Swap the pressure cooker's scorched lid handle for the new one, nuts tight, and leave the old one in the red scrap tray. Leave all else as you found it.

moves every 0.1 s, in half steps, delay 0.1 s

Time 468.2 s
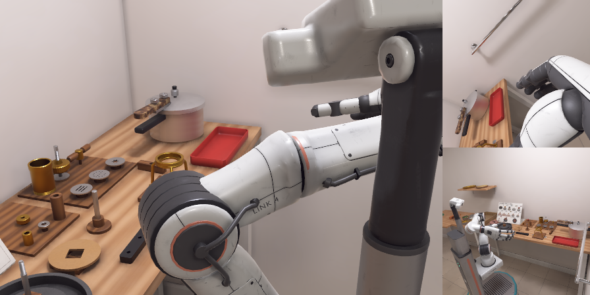C524 R554577466422525557562523575136t521485675i530648677m506649678r482650673l460647646e488578372

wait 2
Ri501500500m501500500r500485502l500497502
Ri503500500m502500500r501441491l502469509
Ri503500500m503500500r502417458l509424494
Rr503431425l510414454
Rr502469435l506447436
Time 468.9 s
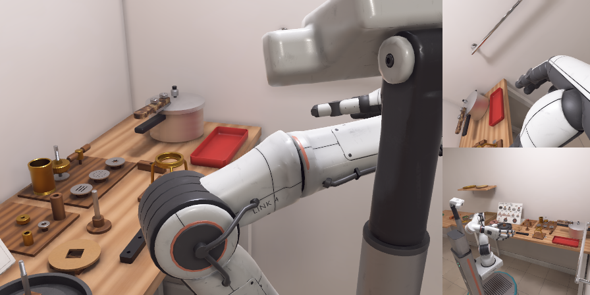C524 R554577466422525557562523575136t521485675i533648677m508649678r484572646l466587649e488578372

Rl501487452
Rr501500492l499502479
Rr501500497l501500495
R500498500l501500497
R500490500l501500497e500490500
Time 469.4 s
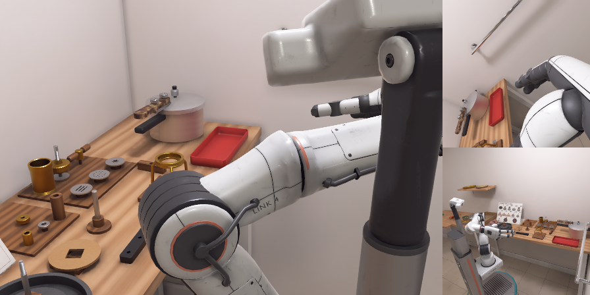C524 R554577466422525557562523575136t521484675i533648677m509649678r486557595l469555588e488578372

R500482502i501500500e500480500
R498472502e500472500
R498466500e500466500
R498456500e500460500
R500452500e502458500
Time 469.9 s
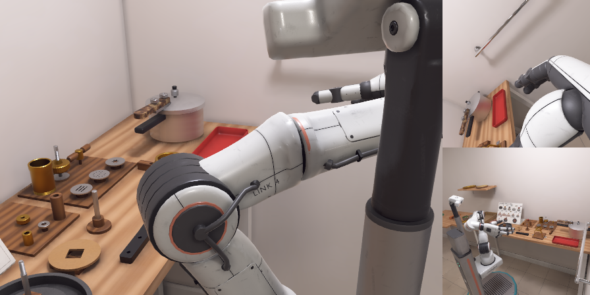C524 R554570466422525557562523575136t521484675i534648677m509649678r486557594l470555585e488572372

R500450500e502458502
R500456500e502458500
R500458502e500458500
R500460502e500458500
R498458500e500458500
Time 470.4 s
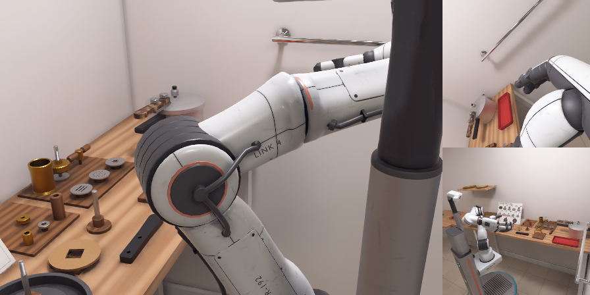C524 R554558466422525557562523575136t521484675i534648677m509649678r486557594l470555585e488561372

R498458500e500458500
R498456500e500458500
R500458502e500458500
R500462502e500460500
R500462500e500460500
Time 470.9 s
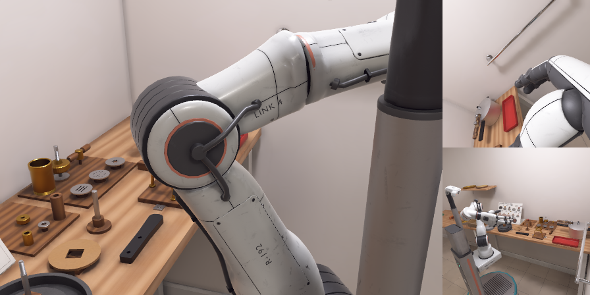C524 R554546466422525557562523575136t521484675i534648677m509649678r486557594l470555585e488549372

R498458500e500460500
R498458500e500460500
R500462500e500460500
R500460500e500460500
R500460502e500460500
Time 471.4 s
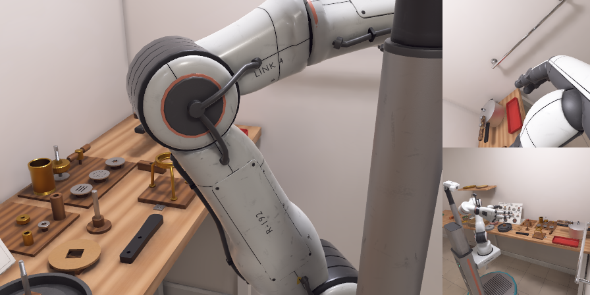C524 R554536466422525557562523575136t521484675i534648677m509649678r486557594l470555585e488539372

R498460502e500460500
R500460502e500460500
R500458500e500460500
R500462500e500460500
R498462500e500460500
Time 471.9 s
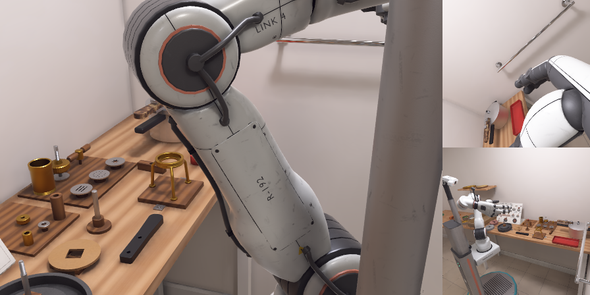C524 R554525466422525557562523575136t521484675i534648677m509649678r486557594l470555585e488528372

R498458500e500458500
R498456502e500458500
R500458502e500458500
R500464500e500458500
R500472500e498460500
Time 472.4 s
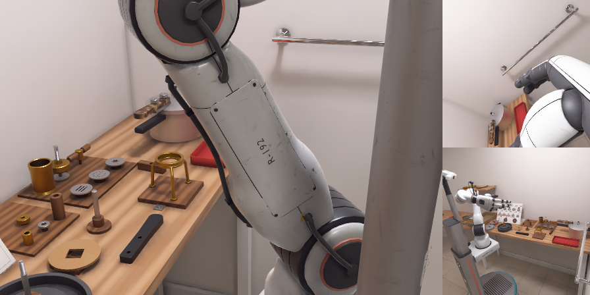C524 R554514466422525557562523575136t521484675i534648677m509649678r486557594l470555585e488516372

R498480500e498472498
R498490502e500486500
R500496502
hold
R500498500
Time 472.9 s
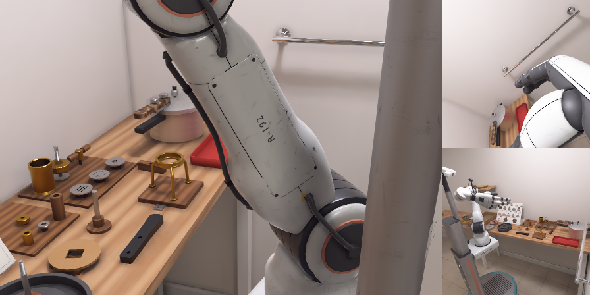C524 R554510466422525557562523575136t521484675i534648677m509649678r486557594l470555585e488510372

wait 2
R514526500489504508500t500505501i500492501m500494500
R528554499476508514500t500511501i500486501m500489500
R538574496469512519500t500511501i500487500m500488500
R539582491463514520500t500512500i500489500m500488500
R540594485459516523500t500512500i500488500m500488500
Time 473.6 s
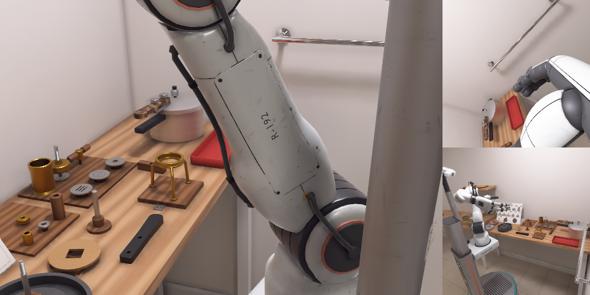C524 R559520466422526557563539567121t522494677i534635678m509639678r486557594l470555585e490509373

R541602479455516524500t500513500i500487500m500488500
R542610471451518522500t500513500i500488500m500488500
R536616463447520521500t500512500i500488500m500488500
R511620470443512520500t500511500i500488500m500488500
R483618481440498516500t500510500i500488500m500488500
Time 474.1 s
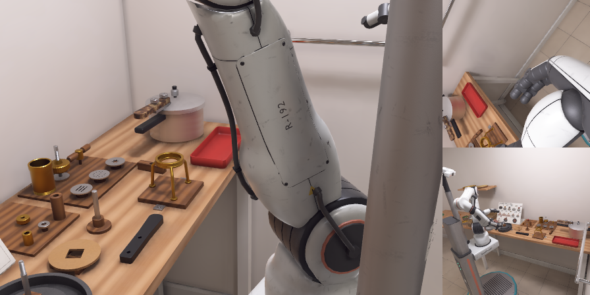C524 R570549459426533558558575532083t522514677i534616678m509620678r486557594l470555585e499505375

R458616489436486507500t500510500i500488500m500488500
R442610492437478499500t500509500i500488500m500488500
R438594492444474491500t500509500i500495500m500488500
R440582492449470484500t500510500i500495500m500495500
R444570493456468479500t500509500m500495500
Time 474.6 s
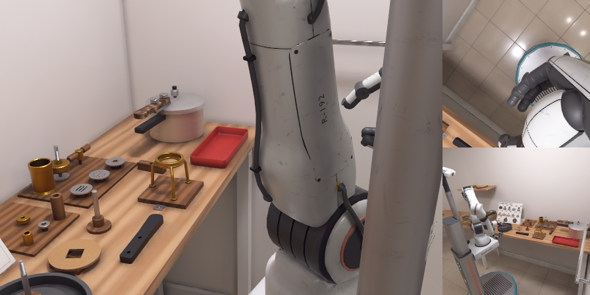C524 R559580453419554525553584492049t522529677i534598678m509600678r486557594l470555585e512501371

R451560496461468474500t500506499i499493499m500496499r500501499l501501499
R455552497466466469500t500499500i500499500m500499500r499500500l501501500
R456546501472464466500t500502500i500499500m500498500
R457538507480462467500t501514497i499495499m500494498r500500498l500500498
R458530513488460466500t500502500i500502500m501500500r500500501l500499500
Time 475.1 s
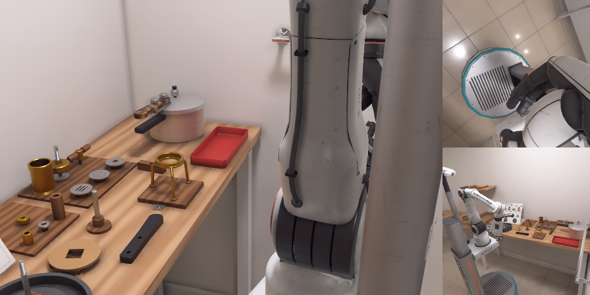C524 R547598449436574479577562485037t522536676i534594678m509595678r486557593l470556585e524499371

R458526515492460463500m500502501r500500501
R453520522498460464500l500500501
R450512529505458467500i500501500m500501500
R446508529507458468500
R438504531511458470500t500499500
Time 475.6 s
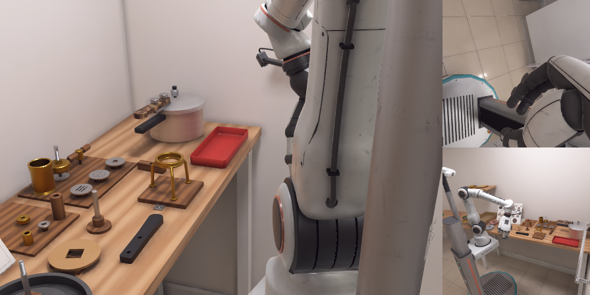C524 R538605453479588457594530516035t521539676i534595678m509595678r486557594l469555585e531499376

R428500532518456475500
R422496533520454476500
R414494531521454480500
R403490527524454484500
R396488520524454488500
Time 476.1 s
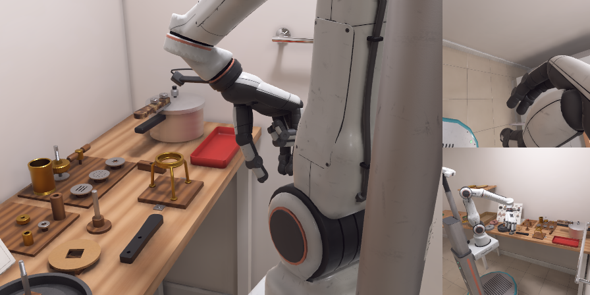C524 R520605463520594471582499557036t521538676i533595678m509595678r486557594l469555585e533498381

R386484509527452491500
R378482500528450495500
R372480489526450500500
R373480479525452504500
R379480468521454507500
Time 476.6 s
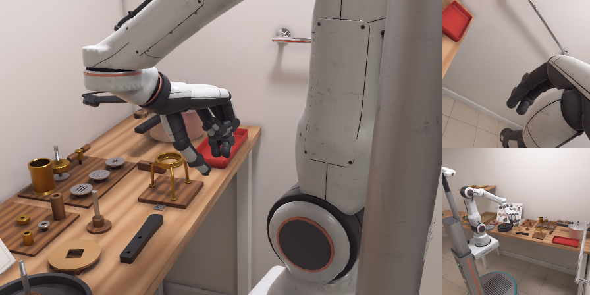C524 R493601467535593506552476582036t521538676i533595678m509595678r486557594l469555585e533498384

R390480462517458507500
R399480456516460509500
R407482451514464510500
R418484449512468510500
R427486450510470510500
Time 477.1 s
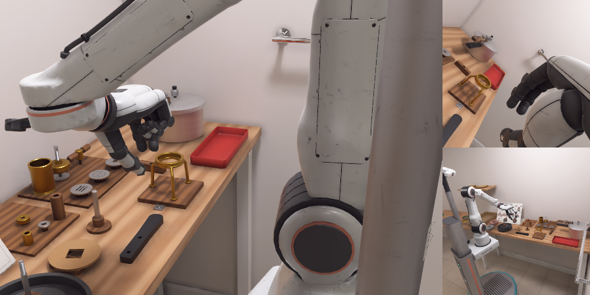C524 R458594458521590539515458589036t521538676i533595678m509595678r486557594l469555585e532498385

R436486448508472509500
R440484447506474509500
R447486448506476509500
R453486449506476509500
R457488450505478507500
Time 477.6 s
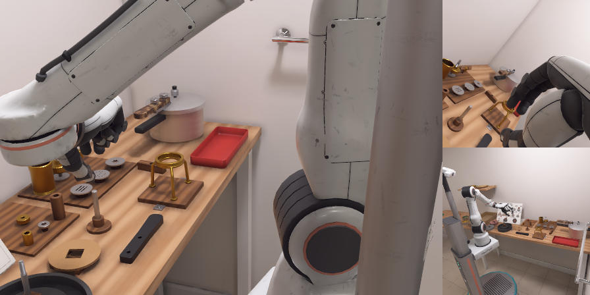C524 R438590443502586551495449586036t521538676i533595678m509595678r486557594l469555585e532498386

R464488453503480508500
R479492471501488504500
R495496493498496502500
R503500504
hold
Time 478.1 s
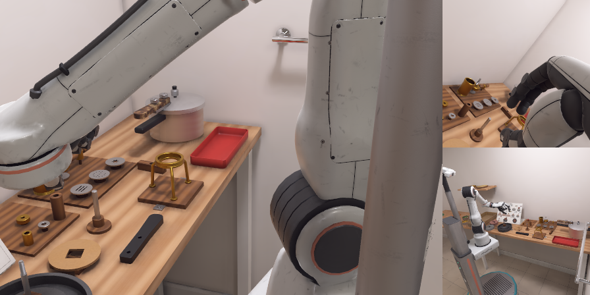C524 R429587433491584554485445582036t521538676i533595678m509595678r486557594l469555585e532498386

hold
hold
hold
R503498504
hold
hold
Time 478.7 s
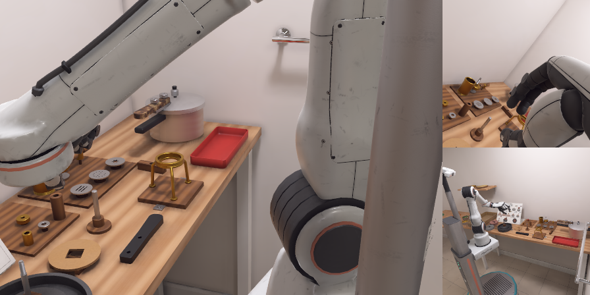C524 R430587434491584553486446583036t521538676i533595678m509595678r486557594l469555585e533498386

R502500502
hold
B500499500
B502494500
B505488500
B508480500
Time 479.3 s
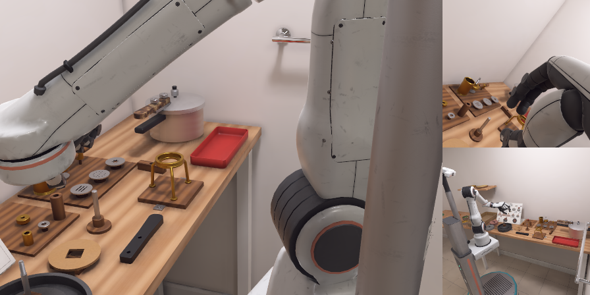C524 R430587435491584553486446583036t521538676i533595678m509595678r486557594l469555585e533498387

B510473500
R503500504 B512467500
B515462500
B517456500
B519451499
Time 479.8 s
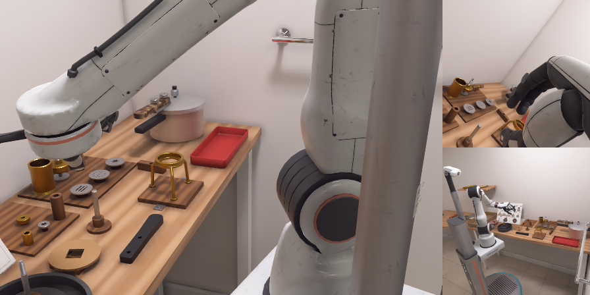C524 R434587453491584553486446583036t521538676i533595678m509595678r486557594l469555585e537498403

B520446499
B522443500
B523439500
B525436500
B525434499
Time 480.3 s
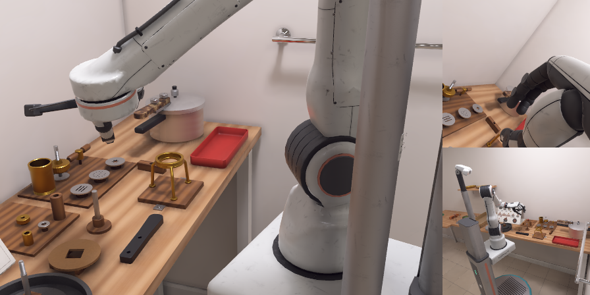C524 R442588485491584553486446583036t521538676i533595678m509595678r486557594l469555585e544498434

B526432499
B525432500
B526433500
B525434500
B525436500
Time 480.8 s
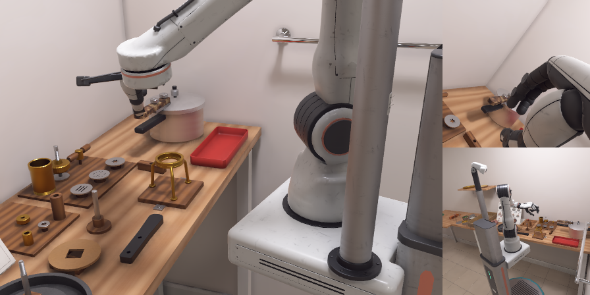C524 R451588524491584553486446583036t521538676i533595678m509595678r486557594l469555585e553498472

B524437500
B523440499
B521444499
B520448500
B518453500
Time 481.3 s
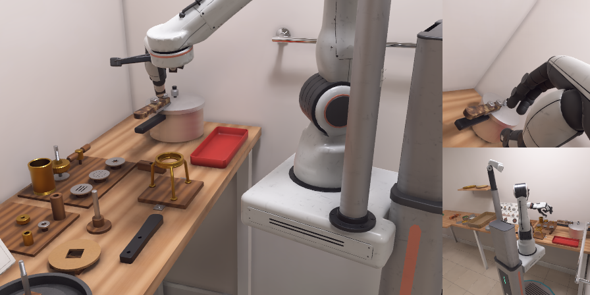C524 R459588558491584553486446583036t521538676i533595678m509595678r486557594l469555585e561498506

B516458500
B513464500
B511470500
B509477500
B507483500
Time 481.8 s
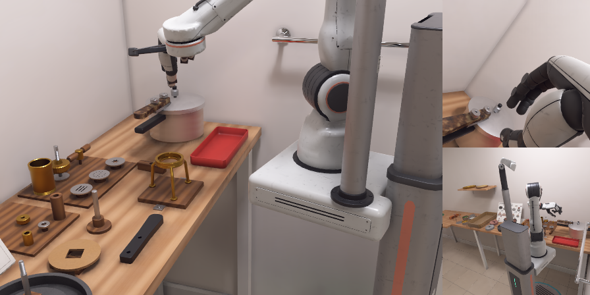C524 R464588579491584553486446583036t521538676i533595678m509595678r486557594l469555585e566498529

B504490500
hold
hold
R494510511479504497500
R486522525456510493500
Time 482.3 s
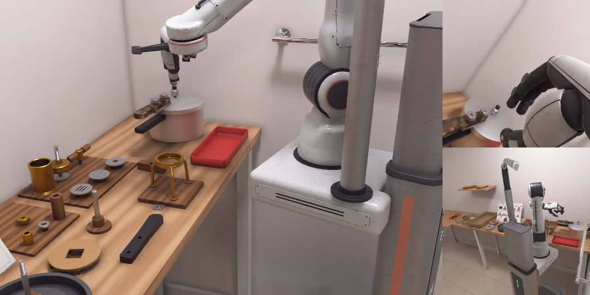C524 R464588582492585552486447584036t521538676i533595678m509595678r486557594l469555585e567498534

R483524531444512493500
R482524527442512496500
R486522525449512498500
R489522520460508501500
R494514511476504502500
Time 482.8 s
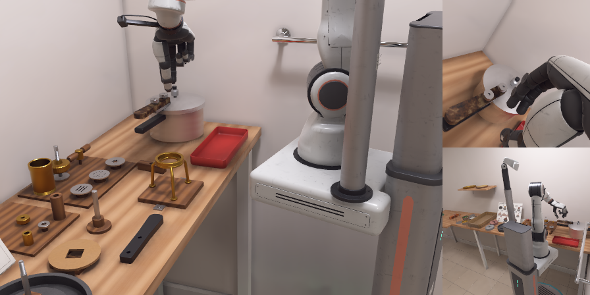C524 R460596587500600507495493600036t521538676i533595678m509595678r486557594l469555585e563498534

hold
hold
hold
R489498516500524500500
R473498533500550500500
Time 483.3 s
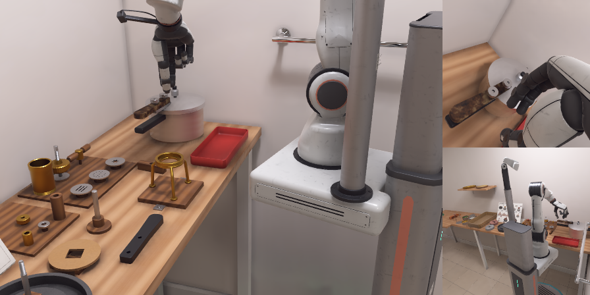C524 R460597588500600500498500600036t521538676i533595678m509595678r486557594l469555585e561498534

R466502538500564498500
R470504536502568498500
R473508533502570500500
R473510533500572500500
R473514533500572500500
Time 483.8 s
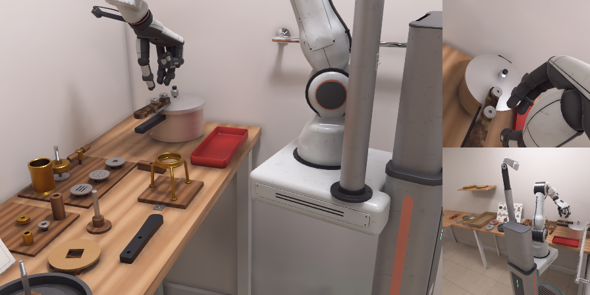C524 R451598597499600500556500583036t521538676i533595678m509595678r486557594l469555585e536503541

R475520533500568498500
R482528525500554498500
R489530518500538500500
R497518509500518502500
R500506502
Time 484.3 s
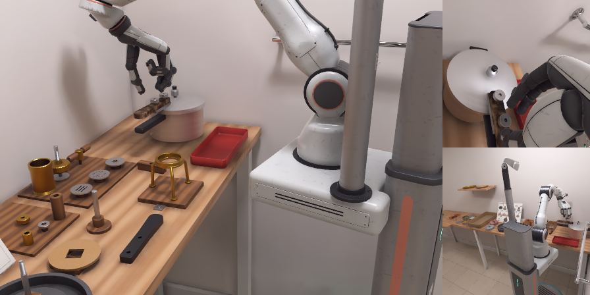C524 R445605604501600501589499546036t521538676i533595678m509595678r486557594l469555585e514516551

hold
R502498500500500500500
hold
hold
R511510502t500502500i500498500m500498500
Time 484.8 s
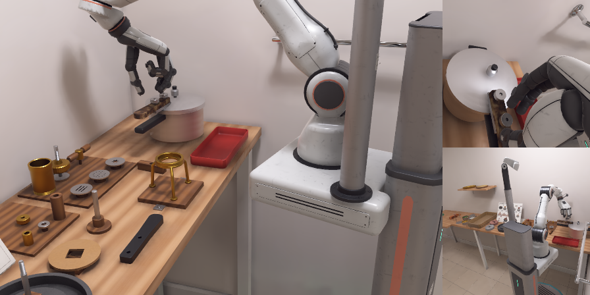C524 R445605604500600501589500546036t521538676i533595678m509595678r486557594l469555585e513516551

R517520503t500504500i500499500
R515522504t501516496i499493498m499493497r500501497l501500497
R506518501t500501500i501500500m500499500r500501500l501500500
R502516500t501510498i500495499m500495499r500500498l501500499
R504514499t499493502i501502501m500502502r500500502l500500502
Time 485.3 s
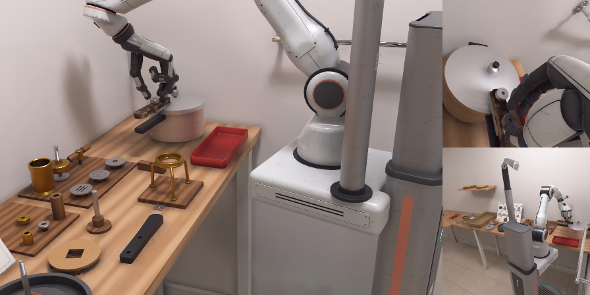C524 R447610604500600501589500546024t522546675i534591677m509591677r486557593l470555583e514516551

R504510499t500502500i500499500m500499500r500499500l501500500
R504508501t499493502i500502501m500502501r500500501l500500501
R502504502
Rt500495501
R502498500t500499500
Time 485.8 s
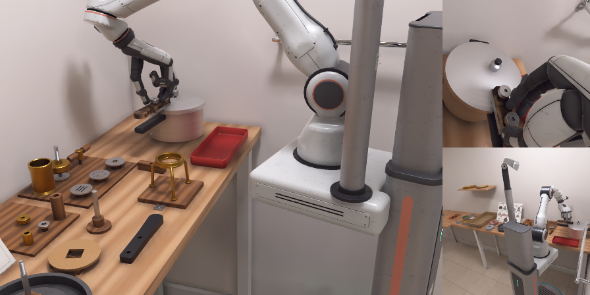C524 R447612604500600501589500546028t521542677i534592678m509591678r486557594l470555584e513517552

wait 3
R502502500
R502504500
hold
R504502499498500500500
hold
hold
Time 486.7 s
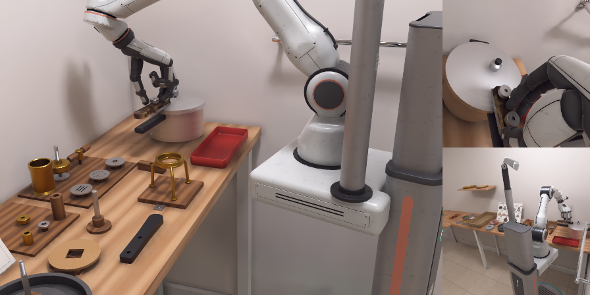C524 R447613604500600501589499546030t521541677i534592678m509591678r486557594l469555584e513517552

R502496500
R502492500500504500500
R504492499500526500500
R504494501500552500500
R502498502498570500500
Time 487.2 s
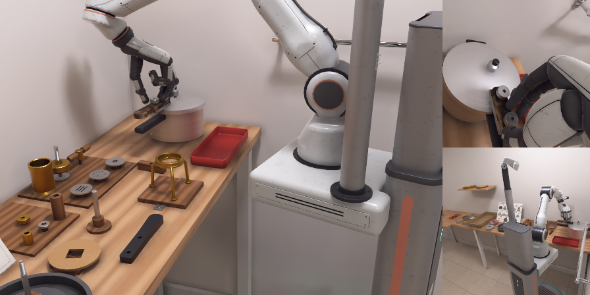C524 R447612604500600501592499538030t521541677i534592678m509591678r486557594l469555584e512518553

R502500502498580500500
R502500502498584500500
R502498502498586502500
R502498502498584502500
R504498501498582500500
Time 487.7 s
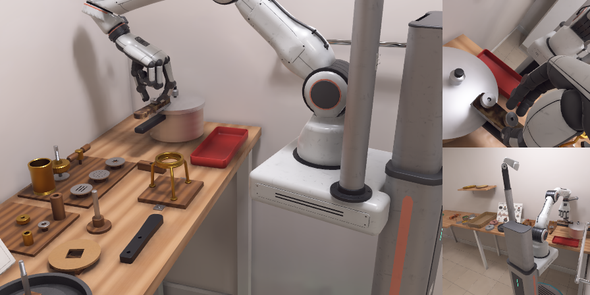C524 R447612604500600501594500467030t521541677i534592678m509591678r486557594l469555584e505528564

R504498501498572500500
R504496501498562502500
R504496499498536502500
hold
hold
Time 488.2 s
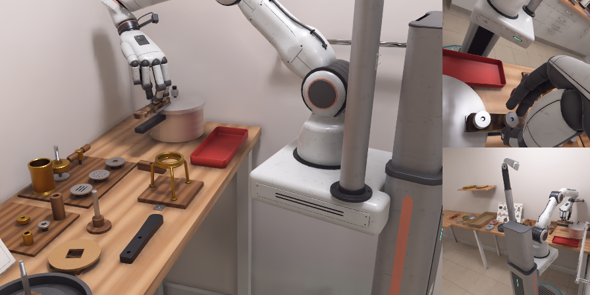C524 R448612605501600500560500420030t521541677i534592678m509591678r486557594l469555584e508530571

hold
hold
R502500500t500504500i500498500m500498500
R502502500t500506500i500495500m500495500
hold
Rt500505500i500495500m500495500
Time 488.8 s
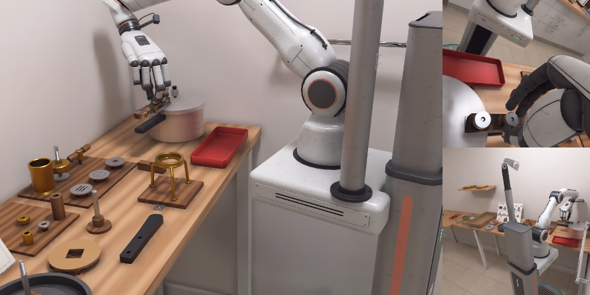C524 R448612605500600500559500420022t521545677i534589678m509588678r486557594l469555584e508529571

R502498500t500503499i500500499m500500499
Rt501506498i500498499m500498499r500500497l501500498
Rt501510497i499497499m500497498r500500496l501501496
R502498500500496500500i499496499m500496498r500500496
R502498500500472500500t501510497i499495499m500495498r500500496l501501496
R502498498500446500500r500500496l501501497
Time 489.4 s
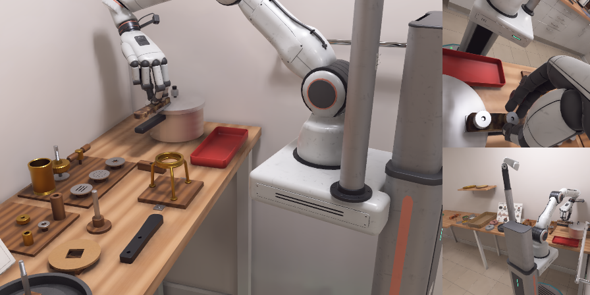C524 R448612605500600500560500420018t521547676i534587678m509587677r486557591l470556581e508530571

R502498498502436500500t500510497r500501496l501501497
R502498498502442500500t500512496i499495498m500495498r500501496l500501497
R504498497502464500500t499513496i499494498m500494498r500501496l500501497
R504498499r500501496l500501497
R504498499500498498500r499501496l500501497
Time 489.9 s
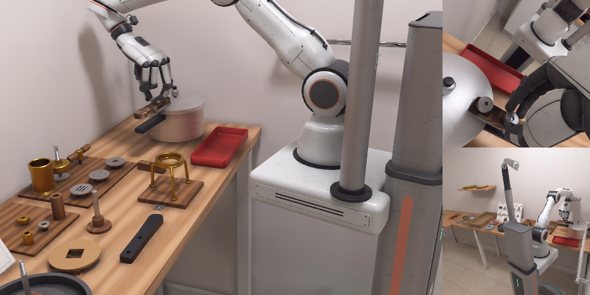C524 R447612604499600500590501456017t522548676i533586677m509586677r486558584l470558576e505529566

Rt499511497i499496499m500496498r499501497
Rm500495498r499502498l500501498
R504498499500496500500t499512497i499495499
R502498500500470502500r500502499
R502498500500438502500
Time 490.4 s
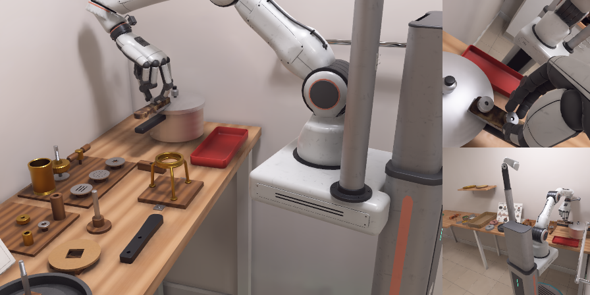C524 R447612604500600500591500458017t522548676i533586678m509586677r486560580l469560572e505529566

R504498497502416500500t500513496
R504500497502408500500
R504500499502402500500
R504500499502402500500
R504500499502402500500
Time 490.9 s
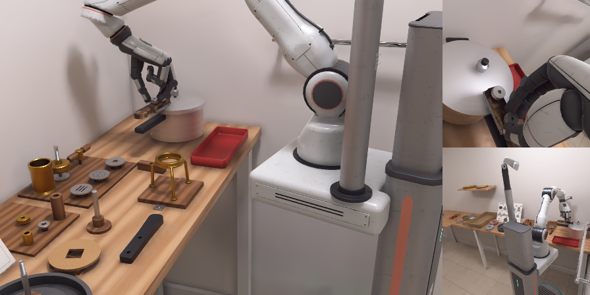C524 R447612604500600500595501531017t522548676i533585678m509586677r486561579l469560572e511519554

R504500499502402500500
R504500501502402500500
R504500501502402502500
R504500501500404502500
R504500501500404502500
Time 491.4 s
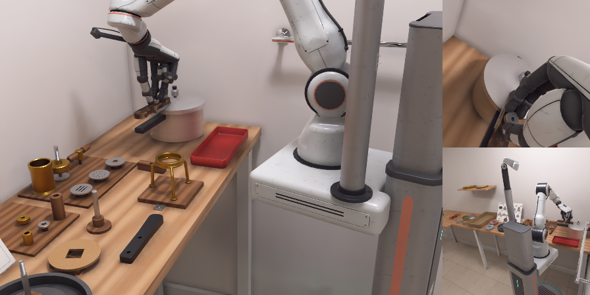C524 R447612604501600500532500595017t522548676i533585678m509585677r486561579l469560572e531505544

R504502501501404504500
R506502501501406504500
R504500501500424502500
R504502501498442502500
R504502501499452504500
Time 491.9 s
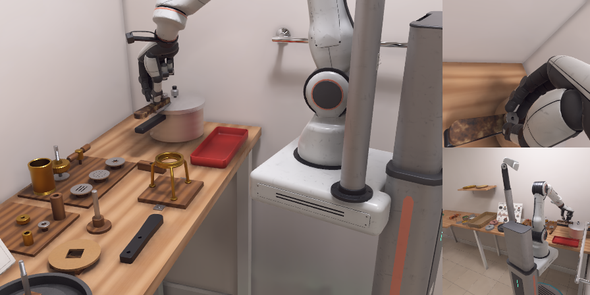C524 R448612603502600500450500587016t522548676i533585678m509585677r486561579l469560572e551499540

R504502501499460504500t499513496
R502500502500466502500
R502502502500468500500
R502502502498470502500
R503502504498470502500
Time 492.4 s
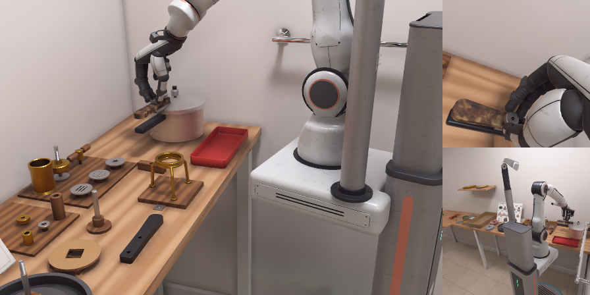C524 R448612603501600501421500562016t522548676i533586678m509586677r486561579l469560572e555499540

R502500502498472500500
R502500502498472500500
R502500502498468502500
R500500502498466502500
R500500502498462500500
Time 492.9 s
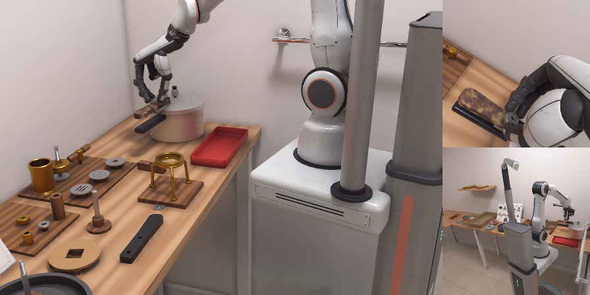C524 R448612604501600501407500537016t522548676i533586678m509586677r486561579l469560572e554499542

R500500502498456500500
R500500502498450502500
R500500502498442502500
R500498502498430500500
R500498502498422500500
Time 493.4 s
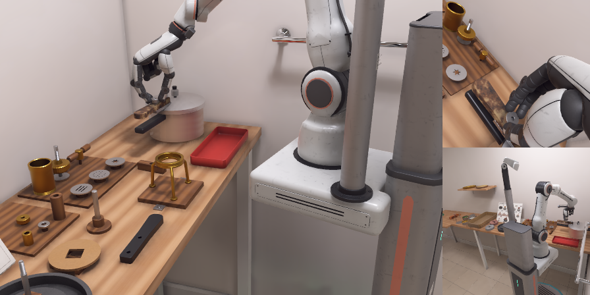C524 R448612604500600502400500494016t522548676i533586678m509586677r486561579l469560572e549501548

R500498502496414501500t498512496
R500498502496406499500
R498498502498402498500
R498498502498406498500
R500498502497416496500
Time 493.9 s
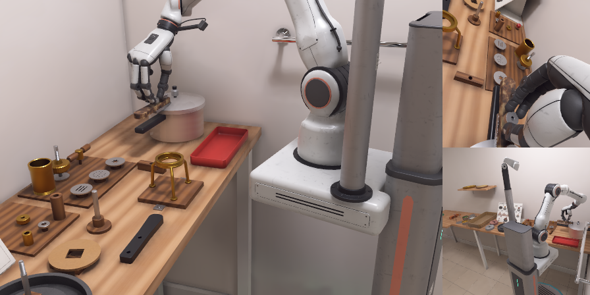C524 R448612604499600502438501422016t521548676i533586678m509586677r486561579l469560572e533509565

R500498500497430496500
R500498500497460496500
hold
R500498500498498498500
hold
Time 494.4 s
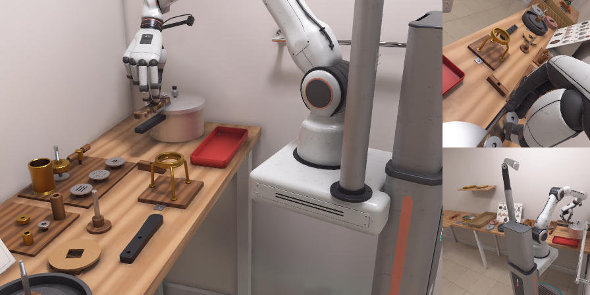C524 R448612605500600500483500401016t521548676i533586678m509586677r486561579l469560572e522518572

hold
R502496498t499509498i499496499m499495499
R502494498502506500500t500503499i500499499m500498499
R502494498502532500500t500499500i500501500m500501500
R502494500500562500500t500499500i500502500m501502500
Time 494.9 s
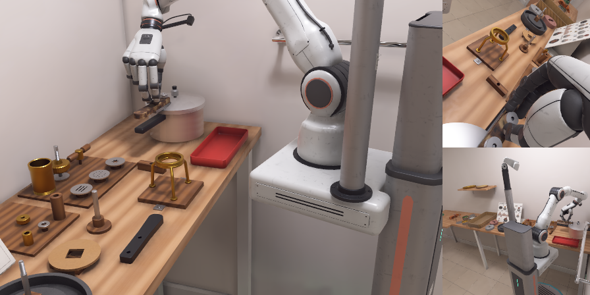C524 R448612604500600501480501402018t521547676i534586678m509586678r486561579l469560572e522518572

R504494499498586502500t500499500i500502500m500502500
R504494497500600502500t500498500i500502500m500502500
R504494497500604502500t501498500i500502500m500503500
R504496497502602502500i500502500r500500501l500500501
R504498499503590504500t500498500i500502500r500499502l500499502
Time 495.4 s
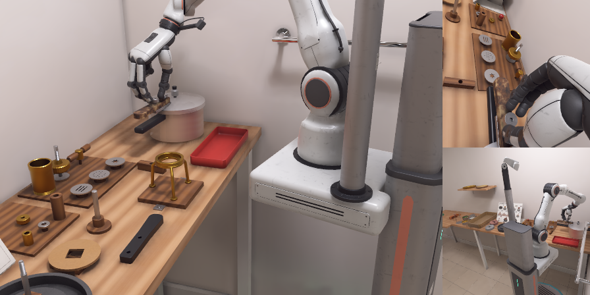C524 R448611604502600499413501450025t521544676i534590678m509590678r486561579l469560572e538506561

R504496497503578504500t500498500r500497509l501497507
R504498497502570502500r500498506l502495507
R502498498502560502500l501498507
R502498498504550501500r500498505l500500504
R502498498504546499500t500499500l500501504
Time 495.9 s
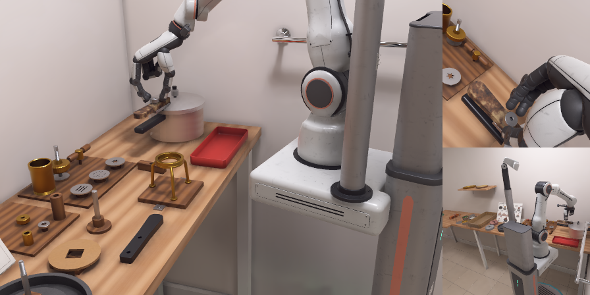C524 R448611604500600499401500515028t521542676i534591678m509591678r486558587l469556581e550500546

R502498498502540500500m500501500r500498504
R502498498502536500500r500500503l501500502
R502498500502532500500r500501502l501499501
R502500500502530500500
R502500498502530500500r500501501
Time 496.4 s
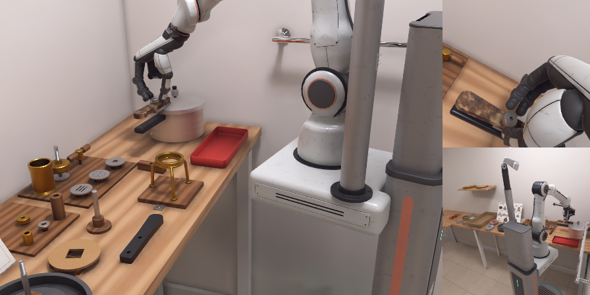C524 R448611604500600499412500548029t521541676i534591678m509592678r486556593l470556584e555499541

R500498498502530500500
R500498500502530500500
R502500500500532498500
R502500500500536498500
R502500500502540498500
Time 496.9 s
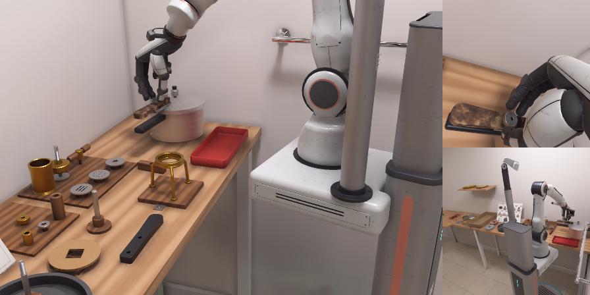C524 R448611604500600499430500572029t521541676i534591678m509592678r486557594l470555584e555499539

R502500500502550500500
R500498500502560500500
R500498500502566498500
R500500500500578498500
R500500500500590498500
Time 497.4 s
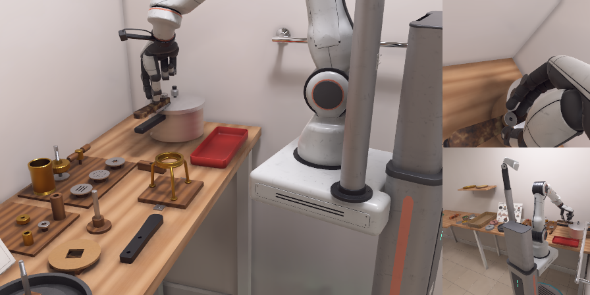C524 R448611604499600500476500597029t521541676i534591678m509592678r486557594l470555584e549500540

R500500500499598496500
R500502500499600496500
R500502500497604496500
R502502498497606496500
R502502498498608498500
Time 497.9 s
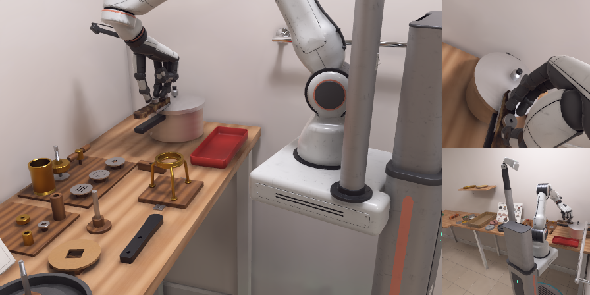C524 R447610604499600501564500577029t521541676i534591678m509592678r486557594l470555584e525508545

R502504500498608498500
R502504500496608499500
R502504500494608499500
R504504499496606501500
R504504499496606501500
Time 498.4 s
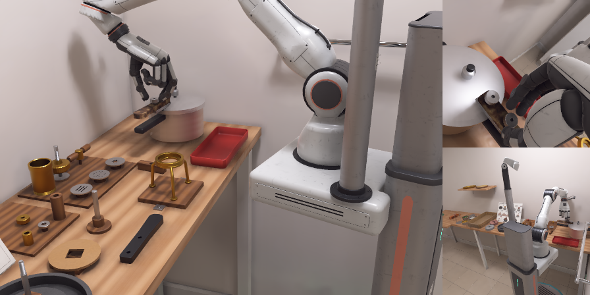C524 R447611605500600502599500487029t521541676i534591678m509592678r486557594l470555584e506524559

R504504499496596503500
R502502500496582503500
R502500498496558503500
R502498498496528503500
R502498498
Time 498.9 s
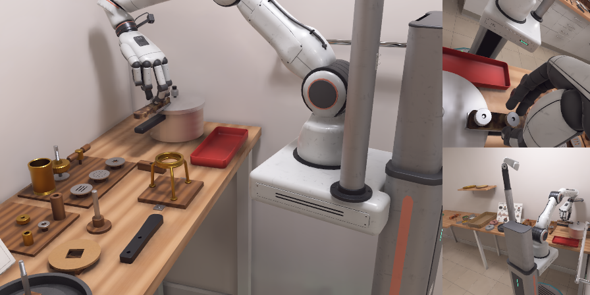C524 R448612605501600501565500424029t521541676i534591678m509592678r486557594l470555584e507530570

hold
hold
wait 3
R502498498
hold
hold
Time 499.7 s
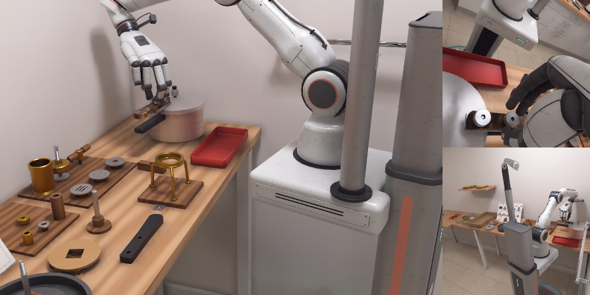C524 R448612604500600500564500424029t521541676i534591678m509592678r486557594l470555584e507530571

hold
Rt500504500i500495500m500495500
R502498502
Ri500495500m500495500
R502498500t500503500i500497500m500496500
Rt500503501m499500500
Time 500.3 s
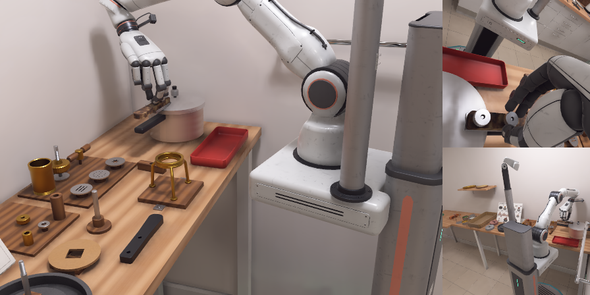C524 R447612604500600500564500424021t521545676i534586678m509588678r486557594l470555584e507530571

R502498500500494502500t500500501i500499500m500499500
R500498500500468502500t501503499i499497499m500497499r500500499l500500499
R500500498500438500500t501507497i499495498m500494497r500500496l501500496
R500500498500416500500
R502500498502406500500t499508498r500500496l501501496
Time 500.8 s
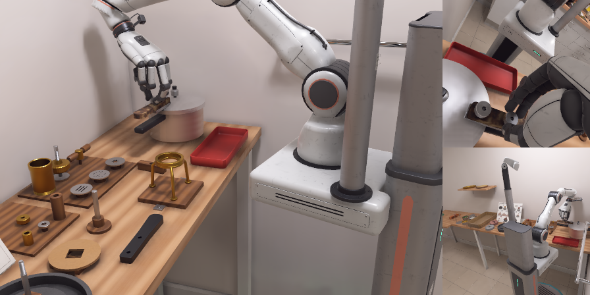C524 R447612604499600500581501441018t522547676i534586678m509587678r486557592l470555583e506530568

R502498498502400500500t499509497i499494498m500495498r500500496l501501496
R502498498502400498500r500500496
R502498498502402500500r500501496l500501497
R502498498502402500500i499495499r499501496l500501497
R504498497502400500500r499501496l500501497
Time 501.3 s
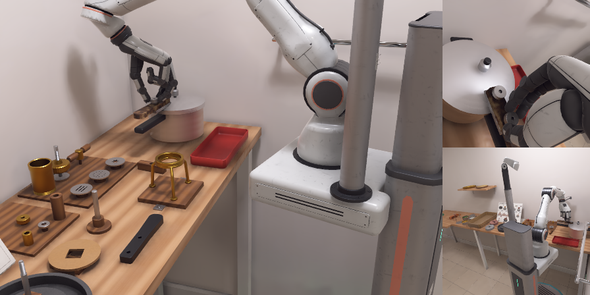C524 R447612604499600499594501535017t521547676i534585677m509586677r487557585l470557577e510520555

R504498497502400502500
R504500497502402502500r500501497l500501498
R504500497502402502500
R504500499502402502500t500510498r500502498l500501498
R506500499500400502500
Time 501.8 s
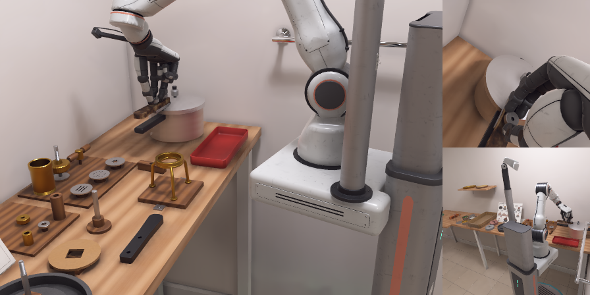C524 R447612604501600499528500596017t521547676i534584678m509586677r486558581l469558573e530506544

R506500499500402502500
R506500499501406504500r499502499
R506500499501422504500
R506500499501440504500
R504502499500450502500
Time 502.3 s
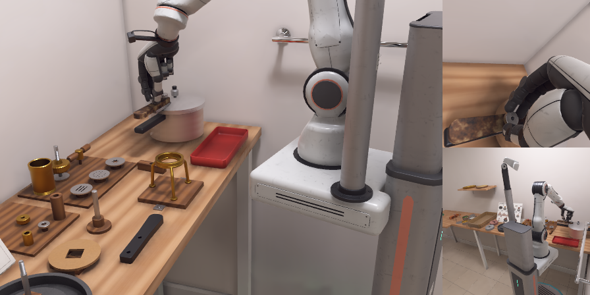C524 R448612603501600500448501586017t521547676i534585678m509586677r486561579l469559572e551499540

R504502499500456502500
R504500501498462502500
R504502501498466502500
R504502501498468502500
R504500501500470502500
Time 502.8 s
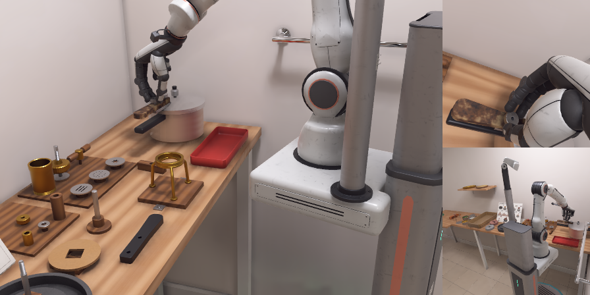C524 R448612604500600500420500561017t521547676i534585678m509586677r485561579l469559572e555499540

R504500499500470500500
R504502501498470500500
R502502502498468500500
R502500502498466502500
R502500502498464502500
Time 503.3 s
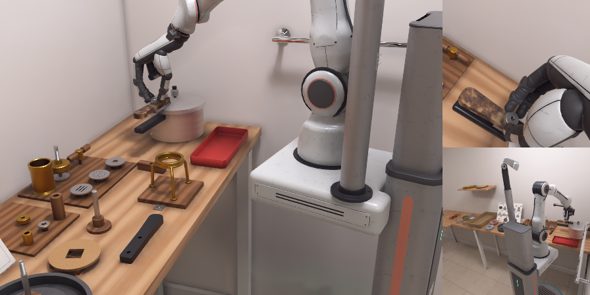C524 R448612604501600501406500535017t521547676i534585678m509586677r485561579l469559572e554499542

R502500502498456500500
R502500502500450500500
R502500502498442502500
R502498502498432502500
R502498502498422500500
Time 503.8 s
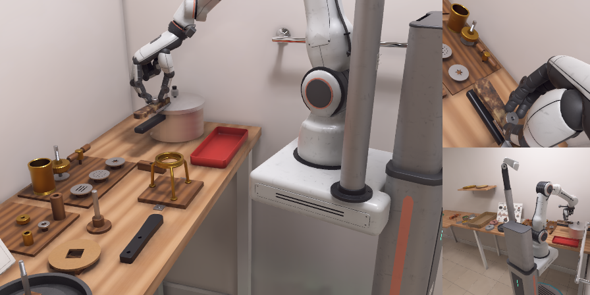C524 R448612604500600501401500490017t521548676i534585678m509587677r485561579l469559572e549501548

R500498502498412500500
R500498502498406500500
R500498502498404500500
R500498502498404498500
R500498502498412498500
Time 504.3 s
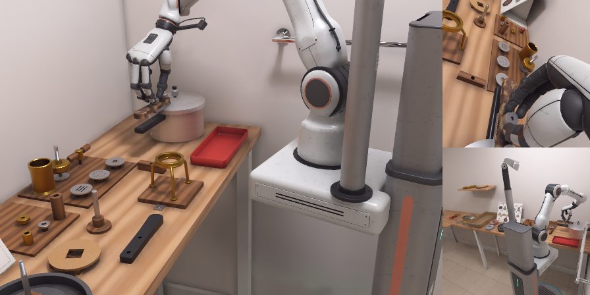C524 R448612604499600501442500418017t521548676i534585678m509587678r485561579l469559572e534509564

R500498502497428496500
R500498500497456496500
R500498500
hold
Rt500505498i499496498m500497499
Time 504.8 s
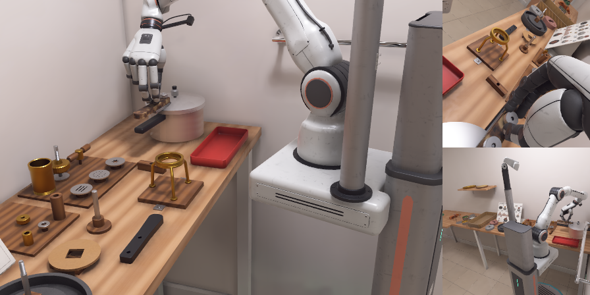C524 R448612605500600500483500401017t521548676i534585678m509587678r485561579l469559572e522518572

Rt500504499i499496499
R502496500t500502500i500499500m500499500
R502496500500502500500t500500501i500501500m500501500
R502494500500528500500t500499500i500501500
R504494499500560500500t500499500i500502500m500502500
R506494499500584502500t500498499i500502500m500503500
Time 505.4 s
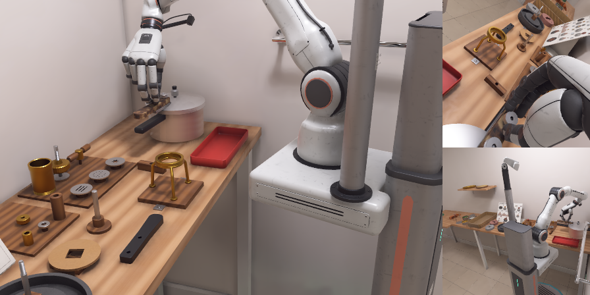C524 R448611605501600500475500403020t521546677i534587678m509588678r485561579l469559572e524517571

R504494497500598502500t500497500i500503500m500504500
R504494497500604502500m500502500
R504496497502600502500t500498500i500503500r500499502l500499502
R504496497503592504500r501495505l501497507
R504496497503578504500t500499500i499501500r501497508l500498505
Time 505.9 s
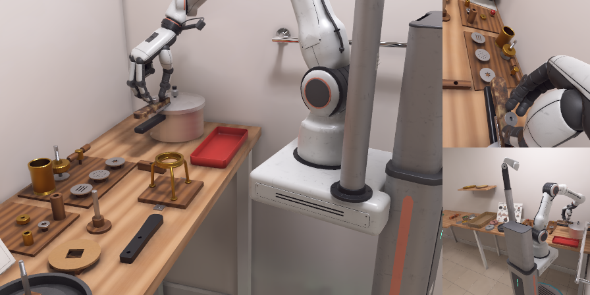C524 R448611604502600499410501457027t521543676i534590678m509592678r486560580l469559572e541504557

R504498497502570502500r501499505l501497505
R502498498502562502500t500499500r500500503l501499506
R501498496504552501500r499500503
R504498497504546499500l500501504
R502498498502540500500r500500503l500500502
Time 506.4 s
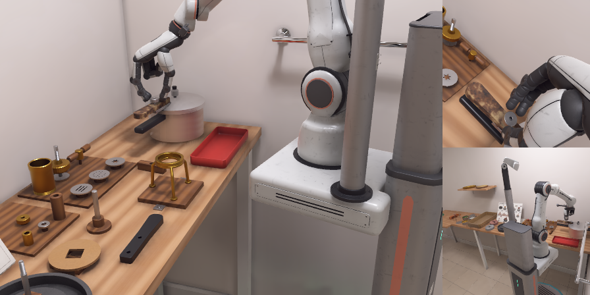C524 R448611604500600499402500519029t521542676i533592678m509591678r486557588l470555582e552500544

R500498498502534500500r500500503
R502500498502532500500r500500503l501500501
R502500498502532500500r500500503
R502498498502530500500
R500498498502530500500
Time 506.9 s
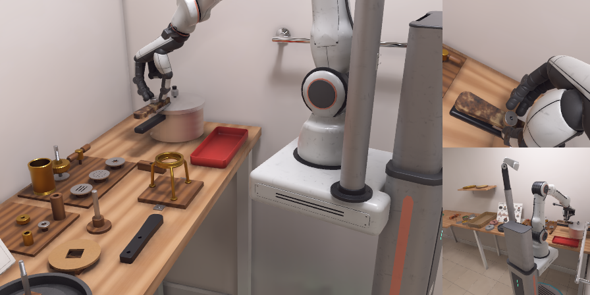C524 R448611604500600499414500551029t521542676i533592678m509591678r486557593l470555585e555499540

R502500498500530500500
R502500500500532498500
R502498500502536498500
R500498500502540500500
R500500500502548500500
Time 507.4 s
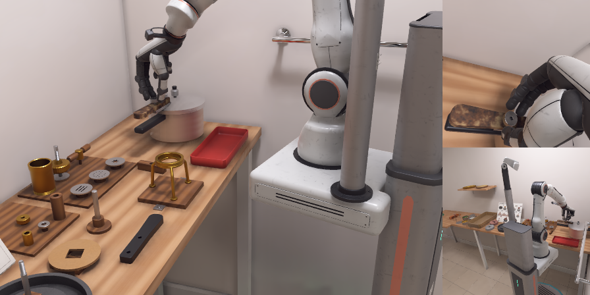C524 R448611603500600499433501574029t521542676i533592678m509591678r486557594l470555585e555499539

R500500500500560498500
R500498498500570498500
R500498498502578498500
R500500500502590498500
R498500500500598498500
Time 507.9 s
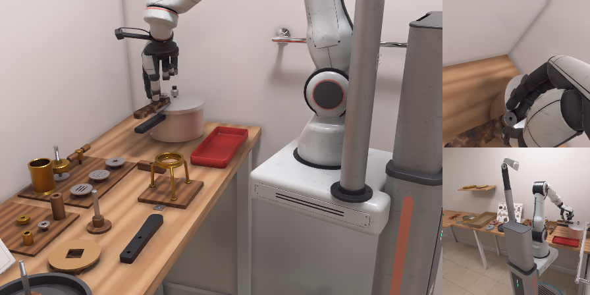C524 R448610604499600500485500599029t521542676i533592678m509591678r486557594l470555585e546500540

R500502498497602496500
R500502498497602496500
R500502498497604496500
R500502500497608496500
R502504500496608499500
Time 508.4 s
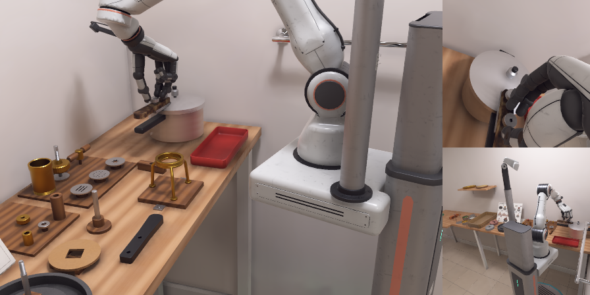C524 R447610604499600501571500570029t521542676i533592678m509591678r486557594l470555585e521511547

R502506500496606499500
R502504500496608501500
R502504500496608501500
R502504500494604501500
R502504500494596503500
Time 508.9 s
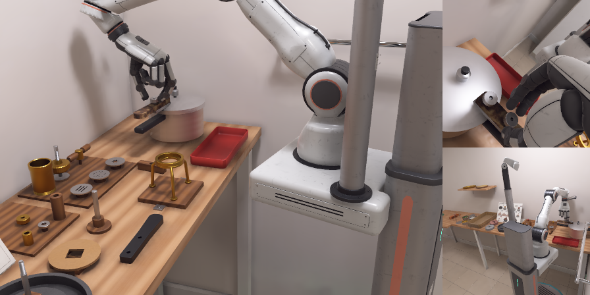C524 R447611605500600502597500477029t521542676i533592678m509591678r486557594l470555585e505527562

R504502499496582503500
R504498499496556503500
R502498500496526503500
hold
hold
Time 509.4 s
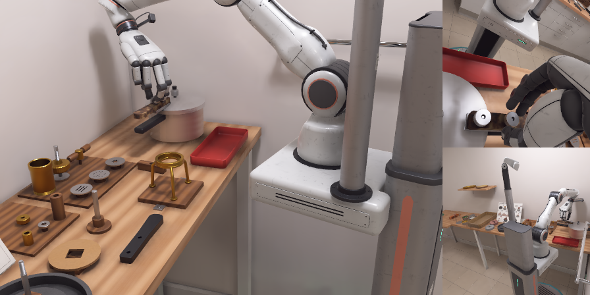C524 R448611605501600501565500424029t521542676i533592678m509591678r486557594l470555585e507530571

hold
R502498500498500502500t501504500i500494500m500495500
hold
Ri500494500m500494500
Rt500503501i500499500m500500499
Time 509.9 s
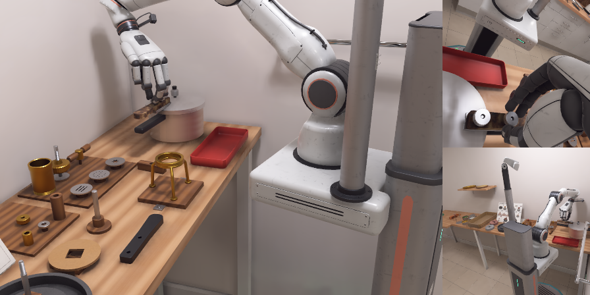C524 R447611605500600500565500424021t521545676i534587678m509588678r486557594l470555585e507530571

Rt500503500
R500500500500494500500t500501500i500497499m500497499
R500500500500468500500t500504498i499494498m499493499r500500498l500500498
R502500498500438502500t500506498i499493498m499493498r500500496l501500496
R500500498502416502500t500508498i499493498m500494498r500500496l501501496
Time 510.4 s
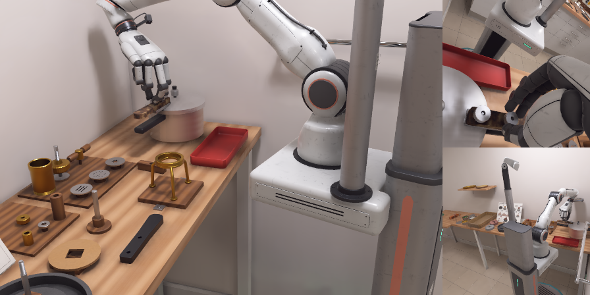C524 R447612605499600499576500435019t522546676i534586678m509587678r486557593l470555584e506530570

R500500498502406500500t500509497i499493498m500494498r500500496l501501496
R499500496502402500500t500510497i499493498r500500496l501501496
R501500496504400499500r500500496
R501498496504400499500r500501496l500501497
R501500496502400500500r499501496l500501497
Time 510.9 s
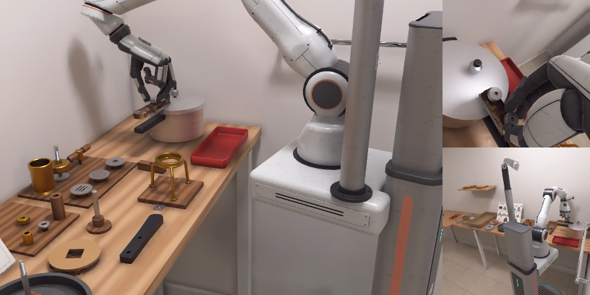C524 R447612604499600499598501517017t522547676i534585678m509586678r487557586l470557577e508523558

R501500496502400500500
R503500495502400502500r499501497l500501497
R503500495502402502500
R503500495502402502500
R505500495502402502500r500502498l500501499
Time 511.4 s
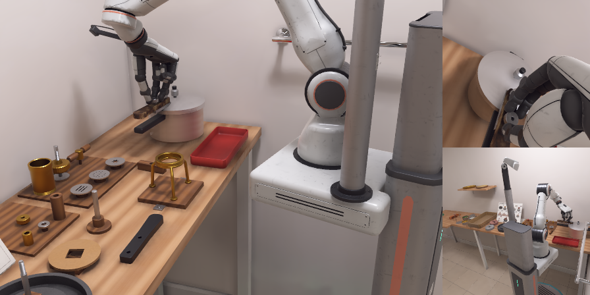C524 R447611604500600499545501589017t522546676i534584678m509586678r486558581l469558573e525508546

R506500497500400502500
R506502497501402504500
R508502497501406504500r500502499
R508500497501420504500
R506502497501440504500
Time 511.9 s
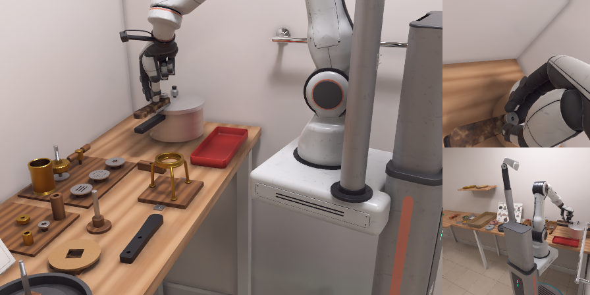C524 R447612603501600500458501591017t522546676i534585678m509586678r486561580l469559573e548500540

R506502497498450502500
R506502499498458502500
R504502499500464502500
R504502499500466502500
R504502501498468502500
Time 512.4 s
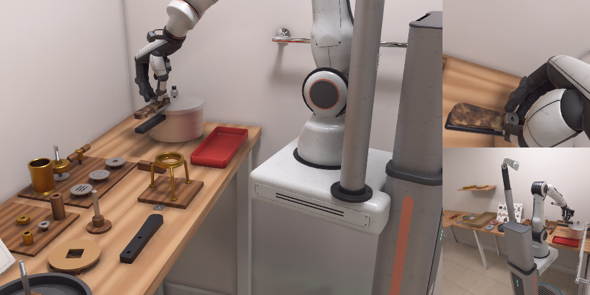C524 R448612603500600500424500565017t522547676i534584678m509586678r486561579l469559573e555499539

R504502501498470502500
R504502501498470500500
R504502501498470500500
R504502499498468500500t499510497
R504500501500464502500
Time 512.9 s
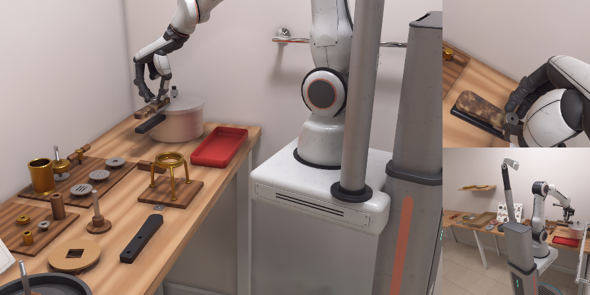C524 R448612603500600500409500541017t522547676i534585678m509586678r486561579l469559573e554499541

R504500501500460502500
R504500501498456500500
R503500504498450500500
R503500504498442502500
R503500504498430502500
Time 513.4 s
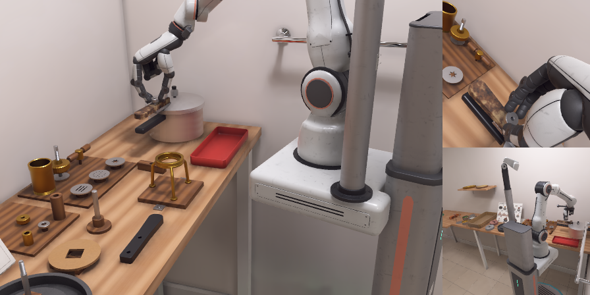C524 R448612604500600501400500501017t522547676i534585678m509586678r486561579l469559573e550500546

R503500504498422500500
R501498506498412500500
R501498506498406500500
R501498506498402500500
R501498506500404500500
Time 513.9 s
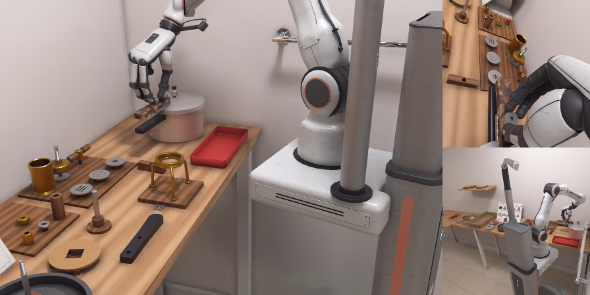C524 R448612604499600501429500429017t522547676i534585678m509586678r486561579l469559573e537507561

R501498504500414498500
R500498502497430496500
R500498502497458496500
hold
R502498502
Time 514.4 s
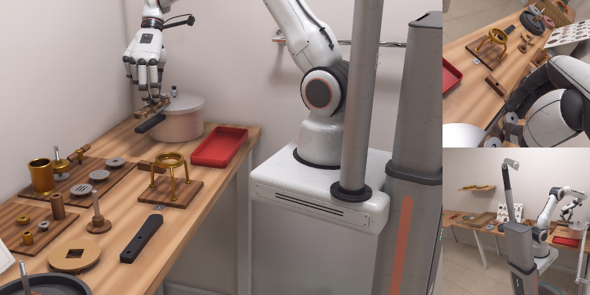C524 R448612604499600500483499402017t522547676i534585678m509586678r486561579l469559573e523518572

hold
R502498502500500500500t499507498i499495498m500496498
Rt500502499i500498499m500498499
R502496502500506500500t500499500i500501500m500501500
R504494499500532500500t500499500i500501500m500501500
R504494499500562500500t500498500i500502500m500502500
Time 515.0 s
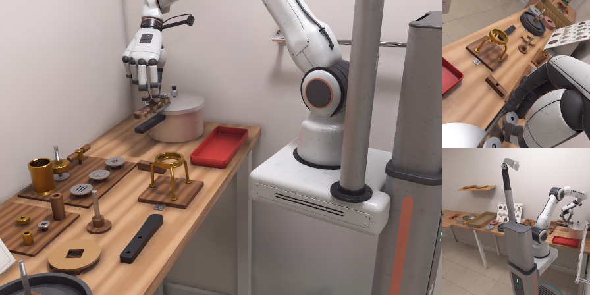C524 R448612605500600499481499402019t522546676i534586678m509587678r486561579l469559573e522518572

R506494499500586500500t500497500i500502500m500502500
R504494497500600500500i500503500m500503500
R504494497500602502500t500499500i499503500m500502500
R503494495502600502500r500500501l500500501
R505496495502590502500i500502500m500501500r500499502l500500504
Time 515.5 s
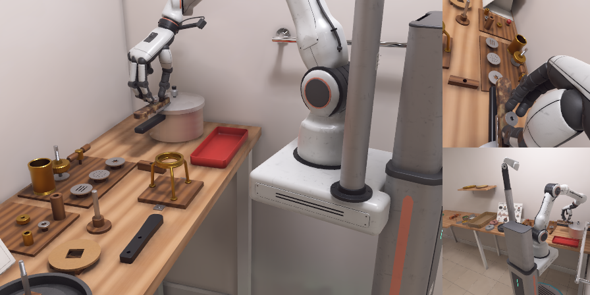C524 R448611604501600499418500443026t521543676i534590678m509591678r486561579l469559573e538506561

R503496495503578504500t500499501i500501500r500497508l501497507
R504498497503570504500r500498505l501498504
R502496498502560502500r500496506l501497506
R501498496502550500500t500499500m500500499r500497505l501498504
R501498496502546500500l501498504
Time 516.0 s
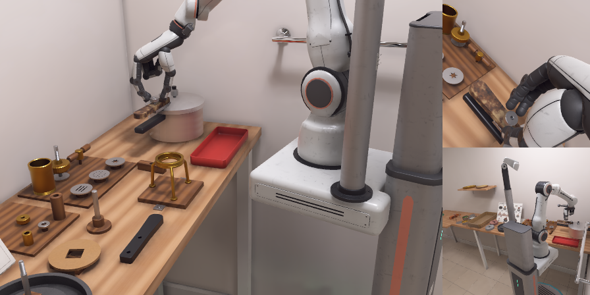C524 R448611604500600498401500511028t521542677i534591678m509592679r486558586l469557579e551500546

R501498496502540500500r500500503l501500503
R502498498502536500500r500501502
R500498498502532500500r500501502
R500498498502530500500r500501502
R500498498502530500500
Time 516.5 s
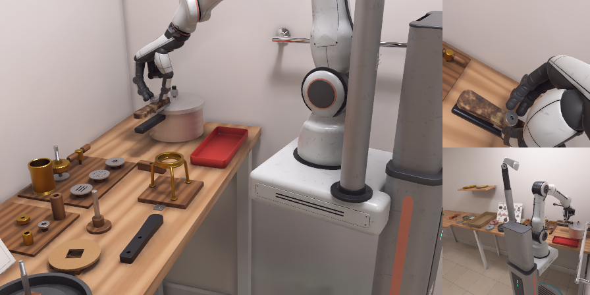C524 R448611604500600499411500546029t521541677i534591678m509592678r486556592l470555584e555499540

R502500498502530500500
R502500498502530500500
R502500500500532498500
R502498500500538498500
R500498500500540498500
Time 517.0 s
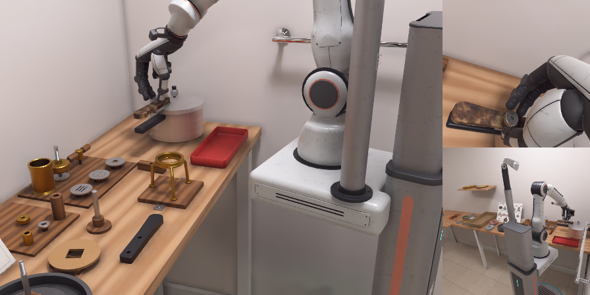C524 R448611603499600499428500569029t521541677i534591678m509592678r486557593l470555585e555499539

R500498498502548500500
R500500500502560498500
R500498500502568498500
R498500500500578498500
R498500498500590498500
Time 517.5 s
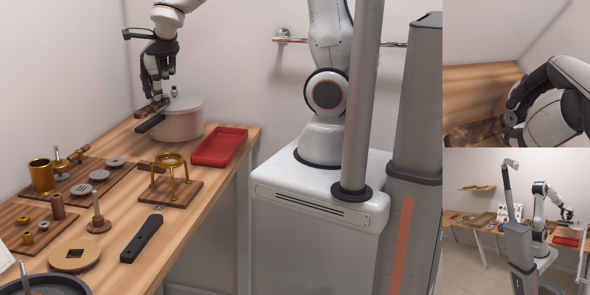C524 R448610603499600499464500593029t521541677i534591678m509592678r486557593l470555585e549500540

R498502498499598496500
R500502498497600496500
R500502500497604496500
R500500500497606496500
R500502498495606497500
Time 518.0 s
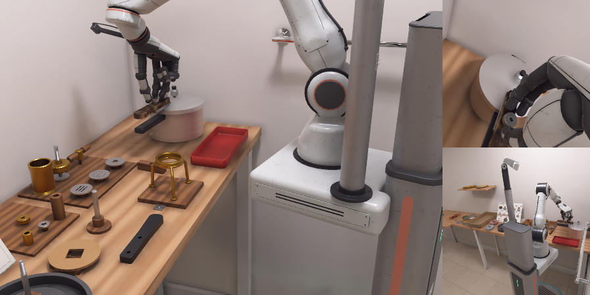C524 R447610604498600501556500583029t521541677i534591678m509592678r486557593l470555585e526508545

R502504500496606499500
R502504500496608499500
R502504502496608499500
R502504502494606499500
R504504501494606501500
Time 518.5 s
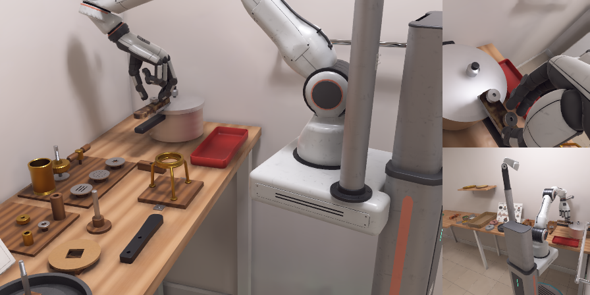C524 R447610604500600502600500497029t521541677i534591678m509592678r486557594l470555585e506524559

R504504501496598501500
R504502499496582503500
R502500498496556503500
R502498498496526503500
hold
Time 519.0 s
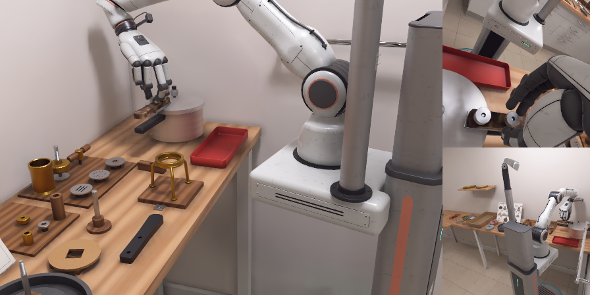C524 R447611605501600501567500426029t521541677i534591678m509592678r486557594l470555585e507530570

hold
hold
Rt500505500i500495500m500496500
hold
Ri500494500m500496500
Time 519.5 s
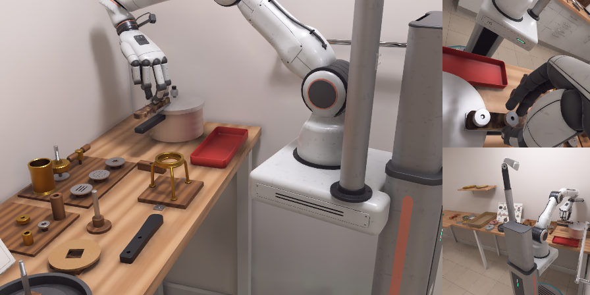C524 R447611605500600500565500424025t521544677i534589678m509590678r486557594l470555585e507530571

Rt500504500m500496500
Rt500503499i500498499m500499500
R502498500500496502500t501507498i499496498m500498499r499501497l500501497
R502498500500468502500t501510497i499495498m500497498r500500496l501500496
R502498498500438502500r500500496l501501496
R499498496502416500500t501510497i499493498m500495498r500500496l501501496
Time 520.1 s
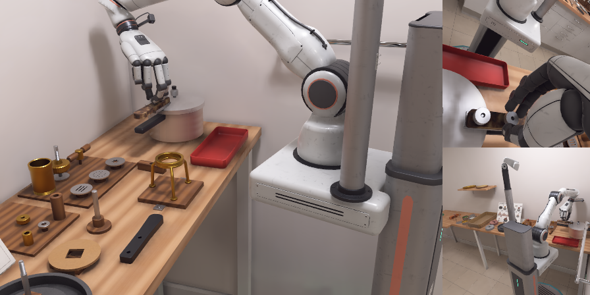C524 R447611605499600500572501430019t521547676i534586678m509587678r486557591l470556582e507530570

R502498498502406500500t500511497r500500496
R501498496502400500500r500501496l500501497
R501498496502400500500r500501496l500501497
R504498497504402499500r499501496l500501497
R504498497504400499500
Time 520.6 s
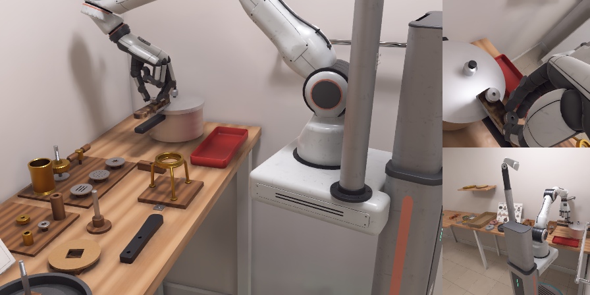C524 R447611604499600499600502508018t522547676i534586678m509587677r486558585l470558577e508523558

R504500497502400500500r499501497l500501497
R504500497502402502500
R504500497502400502500
R506500497502402502500t501511497r500502499
R506500499502402502500
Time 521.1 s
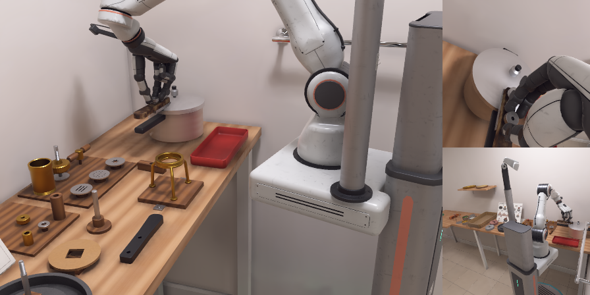C524 R447611604500600499553501585018t521547676i534586678m509586677r486559581l469559573e526508546

R506500499503402504500
R506500499501402504500
R506500499501404504500
R506500499501420504500
R506500499501442504500
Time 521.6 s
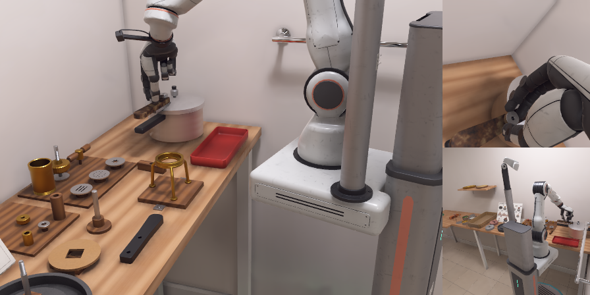C524 R447611603501600499464501593018t522547676i534586678m509586677r486560580l469559573e549500540

R504502499500452502500
R504500499500456502500
R504500501498464502500
R504502501498468502500
R504500501498468502500
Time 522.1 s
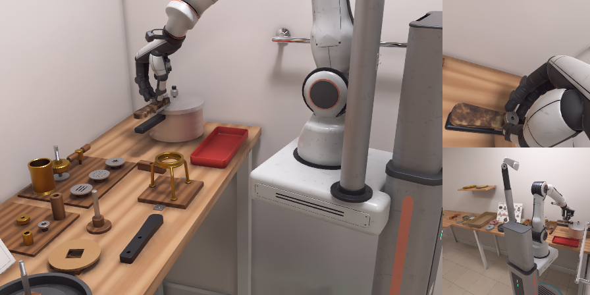C524 R448611603500600500426500568018t522547676i534586678m509587677r486560580l469559573e555499539

R504500499498470502500
R504502499498470502500
R504500501500470502500
R502500502500468502500
R502500502498466500500
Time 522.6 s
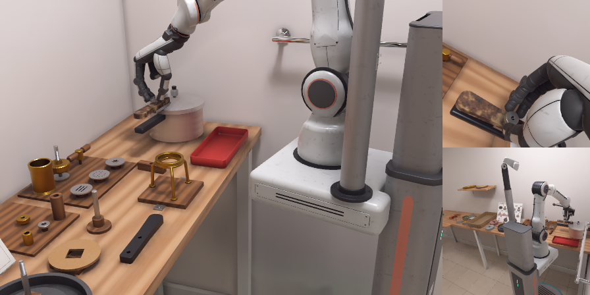C524 R448611604500600500410500544018t522547676i534586678m509587677r486560580l469559573e555499541

R502500502498462500500
R502500502498456502500
R502498502498450502500
R502500502498442502500
R500498502498430502500
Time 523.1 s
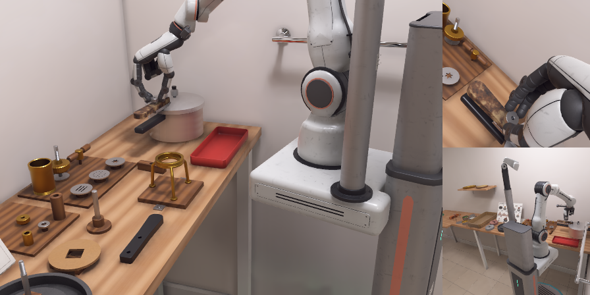C524 R448612604500600500400500507018t522547676i534586678m509587677r486560580l469559573e550500546

R500498502498420500500
R500498502498412500500
R500498502498406500500
R500498502498404500500
R498498502498404500500
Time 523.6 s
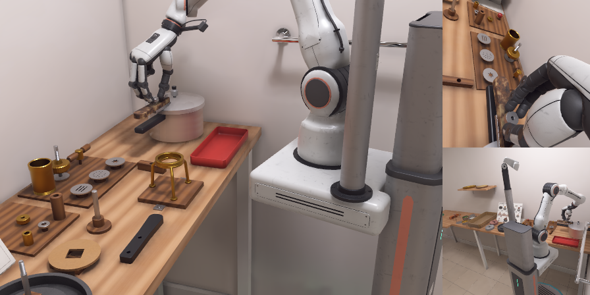C524 R448611604499600501418500443018t522547676i534586678m509587677r486560580l469559573e537507561

R498498502498412498500
R498498502500428498500
R500498500500460498500
hold
R502498500498498498500
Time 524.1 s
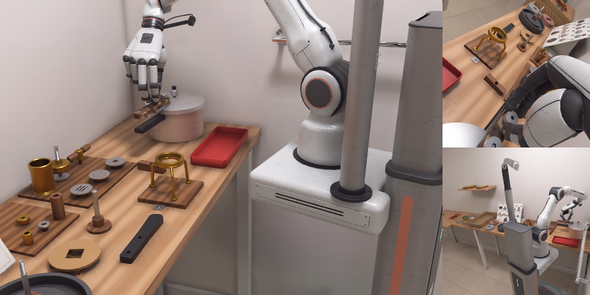C524 R448611605498600500482500402018t522547676i534586678m509587677r486560580l469559573e523518571

Rt499506498i499495499m500497499r500501499l500500499
R502498500500500498500
hold
Rt499507498
Rt499505499i499496499m500498499
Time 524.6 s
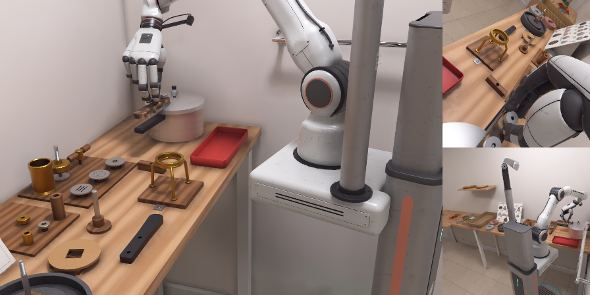C524 R448611605499600500483499401019t521547676i534586678m509587677r486561579l469559572e522519572

R502496500t500502500i500499500m500499500
R504496499500506500500t500499500i500501500m500501500
R504494499500532500500t500499500i500501500m500501500
R504494499500562500500t500498500i500502500m500502500
R506494499500586502500t500498500i500503500m500502500
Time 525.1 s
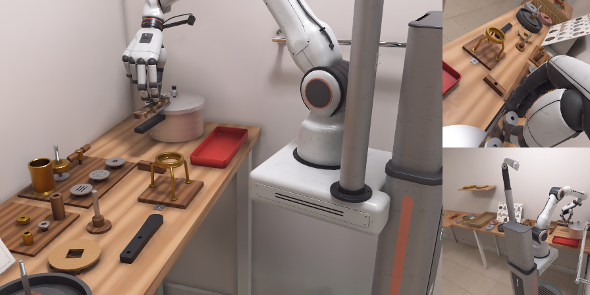C524 R448611605500600500473500404022t521545676i534588678m509589678r486561579l469559572e524517571

R506494497500600502500m500502500
R506494497500604502500t500498500i500503500r500499502l500499502
R504494497500598502500r500498503l501498503
R504496497500588502500r500499505l501499505
R503496495503578504500t500499500r500496506l502497505
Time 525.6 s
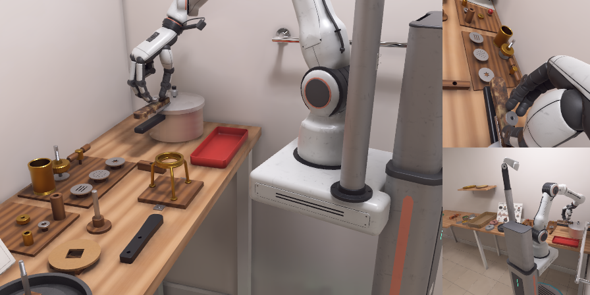C524 R448611604501600499413500451027t521543676i534591679m509591678r486560580l468558573e542504557

R501498496502570502500r500498509l501498507
R501498496502560502500l500500505
R502498498502550502500r500501505l500501504
R504498497504546499500r500500503l501500503
R502498498502540500500l501500502
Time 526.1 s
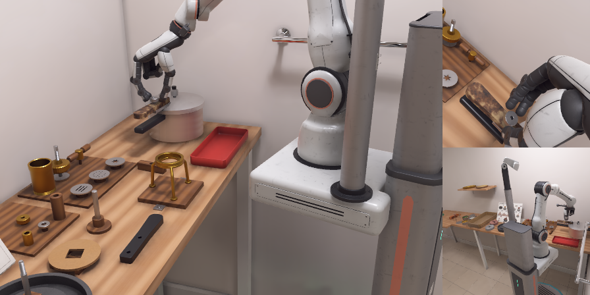C524 R448611604499600498402500520028t521542676i534592679m509591678r486557592l469556582e552500544

R499498496502536500500l501499501
R502498498502532500500
R502498498502530500500
R500498498502530500500
R500498498502530500500
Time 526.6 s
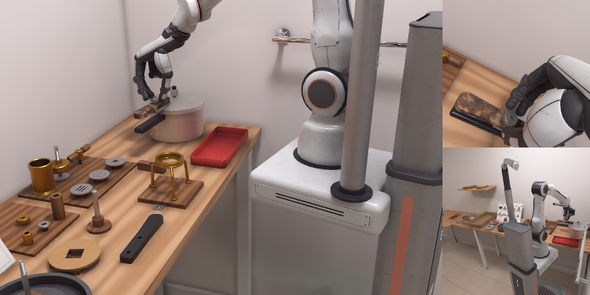C524 R448610604499600499413500549028t521542676i534592679m509591678r486557594l470555584e556499540

R502498498500530498500
R502500500500532498500
R500500500500536500500
R500500498502538500500
R502498500502546498500
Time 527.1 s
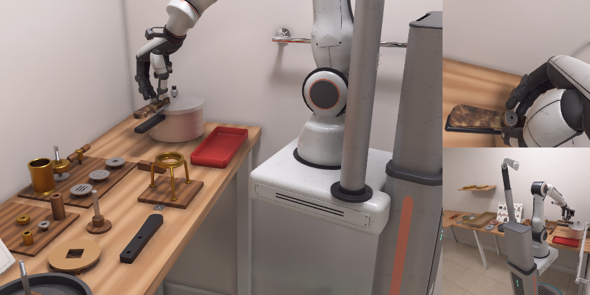C524 R448610603499600499433500574029t521542676i534592679m509591678r486557594l470555584e555499539

R500498500500558498500
R500498500500566498500
R500500498500576498500
R500500498500588498500
R498500498499598496500
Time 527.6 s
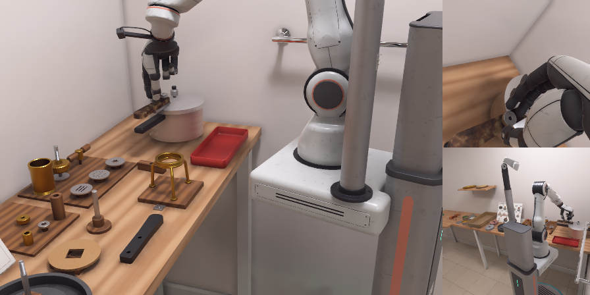C524 R448610603498600499483500599029t521542676i534592679m509591678r486557594l470555584e547500540

R498502498497602496500
R498502498497604496500
R500502500497604496500
R500504500495606497500
R502504500495606497500
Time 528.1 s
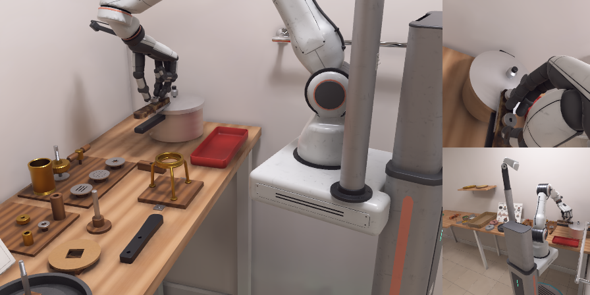C524 R447609604498600501570500571029t521542676i534592679m509591678r486557594l470555584e521510547

R502504500496608499500
R502504500494608499500
R502504500494606501500
R502504502494606501500
R502504502494598501500
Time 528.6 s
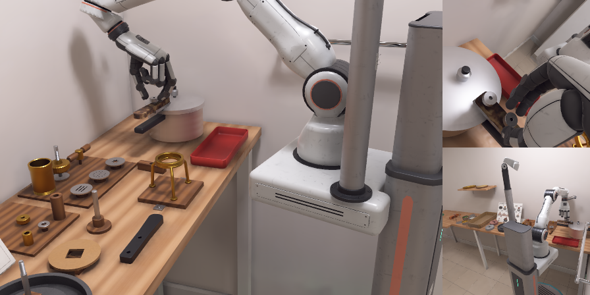C524 R447610604500600502598501479029t521542676i534592679m509591678r486557594l470555584e505526562

R502502500494584501500
R504500497496562503500
R502500498496530503500
R502498498
R500498498498500502500
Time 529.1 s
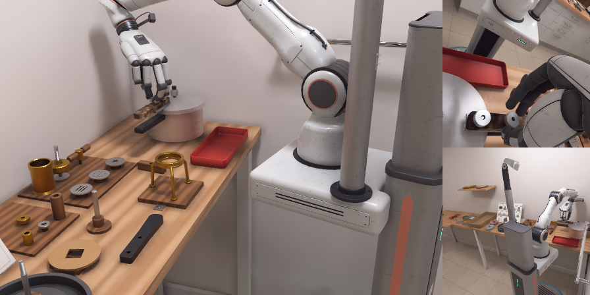C524 R447611605501600500565500424029t521542676i534592679m509591678r486557594l470555584e507530571

R502498500
hold
Rt500504500i499493499m500495500
hold
Rt500504500i500494500m500494500
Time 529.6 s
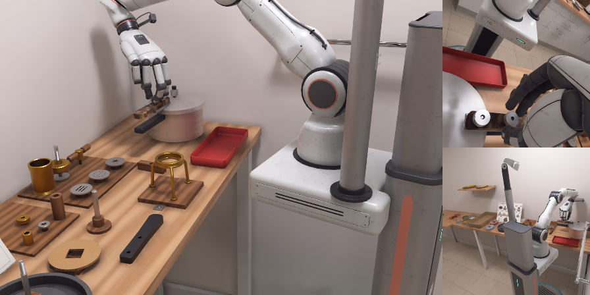C524 R447611605500600500565500424024t521544676i534588678m509589678r486557594l470555584e507530571

R500498500t500504500i500501500m500499500
Rt501503499i500498499m499498499
Rt501507498i499495498m499496498r500501497l500501497
R502500500500486502500m499495498r500500496l501500496
R502500500500458502500m500495498r500500496l501501496
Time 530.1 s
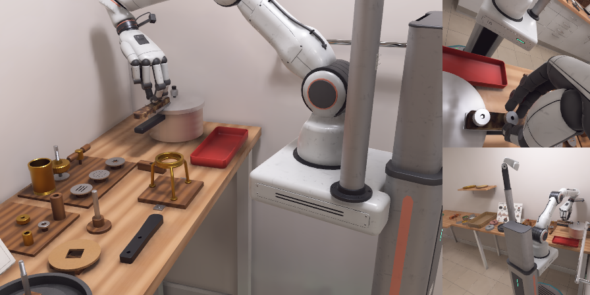C524 R447611605500600499566500425019t521547676i534587678m509587678r486557592l470556582e507530571

R502498498502430500500t500507498i499493498m500495498r500500496l501501496
R500498498502412500500t500509498m500495498r499500496
R500498498502404500500t500510497i499493498m500494498r499501496l500501497
R502498498502404500500r500501496l500501497
R502500498504404499500r500501496l500501497
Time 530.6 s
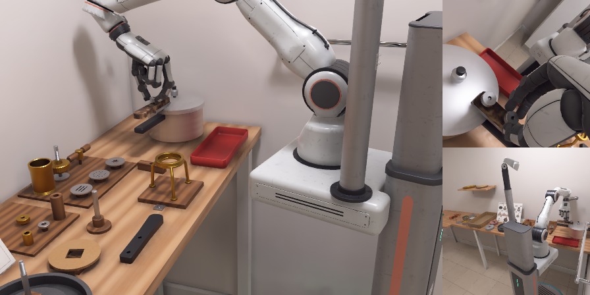C524 R447611604499600499599501487017t522548676i534587678m509585678r486557585l470557577e505527563

R502500498504404499500m500495498r500501496l500501497
R502498498502402500500t499509497l500501497
R504500497502402502500r499502498
R504500497502402502500
R504498497502404502500
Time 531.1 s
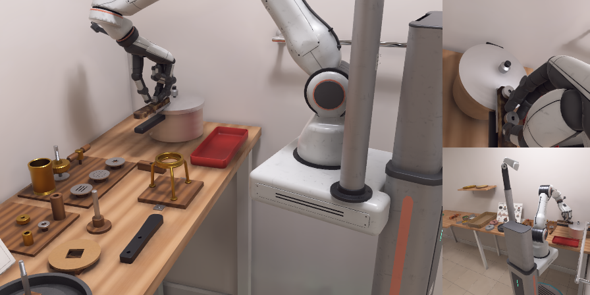C524 R447611604499600499572501570017t522547676i534586678m508585677r486559581l469559573e518513549

R504500497502402502500m500496499r500502499
R506500497502404502500
R506500497503404504500
R506500499501404504500
R506500499501412504500
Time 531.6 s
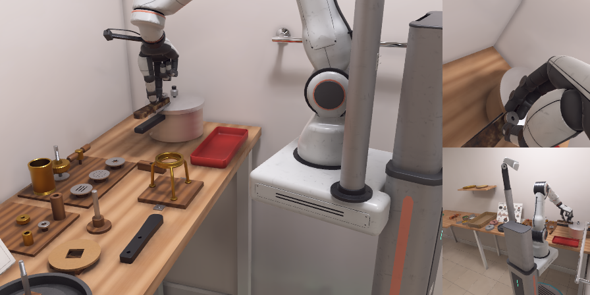C524 R447611604500600499489501599017t522547676i534586678m508585678r486561580l469559572e541502542

R506500499500428502500
R506500497500440502500
R504502499500448502500
R506500499501456504500
R504500499498462502500t498509498
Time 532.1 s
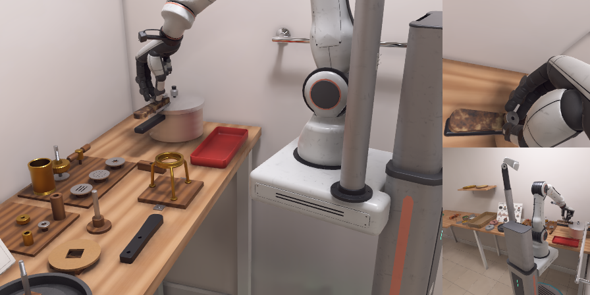C524 R448611603501600500434500575017t522547675i534586678m508585678r486561580l469559572e553499539

R504502499498468502500
R504502501498470502500
R504500499498470502500
R504500499500470500500
R504500501500470500500
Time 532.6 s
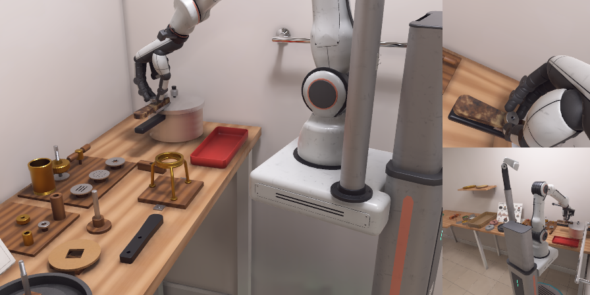C524 R448611604500600500414500552017t521548676i534586678m508585678r486561580l469559572e555499540

R504500501498468502500
R502500502498464502500
R502500502498460500500
R502500502498456500500
R502500502498450502500
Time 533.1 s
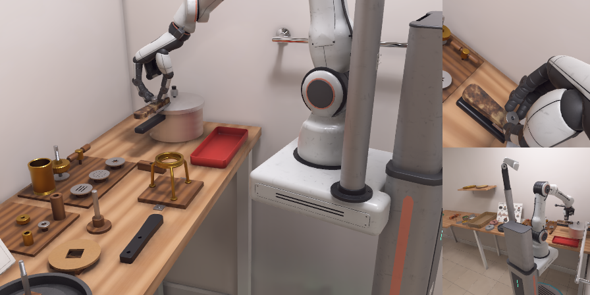C524 R448611604500600500402500521017t521548676i534586678m508585678r486561580l469559572e553499543

R502498502498442502500
R502498502500434502500
R503500504500426500500
R501498504498418500500
R501498504498422500500
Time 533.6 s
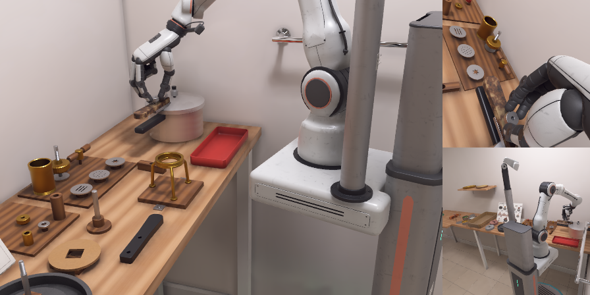C524 R448611604499600501405500468017t521548676i534586678m508585678r486561580l469559572e545503553

R502498502498430500500
R502496502498438498500i498493498
R500494502498446498500
R500492502498452498500
R502488502500456498500
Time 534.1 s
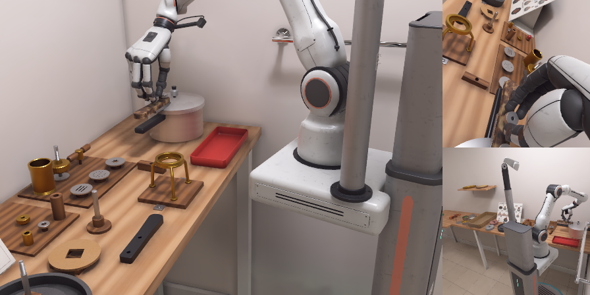C524 R448611605498600500446499416017t520547676i534586678m508585678r486561580l469559572e532511566

R500484502500460498500
R500478500500464498500
R502474500500470498500
R502468500500474498500
R502474500500482498500
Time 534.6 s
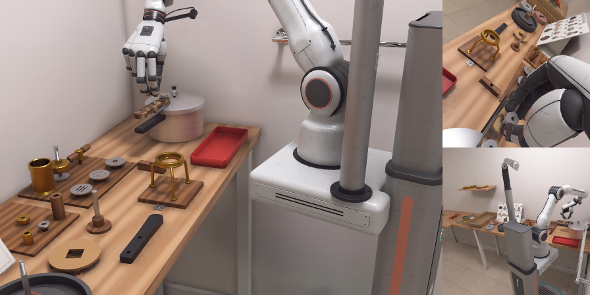C524 R448605605498600500477500403017t520547676i534585678m508585678r486561580l469559572e525516570

R502488498
hold
hold
R505496495500504500500
R516488477500528500500
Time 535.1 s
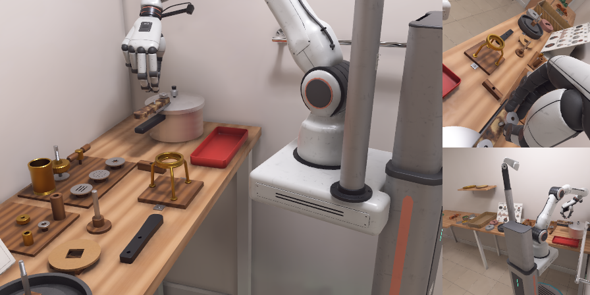C524 R448603605499600500482500402017t520547676i534585678m508585678r486561580l469559572e524517571

R531480456500554500500
R539486445500572500500
R537500445500580500500
R530516452498584500500
R528526461500584502500
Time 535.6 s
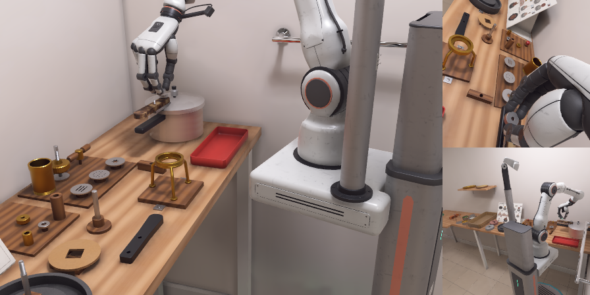C524 R455602593501600500432501427017t520547676i534585678m508585678r486561580l469559572e541504556

R525534467500586502500
R520536472500584502500
R515536479502576502500
R513534484502570502500
R510530486502560502500
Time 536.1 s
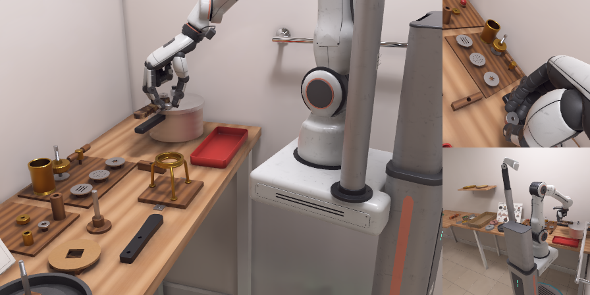C524 R460612586501600499400501493017t520547676i534585678m508585678r486561580l469559572e560498537

R507524491502548502500
R505520493502540500500
R505518495502534500500
R505516495502530500500
R504512497502526500500
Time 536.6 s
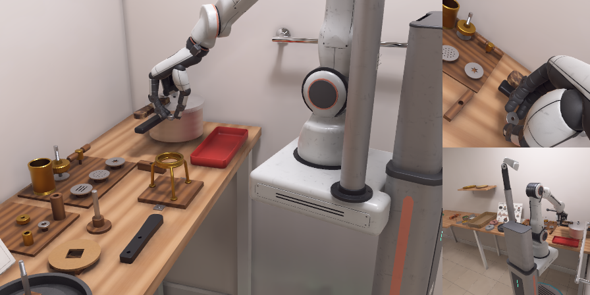C524 R462619584500600499406501534017t520547676i534585678m508585678r486561580l469559572e567498532

R502510498502522500500
R502510498502520500500
R504512497500520500500
R504512497500520500500
R502510500500520500500t501510498i498493498
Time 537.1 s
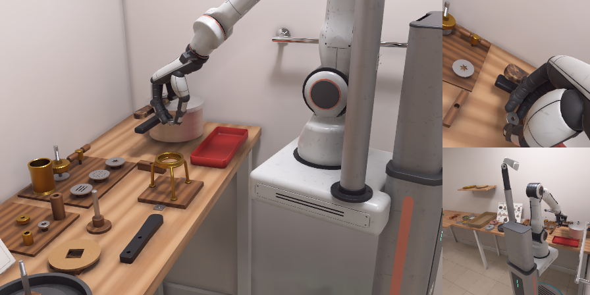C524 R462622583500600499415500552017t520547676i534585678m508585678r486561580l469559572e568498532

R502510500500522500500
R502512500500524500500
R504516497502526500500
R504520497502532500500
R502524498500538500500
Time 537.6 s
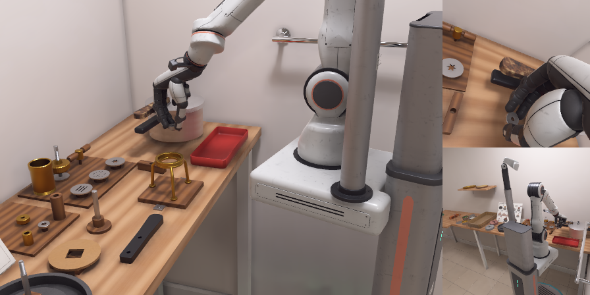C524 R463626582500600500428500570017t520547677i533585678m508585678r486561580l469559572e566498533

R502528498500546500500
R504542497500560500500
R504556497502572500500
R502570498502574498500
R502574498500564498500
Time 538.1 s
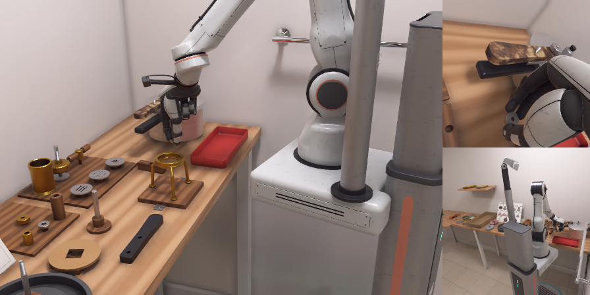C524 R463637582499600500475500597017t520547677i533585678m508585678r486561580l469559572e551499537

R502562498500536498500
R502542500
R502518500
hold
hold
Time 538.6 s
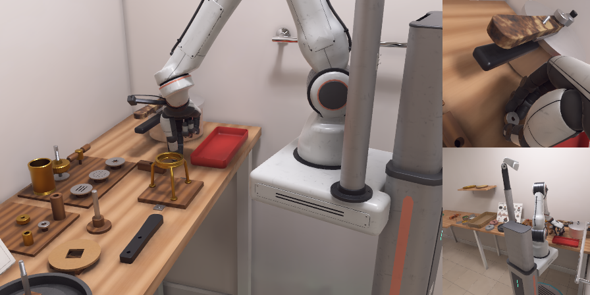C524 R463649581500600500497500600017t520547677i533585678m508585678r486561580l469559572e532504539

Rl500501500
R504502499500500500500t501505499i500497499m500498499
R504498499t500499500i500501500m500501500l500499500
Rl500499500
Rt500498500i499501500m500502500
Rt500498500i500502500m500502500
R502494500498502500500t500497500i500503500m500503500l501500500
R502468500498508500500t500493500i500508500m500508500r500500504l501500502
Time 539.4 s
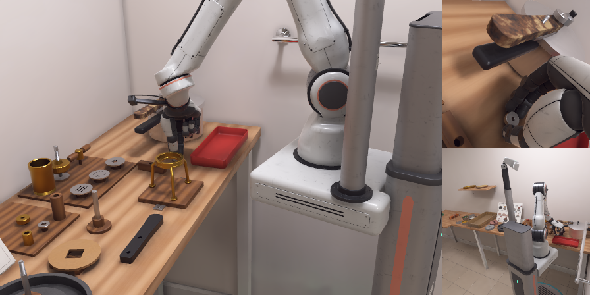C524 R463649581500600500497500600022t520544677i533588678m508587678r486561580l468559572e533504538

R500438502500516500500t501494500i500506500r500499506l501498508
R499418506500540500500r500498505l501498506
R498412511500566500500r500497508l502496505
R496420515500578498500l501498504
R497430517498582498500r500501504
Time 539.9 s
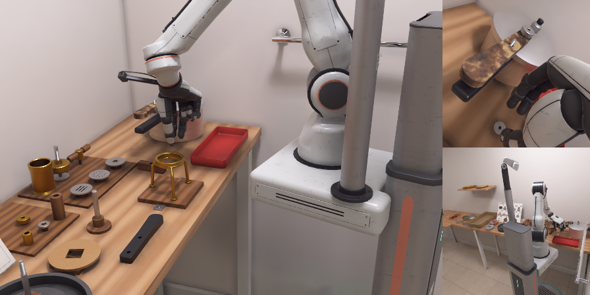C524 R463633583499600500527500596036t521538677i533595678m508595678r486559587l469556579e538502538

R495440521498582498500m501500500r500500503l500500502
R494444527498582498500l501500502
R491450532497580496500l501501502
R492452536498580498500r500499501
R490456538500580498500l500501501
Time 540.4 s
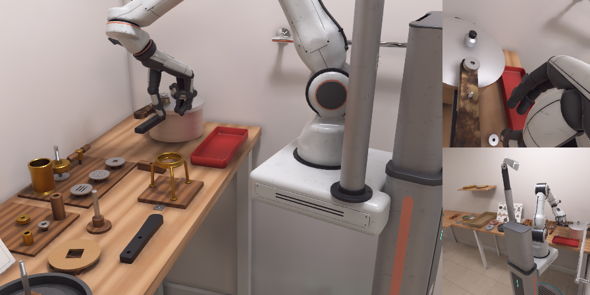C524 R461616589499600500586501551036t521538677i533595678m509595678r486558593l470555584e526507544

R491458542500582498500
R490464548498580498500
R489466555498580500500
R488470559500580500500
R485474565500582500500
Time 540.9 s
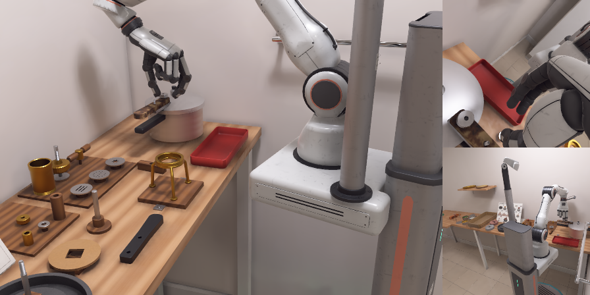C524 R457605600500600500598500479036t521538677i533595678m509595678r486557593l470556585e514518558

R484484572500578502500
R482496576500570502500
R487514557498550502500
R494526534500528502500
R498518514502512502500
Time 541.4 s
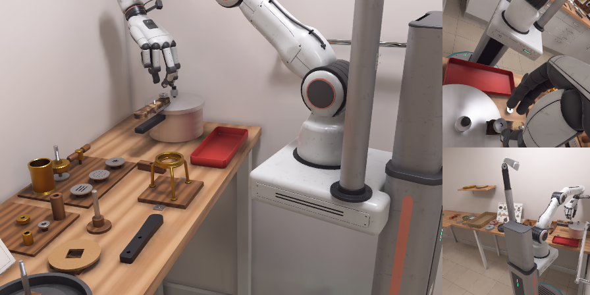C524 R453603617501600499565499424036t521538677i533595678m509595678r486557593l470556585e509532577

hold
hold
hold
R505506493t500502500i501498500m500498500
R506514485t501504500i500499500l500500499
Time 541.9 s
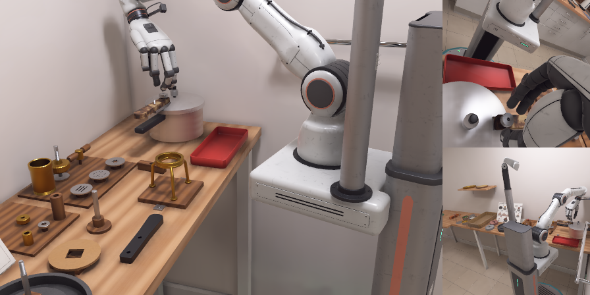C524 R452606619500600500561500420036t521538677i533595678m509595678r486557593l470556585e509534578

R504518487t500502500i500499500l501500500
R503520495
R502518500l500500501
R502514500
hold
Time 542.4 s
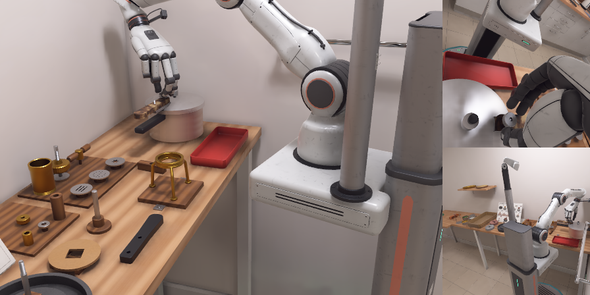C524 R453611617500600500561500420032t521540677i533593678m509593678r486557593l470556585e509533577

hold
R504498499
hold
Rt500503500i500498500m500498500
Rt500505500i500495500m500495500
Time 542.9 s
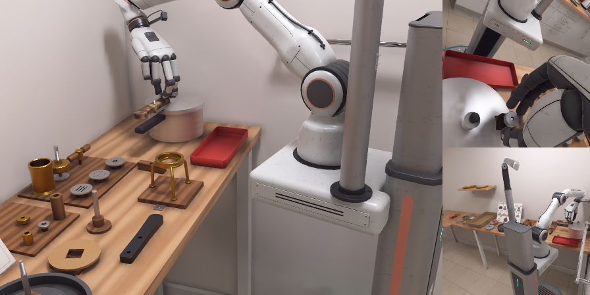C524 R453612617500600500561500421032t521540677i533593678m509593678r486557593l469556585e509533577

Rt500505500
Rt500505500i500495500m500495500
Rt500504500i500495500m500495500
Rt500502499i500499499m500499499l501500499
Rt501506498i500498499m499498498r500501497l501500497
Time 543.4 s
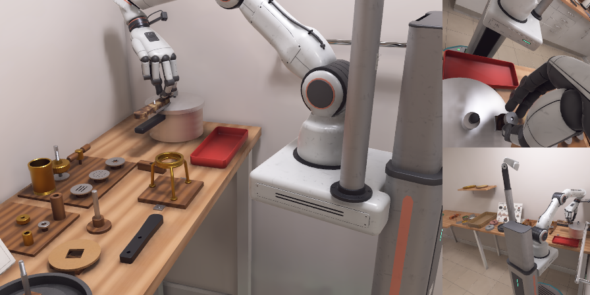C524 R453612617500600500561500421020t521546677i534587678m509587678r486557593l470556585e509533577

Rt501511496i499496498m499496497r500500496l501500496
R502498500500494500500t501512497i499495499m499494498r500500496
R502498498500472500500i499494498m500494498r500500496l501501496
R502498498500448500500t501511497r500500496
R501500496500436500500t501512496i499494498m500494498r500501496l501501497
R502500498500440500500t500512496r499501496l500501497
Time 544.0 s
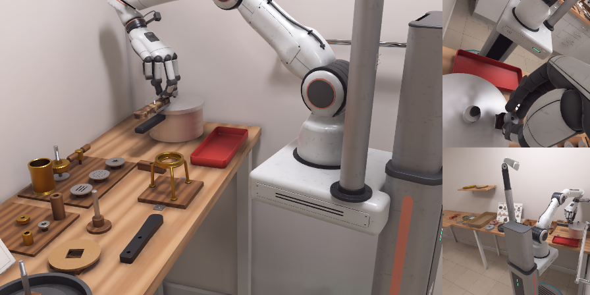C524 R453612617499600500576500434016t522549676i534586677m509586677r486557587l470557579e507533575

R502498498502464500500r499501496l500501497
hold
Rt498512497r500501497l500501497
hold
R502500500500494500500
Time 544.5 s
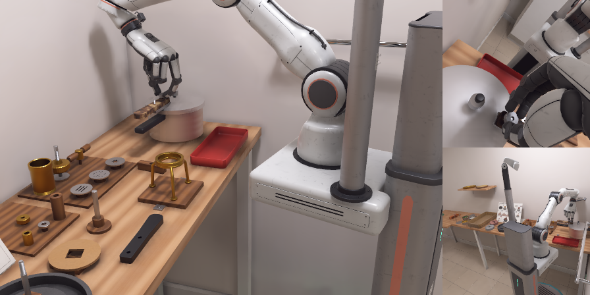C524 R452612617499600500591501458016t523549676i533586677m508586677r486558582l470558575e506531571

R502500498500468500500r499502498l500501499
R502500498500440500500
R503500495500420500500
R503500495502408500500
R503500495502402500500
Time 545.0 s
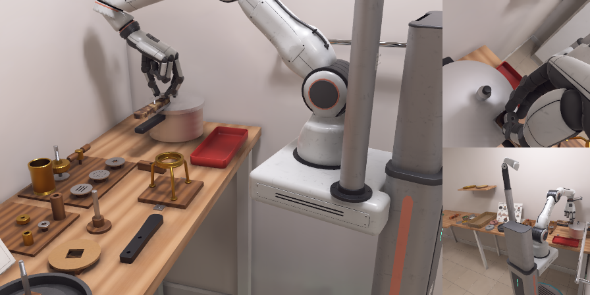C524 R452612617499600499600501496016t522549676i533586677m508586677r485560580l469560573e508525565

R503500495502402500500
R506500497502402500500
R506500497502402502500
R506502497502404502500
R506502497502404502500
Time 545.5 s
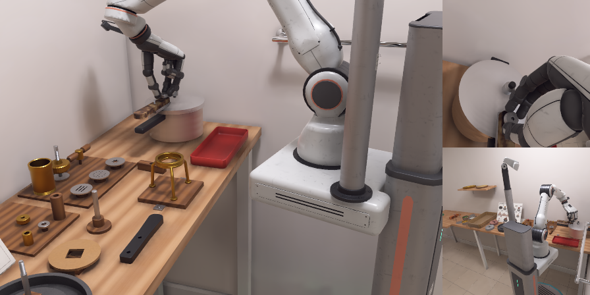C524 R452612616500600499565501576016t522549676i533585677m508586677r485560579l469560573e524510551

R508502499500404502500
R508502499500404502500t498512496i499495499r500501500
R508502499502410502500
R508502499502416502500
R506502499500430502500
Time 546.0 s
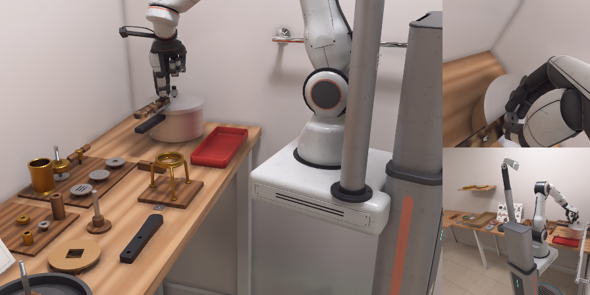C524 R453612616501600500481501598016t522549676i534586677m508586677r486560580l469560573e546501543

R506502501499446504500
R506502501499456504500
R506502501500460502500
R506502501500466502500
R506502501498468502500
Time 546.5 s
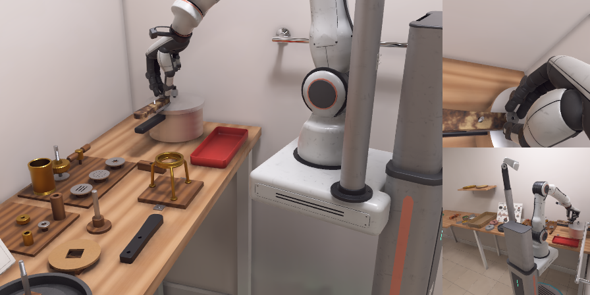C524 R453612616500600500435500576016t521550676i534586678m508586677r486561580l469560573e553499541

R504502501498468500500
R504502501500470500500
R504502501500470502500
R504502501498470502500
R504502501498466500500
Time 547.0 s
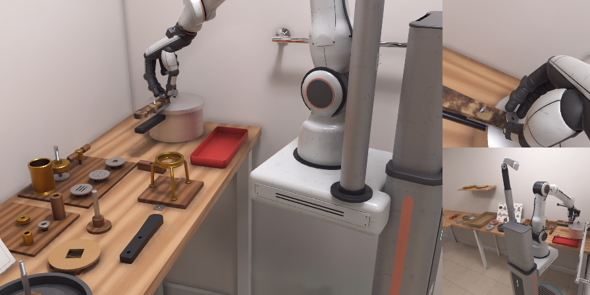C524 R454612616500600501416500554016t521550676i534586678m508586677r486561580l469560573e554499543

R504502501498462500500
R505502503498458500500
R503502504498452502500t497511497i499493498m501494498
R503500504498446502500
R503500504498438502500
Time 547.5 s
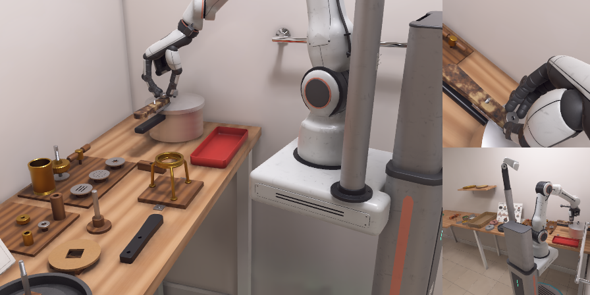C524 R454612616500600501402500519016t521550676i534586678m509587677r486561580l469560573e551500548

R503500504498424500500
R503500504498414500500
R501500504498408500500
R501500504498406500500t500511496i498495498
R501500504498404500500
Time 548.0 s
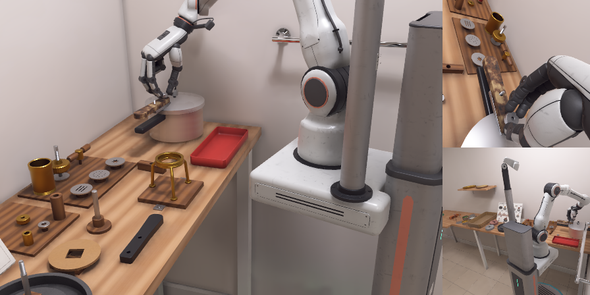C524 R454612616500600501414500449016t520549676i534585677m509587678r486561580l469560573e540507564

R501500504498406498500
R500500502498418498500
R500500502498436498500
R500498500499466496500
R500498500499490496500
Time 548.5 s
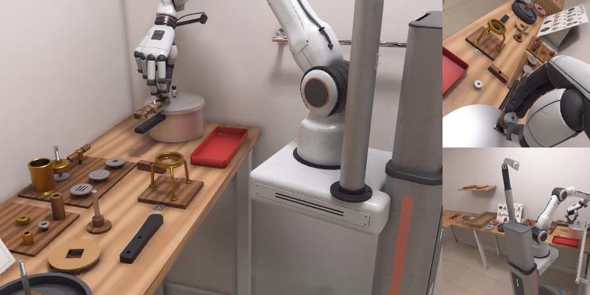C524 R454612617498600500475500403016t520549676i533586677m509587678r486561580l469560573e525520577

hold
hold
Rt500507498i499496499m500496499
R502496500500504500500t500502500i500499500m500499500
R502496500500530500500t500499500i500501500m500501500
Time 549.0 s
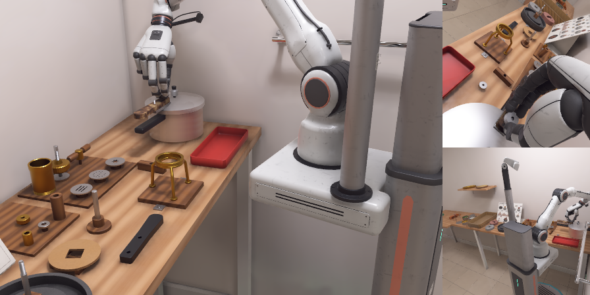C524 R454612617500600500479500402016t520549676i533586677m509587678r486561580l469560573e523521578

R504494497500562500500t500499500i500501500m500501500
R504494497500588500500t500498500i500502500m500502500
R504494497500600502500t500498500i500502500m500502500
R504496497500604502500t500498500i500502500
R505496495502602502500i500501500
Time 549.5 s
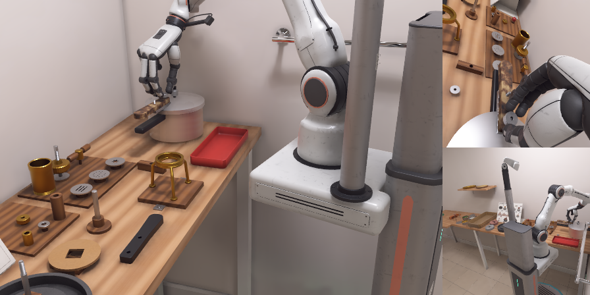C524 R454611617501600499421500438022t520546676i534589678m509590678r486561580l469560573e535511569

R503498495503592504500t501498500r500499502l501498503
R503496495505582503500t501497500i500501500m500501500r501495505l500498504
R504498497504574501500r500498508l501497508
R501498496502562502500r500499505l500499505
R501498496502552500500t501499501i500501501r500500504l500500504
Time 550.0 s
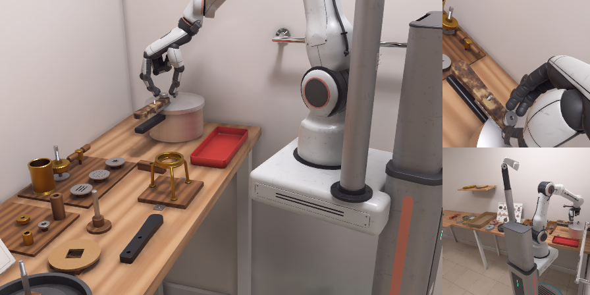C524 R454611616500600499401500513027t521542676i534590678m509591678r486557586l469556579e549501551

R502498498504546499500r500500503l501500502
R502498498504540499500i500501500r500500503l501500502
R502498498502536500500r500500503l501500502
R500498498502534500500r500500503l500500502
R500500498502532500500r500500503l500499502
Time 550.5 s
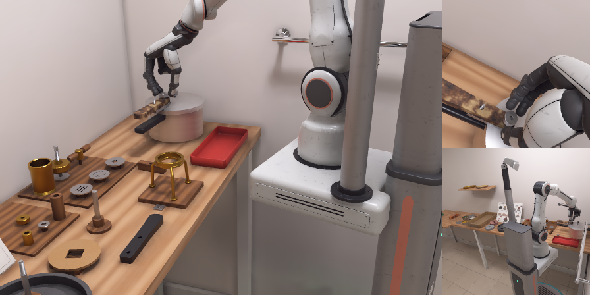C524 R454611616500600499414500551029t521542677i534592678m509591678r486557591l470557583e553499544

R500500498502530500500
R502498498502530498500l501499501
R502498498500532498500
R502500500500534498500
R500500500502536498500
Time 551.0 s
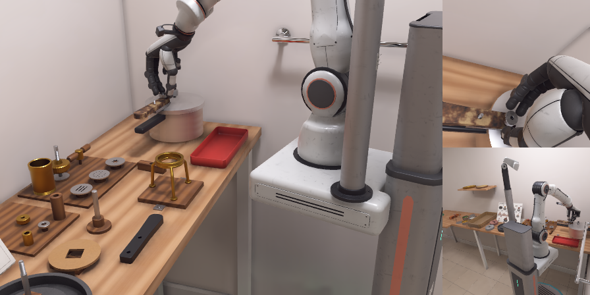C524 R454611616499600499433500574029t521542677i534592678m509591678r486557594l470555585e554499541

R500498498502540498500
R500498498502550500500
R500500500502560500500
R500500502502566498500
R500498500499578496500
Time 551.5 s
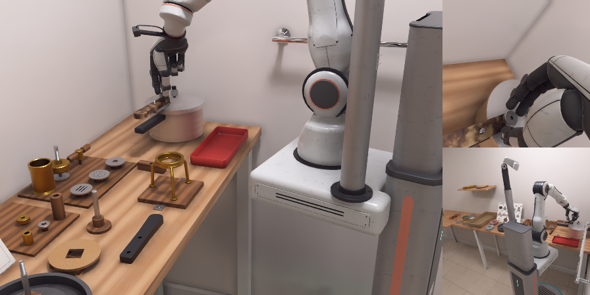C524 R453611616498600500473500596029t521542677i534592678m509591678r486557594l470555585e550500542

R498498500499592496500
R498500500499598496500
R500502500499602496500
R500502500497604496500
R500502500497606496500
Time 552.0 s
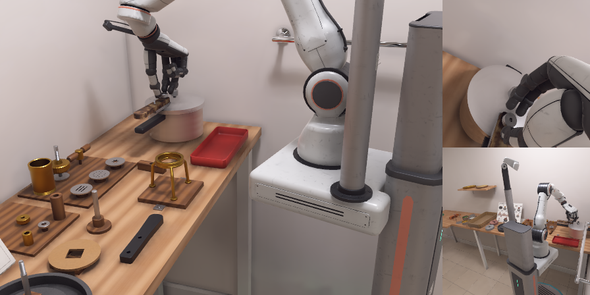C524 R453610616498600501557500582029t521542677i534592678m509591678r486557594l470555585e530506548

R500502500497606496500
R500502500496606499500
R502504500496608499500
R502504502496606499500
R502506502496606501500
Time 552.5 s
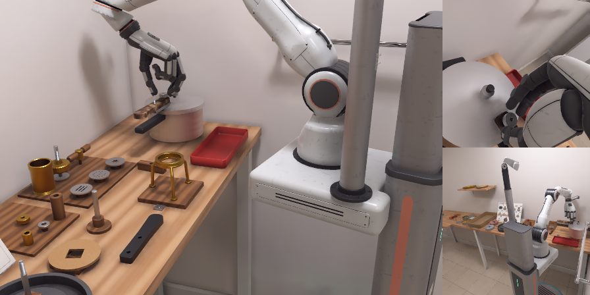C524 R452610617500600501600500496029t521542677i534592678m509591678r486557594l470555585e509523562

R504504501496604503500
R504502499496592501500
R504502499496576501500
R502502500496548503500
hold
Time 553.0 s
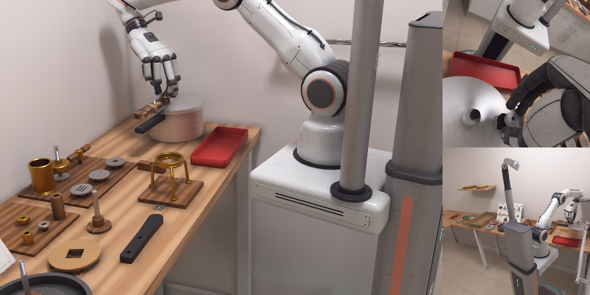C524 R453612617501600501564500423029t521542677i534592678m509591678r486557594l470555585e508533576

hold
R501498496498500502500
R502498498
Rt500503500i500498500m500498500
Rt500506500i500495500m500494500
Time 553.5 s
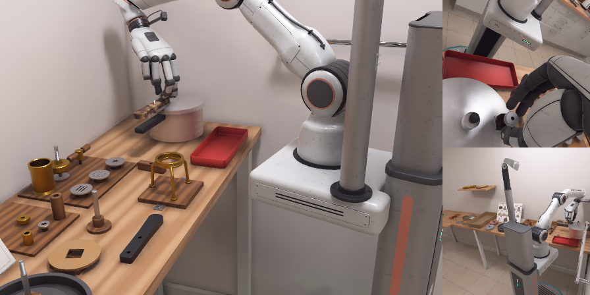C524 R453612617500600500561500421029t521542677i534592678m509591678r486557594l470555585e509533577

R502498498i500495500
Rt500504500i500495500m500499500
Rt500503499i500500499m499498499
Rt500506498i499499499m499496498r500500497l500501497
Rt500508497i499498499m499495498r500500496l501500496
R502500498500476500500m500496498r500500496l501501496
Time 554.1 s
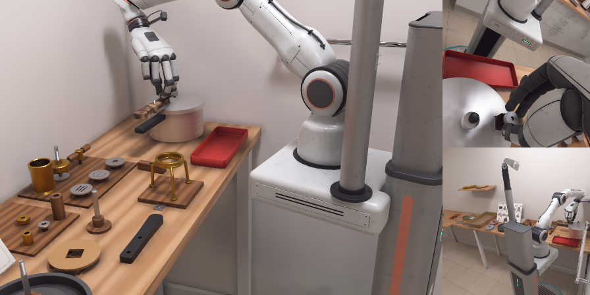C524 R453612617500600500561500421019t522547677i534587677m509588678r486557593l470556584e509533577

R502498498500442502500t500508498i500496499m500495498r500500496l501501496
R499498496502418502500r500500496
R501498496502408500500t500509498r500500496l500501497
R501498496502402498500t500510497i499495499m500495498r500501496l500501497
R501500496502400498500t500511497r499501496l500501497
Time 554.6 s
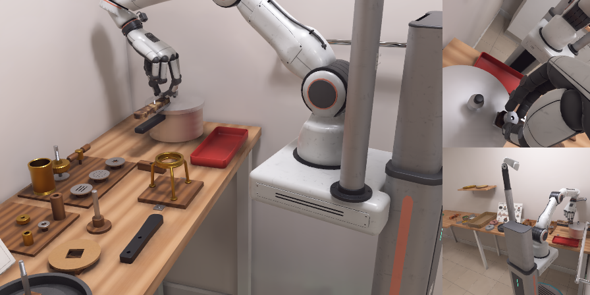C524 R452612617499600499593501463017t522548676i534586677m509587678r486557586l470557578e507530570

R503498495502402500500m500495498r499501496l500501497
R503498495502400500500t499511497l500501497
R503500495502402500500r500502497
R503500495502402502500
R506500497502400502500
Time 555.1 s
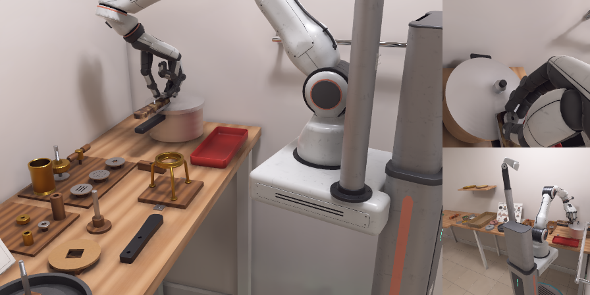C524 R452612616500600499585500552017t522548676i534586678m509587677r486558581l469559573e516515555

R506500497502400502500r499502499
R506500497502402502500
R506500499500404502500
R508500499501404504500
R508502499501406504500
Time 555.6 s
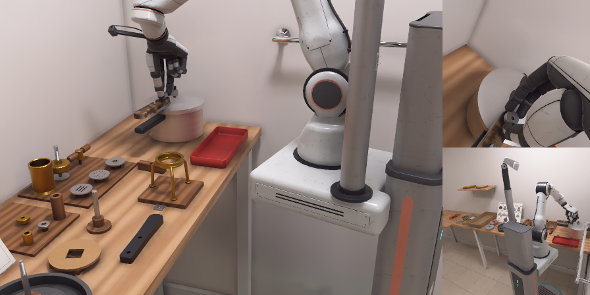C524 R453612616501600499509501600017t522548676i534586678m509587677r485561580l469559573e539502545

R506502499501420504500
R506502499501438504500
R506502499500450502500
R506502499498458502500
R504502499498464502500
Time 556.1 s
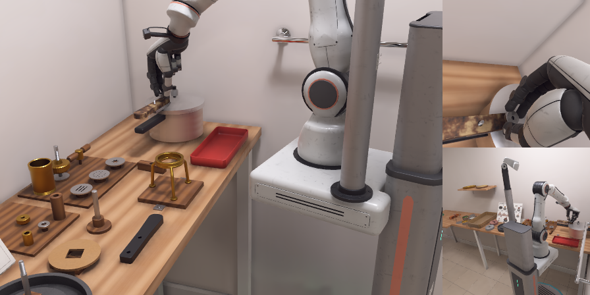C524 R453612616501600500447500585017t521549676i534586678m509587678r485561580l469559573e552499541

R504502499498468502500
R504502501498470502500
R504502501498470502500
R504500499500470502500
R504502501500470502500
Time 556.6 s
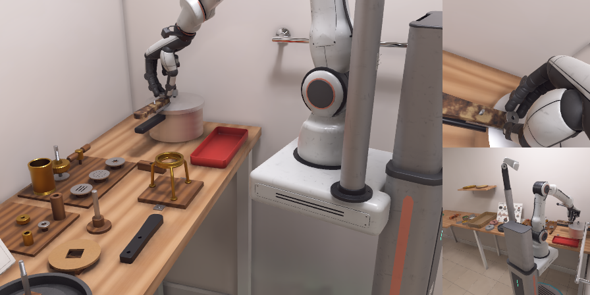C524 R453612616500600500421500561017t521549676i534586678m509587678r485561580l469559573e554499542

R504502501498468500500
R504500501498464500500
R502500502498462502500
R502500502498456502500
R502500502498448502500
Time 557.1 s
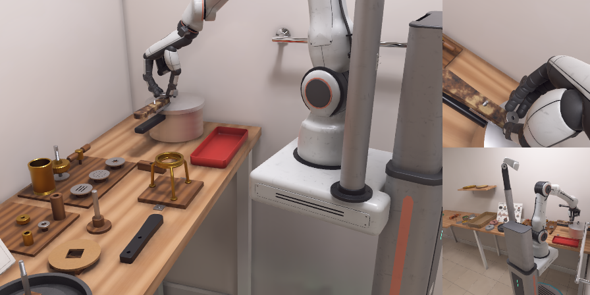C524 R454612616500600501406500533017t521549676i534586678m509587678r485561580l469559573e552500546

R502500502498442500500
R502500502498432500500
R502500502498424500500
R501498504498414500500
R501498504498406500500i499494498l500500499
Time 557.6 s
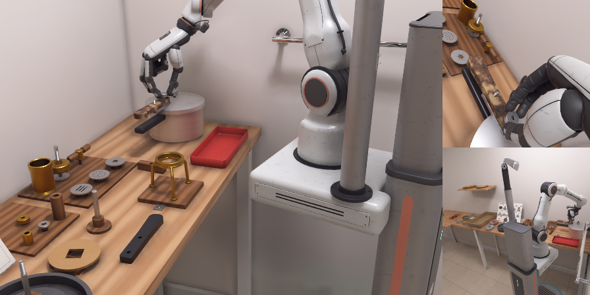C524 R454612616500600501403500475017t521549676i534586678m509587678r485561580l469559573e545504557

R500498502498404500500
R500498502498402500500
R500498502498412498500
R500498502497424496500
R500498500497450496500
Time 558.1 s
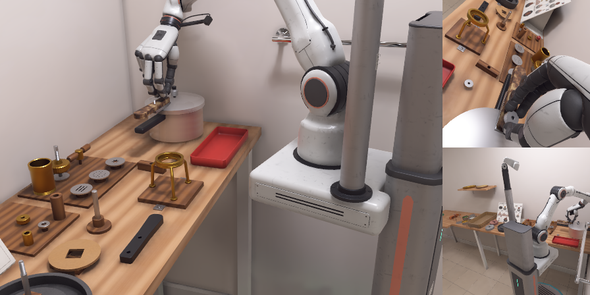C524 R454612617498600501458500409017t521549676i534586678m509587678r485561579l468559572e529516574

hold
hold
Rt500507498i499496499m500496499
Rt500505498
Rt500502499i500498499m500498499
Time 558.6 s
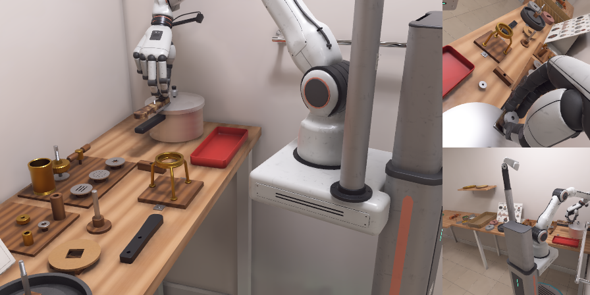C524 R453612617500600500479500402017t521549676i534586678m509587678r485561579l468559572e524521578

R502496498t500501500i500500499m500500499
R502494498500522500500t500499500i500501500m500501500
R504494497500552500500t500499500i500502500m500502500
R504494497500578500500t500499499i500503500m500503500
R504494497500598502500t500497500i500504500m500504500
R504494497500604502500m500502500
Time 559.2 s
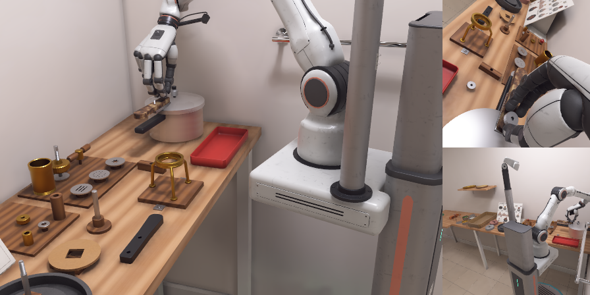C524 R454611617501600500447500415022t520546676i534588677m509590678r485561579l468559572e530515574

R506494497502604502500i500501500
R504496497502598502500t501498500r500498506l501498505
R503496495503586504500t501498500r500498505l501498504
R503498495503576504500r501497510l501498508
R503498495504566501500r500500506l501499504
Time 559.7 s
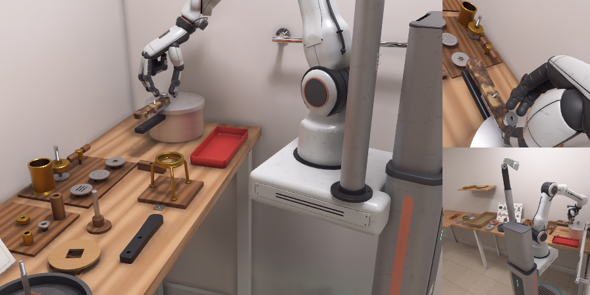C524 R454611616501600498401501490028t521543676i534591677m509592678r485559584l469557576e546503555

R502498498504556499500r500500505
R502498498502548500500t500499500r500500503l501500502
R502498498502542500500r500500503l500500502
R502498498502538500500r500500502l500500502
R500498498502536500500r500499502l500500503
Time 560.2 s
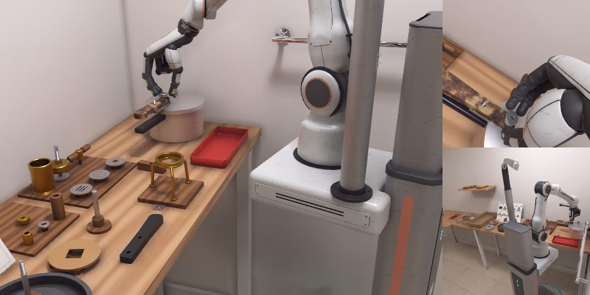C524 R454611616500600499408501540029t521541676i534591677m509592678r486558592l469556581e553500545

R500498498502532500500
R500498498502530500500
R500500498502530500500l501499501
R500500500502530500500
R502498500502532498500
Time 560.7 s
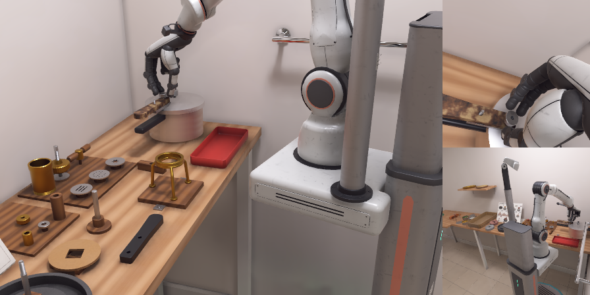C524 R454611616499600499425500566029t521541676i534591677m509592678r486557594l469556584e554499542

R502498498502534498500
R500498498502538500500
R500500500500546500500
R500498500500556498500
R500498500502562498500
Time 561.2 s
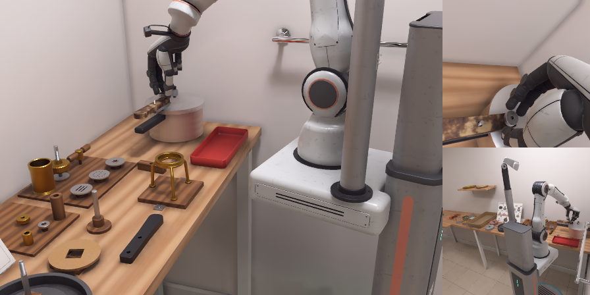C524 R453611615499600499452500588029t521541676i534591677m509592678r486557594l470555585e553499541

R498498500502574498500
R498500500500588498500
R498500498499596496500
R500500498499600496500
R500502498497602496500
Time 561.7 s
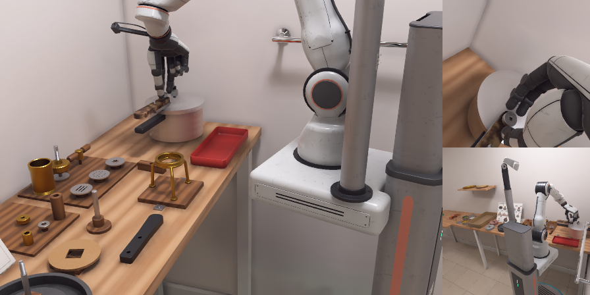C524 R453610616498600500525500597029t521541676i534591677m509592678r486557594l470555585e537503545

R500502500497604496500
R500502502495606497500
R500504502496608499500
R500506500496608499500
R502504500496606499500
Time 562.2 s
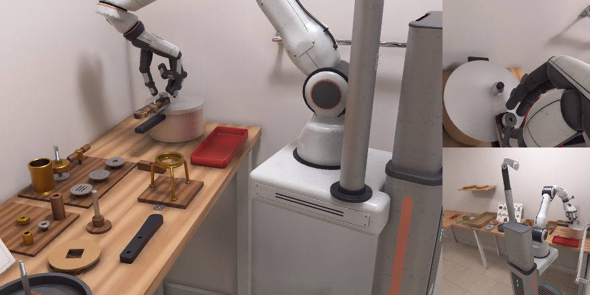C524 R452610617499600501595501533029t521541676i534591677m509592678r486557594l470555585e514518558

R502504502496606501500
R502504502496604501500
R502504502494598501500
R504502501496584503500
R504500499496562503500
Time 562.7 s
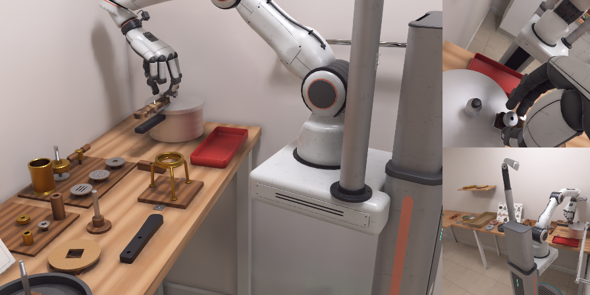C524 R453611617501600502585500448029t521541676i534591677m509592678r486557594l470555585e506532574

R502498498496530503500
hold
hold
hold
Rt500504500i500497500m500495500
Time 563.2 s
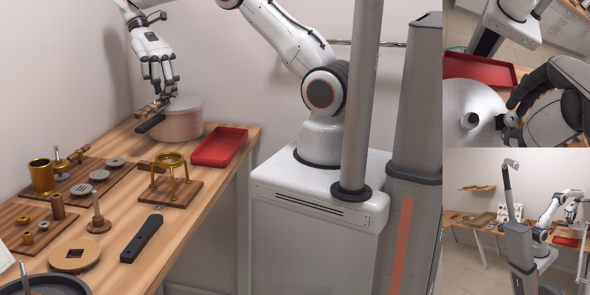C524 R453612617500600500561500420029t521541676i534591677m509592678r486557594l470555585e509533577

R502500500500500502500
Rt500504500m500495500
Rt500503500i500497500m500496500
Rt500503501i500497501m501500500
R502498500500494500500t500503500
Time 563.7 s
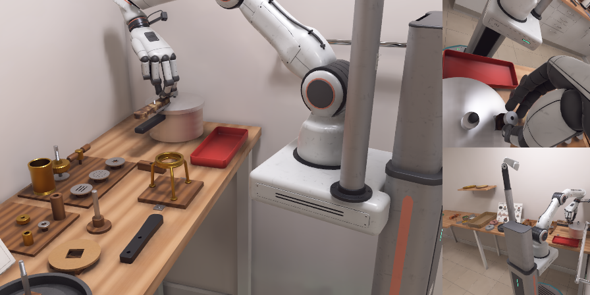C524 R453612617499600500561500420020t521546676i534587678m509587678r486557594l470555585e509532577

R502498500500468500500t500503499i499500500m500497499r500500499l500500499
R502500498500438500500t501506498i499498499m499494498r500500496l501501497
R499500496502416500500t501507497i499498498m499493497l501501496
R499500496502404500500t500508497i499496498r500500496l501501496
R501498496502402500500t499509497m500494498r500500496l501501496
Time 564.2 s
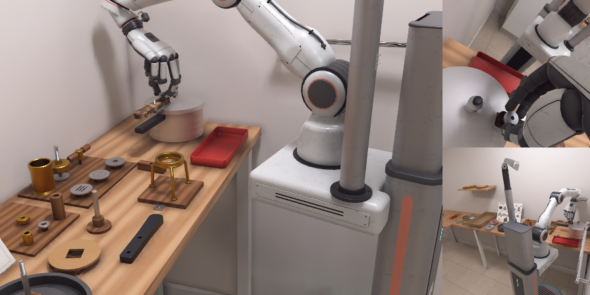C524 R452612617499600499591501459018t523547676i533587678m509586678r486557590l470556581e507531572

R501498496502402500500t498509497r500500496
R501498496502400500500r500501496l500501497
R503498495502400500500r500501496l500501497
R504498497504402501500r500501496l500501497
R504498497502400502500r499501496l500501497
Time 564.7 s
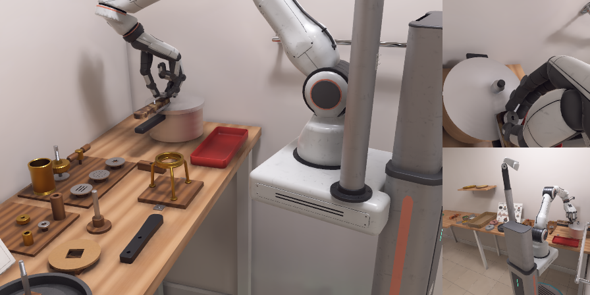C524 R452612616500600499588501548018t523547676i533587677m509586678r486558584l470558576e514518557

R504498497502402502500
R504500497502402502500r499502498l500501498
R506500497502402502500
R506500497503402504500
R506500497501404504500t498510498r500502499
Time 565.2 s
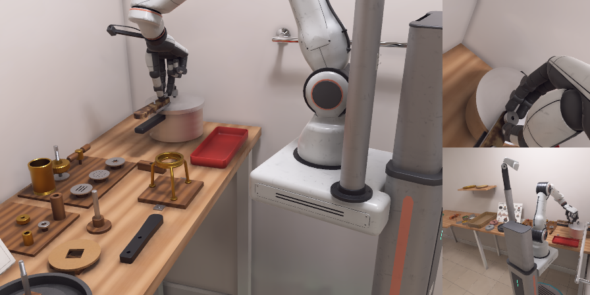C524 R453612616501600499515501599018t522547676i533586677m509586678r486560580l469559573e536504546

R508500497501408504500
R506500499501424504500
R506500499501440504500
R506502499500452502500
R504500499500460502500
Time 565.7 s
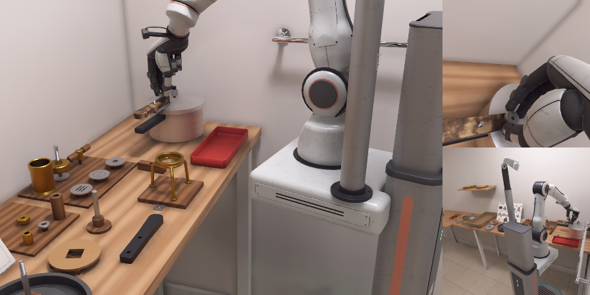C524 R453612616500600500446500584018t522548676i533587677m509587678r486561580l469559573e552499542

R504500499498464502500
R504500499498468502500
R504502499498470502500
R504500499498470502500
R504500499498470502500
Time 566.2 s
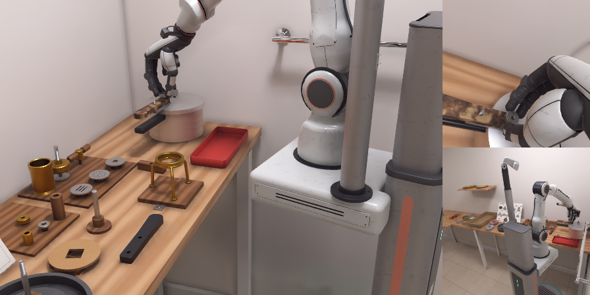C524 R453612616500600500422500562018t521548676i533587677m509587678r486561580l469559573e554499542

R504500499498470502500
R504500499498466502500
R504500499498464500500
R504500501498462500500
R502500502498454502500
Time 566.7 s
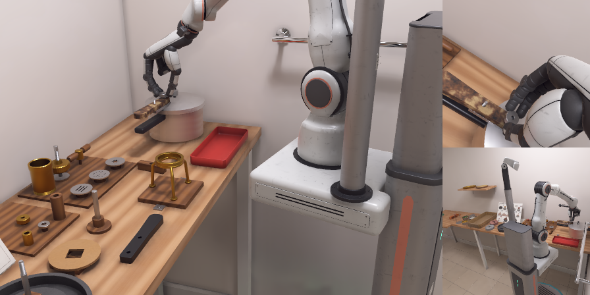C524 R454612616500600500406500535018t521548676i533587677m509587678r486561580l469559573e553500545

R502500502498446502500
R502500502498438502500
R502498502498428502500
R502498502498418500500
R501498504498410500500
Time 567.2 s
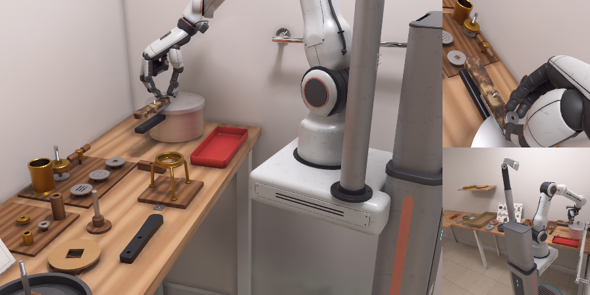C524 R454612616499600501402500478018t521548676i533587677m509587678r486561580l469559573e546503555

R500498502498404500500
R500498502498402500500
R500498502498404498500
R500498502498414498500
R500498502498430498500
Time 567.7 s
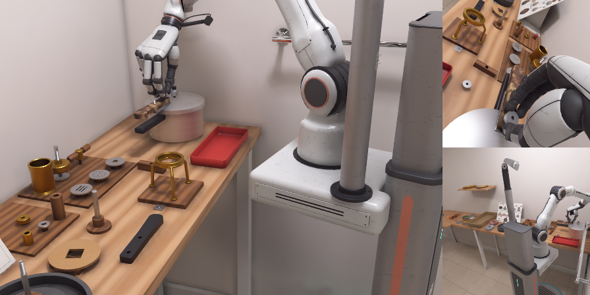C524 R454612617498600501456500410018t521548676i533587677m509587678r486561580l469559573e531515573

R500498500500460498500
R500498500499486496500
hold
Rt498506498i500497499
Rt499505498m500494498
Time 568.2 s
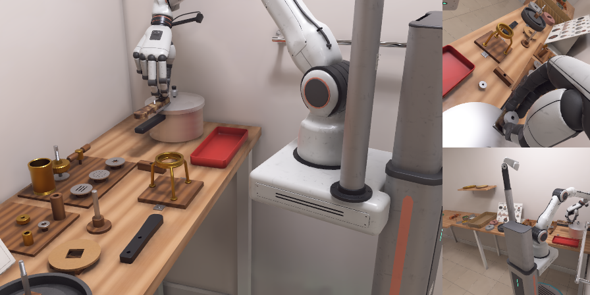C524 R453612617499600500479500402018t521548676i533587677m509587678r486561580l469559573e523521578

R502496500t500502500i500499500m500498500
R502496498500506500500t501500500i500501500m500501500
R504494497500532500500t500499500i500502500m500501500
R504494497500562500500t500499500i500502500m500502500
R506494499500586502500t500498500i500503500m500503500
R506494497500600502500
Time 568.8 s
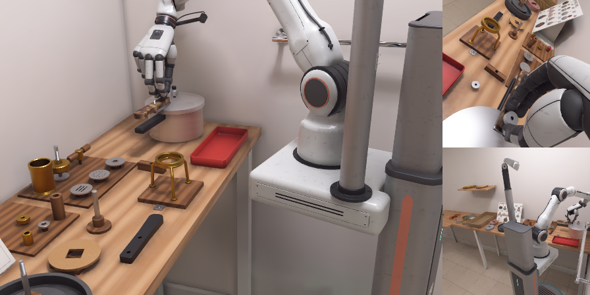C524 R453611617501600500457500410021t521546676i534589677m509589679r486561580l469559573e528517575

R506494497500604502500t500498500
R503496495500602502500t500498500m500501499r500497504l501497503
R503496495503592504500t500498500r500496506l501496505
R503496495503584504500t500498500r500498508l501498507
R503498495502574502500r500499505l500499505
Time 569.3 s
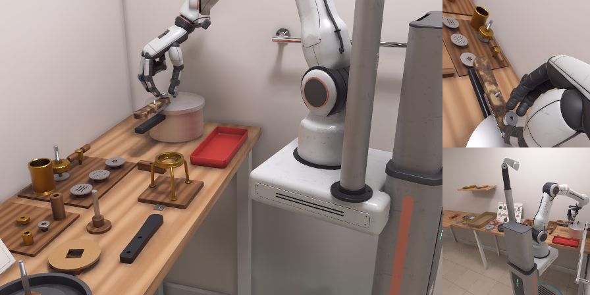C524 R454611617501600499402500479027t521543676i534591677m509592678r486558583l469556575e545504557

R501498496502562502500
R501498496502552500500r500500503l501500502
R502498498502546500500r500500503l501500502
R502498498502540500500r500500503l501500503
R502498498502536500500r500500503
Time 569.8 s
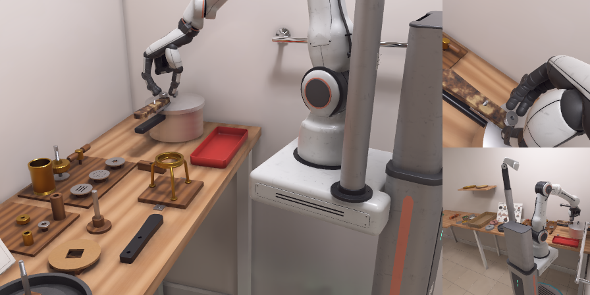C524 R454611616500600498406500535028t521542676i534591677m509592678r486557590l470555582e552500546

R502500498502534500500r500500503l500500502
R500500498502532500500
R500498498502530500500
R502498498502530498500
R502500498502530498500
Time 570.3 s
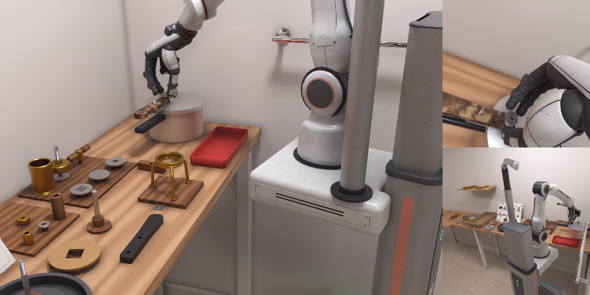C524 R454611616499600499422500563028t521542676i534591677m509592678r486557594l469555584e554499542

R502500498502534498500
R500498498500536500500
R500498500500540500500
R502500500500550498500
R500500500502558498500
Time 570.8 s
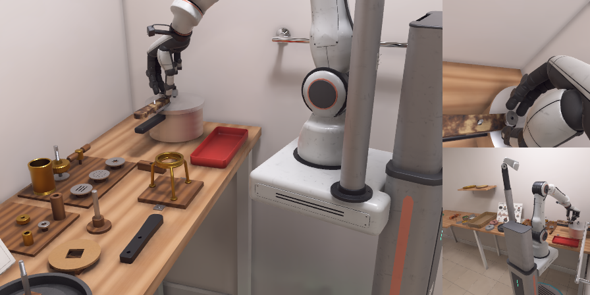C524 R453611615499600499447500585028t521542676i534591677m509592678r486557594l469555584e553499541

R498498500502564498500
R500498500500578498500
R500500498499590496500
R498502498499598496500
R498502498497602496500
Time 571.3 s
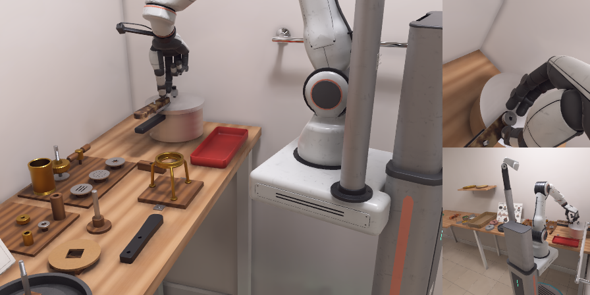C524 R453610616498600500511500599028t521542676i534591677m509592678r486557594l469555584e541502544

R500500500497604496500
R500502500497604496500
R500504500495606497500
R500504500496608499500
R500504500496606499500
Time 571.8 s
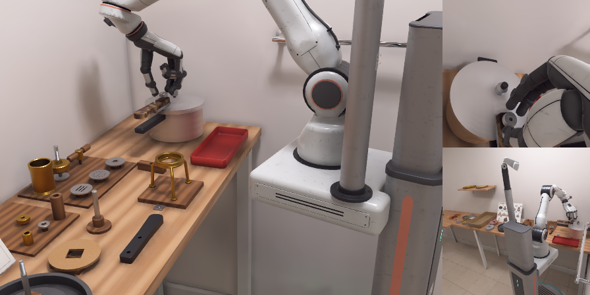C524 R452610616499600501589500546028t521542676i534591677m509592678r486557594l469555584e516515555

R502504502494608499500
R502506502494606501500
R504504501496604501500
R504502499496594501500
R502502502496580503500
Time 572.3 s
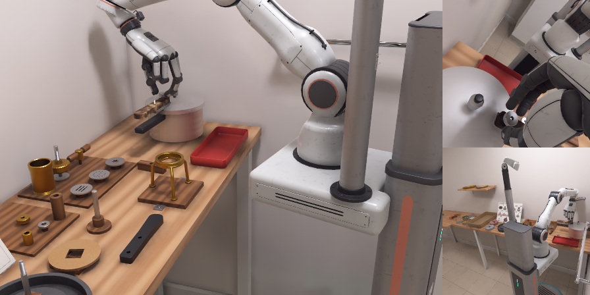C524 R453611617500600502587501450028t521542676i534591677m509592678r486557594l469555584e506531572

R502500500496550503500
R502498498496520503500
hold
hold
R502500500i500501500m500499500
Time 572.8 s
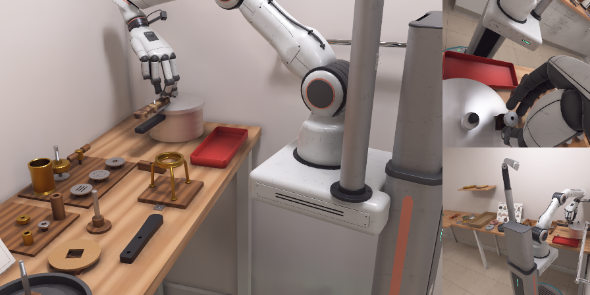C524 R453611617500600500561500420028t521542676i534591677m509592678r486557594l469555584e509533577

Rt500504500i500497500m500495500
hold
Rt500504500m500495500
Rt500504500i500497500m500500499
R502498500500494502500i500497500
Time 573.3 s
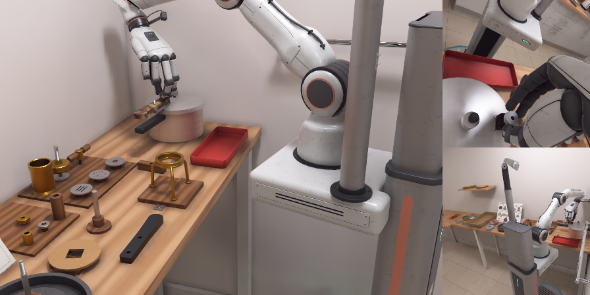C524 R453611617500600500561500421022t521545676i534588677m509588678r486557594l469555584e509533577

R502498498500468502500t500499500i500496501m500501500
R502500498500438502500t501503499i499500500m500497500r500500499
R499500496502418500500t501508498i499498499m500495499r500500496l501501497
R501500496502406500500t501513497i499495498m500493498l501501496
R501498496502402500500t500511497i499494498m500495498r500500496
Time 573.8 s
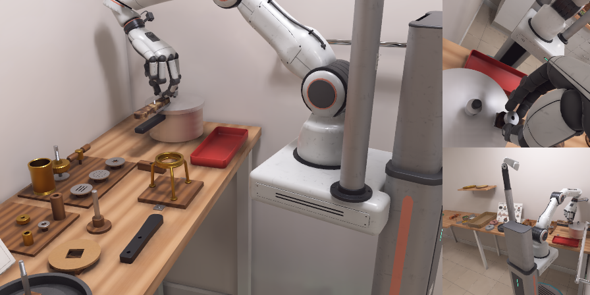C524 R452612617498600499587501451019t522547676i533588678m509587678r486557593l470556584e507531572

R503498495504400499500i499493498m500495498r500500496l501501496
R503498495504400499500r500500496
R504498497504402499500t499511497r500501496l501501497
R504498497502402500500r500501496l500501497
R504498497502402500500
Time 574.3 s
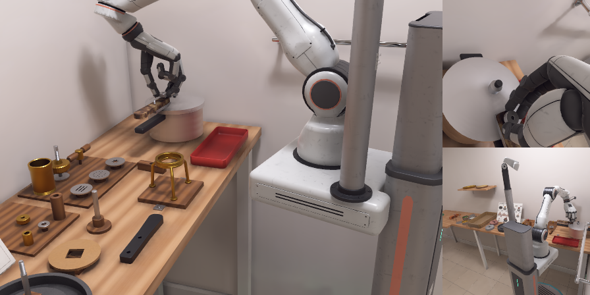C524 R452612616499600499592501540017t522548676i534587678m509586677r486557586l470557578e514517557

R504498497502400502500r499501496l500501497
R506500497502400502500
R506500499502402502500t499511497r499501497l500501497
R506500499503402504500
R506500499503402504500m500496499r500502498l500501499
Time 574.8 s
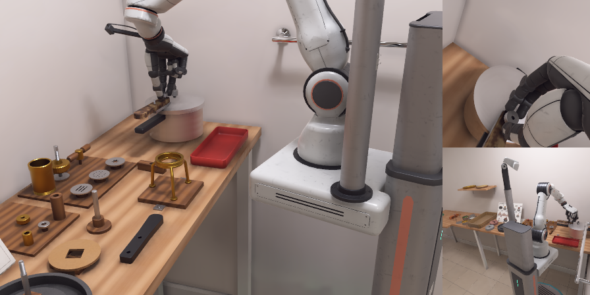C524 R453612616500600499524501597017t522548676i534587678m509586677r486559581l469559573e536504546

R506500499503408504500
R506500499501426504500
R506500499501444504500
R504500499500452502500
R504500499500458502500
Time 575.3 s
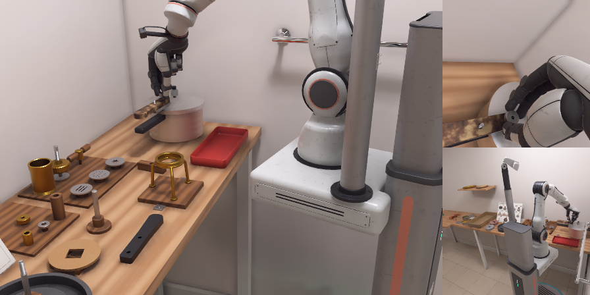C524 R453612616500600500450500587016t522549676i534587678m509586678r486560579l469560572e552499541

R504500501498466502500
R504500501498468502500
R504500499500470502500t498509497i499493498r499501500
R504500499500470502500
R502500500498470502500
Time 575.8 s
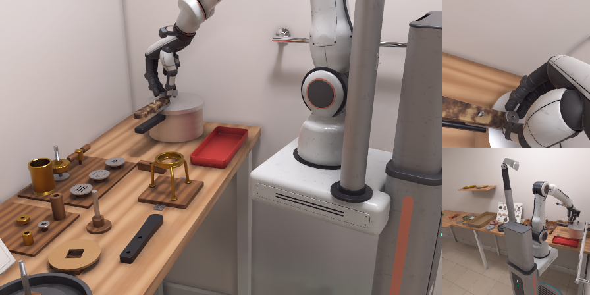C524 R454612616500600500424500565017t522549676i534587678m509586678r486560579l469560572e554499542

R502500502498468502500
R504500501498466502500
R502500502498464502500
R502500502500462500500
R502498502500456500500
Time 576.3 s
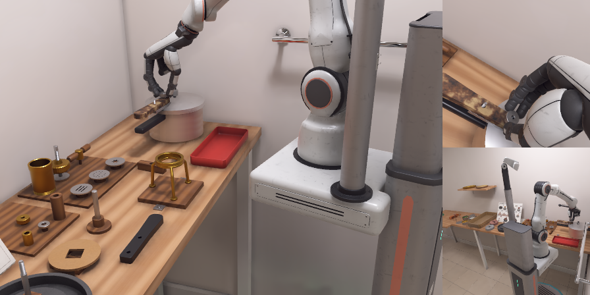C524 R454612616500600500408500539017t521549676i534587678m509586678r485561580l469560572e553500545

R502498502498448502500
R502498502498440502500
R502498502498428502500
R500498502498418500500
R501498504498410500500
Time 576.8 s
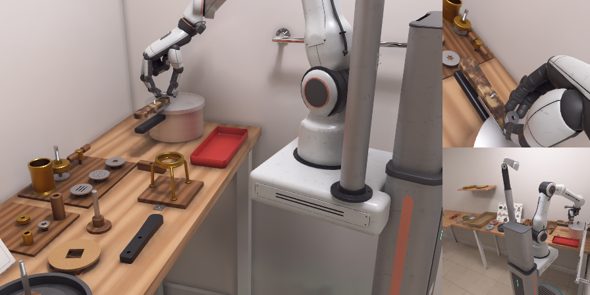C524 R454612616499600501401499487017t521549676i534586678m509586678r485561580l469560572e547502555

R500498502498404500500
R500498502498404500500
R500498502498404498500
R500498502498412498500
R500498500499428496500
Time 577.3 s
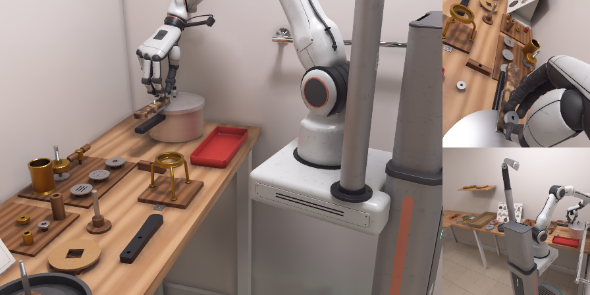C524 R454612617498600501447500415017t521549676i534586678m509586678r485561580l469560572e531514573

R500496500499456496500
hold
hold
Rt501510498m500494498
hold
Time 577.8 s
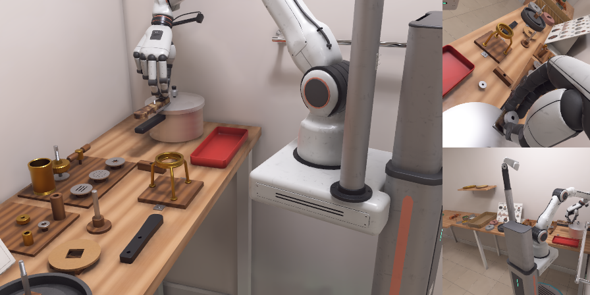C524 R453612617499600500479500402017t521549676i534586678m509586678r485561580l469560572e524521578

hold
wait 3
R502494500t500505499i499497499m500497499
R502494498500504500500t500501500i500499500m500499500
R504494497500530500500t500499500i500501500m500501500
R504492497500562500500t500499500i500502500m500502500
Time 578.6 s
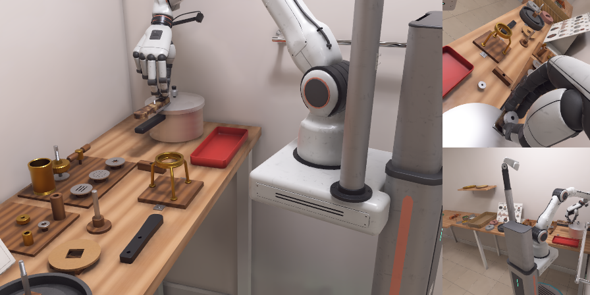C524 R453611617500600500475500403018t521547677i534587678m509587678r485561580l469560572e524521578

R506492499498586502500t500498500i500502500m500502500
R506494497498600502500i500503500m500502500
R506496497500604502500t501495500i500503500m500503500r500498503l500499502
R503496495502602502500m500503499r500499505l501497507
R504498497502594502500m500501500r501496507l501498505
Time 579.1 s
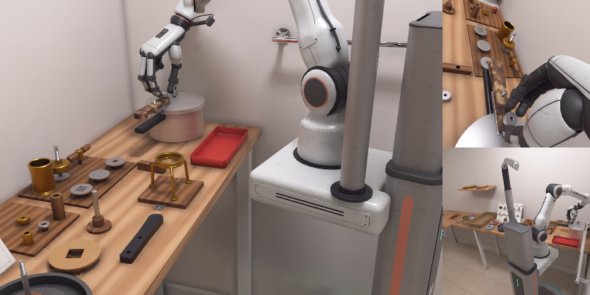C524 R454610617501600499411500454027t521543677i534591678m509591679r485560581l468559574e539508565

R504498497502582502500r500498508l501498507
R503498495502574502500r500499507l500500504
R501498496502562502500l500500502
R501498496502554502500r500500503l501500502
R502500498502548500500r500500502
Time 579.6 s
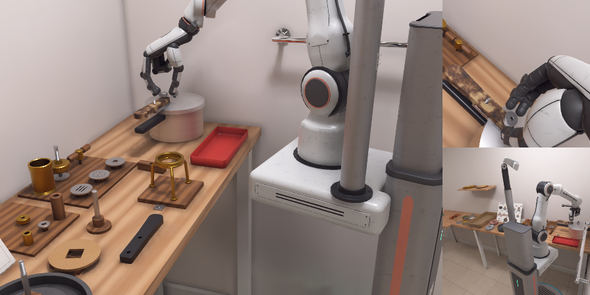C524 R454610616499600498403500522029t521541677i534592678m509592679r486557592l469557581e550500549

R502500498502540500500
R502500498502536500500r500500501l500499502
R502498498502534500500
R502498498502532498500
R500498498502530498500
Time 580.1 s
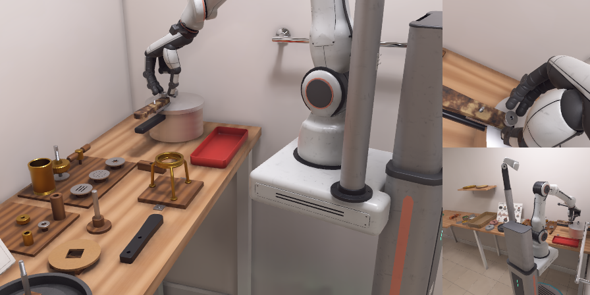C524 R454610616499600499417500556029t521541677i534592678m509592679r486557594l469556584e554499543

R500500498502530500500l501500500
R502500498502530500500
R502500500500532498500
R500498500500536498500
R500498500500540498500m500500499
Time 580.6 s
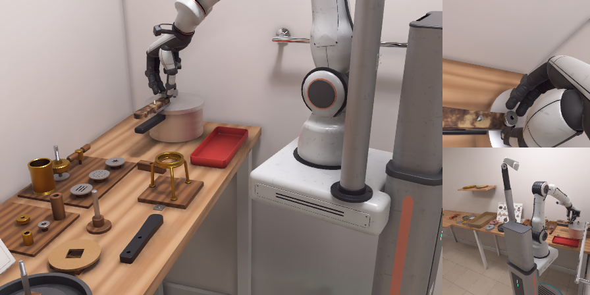C524 R454610616499600499437500578029t521541677i534592678m509592679r486557594l470556584e554499541

R502500500502550498500
R500500500502558498500
R498498500502564498500
R500498500500578498500
R500500498500592498500
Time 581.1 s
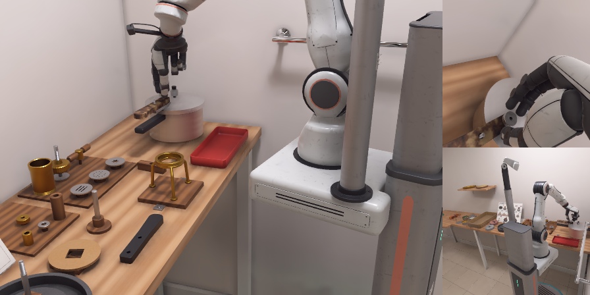C524 R453610616498600500478500598029t521541677i534592678m509591678r486557594l470556584e549500542

R498502498499600496500
R498502498497600496500
R500502500495602497500
R500502500495606497500
R500502500495606497500
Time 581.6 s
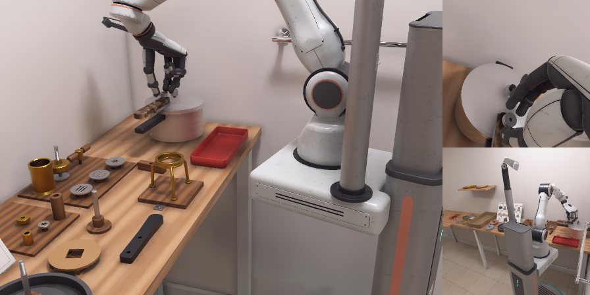C524 R453609616498600501571501570029t521541677i534592678m509591678r486557594l470556584e526508550

R500504500495608497500
R502504500496608499500
R502506500494606499500
R502504502494604501500
R502506502496602501500
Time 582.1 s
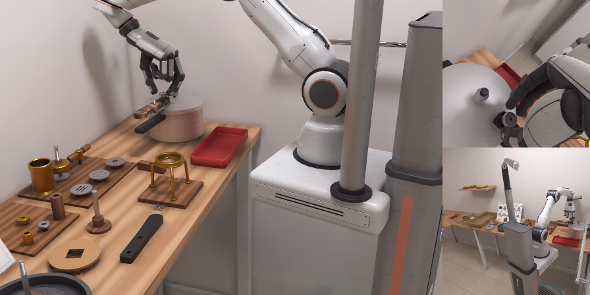C524 R452610617500600501597501478029t521541677i534592678m509591678r486557594l470556584e508526565

R504504501496594501500
R504502499494580503500
R502500498496552503500
R502498498
hold
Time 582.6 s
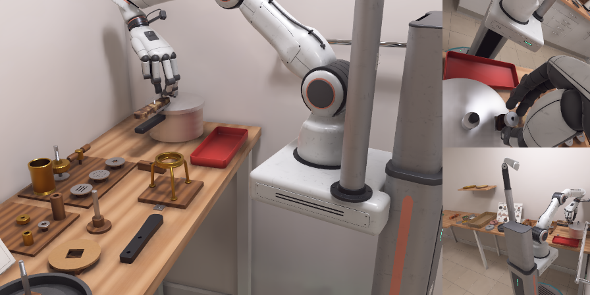C524 R453611617500600501561500421029t521541677i534592678m509591678r486557594l470556584e509532577

R502498498498500502500
hold
Rt500502500i499498500m500499500
R502500500t500506500i499495500m500496500
Rt500506500i500495500
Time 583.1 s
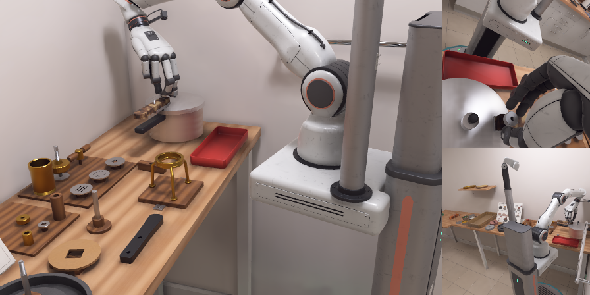C524 R453611617500600500561500421029t521541677i534591678m509591678r486557594l470556584e509532577

Rt500505500i500495500m500495500
Rt500502499i500499500m499500500
Rt500506498i499497499m500498499r500500498l500500499
R502500500t501510497i499495498m500496498r500500496l500500496
R502500500500478500500r500500496l501501496
R502498498500448502500t501508498r500500496l501501496
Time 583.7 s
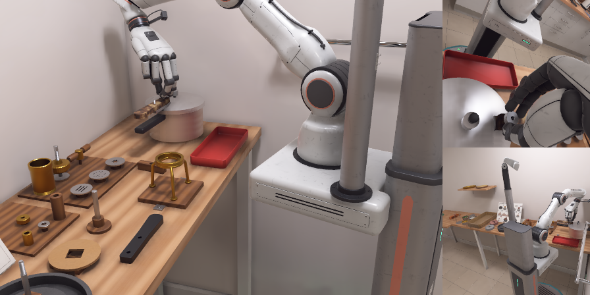C524 R453611617499600500562500422017t521548676i534586678m509587677r486557591l470556582e509532577

R501498496500424502500r500500496l501501496
R501500496502410500500t500509498m500496499r500501496
R501500496502404500500t500511497i499495499r500501496l500501497
R501498496502404500500m500496499r500501496l500501497
R504500497504404499500i499494498m500496498r500501496l500501497
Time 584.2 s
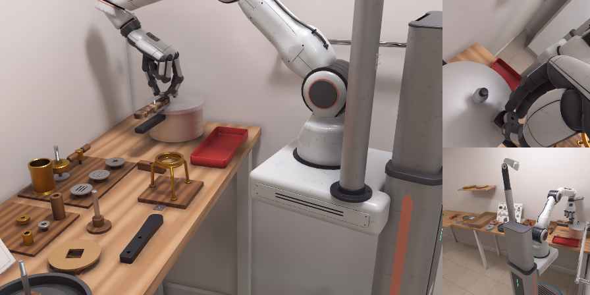C524 R452611617498600499599502487017t522548676i534586678m509586677r486558585l470558576e507528568

R503500495504404499500r500501496l500501497
R503500495504402499500
R504500497502402500500r499502498l500501498
R506500497502404502500
R506500497502404502500
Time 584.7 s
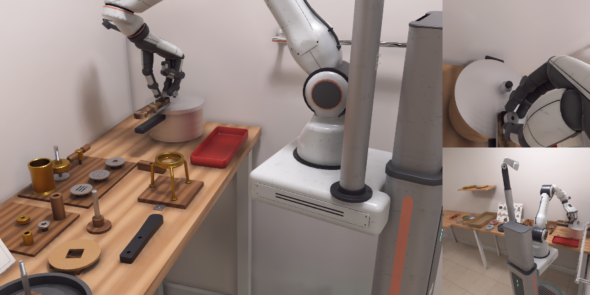C524 R452611616500600499571501570017t522548676i534586678m509586677r486559580l469559572e520512553

R506500497502404502500t499511497i499495499r500502499
R506500499502402502500
R506502499501404504500
R508502499501404504500
R508500499501418504500
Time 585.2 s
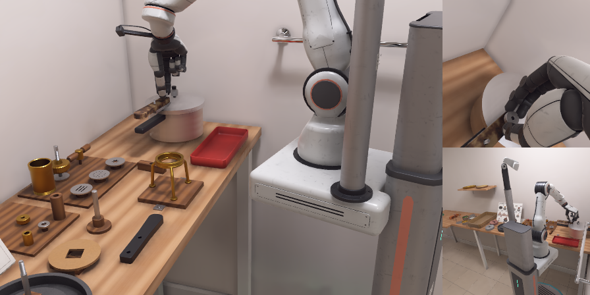C524 R453611616501600499488501599017t522548676i534586678m509586677r486561579l469559572e542501544

R506502499501436504500
R506502499501446504500
R506502501500454502500
R504502501498462502500
R504502501498466502500
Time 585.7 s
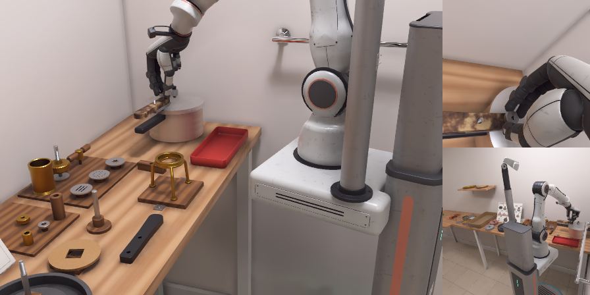C524 R453611616501600500437500578016t522549676i534586678m509587677r486561579l469559572e553499541

R504502501498470502500
R504502501500470502500
R504502501500470502500
R504502501498470502500
R504502501498468502500
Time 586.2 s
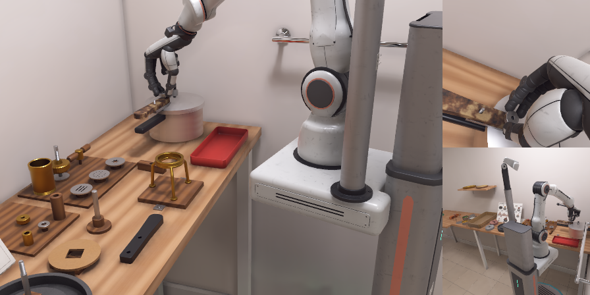C524 R454611616500600501417500556016t521549676i534586678m509587677r486561579l469559572e554499542

R504502501498468502500
R502500502498464500500
R502500502498458500500
R502500502498454502500
R502500502498446502500
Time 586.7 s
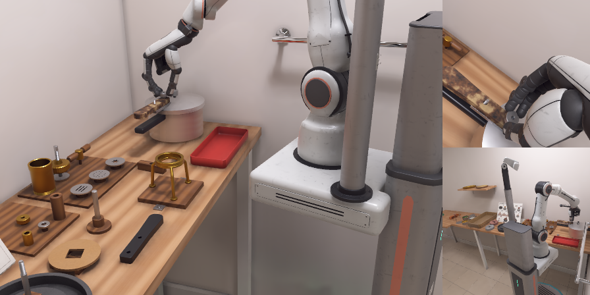C524 R454611616500600500403500524016t521549676i534586678m509587677r486561579l469559572e552500546

R503500504498436502500
R501500504498428502500
R500500502498420502500
R500500502498416500500
R500498502498424500500
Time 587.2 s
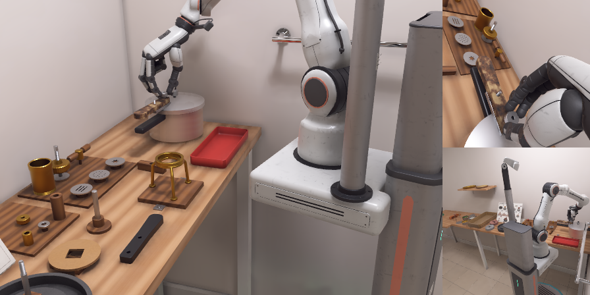C524 R454611617499600501409499459016t521549676i534586678m509587677r486561579l469559572e543504559

R500498502498436500500
R500496502498444498500
R500494500498448498500
R500490500498452498500
R500486500500456498500
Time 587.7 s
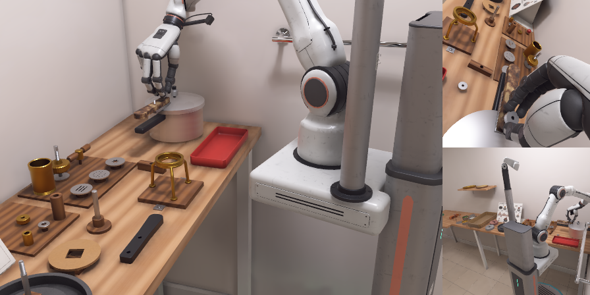C524 R454611617499600500445499416017t521549676i534586678m509587677r486561579l469559572e532513572

R500482500500462498500
R500476500498466498500
R500472498498472498500
R500468498500476500500
R502478498500486500500
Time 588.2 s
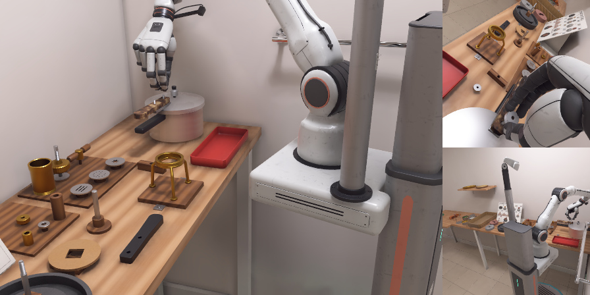C524 R453605617499600500475499403016t521549676i534586678m509587677r486561579l469559572e526519576

R502490500
hold
hold
Rt502510497i499493498
hold
hold
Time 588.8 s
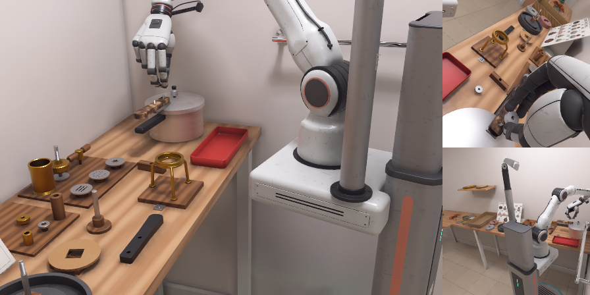C524 R453603617499600500479499402016t521549676i534586678m509587677r486561579l469559572e525520577

hold
R502500500
hold
hold
hold
R477502494500524500500
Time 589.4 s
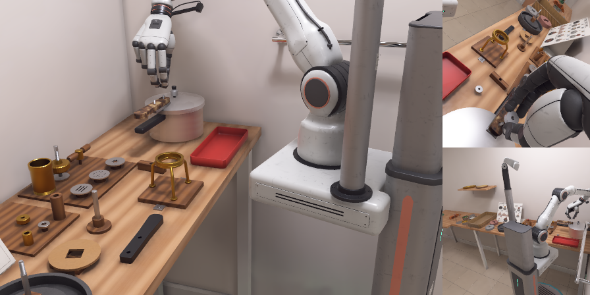C524 R453603617499600500479499402016t521549676i534586678m509587677r486561579l469559572e525520577

R451508488500548498500
R439518486500564500500
R441528488502574502500
R447532489503580504500
R452532490503582504500
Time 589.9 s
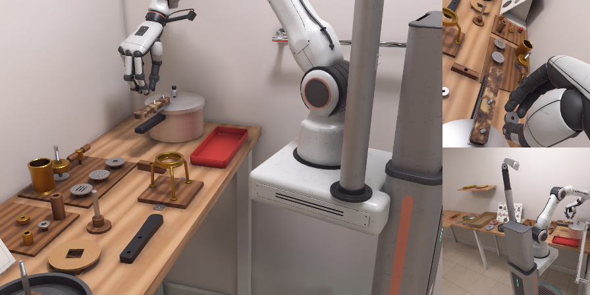C524 R440609615502600500434501425016t521549676i534586678m509587677r486561579l469559572e526517573

R454530492503582504500
R458530491503580504500
R464530492503574506500
R466530492505572503500
R470526493505564503500
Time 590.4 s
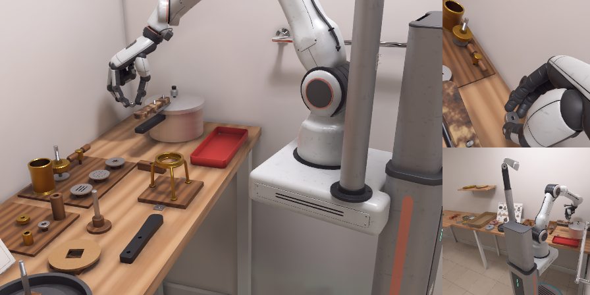C524 R428618613502600499401501488016t521549676i534586678m509587677r486561579l469559572e531510563

R476520492505552503500
R483520495504544501500
R483516495502538502500
R485514494502534502500
R487514496502530502500
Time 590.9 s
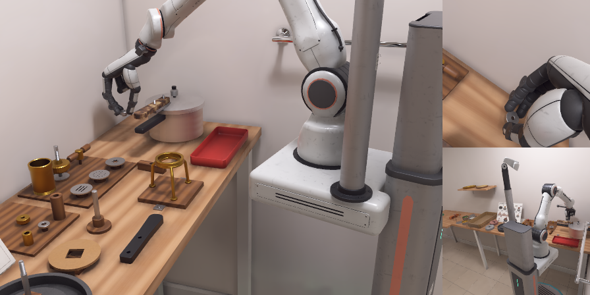C524 R422624612501600499405501532016t521549676i534586678m509587677r486561579l469559572e530508557

R488512498502528500500
R489512498502526500500
R489512498502526500500
R489516496502526500500
R489516496502528500500
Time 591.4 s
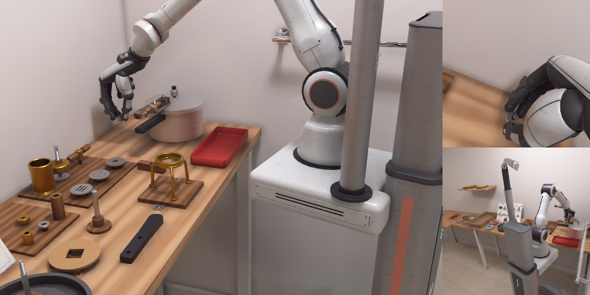C524 R419629611501600499417501556016t521549676i534586678m509587677r486561579l469559572e526509555

R489516496502530500500
R488522498502534500500
R484530499502538500500
R483536497502544500500
R485550496502548500500
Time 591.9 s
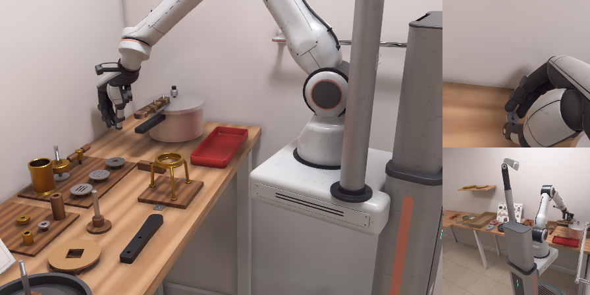C524 R414635610500600499439501579016t521549676i534586678m509587677r486561579l469559572e519513554

R487566496502548500500
R492560499502532500500
R500542500
R504520499502502500500
hold
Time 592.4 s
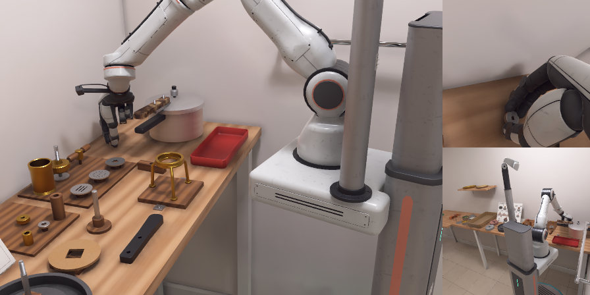C524 R411649610500600500463500593016t521549676i534585678m509587677r486561579l469559572e507522554

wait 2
R504502499t501506499i499496499m500498500
R504500499t500501500i500499500m500499500
R504500499t500499500i500501500m500501500
R504500499t500499500i500502500m500502500
Rt500498500i500502500m500502500
R504494499t500497500i500503500m500503500
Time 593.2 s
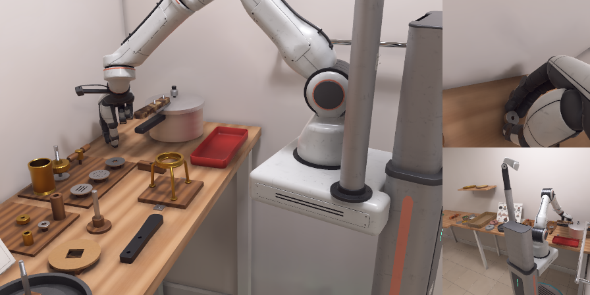C524 R411649610500600500463500593020t521547677i534587678m509588677r486561579l469559572e507522554

R504468499t500492500i500508500m500508500r500499502l500499502
R502434500i499507500r500496508l501497508
R502402500t500494500m500504501r500498506l501498505
R502388500m500499501r500498509l502497505
R502376500r500499507l501498504
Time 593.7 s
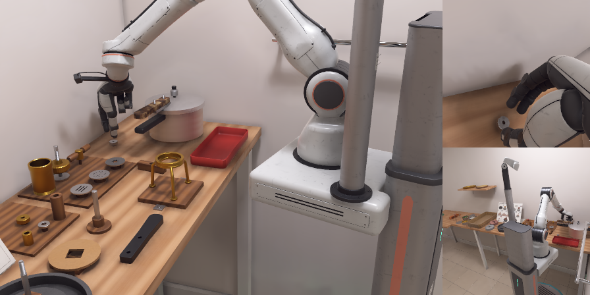C524 R412637609500600500463500593036t521539677i534595678m509597678r486558586l469557578e512518552

R504374501500506498500m500499500r500499506l501498504
R516378499500530498500
R530390497498556498500l500500502
R542404497498572498500r500500501l500501502
R546418496500578498500
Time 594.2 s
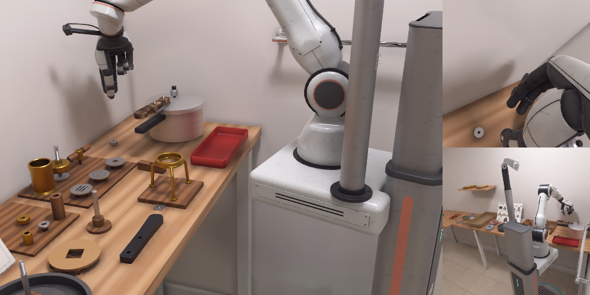C524 R415605609500600500484500599036t521538677i533596678m509595678r486557593l470554583e520511548

R548430498500580498500
R548442496499578496500
R550450498499578496500
R554454497499578496500
R560462496497578496500
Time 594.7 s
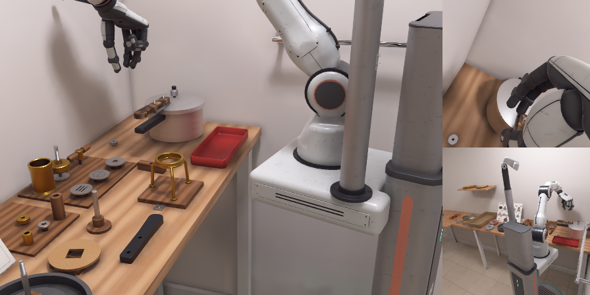C524 R426588609499600501547500588036t521538677i533596678m509595678r486557594l470555584e514515549

R564476497497580496500
R567502499497582496500
R560532498497580496500
R551560500497580496500
R536580500497582496500
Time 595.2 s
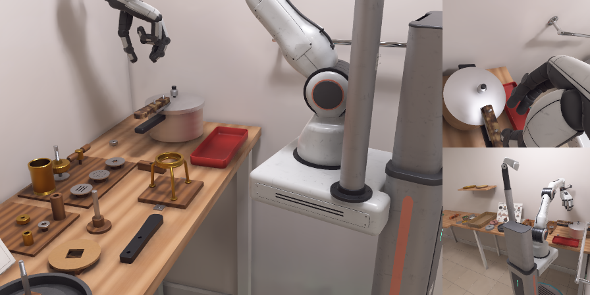C524 R443583608499600501597501526036t521538677i533596678m509595678r486557594l470555584e509521556

R524588500497576496500
R518590499497566496500
R512576500498546498500
R508556501498526500500
R506530499500512502500
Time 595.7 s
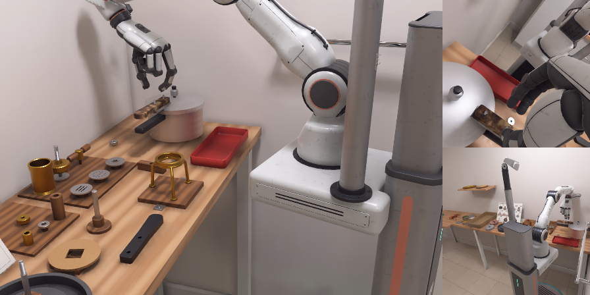C524 R448605608501600500593499464036t521538677i533596678m509595678r486557594l470555584e505529566

hold
hold
R502498500
R502500502
R505508503498496500500
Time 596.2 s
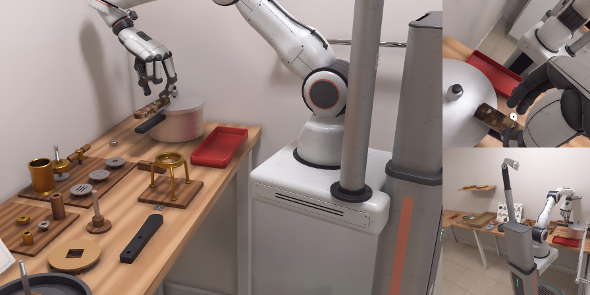C524 R449609608500600501591500459036t521538677i533596678m509595678r486557594l470555584e505529566

R507516507498492500500
R507520507
R505520503
R504518499
R502516498
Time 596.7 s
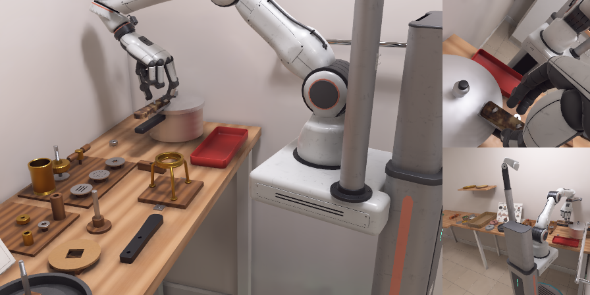C524 R449613609500600500593500463036t521538677i533596678m509595678r486557594l470555584e505530567

R502512500
R502508500
hold
hold
hold
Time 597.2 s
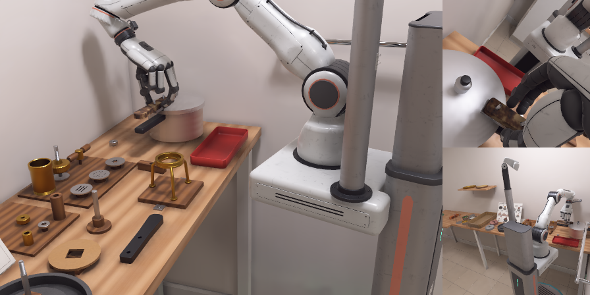C524 R449616609500600500593500463036t521538677i533596678m509595678r486557594l470555584e504530567

Rt501505500i500495500m500495500
Rt501510500i500489500m500489500
Rt501503499i500498499m500498499
Rt501507498i500497498m500498498r500500497l500501498
Rt501512496i499495498m499496497r500500496l501501496
Rt501515496i499493498m499493497r500500496
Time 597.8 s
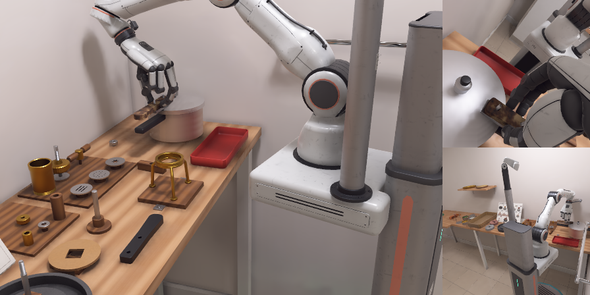C524 R449616609500600500593500463025t522544676i534590677m509590677r486557592l469556583e505530567

Rr500500496l501501496
Ri499492498m500493498r500500496l501501497
R504496499r500500496l501501497
R504492499t501514496r500501496l500501497
R502488500i499493498r500501496l500501497
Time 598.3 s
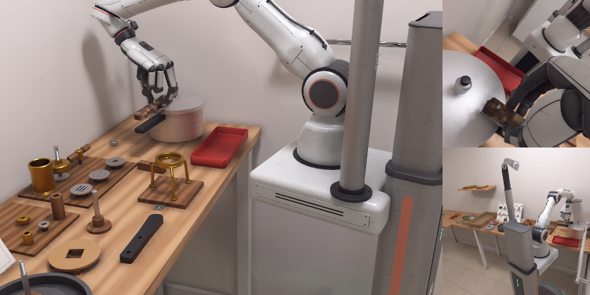C524 R449616609500600500593500463023t521545676i533589677m509589677r486557586l470557577e505530567

R502484500
R502482500r499501497l500501497
R502478500
R502476500r499502498
R502472500
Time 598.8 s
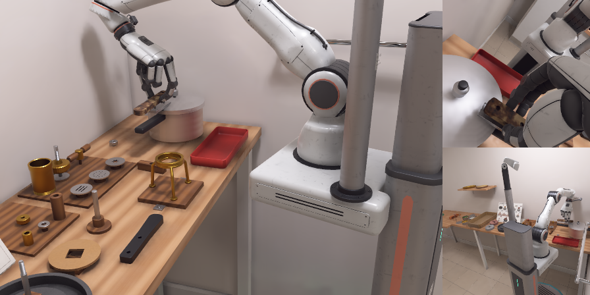C524 R449612609500600500593500462023t521545676i533589677m509589678r486559581l469559573e505529567

R502474500
R502478500r500502498
R502488500
hold
hold
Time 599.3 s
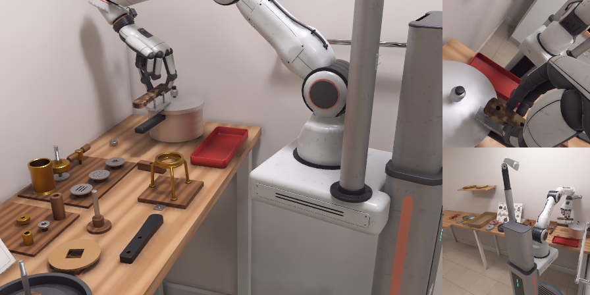C524 R449607609500600500593500462023t521545676i533589677m509589678r486561579l469559572e506529567

R532492497
R564488495500498500500
R594498494
R610518492498498500500
R618536488498496498500
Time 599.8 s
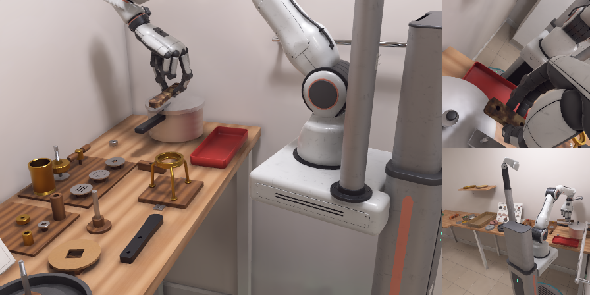C524 R464607608499600500593501464023t521545676i533589677m509589678r486561579l469559572e514520564

R616548489500496498500
R608562490500496498500
R600574491
R584590492499498496500
R562598494500498498500
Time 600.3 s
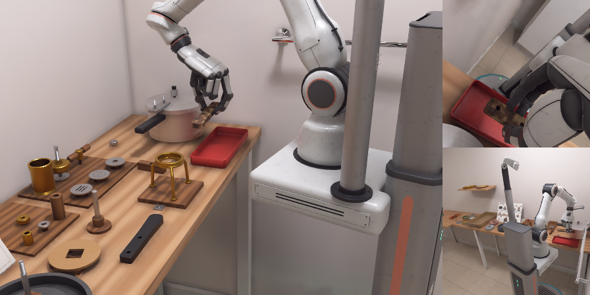C524 R492624606499600500594501467023t521545676i533589677m509589678r486561579l469559572e531508558

R536596496500498498500
R518584497
R506562497
R504538497
R502516500
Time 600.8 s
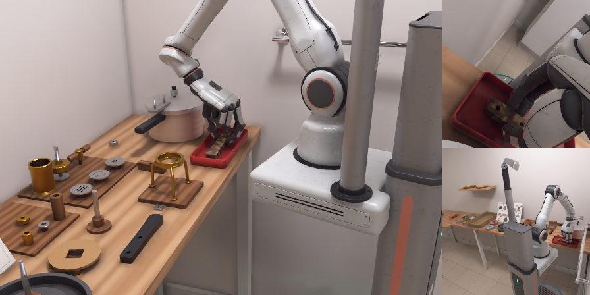C524 R499647605501600500595499468023t521545676i533589677m509589678r486561579l469559572e526513564

hold
hold
hold
Rt501511497i499495498m500495498
Rt500504499i500498499m500498499
Rt500499500i500501500m500501500
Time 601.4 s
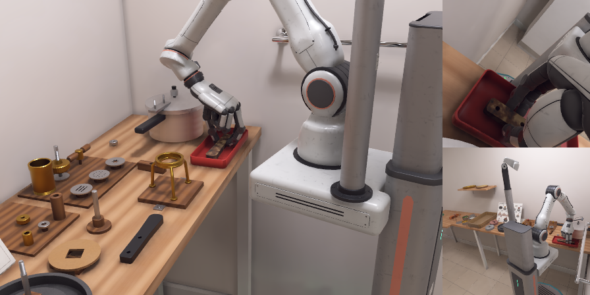C524 R499648605500600499595500468023t521545676i533589677m509589677r486561579l469559572e525513565

Rt500499500i500501500m500501500
Rt500498500i500502500m500502500
R502494500t500498500i500502500m500502500
R502466498500498500500t500498500i500502500m500503500
R499436494500494500500t500498500m500503500r500499502l500499502
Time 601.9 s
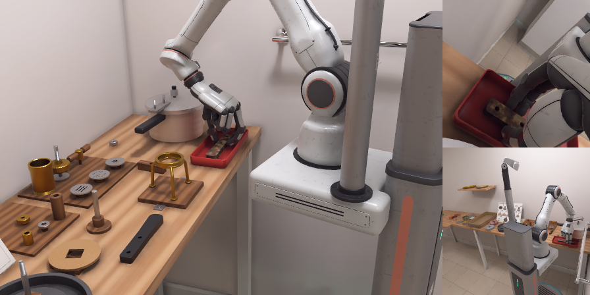C524 R499647605500600500595500468029t521542676i534592677m509592677r486561579l469559572e525513564

R491414471500480500500t500498500i500502500r500498506l500499504
R482410444500462500500t500498500r500495507l500498504
R472422416500448500500t500498501r500498508l501498507
R466440396500440500500l500500505
R463454387500434500500r500500506l500500504
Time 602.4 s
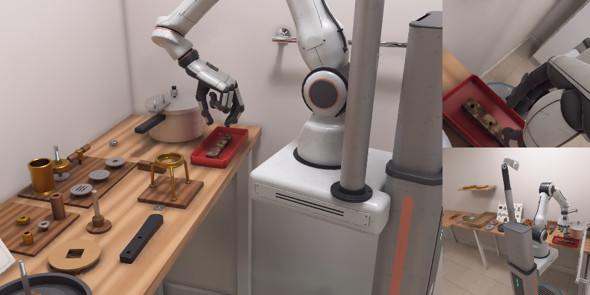C524 R495627594499600499600501493034t521539676i534595677m509595677r486557587l469557578e535504550

R462462385500428500500r500500503l500500502
R462472385500424498500i500500501r500500503l501500502
R463478389498422498500r500500502l501500502
R463484389496420501500
R465486390496418503500l500499501
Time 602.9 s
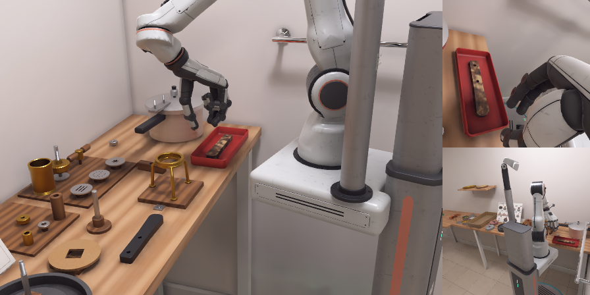C524 R484618564501600501582499558035t521538677i534595678m509595677r486557593l469557583e547500535

R466490394498420500500
R466492396496420501500l501499501
R465496398496420501500
R465498398496420503500
R464500395496420503500
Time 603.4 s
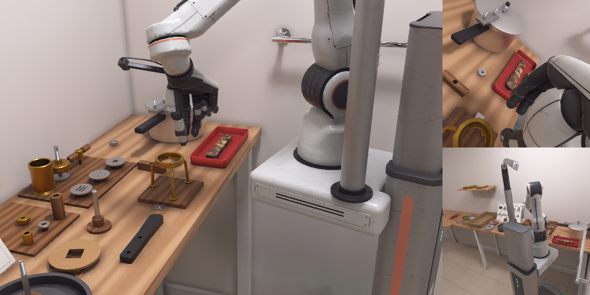C524 R474616535501600501518499598035t521538677i534595678m509595677r486557594l470556584e556499531

R462504393496418501500
R461508391496418501500
R461512387494420501500
R461518387494424501500
R459524387494426503500
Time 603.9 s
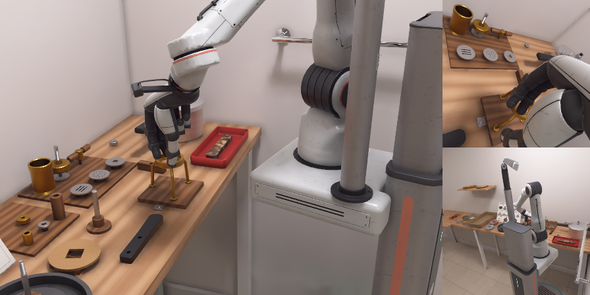C524 R464617505501600501446499584035t521538677i534595678m509595677r486557594l470556584e558498529

R459534391494432503500
R462546395496438503500
R470556418496452503500
R480562443494464501500
R489556471494478501500
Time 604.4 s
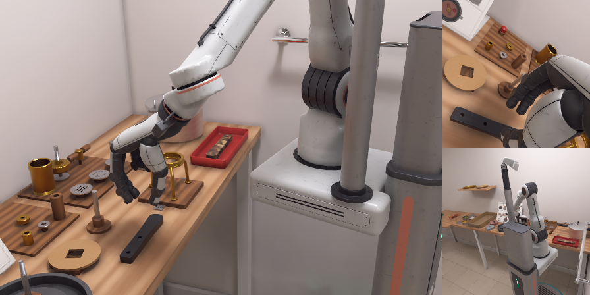C524 R454628476501600502408500539035t521538677i534595678m509595677r486557594l470555584e549501520

R494542491496488503500
R498524502496496503500
hold
hold
R500498502
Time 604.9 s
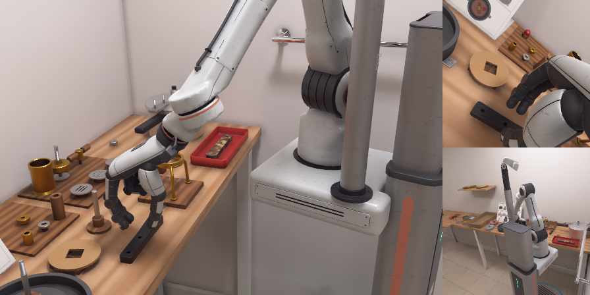C524 R453638472500600500404500528035t521538677i534595678m509595677r486557594l470555584e543502516

hold
hold
R498500502
R499500504
hold
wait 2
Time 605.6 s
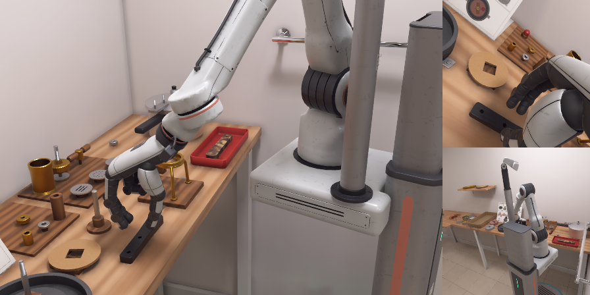C524 R453638472500600500404500528035t521538677i534595678m509595677r486557594l470555584e543502516

R494510487500498500500
R490522477500496500500
R493530481
R499530496
R500526502
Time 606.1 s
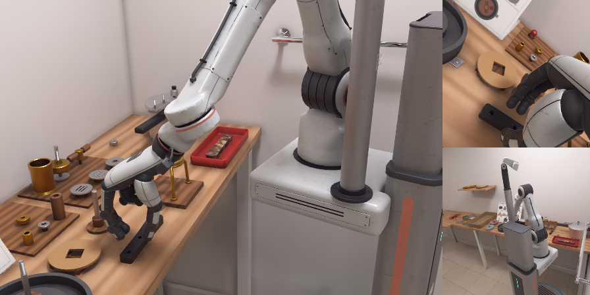C524 R451642469501600500404501527035t521538677i534595678m509595677r486557594l470555584e539504512

R500520502
R502514502
R502510502
hold
R500500502
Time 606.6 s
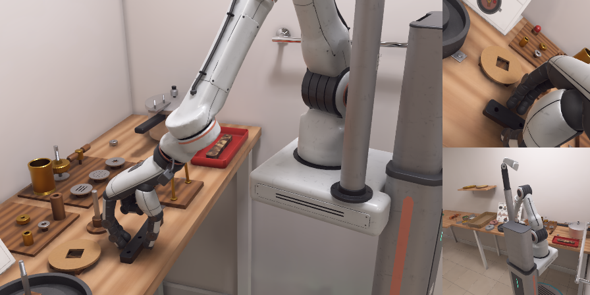C524 R451648469500600500404500527035t521538677i534595678m509595677r486557594l470555584e536506510

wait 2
Rt500506500i500494500m500495501
Rm500490501
Rt500505500i500493500m500495500
Rt501500500i500494500
Rt501507498i500496499m500497498r500500499l500500499
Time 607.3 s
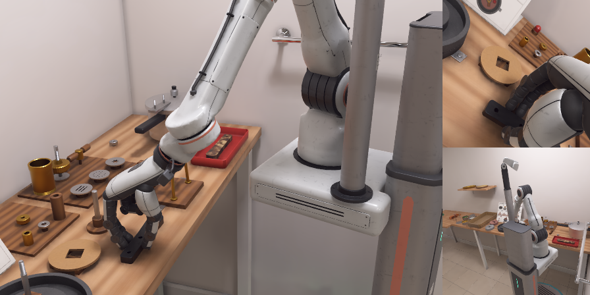C524 R451648469500600500404500527026t521542677i534590679m509589679r486557594l470555584e536506510

Rt502515496i499495498m499494498r500500496l500500496
Rt502520494i498493497m499492497l501500496
Rr500500496l501501496
Ri499491497m500491497r500500496l501501496
Ri499490497r500500496
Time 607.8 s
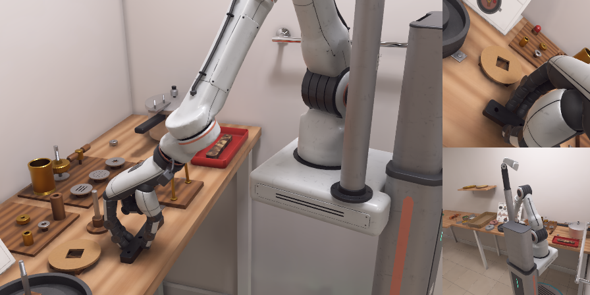C524 R451648469500600500404500527023t521544676i533589678m509588678r486557590l470556580e536506510

Rr500501496l500501497
Rr500501496l500501497
hold
Rr499501496l500501497
R502482502
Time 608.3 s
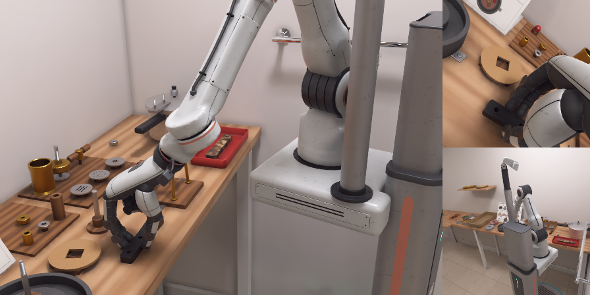C524 R451648469500600500404500527023t522544676i534588678m509588678r486558584l470558575e536506510

R502450502500504500500
R500420514500514500500t501517495r500502498l500501499
R500402535500532500500
R500402559500548500500
R502414583500558498500r499502499
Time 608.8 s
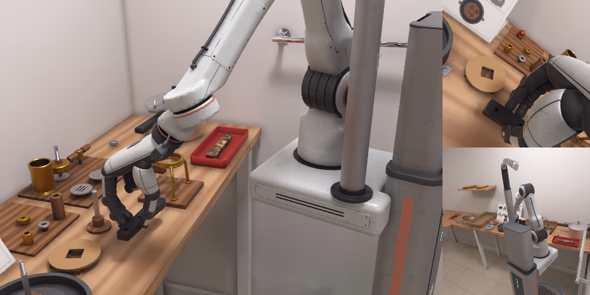C524 R451633472499600500408500538023t521544676i534588678m509588678r486560580l469559573e544502516

R501430601502566498500
R501444611502574498500
R499456614502578498500
R501464615504580497500
R501470611504580497500
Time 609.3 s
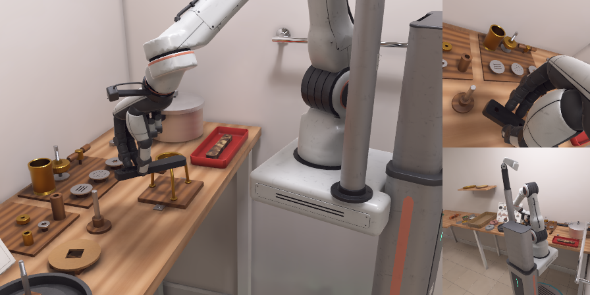C524 R451615498499600498448501585023t521544676i534588678m509588678r485561579l469559572e548500523

R500476609504582497500
R498480610504582497500
R500484608504580497500
R500486608502582498500
R500488608502582498500
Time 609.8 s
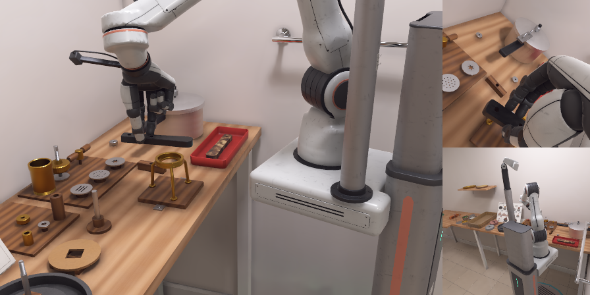C524 R450609527499600499519501598023t521544676i534588678m509588678r485561579l469559572e539502525

R500488609504582497500
R501490611504580497500
R499492614502580498500
R499494616502580500500
R500496620502580500500
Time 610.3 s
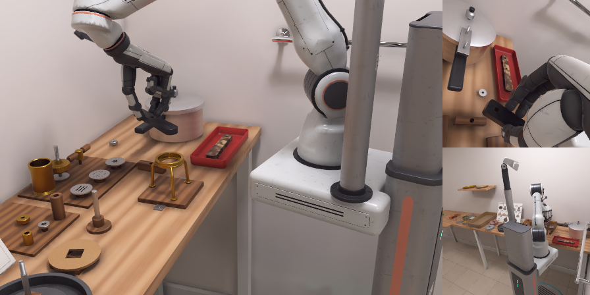C524 R450606556500600499582501558023t521544676i534588678m509588678r485561579l469559572e524508534

R500496622500578500500
R501498626500574500500
R503500623500566500500
R503500615502556500500
R501500603502544500500
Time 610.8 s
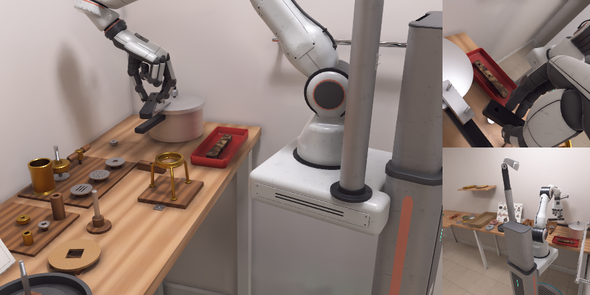C524 R449605589500600499599500490023t521544676i534588678m509588678r485561579l469559572e510519553

R502502581502532502500
R502504559502520502500
R501502532502510502500
R502498512
hold
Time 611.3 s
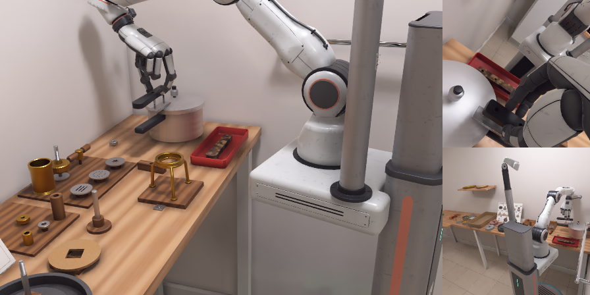C524 R449606608500600500593499463023t521544676i534588678m509588678r485561579l469559572e506529566

hold
hold
hold
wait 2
R504498497t500517496m499490496
hold
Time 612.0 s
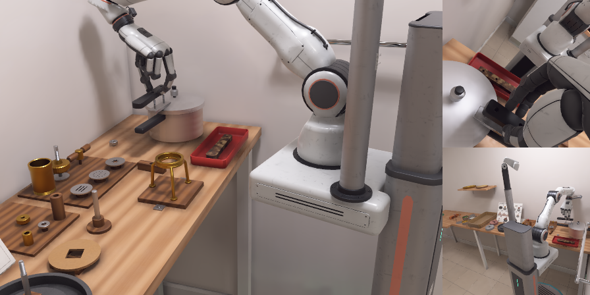C524 R449606609500600500593500463023t521544676i534588678m509588678r485561579l469559572e506528566

hold
hold
R507504503
R511510504498502500500
R509512503
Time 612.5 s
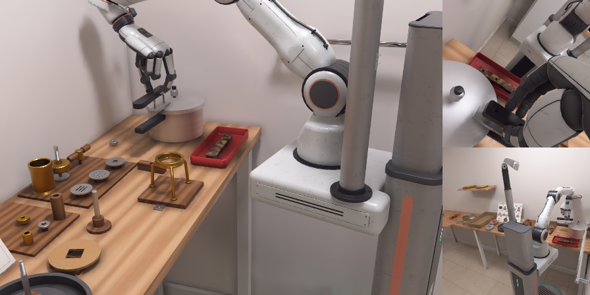C524 R449607609500600500593500463023t520543677i534587678m509587678r485561579l469559572e506528566

R504510501
R504510499
R504510499
R502512500t502519495i499493498m500491496
R502512500
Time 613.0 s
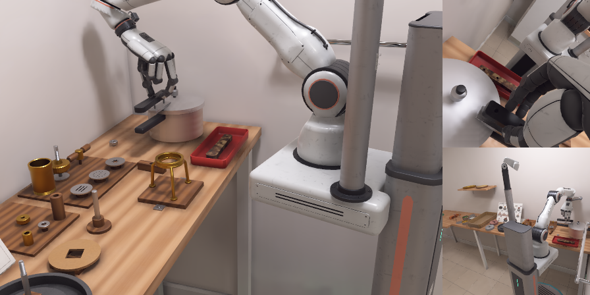C524 R450610609500600500592500462023t520543677i534587678m509587678r485561579l469559572e506528567

R504516499
R504518499
R502518500
R502516500
hold
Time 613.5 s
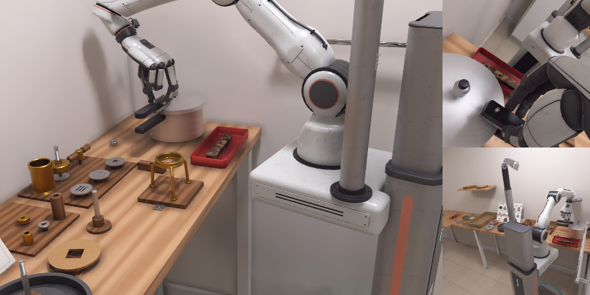C524 R450615609500600499592500462023t521543677i534587678m509587678r485561579l469559572e505529567

hold
Rt501513496i499494498m500493497
R502500500t500504499i500498499m500497499
Rt500499500i500501500m500501500
Rt500499500i500501500
R504500499t500498500i500502500m500502500
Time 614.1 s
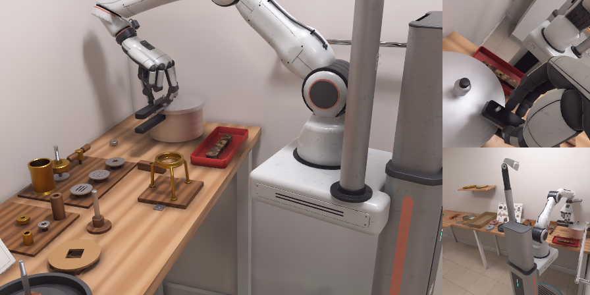C524 R450616609500600500592500462026t521542677i534589678m509589678r485561579l469559572e505529567

Rt500498500i500502500m500502500
Rt500495500i500506500m500506500r500499502l500499502
R502492500500498500500r500500505l500500504
R502466500500496500500t501498500r500498505l500499505
R500436500502488500500r500497509l501497508
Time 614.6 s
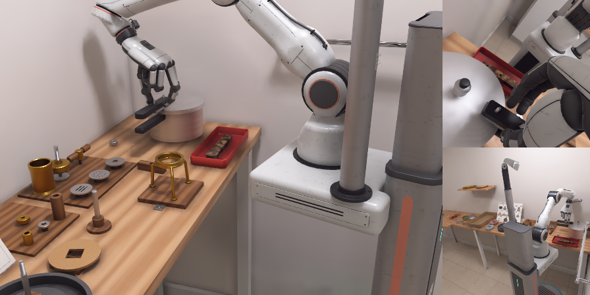C524 R450615609500600499593500463037t520537677i534595678m509595678r485560583l468559575e505529567

R496408501500466500500
R490400500500442500500r500501505l501499503
R467414497500428500500r500500503l501500502
R449444497502422500500r500500503l501500502
R439492498502422500500r500499502
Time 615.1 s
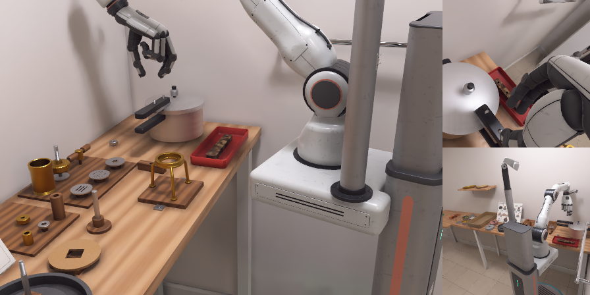C524 R445592609499600499600501507037t521537677i534595678m509595678r486558592l469556583e507524561

R441528500502424500500r500499501l501499501
R447552499502426500500
R451558498502424502500
R455562497503422504500
R457564499501420506500
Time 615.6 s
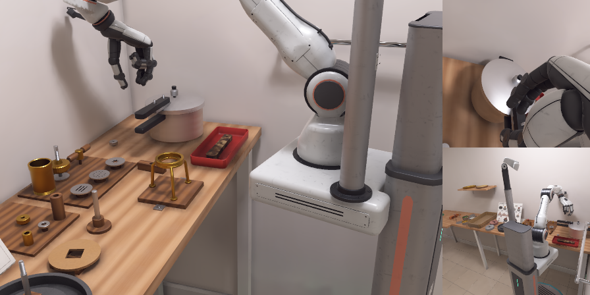C524 R430602609502600499571499570037t521537677i534595678m509595678r486557594l470555584e506523553

R459568499501420506500
R459572497501420504500
R459576497501420504500
R457584497501420506500
R461588498501428506500
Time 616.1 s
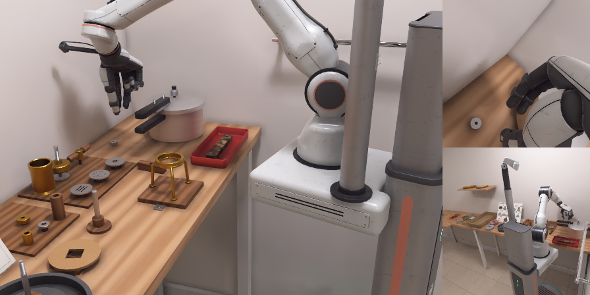C524 R419620609502600499511500599037t521537677i534595678m509595678r486557594l470555584e512517549

R467588497499438504500
R477576498499458504500
R489556498501478506500
R498532498
R502512500
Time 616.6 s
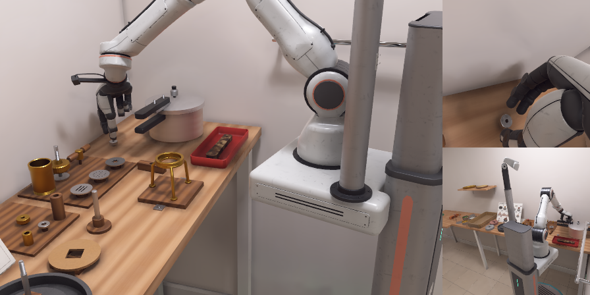C524 R411642608501600500464501593037t521537677i534595678m509595678r486557594l470555584e509519552

hold
hold
R505508505
R506518511
R506524509
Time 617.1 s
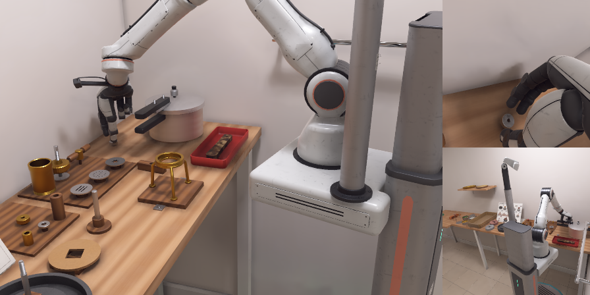C524 R411644609500600500464500593037t521537677i534595678m509595678r486557594l470555584e509520552

R503524504
R502522500
R502516500
R502508500
hold
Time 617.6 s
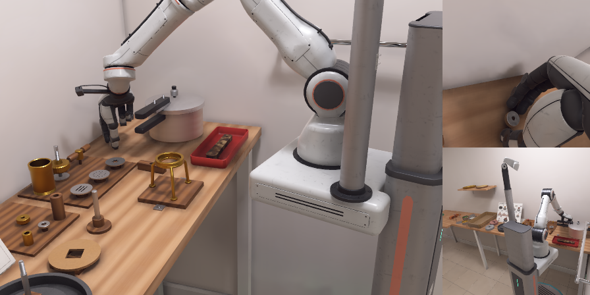C524 R411649610500600500464500593037t521537677i534595678m509595678r486557594l470555584e506522554

hold
R504500499t500507500i500494500m500494500
R504498499t500511500i500489500m500489500
Rt501506499i499497500m500498500
R502498502500498500500t501511497i499495498m499496498r500501496l500501497
Rt501514496i499494498m499494498r500500496l501501496
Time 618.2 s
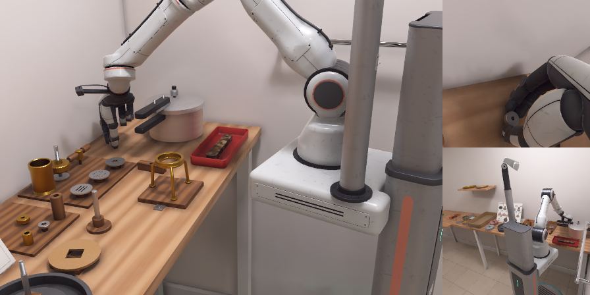C524 R411649610500600500464500593022t521545676i534588678m509589678r486557593l470555584e507522554

R502496502500500500500r500500496
Rt501510498r500500496l501501496
R502492500r500500496
R504466499500492500500r500501496l501501497
R506438501500482500500r500501496l500501497
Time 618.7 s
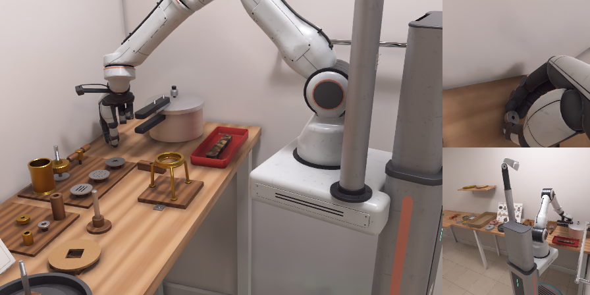C524 R411648610500600499463501593017t521549676i534587678m508587678r486557586l470557578e507522554

R512430502500468502500
R519442503500456500500r500501496l500501497
R523450504498452500500
R521458505498456500500
R519470503498464500500r499502498l500501498
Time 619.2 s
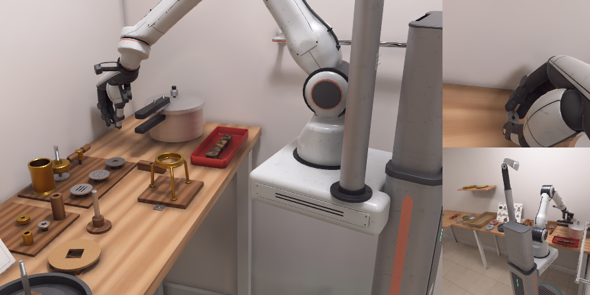C524 R415632610500600500433500574017t521549676i534587678m508587678r486559581l469558574e519513553

R517476503498468500500
R517478503498470502500
R517480503498472502500
R515482504498474500500
R512484502498474500500
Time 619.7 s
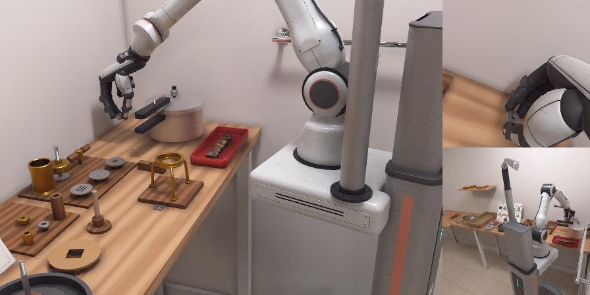C524 R419627611500600500415500552017t521549676i534587678m508587678r486560580l469559572e527509555

R514484502498472500500
R516482501498470502500
R519480503498468502500
R521478503500464500500
R523476504498458500500
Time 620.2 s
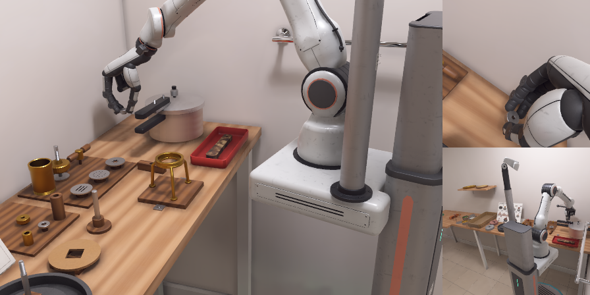C524 R423622612500600500403500526017t521549676i534587678m508587678r486560580l469559572e531508557

R525474504498452500500
R531472505498444500500
R537468506498436500500
R546466508498428500500
R554464509498422498500
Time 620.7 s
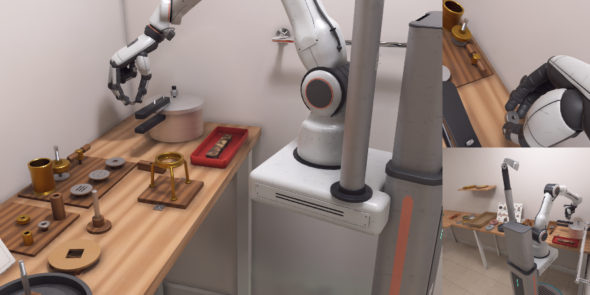C524 R431615613499600501403500475017t521549676i534587678m508587678r486560580l469559572e532509562

R562464510496418499500
R569464511495418497500
R565476511497434496500
R552492507497454494500
R533500505497474494500
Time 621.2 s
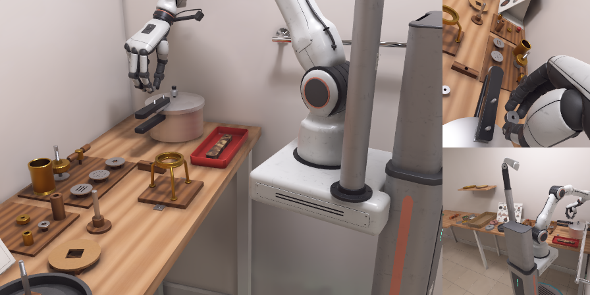C524 R446607616497600501441499419017t521549676i534587678m508587678r486560580l469559572e530514571

R516502501
hold
hold
hold
R502498500500500498500
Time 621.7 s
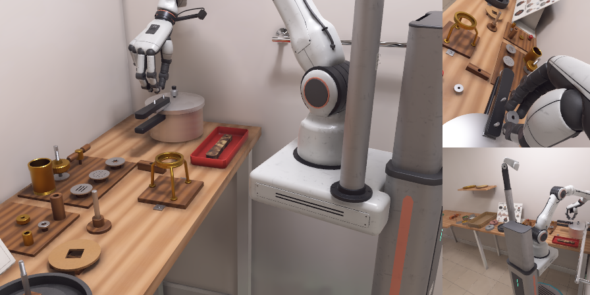C524 R449607616499600500447499415017t522549676i534587678m508587678r486560580l469559572e529516573

R508498501
R523500502
R531504503
R521506503500500498500
R506510501
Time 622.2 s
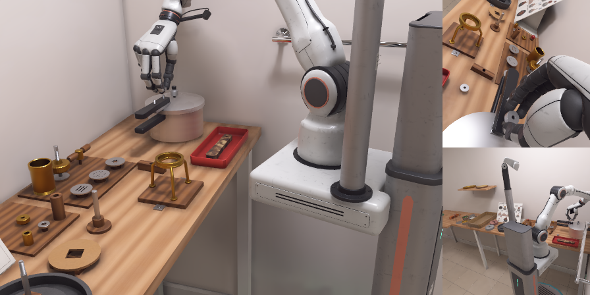C524 R454608617500600500447500415017t522549676i534587678m508587678r486560580l469559572e531515573

R500512500
R502512498
hold
hold
hold
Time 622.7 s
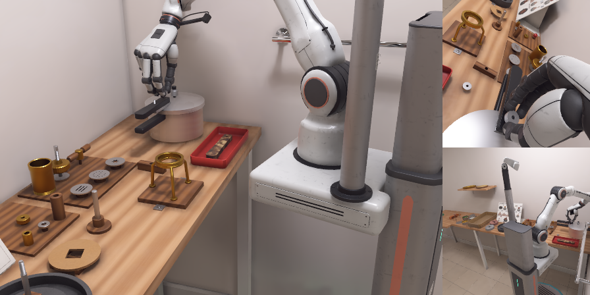C524 R454611617501600499447500415017t521549676i534587678m508587678r486560580l469559572e530515574

R502500498
R502502498
R502504498
R502504498500504502500
R504502497500530502500
R504498497502558500500
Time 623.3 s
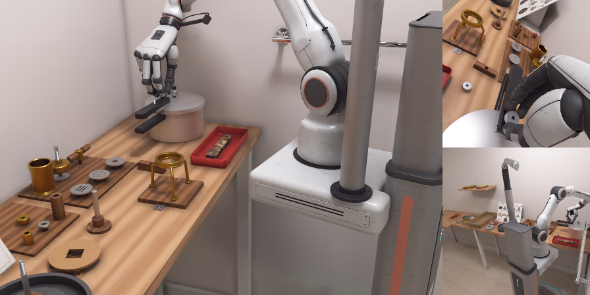C524 R453612617501600500446500416016t521548676i534586678m508586677r486560580l469559572e530515574

R503498495502578500500
R503498495502588500500
R503498495502590502500
R503500495502586502500
R503500495502578502500
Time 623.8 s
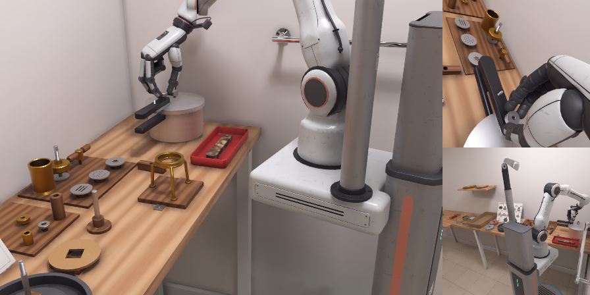C524 R454612616502600499405501470016t521548676i534586677m508586677r486560580l469559572e543505560

R501500496502568502500
R501500496504560499500
R503500495504550499500
R503500495504544499500
R502500498502540500500
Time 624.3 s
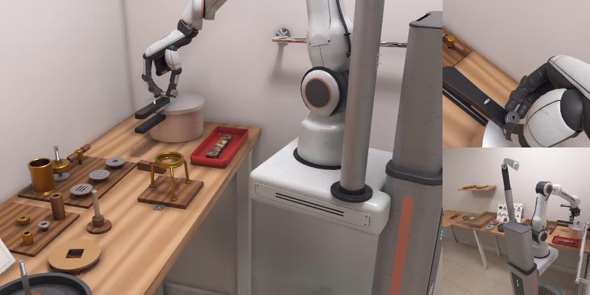C524 R454612616501600499405501531016t520549676i534586678m508586678r486560580l469559572e551500547

R502502498502536500500
R502502498502532498500t503510497i498494498m501495497r500501499
R502500498502532498500
R502502498500532498500
R501502496500532500500
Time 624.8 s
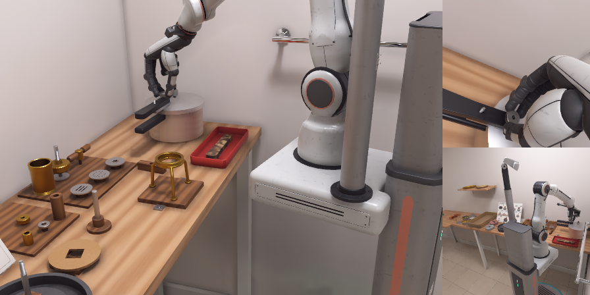C524 R454612616501600500420501560016t521549676i533586678m509587677r486561579l469559572e554499543

R502500498502532500500
R502500498502536498500
R502502498502540498500
R502502498502548498500
R502500498502558498500
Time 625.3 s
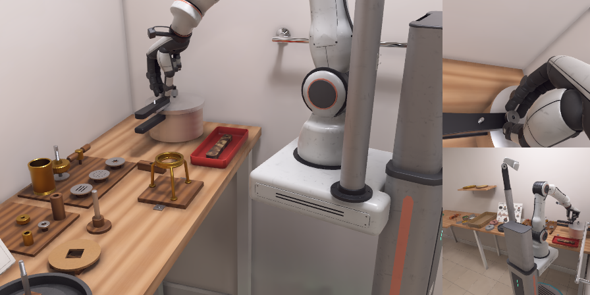C524 R453612616500600499444501583016t521549676i533587678m509587677r486561579l469559572e553499541

R500500498502568498500
R500500498502578498500
R500500498500588498500
R500500500500594498500
R500500500499594496500
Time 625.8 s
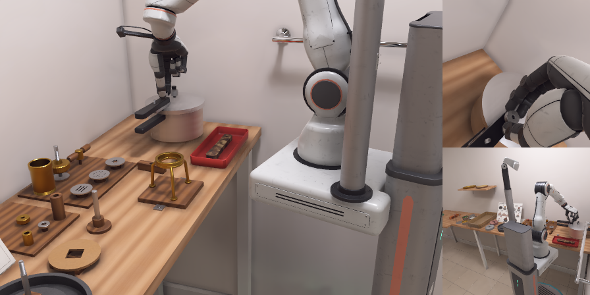C524 R453612616499600500499500600017t522549676i533587678m509587677r486561579l469559572e541502544

R500500500499594496500
R500500500499594496500
R500498500499594496500
R500498500500594498500
R502498502498594498500
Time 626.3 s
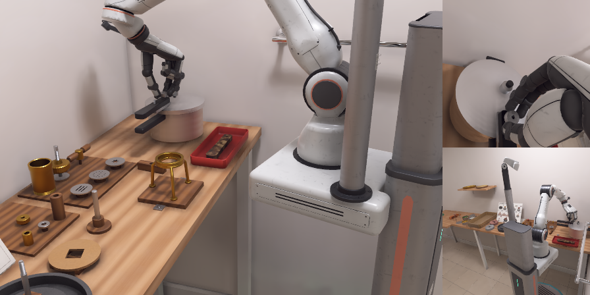C524 R452612616500600501581499558017t522549676i533587678m509587677r486561579l469559572e518514554

R502498502498594500500
R502498502498592500500
R502498502498588500500
R502498502498580500500
R504498501498566500500
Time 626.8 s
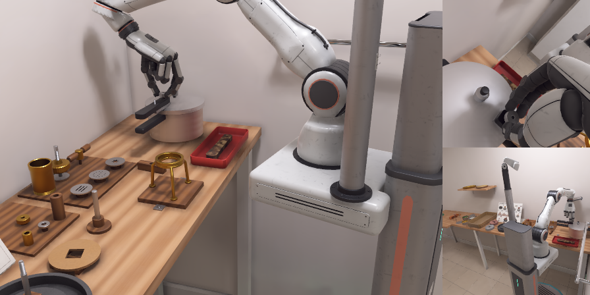C524 R452612617501600501597500475017t522549676i533587678m509587677r486561579l469559572e506529568

R504498499498538500500
Rt501510497m499496499
hold
hold
R502496498t500505498i499497499m500498499
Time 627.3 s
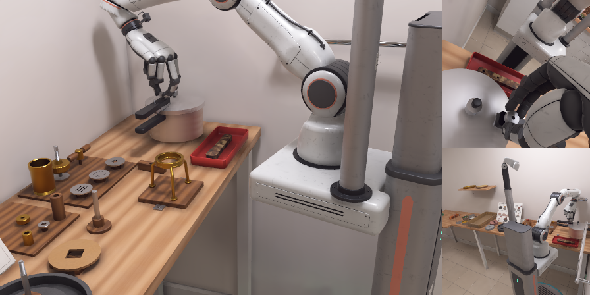C524 R453612617501600500584499446017t522549676i533587678m509586677r486561579l469559572e506533573

R502494498500496500500t500501500i501500500m501500500
R502494498500470500500t500499500i500501500m501501500
R502494498500440502500t500499500i500502500m500502500
R502494498500418500500t500498500i499502500m500502500
R504494497500406500500t500498500i500502500m500503500
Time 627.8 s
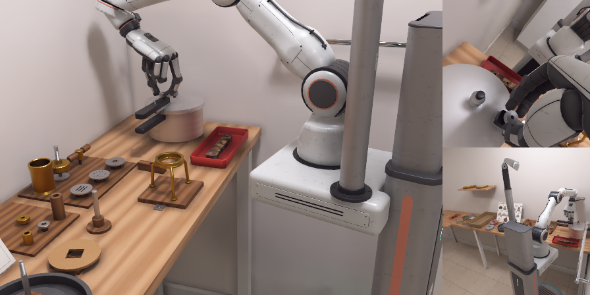C524 R452611616500600500596500473021t522547676i534589678m509589677r486561579l469559572e506530570

R504496497502400500500t500498500
R503494495502398500500m500500499
R504494497502398500500t500498500m500499500r500499502l500499502
R504494497502396500500t500498500m500501500r500497509l501497507
R504496497500396502500t499498500m500501501r500499507l501498505
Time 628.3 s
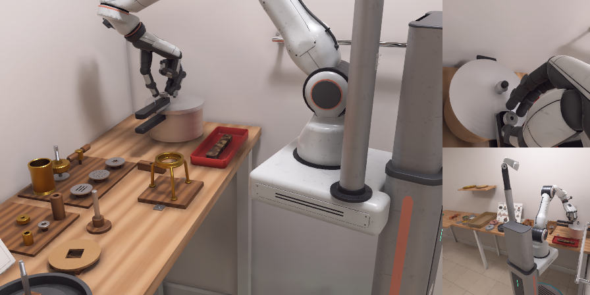C524 R452611616501600499578500562025t522544676i534591678m509590677r486560581l469559573e517515555

R504496497500398502500t499498500r500499504l501498508
R506496499502400502500r500500503
R506498499500402502500i500501500l501499506
R506498499501406504500r500500503l501500503
R506496501501412504500r500500503
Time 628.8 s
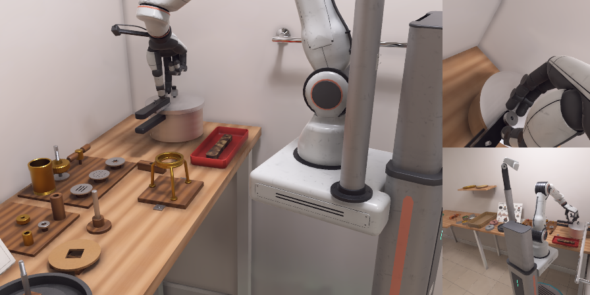C524 R453611615502600499496501600029t521541676i534591678m509591678r486558589l470555583e540502544

R506496499501422504500r500500503
R504498501501438504500l500500501
R504498501499450504500r500499502
R504498501498458502500m500501500
R503496504500464502500
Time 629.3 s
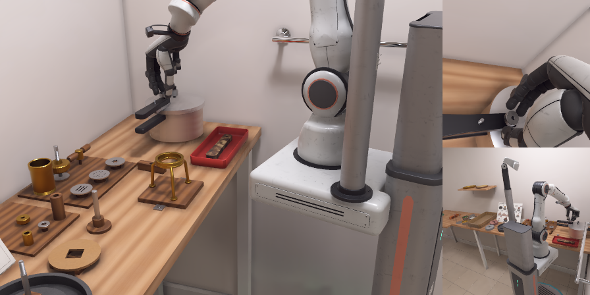C524 R453611615502600500439501579029t521542676i534592678m509591678r486558593l470556585e553499541

R502498502500466502500
R504498501498468502500
R504498501498470502500
R502498502498468502500
R502498502498468502500
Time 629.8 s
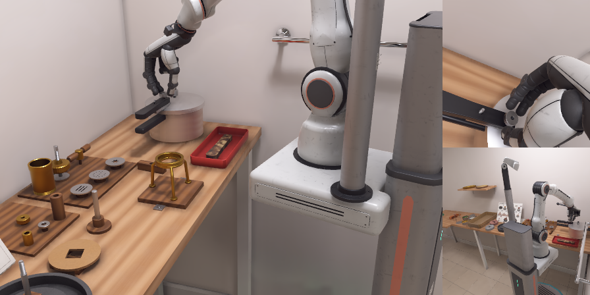C524 R454610616501600500417501556029t521542676i534592678m509592678r486557593l470556585e554499542

R500498502498464502500
R502498502498460500500
R502500502498458500500
R500498502498452502500
R500500502498446502500
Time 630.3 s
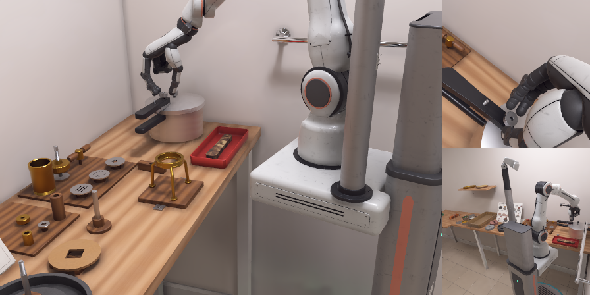C524 R454610616501600500403501523029t521542676i534592678m509592678r486557593l470556585e552500546

R502500502498438500500
R502502502498428500500
R503502504498418500500
R503504504498410500500
R502504502496408499500
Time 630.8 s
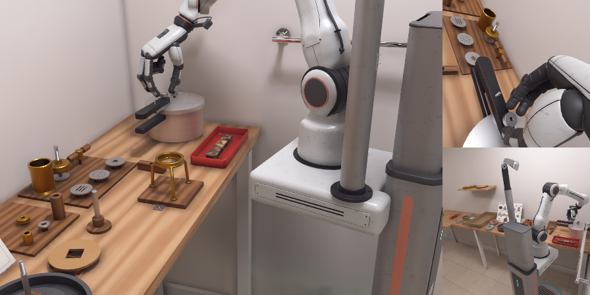C524 R454611617500600502410501457029t521542676i534592678m509592678r486557593l470556585e543505559

R502504502495416497500
R500502502497436496500
R502502500497466496500
R504500497497488496500
hold
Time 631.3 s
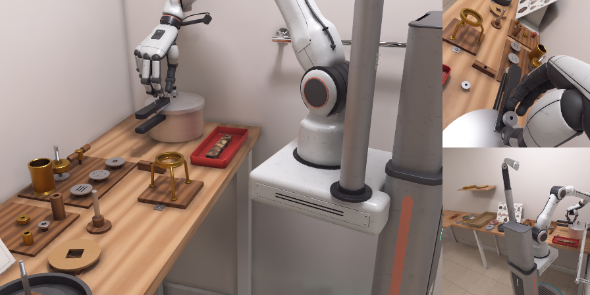C524 R453611617500600500447500415029t521542676i534592678m509592678r486557593l470556585e531515573

hold
R502500498500502500500t500502500i500497500m500496500
R504500497t500504500i500495500m500495500
Rm500495500
Rt500503500i500495500m500496500
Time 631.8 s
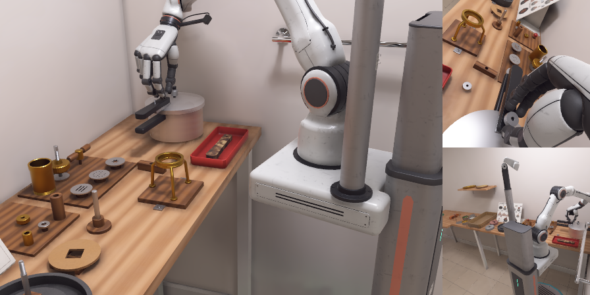C524 R454611617501600500447500415023t521544676i534588678m509588678r486557593l470556585e530515573

Rt500503500m500500499
R502500500500506500500t500500501i500499500m500499499
R504500499500530500500t500502499i499499499m500497499l501500499
R504498497500558500500t501506498i499497499m500495499r500500496l501500496
R504498497500578500500t501508498i499496499m499495499
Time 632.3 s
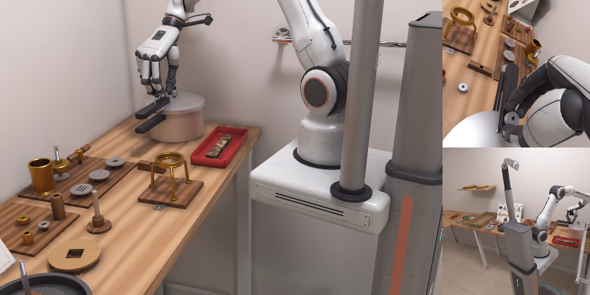C524 R454612616501600500435500424019t521546676i534586678m509587678r486557593l470556584e532513572

R504498497502588502500t501508498m499494498r500500496l501501496
R504498497502590502500t501509497i499495498r500500496l501501496
R504498497502588502500t501510497r500500496
R504498497502578502500t501509497r500501496l500501497
R504498497504568501500r500501496l500501497
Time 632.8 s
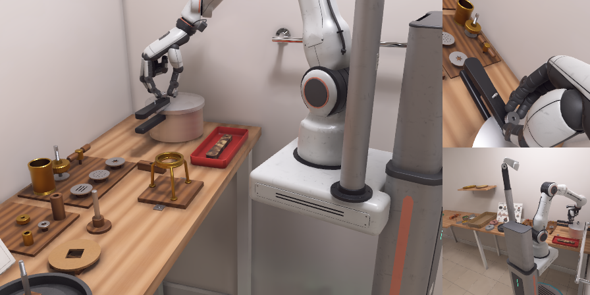C524 R454612616501600498400501494017t521548676i533585677m508586678r486557586l470557578e545503556

R504498497504558499500r499501496l500501497
R504498497504550499500r499501496l500501497
R504498497502544500500
R504498497502540500500t500508498r500502498l500501498
R504500497502536500500
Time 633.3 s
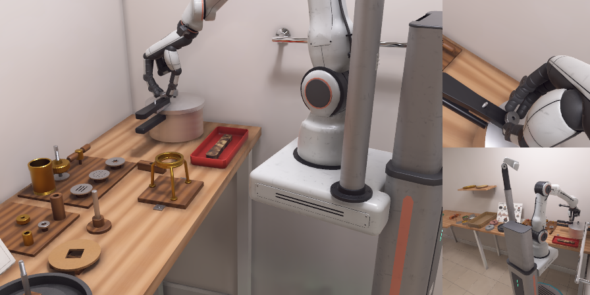C524 R454612616500600499409501542017t522548675i534586678m508586678r486558581l469559574e552500545

R504500497502532500500
R504500497502532498500r499502499
R504500497502532498500
R502500498500532498500
R504500497500532498500
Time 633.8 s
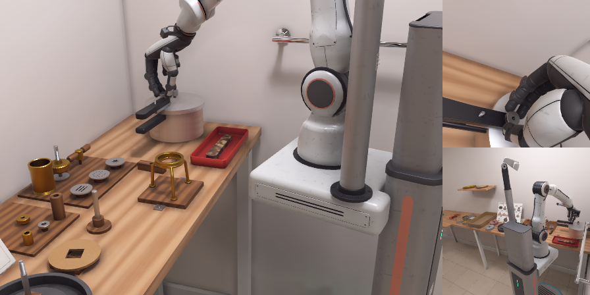C524 R454612616500600500426500567017t522548676i534585678m508586678r485561580l469559573e554499542

R504500497502536498500
R504500497502540498500
R502500498500548498500
R502500500500560498500
R502500500502568498500
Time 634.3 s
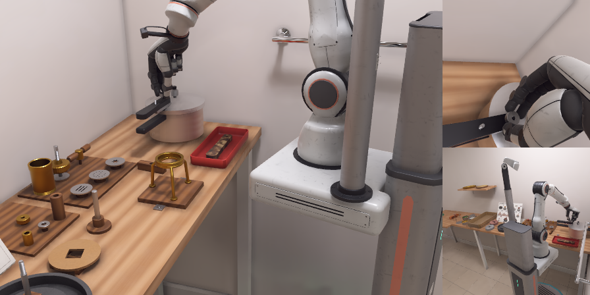C524 R453612615500600499457501590017t521548676i533585677m508586678r485561580l469559572e552499541

R500500498502578498500
R500498498502588498500
R500498500502594498500
R500498500499594496500
R498498498499594496500
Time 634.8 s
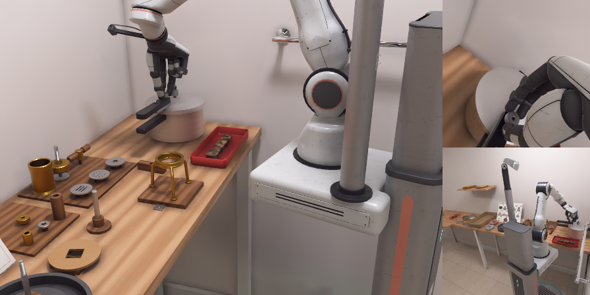C524 R453612616499600501534500594017t521547676i533585677m508586678r485561580l469559572e536503546

R498498500500592498500t499509498
R500498500498592498500
R500498500498594498500
R500498500498594498500
R500498500498592500500
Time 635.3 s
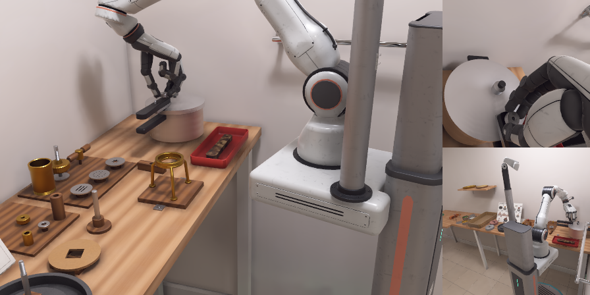C524 R453612616500600501594499534017t521548676i534585678m508586678r485561580l469559572e515517556

R500498500498592500500
R500498500498590500500
R500498502498582500500
R502496502498564502500
R502496502498536502500
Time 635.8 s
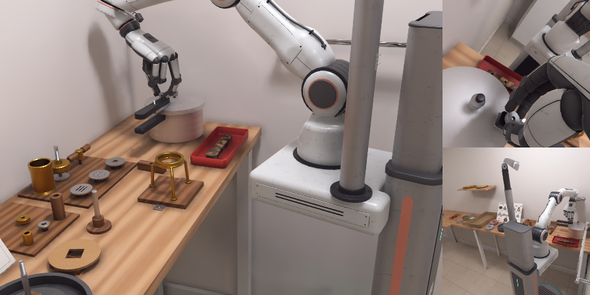C524 R453612617501600501589499455017t520548676i534585678m508587678r485561580l469559572e506531570

R502496500498512502500
Rt501506498i499495499
Rt501508498
Rt501506498i499496499m500495498
Rt500502499i500499499m500498499
R504494497500494500500t500499500i500501500m500501500
R504494497500470500500t500499500i500501500m500501500
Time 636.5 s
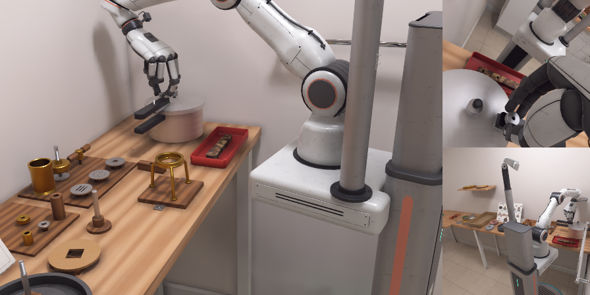C524 R453612617500600500584500446018t520547676i534586678m508587678r485561580l469559572e506532573

R502494498500442500500t500498500i500502500m500502500
R501494496500420500500t500498500i500503500m500503500
R503496495500406500500t500497500i500503500m500504500
R503496495502400500500r500499501l500499501
R504496497502396500500t501498500i500502500m500501500r501496504l501497504
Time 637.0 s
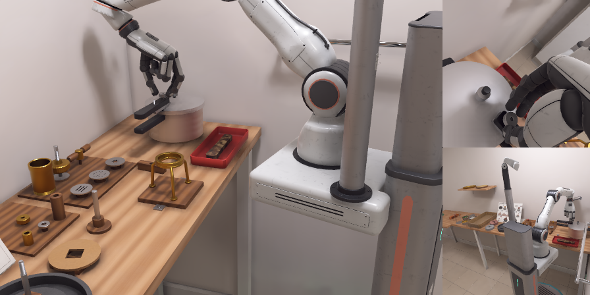C524 R453611616500600499600500499025t520544676i534589678m508591678r485561580l469559572e508525564

R504496497502396500500r500497509l501496505
R504498497500398500500r500500507l501498507
R504498497500398502500r500500504
R506498497502398502500r500500503l501500503
R508498497502400502500r500500503l501500502
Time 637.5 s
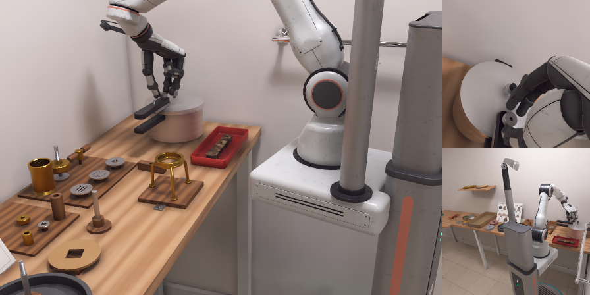C524 R453611616501600499557500582028t521542676i534591678m508592678r486558588l469556580e526508549

R506498499500402502500r500500503l501500503
R506498499501408504500r500500503
R506498499499410504500t500499500l500500502
R506498499499422504500r500499502
R504496501501438504500
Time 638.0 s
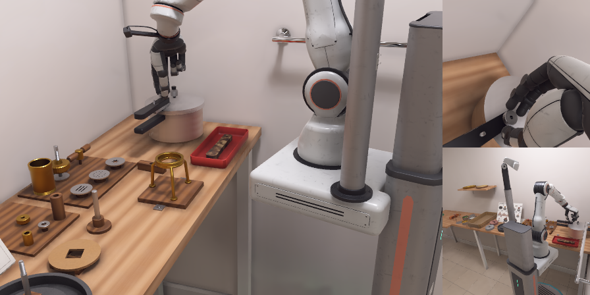C524 R453611615502600499471501596028t521542676i534591678m508592678r486558593l470555584e548500542

R504496501501450504500
R504498501501458504500
R502498502498464502500
R502498502498466502500
R503498504498468502500
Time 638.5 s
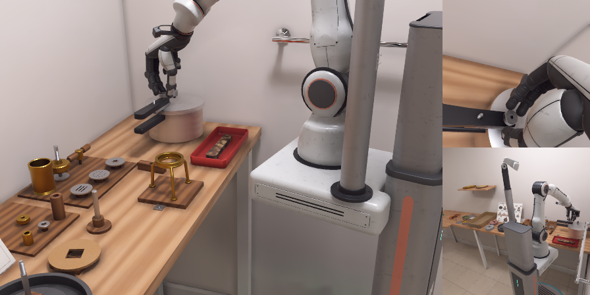C524 R454611615501600500431501572029t521541676i534591678m508592678r486557594l469555584e554499541

R504500501498470502500
R502498502498468502500
R502498502500468502500
R502498502498466502500
R502500500498462500500
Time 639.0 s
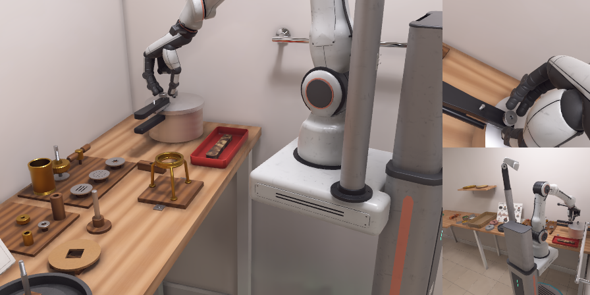C524 R454611616501600501412501548029t521541676i534591678m508592678r486557594l469555584e554499543

R502500502498458500500
R500498502498452502500
R500500502498448502500
R503500504498440502500
R502502502498428500500
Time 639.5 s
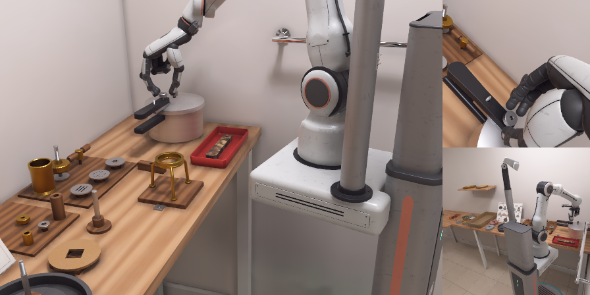C524 R454611616501600501401501513029t521541676i534591678m508592678r486557594l469555584e550501550

R503502504498418500500
R501502504496410499500
R500502502496408499500
R500504502498418498500
R502504502498436498500
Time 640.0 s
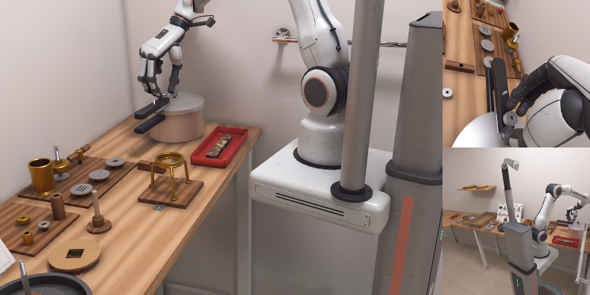C524 R454611616500600501424501435029t521541676i534591678m508592678r486557594l469555584e537509567

R504502499497464496500
R504500499497488496500
hold
R502500500
Rt501502500i500497500m501496499
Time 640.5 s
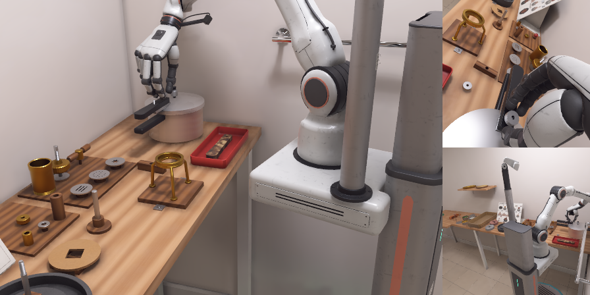C524 R454611617500600500447500415029t521541676i534591678m508592678r486557594l469555584e531515573

R500500498500502500500t501504500i500496500m501494499
R501498496i500496500
R501498496t500503501i500501500m500501500
Rt500502501m500502500
Rt500503500
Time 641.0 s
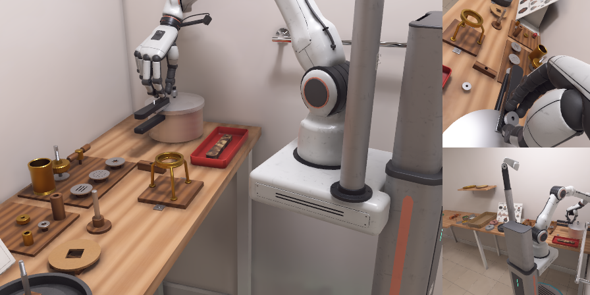C524 R453612616500600500447500415022t522545676i534588678m509588678r486557594l469555584e531515573

R502498500500506500500i500497500m500496500
R504498499500532500500t500507498i499494499m499494499r500501496l501501497
R504498497500560500500t501511496i499492498m499492497r500500496l501501496
R504498497500580500500t501509497i499495499m499495498r500500496
R504498497500590502500t502510497i499495499m500495498r500500496l501501496
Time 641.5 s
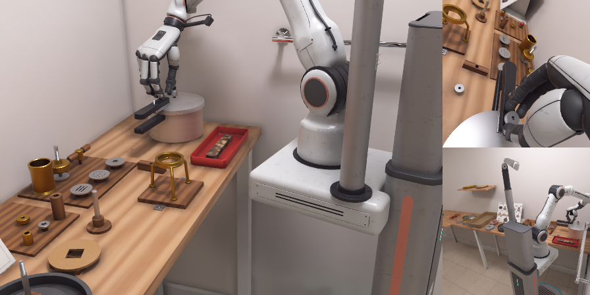C524 R454612616501600500429501430018t521548676i534587678m509587678r486557591l470556582e535511569

R504498497502590502500r500500496
R504498497504586501500i499494498m500494498r500501496l501501497
R503498495504576501500r500501496l500501497
R504498497502566502500
R504498497502558500500r499501496l500501497
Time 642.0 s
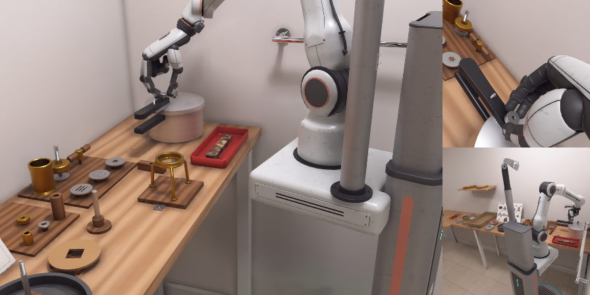C524 R454612616501600499400501502017t521548676i534587678m509586678r486558585l470558576e548502552

R504498497504550499500
R504500497504542499500r499501497l500501497
R504500497502538500500
R504500497502536500500r500502498
R504500497502534498500
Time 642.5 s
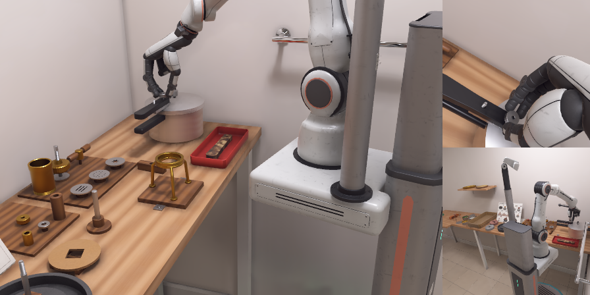C524 R454612615500600499411501545017t522548676i534587678m509586678r486559580l469559572e553499544

R502500498502530498500
R502500500502530498500
R504500497502532498500
R504500497500534500500
R502500500500538500500
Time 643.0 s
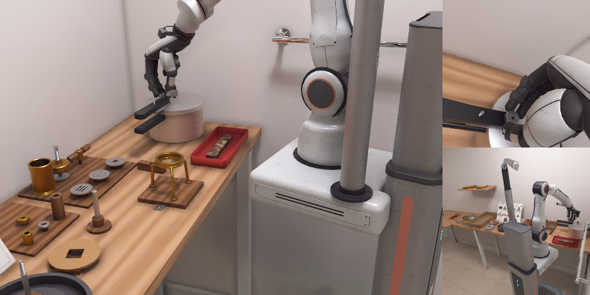C524 R453612615500600499426501568017t522548676i534587678m509586678r486560579l469559572e554499542

R502500500502540498500
R502500498502548498500
R502500500500560498500t499509497m500495498r499501500
R502500500500568498500
R500500500502578498500
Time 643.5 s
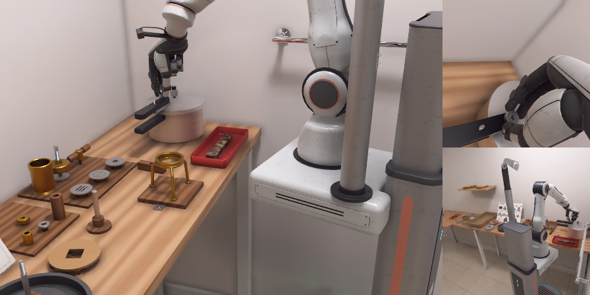C524 R453612615500600499465501594017t522548676i534587678m509586678r486560579l469559572e550500542

R500500500502588498500
R500500500500592498500
R500498500499594496500
R498498502497594496500
R498500502498594498500
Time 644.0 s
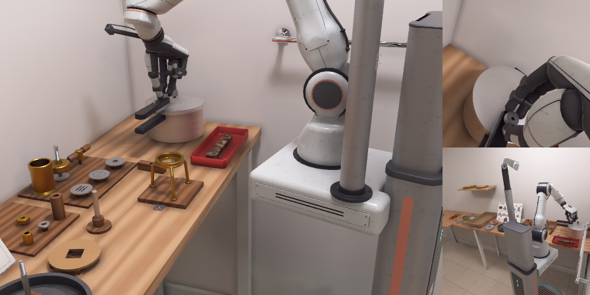C524 R453612615500600501543500590018t521547676i534586678m509585678r485561579l469559572e531506547

R500498502498592498500
R500498502498594498500
R501498504498592498500
R501498504498592500500
R501498504498592500500t502511498
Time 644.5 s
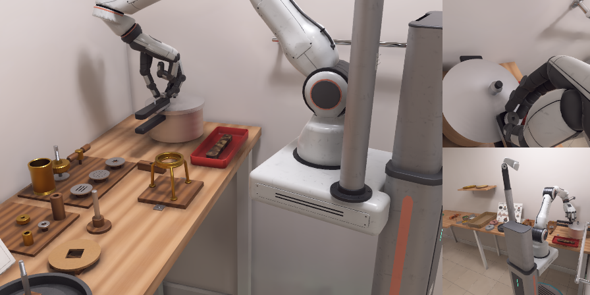C524 R453612616501600501597499523017t520547676i534586678m509586678r485561580l469559572e511521559

R501498504496588503500
R501498504496580503500
R503496504496564503500
R501498504498536502500
hold
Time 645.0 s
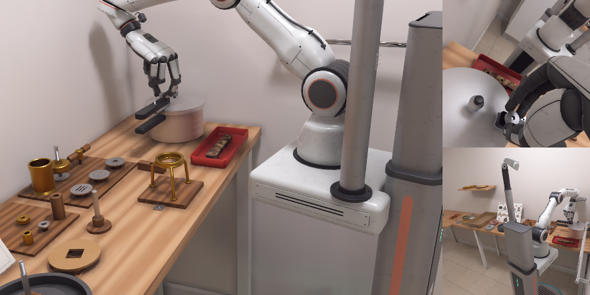C524 R453612616502600500586499449017t520548676i534587678m509587678r485561580l469559572e506532572

hold
Rt502508497
R502496498t501504499i499497499m500497499
R501494496498494502500t499500500i500501500m500501500
R501494496498470502500t500499500
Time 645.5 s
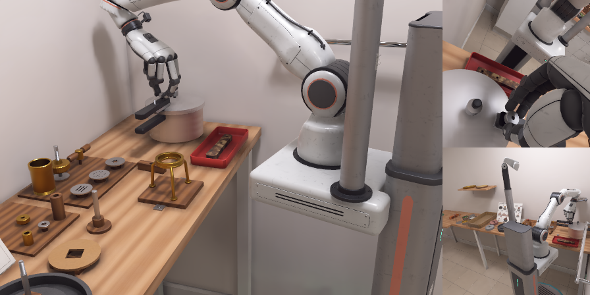C524 R453612616501600500584499445018t521548676i534587678m509587678r485561580l469559572e506532573

R501494496498440502500t500499500i500502500m500502500
R501494496500418502500t500498500i500502500m500503500
R502494498500404500500t500497500i500503500m500504500
R502494498500398500500i500502500
R502494498500396500500t500497500r500498503l501498503
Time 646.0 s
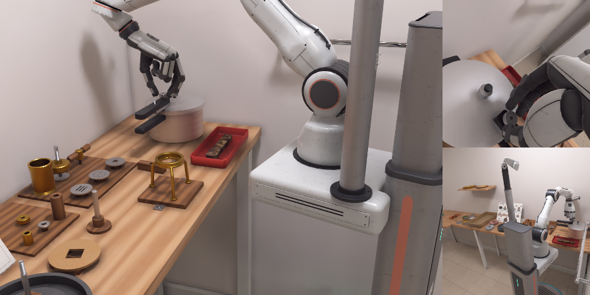C524 R452611616500600499600500508026t521544676i534591678m509591678r485561580l469559572e508525564

R503496495502396502500r501499505l500498505
R503498495502396502500r501496507l501496506
R504498497500398502500t501499500r501498508l500498507
R504496499500396502500r500499506l500500505
R506496499500398502500r499501505l500501504
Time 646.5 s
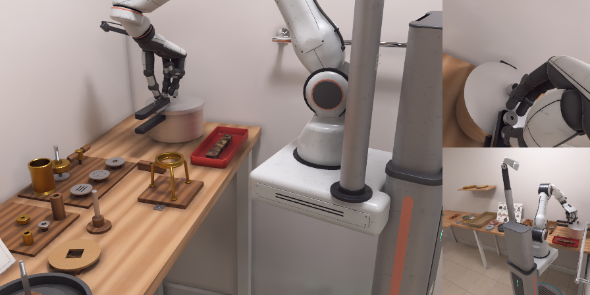C524 R453611615501600499550500587029t521542676i534592678m509592678r487557589l469555580e526508549

R506498497500400502500r499500503
R504498499500404502500r500500503l501500502
R504496499501410504500
R506496499501422504500r500500501l501499501
R506496499501438504500
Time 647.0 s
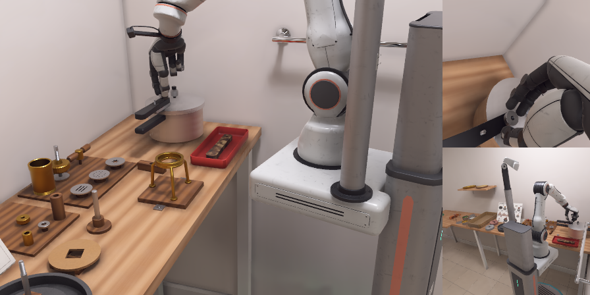C524 R453611615502600499464501593029t521542676i534592678m509592678r486557594l470556584e548500542

R502496502499450504500
R502496502499458504500
R503496504501464504500
R502498502501466504500
R502498502498468502500
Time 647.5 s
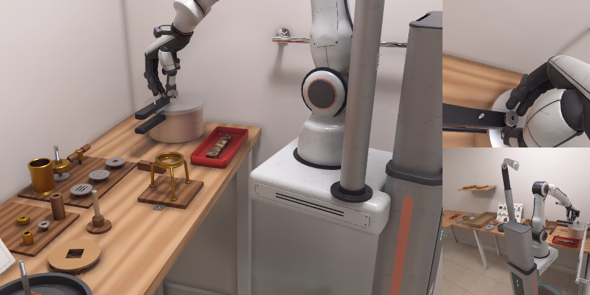C524 R454611615501600500429501570029t521542676i534592678m509592678r486557594l470555584e554499541

R502496502498468502500
R503496504500468502500
R503498504500468502500
R500498502498464502500
R500498502498462502500
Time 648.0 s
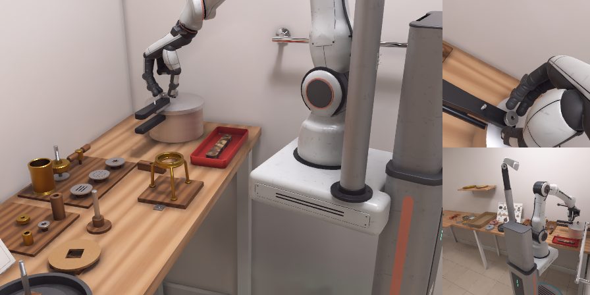C524 R454611615501600500411501545029t521542676i534592678m509592678r486557594l470555584e554499543

R503498504498460502500
R502498502498452502500
R501498504498446502500
R501498504498440502500
R500500502498430500500
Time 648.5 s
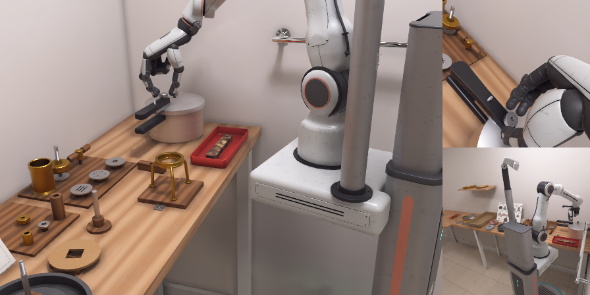C524 R454611615500600500400500502029t521542676i534592678m509592678r486557594l470555584e550501550

R502502502498420500500
R501502504498412500500
R501502504498408500500
R501502504498416498500
R502504502497432496500
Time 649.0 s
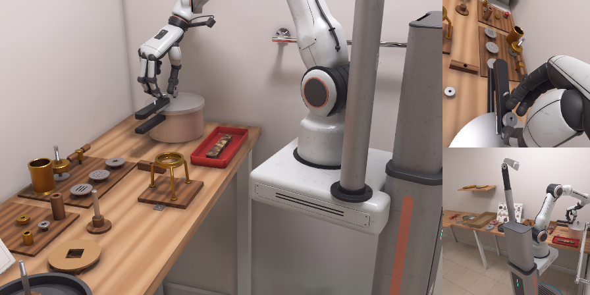C524 R453611616499600501428500431029t521542676i534592678m509592678r486557594l470555584e537509566

R502502500497462496500
hold
hold
hold
R504500499t500502500i500497500m500497500
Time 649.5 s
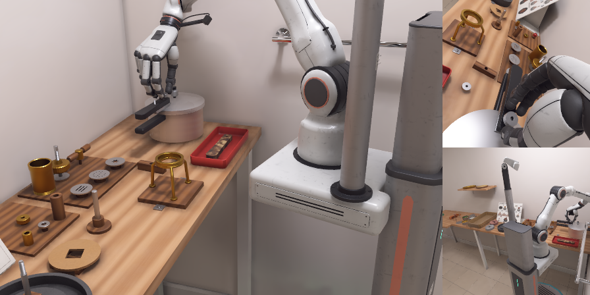C524 R453612616500600500447500415029t521542676i534592678m509592678r486557594l470555584e531515573

R506498499500500500500t500504500i500495500m500495500
Rt500504500i500495500m500495500
Rt500504500i500495500m500495500
Rt500501500i500499500m500499499
R502500500500504500500t500503499i499498499m500498498r500500499
R504500499500530500500t500507498i499497499m500496498r500500496l500501497
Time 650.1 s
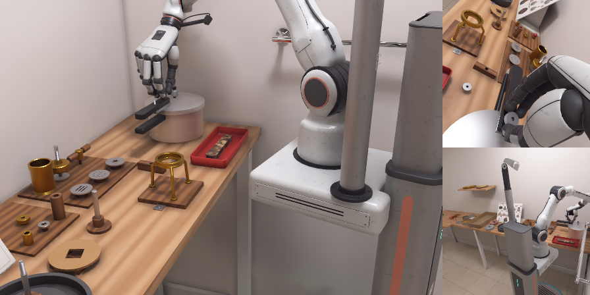C524 R454612616500600500447500415020t522546677i534586678m509587679r486557594l470555584e531515573

R504498499500558500500t501511497i499494498m500494498l501501496
R504498497500578500500t501509498i499495499r500500496
R504498497502588500500t501509497i499494498r500500496l501501496
R504498497502590502500i499495498r500500496
R504500497502588502500r500501496l500501497
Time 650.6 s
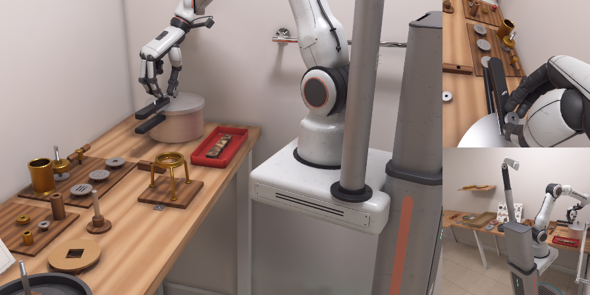C524 R454612616502600499411501455018t521548676i534586678m509587678r486557589l470556580e540506563

R504500497504578501500r500501496l500501497
R504500497504566501500
R504500497502558500500t501508498r500501496l500501497
R504500499502552500500
R504500499504544499500
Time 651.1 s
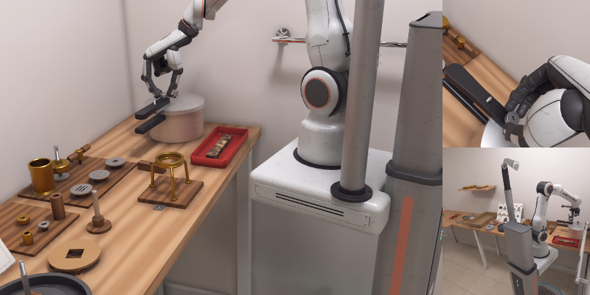C524 R454612615501600498402501522017t522548675i534586678m509587678r486558583l469558575e551500548

R504500497504538499500r499502498l500501498
R504500499502536500500
R504500499502534500500
R502502500502532498500
R502502500500530498500
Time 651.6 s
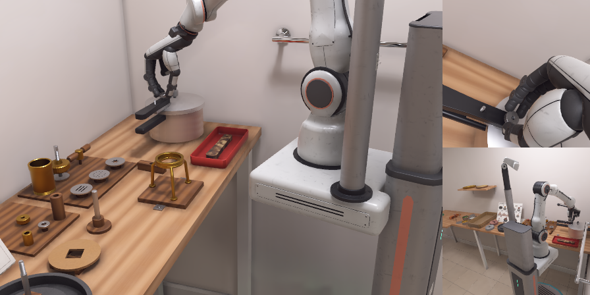C524 R454612615500600499417500556017t523548676i534586678m509587678r486560580l469560572e554499542

R502500500500532498500
R504500499502534498500
R502502500502536498500
R502502500502540500500
R502502500500548498500
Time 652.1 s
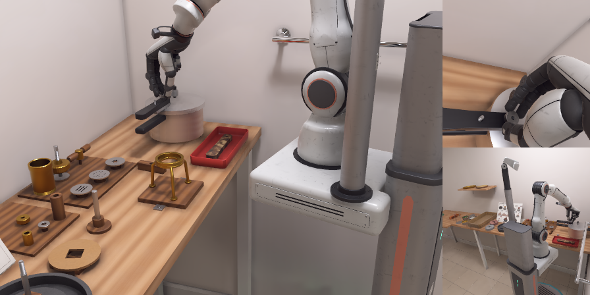C524 R453612615500600499438501578017t523548676i534586677m509586677r486560580l469560572e553499541

R502500500500558498500
R502500500502568498500
R502502500502580498500
R500500500500588498500
R500500500500592498500
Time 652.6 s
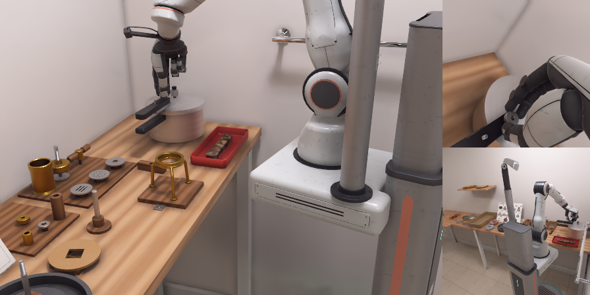C524 R453612615499600500491500600017t523548676i534586677m509586677r486560580l469560572e545501543

R500500502499594496500t499509498r500501499
R498500502499594496500
R498500500497594496500
R500500500498594498500
R500500502498594498500
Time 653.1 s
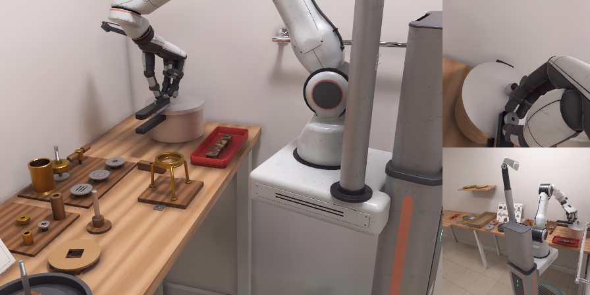C524 R453612616500600501570500571017t521547676i534585677m509586678r486561579l469560572e522511551

R500500502498594498500
R500500502496594501500
R500500502496592501500
R501500504496590501500
R500500502498580500500
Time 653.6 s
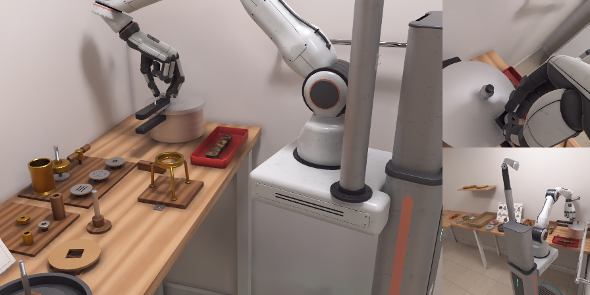C524 R453612616501600501600499491017t520547676i534585677m509587678r486561579l469560572e507526565

R500500502498566502500
R500500502496540503500
hold
hold
R501498496t502506498i499496499m500495498
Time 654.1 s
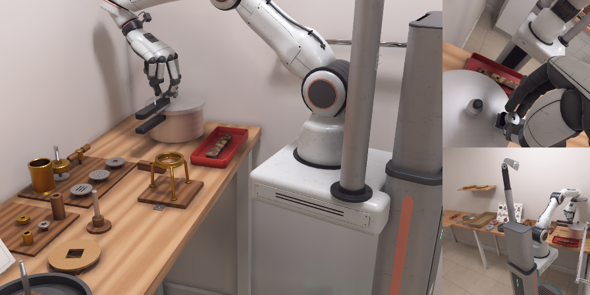C524 R453612617501600500584499445017t520548676i534586677m509588678r486561579l469560572e506533573

R503496493498494502500t501502500i500499500m500498500
R501496494500470502500t499500500i500501500m500501500
R501494494500440502500t499500500i500502500m500502500
R501494494500416500500t499499500i500502500m500503500
R501494496500404500500t500498500i500502500m500503500
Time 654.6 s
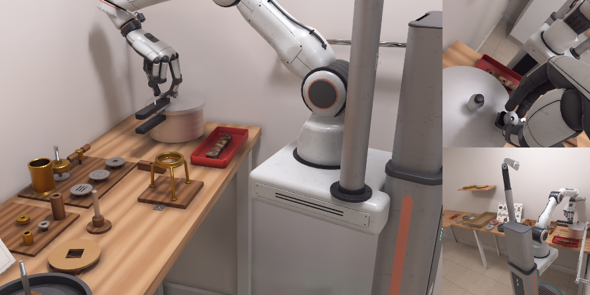C524 R453611616500600500594500465020t521547676i534587678m509588678r486561579l469560572e507529569

R501496496500400500500t500498499m500503500
R503494495500398500500t500498499
R503494495500396500500t500498500i500501500r500499502l500499502
R503496495500398502500t500498501i500501500r500495505l501497507
R504498497500398502500t501498501i500502500r500497509l501498505
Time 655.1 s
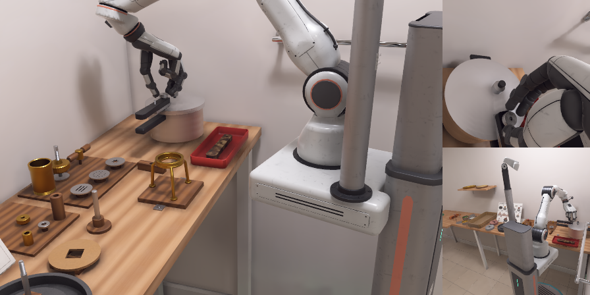C524 R453611615501600499584500554026t520544676i534589678m509592678r486561580l469559572e518514554

R504496497502396502500r500499505l501498508
R506496497502398502500r500500503
R506498497500402502500r500500503l501499506
R506498499499406504500l501500503
R506496499499412504500r500500503l501500502
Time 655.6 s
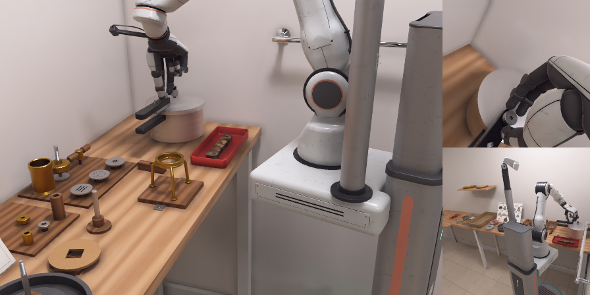C524 R453611615502600499505500600029t521542677i534591678m509592678r486557588l469556582e541502544

R506496499501424504500r500500503
R504496499501438504500r500500503
R502496502501450504500
R503496504501458504500
R502498502498462502500r500500501
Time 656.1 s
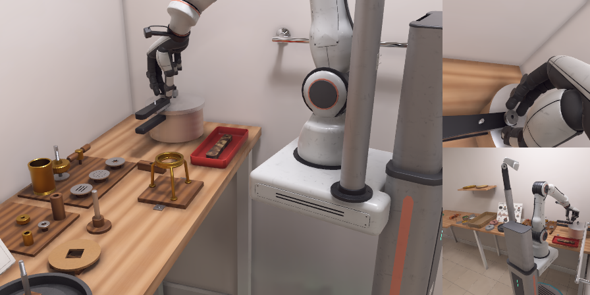C524 R454611614501600500442501582029t521542677i534592678m509592678r486557593l470556584e553499541

R502498502498466502500
R502496502500468502500
R502496502500470502500
R502496502498468502500
R502498502498468502500
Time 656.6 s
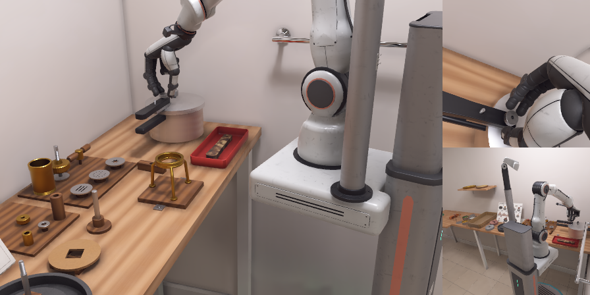C524 R454611615501600500419501559029t521542677i534592678m509592678r486557594l470556584e555499542

R502498502498466502500
R500498502498464502500
R500498502498460502500
R500498502498452502500
R501498504498446502500
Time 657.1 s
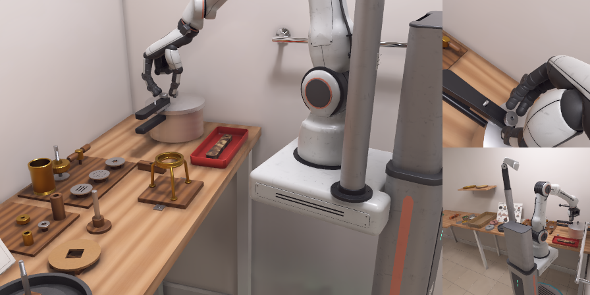C524 R454611615501600500404501529029t521542677i534592678m509592678r486557594l470556584e552500545

R502500502498440500500
R502502502498430500500
R500502502498422500500
R501502504498412500500
R502502502498408500500
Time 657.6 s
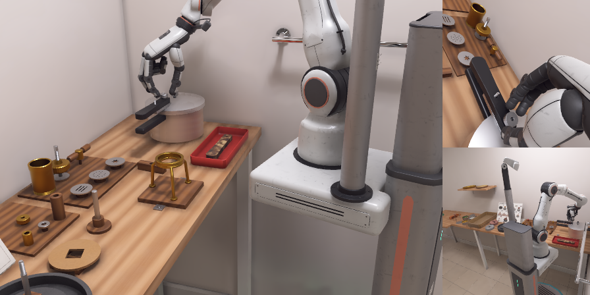C524 R454611615500600501405501468029t521542677i534592678m509592678r486557594l470556584e544504558

R502502502496416499500
R500502502495430497500
R500502500497458496500
hold
R504498499
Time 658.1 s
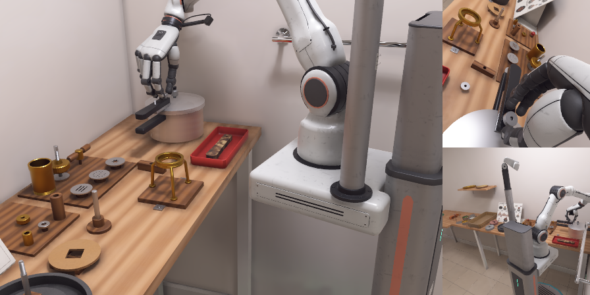C524 R454612616499600500446500416029t521542677i534592678m509592678r486557594l470556584e531514572

hold
Rt500502500i500499500m500497500
Rt500505500i500496500m500495500
R504498497t500505500m500495500
R504498497500498500500t500505500i500496500m500495500
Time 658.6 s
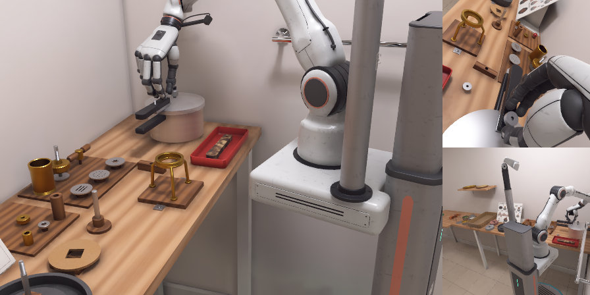C524 R454612616500600500446500416025t521544677i534590678m509589678r486557594l470556584e531515573

Rt500500499i500499501m500499500
Rt500503499i499500500m500498499r500500499l500500499
R504498499500504500500t501507498i499498499m500496498r500500496l500500496
R504498499500528500500t501509498l501500496
R504498497500556500500i499497499m500495498r500500496l501501496
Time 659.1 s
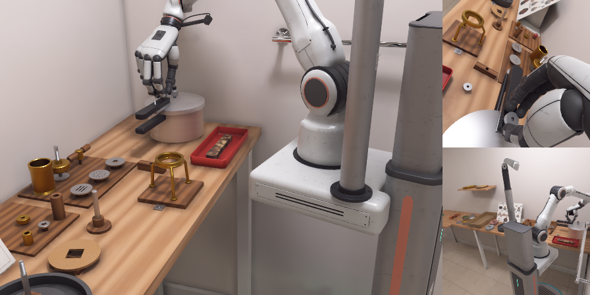C524 R454612616501600500446500416019t521547676i533587678m509587678r486557592l470556583e531514573

R504498497500576500500t501509498i499497499r500500496l501501496
R504500497500588500500t501510497i499496498m499494497r500500496
R504500497502592502500r500501496l500501497
R504498497504590501500i500496499r500501496l500501497
R502498498504578501500m500494498r499501496l500501497
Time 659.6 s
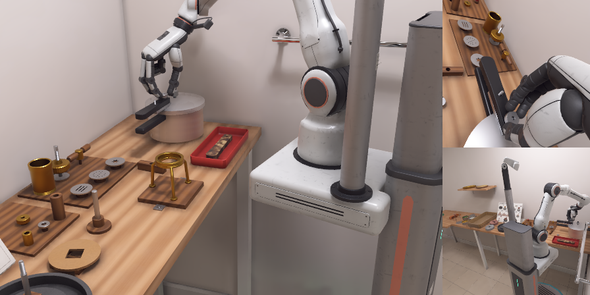C524 R454612616501600498405501469017t521549676i533587677m508587677r486557586l470557577e543505560

R502498498502568502500
R502500498502560502500r499501497l500501498
R502500498502552500500
R502500498504544499500
R502500500504538499500t500508498r500502499l500501499
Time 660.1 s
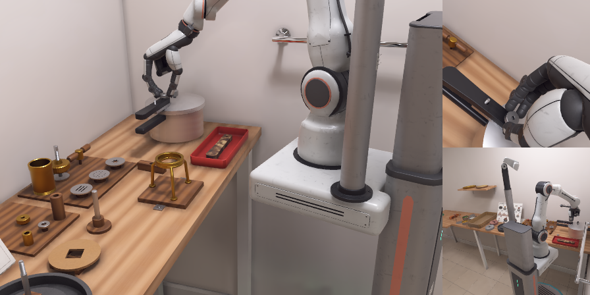C524 R454612615501600498405501530017t522549676i534587678m509587678r486558581l469559573e552500546

R502500500502536500500
R502500500502534500500
R502500500502532500500
R502502500500530498500
R502500500500532498500
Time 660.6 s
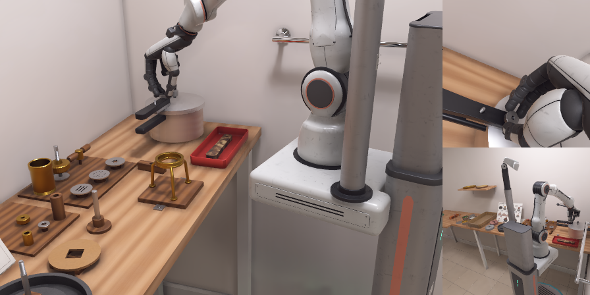C524 R454612615500600500420500560017t522549676i534587678m509587678r486560580l469560572e554499542

R502500500500534500500
R502502500502536500500
R502502500502540498500
R502502500500546498500
R502502502500558498500
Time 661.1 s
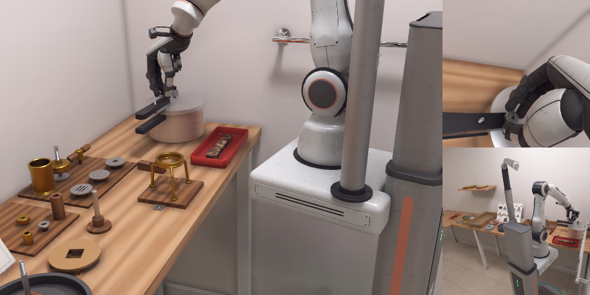C524 R454612615500600499443500582017t522549676i534587677m509587678r486560580l469560572e553499541

R502500502502568498500
R500500500502578498500t498509498r500502499
R500502502500588498500
R500502502499592496500
R500502502499594496500t499511497i499496499m500494498
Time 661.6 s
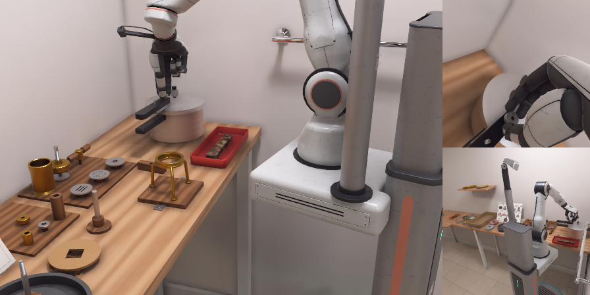C524 R453612615499600500505500600017t521548676i534586677m509586677r486561579l469560572e542502544

R500502502499594496500
R502500502497594496500
R502502502497596496500
R502502502498594498500
R500500502498594498500t502512496
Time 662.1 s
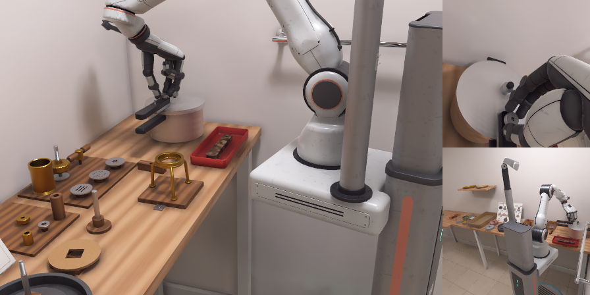C524 R453611616500600501575500566017t520548676i534586677m509586678r486562579l469560572e519513553

R502500502496594499500
R500502502496594501500
R501500504498590500500
R503500504496582501500
R502500502496570503500t502510498m500492497
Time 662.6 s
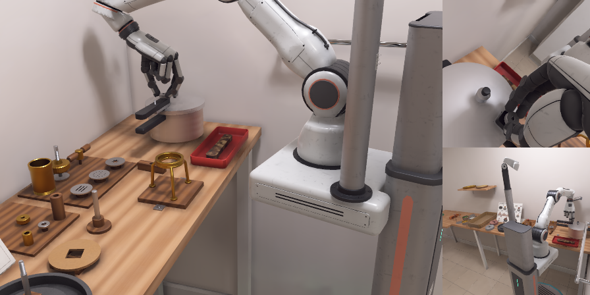C524 R453612616501600501597499477017t520549676i534586677m509587678r486562579l469560572e506528567

R502500502496542503500
R500498502498516502500
hold
R500500500
hold
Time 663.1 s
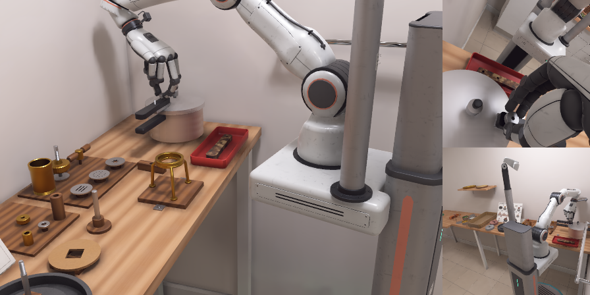C524 R453612617501600501584499445017t520549676i534586678m509587678r486562579l469560572e506532573

Rt502508498i499497499m500493497
R502498498t501503499i500499500m500497499
R505496493498496500500t500499500i500501500m500501500
R505496493498472500500t500499500i500501500
R503496493498444502500t500499500i500502500m500503500
R501496494498420502500t500499499i500503500m500503500
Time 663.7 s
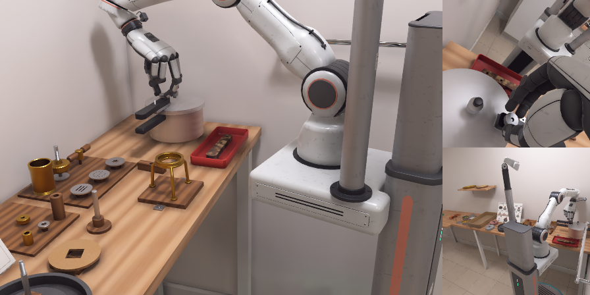C524 R453611616501600500591499458021t521546677i534587678m509588678r486562579l469560572e506531571

R501496494500406500500t499498499i500504500m500504500
R501494494500400500500t499498499i500501500
R501494494500398500500
R503496495500398500500t500498500i500499500r500499502l500499502
R503498495500396500500t501498501i500501500r500497509l501497506
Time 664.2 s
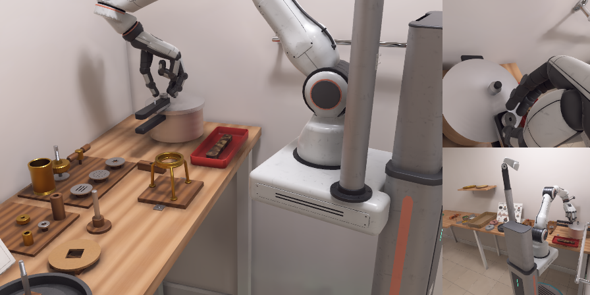C524 R453611615500600500590500544027t520543676i534590678m509592678r486562579l469560572e514518557

R503496495500396502500m500499500r500498506l502495506
R503496495500398502500r500496506l501499505
R506498497500400502500r500497505l500500504
R506498497500402502500l500500505
R506498497501406504500r500500503l501498504
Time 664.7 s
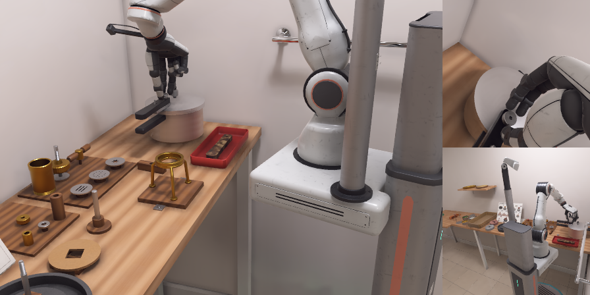C524 R453611615502600499517501599029t521541677i534591678m509591678r486556589l469557581e536504546

R506496497501408504500r500501502l501500502
R506496499499420504500r500501502l501500502
R504496501499436504500r500501502l500500501
R502498502501450504500
R502498502500458502500
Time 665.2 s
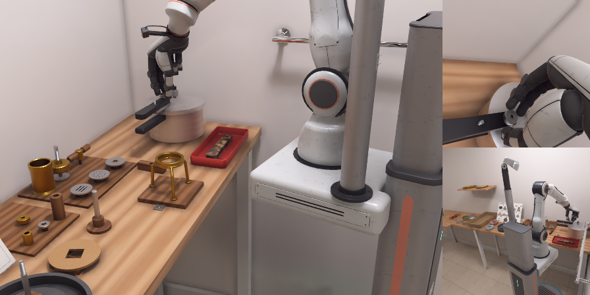C524 R454611614501600500446501584029t521541677i534591678m509591678r486557593l470555585e553499541

R504496501498462502500
R502496502498466502500m500500499
R502498502498468502500
R502498500498470502500
R502498500498470502500
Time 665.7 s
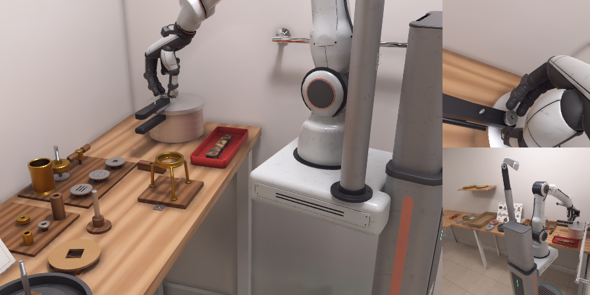C524 R454611615502600500421501562029t521541677i534591678m509591677r486557593l470555585e555499541

R502498502500468502500
R502498502498466502500
R502498502498462502500
R500498502498458502500
R500496500498452502500
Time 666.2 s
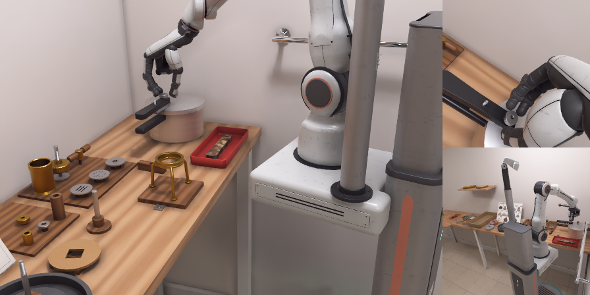C524 R455611615501600500406501533029t521541677i534591678m509591677r486557593l470555585e553499544

R500496502498448502500m500500501
R502498502498438502500
R502500502498428500500
R500502502498420500500
R500502502498410498500
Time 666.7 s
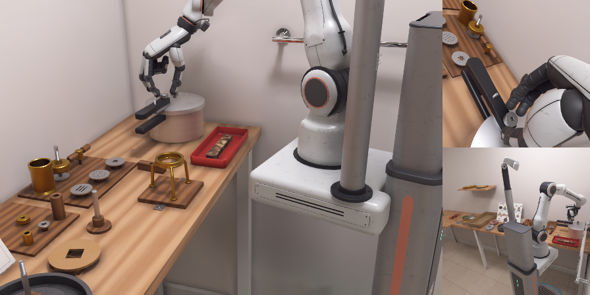C524 R454611615500600501403500475029t521541677i534591678m509592678r486557593l470555585e547502554

R500502502496402499500
R500502502496400499500
R500504502496406499500
R500502500497418496500
R502502500497436496500
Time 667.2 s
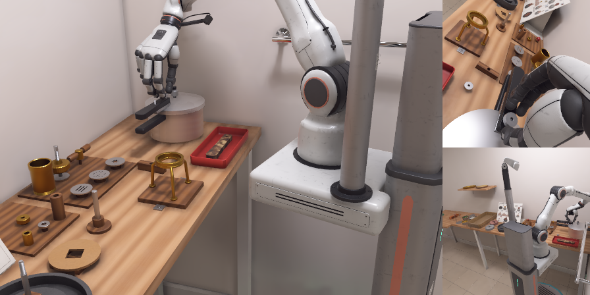C524 R454611616498600501458500409029t521541677i534591678m509592678r486557593l470555585e531515573

R502502498497464496500
hold
hold
R502498500
Rt500504500i500498501m500496500
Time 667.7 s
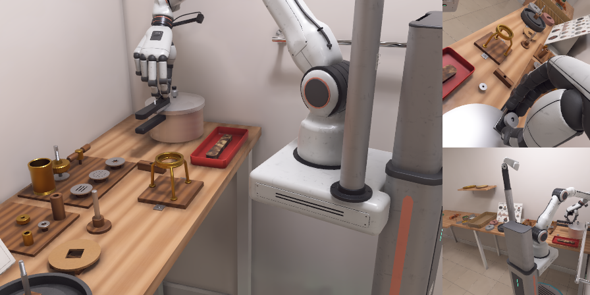C524 R454612616500600499479499402029t521541677i534591678m509591678r486557593l470555585e524521577

Rt500506500i500496501m500494500
R502498500502500500500i500495500m500494500
Rt500501499i500498499m500499499
Rt501504499i499498499m500497498r499500499l501500499
Rt501510497i499496499m500494497r499500496l501501496
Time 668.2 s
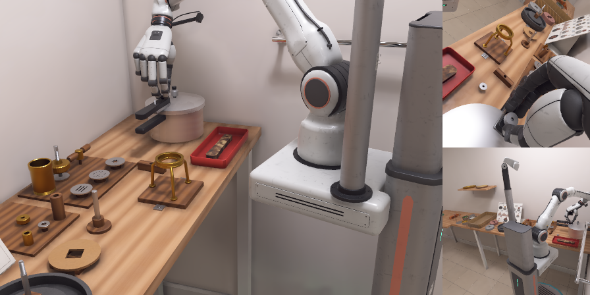C524 R454612616500600500479500402021t521546676i534587678m509588679r486557593l470555585e524521577

R502498502500508500500t501515496i499493498m500491497r500500496
R502498500500534500500t501511497i499495499m499493497r500500496l501501496
R504498499500562500500t501508498r500500496l501501496
R504498499500580500500t501509498i499496499m499492498r500501496
R504498499502592502500t501511497i499495498m500492497r500501496l500501497
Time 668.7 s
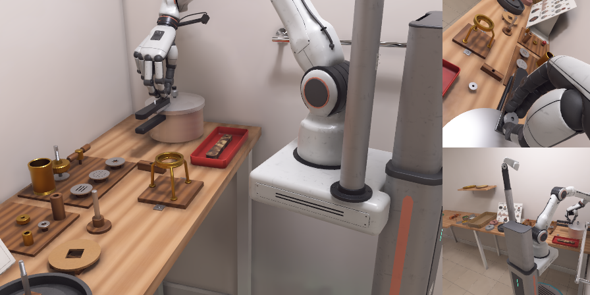C524 R454612616501600500456500410017t522548676i533585678m508587678r486557588l470557579e528517575

R504500499502596502500t501512496i499494498m500492497r500501496l500501497
R506500499502596502500t501513496m500492497r500501496l500501497
R504500499502590502500r500501497l500501497
R504500499505586503500r499501497l500501497
R504500499504574501500
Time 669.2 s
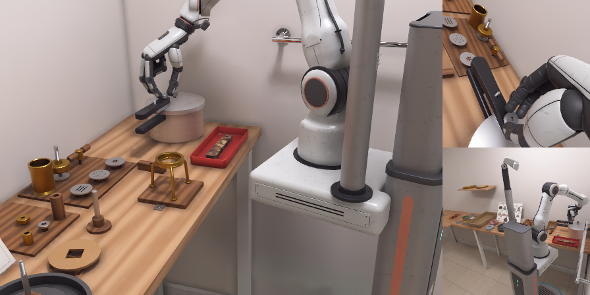C524 R454612616502600498402501482016t522549676i533585678m509587678r486559581l469559574e544504559

R504500499504564501500r499502499
R504502499504556501500
R504502499504548499500
R504502499502542498500
R504502499502538500500
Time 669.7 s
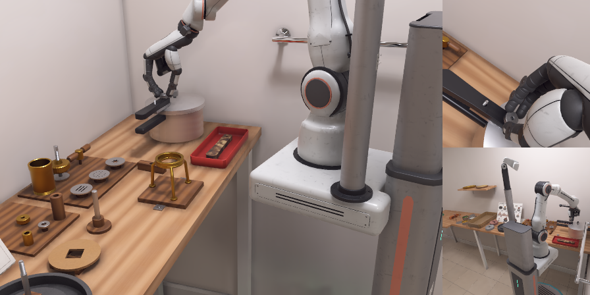C524 R454612615501600499407501536016t522549676i533585678m509587678r485560580l469559572e552500546

R504502499502534500500
R504502499502532498500
R502502500502530498500
R502502500502530498500
R504502501502532498500
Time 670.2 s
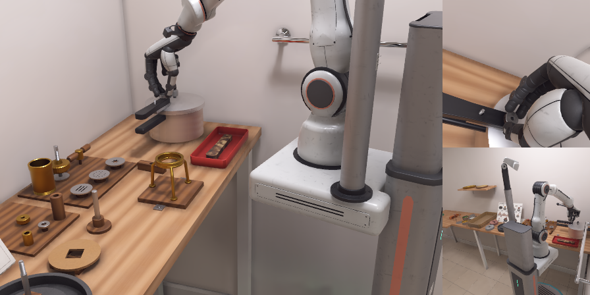C524 R454612615500600499421500561015t522549676i533585678m509586678r485560580l469559572e554499542

R504502501502534498500
R504502501502536498500
R504502501500540498500
R502504502500548498500
R502504502502560498500
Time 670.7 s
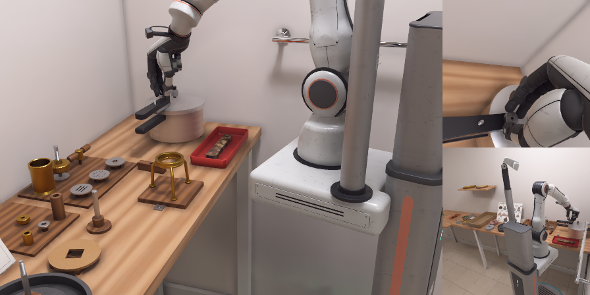C524 R453612615500600499449501586015t521549676i533585678m509586678r485560580l469559572e553499541

R502502502502572498500
R502502502502584498500
R502502502501590496500
R502502502499586496500
R502502502499578496500
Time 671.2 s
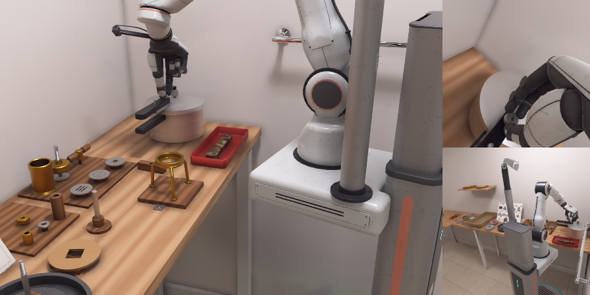C524 R453611615499600500518500598015t518549676i533584677m509586678r485560580l469559572e540502544

R504502499499550496500
R504504499499522496500
Rt509513496m500491496r500501499
hold
hold
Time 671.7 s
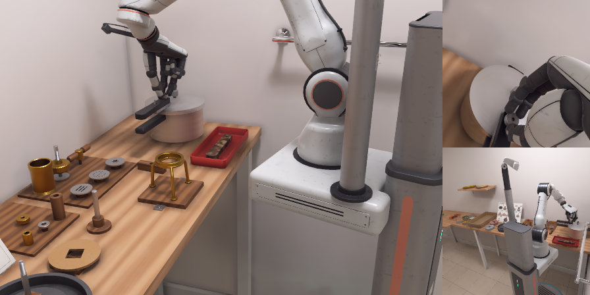C524 R452611616500600501546499589015t516549675i533583677m509586678r486561580l469559572e530506548

R506502499498522498500t510513497
R504502499498550498500
R504504499498566498500
R502504500498568498500t510507498i499498499m499495498r500500501l501500501
R502508500498548498500t505501500i500501500m499497499r500499503l501499503
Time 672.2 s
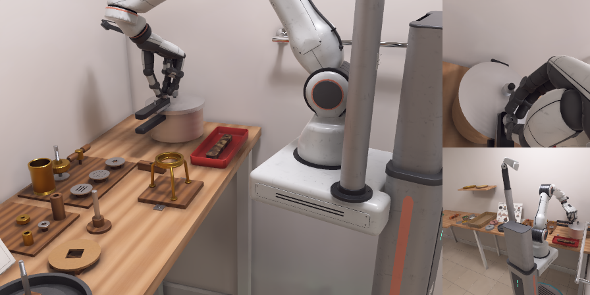C524 R453611616500600501574500567010t521552675i533582677m509585677r486561579l469559572e522510551

Rt500499501m500498500r500498504l501498504
hold
Rt500501500m500498499r500499502l501499502
Rt500499500m500498499r500500502l501500502
R502506498t500497501i500502501m500499500r500500503l501500502
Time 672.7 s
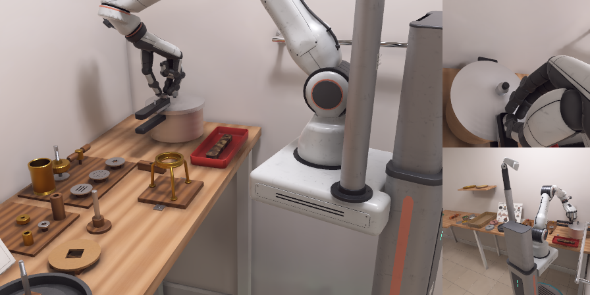C524 R453610616500600501583500555010t521553675i533583677m509585677r486559584l470557576e518514554

R502500498500502500500t500493501i501505501m500502500l500500504
R502498498t500489502i501507501m500505500r500501505l500500504
Rt500489502m500506501l500500504
Ri500503500m500505501r500500503
Rm500502500r500499502l500500502
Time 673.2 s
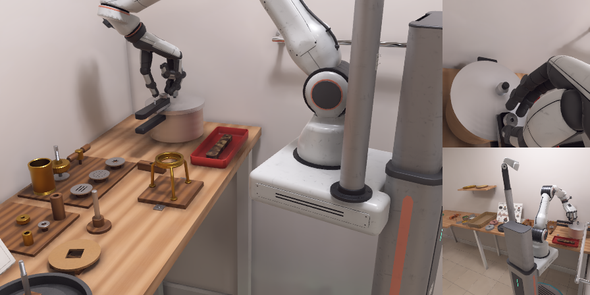C524 R452610616500600501584499554025t521543676i534590678m509590678r486560590l469557581e517514554

R505478493498498500500i500501500l500499502
R506452485498494500500r500499502
R514462453500478500500l501499501
R526500412500458500500r500499502
R532538391500440500500
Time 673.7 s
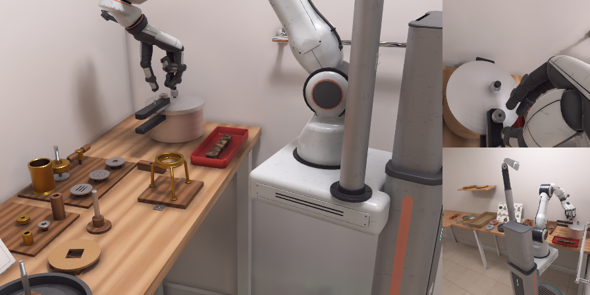C524 R454605609500600500577500564030t521541677i534591678m509592678r486558593l470556584e522510550

R531558393500428500500
R527578408500424500500
R525594421500424500500
R519600442498436500500
R512600463498448500500
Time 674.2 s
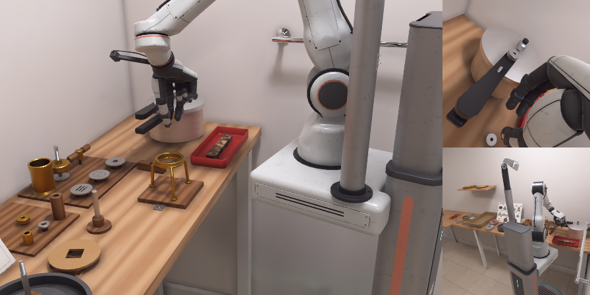C524 R461625584501600501520499598030t521541677i534591678m509592678r486557594l470556584e541501537

R507586483498466500500
R505564495498482502500
R502534502498494502500
hold
R500500502
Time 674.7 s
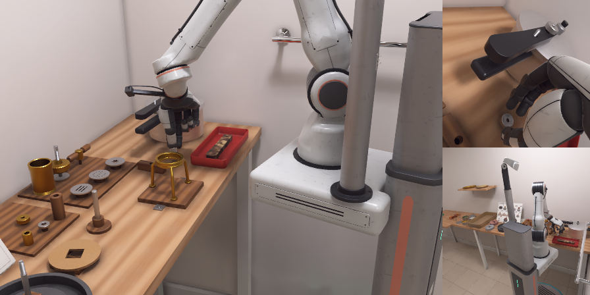C524 R462642580501600500497500600030t521541677i534591678m509592678r486557594l470556584e538502537

hold
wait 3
R501498504
hold
hold
hold
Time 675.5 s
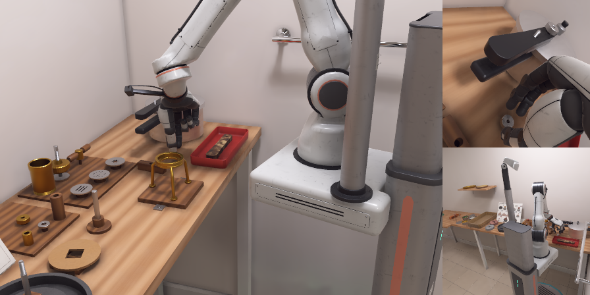C524 R462642580501600500498500600030t521541677i534591678m509592678r486557594l470556584e537502537

R507510505t500497500i500504500m500504500
R509520507500500502500
R509524505m500503500
R504524501
R502522502
R500518502
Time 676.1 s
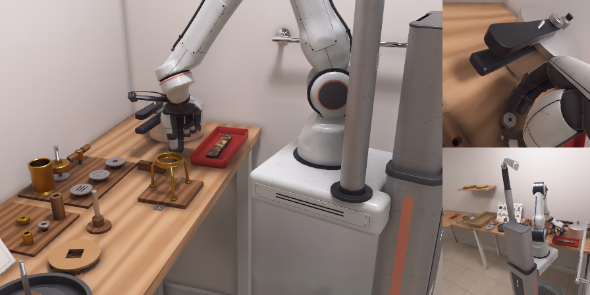C524 R463647581500600500498500600036t521538677i534595678m509595678r486557594l470556584e534503538

R500508500
R502504500
Rt502500500
hold
Rt502504500i500498500m500498500
R502500500t501509500i500492500m500492500
R502498500t501501500i500499500m500500501
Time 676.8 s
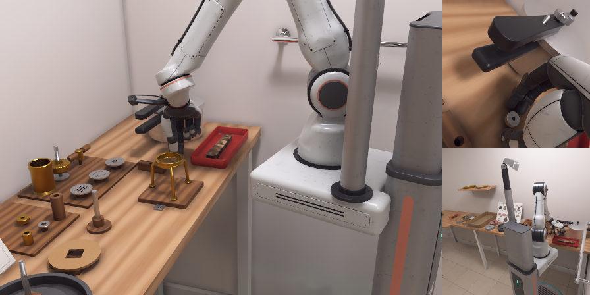C524 R463649581500600500498500600036t520538677i534595678m509595678r486557594l470556584e533504539

R502498502502500500500t501506498i499498499m500498499r500500498l500500499
Rt501511497i499495499m500495498r500500496l501500496
Rt501514497i499493499m500492498r500500496
Rr500500496l501501496
Ri500496499r500500496l501501496
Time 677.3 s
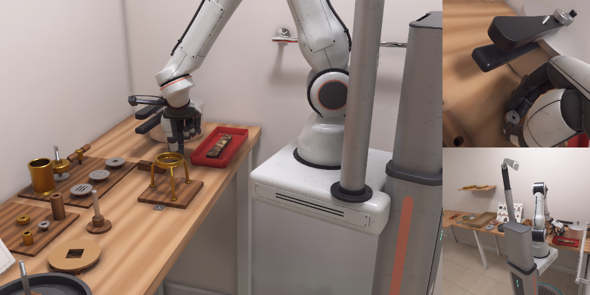C524 R463649581500600500498500600018t522549675i533589678m509588677r486557590l470556581e533504538

R502494500500498500500i500495499r500500496
R502468500500492500500m500496499r500501496l500501497
R502436502500482500500t501508498r499501496l500501497
R500412502500458500500r499501496l500501497
R499408504498436500500t501509498i499495499m500495498r499501496l500501497
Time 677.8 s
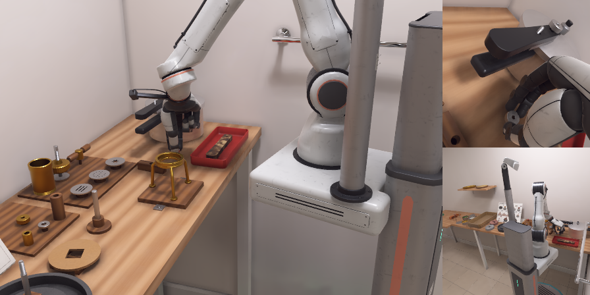C524 R463642581500600501491499600017t522549675i534588678m509588677r486558584l470558576e540502538

R499420506500432500500
R499438506500440500500r500502498l500501498
R499452504498448500500
R497460505498456500500
R497466505500462502500t500510497r499502499
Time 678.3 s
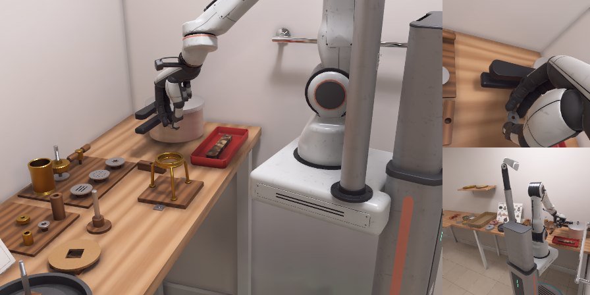C524 R462623582501600500439500580017t522549676i534587678m509588677r486560580l469559572e566498533

R497472505500468502500
R499474506500472500500
R499478506498474500500
R497478505498474500500
R497478505500474500500
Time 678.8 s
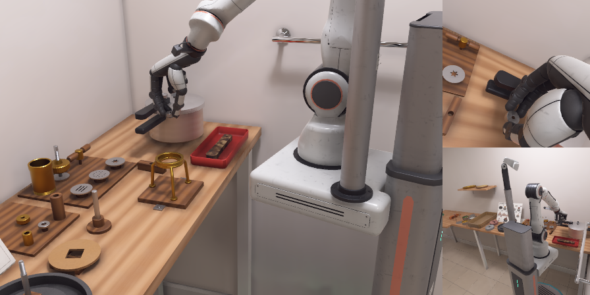C524 R461616583500600500418500558017t522549676i534587678m509588677r485561579l469559572e571498530

R497480505500474500500
R497480505498474500500
R497478505498470502500
R495476507500468502500
R493474507500466500500
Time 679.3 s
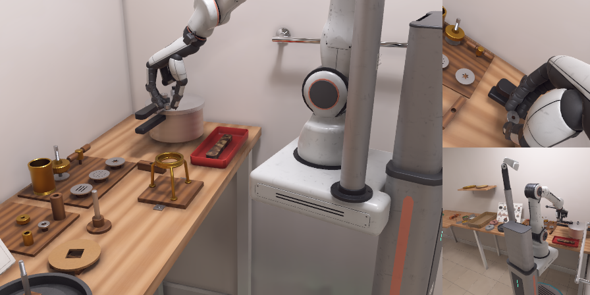C524 R460610585500600500406500535017t522549676i534587678m509588677r485561579l469559572e571498530

R491472510498460500500
R490466514498454500500
R489462516500448500500
R482460523500438500500
R475460531498428500500
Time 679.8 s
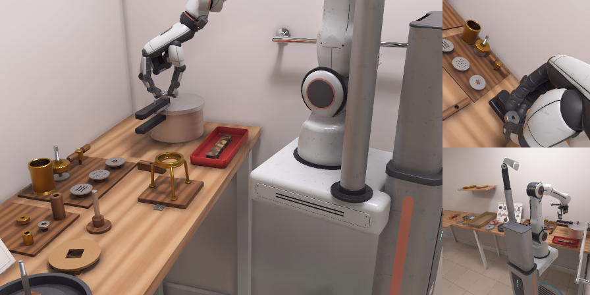C524 R457602588500600501400500496017t522549676i534587678m509588677r485561579l469559572e564498534

R467470542498424498500
R462484549498424498500
R462516549498424498500
R465546542498426498500
R477558530498442498500
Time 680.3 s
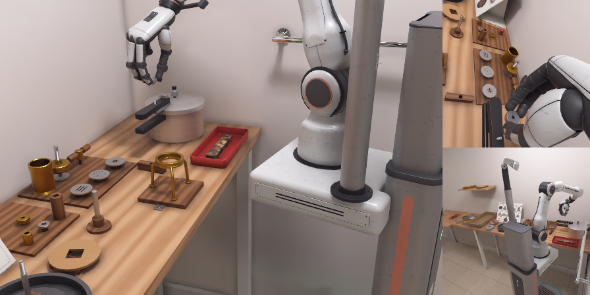C524 R448596598499600501425500433017t522549676i534587678m509588677r485561579l469559572e542504555

R490552514500460498500
R500532502500480500500
R502512498500494500500
hold
hold
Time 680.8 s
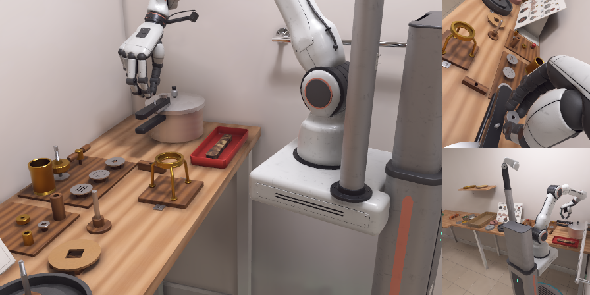C524 R444607602500600500451500413017t522549676i534587678m509588677r485561579l469559572e529512567

hold
hold
hold
R504498497t502510497i499494498
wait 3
R517500505
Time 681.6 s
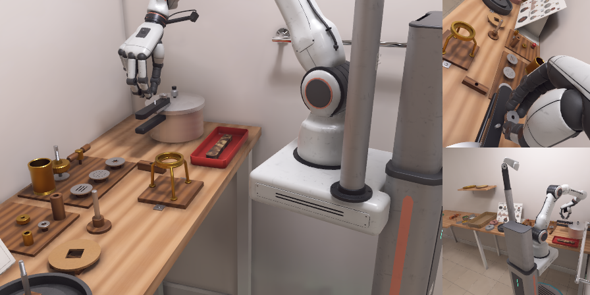C524 R445607602500600500451500413017t523549676i534587678m509587677r485561579l469559572e529512567

R530504511
R524506508500498500500
R509510503
R502512500
R502512500
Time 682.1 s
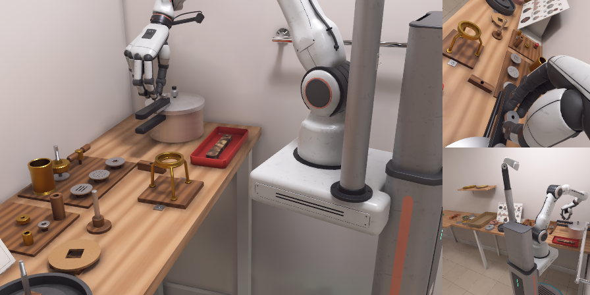C524 R448609604500600500451500413017t523549676i534587678m509587677r485561579l469559572e530512567

R502506500
hold
hold
R502500498
R502502498
R502504498t500510498
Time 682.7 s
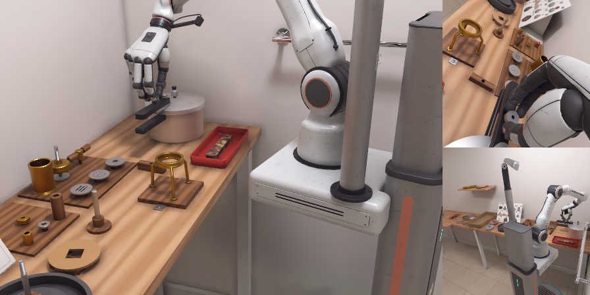C524 R448611604500600500451500413017t523549676i534587678m509587677r485561579l469559572e530512567

R502504498500506500500
R504502497500530500500
R504498497500558500500
R504500497500578500500
R502500498502590502500
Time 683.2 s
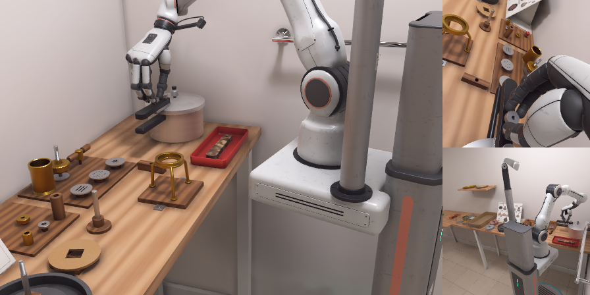C524 R449612604501600500433500425017t522549676i534587677m509587677r485561579l469559572e534509564

R502500498502590502500
R502500498502584502500
R502500498502574502500
R502500498502564502500
R502502498502554502500
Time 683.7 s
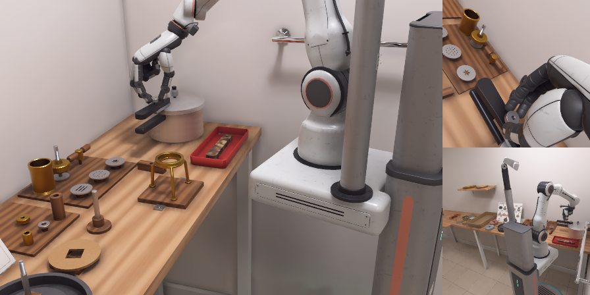C524 R449612603501600499400501494017t522549676i534587677m509587677r485561579l469559572e548501549

R502502498504548501500t501511496m500497500
R502502498504542499500
R502502500502538500500
R502502500502534500500
R502502500502530500500
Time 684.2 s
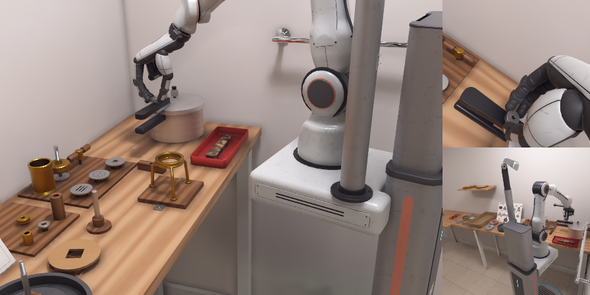C524 R449612603500600500407500537017t522549676i534587677m509587678r485561579l469559572e554499541

R500502500502530500500
R500502500500530498500
R500502500500530498500
R500502500502530498500
R502502500502534498500
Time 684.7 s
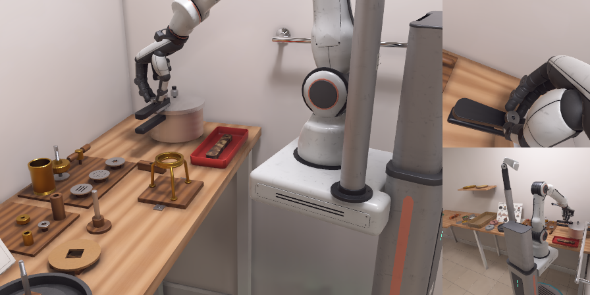C524 R448612602500600499421500562017t522549676i534587677m509587678r485561579l469559572e555499539

R500502500500540500500
R500502502500546500500
R500502502502556498500
R500502502502566498500
R500502502502578498500
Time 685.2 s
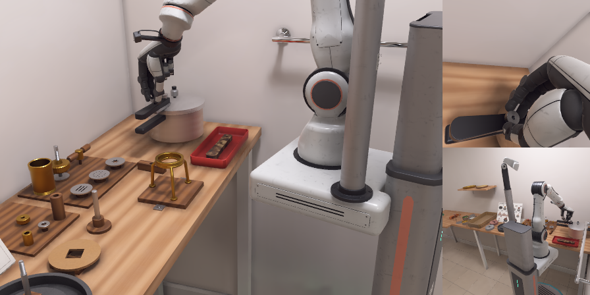C524 R448612602499600500452500588017t522549676i534587677m509587678r485561579l469559572e552499539

R498502502500588498500
R498502502499592496500
R498502502499594496500
R498502502499594496500
R498502502500594498500t503512497i499497500
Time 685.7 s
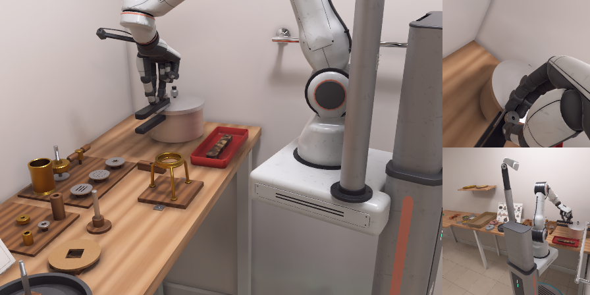C524 R447612603499600501530500595017t521548676i534586677m509587678r485561579l469559572e533504543

R499502504498594498500
R501500504498594498500
R501502504498594498500i499496498m500496498
R501502504496594499500
R501500506496594501500
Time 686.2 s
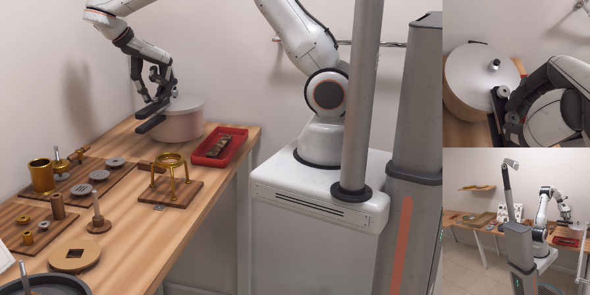C524 R447611603500600502593500537017t521549676i534587678m509587678r485561579l469559572e512518552

R501500506496594501500
R501500504498586500500
R503500504498574500500
R503498504498550502500
R502498502496524503500
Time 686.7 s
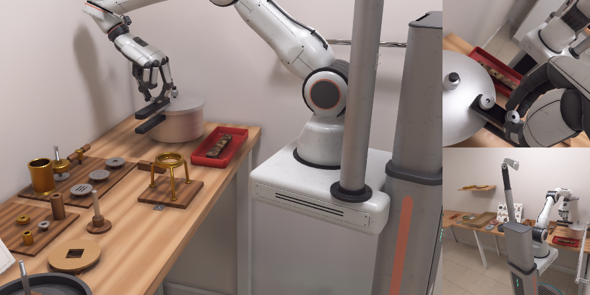C524 R447612604501600501591500459017t522550676i534588678m509588678r485561579l469559572e504530565

hold
hold
R504498497t501507498i499496499m500496499
R505496495500494502500t500502500i500499500m500499500
R505496495500470500500t500499500i500501500m500501500
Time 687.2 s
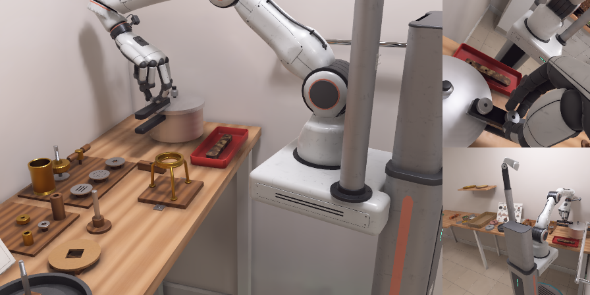C524 R447612604500600500586500450017t522550676i534588678m509588678r485561579l469559572e505530567

R503494495500442500500i500502500m500502500
R503494495500418500500t499500499i500503500m500503500
R503496495500404500500t499499499i500503500m500503500
R503496495502398500500i500501500m500502500
R503494495502396500500i500499500
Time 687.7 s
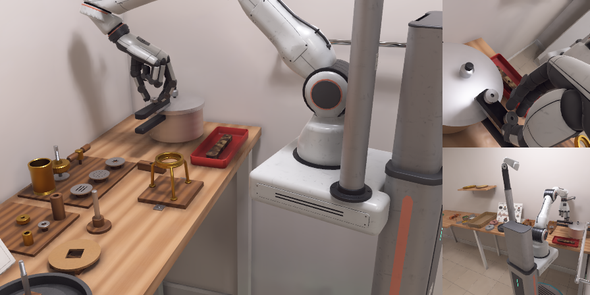C524 R447611603500600499600500504024t523546676i534591678m509591678r485561579l469559572e507523558

R504492497502398500500
R504494499502396500500t500499500r501500501l500500501
R506496499502396502500l499500501
R506496497502396502500
R506494497502400502500t500498501i500501500r500497504l500499502
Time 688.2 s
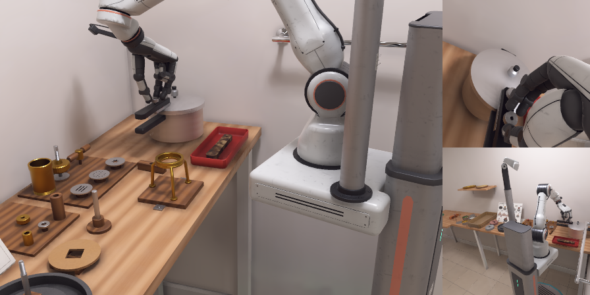C524 R447611603501600500553500585024t522545676i534590678m509592678r486561580l468559573e526508545

R504496497500402502500t500497501r500499505l501497507
R506498499500402502500r499499506l501498504
R506498501501404504500t500498500i500501500r499499504l502498507
R506496501501418504500r499500503l502499506
R504494501501438504500r500500503l501499504
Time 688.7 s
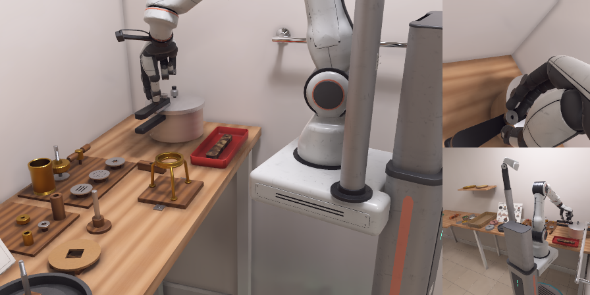C524 R448611602502600500463501593028t522542676i534591678m509592678r486559587l469556579e550499539

R504496501500448502500r500500503l501500502
R504496501498458502500r500500503l500500501
R503496504498464502500r500500502
R503498504500466502500r500499502
R502498502500468502500
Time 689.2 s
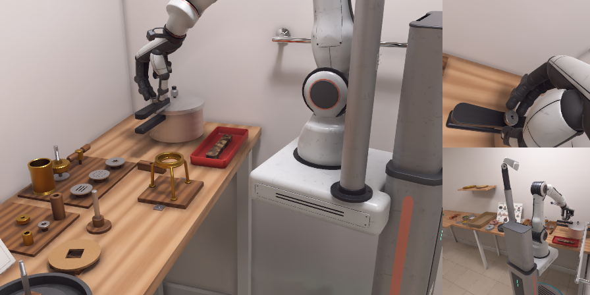C524 R449610602501600500425501566029t522542676i534591678m509592678r486559591l469556584e556499539

R502498502498470502500r500499502
R502496502498470502500l501500501
R502498502498468502500
R502498502498466502500
R500498502498462500500
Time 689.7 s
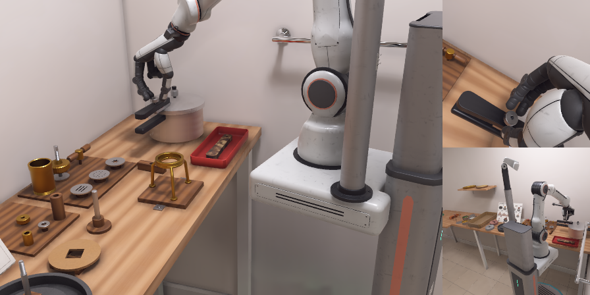C524 R449610602501600501409500541029t522542676i534591678m509592678r486557594l470555585e556499540

R500498502498458500500
R500500502498454502500
R502500502498448502500
R502500502498438500500
R500500502498428500500
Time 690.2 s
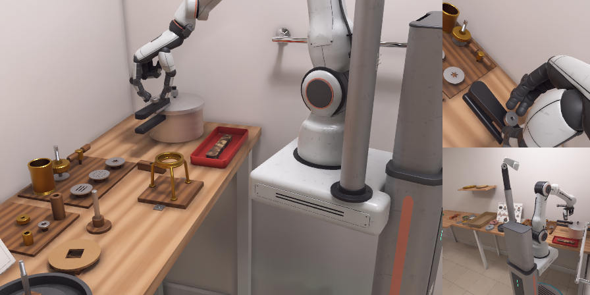C524 R449610603500600501400500500029t522542676i534591678m509592678r486557594l470555585e551500546

R501502504498420500500
R503502504498410500500
R502502502498408498500
R500502502497418496500
R500502500497438496500
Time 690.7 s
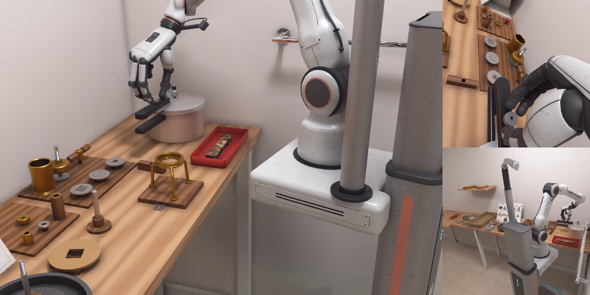C524 R448611603499600501428500431029t522542676i534591678m509592678r486557594l470555585e537507562

R502502500497468496500
hold
hold
R504500499500500500500
hold
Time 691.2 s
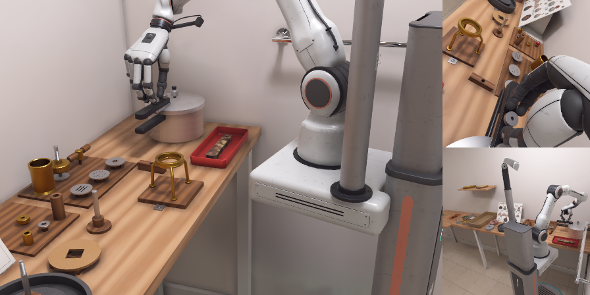C524 R448611604500600500451500413029t522542676i534591678m509592678r486557594l470555585e530512567

R502498500
Rt500503500i500497500m500496500
R502498500t500504500i500496500m500495500
R504498499m500495500
Rt500503500i500496500m500496500
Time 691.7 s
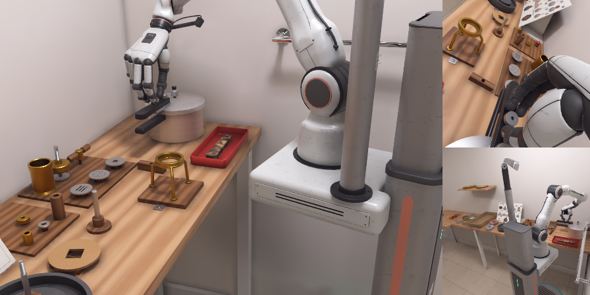C524 R448611604500600500451500413024t522544676i534589678m509589678r486557594l470555585e530512567

Rt500503500i500496500m500500499
Rt500499500i500501500m500498499
R504500499500510498500t500503499i499500499m500497498r500500499l500500499
R504500499500536498500t500507498i499498499m500494498r500500496l501500496
R504498499500562500500i499496499
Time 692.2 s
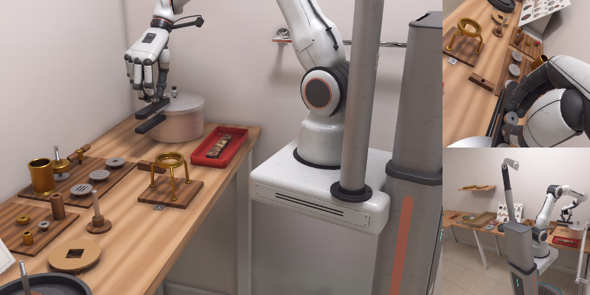C524 R448611603500600500449500414020t522546676i534587678m509588678r486557594l470555585e530512567

R504498499500580502500t501508498m499494498r500500496l501501496
R504498499502590502500t501509498i499495499m499493498r500500496l501501496
R504498499502588502500r500500496
R504498497502584502500r500501496l501501497
R504498499502572502500r500501496l500501497
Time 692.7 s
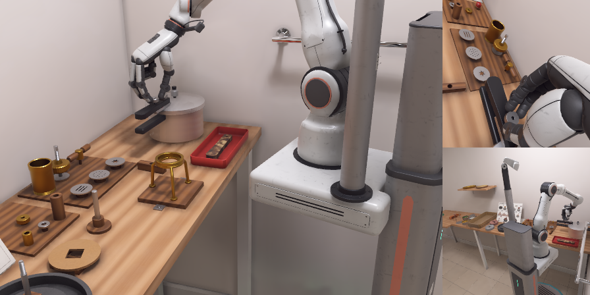C524 R449611603501600499405501469017t522548676i533587678m509587678r486557587l470556578e544503554

R504500499502560502500r500501496l500501497
R504500499504554499500r500501496l500501497
R504500499504546499500
R504500499502542500500r499502498l500501498
R504500499502538500500
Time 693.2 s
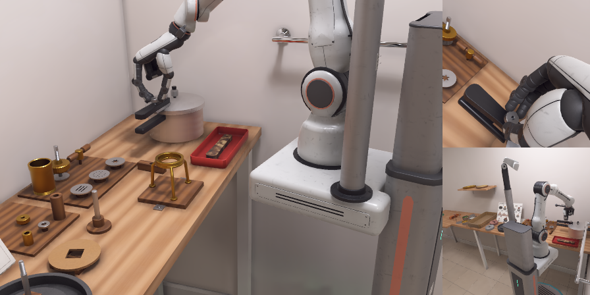C524 R449611603501600499403501524017t522549676i533587678m509586678r486559581l470558574e553499543

R502502500502534500500
R502500500502530500500t499507497r500502499
R502500500502530500500
R502502500502532500500
R504500499502532498500
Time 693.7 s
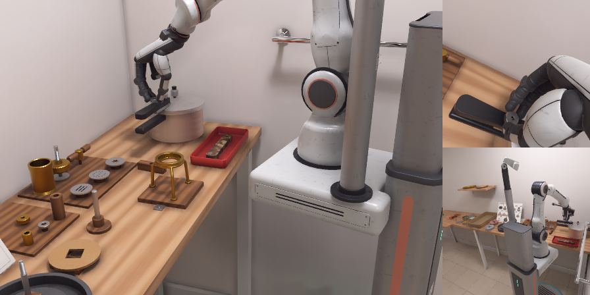C524 R448611603500600499416500554017t523548676i533587678m509586678r486561580l469559572e555499540

R504500499502532498500
R502500500500536498500
R502500500500540500500
R502502500502548500500
R502500500502560498500
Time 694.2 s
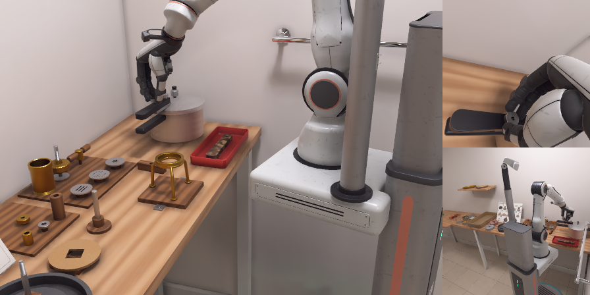C524 R448611602500600499437500578017t522548675i533586678m509586678r486561580l469559572e555499539

R500500500500570498500
R500500500500580498500
R498500500500590498500
R498500500500594498500t498509498m500496498
R498500500500594498500
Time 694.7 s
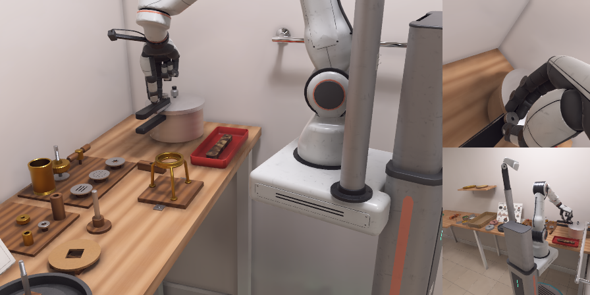C524 R448611603499600500500500600017t522547675i533585678m509585678r486561580l469559572e542501541

R498500500499594496500
R498500500497594496500t501511497m500495498
R498500502498592498500
R498500502498592498500
R498500502498592498500
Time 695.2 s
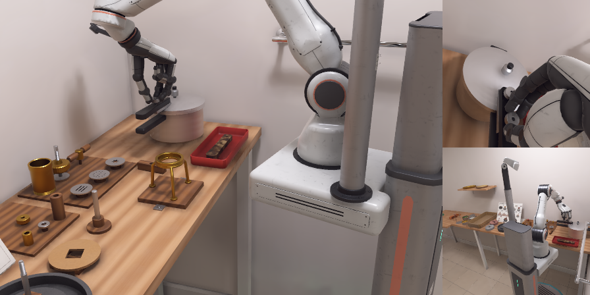C524 R447611603500600501572500569017t519547676i533585678m509586678r486561580l469559572e518513548

R498500502496592501500t503509498i500496499m500493498
R498498502496594503500
R501498504496592503500
R501500504496584501500
R501498504496568501500
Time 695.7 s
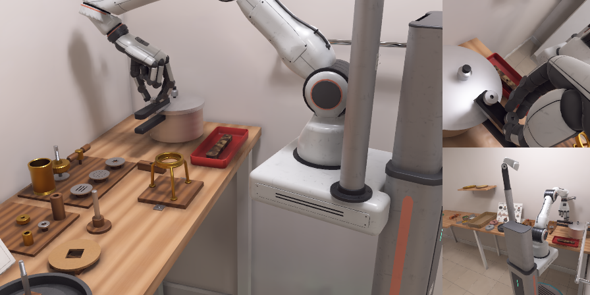C524 R447611604501600502598500481017t521548676i534586678m509586678r486561580l469559572e505527561

R500498502498542502500
hold
hold
hold
R504498499t501505499i499497499m500496498
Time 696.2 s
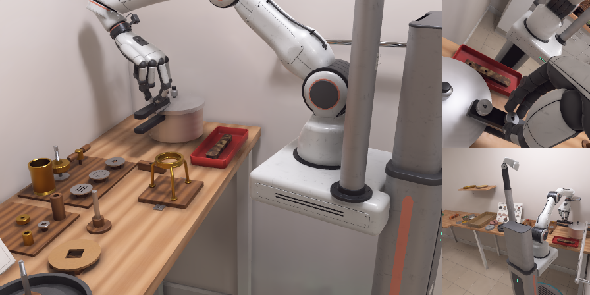C524 R447611604501600501586500449017t521548676i534586678m509586678r486561580l469559572e504530567

R506496497498494502500t500501500i500499500m500499500
R506494497498470502500t500499500i500501500m500501500
R503494495500442500500i500502500m500502500
R503494495500418500500t500499499i500503500m500503500
R503496495500404500500t500498499i500504500m500503500
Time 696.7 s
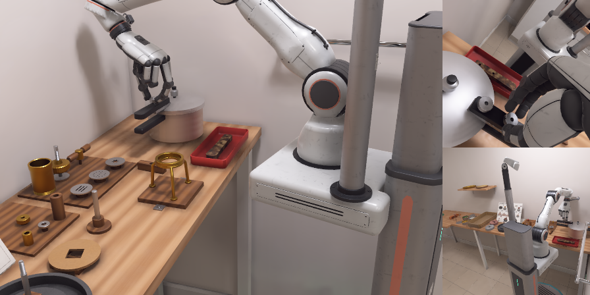C524 R447611604500600500595500469020t521545676i534586678m509587678r486561580l469559572e505527563

R503496495500398500500t499498499m500503500
R503496495502398500500t499498500i500502500
R504496497502396500500t500499501i500501500m500502500r500498503l500499502
R504496497502396500500t500499501i500501500r500497505l500499505
R504498497502396502500r500497509l501496506
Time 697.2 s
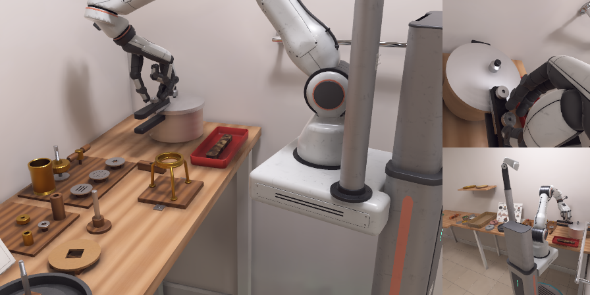C524 R448610603500600499581500558027t521542676i534591678m509591678r486561580l469559573e517513549

R504498499500398502500r500498508l501498507
R506498499500400502500r500500505l500500505
R506496499500402502500r500500503l500501504
R506496499501404504500t500499500r500500503
R506496499501406504500l501500502
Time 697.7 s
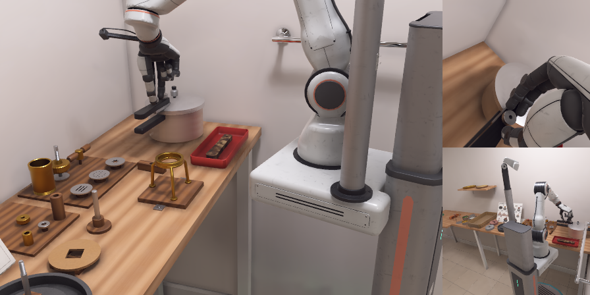C524 R448611602502600499500501600029t521542676i534591678m509592678r486558591l469556582e541502541

R506498499501420504500r500499502l501499501
R504498499501438504500l501499501
R504496501499448504500i499499500r500500501
R502496502498456502500
R503496504498464502500
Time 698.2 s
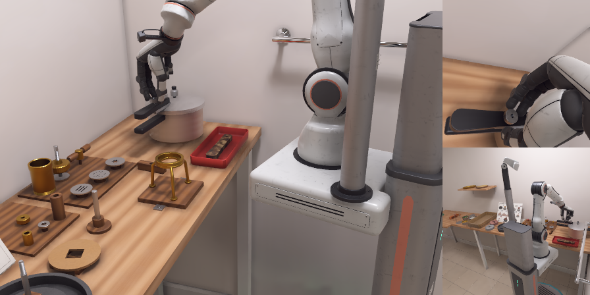C524 R449611602501600500436501577030t521541676i534592678m509592678r486557594l470555584e555499538

R502498502498468502500
R504498501500468502500i500498500
R502498502500468502500
R502498502498470502500
R502498502498468502500
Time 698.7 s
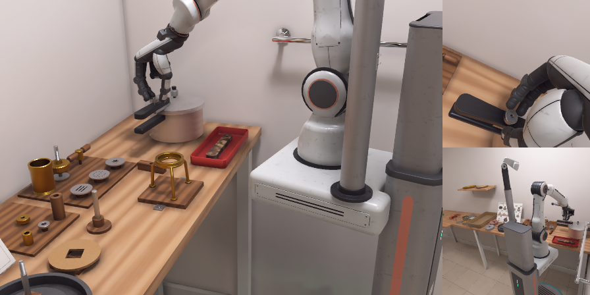C524 R449611602501600501415501552030t521541676i534593679m509592678r486557594l470555584e556499539

R502498502498466502500
R502498502498464500500i500498499
R502498502498460500500i500498499
R502498502498454502500
R500498502498448502500m500499499
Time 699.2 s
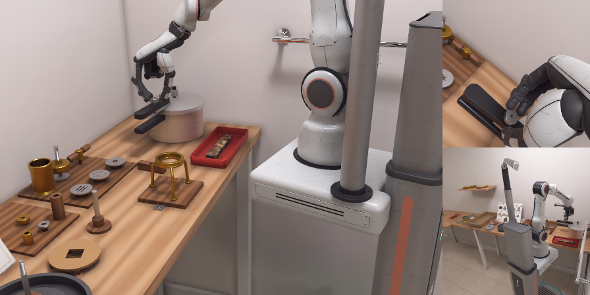C524 R449611603501600501402501521029t521541676i534591678m509592678r486557594l470555584e553499543

R500500502498440500500
R500502502498428500500
R501502504498420500500i500501500
R500502502496412501500
R500502502496410499500
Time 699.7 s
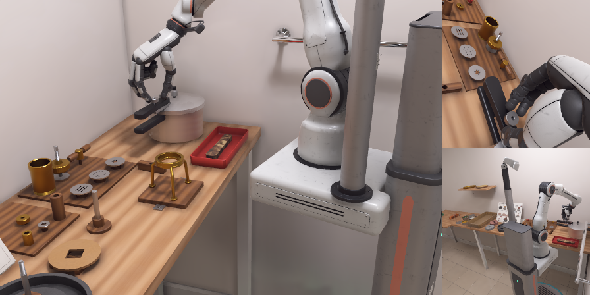C524 R449611603500600502408501460028t521541676i534590678m509591677r486557594l470555584e544503554

R500502502498418498500
R502502502498436498500
R502500500497464496500
R502500500497488496500
hold
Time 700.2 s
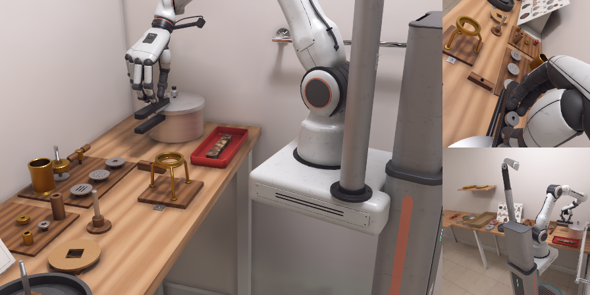C524 R448611604499600501450500413029t521541676i534591678m509591677r486557594l470555584e530512567

hold
Rt500503500i500498500m500498500
R500500500t500505500i500496500m500496500
hold
R500498500t500504500i500496500m500501500
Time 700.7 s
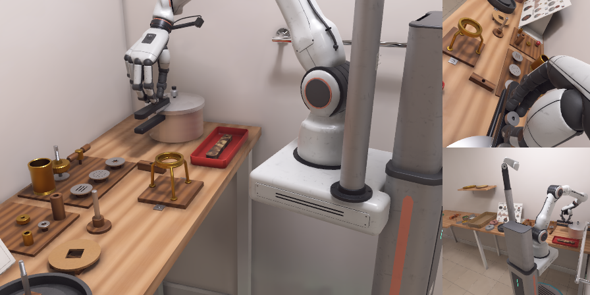C524 R448612604500600500451500413023t521545676i534589678m509589678r486557594l470555584e530512568

Rt501500500i500501500m501500500
R502498500500506500500t501503499i500499499m500498499r500500498l500500499
R504498499500530500500t501505498i499498499m500496499r500500496l501500496
R504498497500558500500t500503499i499498500m499497499r500500496
R504498497500578502500t500504499r500500496l501501496
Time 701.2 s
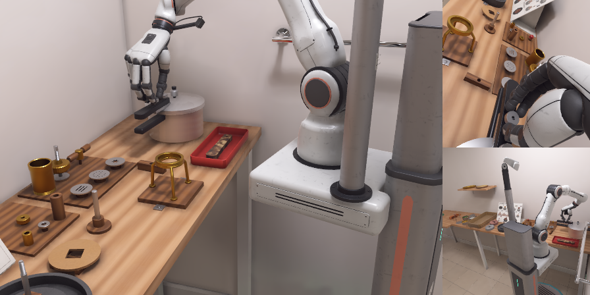C524 R448612604501600500438500422019t521548676i534588677m509588677r486557591l470555582e531511566

R504498497502588502500t501505499i500497499m500497499r500500496l501501496
R504498497502590502500t501506498r500500496
R504498497502584502500t501507498i499496499m500496499r500501496l500501497
R504498497502574502500t501508498i499495499r499501496l500501497
R502498498502562502500t501508498r499501496l500501497
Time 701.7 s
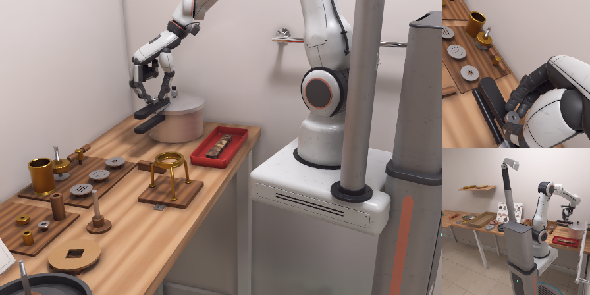C524 R448612603501600499401501488018t521548675i534588678m509588677r487557585l470557576e546502551

R502500498504554499500t501508498i499494498m500495498r499501496l500501497
R504500499504548499500t501509498
R504500499502542500500r500502498l500501498
R504500499502536500500l500501499
R502500500502532500500r500502499
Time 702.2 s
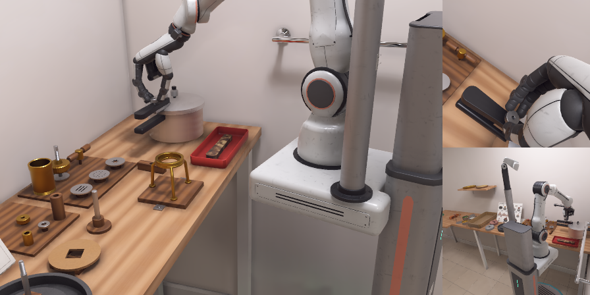C524 R448612603500600499405501531017t522549676i534587678m509587677r486559580l469559573e553499542

R502500500502532500500
R502500500502532500500
R504500499502530500500
R504500499500530498500
R502500500500532498500
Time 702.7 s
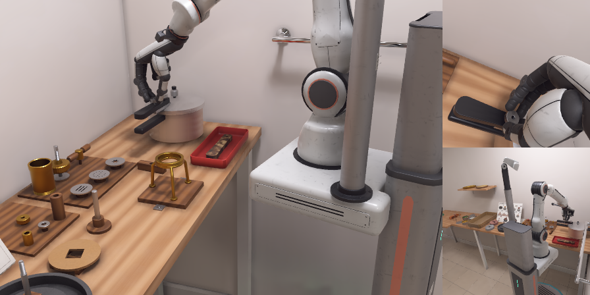C524 R448612602500600500420500560017t522549676i534588678m509587677r486560580l469559572e555499539

R502500502500536498500
R502500500502540500500
R502502500502546500500
R502500502502558498500
R502500502500570498500
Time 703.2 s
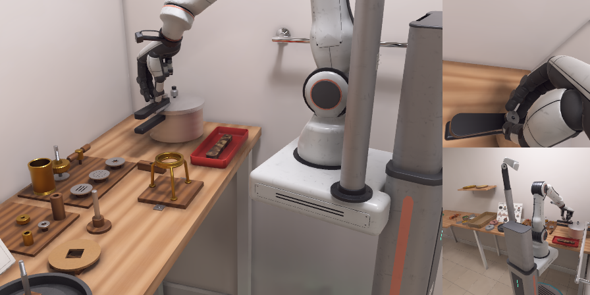C524 R448612602500600500448500585017t522549676i534587677m509587677r486560580l469559572e553499539

R500500502502580498500
R500500502502588498500
R500500502500592498500t499509497r499501499
R500500502500594498500
R500500502499594496500
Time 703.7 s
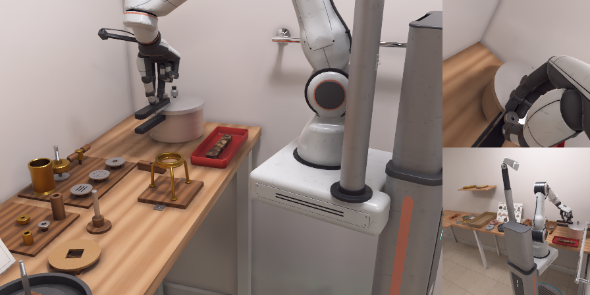C524 R447612603499600500524500597018t522547676i534586677m509586677r486561579l469559572e537503542

R498500502497592496500
R500500502498594498500
R500498502498594498500
R500498502498594498500
R500498502498592498500
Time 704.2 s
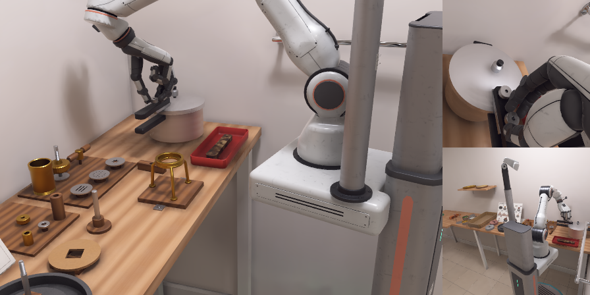C524 R447612603500600501590499543018t520548676i533586677m509587677r485561579l469559572e514515550

R501498504496592501500
R501498504496594503500
R501498504496584503500
R502498502496572501500
R502496502498548500500
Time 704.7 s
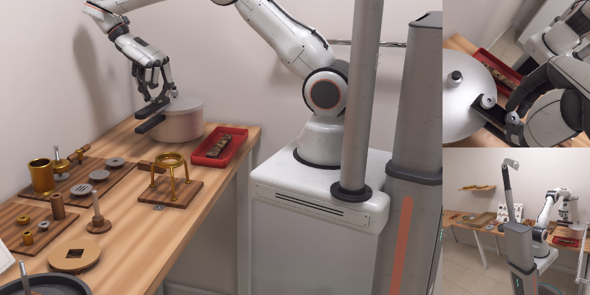C524 R447612604501600501593500463018t520548676i534587677m509587677r485561579l469559572e504528563

R500496502498520502500
Rt503509498
hold
Rt503508498i499495499m500496499
R504496497t501503499i500498499m500498499
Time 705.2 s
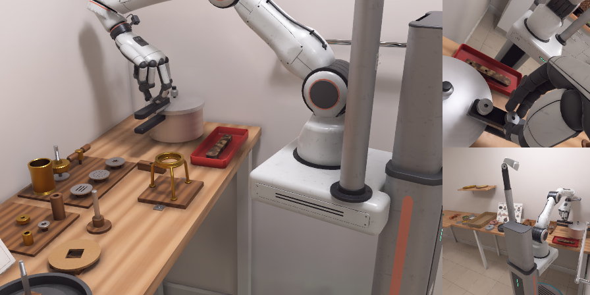C524 R447612604501600500586500449017t521549676i534587677m509587677r485561579l469559572e504530567

R505496495t499500500i500499500m500500499
R503494495498478500500t499499500i500501500m500501500
R503494495498448500500t499499500i500502500m500502500
R501496496500424500500t499499500i500503500m500503501
R501496496502408500500t500499499i500502500m500502500
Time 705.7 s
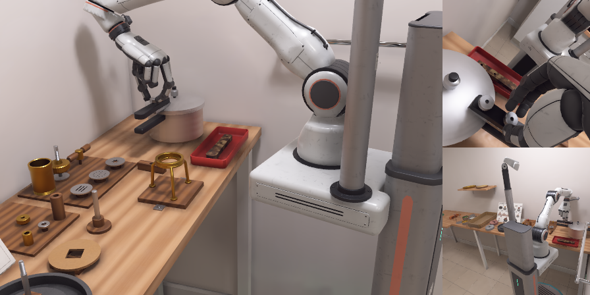C524 R447611604500600499596500472022t520546676i534588677m509589677r485561579l469559572e505528564

R503494495502400500500i499500500
R505494495500396500500i500499500
R504496497500398500500t500498500i500500501r501498503l500498503
R504498497502398502500t501497501i500501500m500501500r501499505l500498505
R504498497502396502500r501499504l500499504
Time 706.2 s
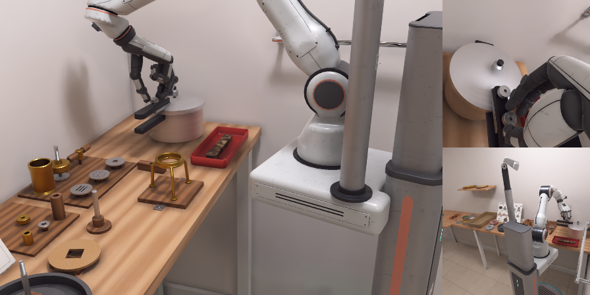C524 R447611603500600499585500553024t520545675i534589678m509590677r486560580l469559573e515515550

R506496497502396502500t501498501i500501500m500501501r500498509l501498507
R506496499500398502500
R506498499500400502500i500501500r499499506l501500504
R506498499500402502500r500500503l501500502
R506498499501402504500r500500503l501500502
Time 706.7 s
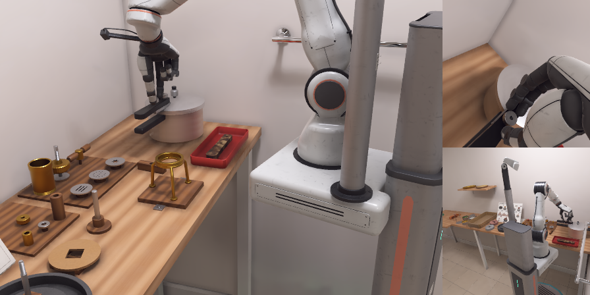C524 R448611602501600499496501600028t521542676i533591678m509592678r486557591l469556582e539502542

R506496499501412504500
R506496499501432504500l500500502
R504496501501446504500
R502498502500456502500
R502498502498462502500
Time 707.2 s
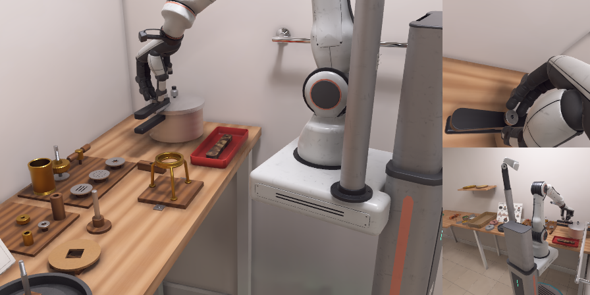C524 R448611602501600500434501575029t521542676i533592678m509592678r486557594l469556585e554499539

R502498502498464502500
R505498503498468502500
R502498502498470502500
R502498502500468502500
R502498502500468502500
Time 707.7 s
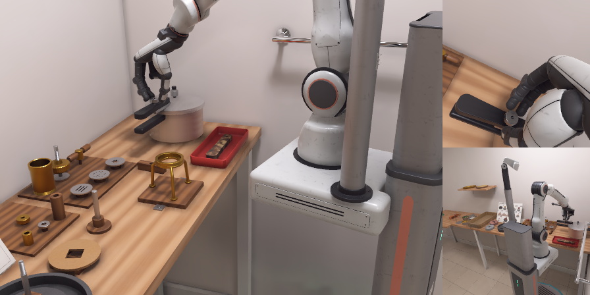C524 R448611602501600500413501550029t521542676i533592678m509592678r486557594l469556585e556499539

R502498502498468502500
R502498502498464500500
R500498502498460500500
R500500502498454502500
R502500502498450502500
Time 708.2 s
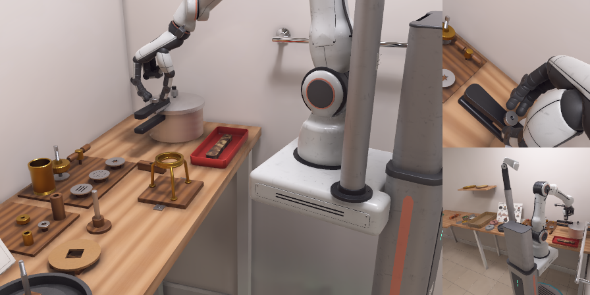C524 R448611603501600501402501517029t521542676i533591678m509592678r486557594l469556585e553499543

R502500502498442500500
R502500502498430500500
R500502502498420500500
R500502502496412501500
R501502504496406499500
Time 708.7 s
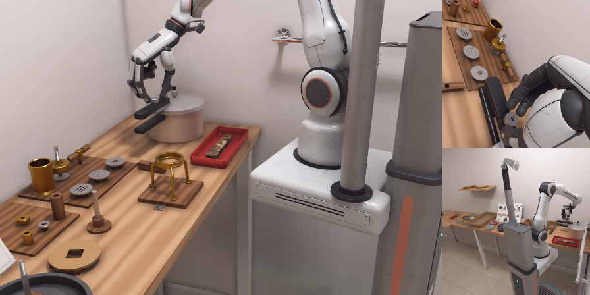C524 R448611603500600502411500455029t521542676i533591678m509592678r486557594l469556585e544503554

R503502504498416498500
R502504502497434496500
R502502498497460496500
hold
hold
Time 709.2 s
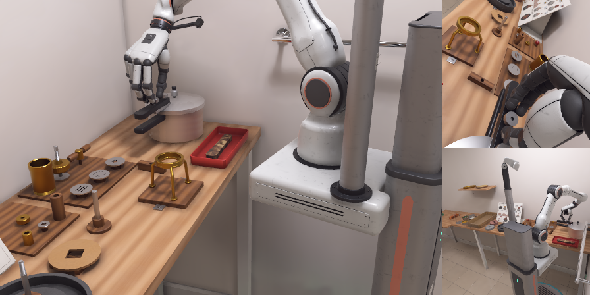C524 R448612604499600500451500413029t521542676i533591678m509592678r486557594l469556585e530512567

hold
Rt500502500i500498500m500497499
Rt500505500i500496500m500494499
R504498499m500495500
Rt500504500i500496500m500496500
Rt500499500i500501500m500501500
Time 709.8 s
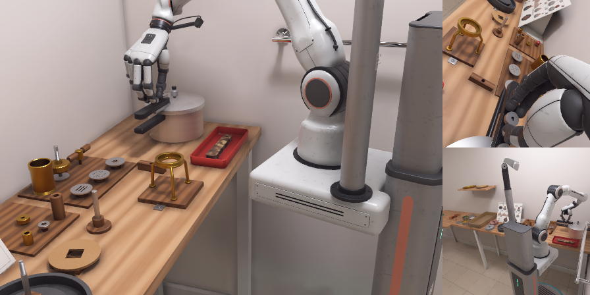C524 R448612604500600500451500413021t521545677i533588678m509587678r486557594l469556585e529512568

R502500500500506500500t501503499i500499500m500498499r500500499l501500499
R504500499500530500500t501507498i500498499m500496498r500500496l501500496
R504498499500558500500t501508498
R504498497500578500500t501508498i499497499r500500496l501501496
R504498497502588500500t501508498i499496499m500495498r500500496l501501496
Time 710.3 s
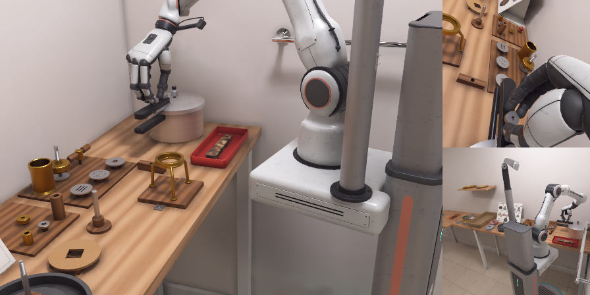C524 R448612604501600499428500431019t521547676i534587678m509587678r486557590l470556581e534509564

R504498497502588502500t501510497i499495499r500500496
R504498497502584502500m499494498r500501496l500501497
R504498497502574502500r500501496l500501497
R504498497504562501500t501508498r499501496l500501497
R504500497504554501500
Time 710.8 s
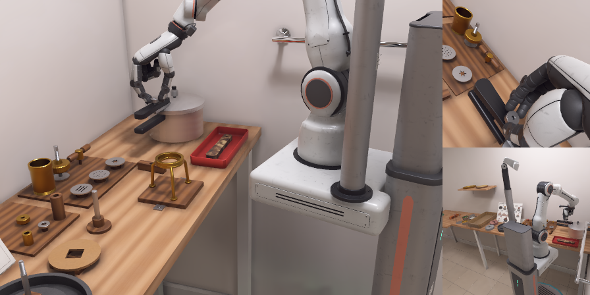C524 R448612603501600498400501500018t521548676i534587678m508587677r486558584l470558576e548501549

R504500497502548500500r499501497l500501497
R504500499502542500500
R504500499502538500500
R504500499502534500500r500502499
R502500500502532500500
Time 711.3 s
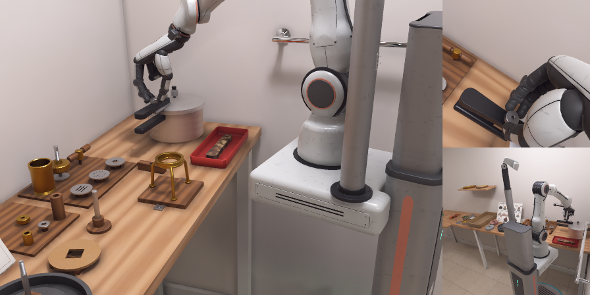C524 R448612603500600499408501540017t522549676i534588678m508587677r486559580l469559573e554499542

R502500500502530498500
R504500499502530498500
R504500499502532498500
R502500500502532500500
R502500500502536500500
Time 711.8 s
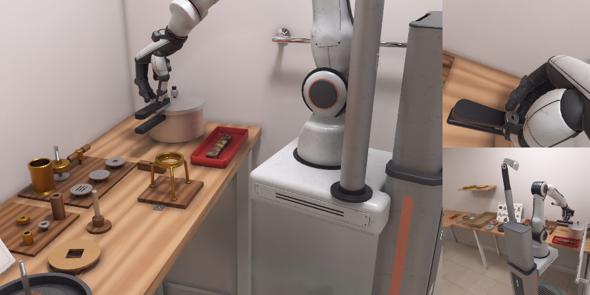C524 R448612603500600499424501565017t522548676i534588678m508586677r486560580l469559572e555499539

R502500500502540498500
R502502500500546498500
R502500500500558500500
R500500500502568500500t499508497m500496498r499501499
R500500500502578498500
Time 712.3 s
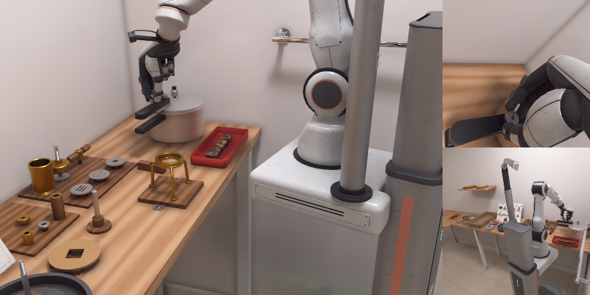C524 R448612602499600499460500592017t522548676i534587678m508586677r486560580l469559572e552499539

R500500502499588496500
R500500502499592496500t499510498i499494498m500495499
R498500500500592498500
R500500500500594498500
R500500502499594496500
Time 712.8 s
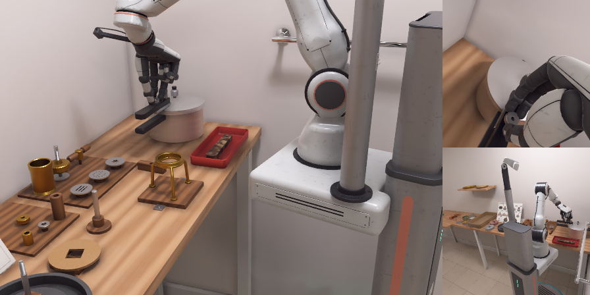C524 R447612603499600501540500592018t520547676i534586677m508585678r485561579l469559572e532505543

R498500502497594496500
R498500502498592498500
R500500502498594500500
R500500502498594500500t503511497
R501500504496594501500
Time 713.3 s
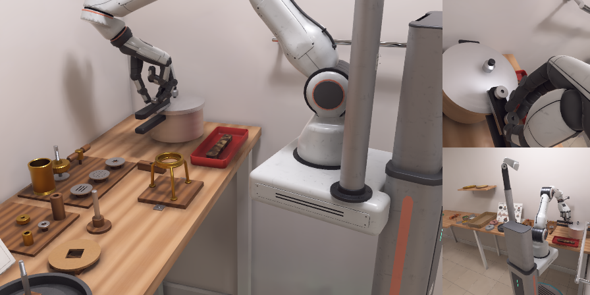C524 R447612603500600502593499536017t519547676i534586677m508586678r485561579l469559572e511518553

R501498504496592501500
R501498504496584501500
R501498504496572503500
R501498504498548502500
R500498502498518502500
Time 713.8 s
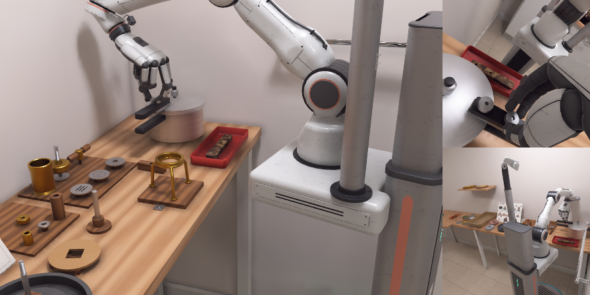C524 R447612604501600501588499453017t520548676i534587678m508586678r485561579l469559572e504530565

hold
hold
R502496500t501506498i499496499m500496498
R503496495498494502500t500501500i500499500m500499500l500501500
R503494495498470502500t500499500i500501500m500501500l500500501
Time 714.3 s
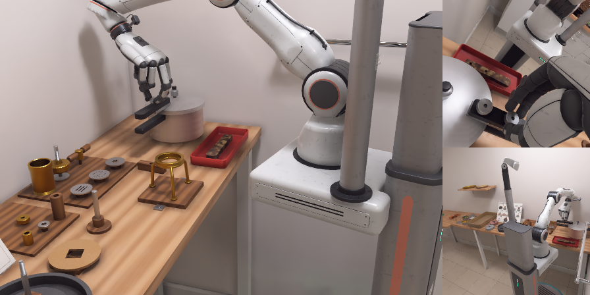C524 R447612604501600500586499450018t521548676i534587678m508586678r485561579l469559572e504530567

R501494496500442500500t500499500i500502500m500502500l500499500
R501494496500418500500t500499500i500502500m500503500l501499500
R501496496500404500500t500498500i500503500m500503500l501500500
R503494495500398500500t500497500i500502500m500503500
R504494497502396500500i500501500
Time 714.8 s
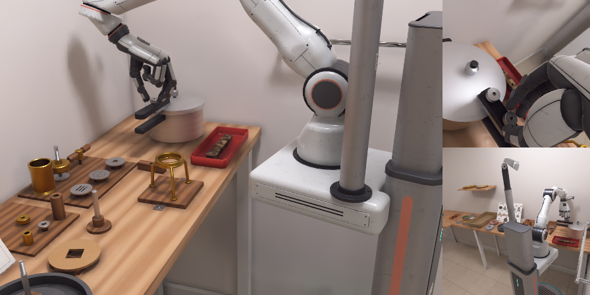C524 R447611603500600499599500513024t521545676i534590678m508590678r485561579l469559572e507523558

R504496497502396502500t500498500m500502500r500499502l500500503
R504496497500398502500r501497509l500499505
R504496497500396500500t500499500i500501500r500498506l502496506
R504496497502398502500r500499504l502497507
R506498497500398502500r500498505l500500504
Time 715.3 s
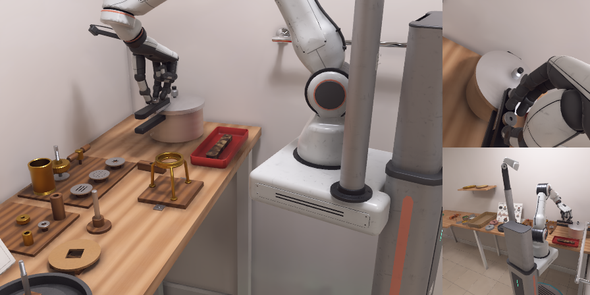C524 R447611603501600499544500590028t521543676i534591678m508592678r486558586l469556578e525508545

R506498497500402502500t501499500l500501504
R506496499500402502500r500499504l501500503
R506496499501404504500r500500503l501500502
R506496501499420504500r500501502l501499501
R506496501499438504500r500501502l500499501
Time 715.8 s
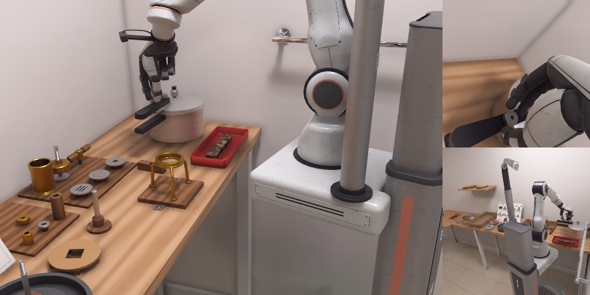C524 R448611602502600500457501590029t522542676i534592678m508592678r486556593l470556584e549500540

R502496502501448504500
R502498502501456504500
R502498502498462502500
R502498502498466502500
R503496504498468502500
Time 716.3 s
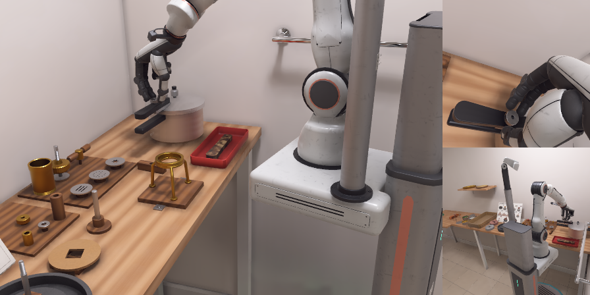C524 R448611602502600500425501566029t522542676i534592678m508592678r486557594l469555584e555499539

R503496504500468502500
R502496502500468502500
R502498502498470502500
R502498502498466502500
R500498502498464502500
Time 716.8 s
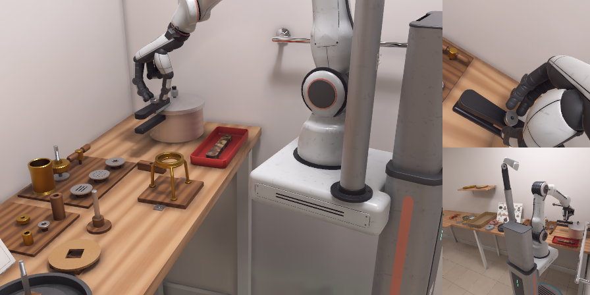C524 R449611602501600500408501539029t522542676i534592678m508592678r486557594l469555584e555499540

R500498502498460502500
R500500502498452500500
R501498504498446500500
R501498504498438502500
R502500502498428502500
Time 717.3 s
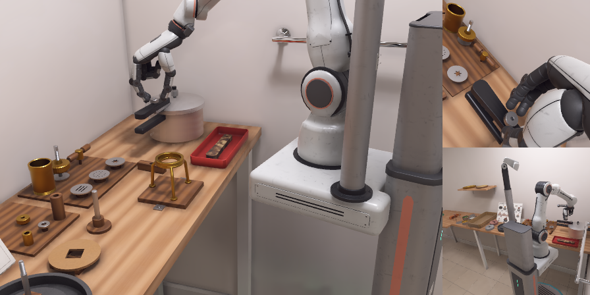C524 R449611603501600501400501495029t522542676i534592678m508592678r486557594l469555584e550500546

R500502502498420500500
R501502504498412498500
R501502504496408499500
R500502502496418499500
R502502502498438498500
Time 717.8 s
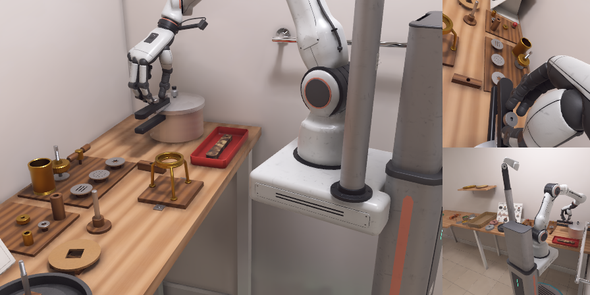C524 R448611604499600501433500426029t522541676i534592678m508592678r486557594l469555584e536507562

R502502500498468498500
R502500500497490496500
hold
hold
R504500499500502500500t500503500i500497500m501495499
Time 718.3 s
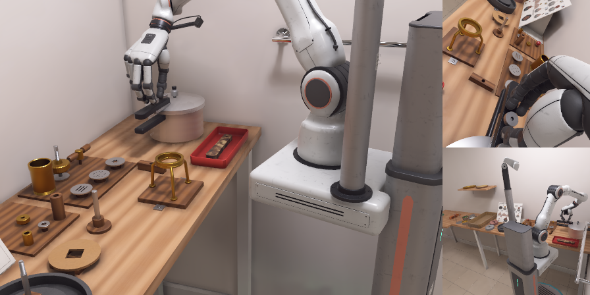C524 R448612604501600500451500413029t522541676i534592678m508592678r486557594l469555584e529513568

Rt500504500i500496500
Ri500496500m500495500
Rt500503500i500496500m499500500
Rt500503500i500496500m500501500
R502498500500504500500t499500500i499500500m500499500
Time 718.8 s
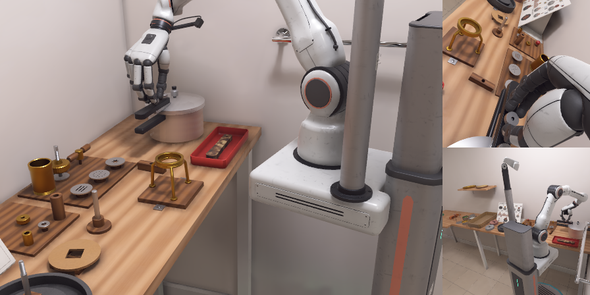C524 R448612604500600500450500413021t522546676i534587678m509588678r486557594l469555584e530512568

R502498500500530500500t500504499i499498499m500496499r500500498l501501498
R504498499500558500500t501508497i499496498m500494498r500500496l501501496
R504498497502578502500t501510497i499495498r500500496
R504498497502588502500i499495498m500494497r500500496l501501496
R504498497502590502500m500494498r500500496l501501497
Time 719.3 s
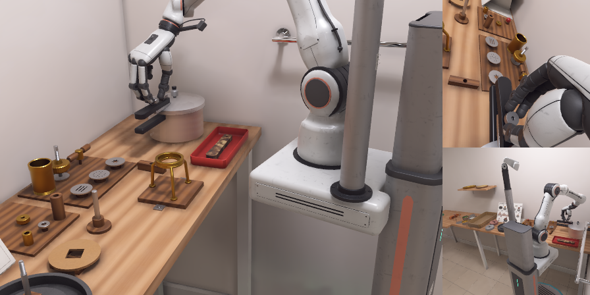C524 R448612603501600499417501444018t521547676i534586677m509587677r486557590l470556581e537507561

R504498497502584502500r500501496l501501497
R504498497502574502500t502509498i499495499r500501496l500501497
R504498497502564502500r500501496l500501497
R504498497502556500500
R504500497504548499500r500501496l500501497
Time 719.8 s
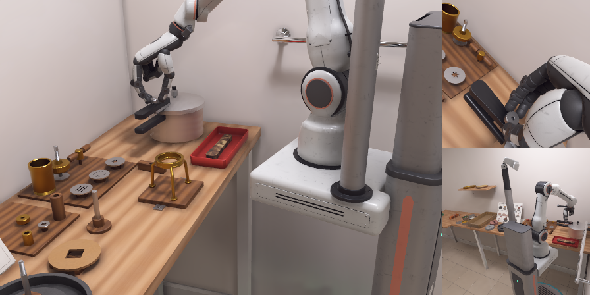C524 R448612603501600499401501511018t522548676i534587678m509587678r486558584l470558575e550500546

R504500497504542499500
R504500497502536500500
R504500499502532500500m499494498r499502498l500501499
R504500499502532500500
R502500498502532500500
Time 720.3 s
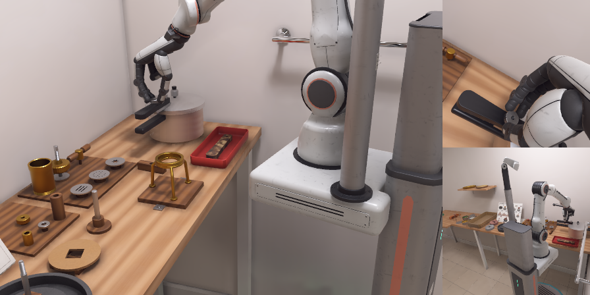C524 R448612603500600499411500546018t522548676i534587678m509587678r486560580l469560573e555499541

R502500498502530498500
R502500500502530498500
R502500500500532500500
R504500499500536500500
R502500500502540498500
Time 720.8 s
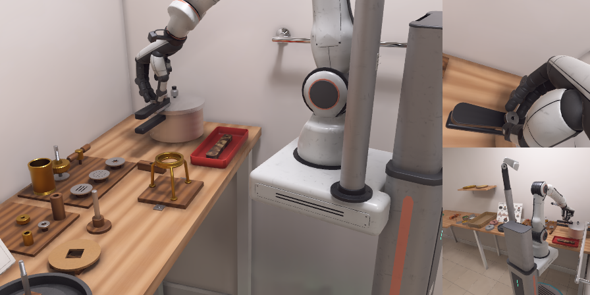C524 R448612603500600499429500570018t522548676i534587678m509586678r486560580l469560572e555499539

R502502500502546498500
R500500500502560498500
R500500500502570500500
R500500500502580498500
R500500500500588498500
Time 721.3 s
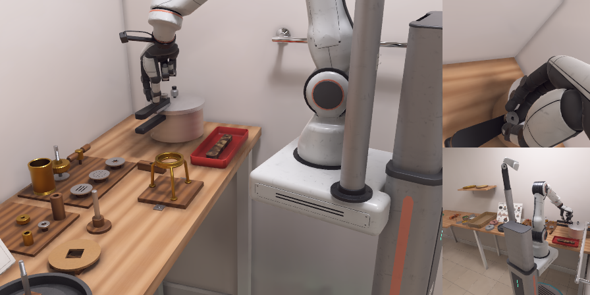C524 R448612603500600500468500595018t522547676i534587678m509586678r486560580l469560572e549500540

R498500500500594498500t499509497m500496498r500501499
R498500500500592498500
R498500500499594496500
R500500500497594496500
R500500502498594498500t502511497m500495498
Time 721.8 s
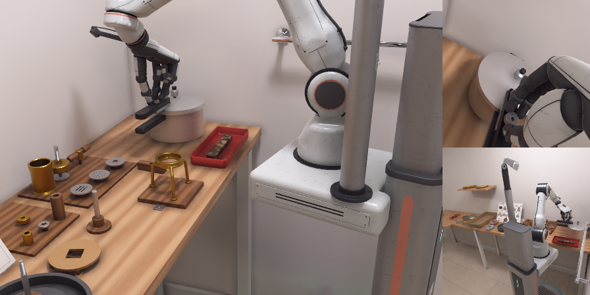C524 R447612603499600501550499586018t520546676i533586678m509586677r486561579l469560572e527507545

R500498502498594498500
R498498502498592498500
R498498502496592501500
R501498504496594501500
R501498504496592501500
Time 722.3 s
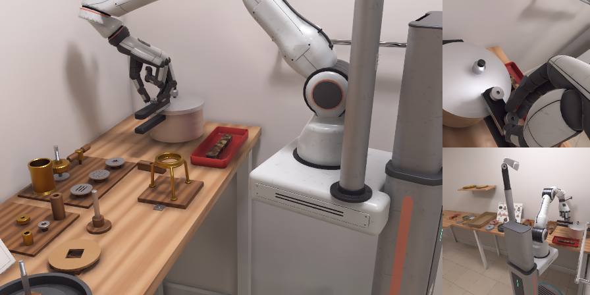C524 R447612604501600501600499508018t520547676i533586678m509587678r486561579l469560572e508522556

R501498504498582502500
R502498502498570502500
R502498502496544503500
R502496502496518503500
hold
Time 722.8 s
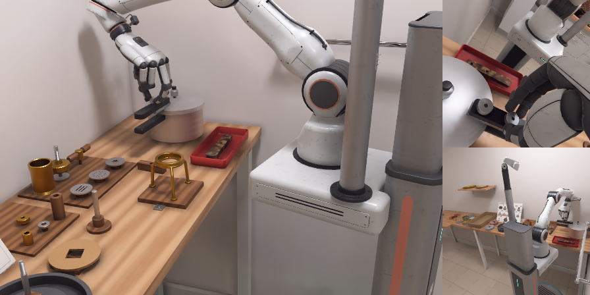C524 R447612604501600501586499449018t520547676i533586678m509587678r486561579l469560572e504530566

hold
Rt503507499i500496499m500495499
Rt503506499
Rt501504499i500498499m500497499
R504496497t500501499i499500499m500499499
R503496495500490500500t499500499i499501500m500501499
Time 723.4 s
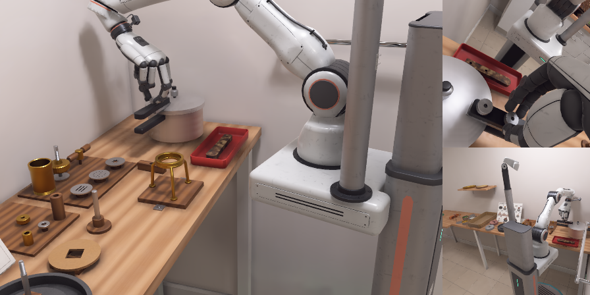C524 R447612604500600500586500450019t521547676i534586678m509587678r486561579l469560572e505530567

R503496495500462500500t500499499i500502500m500502499
R503494495500434500500t500499500i500502500m500503500
R503494495500414500500t500498500i500502500m500503500
R501496496500404500500i500502500r500500501l500500501
R501496496502400500500i500502500m500502500r500499502l500500504
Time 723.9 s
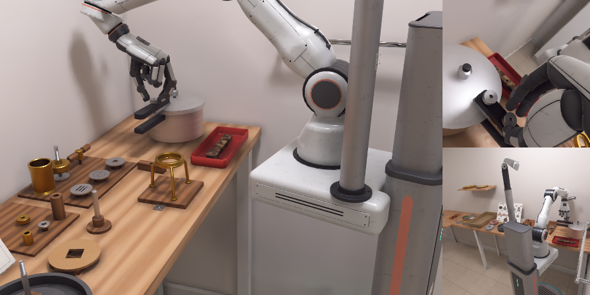C524 R447611603500600499600500500025t521544676i533589677m509590678r486561579l469560572e506525560

R504496497502398500500t500498501r500497509l500498505
R506496497502396500500r500498506l501496508
R504496497500398502500t501499501r500496506l501498505
R504496497500398502500r500498505
R506498499502398502500l501500502
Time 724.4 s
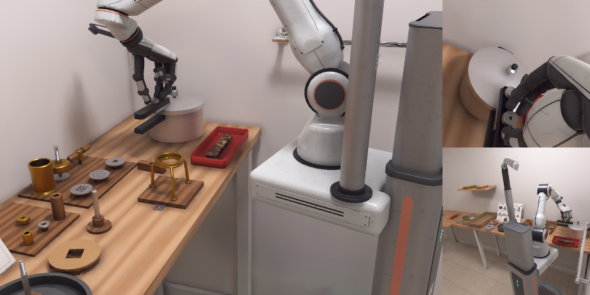C524 R447611603501600499557501582028t521542677i534591677m509592678r486556588l469557581e522510546

R506498499502400502500i500501501r500500503l500500502
R506496499500402502500r500501502
R506496499501404504500r500501502l500499502
R506498499499408504500r500501502
R506498499499426504500l501499501
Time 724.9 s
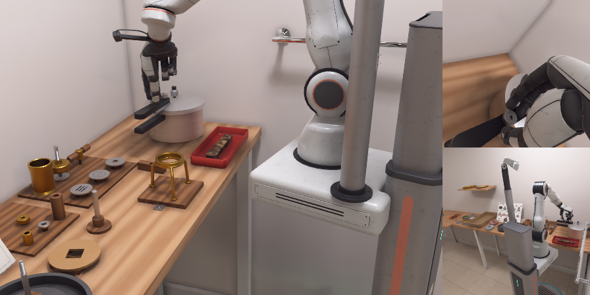C524 R448611602502600500477501597029t521542677i534592678m509592678r486556592l469557583e546500540

R504496501501442504500l501499501
R504498501501452504500i500499499
R502498502498458502500
R502498502498464502500
R502496502498466502500
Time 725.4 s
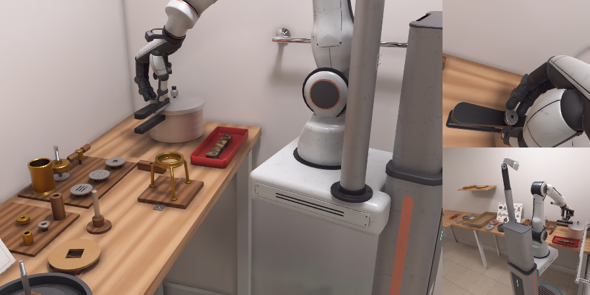C524 R448611602501600500426501568029t521542677i534591678m509592678r486557594l470555585e555499539

R504498501498468502500
R502498502498470502500
R502498502500470502500
R502498502500468502500
R502498502498466500500
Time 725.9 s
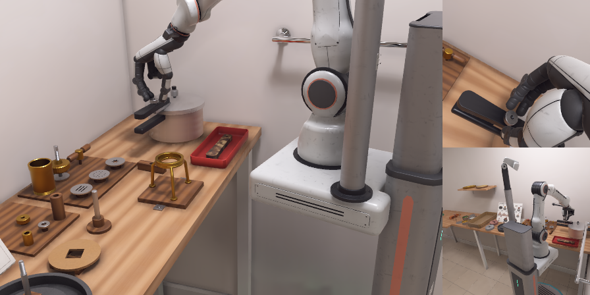C524 R449611602501600501410500543029t521542677i534591678m509592678r486557594l470555585e556499540

R502500502498464500500
R500498502498458502500
R500498502498452502500
R500498502498446500500
R502500502500436500500
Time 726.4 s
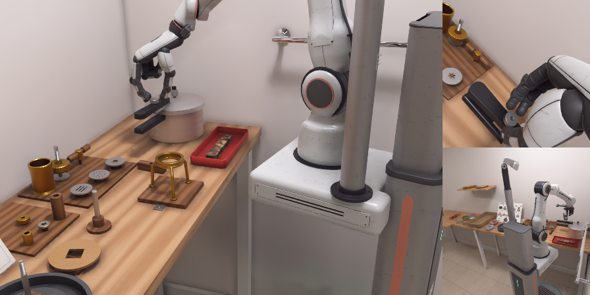C524 R449611603500600500400500505029t521542677i534591678m509592678r486557594l470555585e552500545

R502500502498428500500
R503502504498418500500
R503502504498406498500
R502504502498400498500
R500504502498402498500
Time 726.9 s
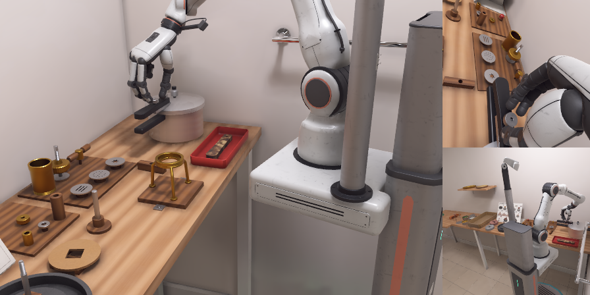C524 R448611603499600501424500435029t521542677i534591678m509592678r486557594l470555585e539505559

R500504502497410496500
R502504500497422496500
R502504500499446496500
R504502499499476496500
R504500499
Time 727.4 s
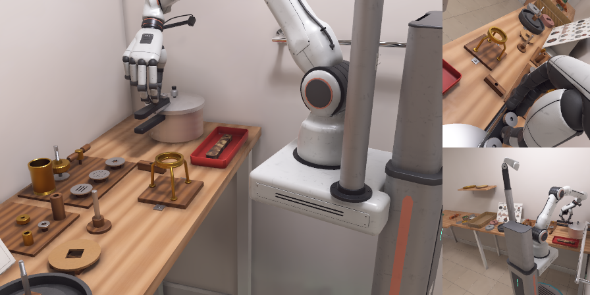C524 R448612604498600500483500402029t521542677i534591678m509592678r486557594l470555585e524517571

R504498501499500496500
hold
R502500500
Rt500506500i500496500m500495500
hold
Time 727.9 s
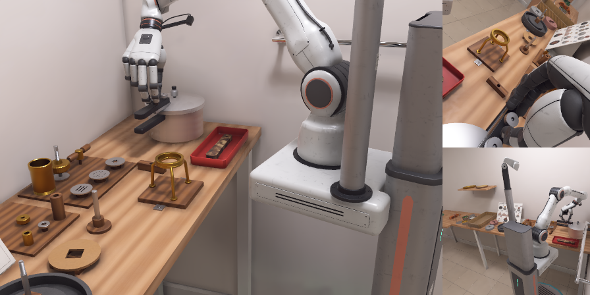C524 R448612604501600500483500401028t521542677i534591678m509592678r486557594l470555585e522518571

R502498500t500505500i500496500m500495500
Rt500501500i500496500m500501500
Rt500504499i499500500m500498499
Rt501510497i499498499m500495498r500501497l500501497
R502498500500516500500t501514495i499496498m500492497r500500496l501501496
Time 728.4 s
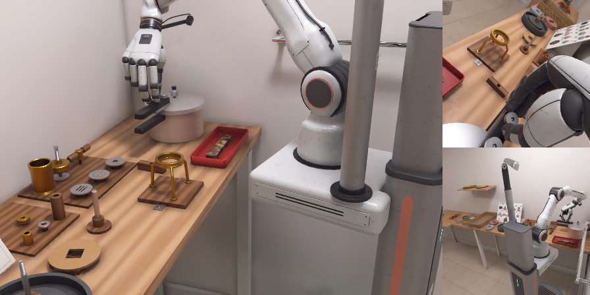C524 R448612604501600500483500401020t522547677i533586678m509589678r486557594l470555585e522518572

R502498500500546500500t501510497i500496499m500494498r500500496
R504498499500570502500t500511497m499494498r500500496l501501496
R504498497502586502500t500512497i499495499m499493498r500500496
R504498497502594502500t501513496m499492497r500500496l501501497
R504498497502598502500t501514496i499494498r500501496l500501497
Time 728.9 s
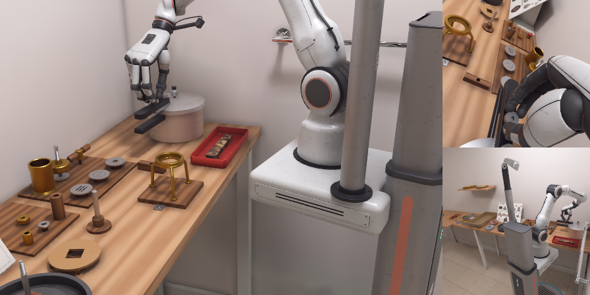C524 R448612604502600500434501425016t522549676i533586677m509587678r486557587l470557578e531511566

R504500497503594504500t501515496r499501496l500501497
R504500497503586504500r499501496l500501497
R504500499502578502500r499501497l500501497
R504500499502568502500
R504500497504558501500i499493498r500502498l500501498
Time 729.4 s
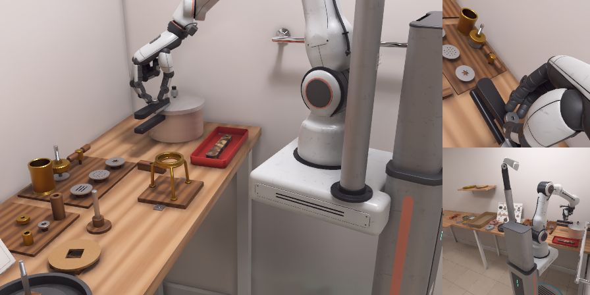C524 R448612603501600498400501496015t522550676i534586677m508587677r486558581l469559574e547501550

R502502498504550499500
R502502500502544500500
R502502500502538500500t500513496m500492497r499502499
R502502500502534500500
R502502500502532500500
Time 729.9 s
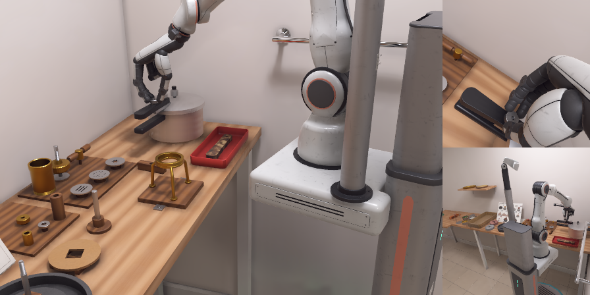C524 R448612603500600499408501538015t522550676i534586677m508587677r486561580l469560572e554499542

R502502500502530500500
R502502500502530498500
R502502500502530498500
R504502501502532498500
R504502501502534498500
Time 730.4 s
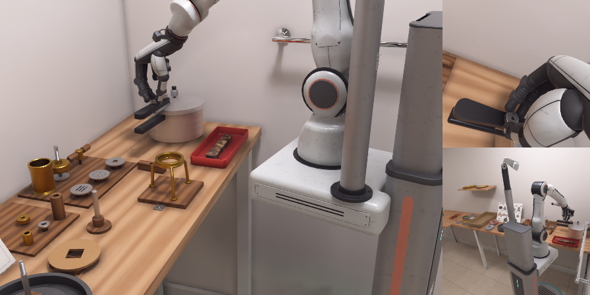C524 R448612602500600499423500563015t521550676i534586677m508587677r485561579l469560572e555499539

R502502502502538498500
R502502502502544498500
R502502502502550498500
R502502502502564498500
R502502502502574498500
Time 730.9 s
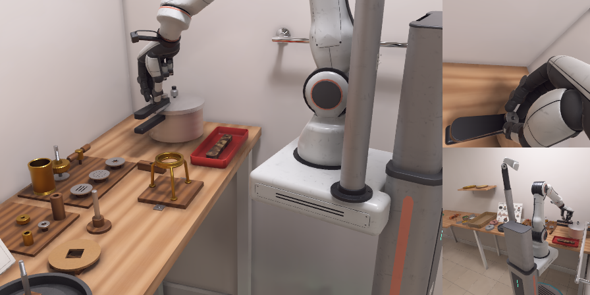C524 R448612602499600499454500589015t521550676i534586677m508587677r485561579l469560572e552499539

R502502502501584496500
R502502502499592496500
R502502502499586496500
R502502502499574496500
R504502501499548496500t505513496i498495498
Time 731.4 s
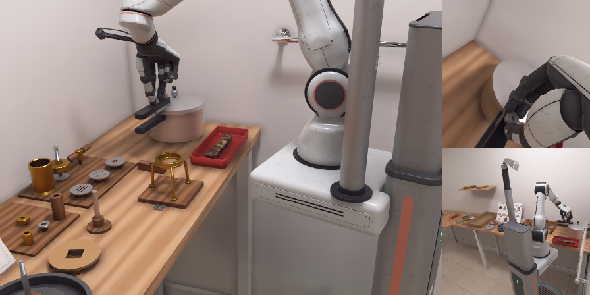C524 R447612603499600500529500596015t518549676i534584677m509587678r485561579l469560572e535503542

R504502499499520496500
Rt508514496i498497499
hold
R506502499500502498500t509515496i499495499
R504502499500526500500
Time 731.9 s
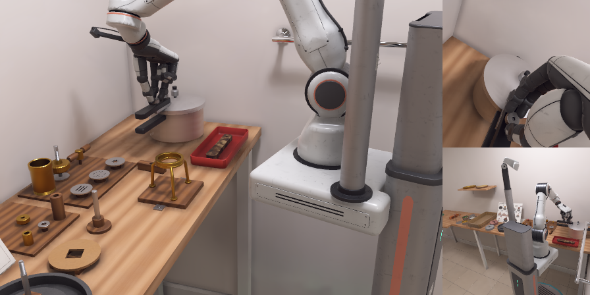C524 R447612603500600500542500591016t517549676i533584677m509588678r485561579l469560572e528506544

R504502499500554500500
R502502500498568498500t510515496i498495498
R502502500498568498500
R504502497498546498500t505512497i499497499m500488496
R506504497498520498500
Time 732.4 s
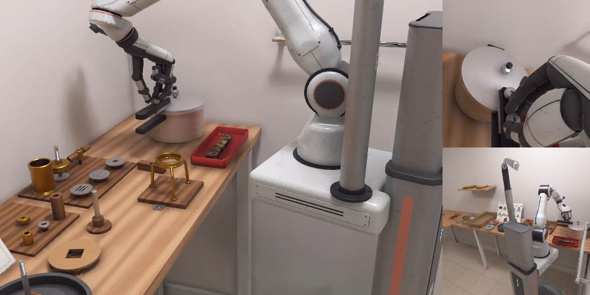C524 R446611604499600501579500561014t522551676i533582676m509590679r485561579l469560572e518513548

Rt504512496m499486494
Ri499499500m499488495
Rt504510497i499500500m499491496
R503502495t502504499i500500499m500496499
R503500495t500500501i501500500m500501500
Rt500499500i500501500m500501500
R504500497t500498500i500502500m500501500
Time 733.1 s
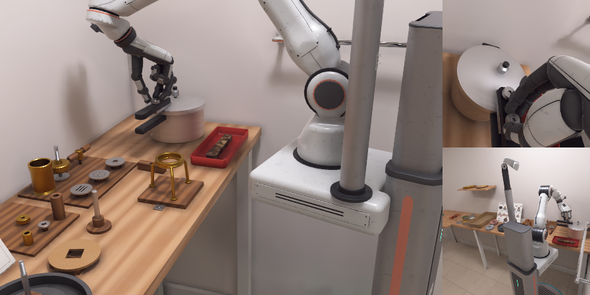C524 R447611603500600501582500558017t521549677i533582676m510591679r485561579l469560572e516514549

Rt500498500i500503500m500502500
R504498497t500495500i500505501m500504500r500500501l500500501
R504476497500498498500t500494500i500507501m499503499r500500504l500499502
R505452495501490496500i500507501m499499499r500499506l501497507
R513442480510472490500i501503501m499497499r500497510l502495507
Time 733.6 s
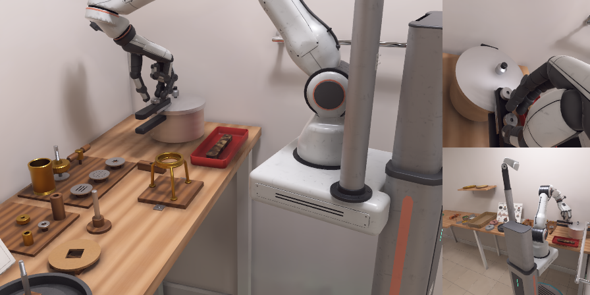C524 R447608603501600501581499559028t521543676i533589677m509595678r485561582l468559574e516514549

R524446461519450483500l501498507
R528454453525438480500r500500503l500501504
R530462452527434479500m500499500r500500503l500501504
R531472454530434483500
R533474454532434486500
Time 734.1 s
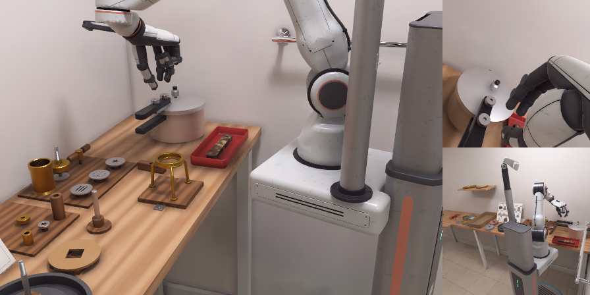C524 R453596594511597524540474588029t521542676i534591678m509592678r486558591l469556583e531505538

R538474451531436493500r500499502l501499501
R540474451530438497500
R539478455526448500500
R534486464518464501500
R521494480508482501500
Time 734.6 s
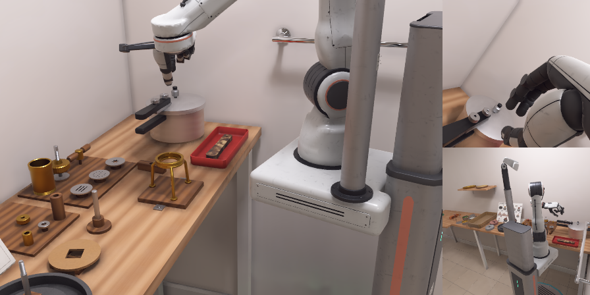C524 R462588582493585552489448584028t521542676i534591678m509592678r486557594l470555585e560498533

hold
R500500502
hold
hold
R502500502500500500500
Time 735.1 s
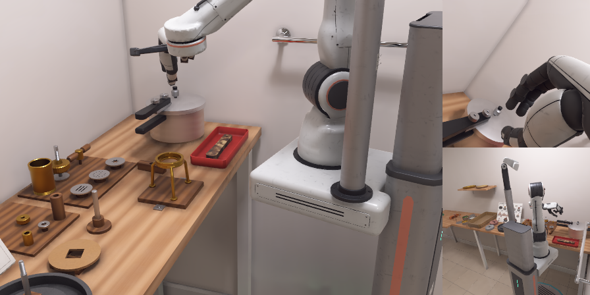C524 R463588581491584553485446583028t521542676i534591678m509592678r486557594l470555585e566498534

hold
hold
R500498500
hold
hold
hold
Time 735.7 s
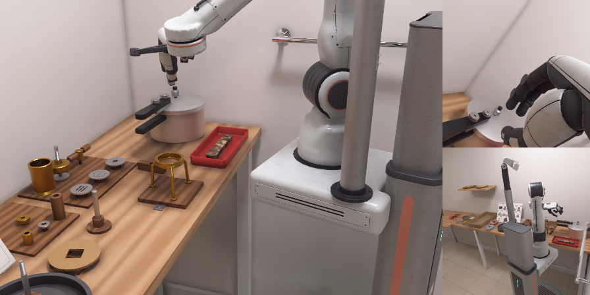C524 R463588581491584553485446583028t521542676i534591678m509592678r486557594l470555585e566498534

hold
hold
hold
hold
hold
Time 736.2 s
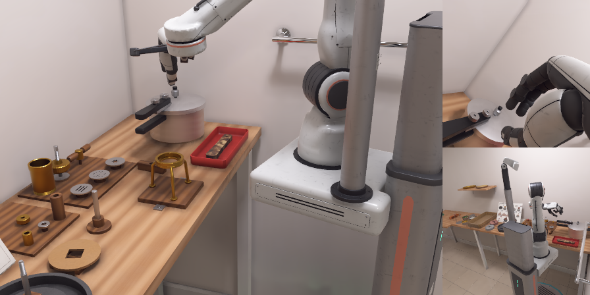C524 R463588581491584553485446583028t521542676i534591678m509592678r486557594l470555585e566498534

done
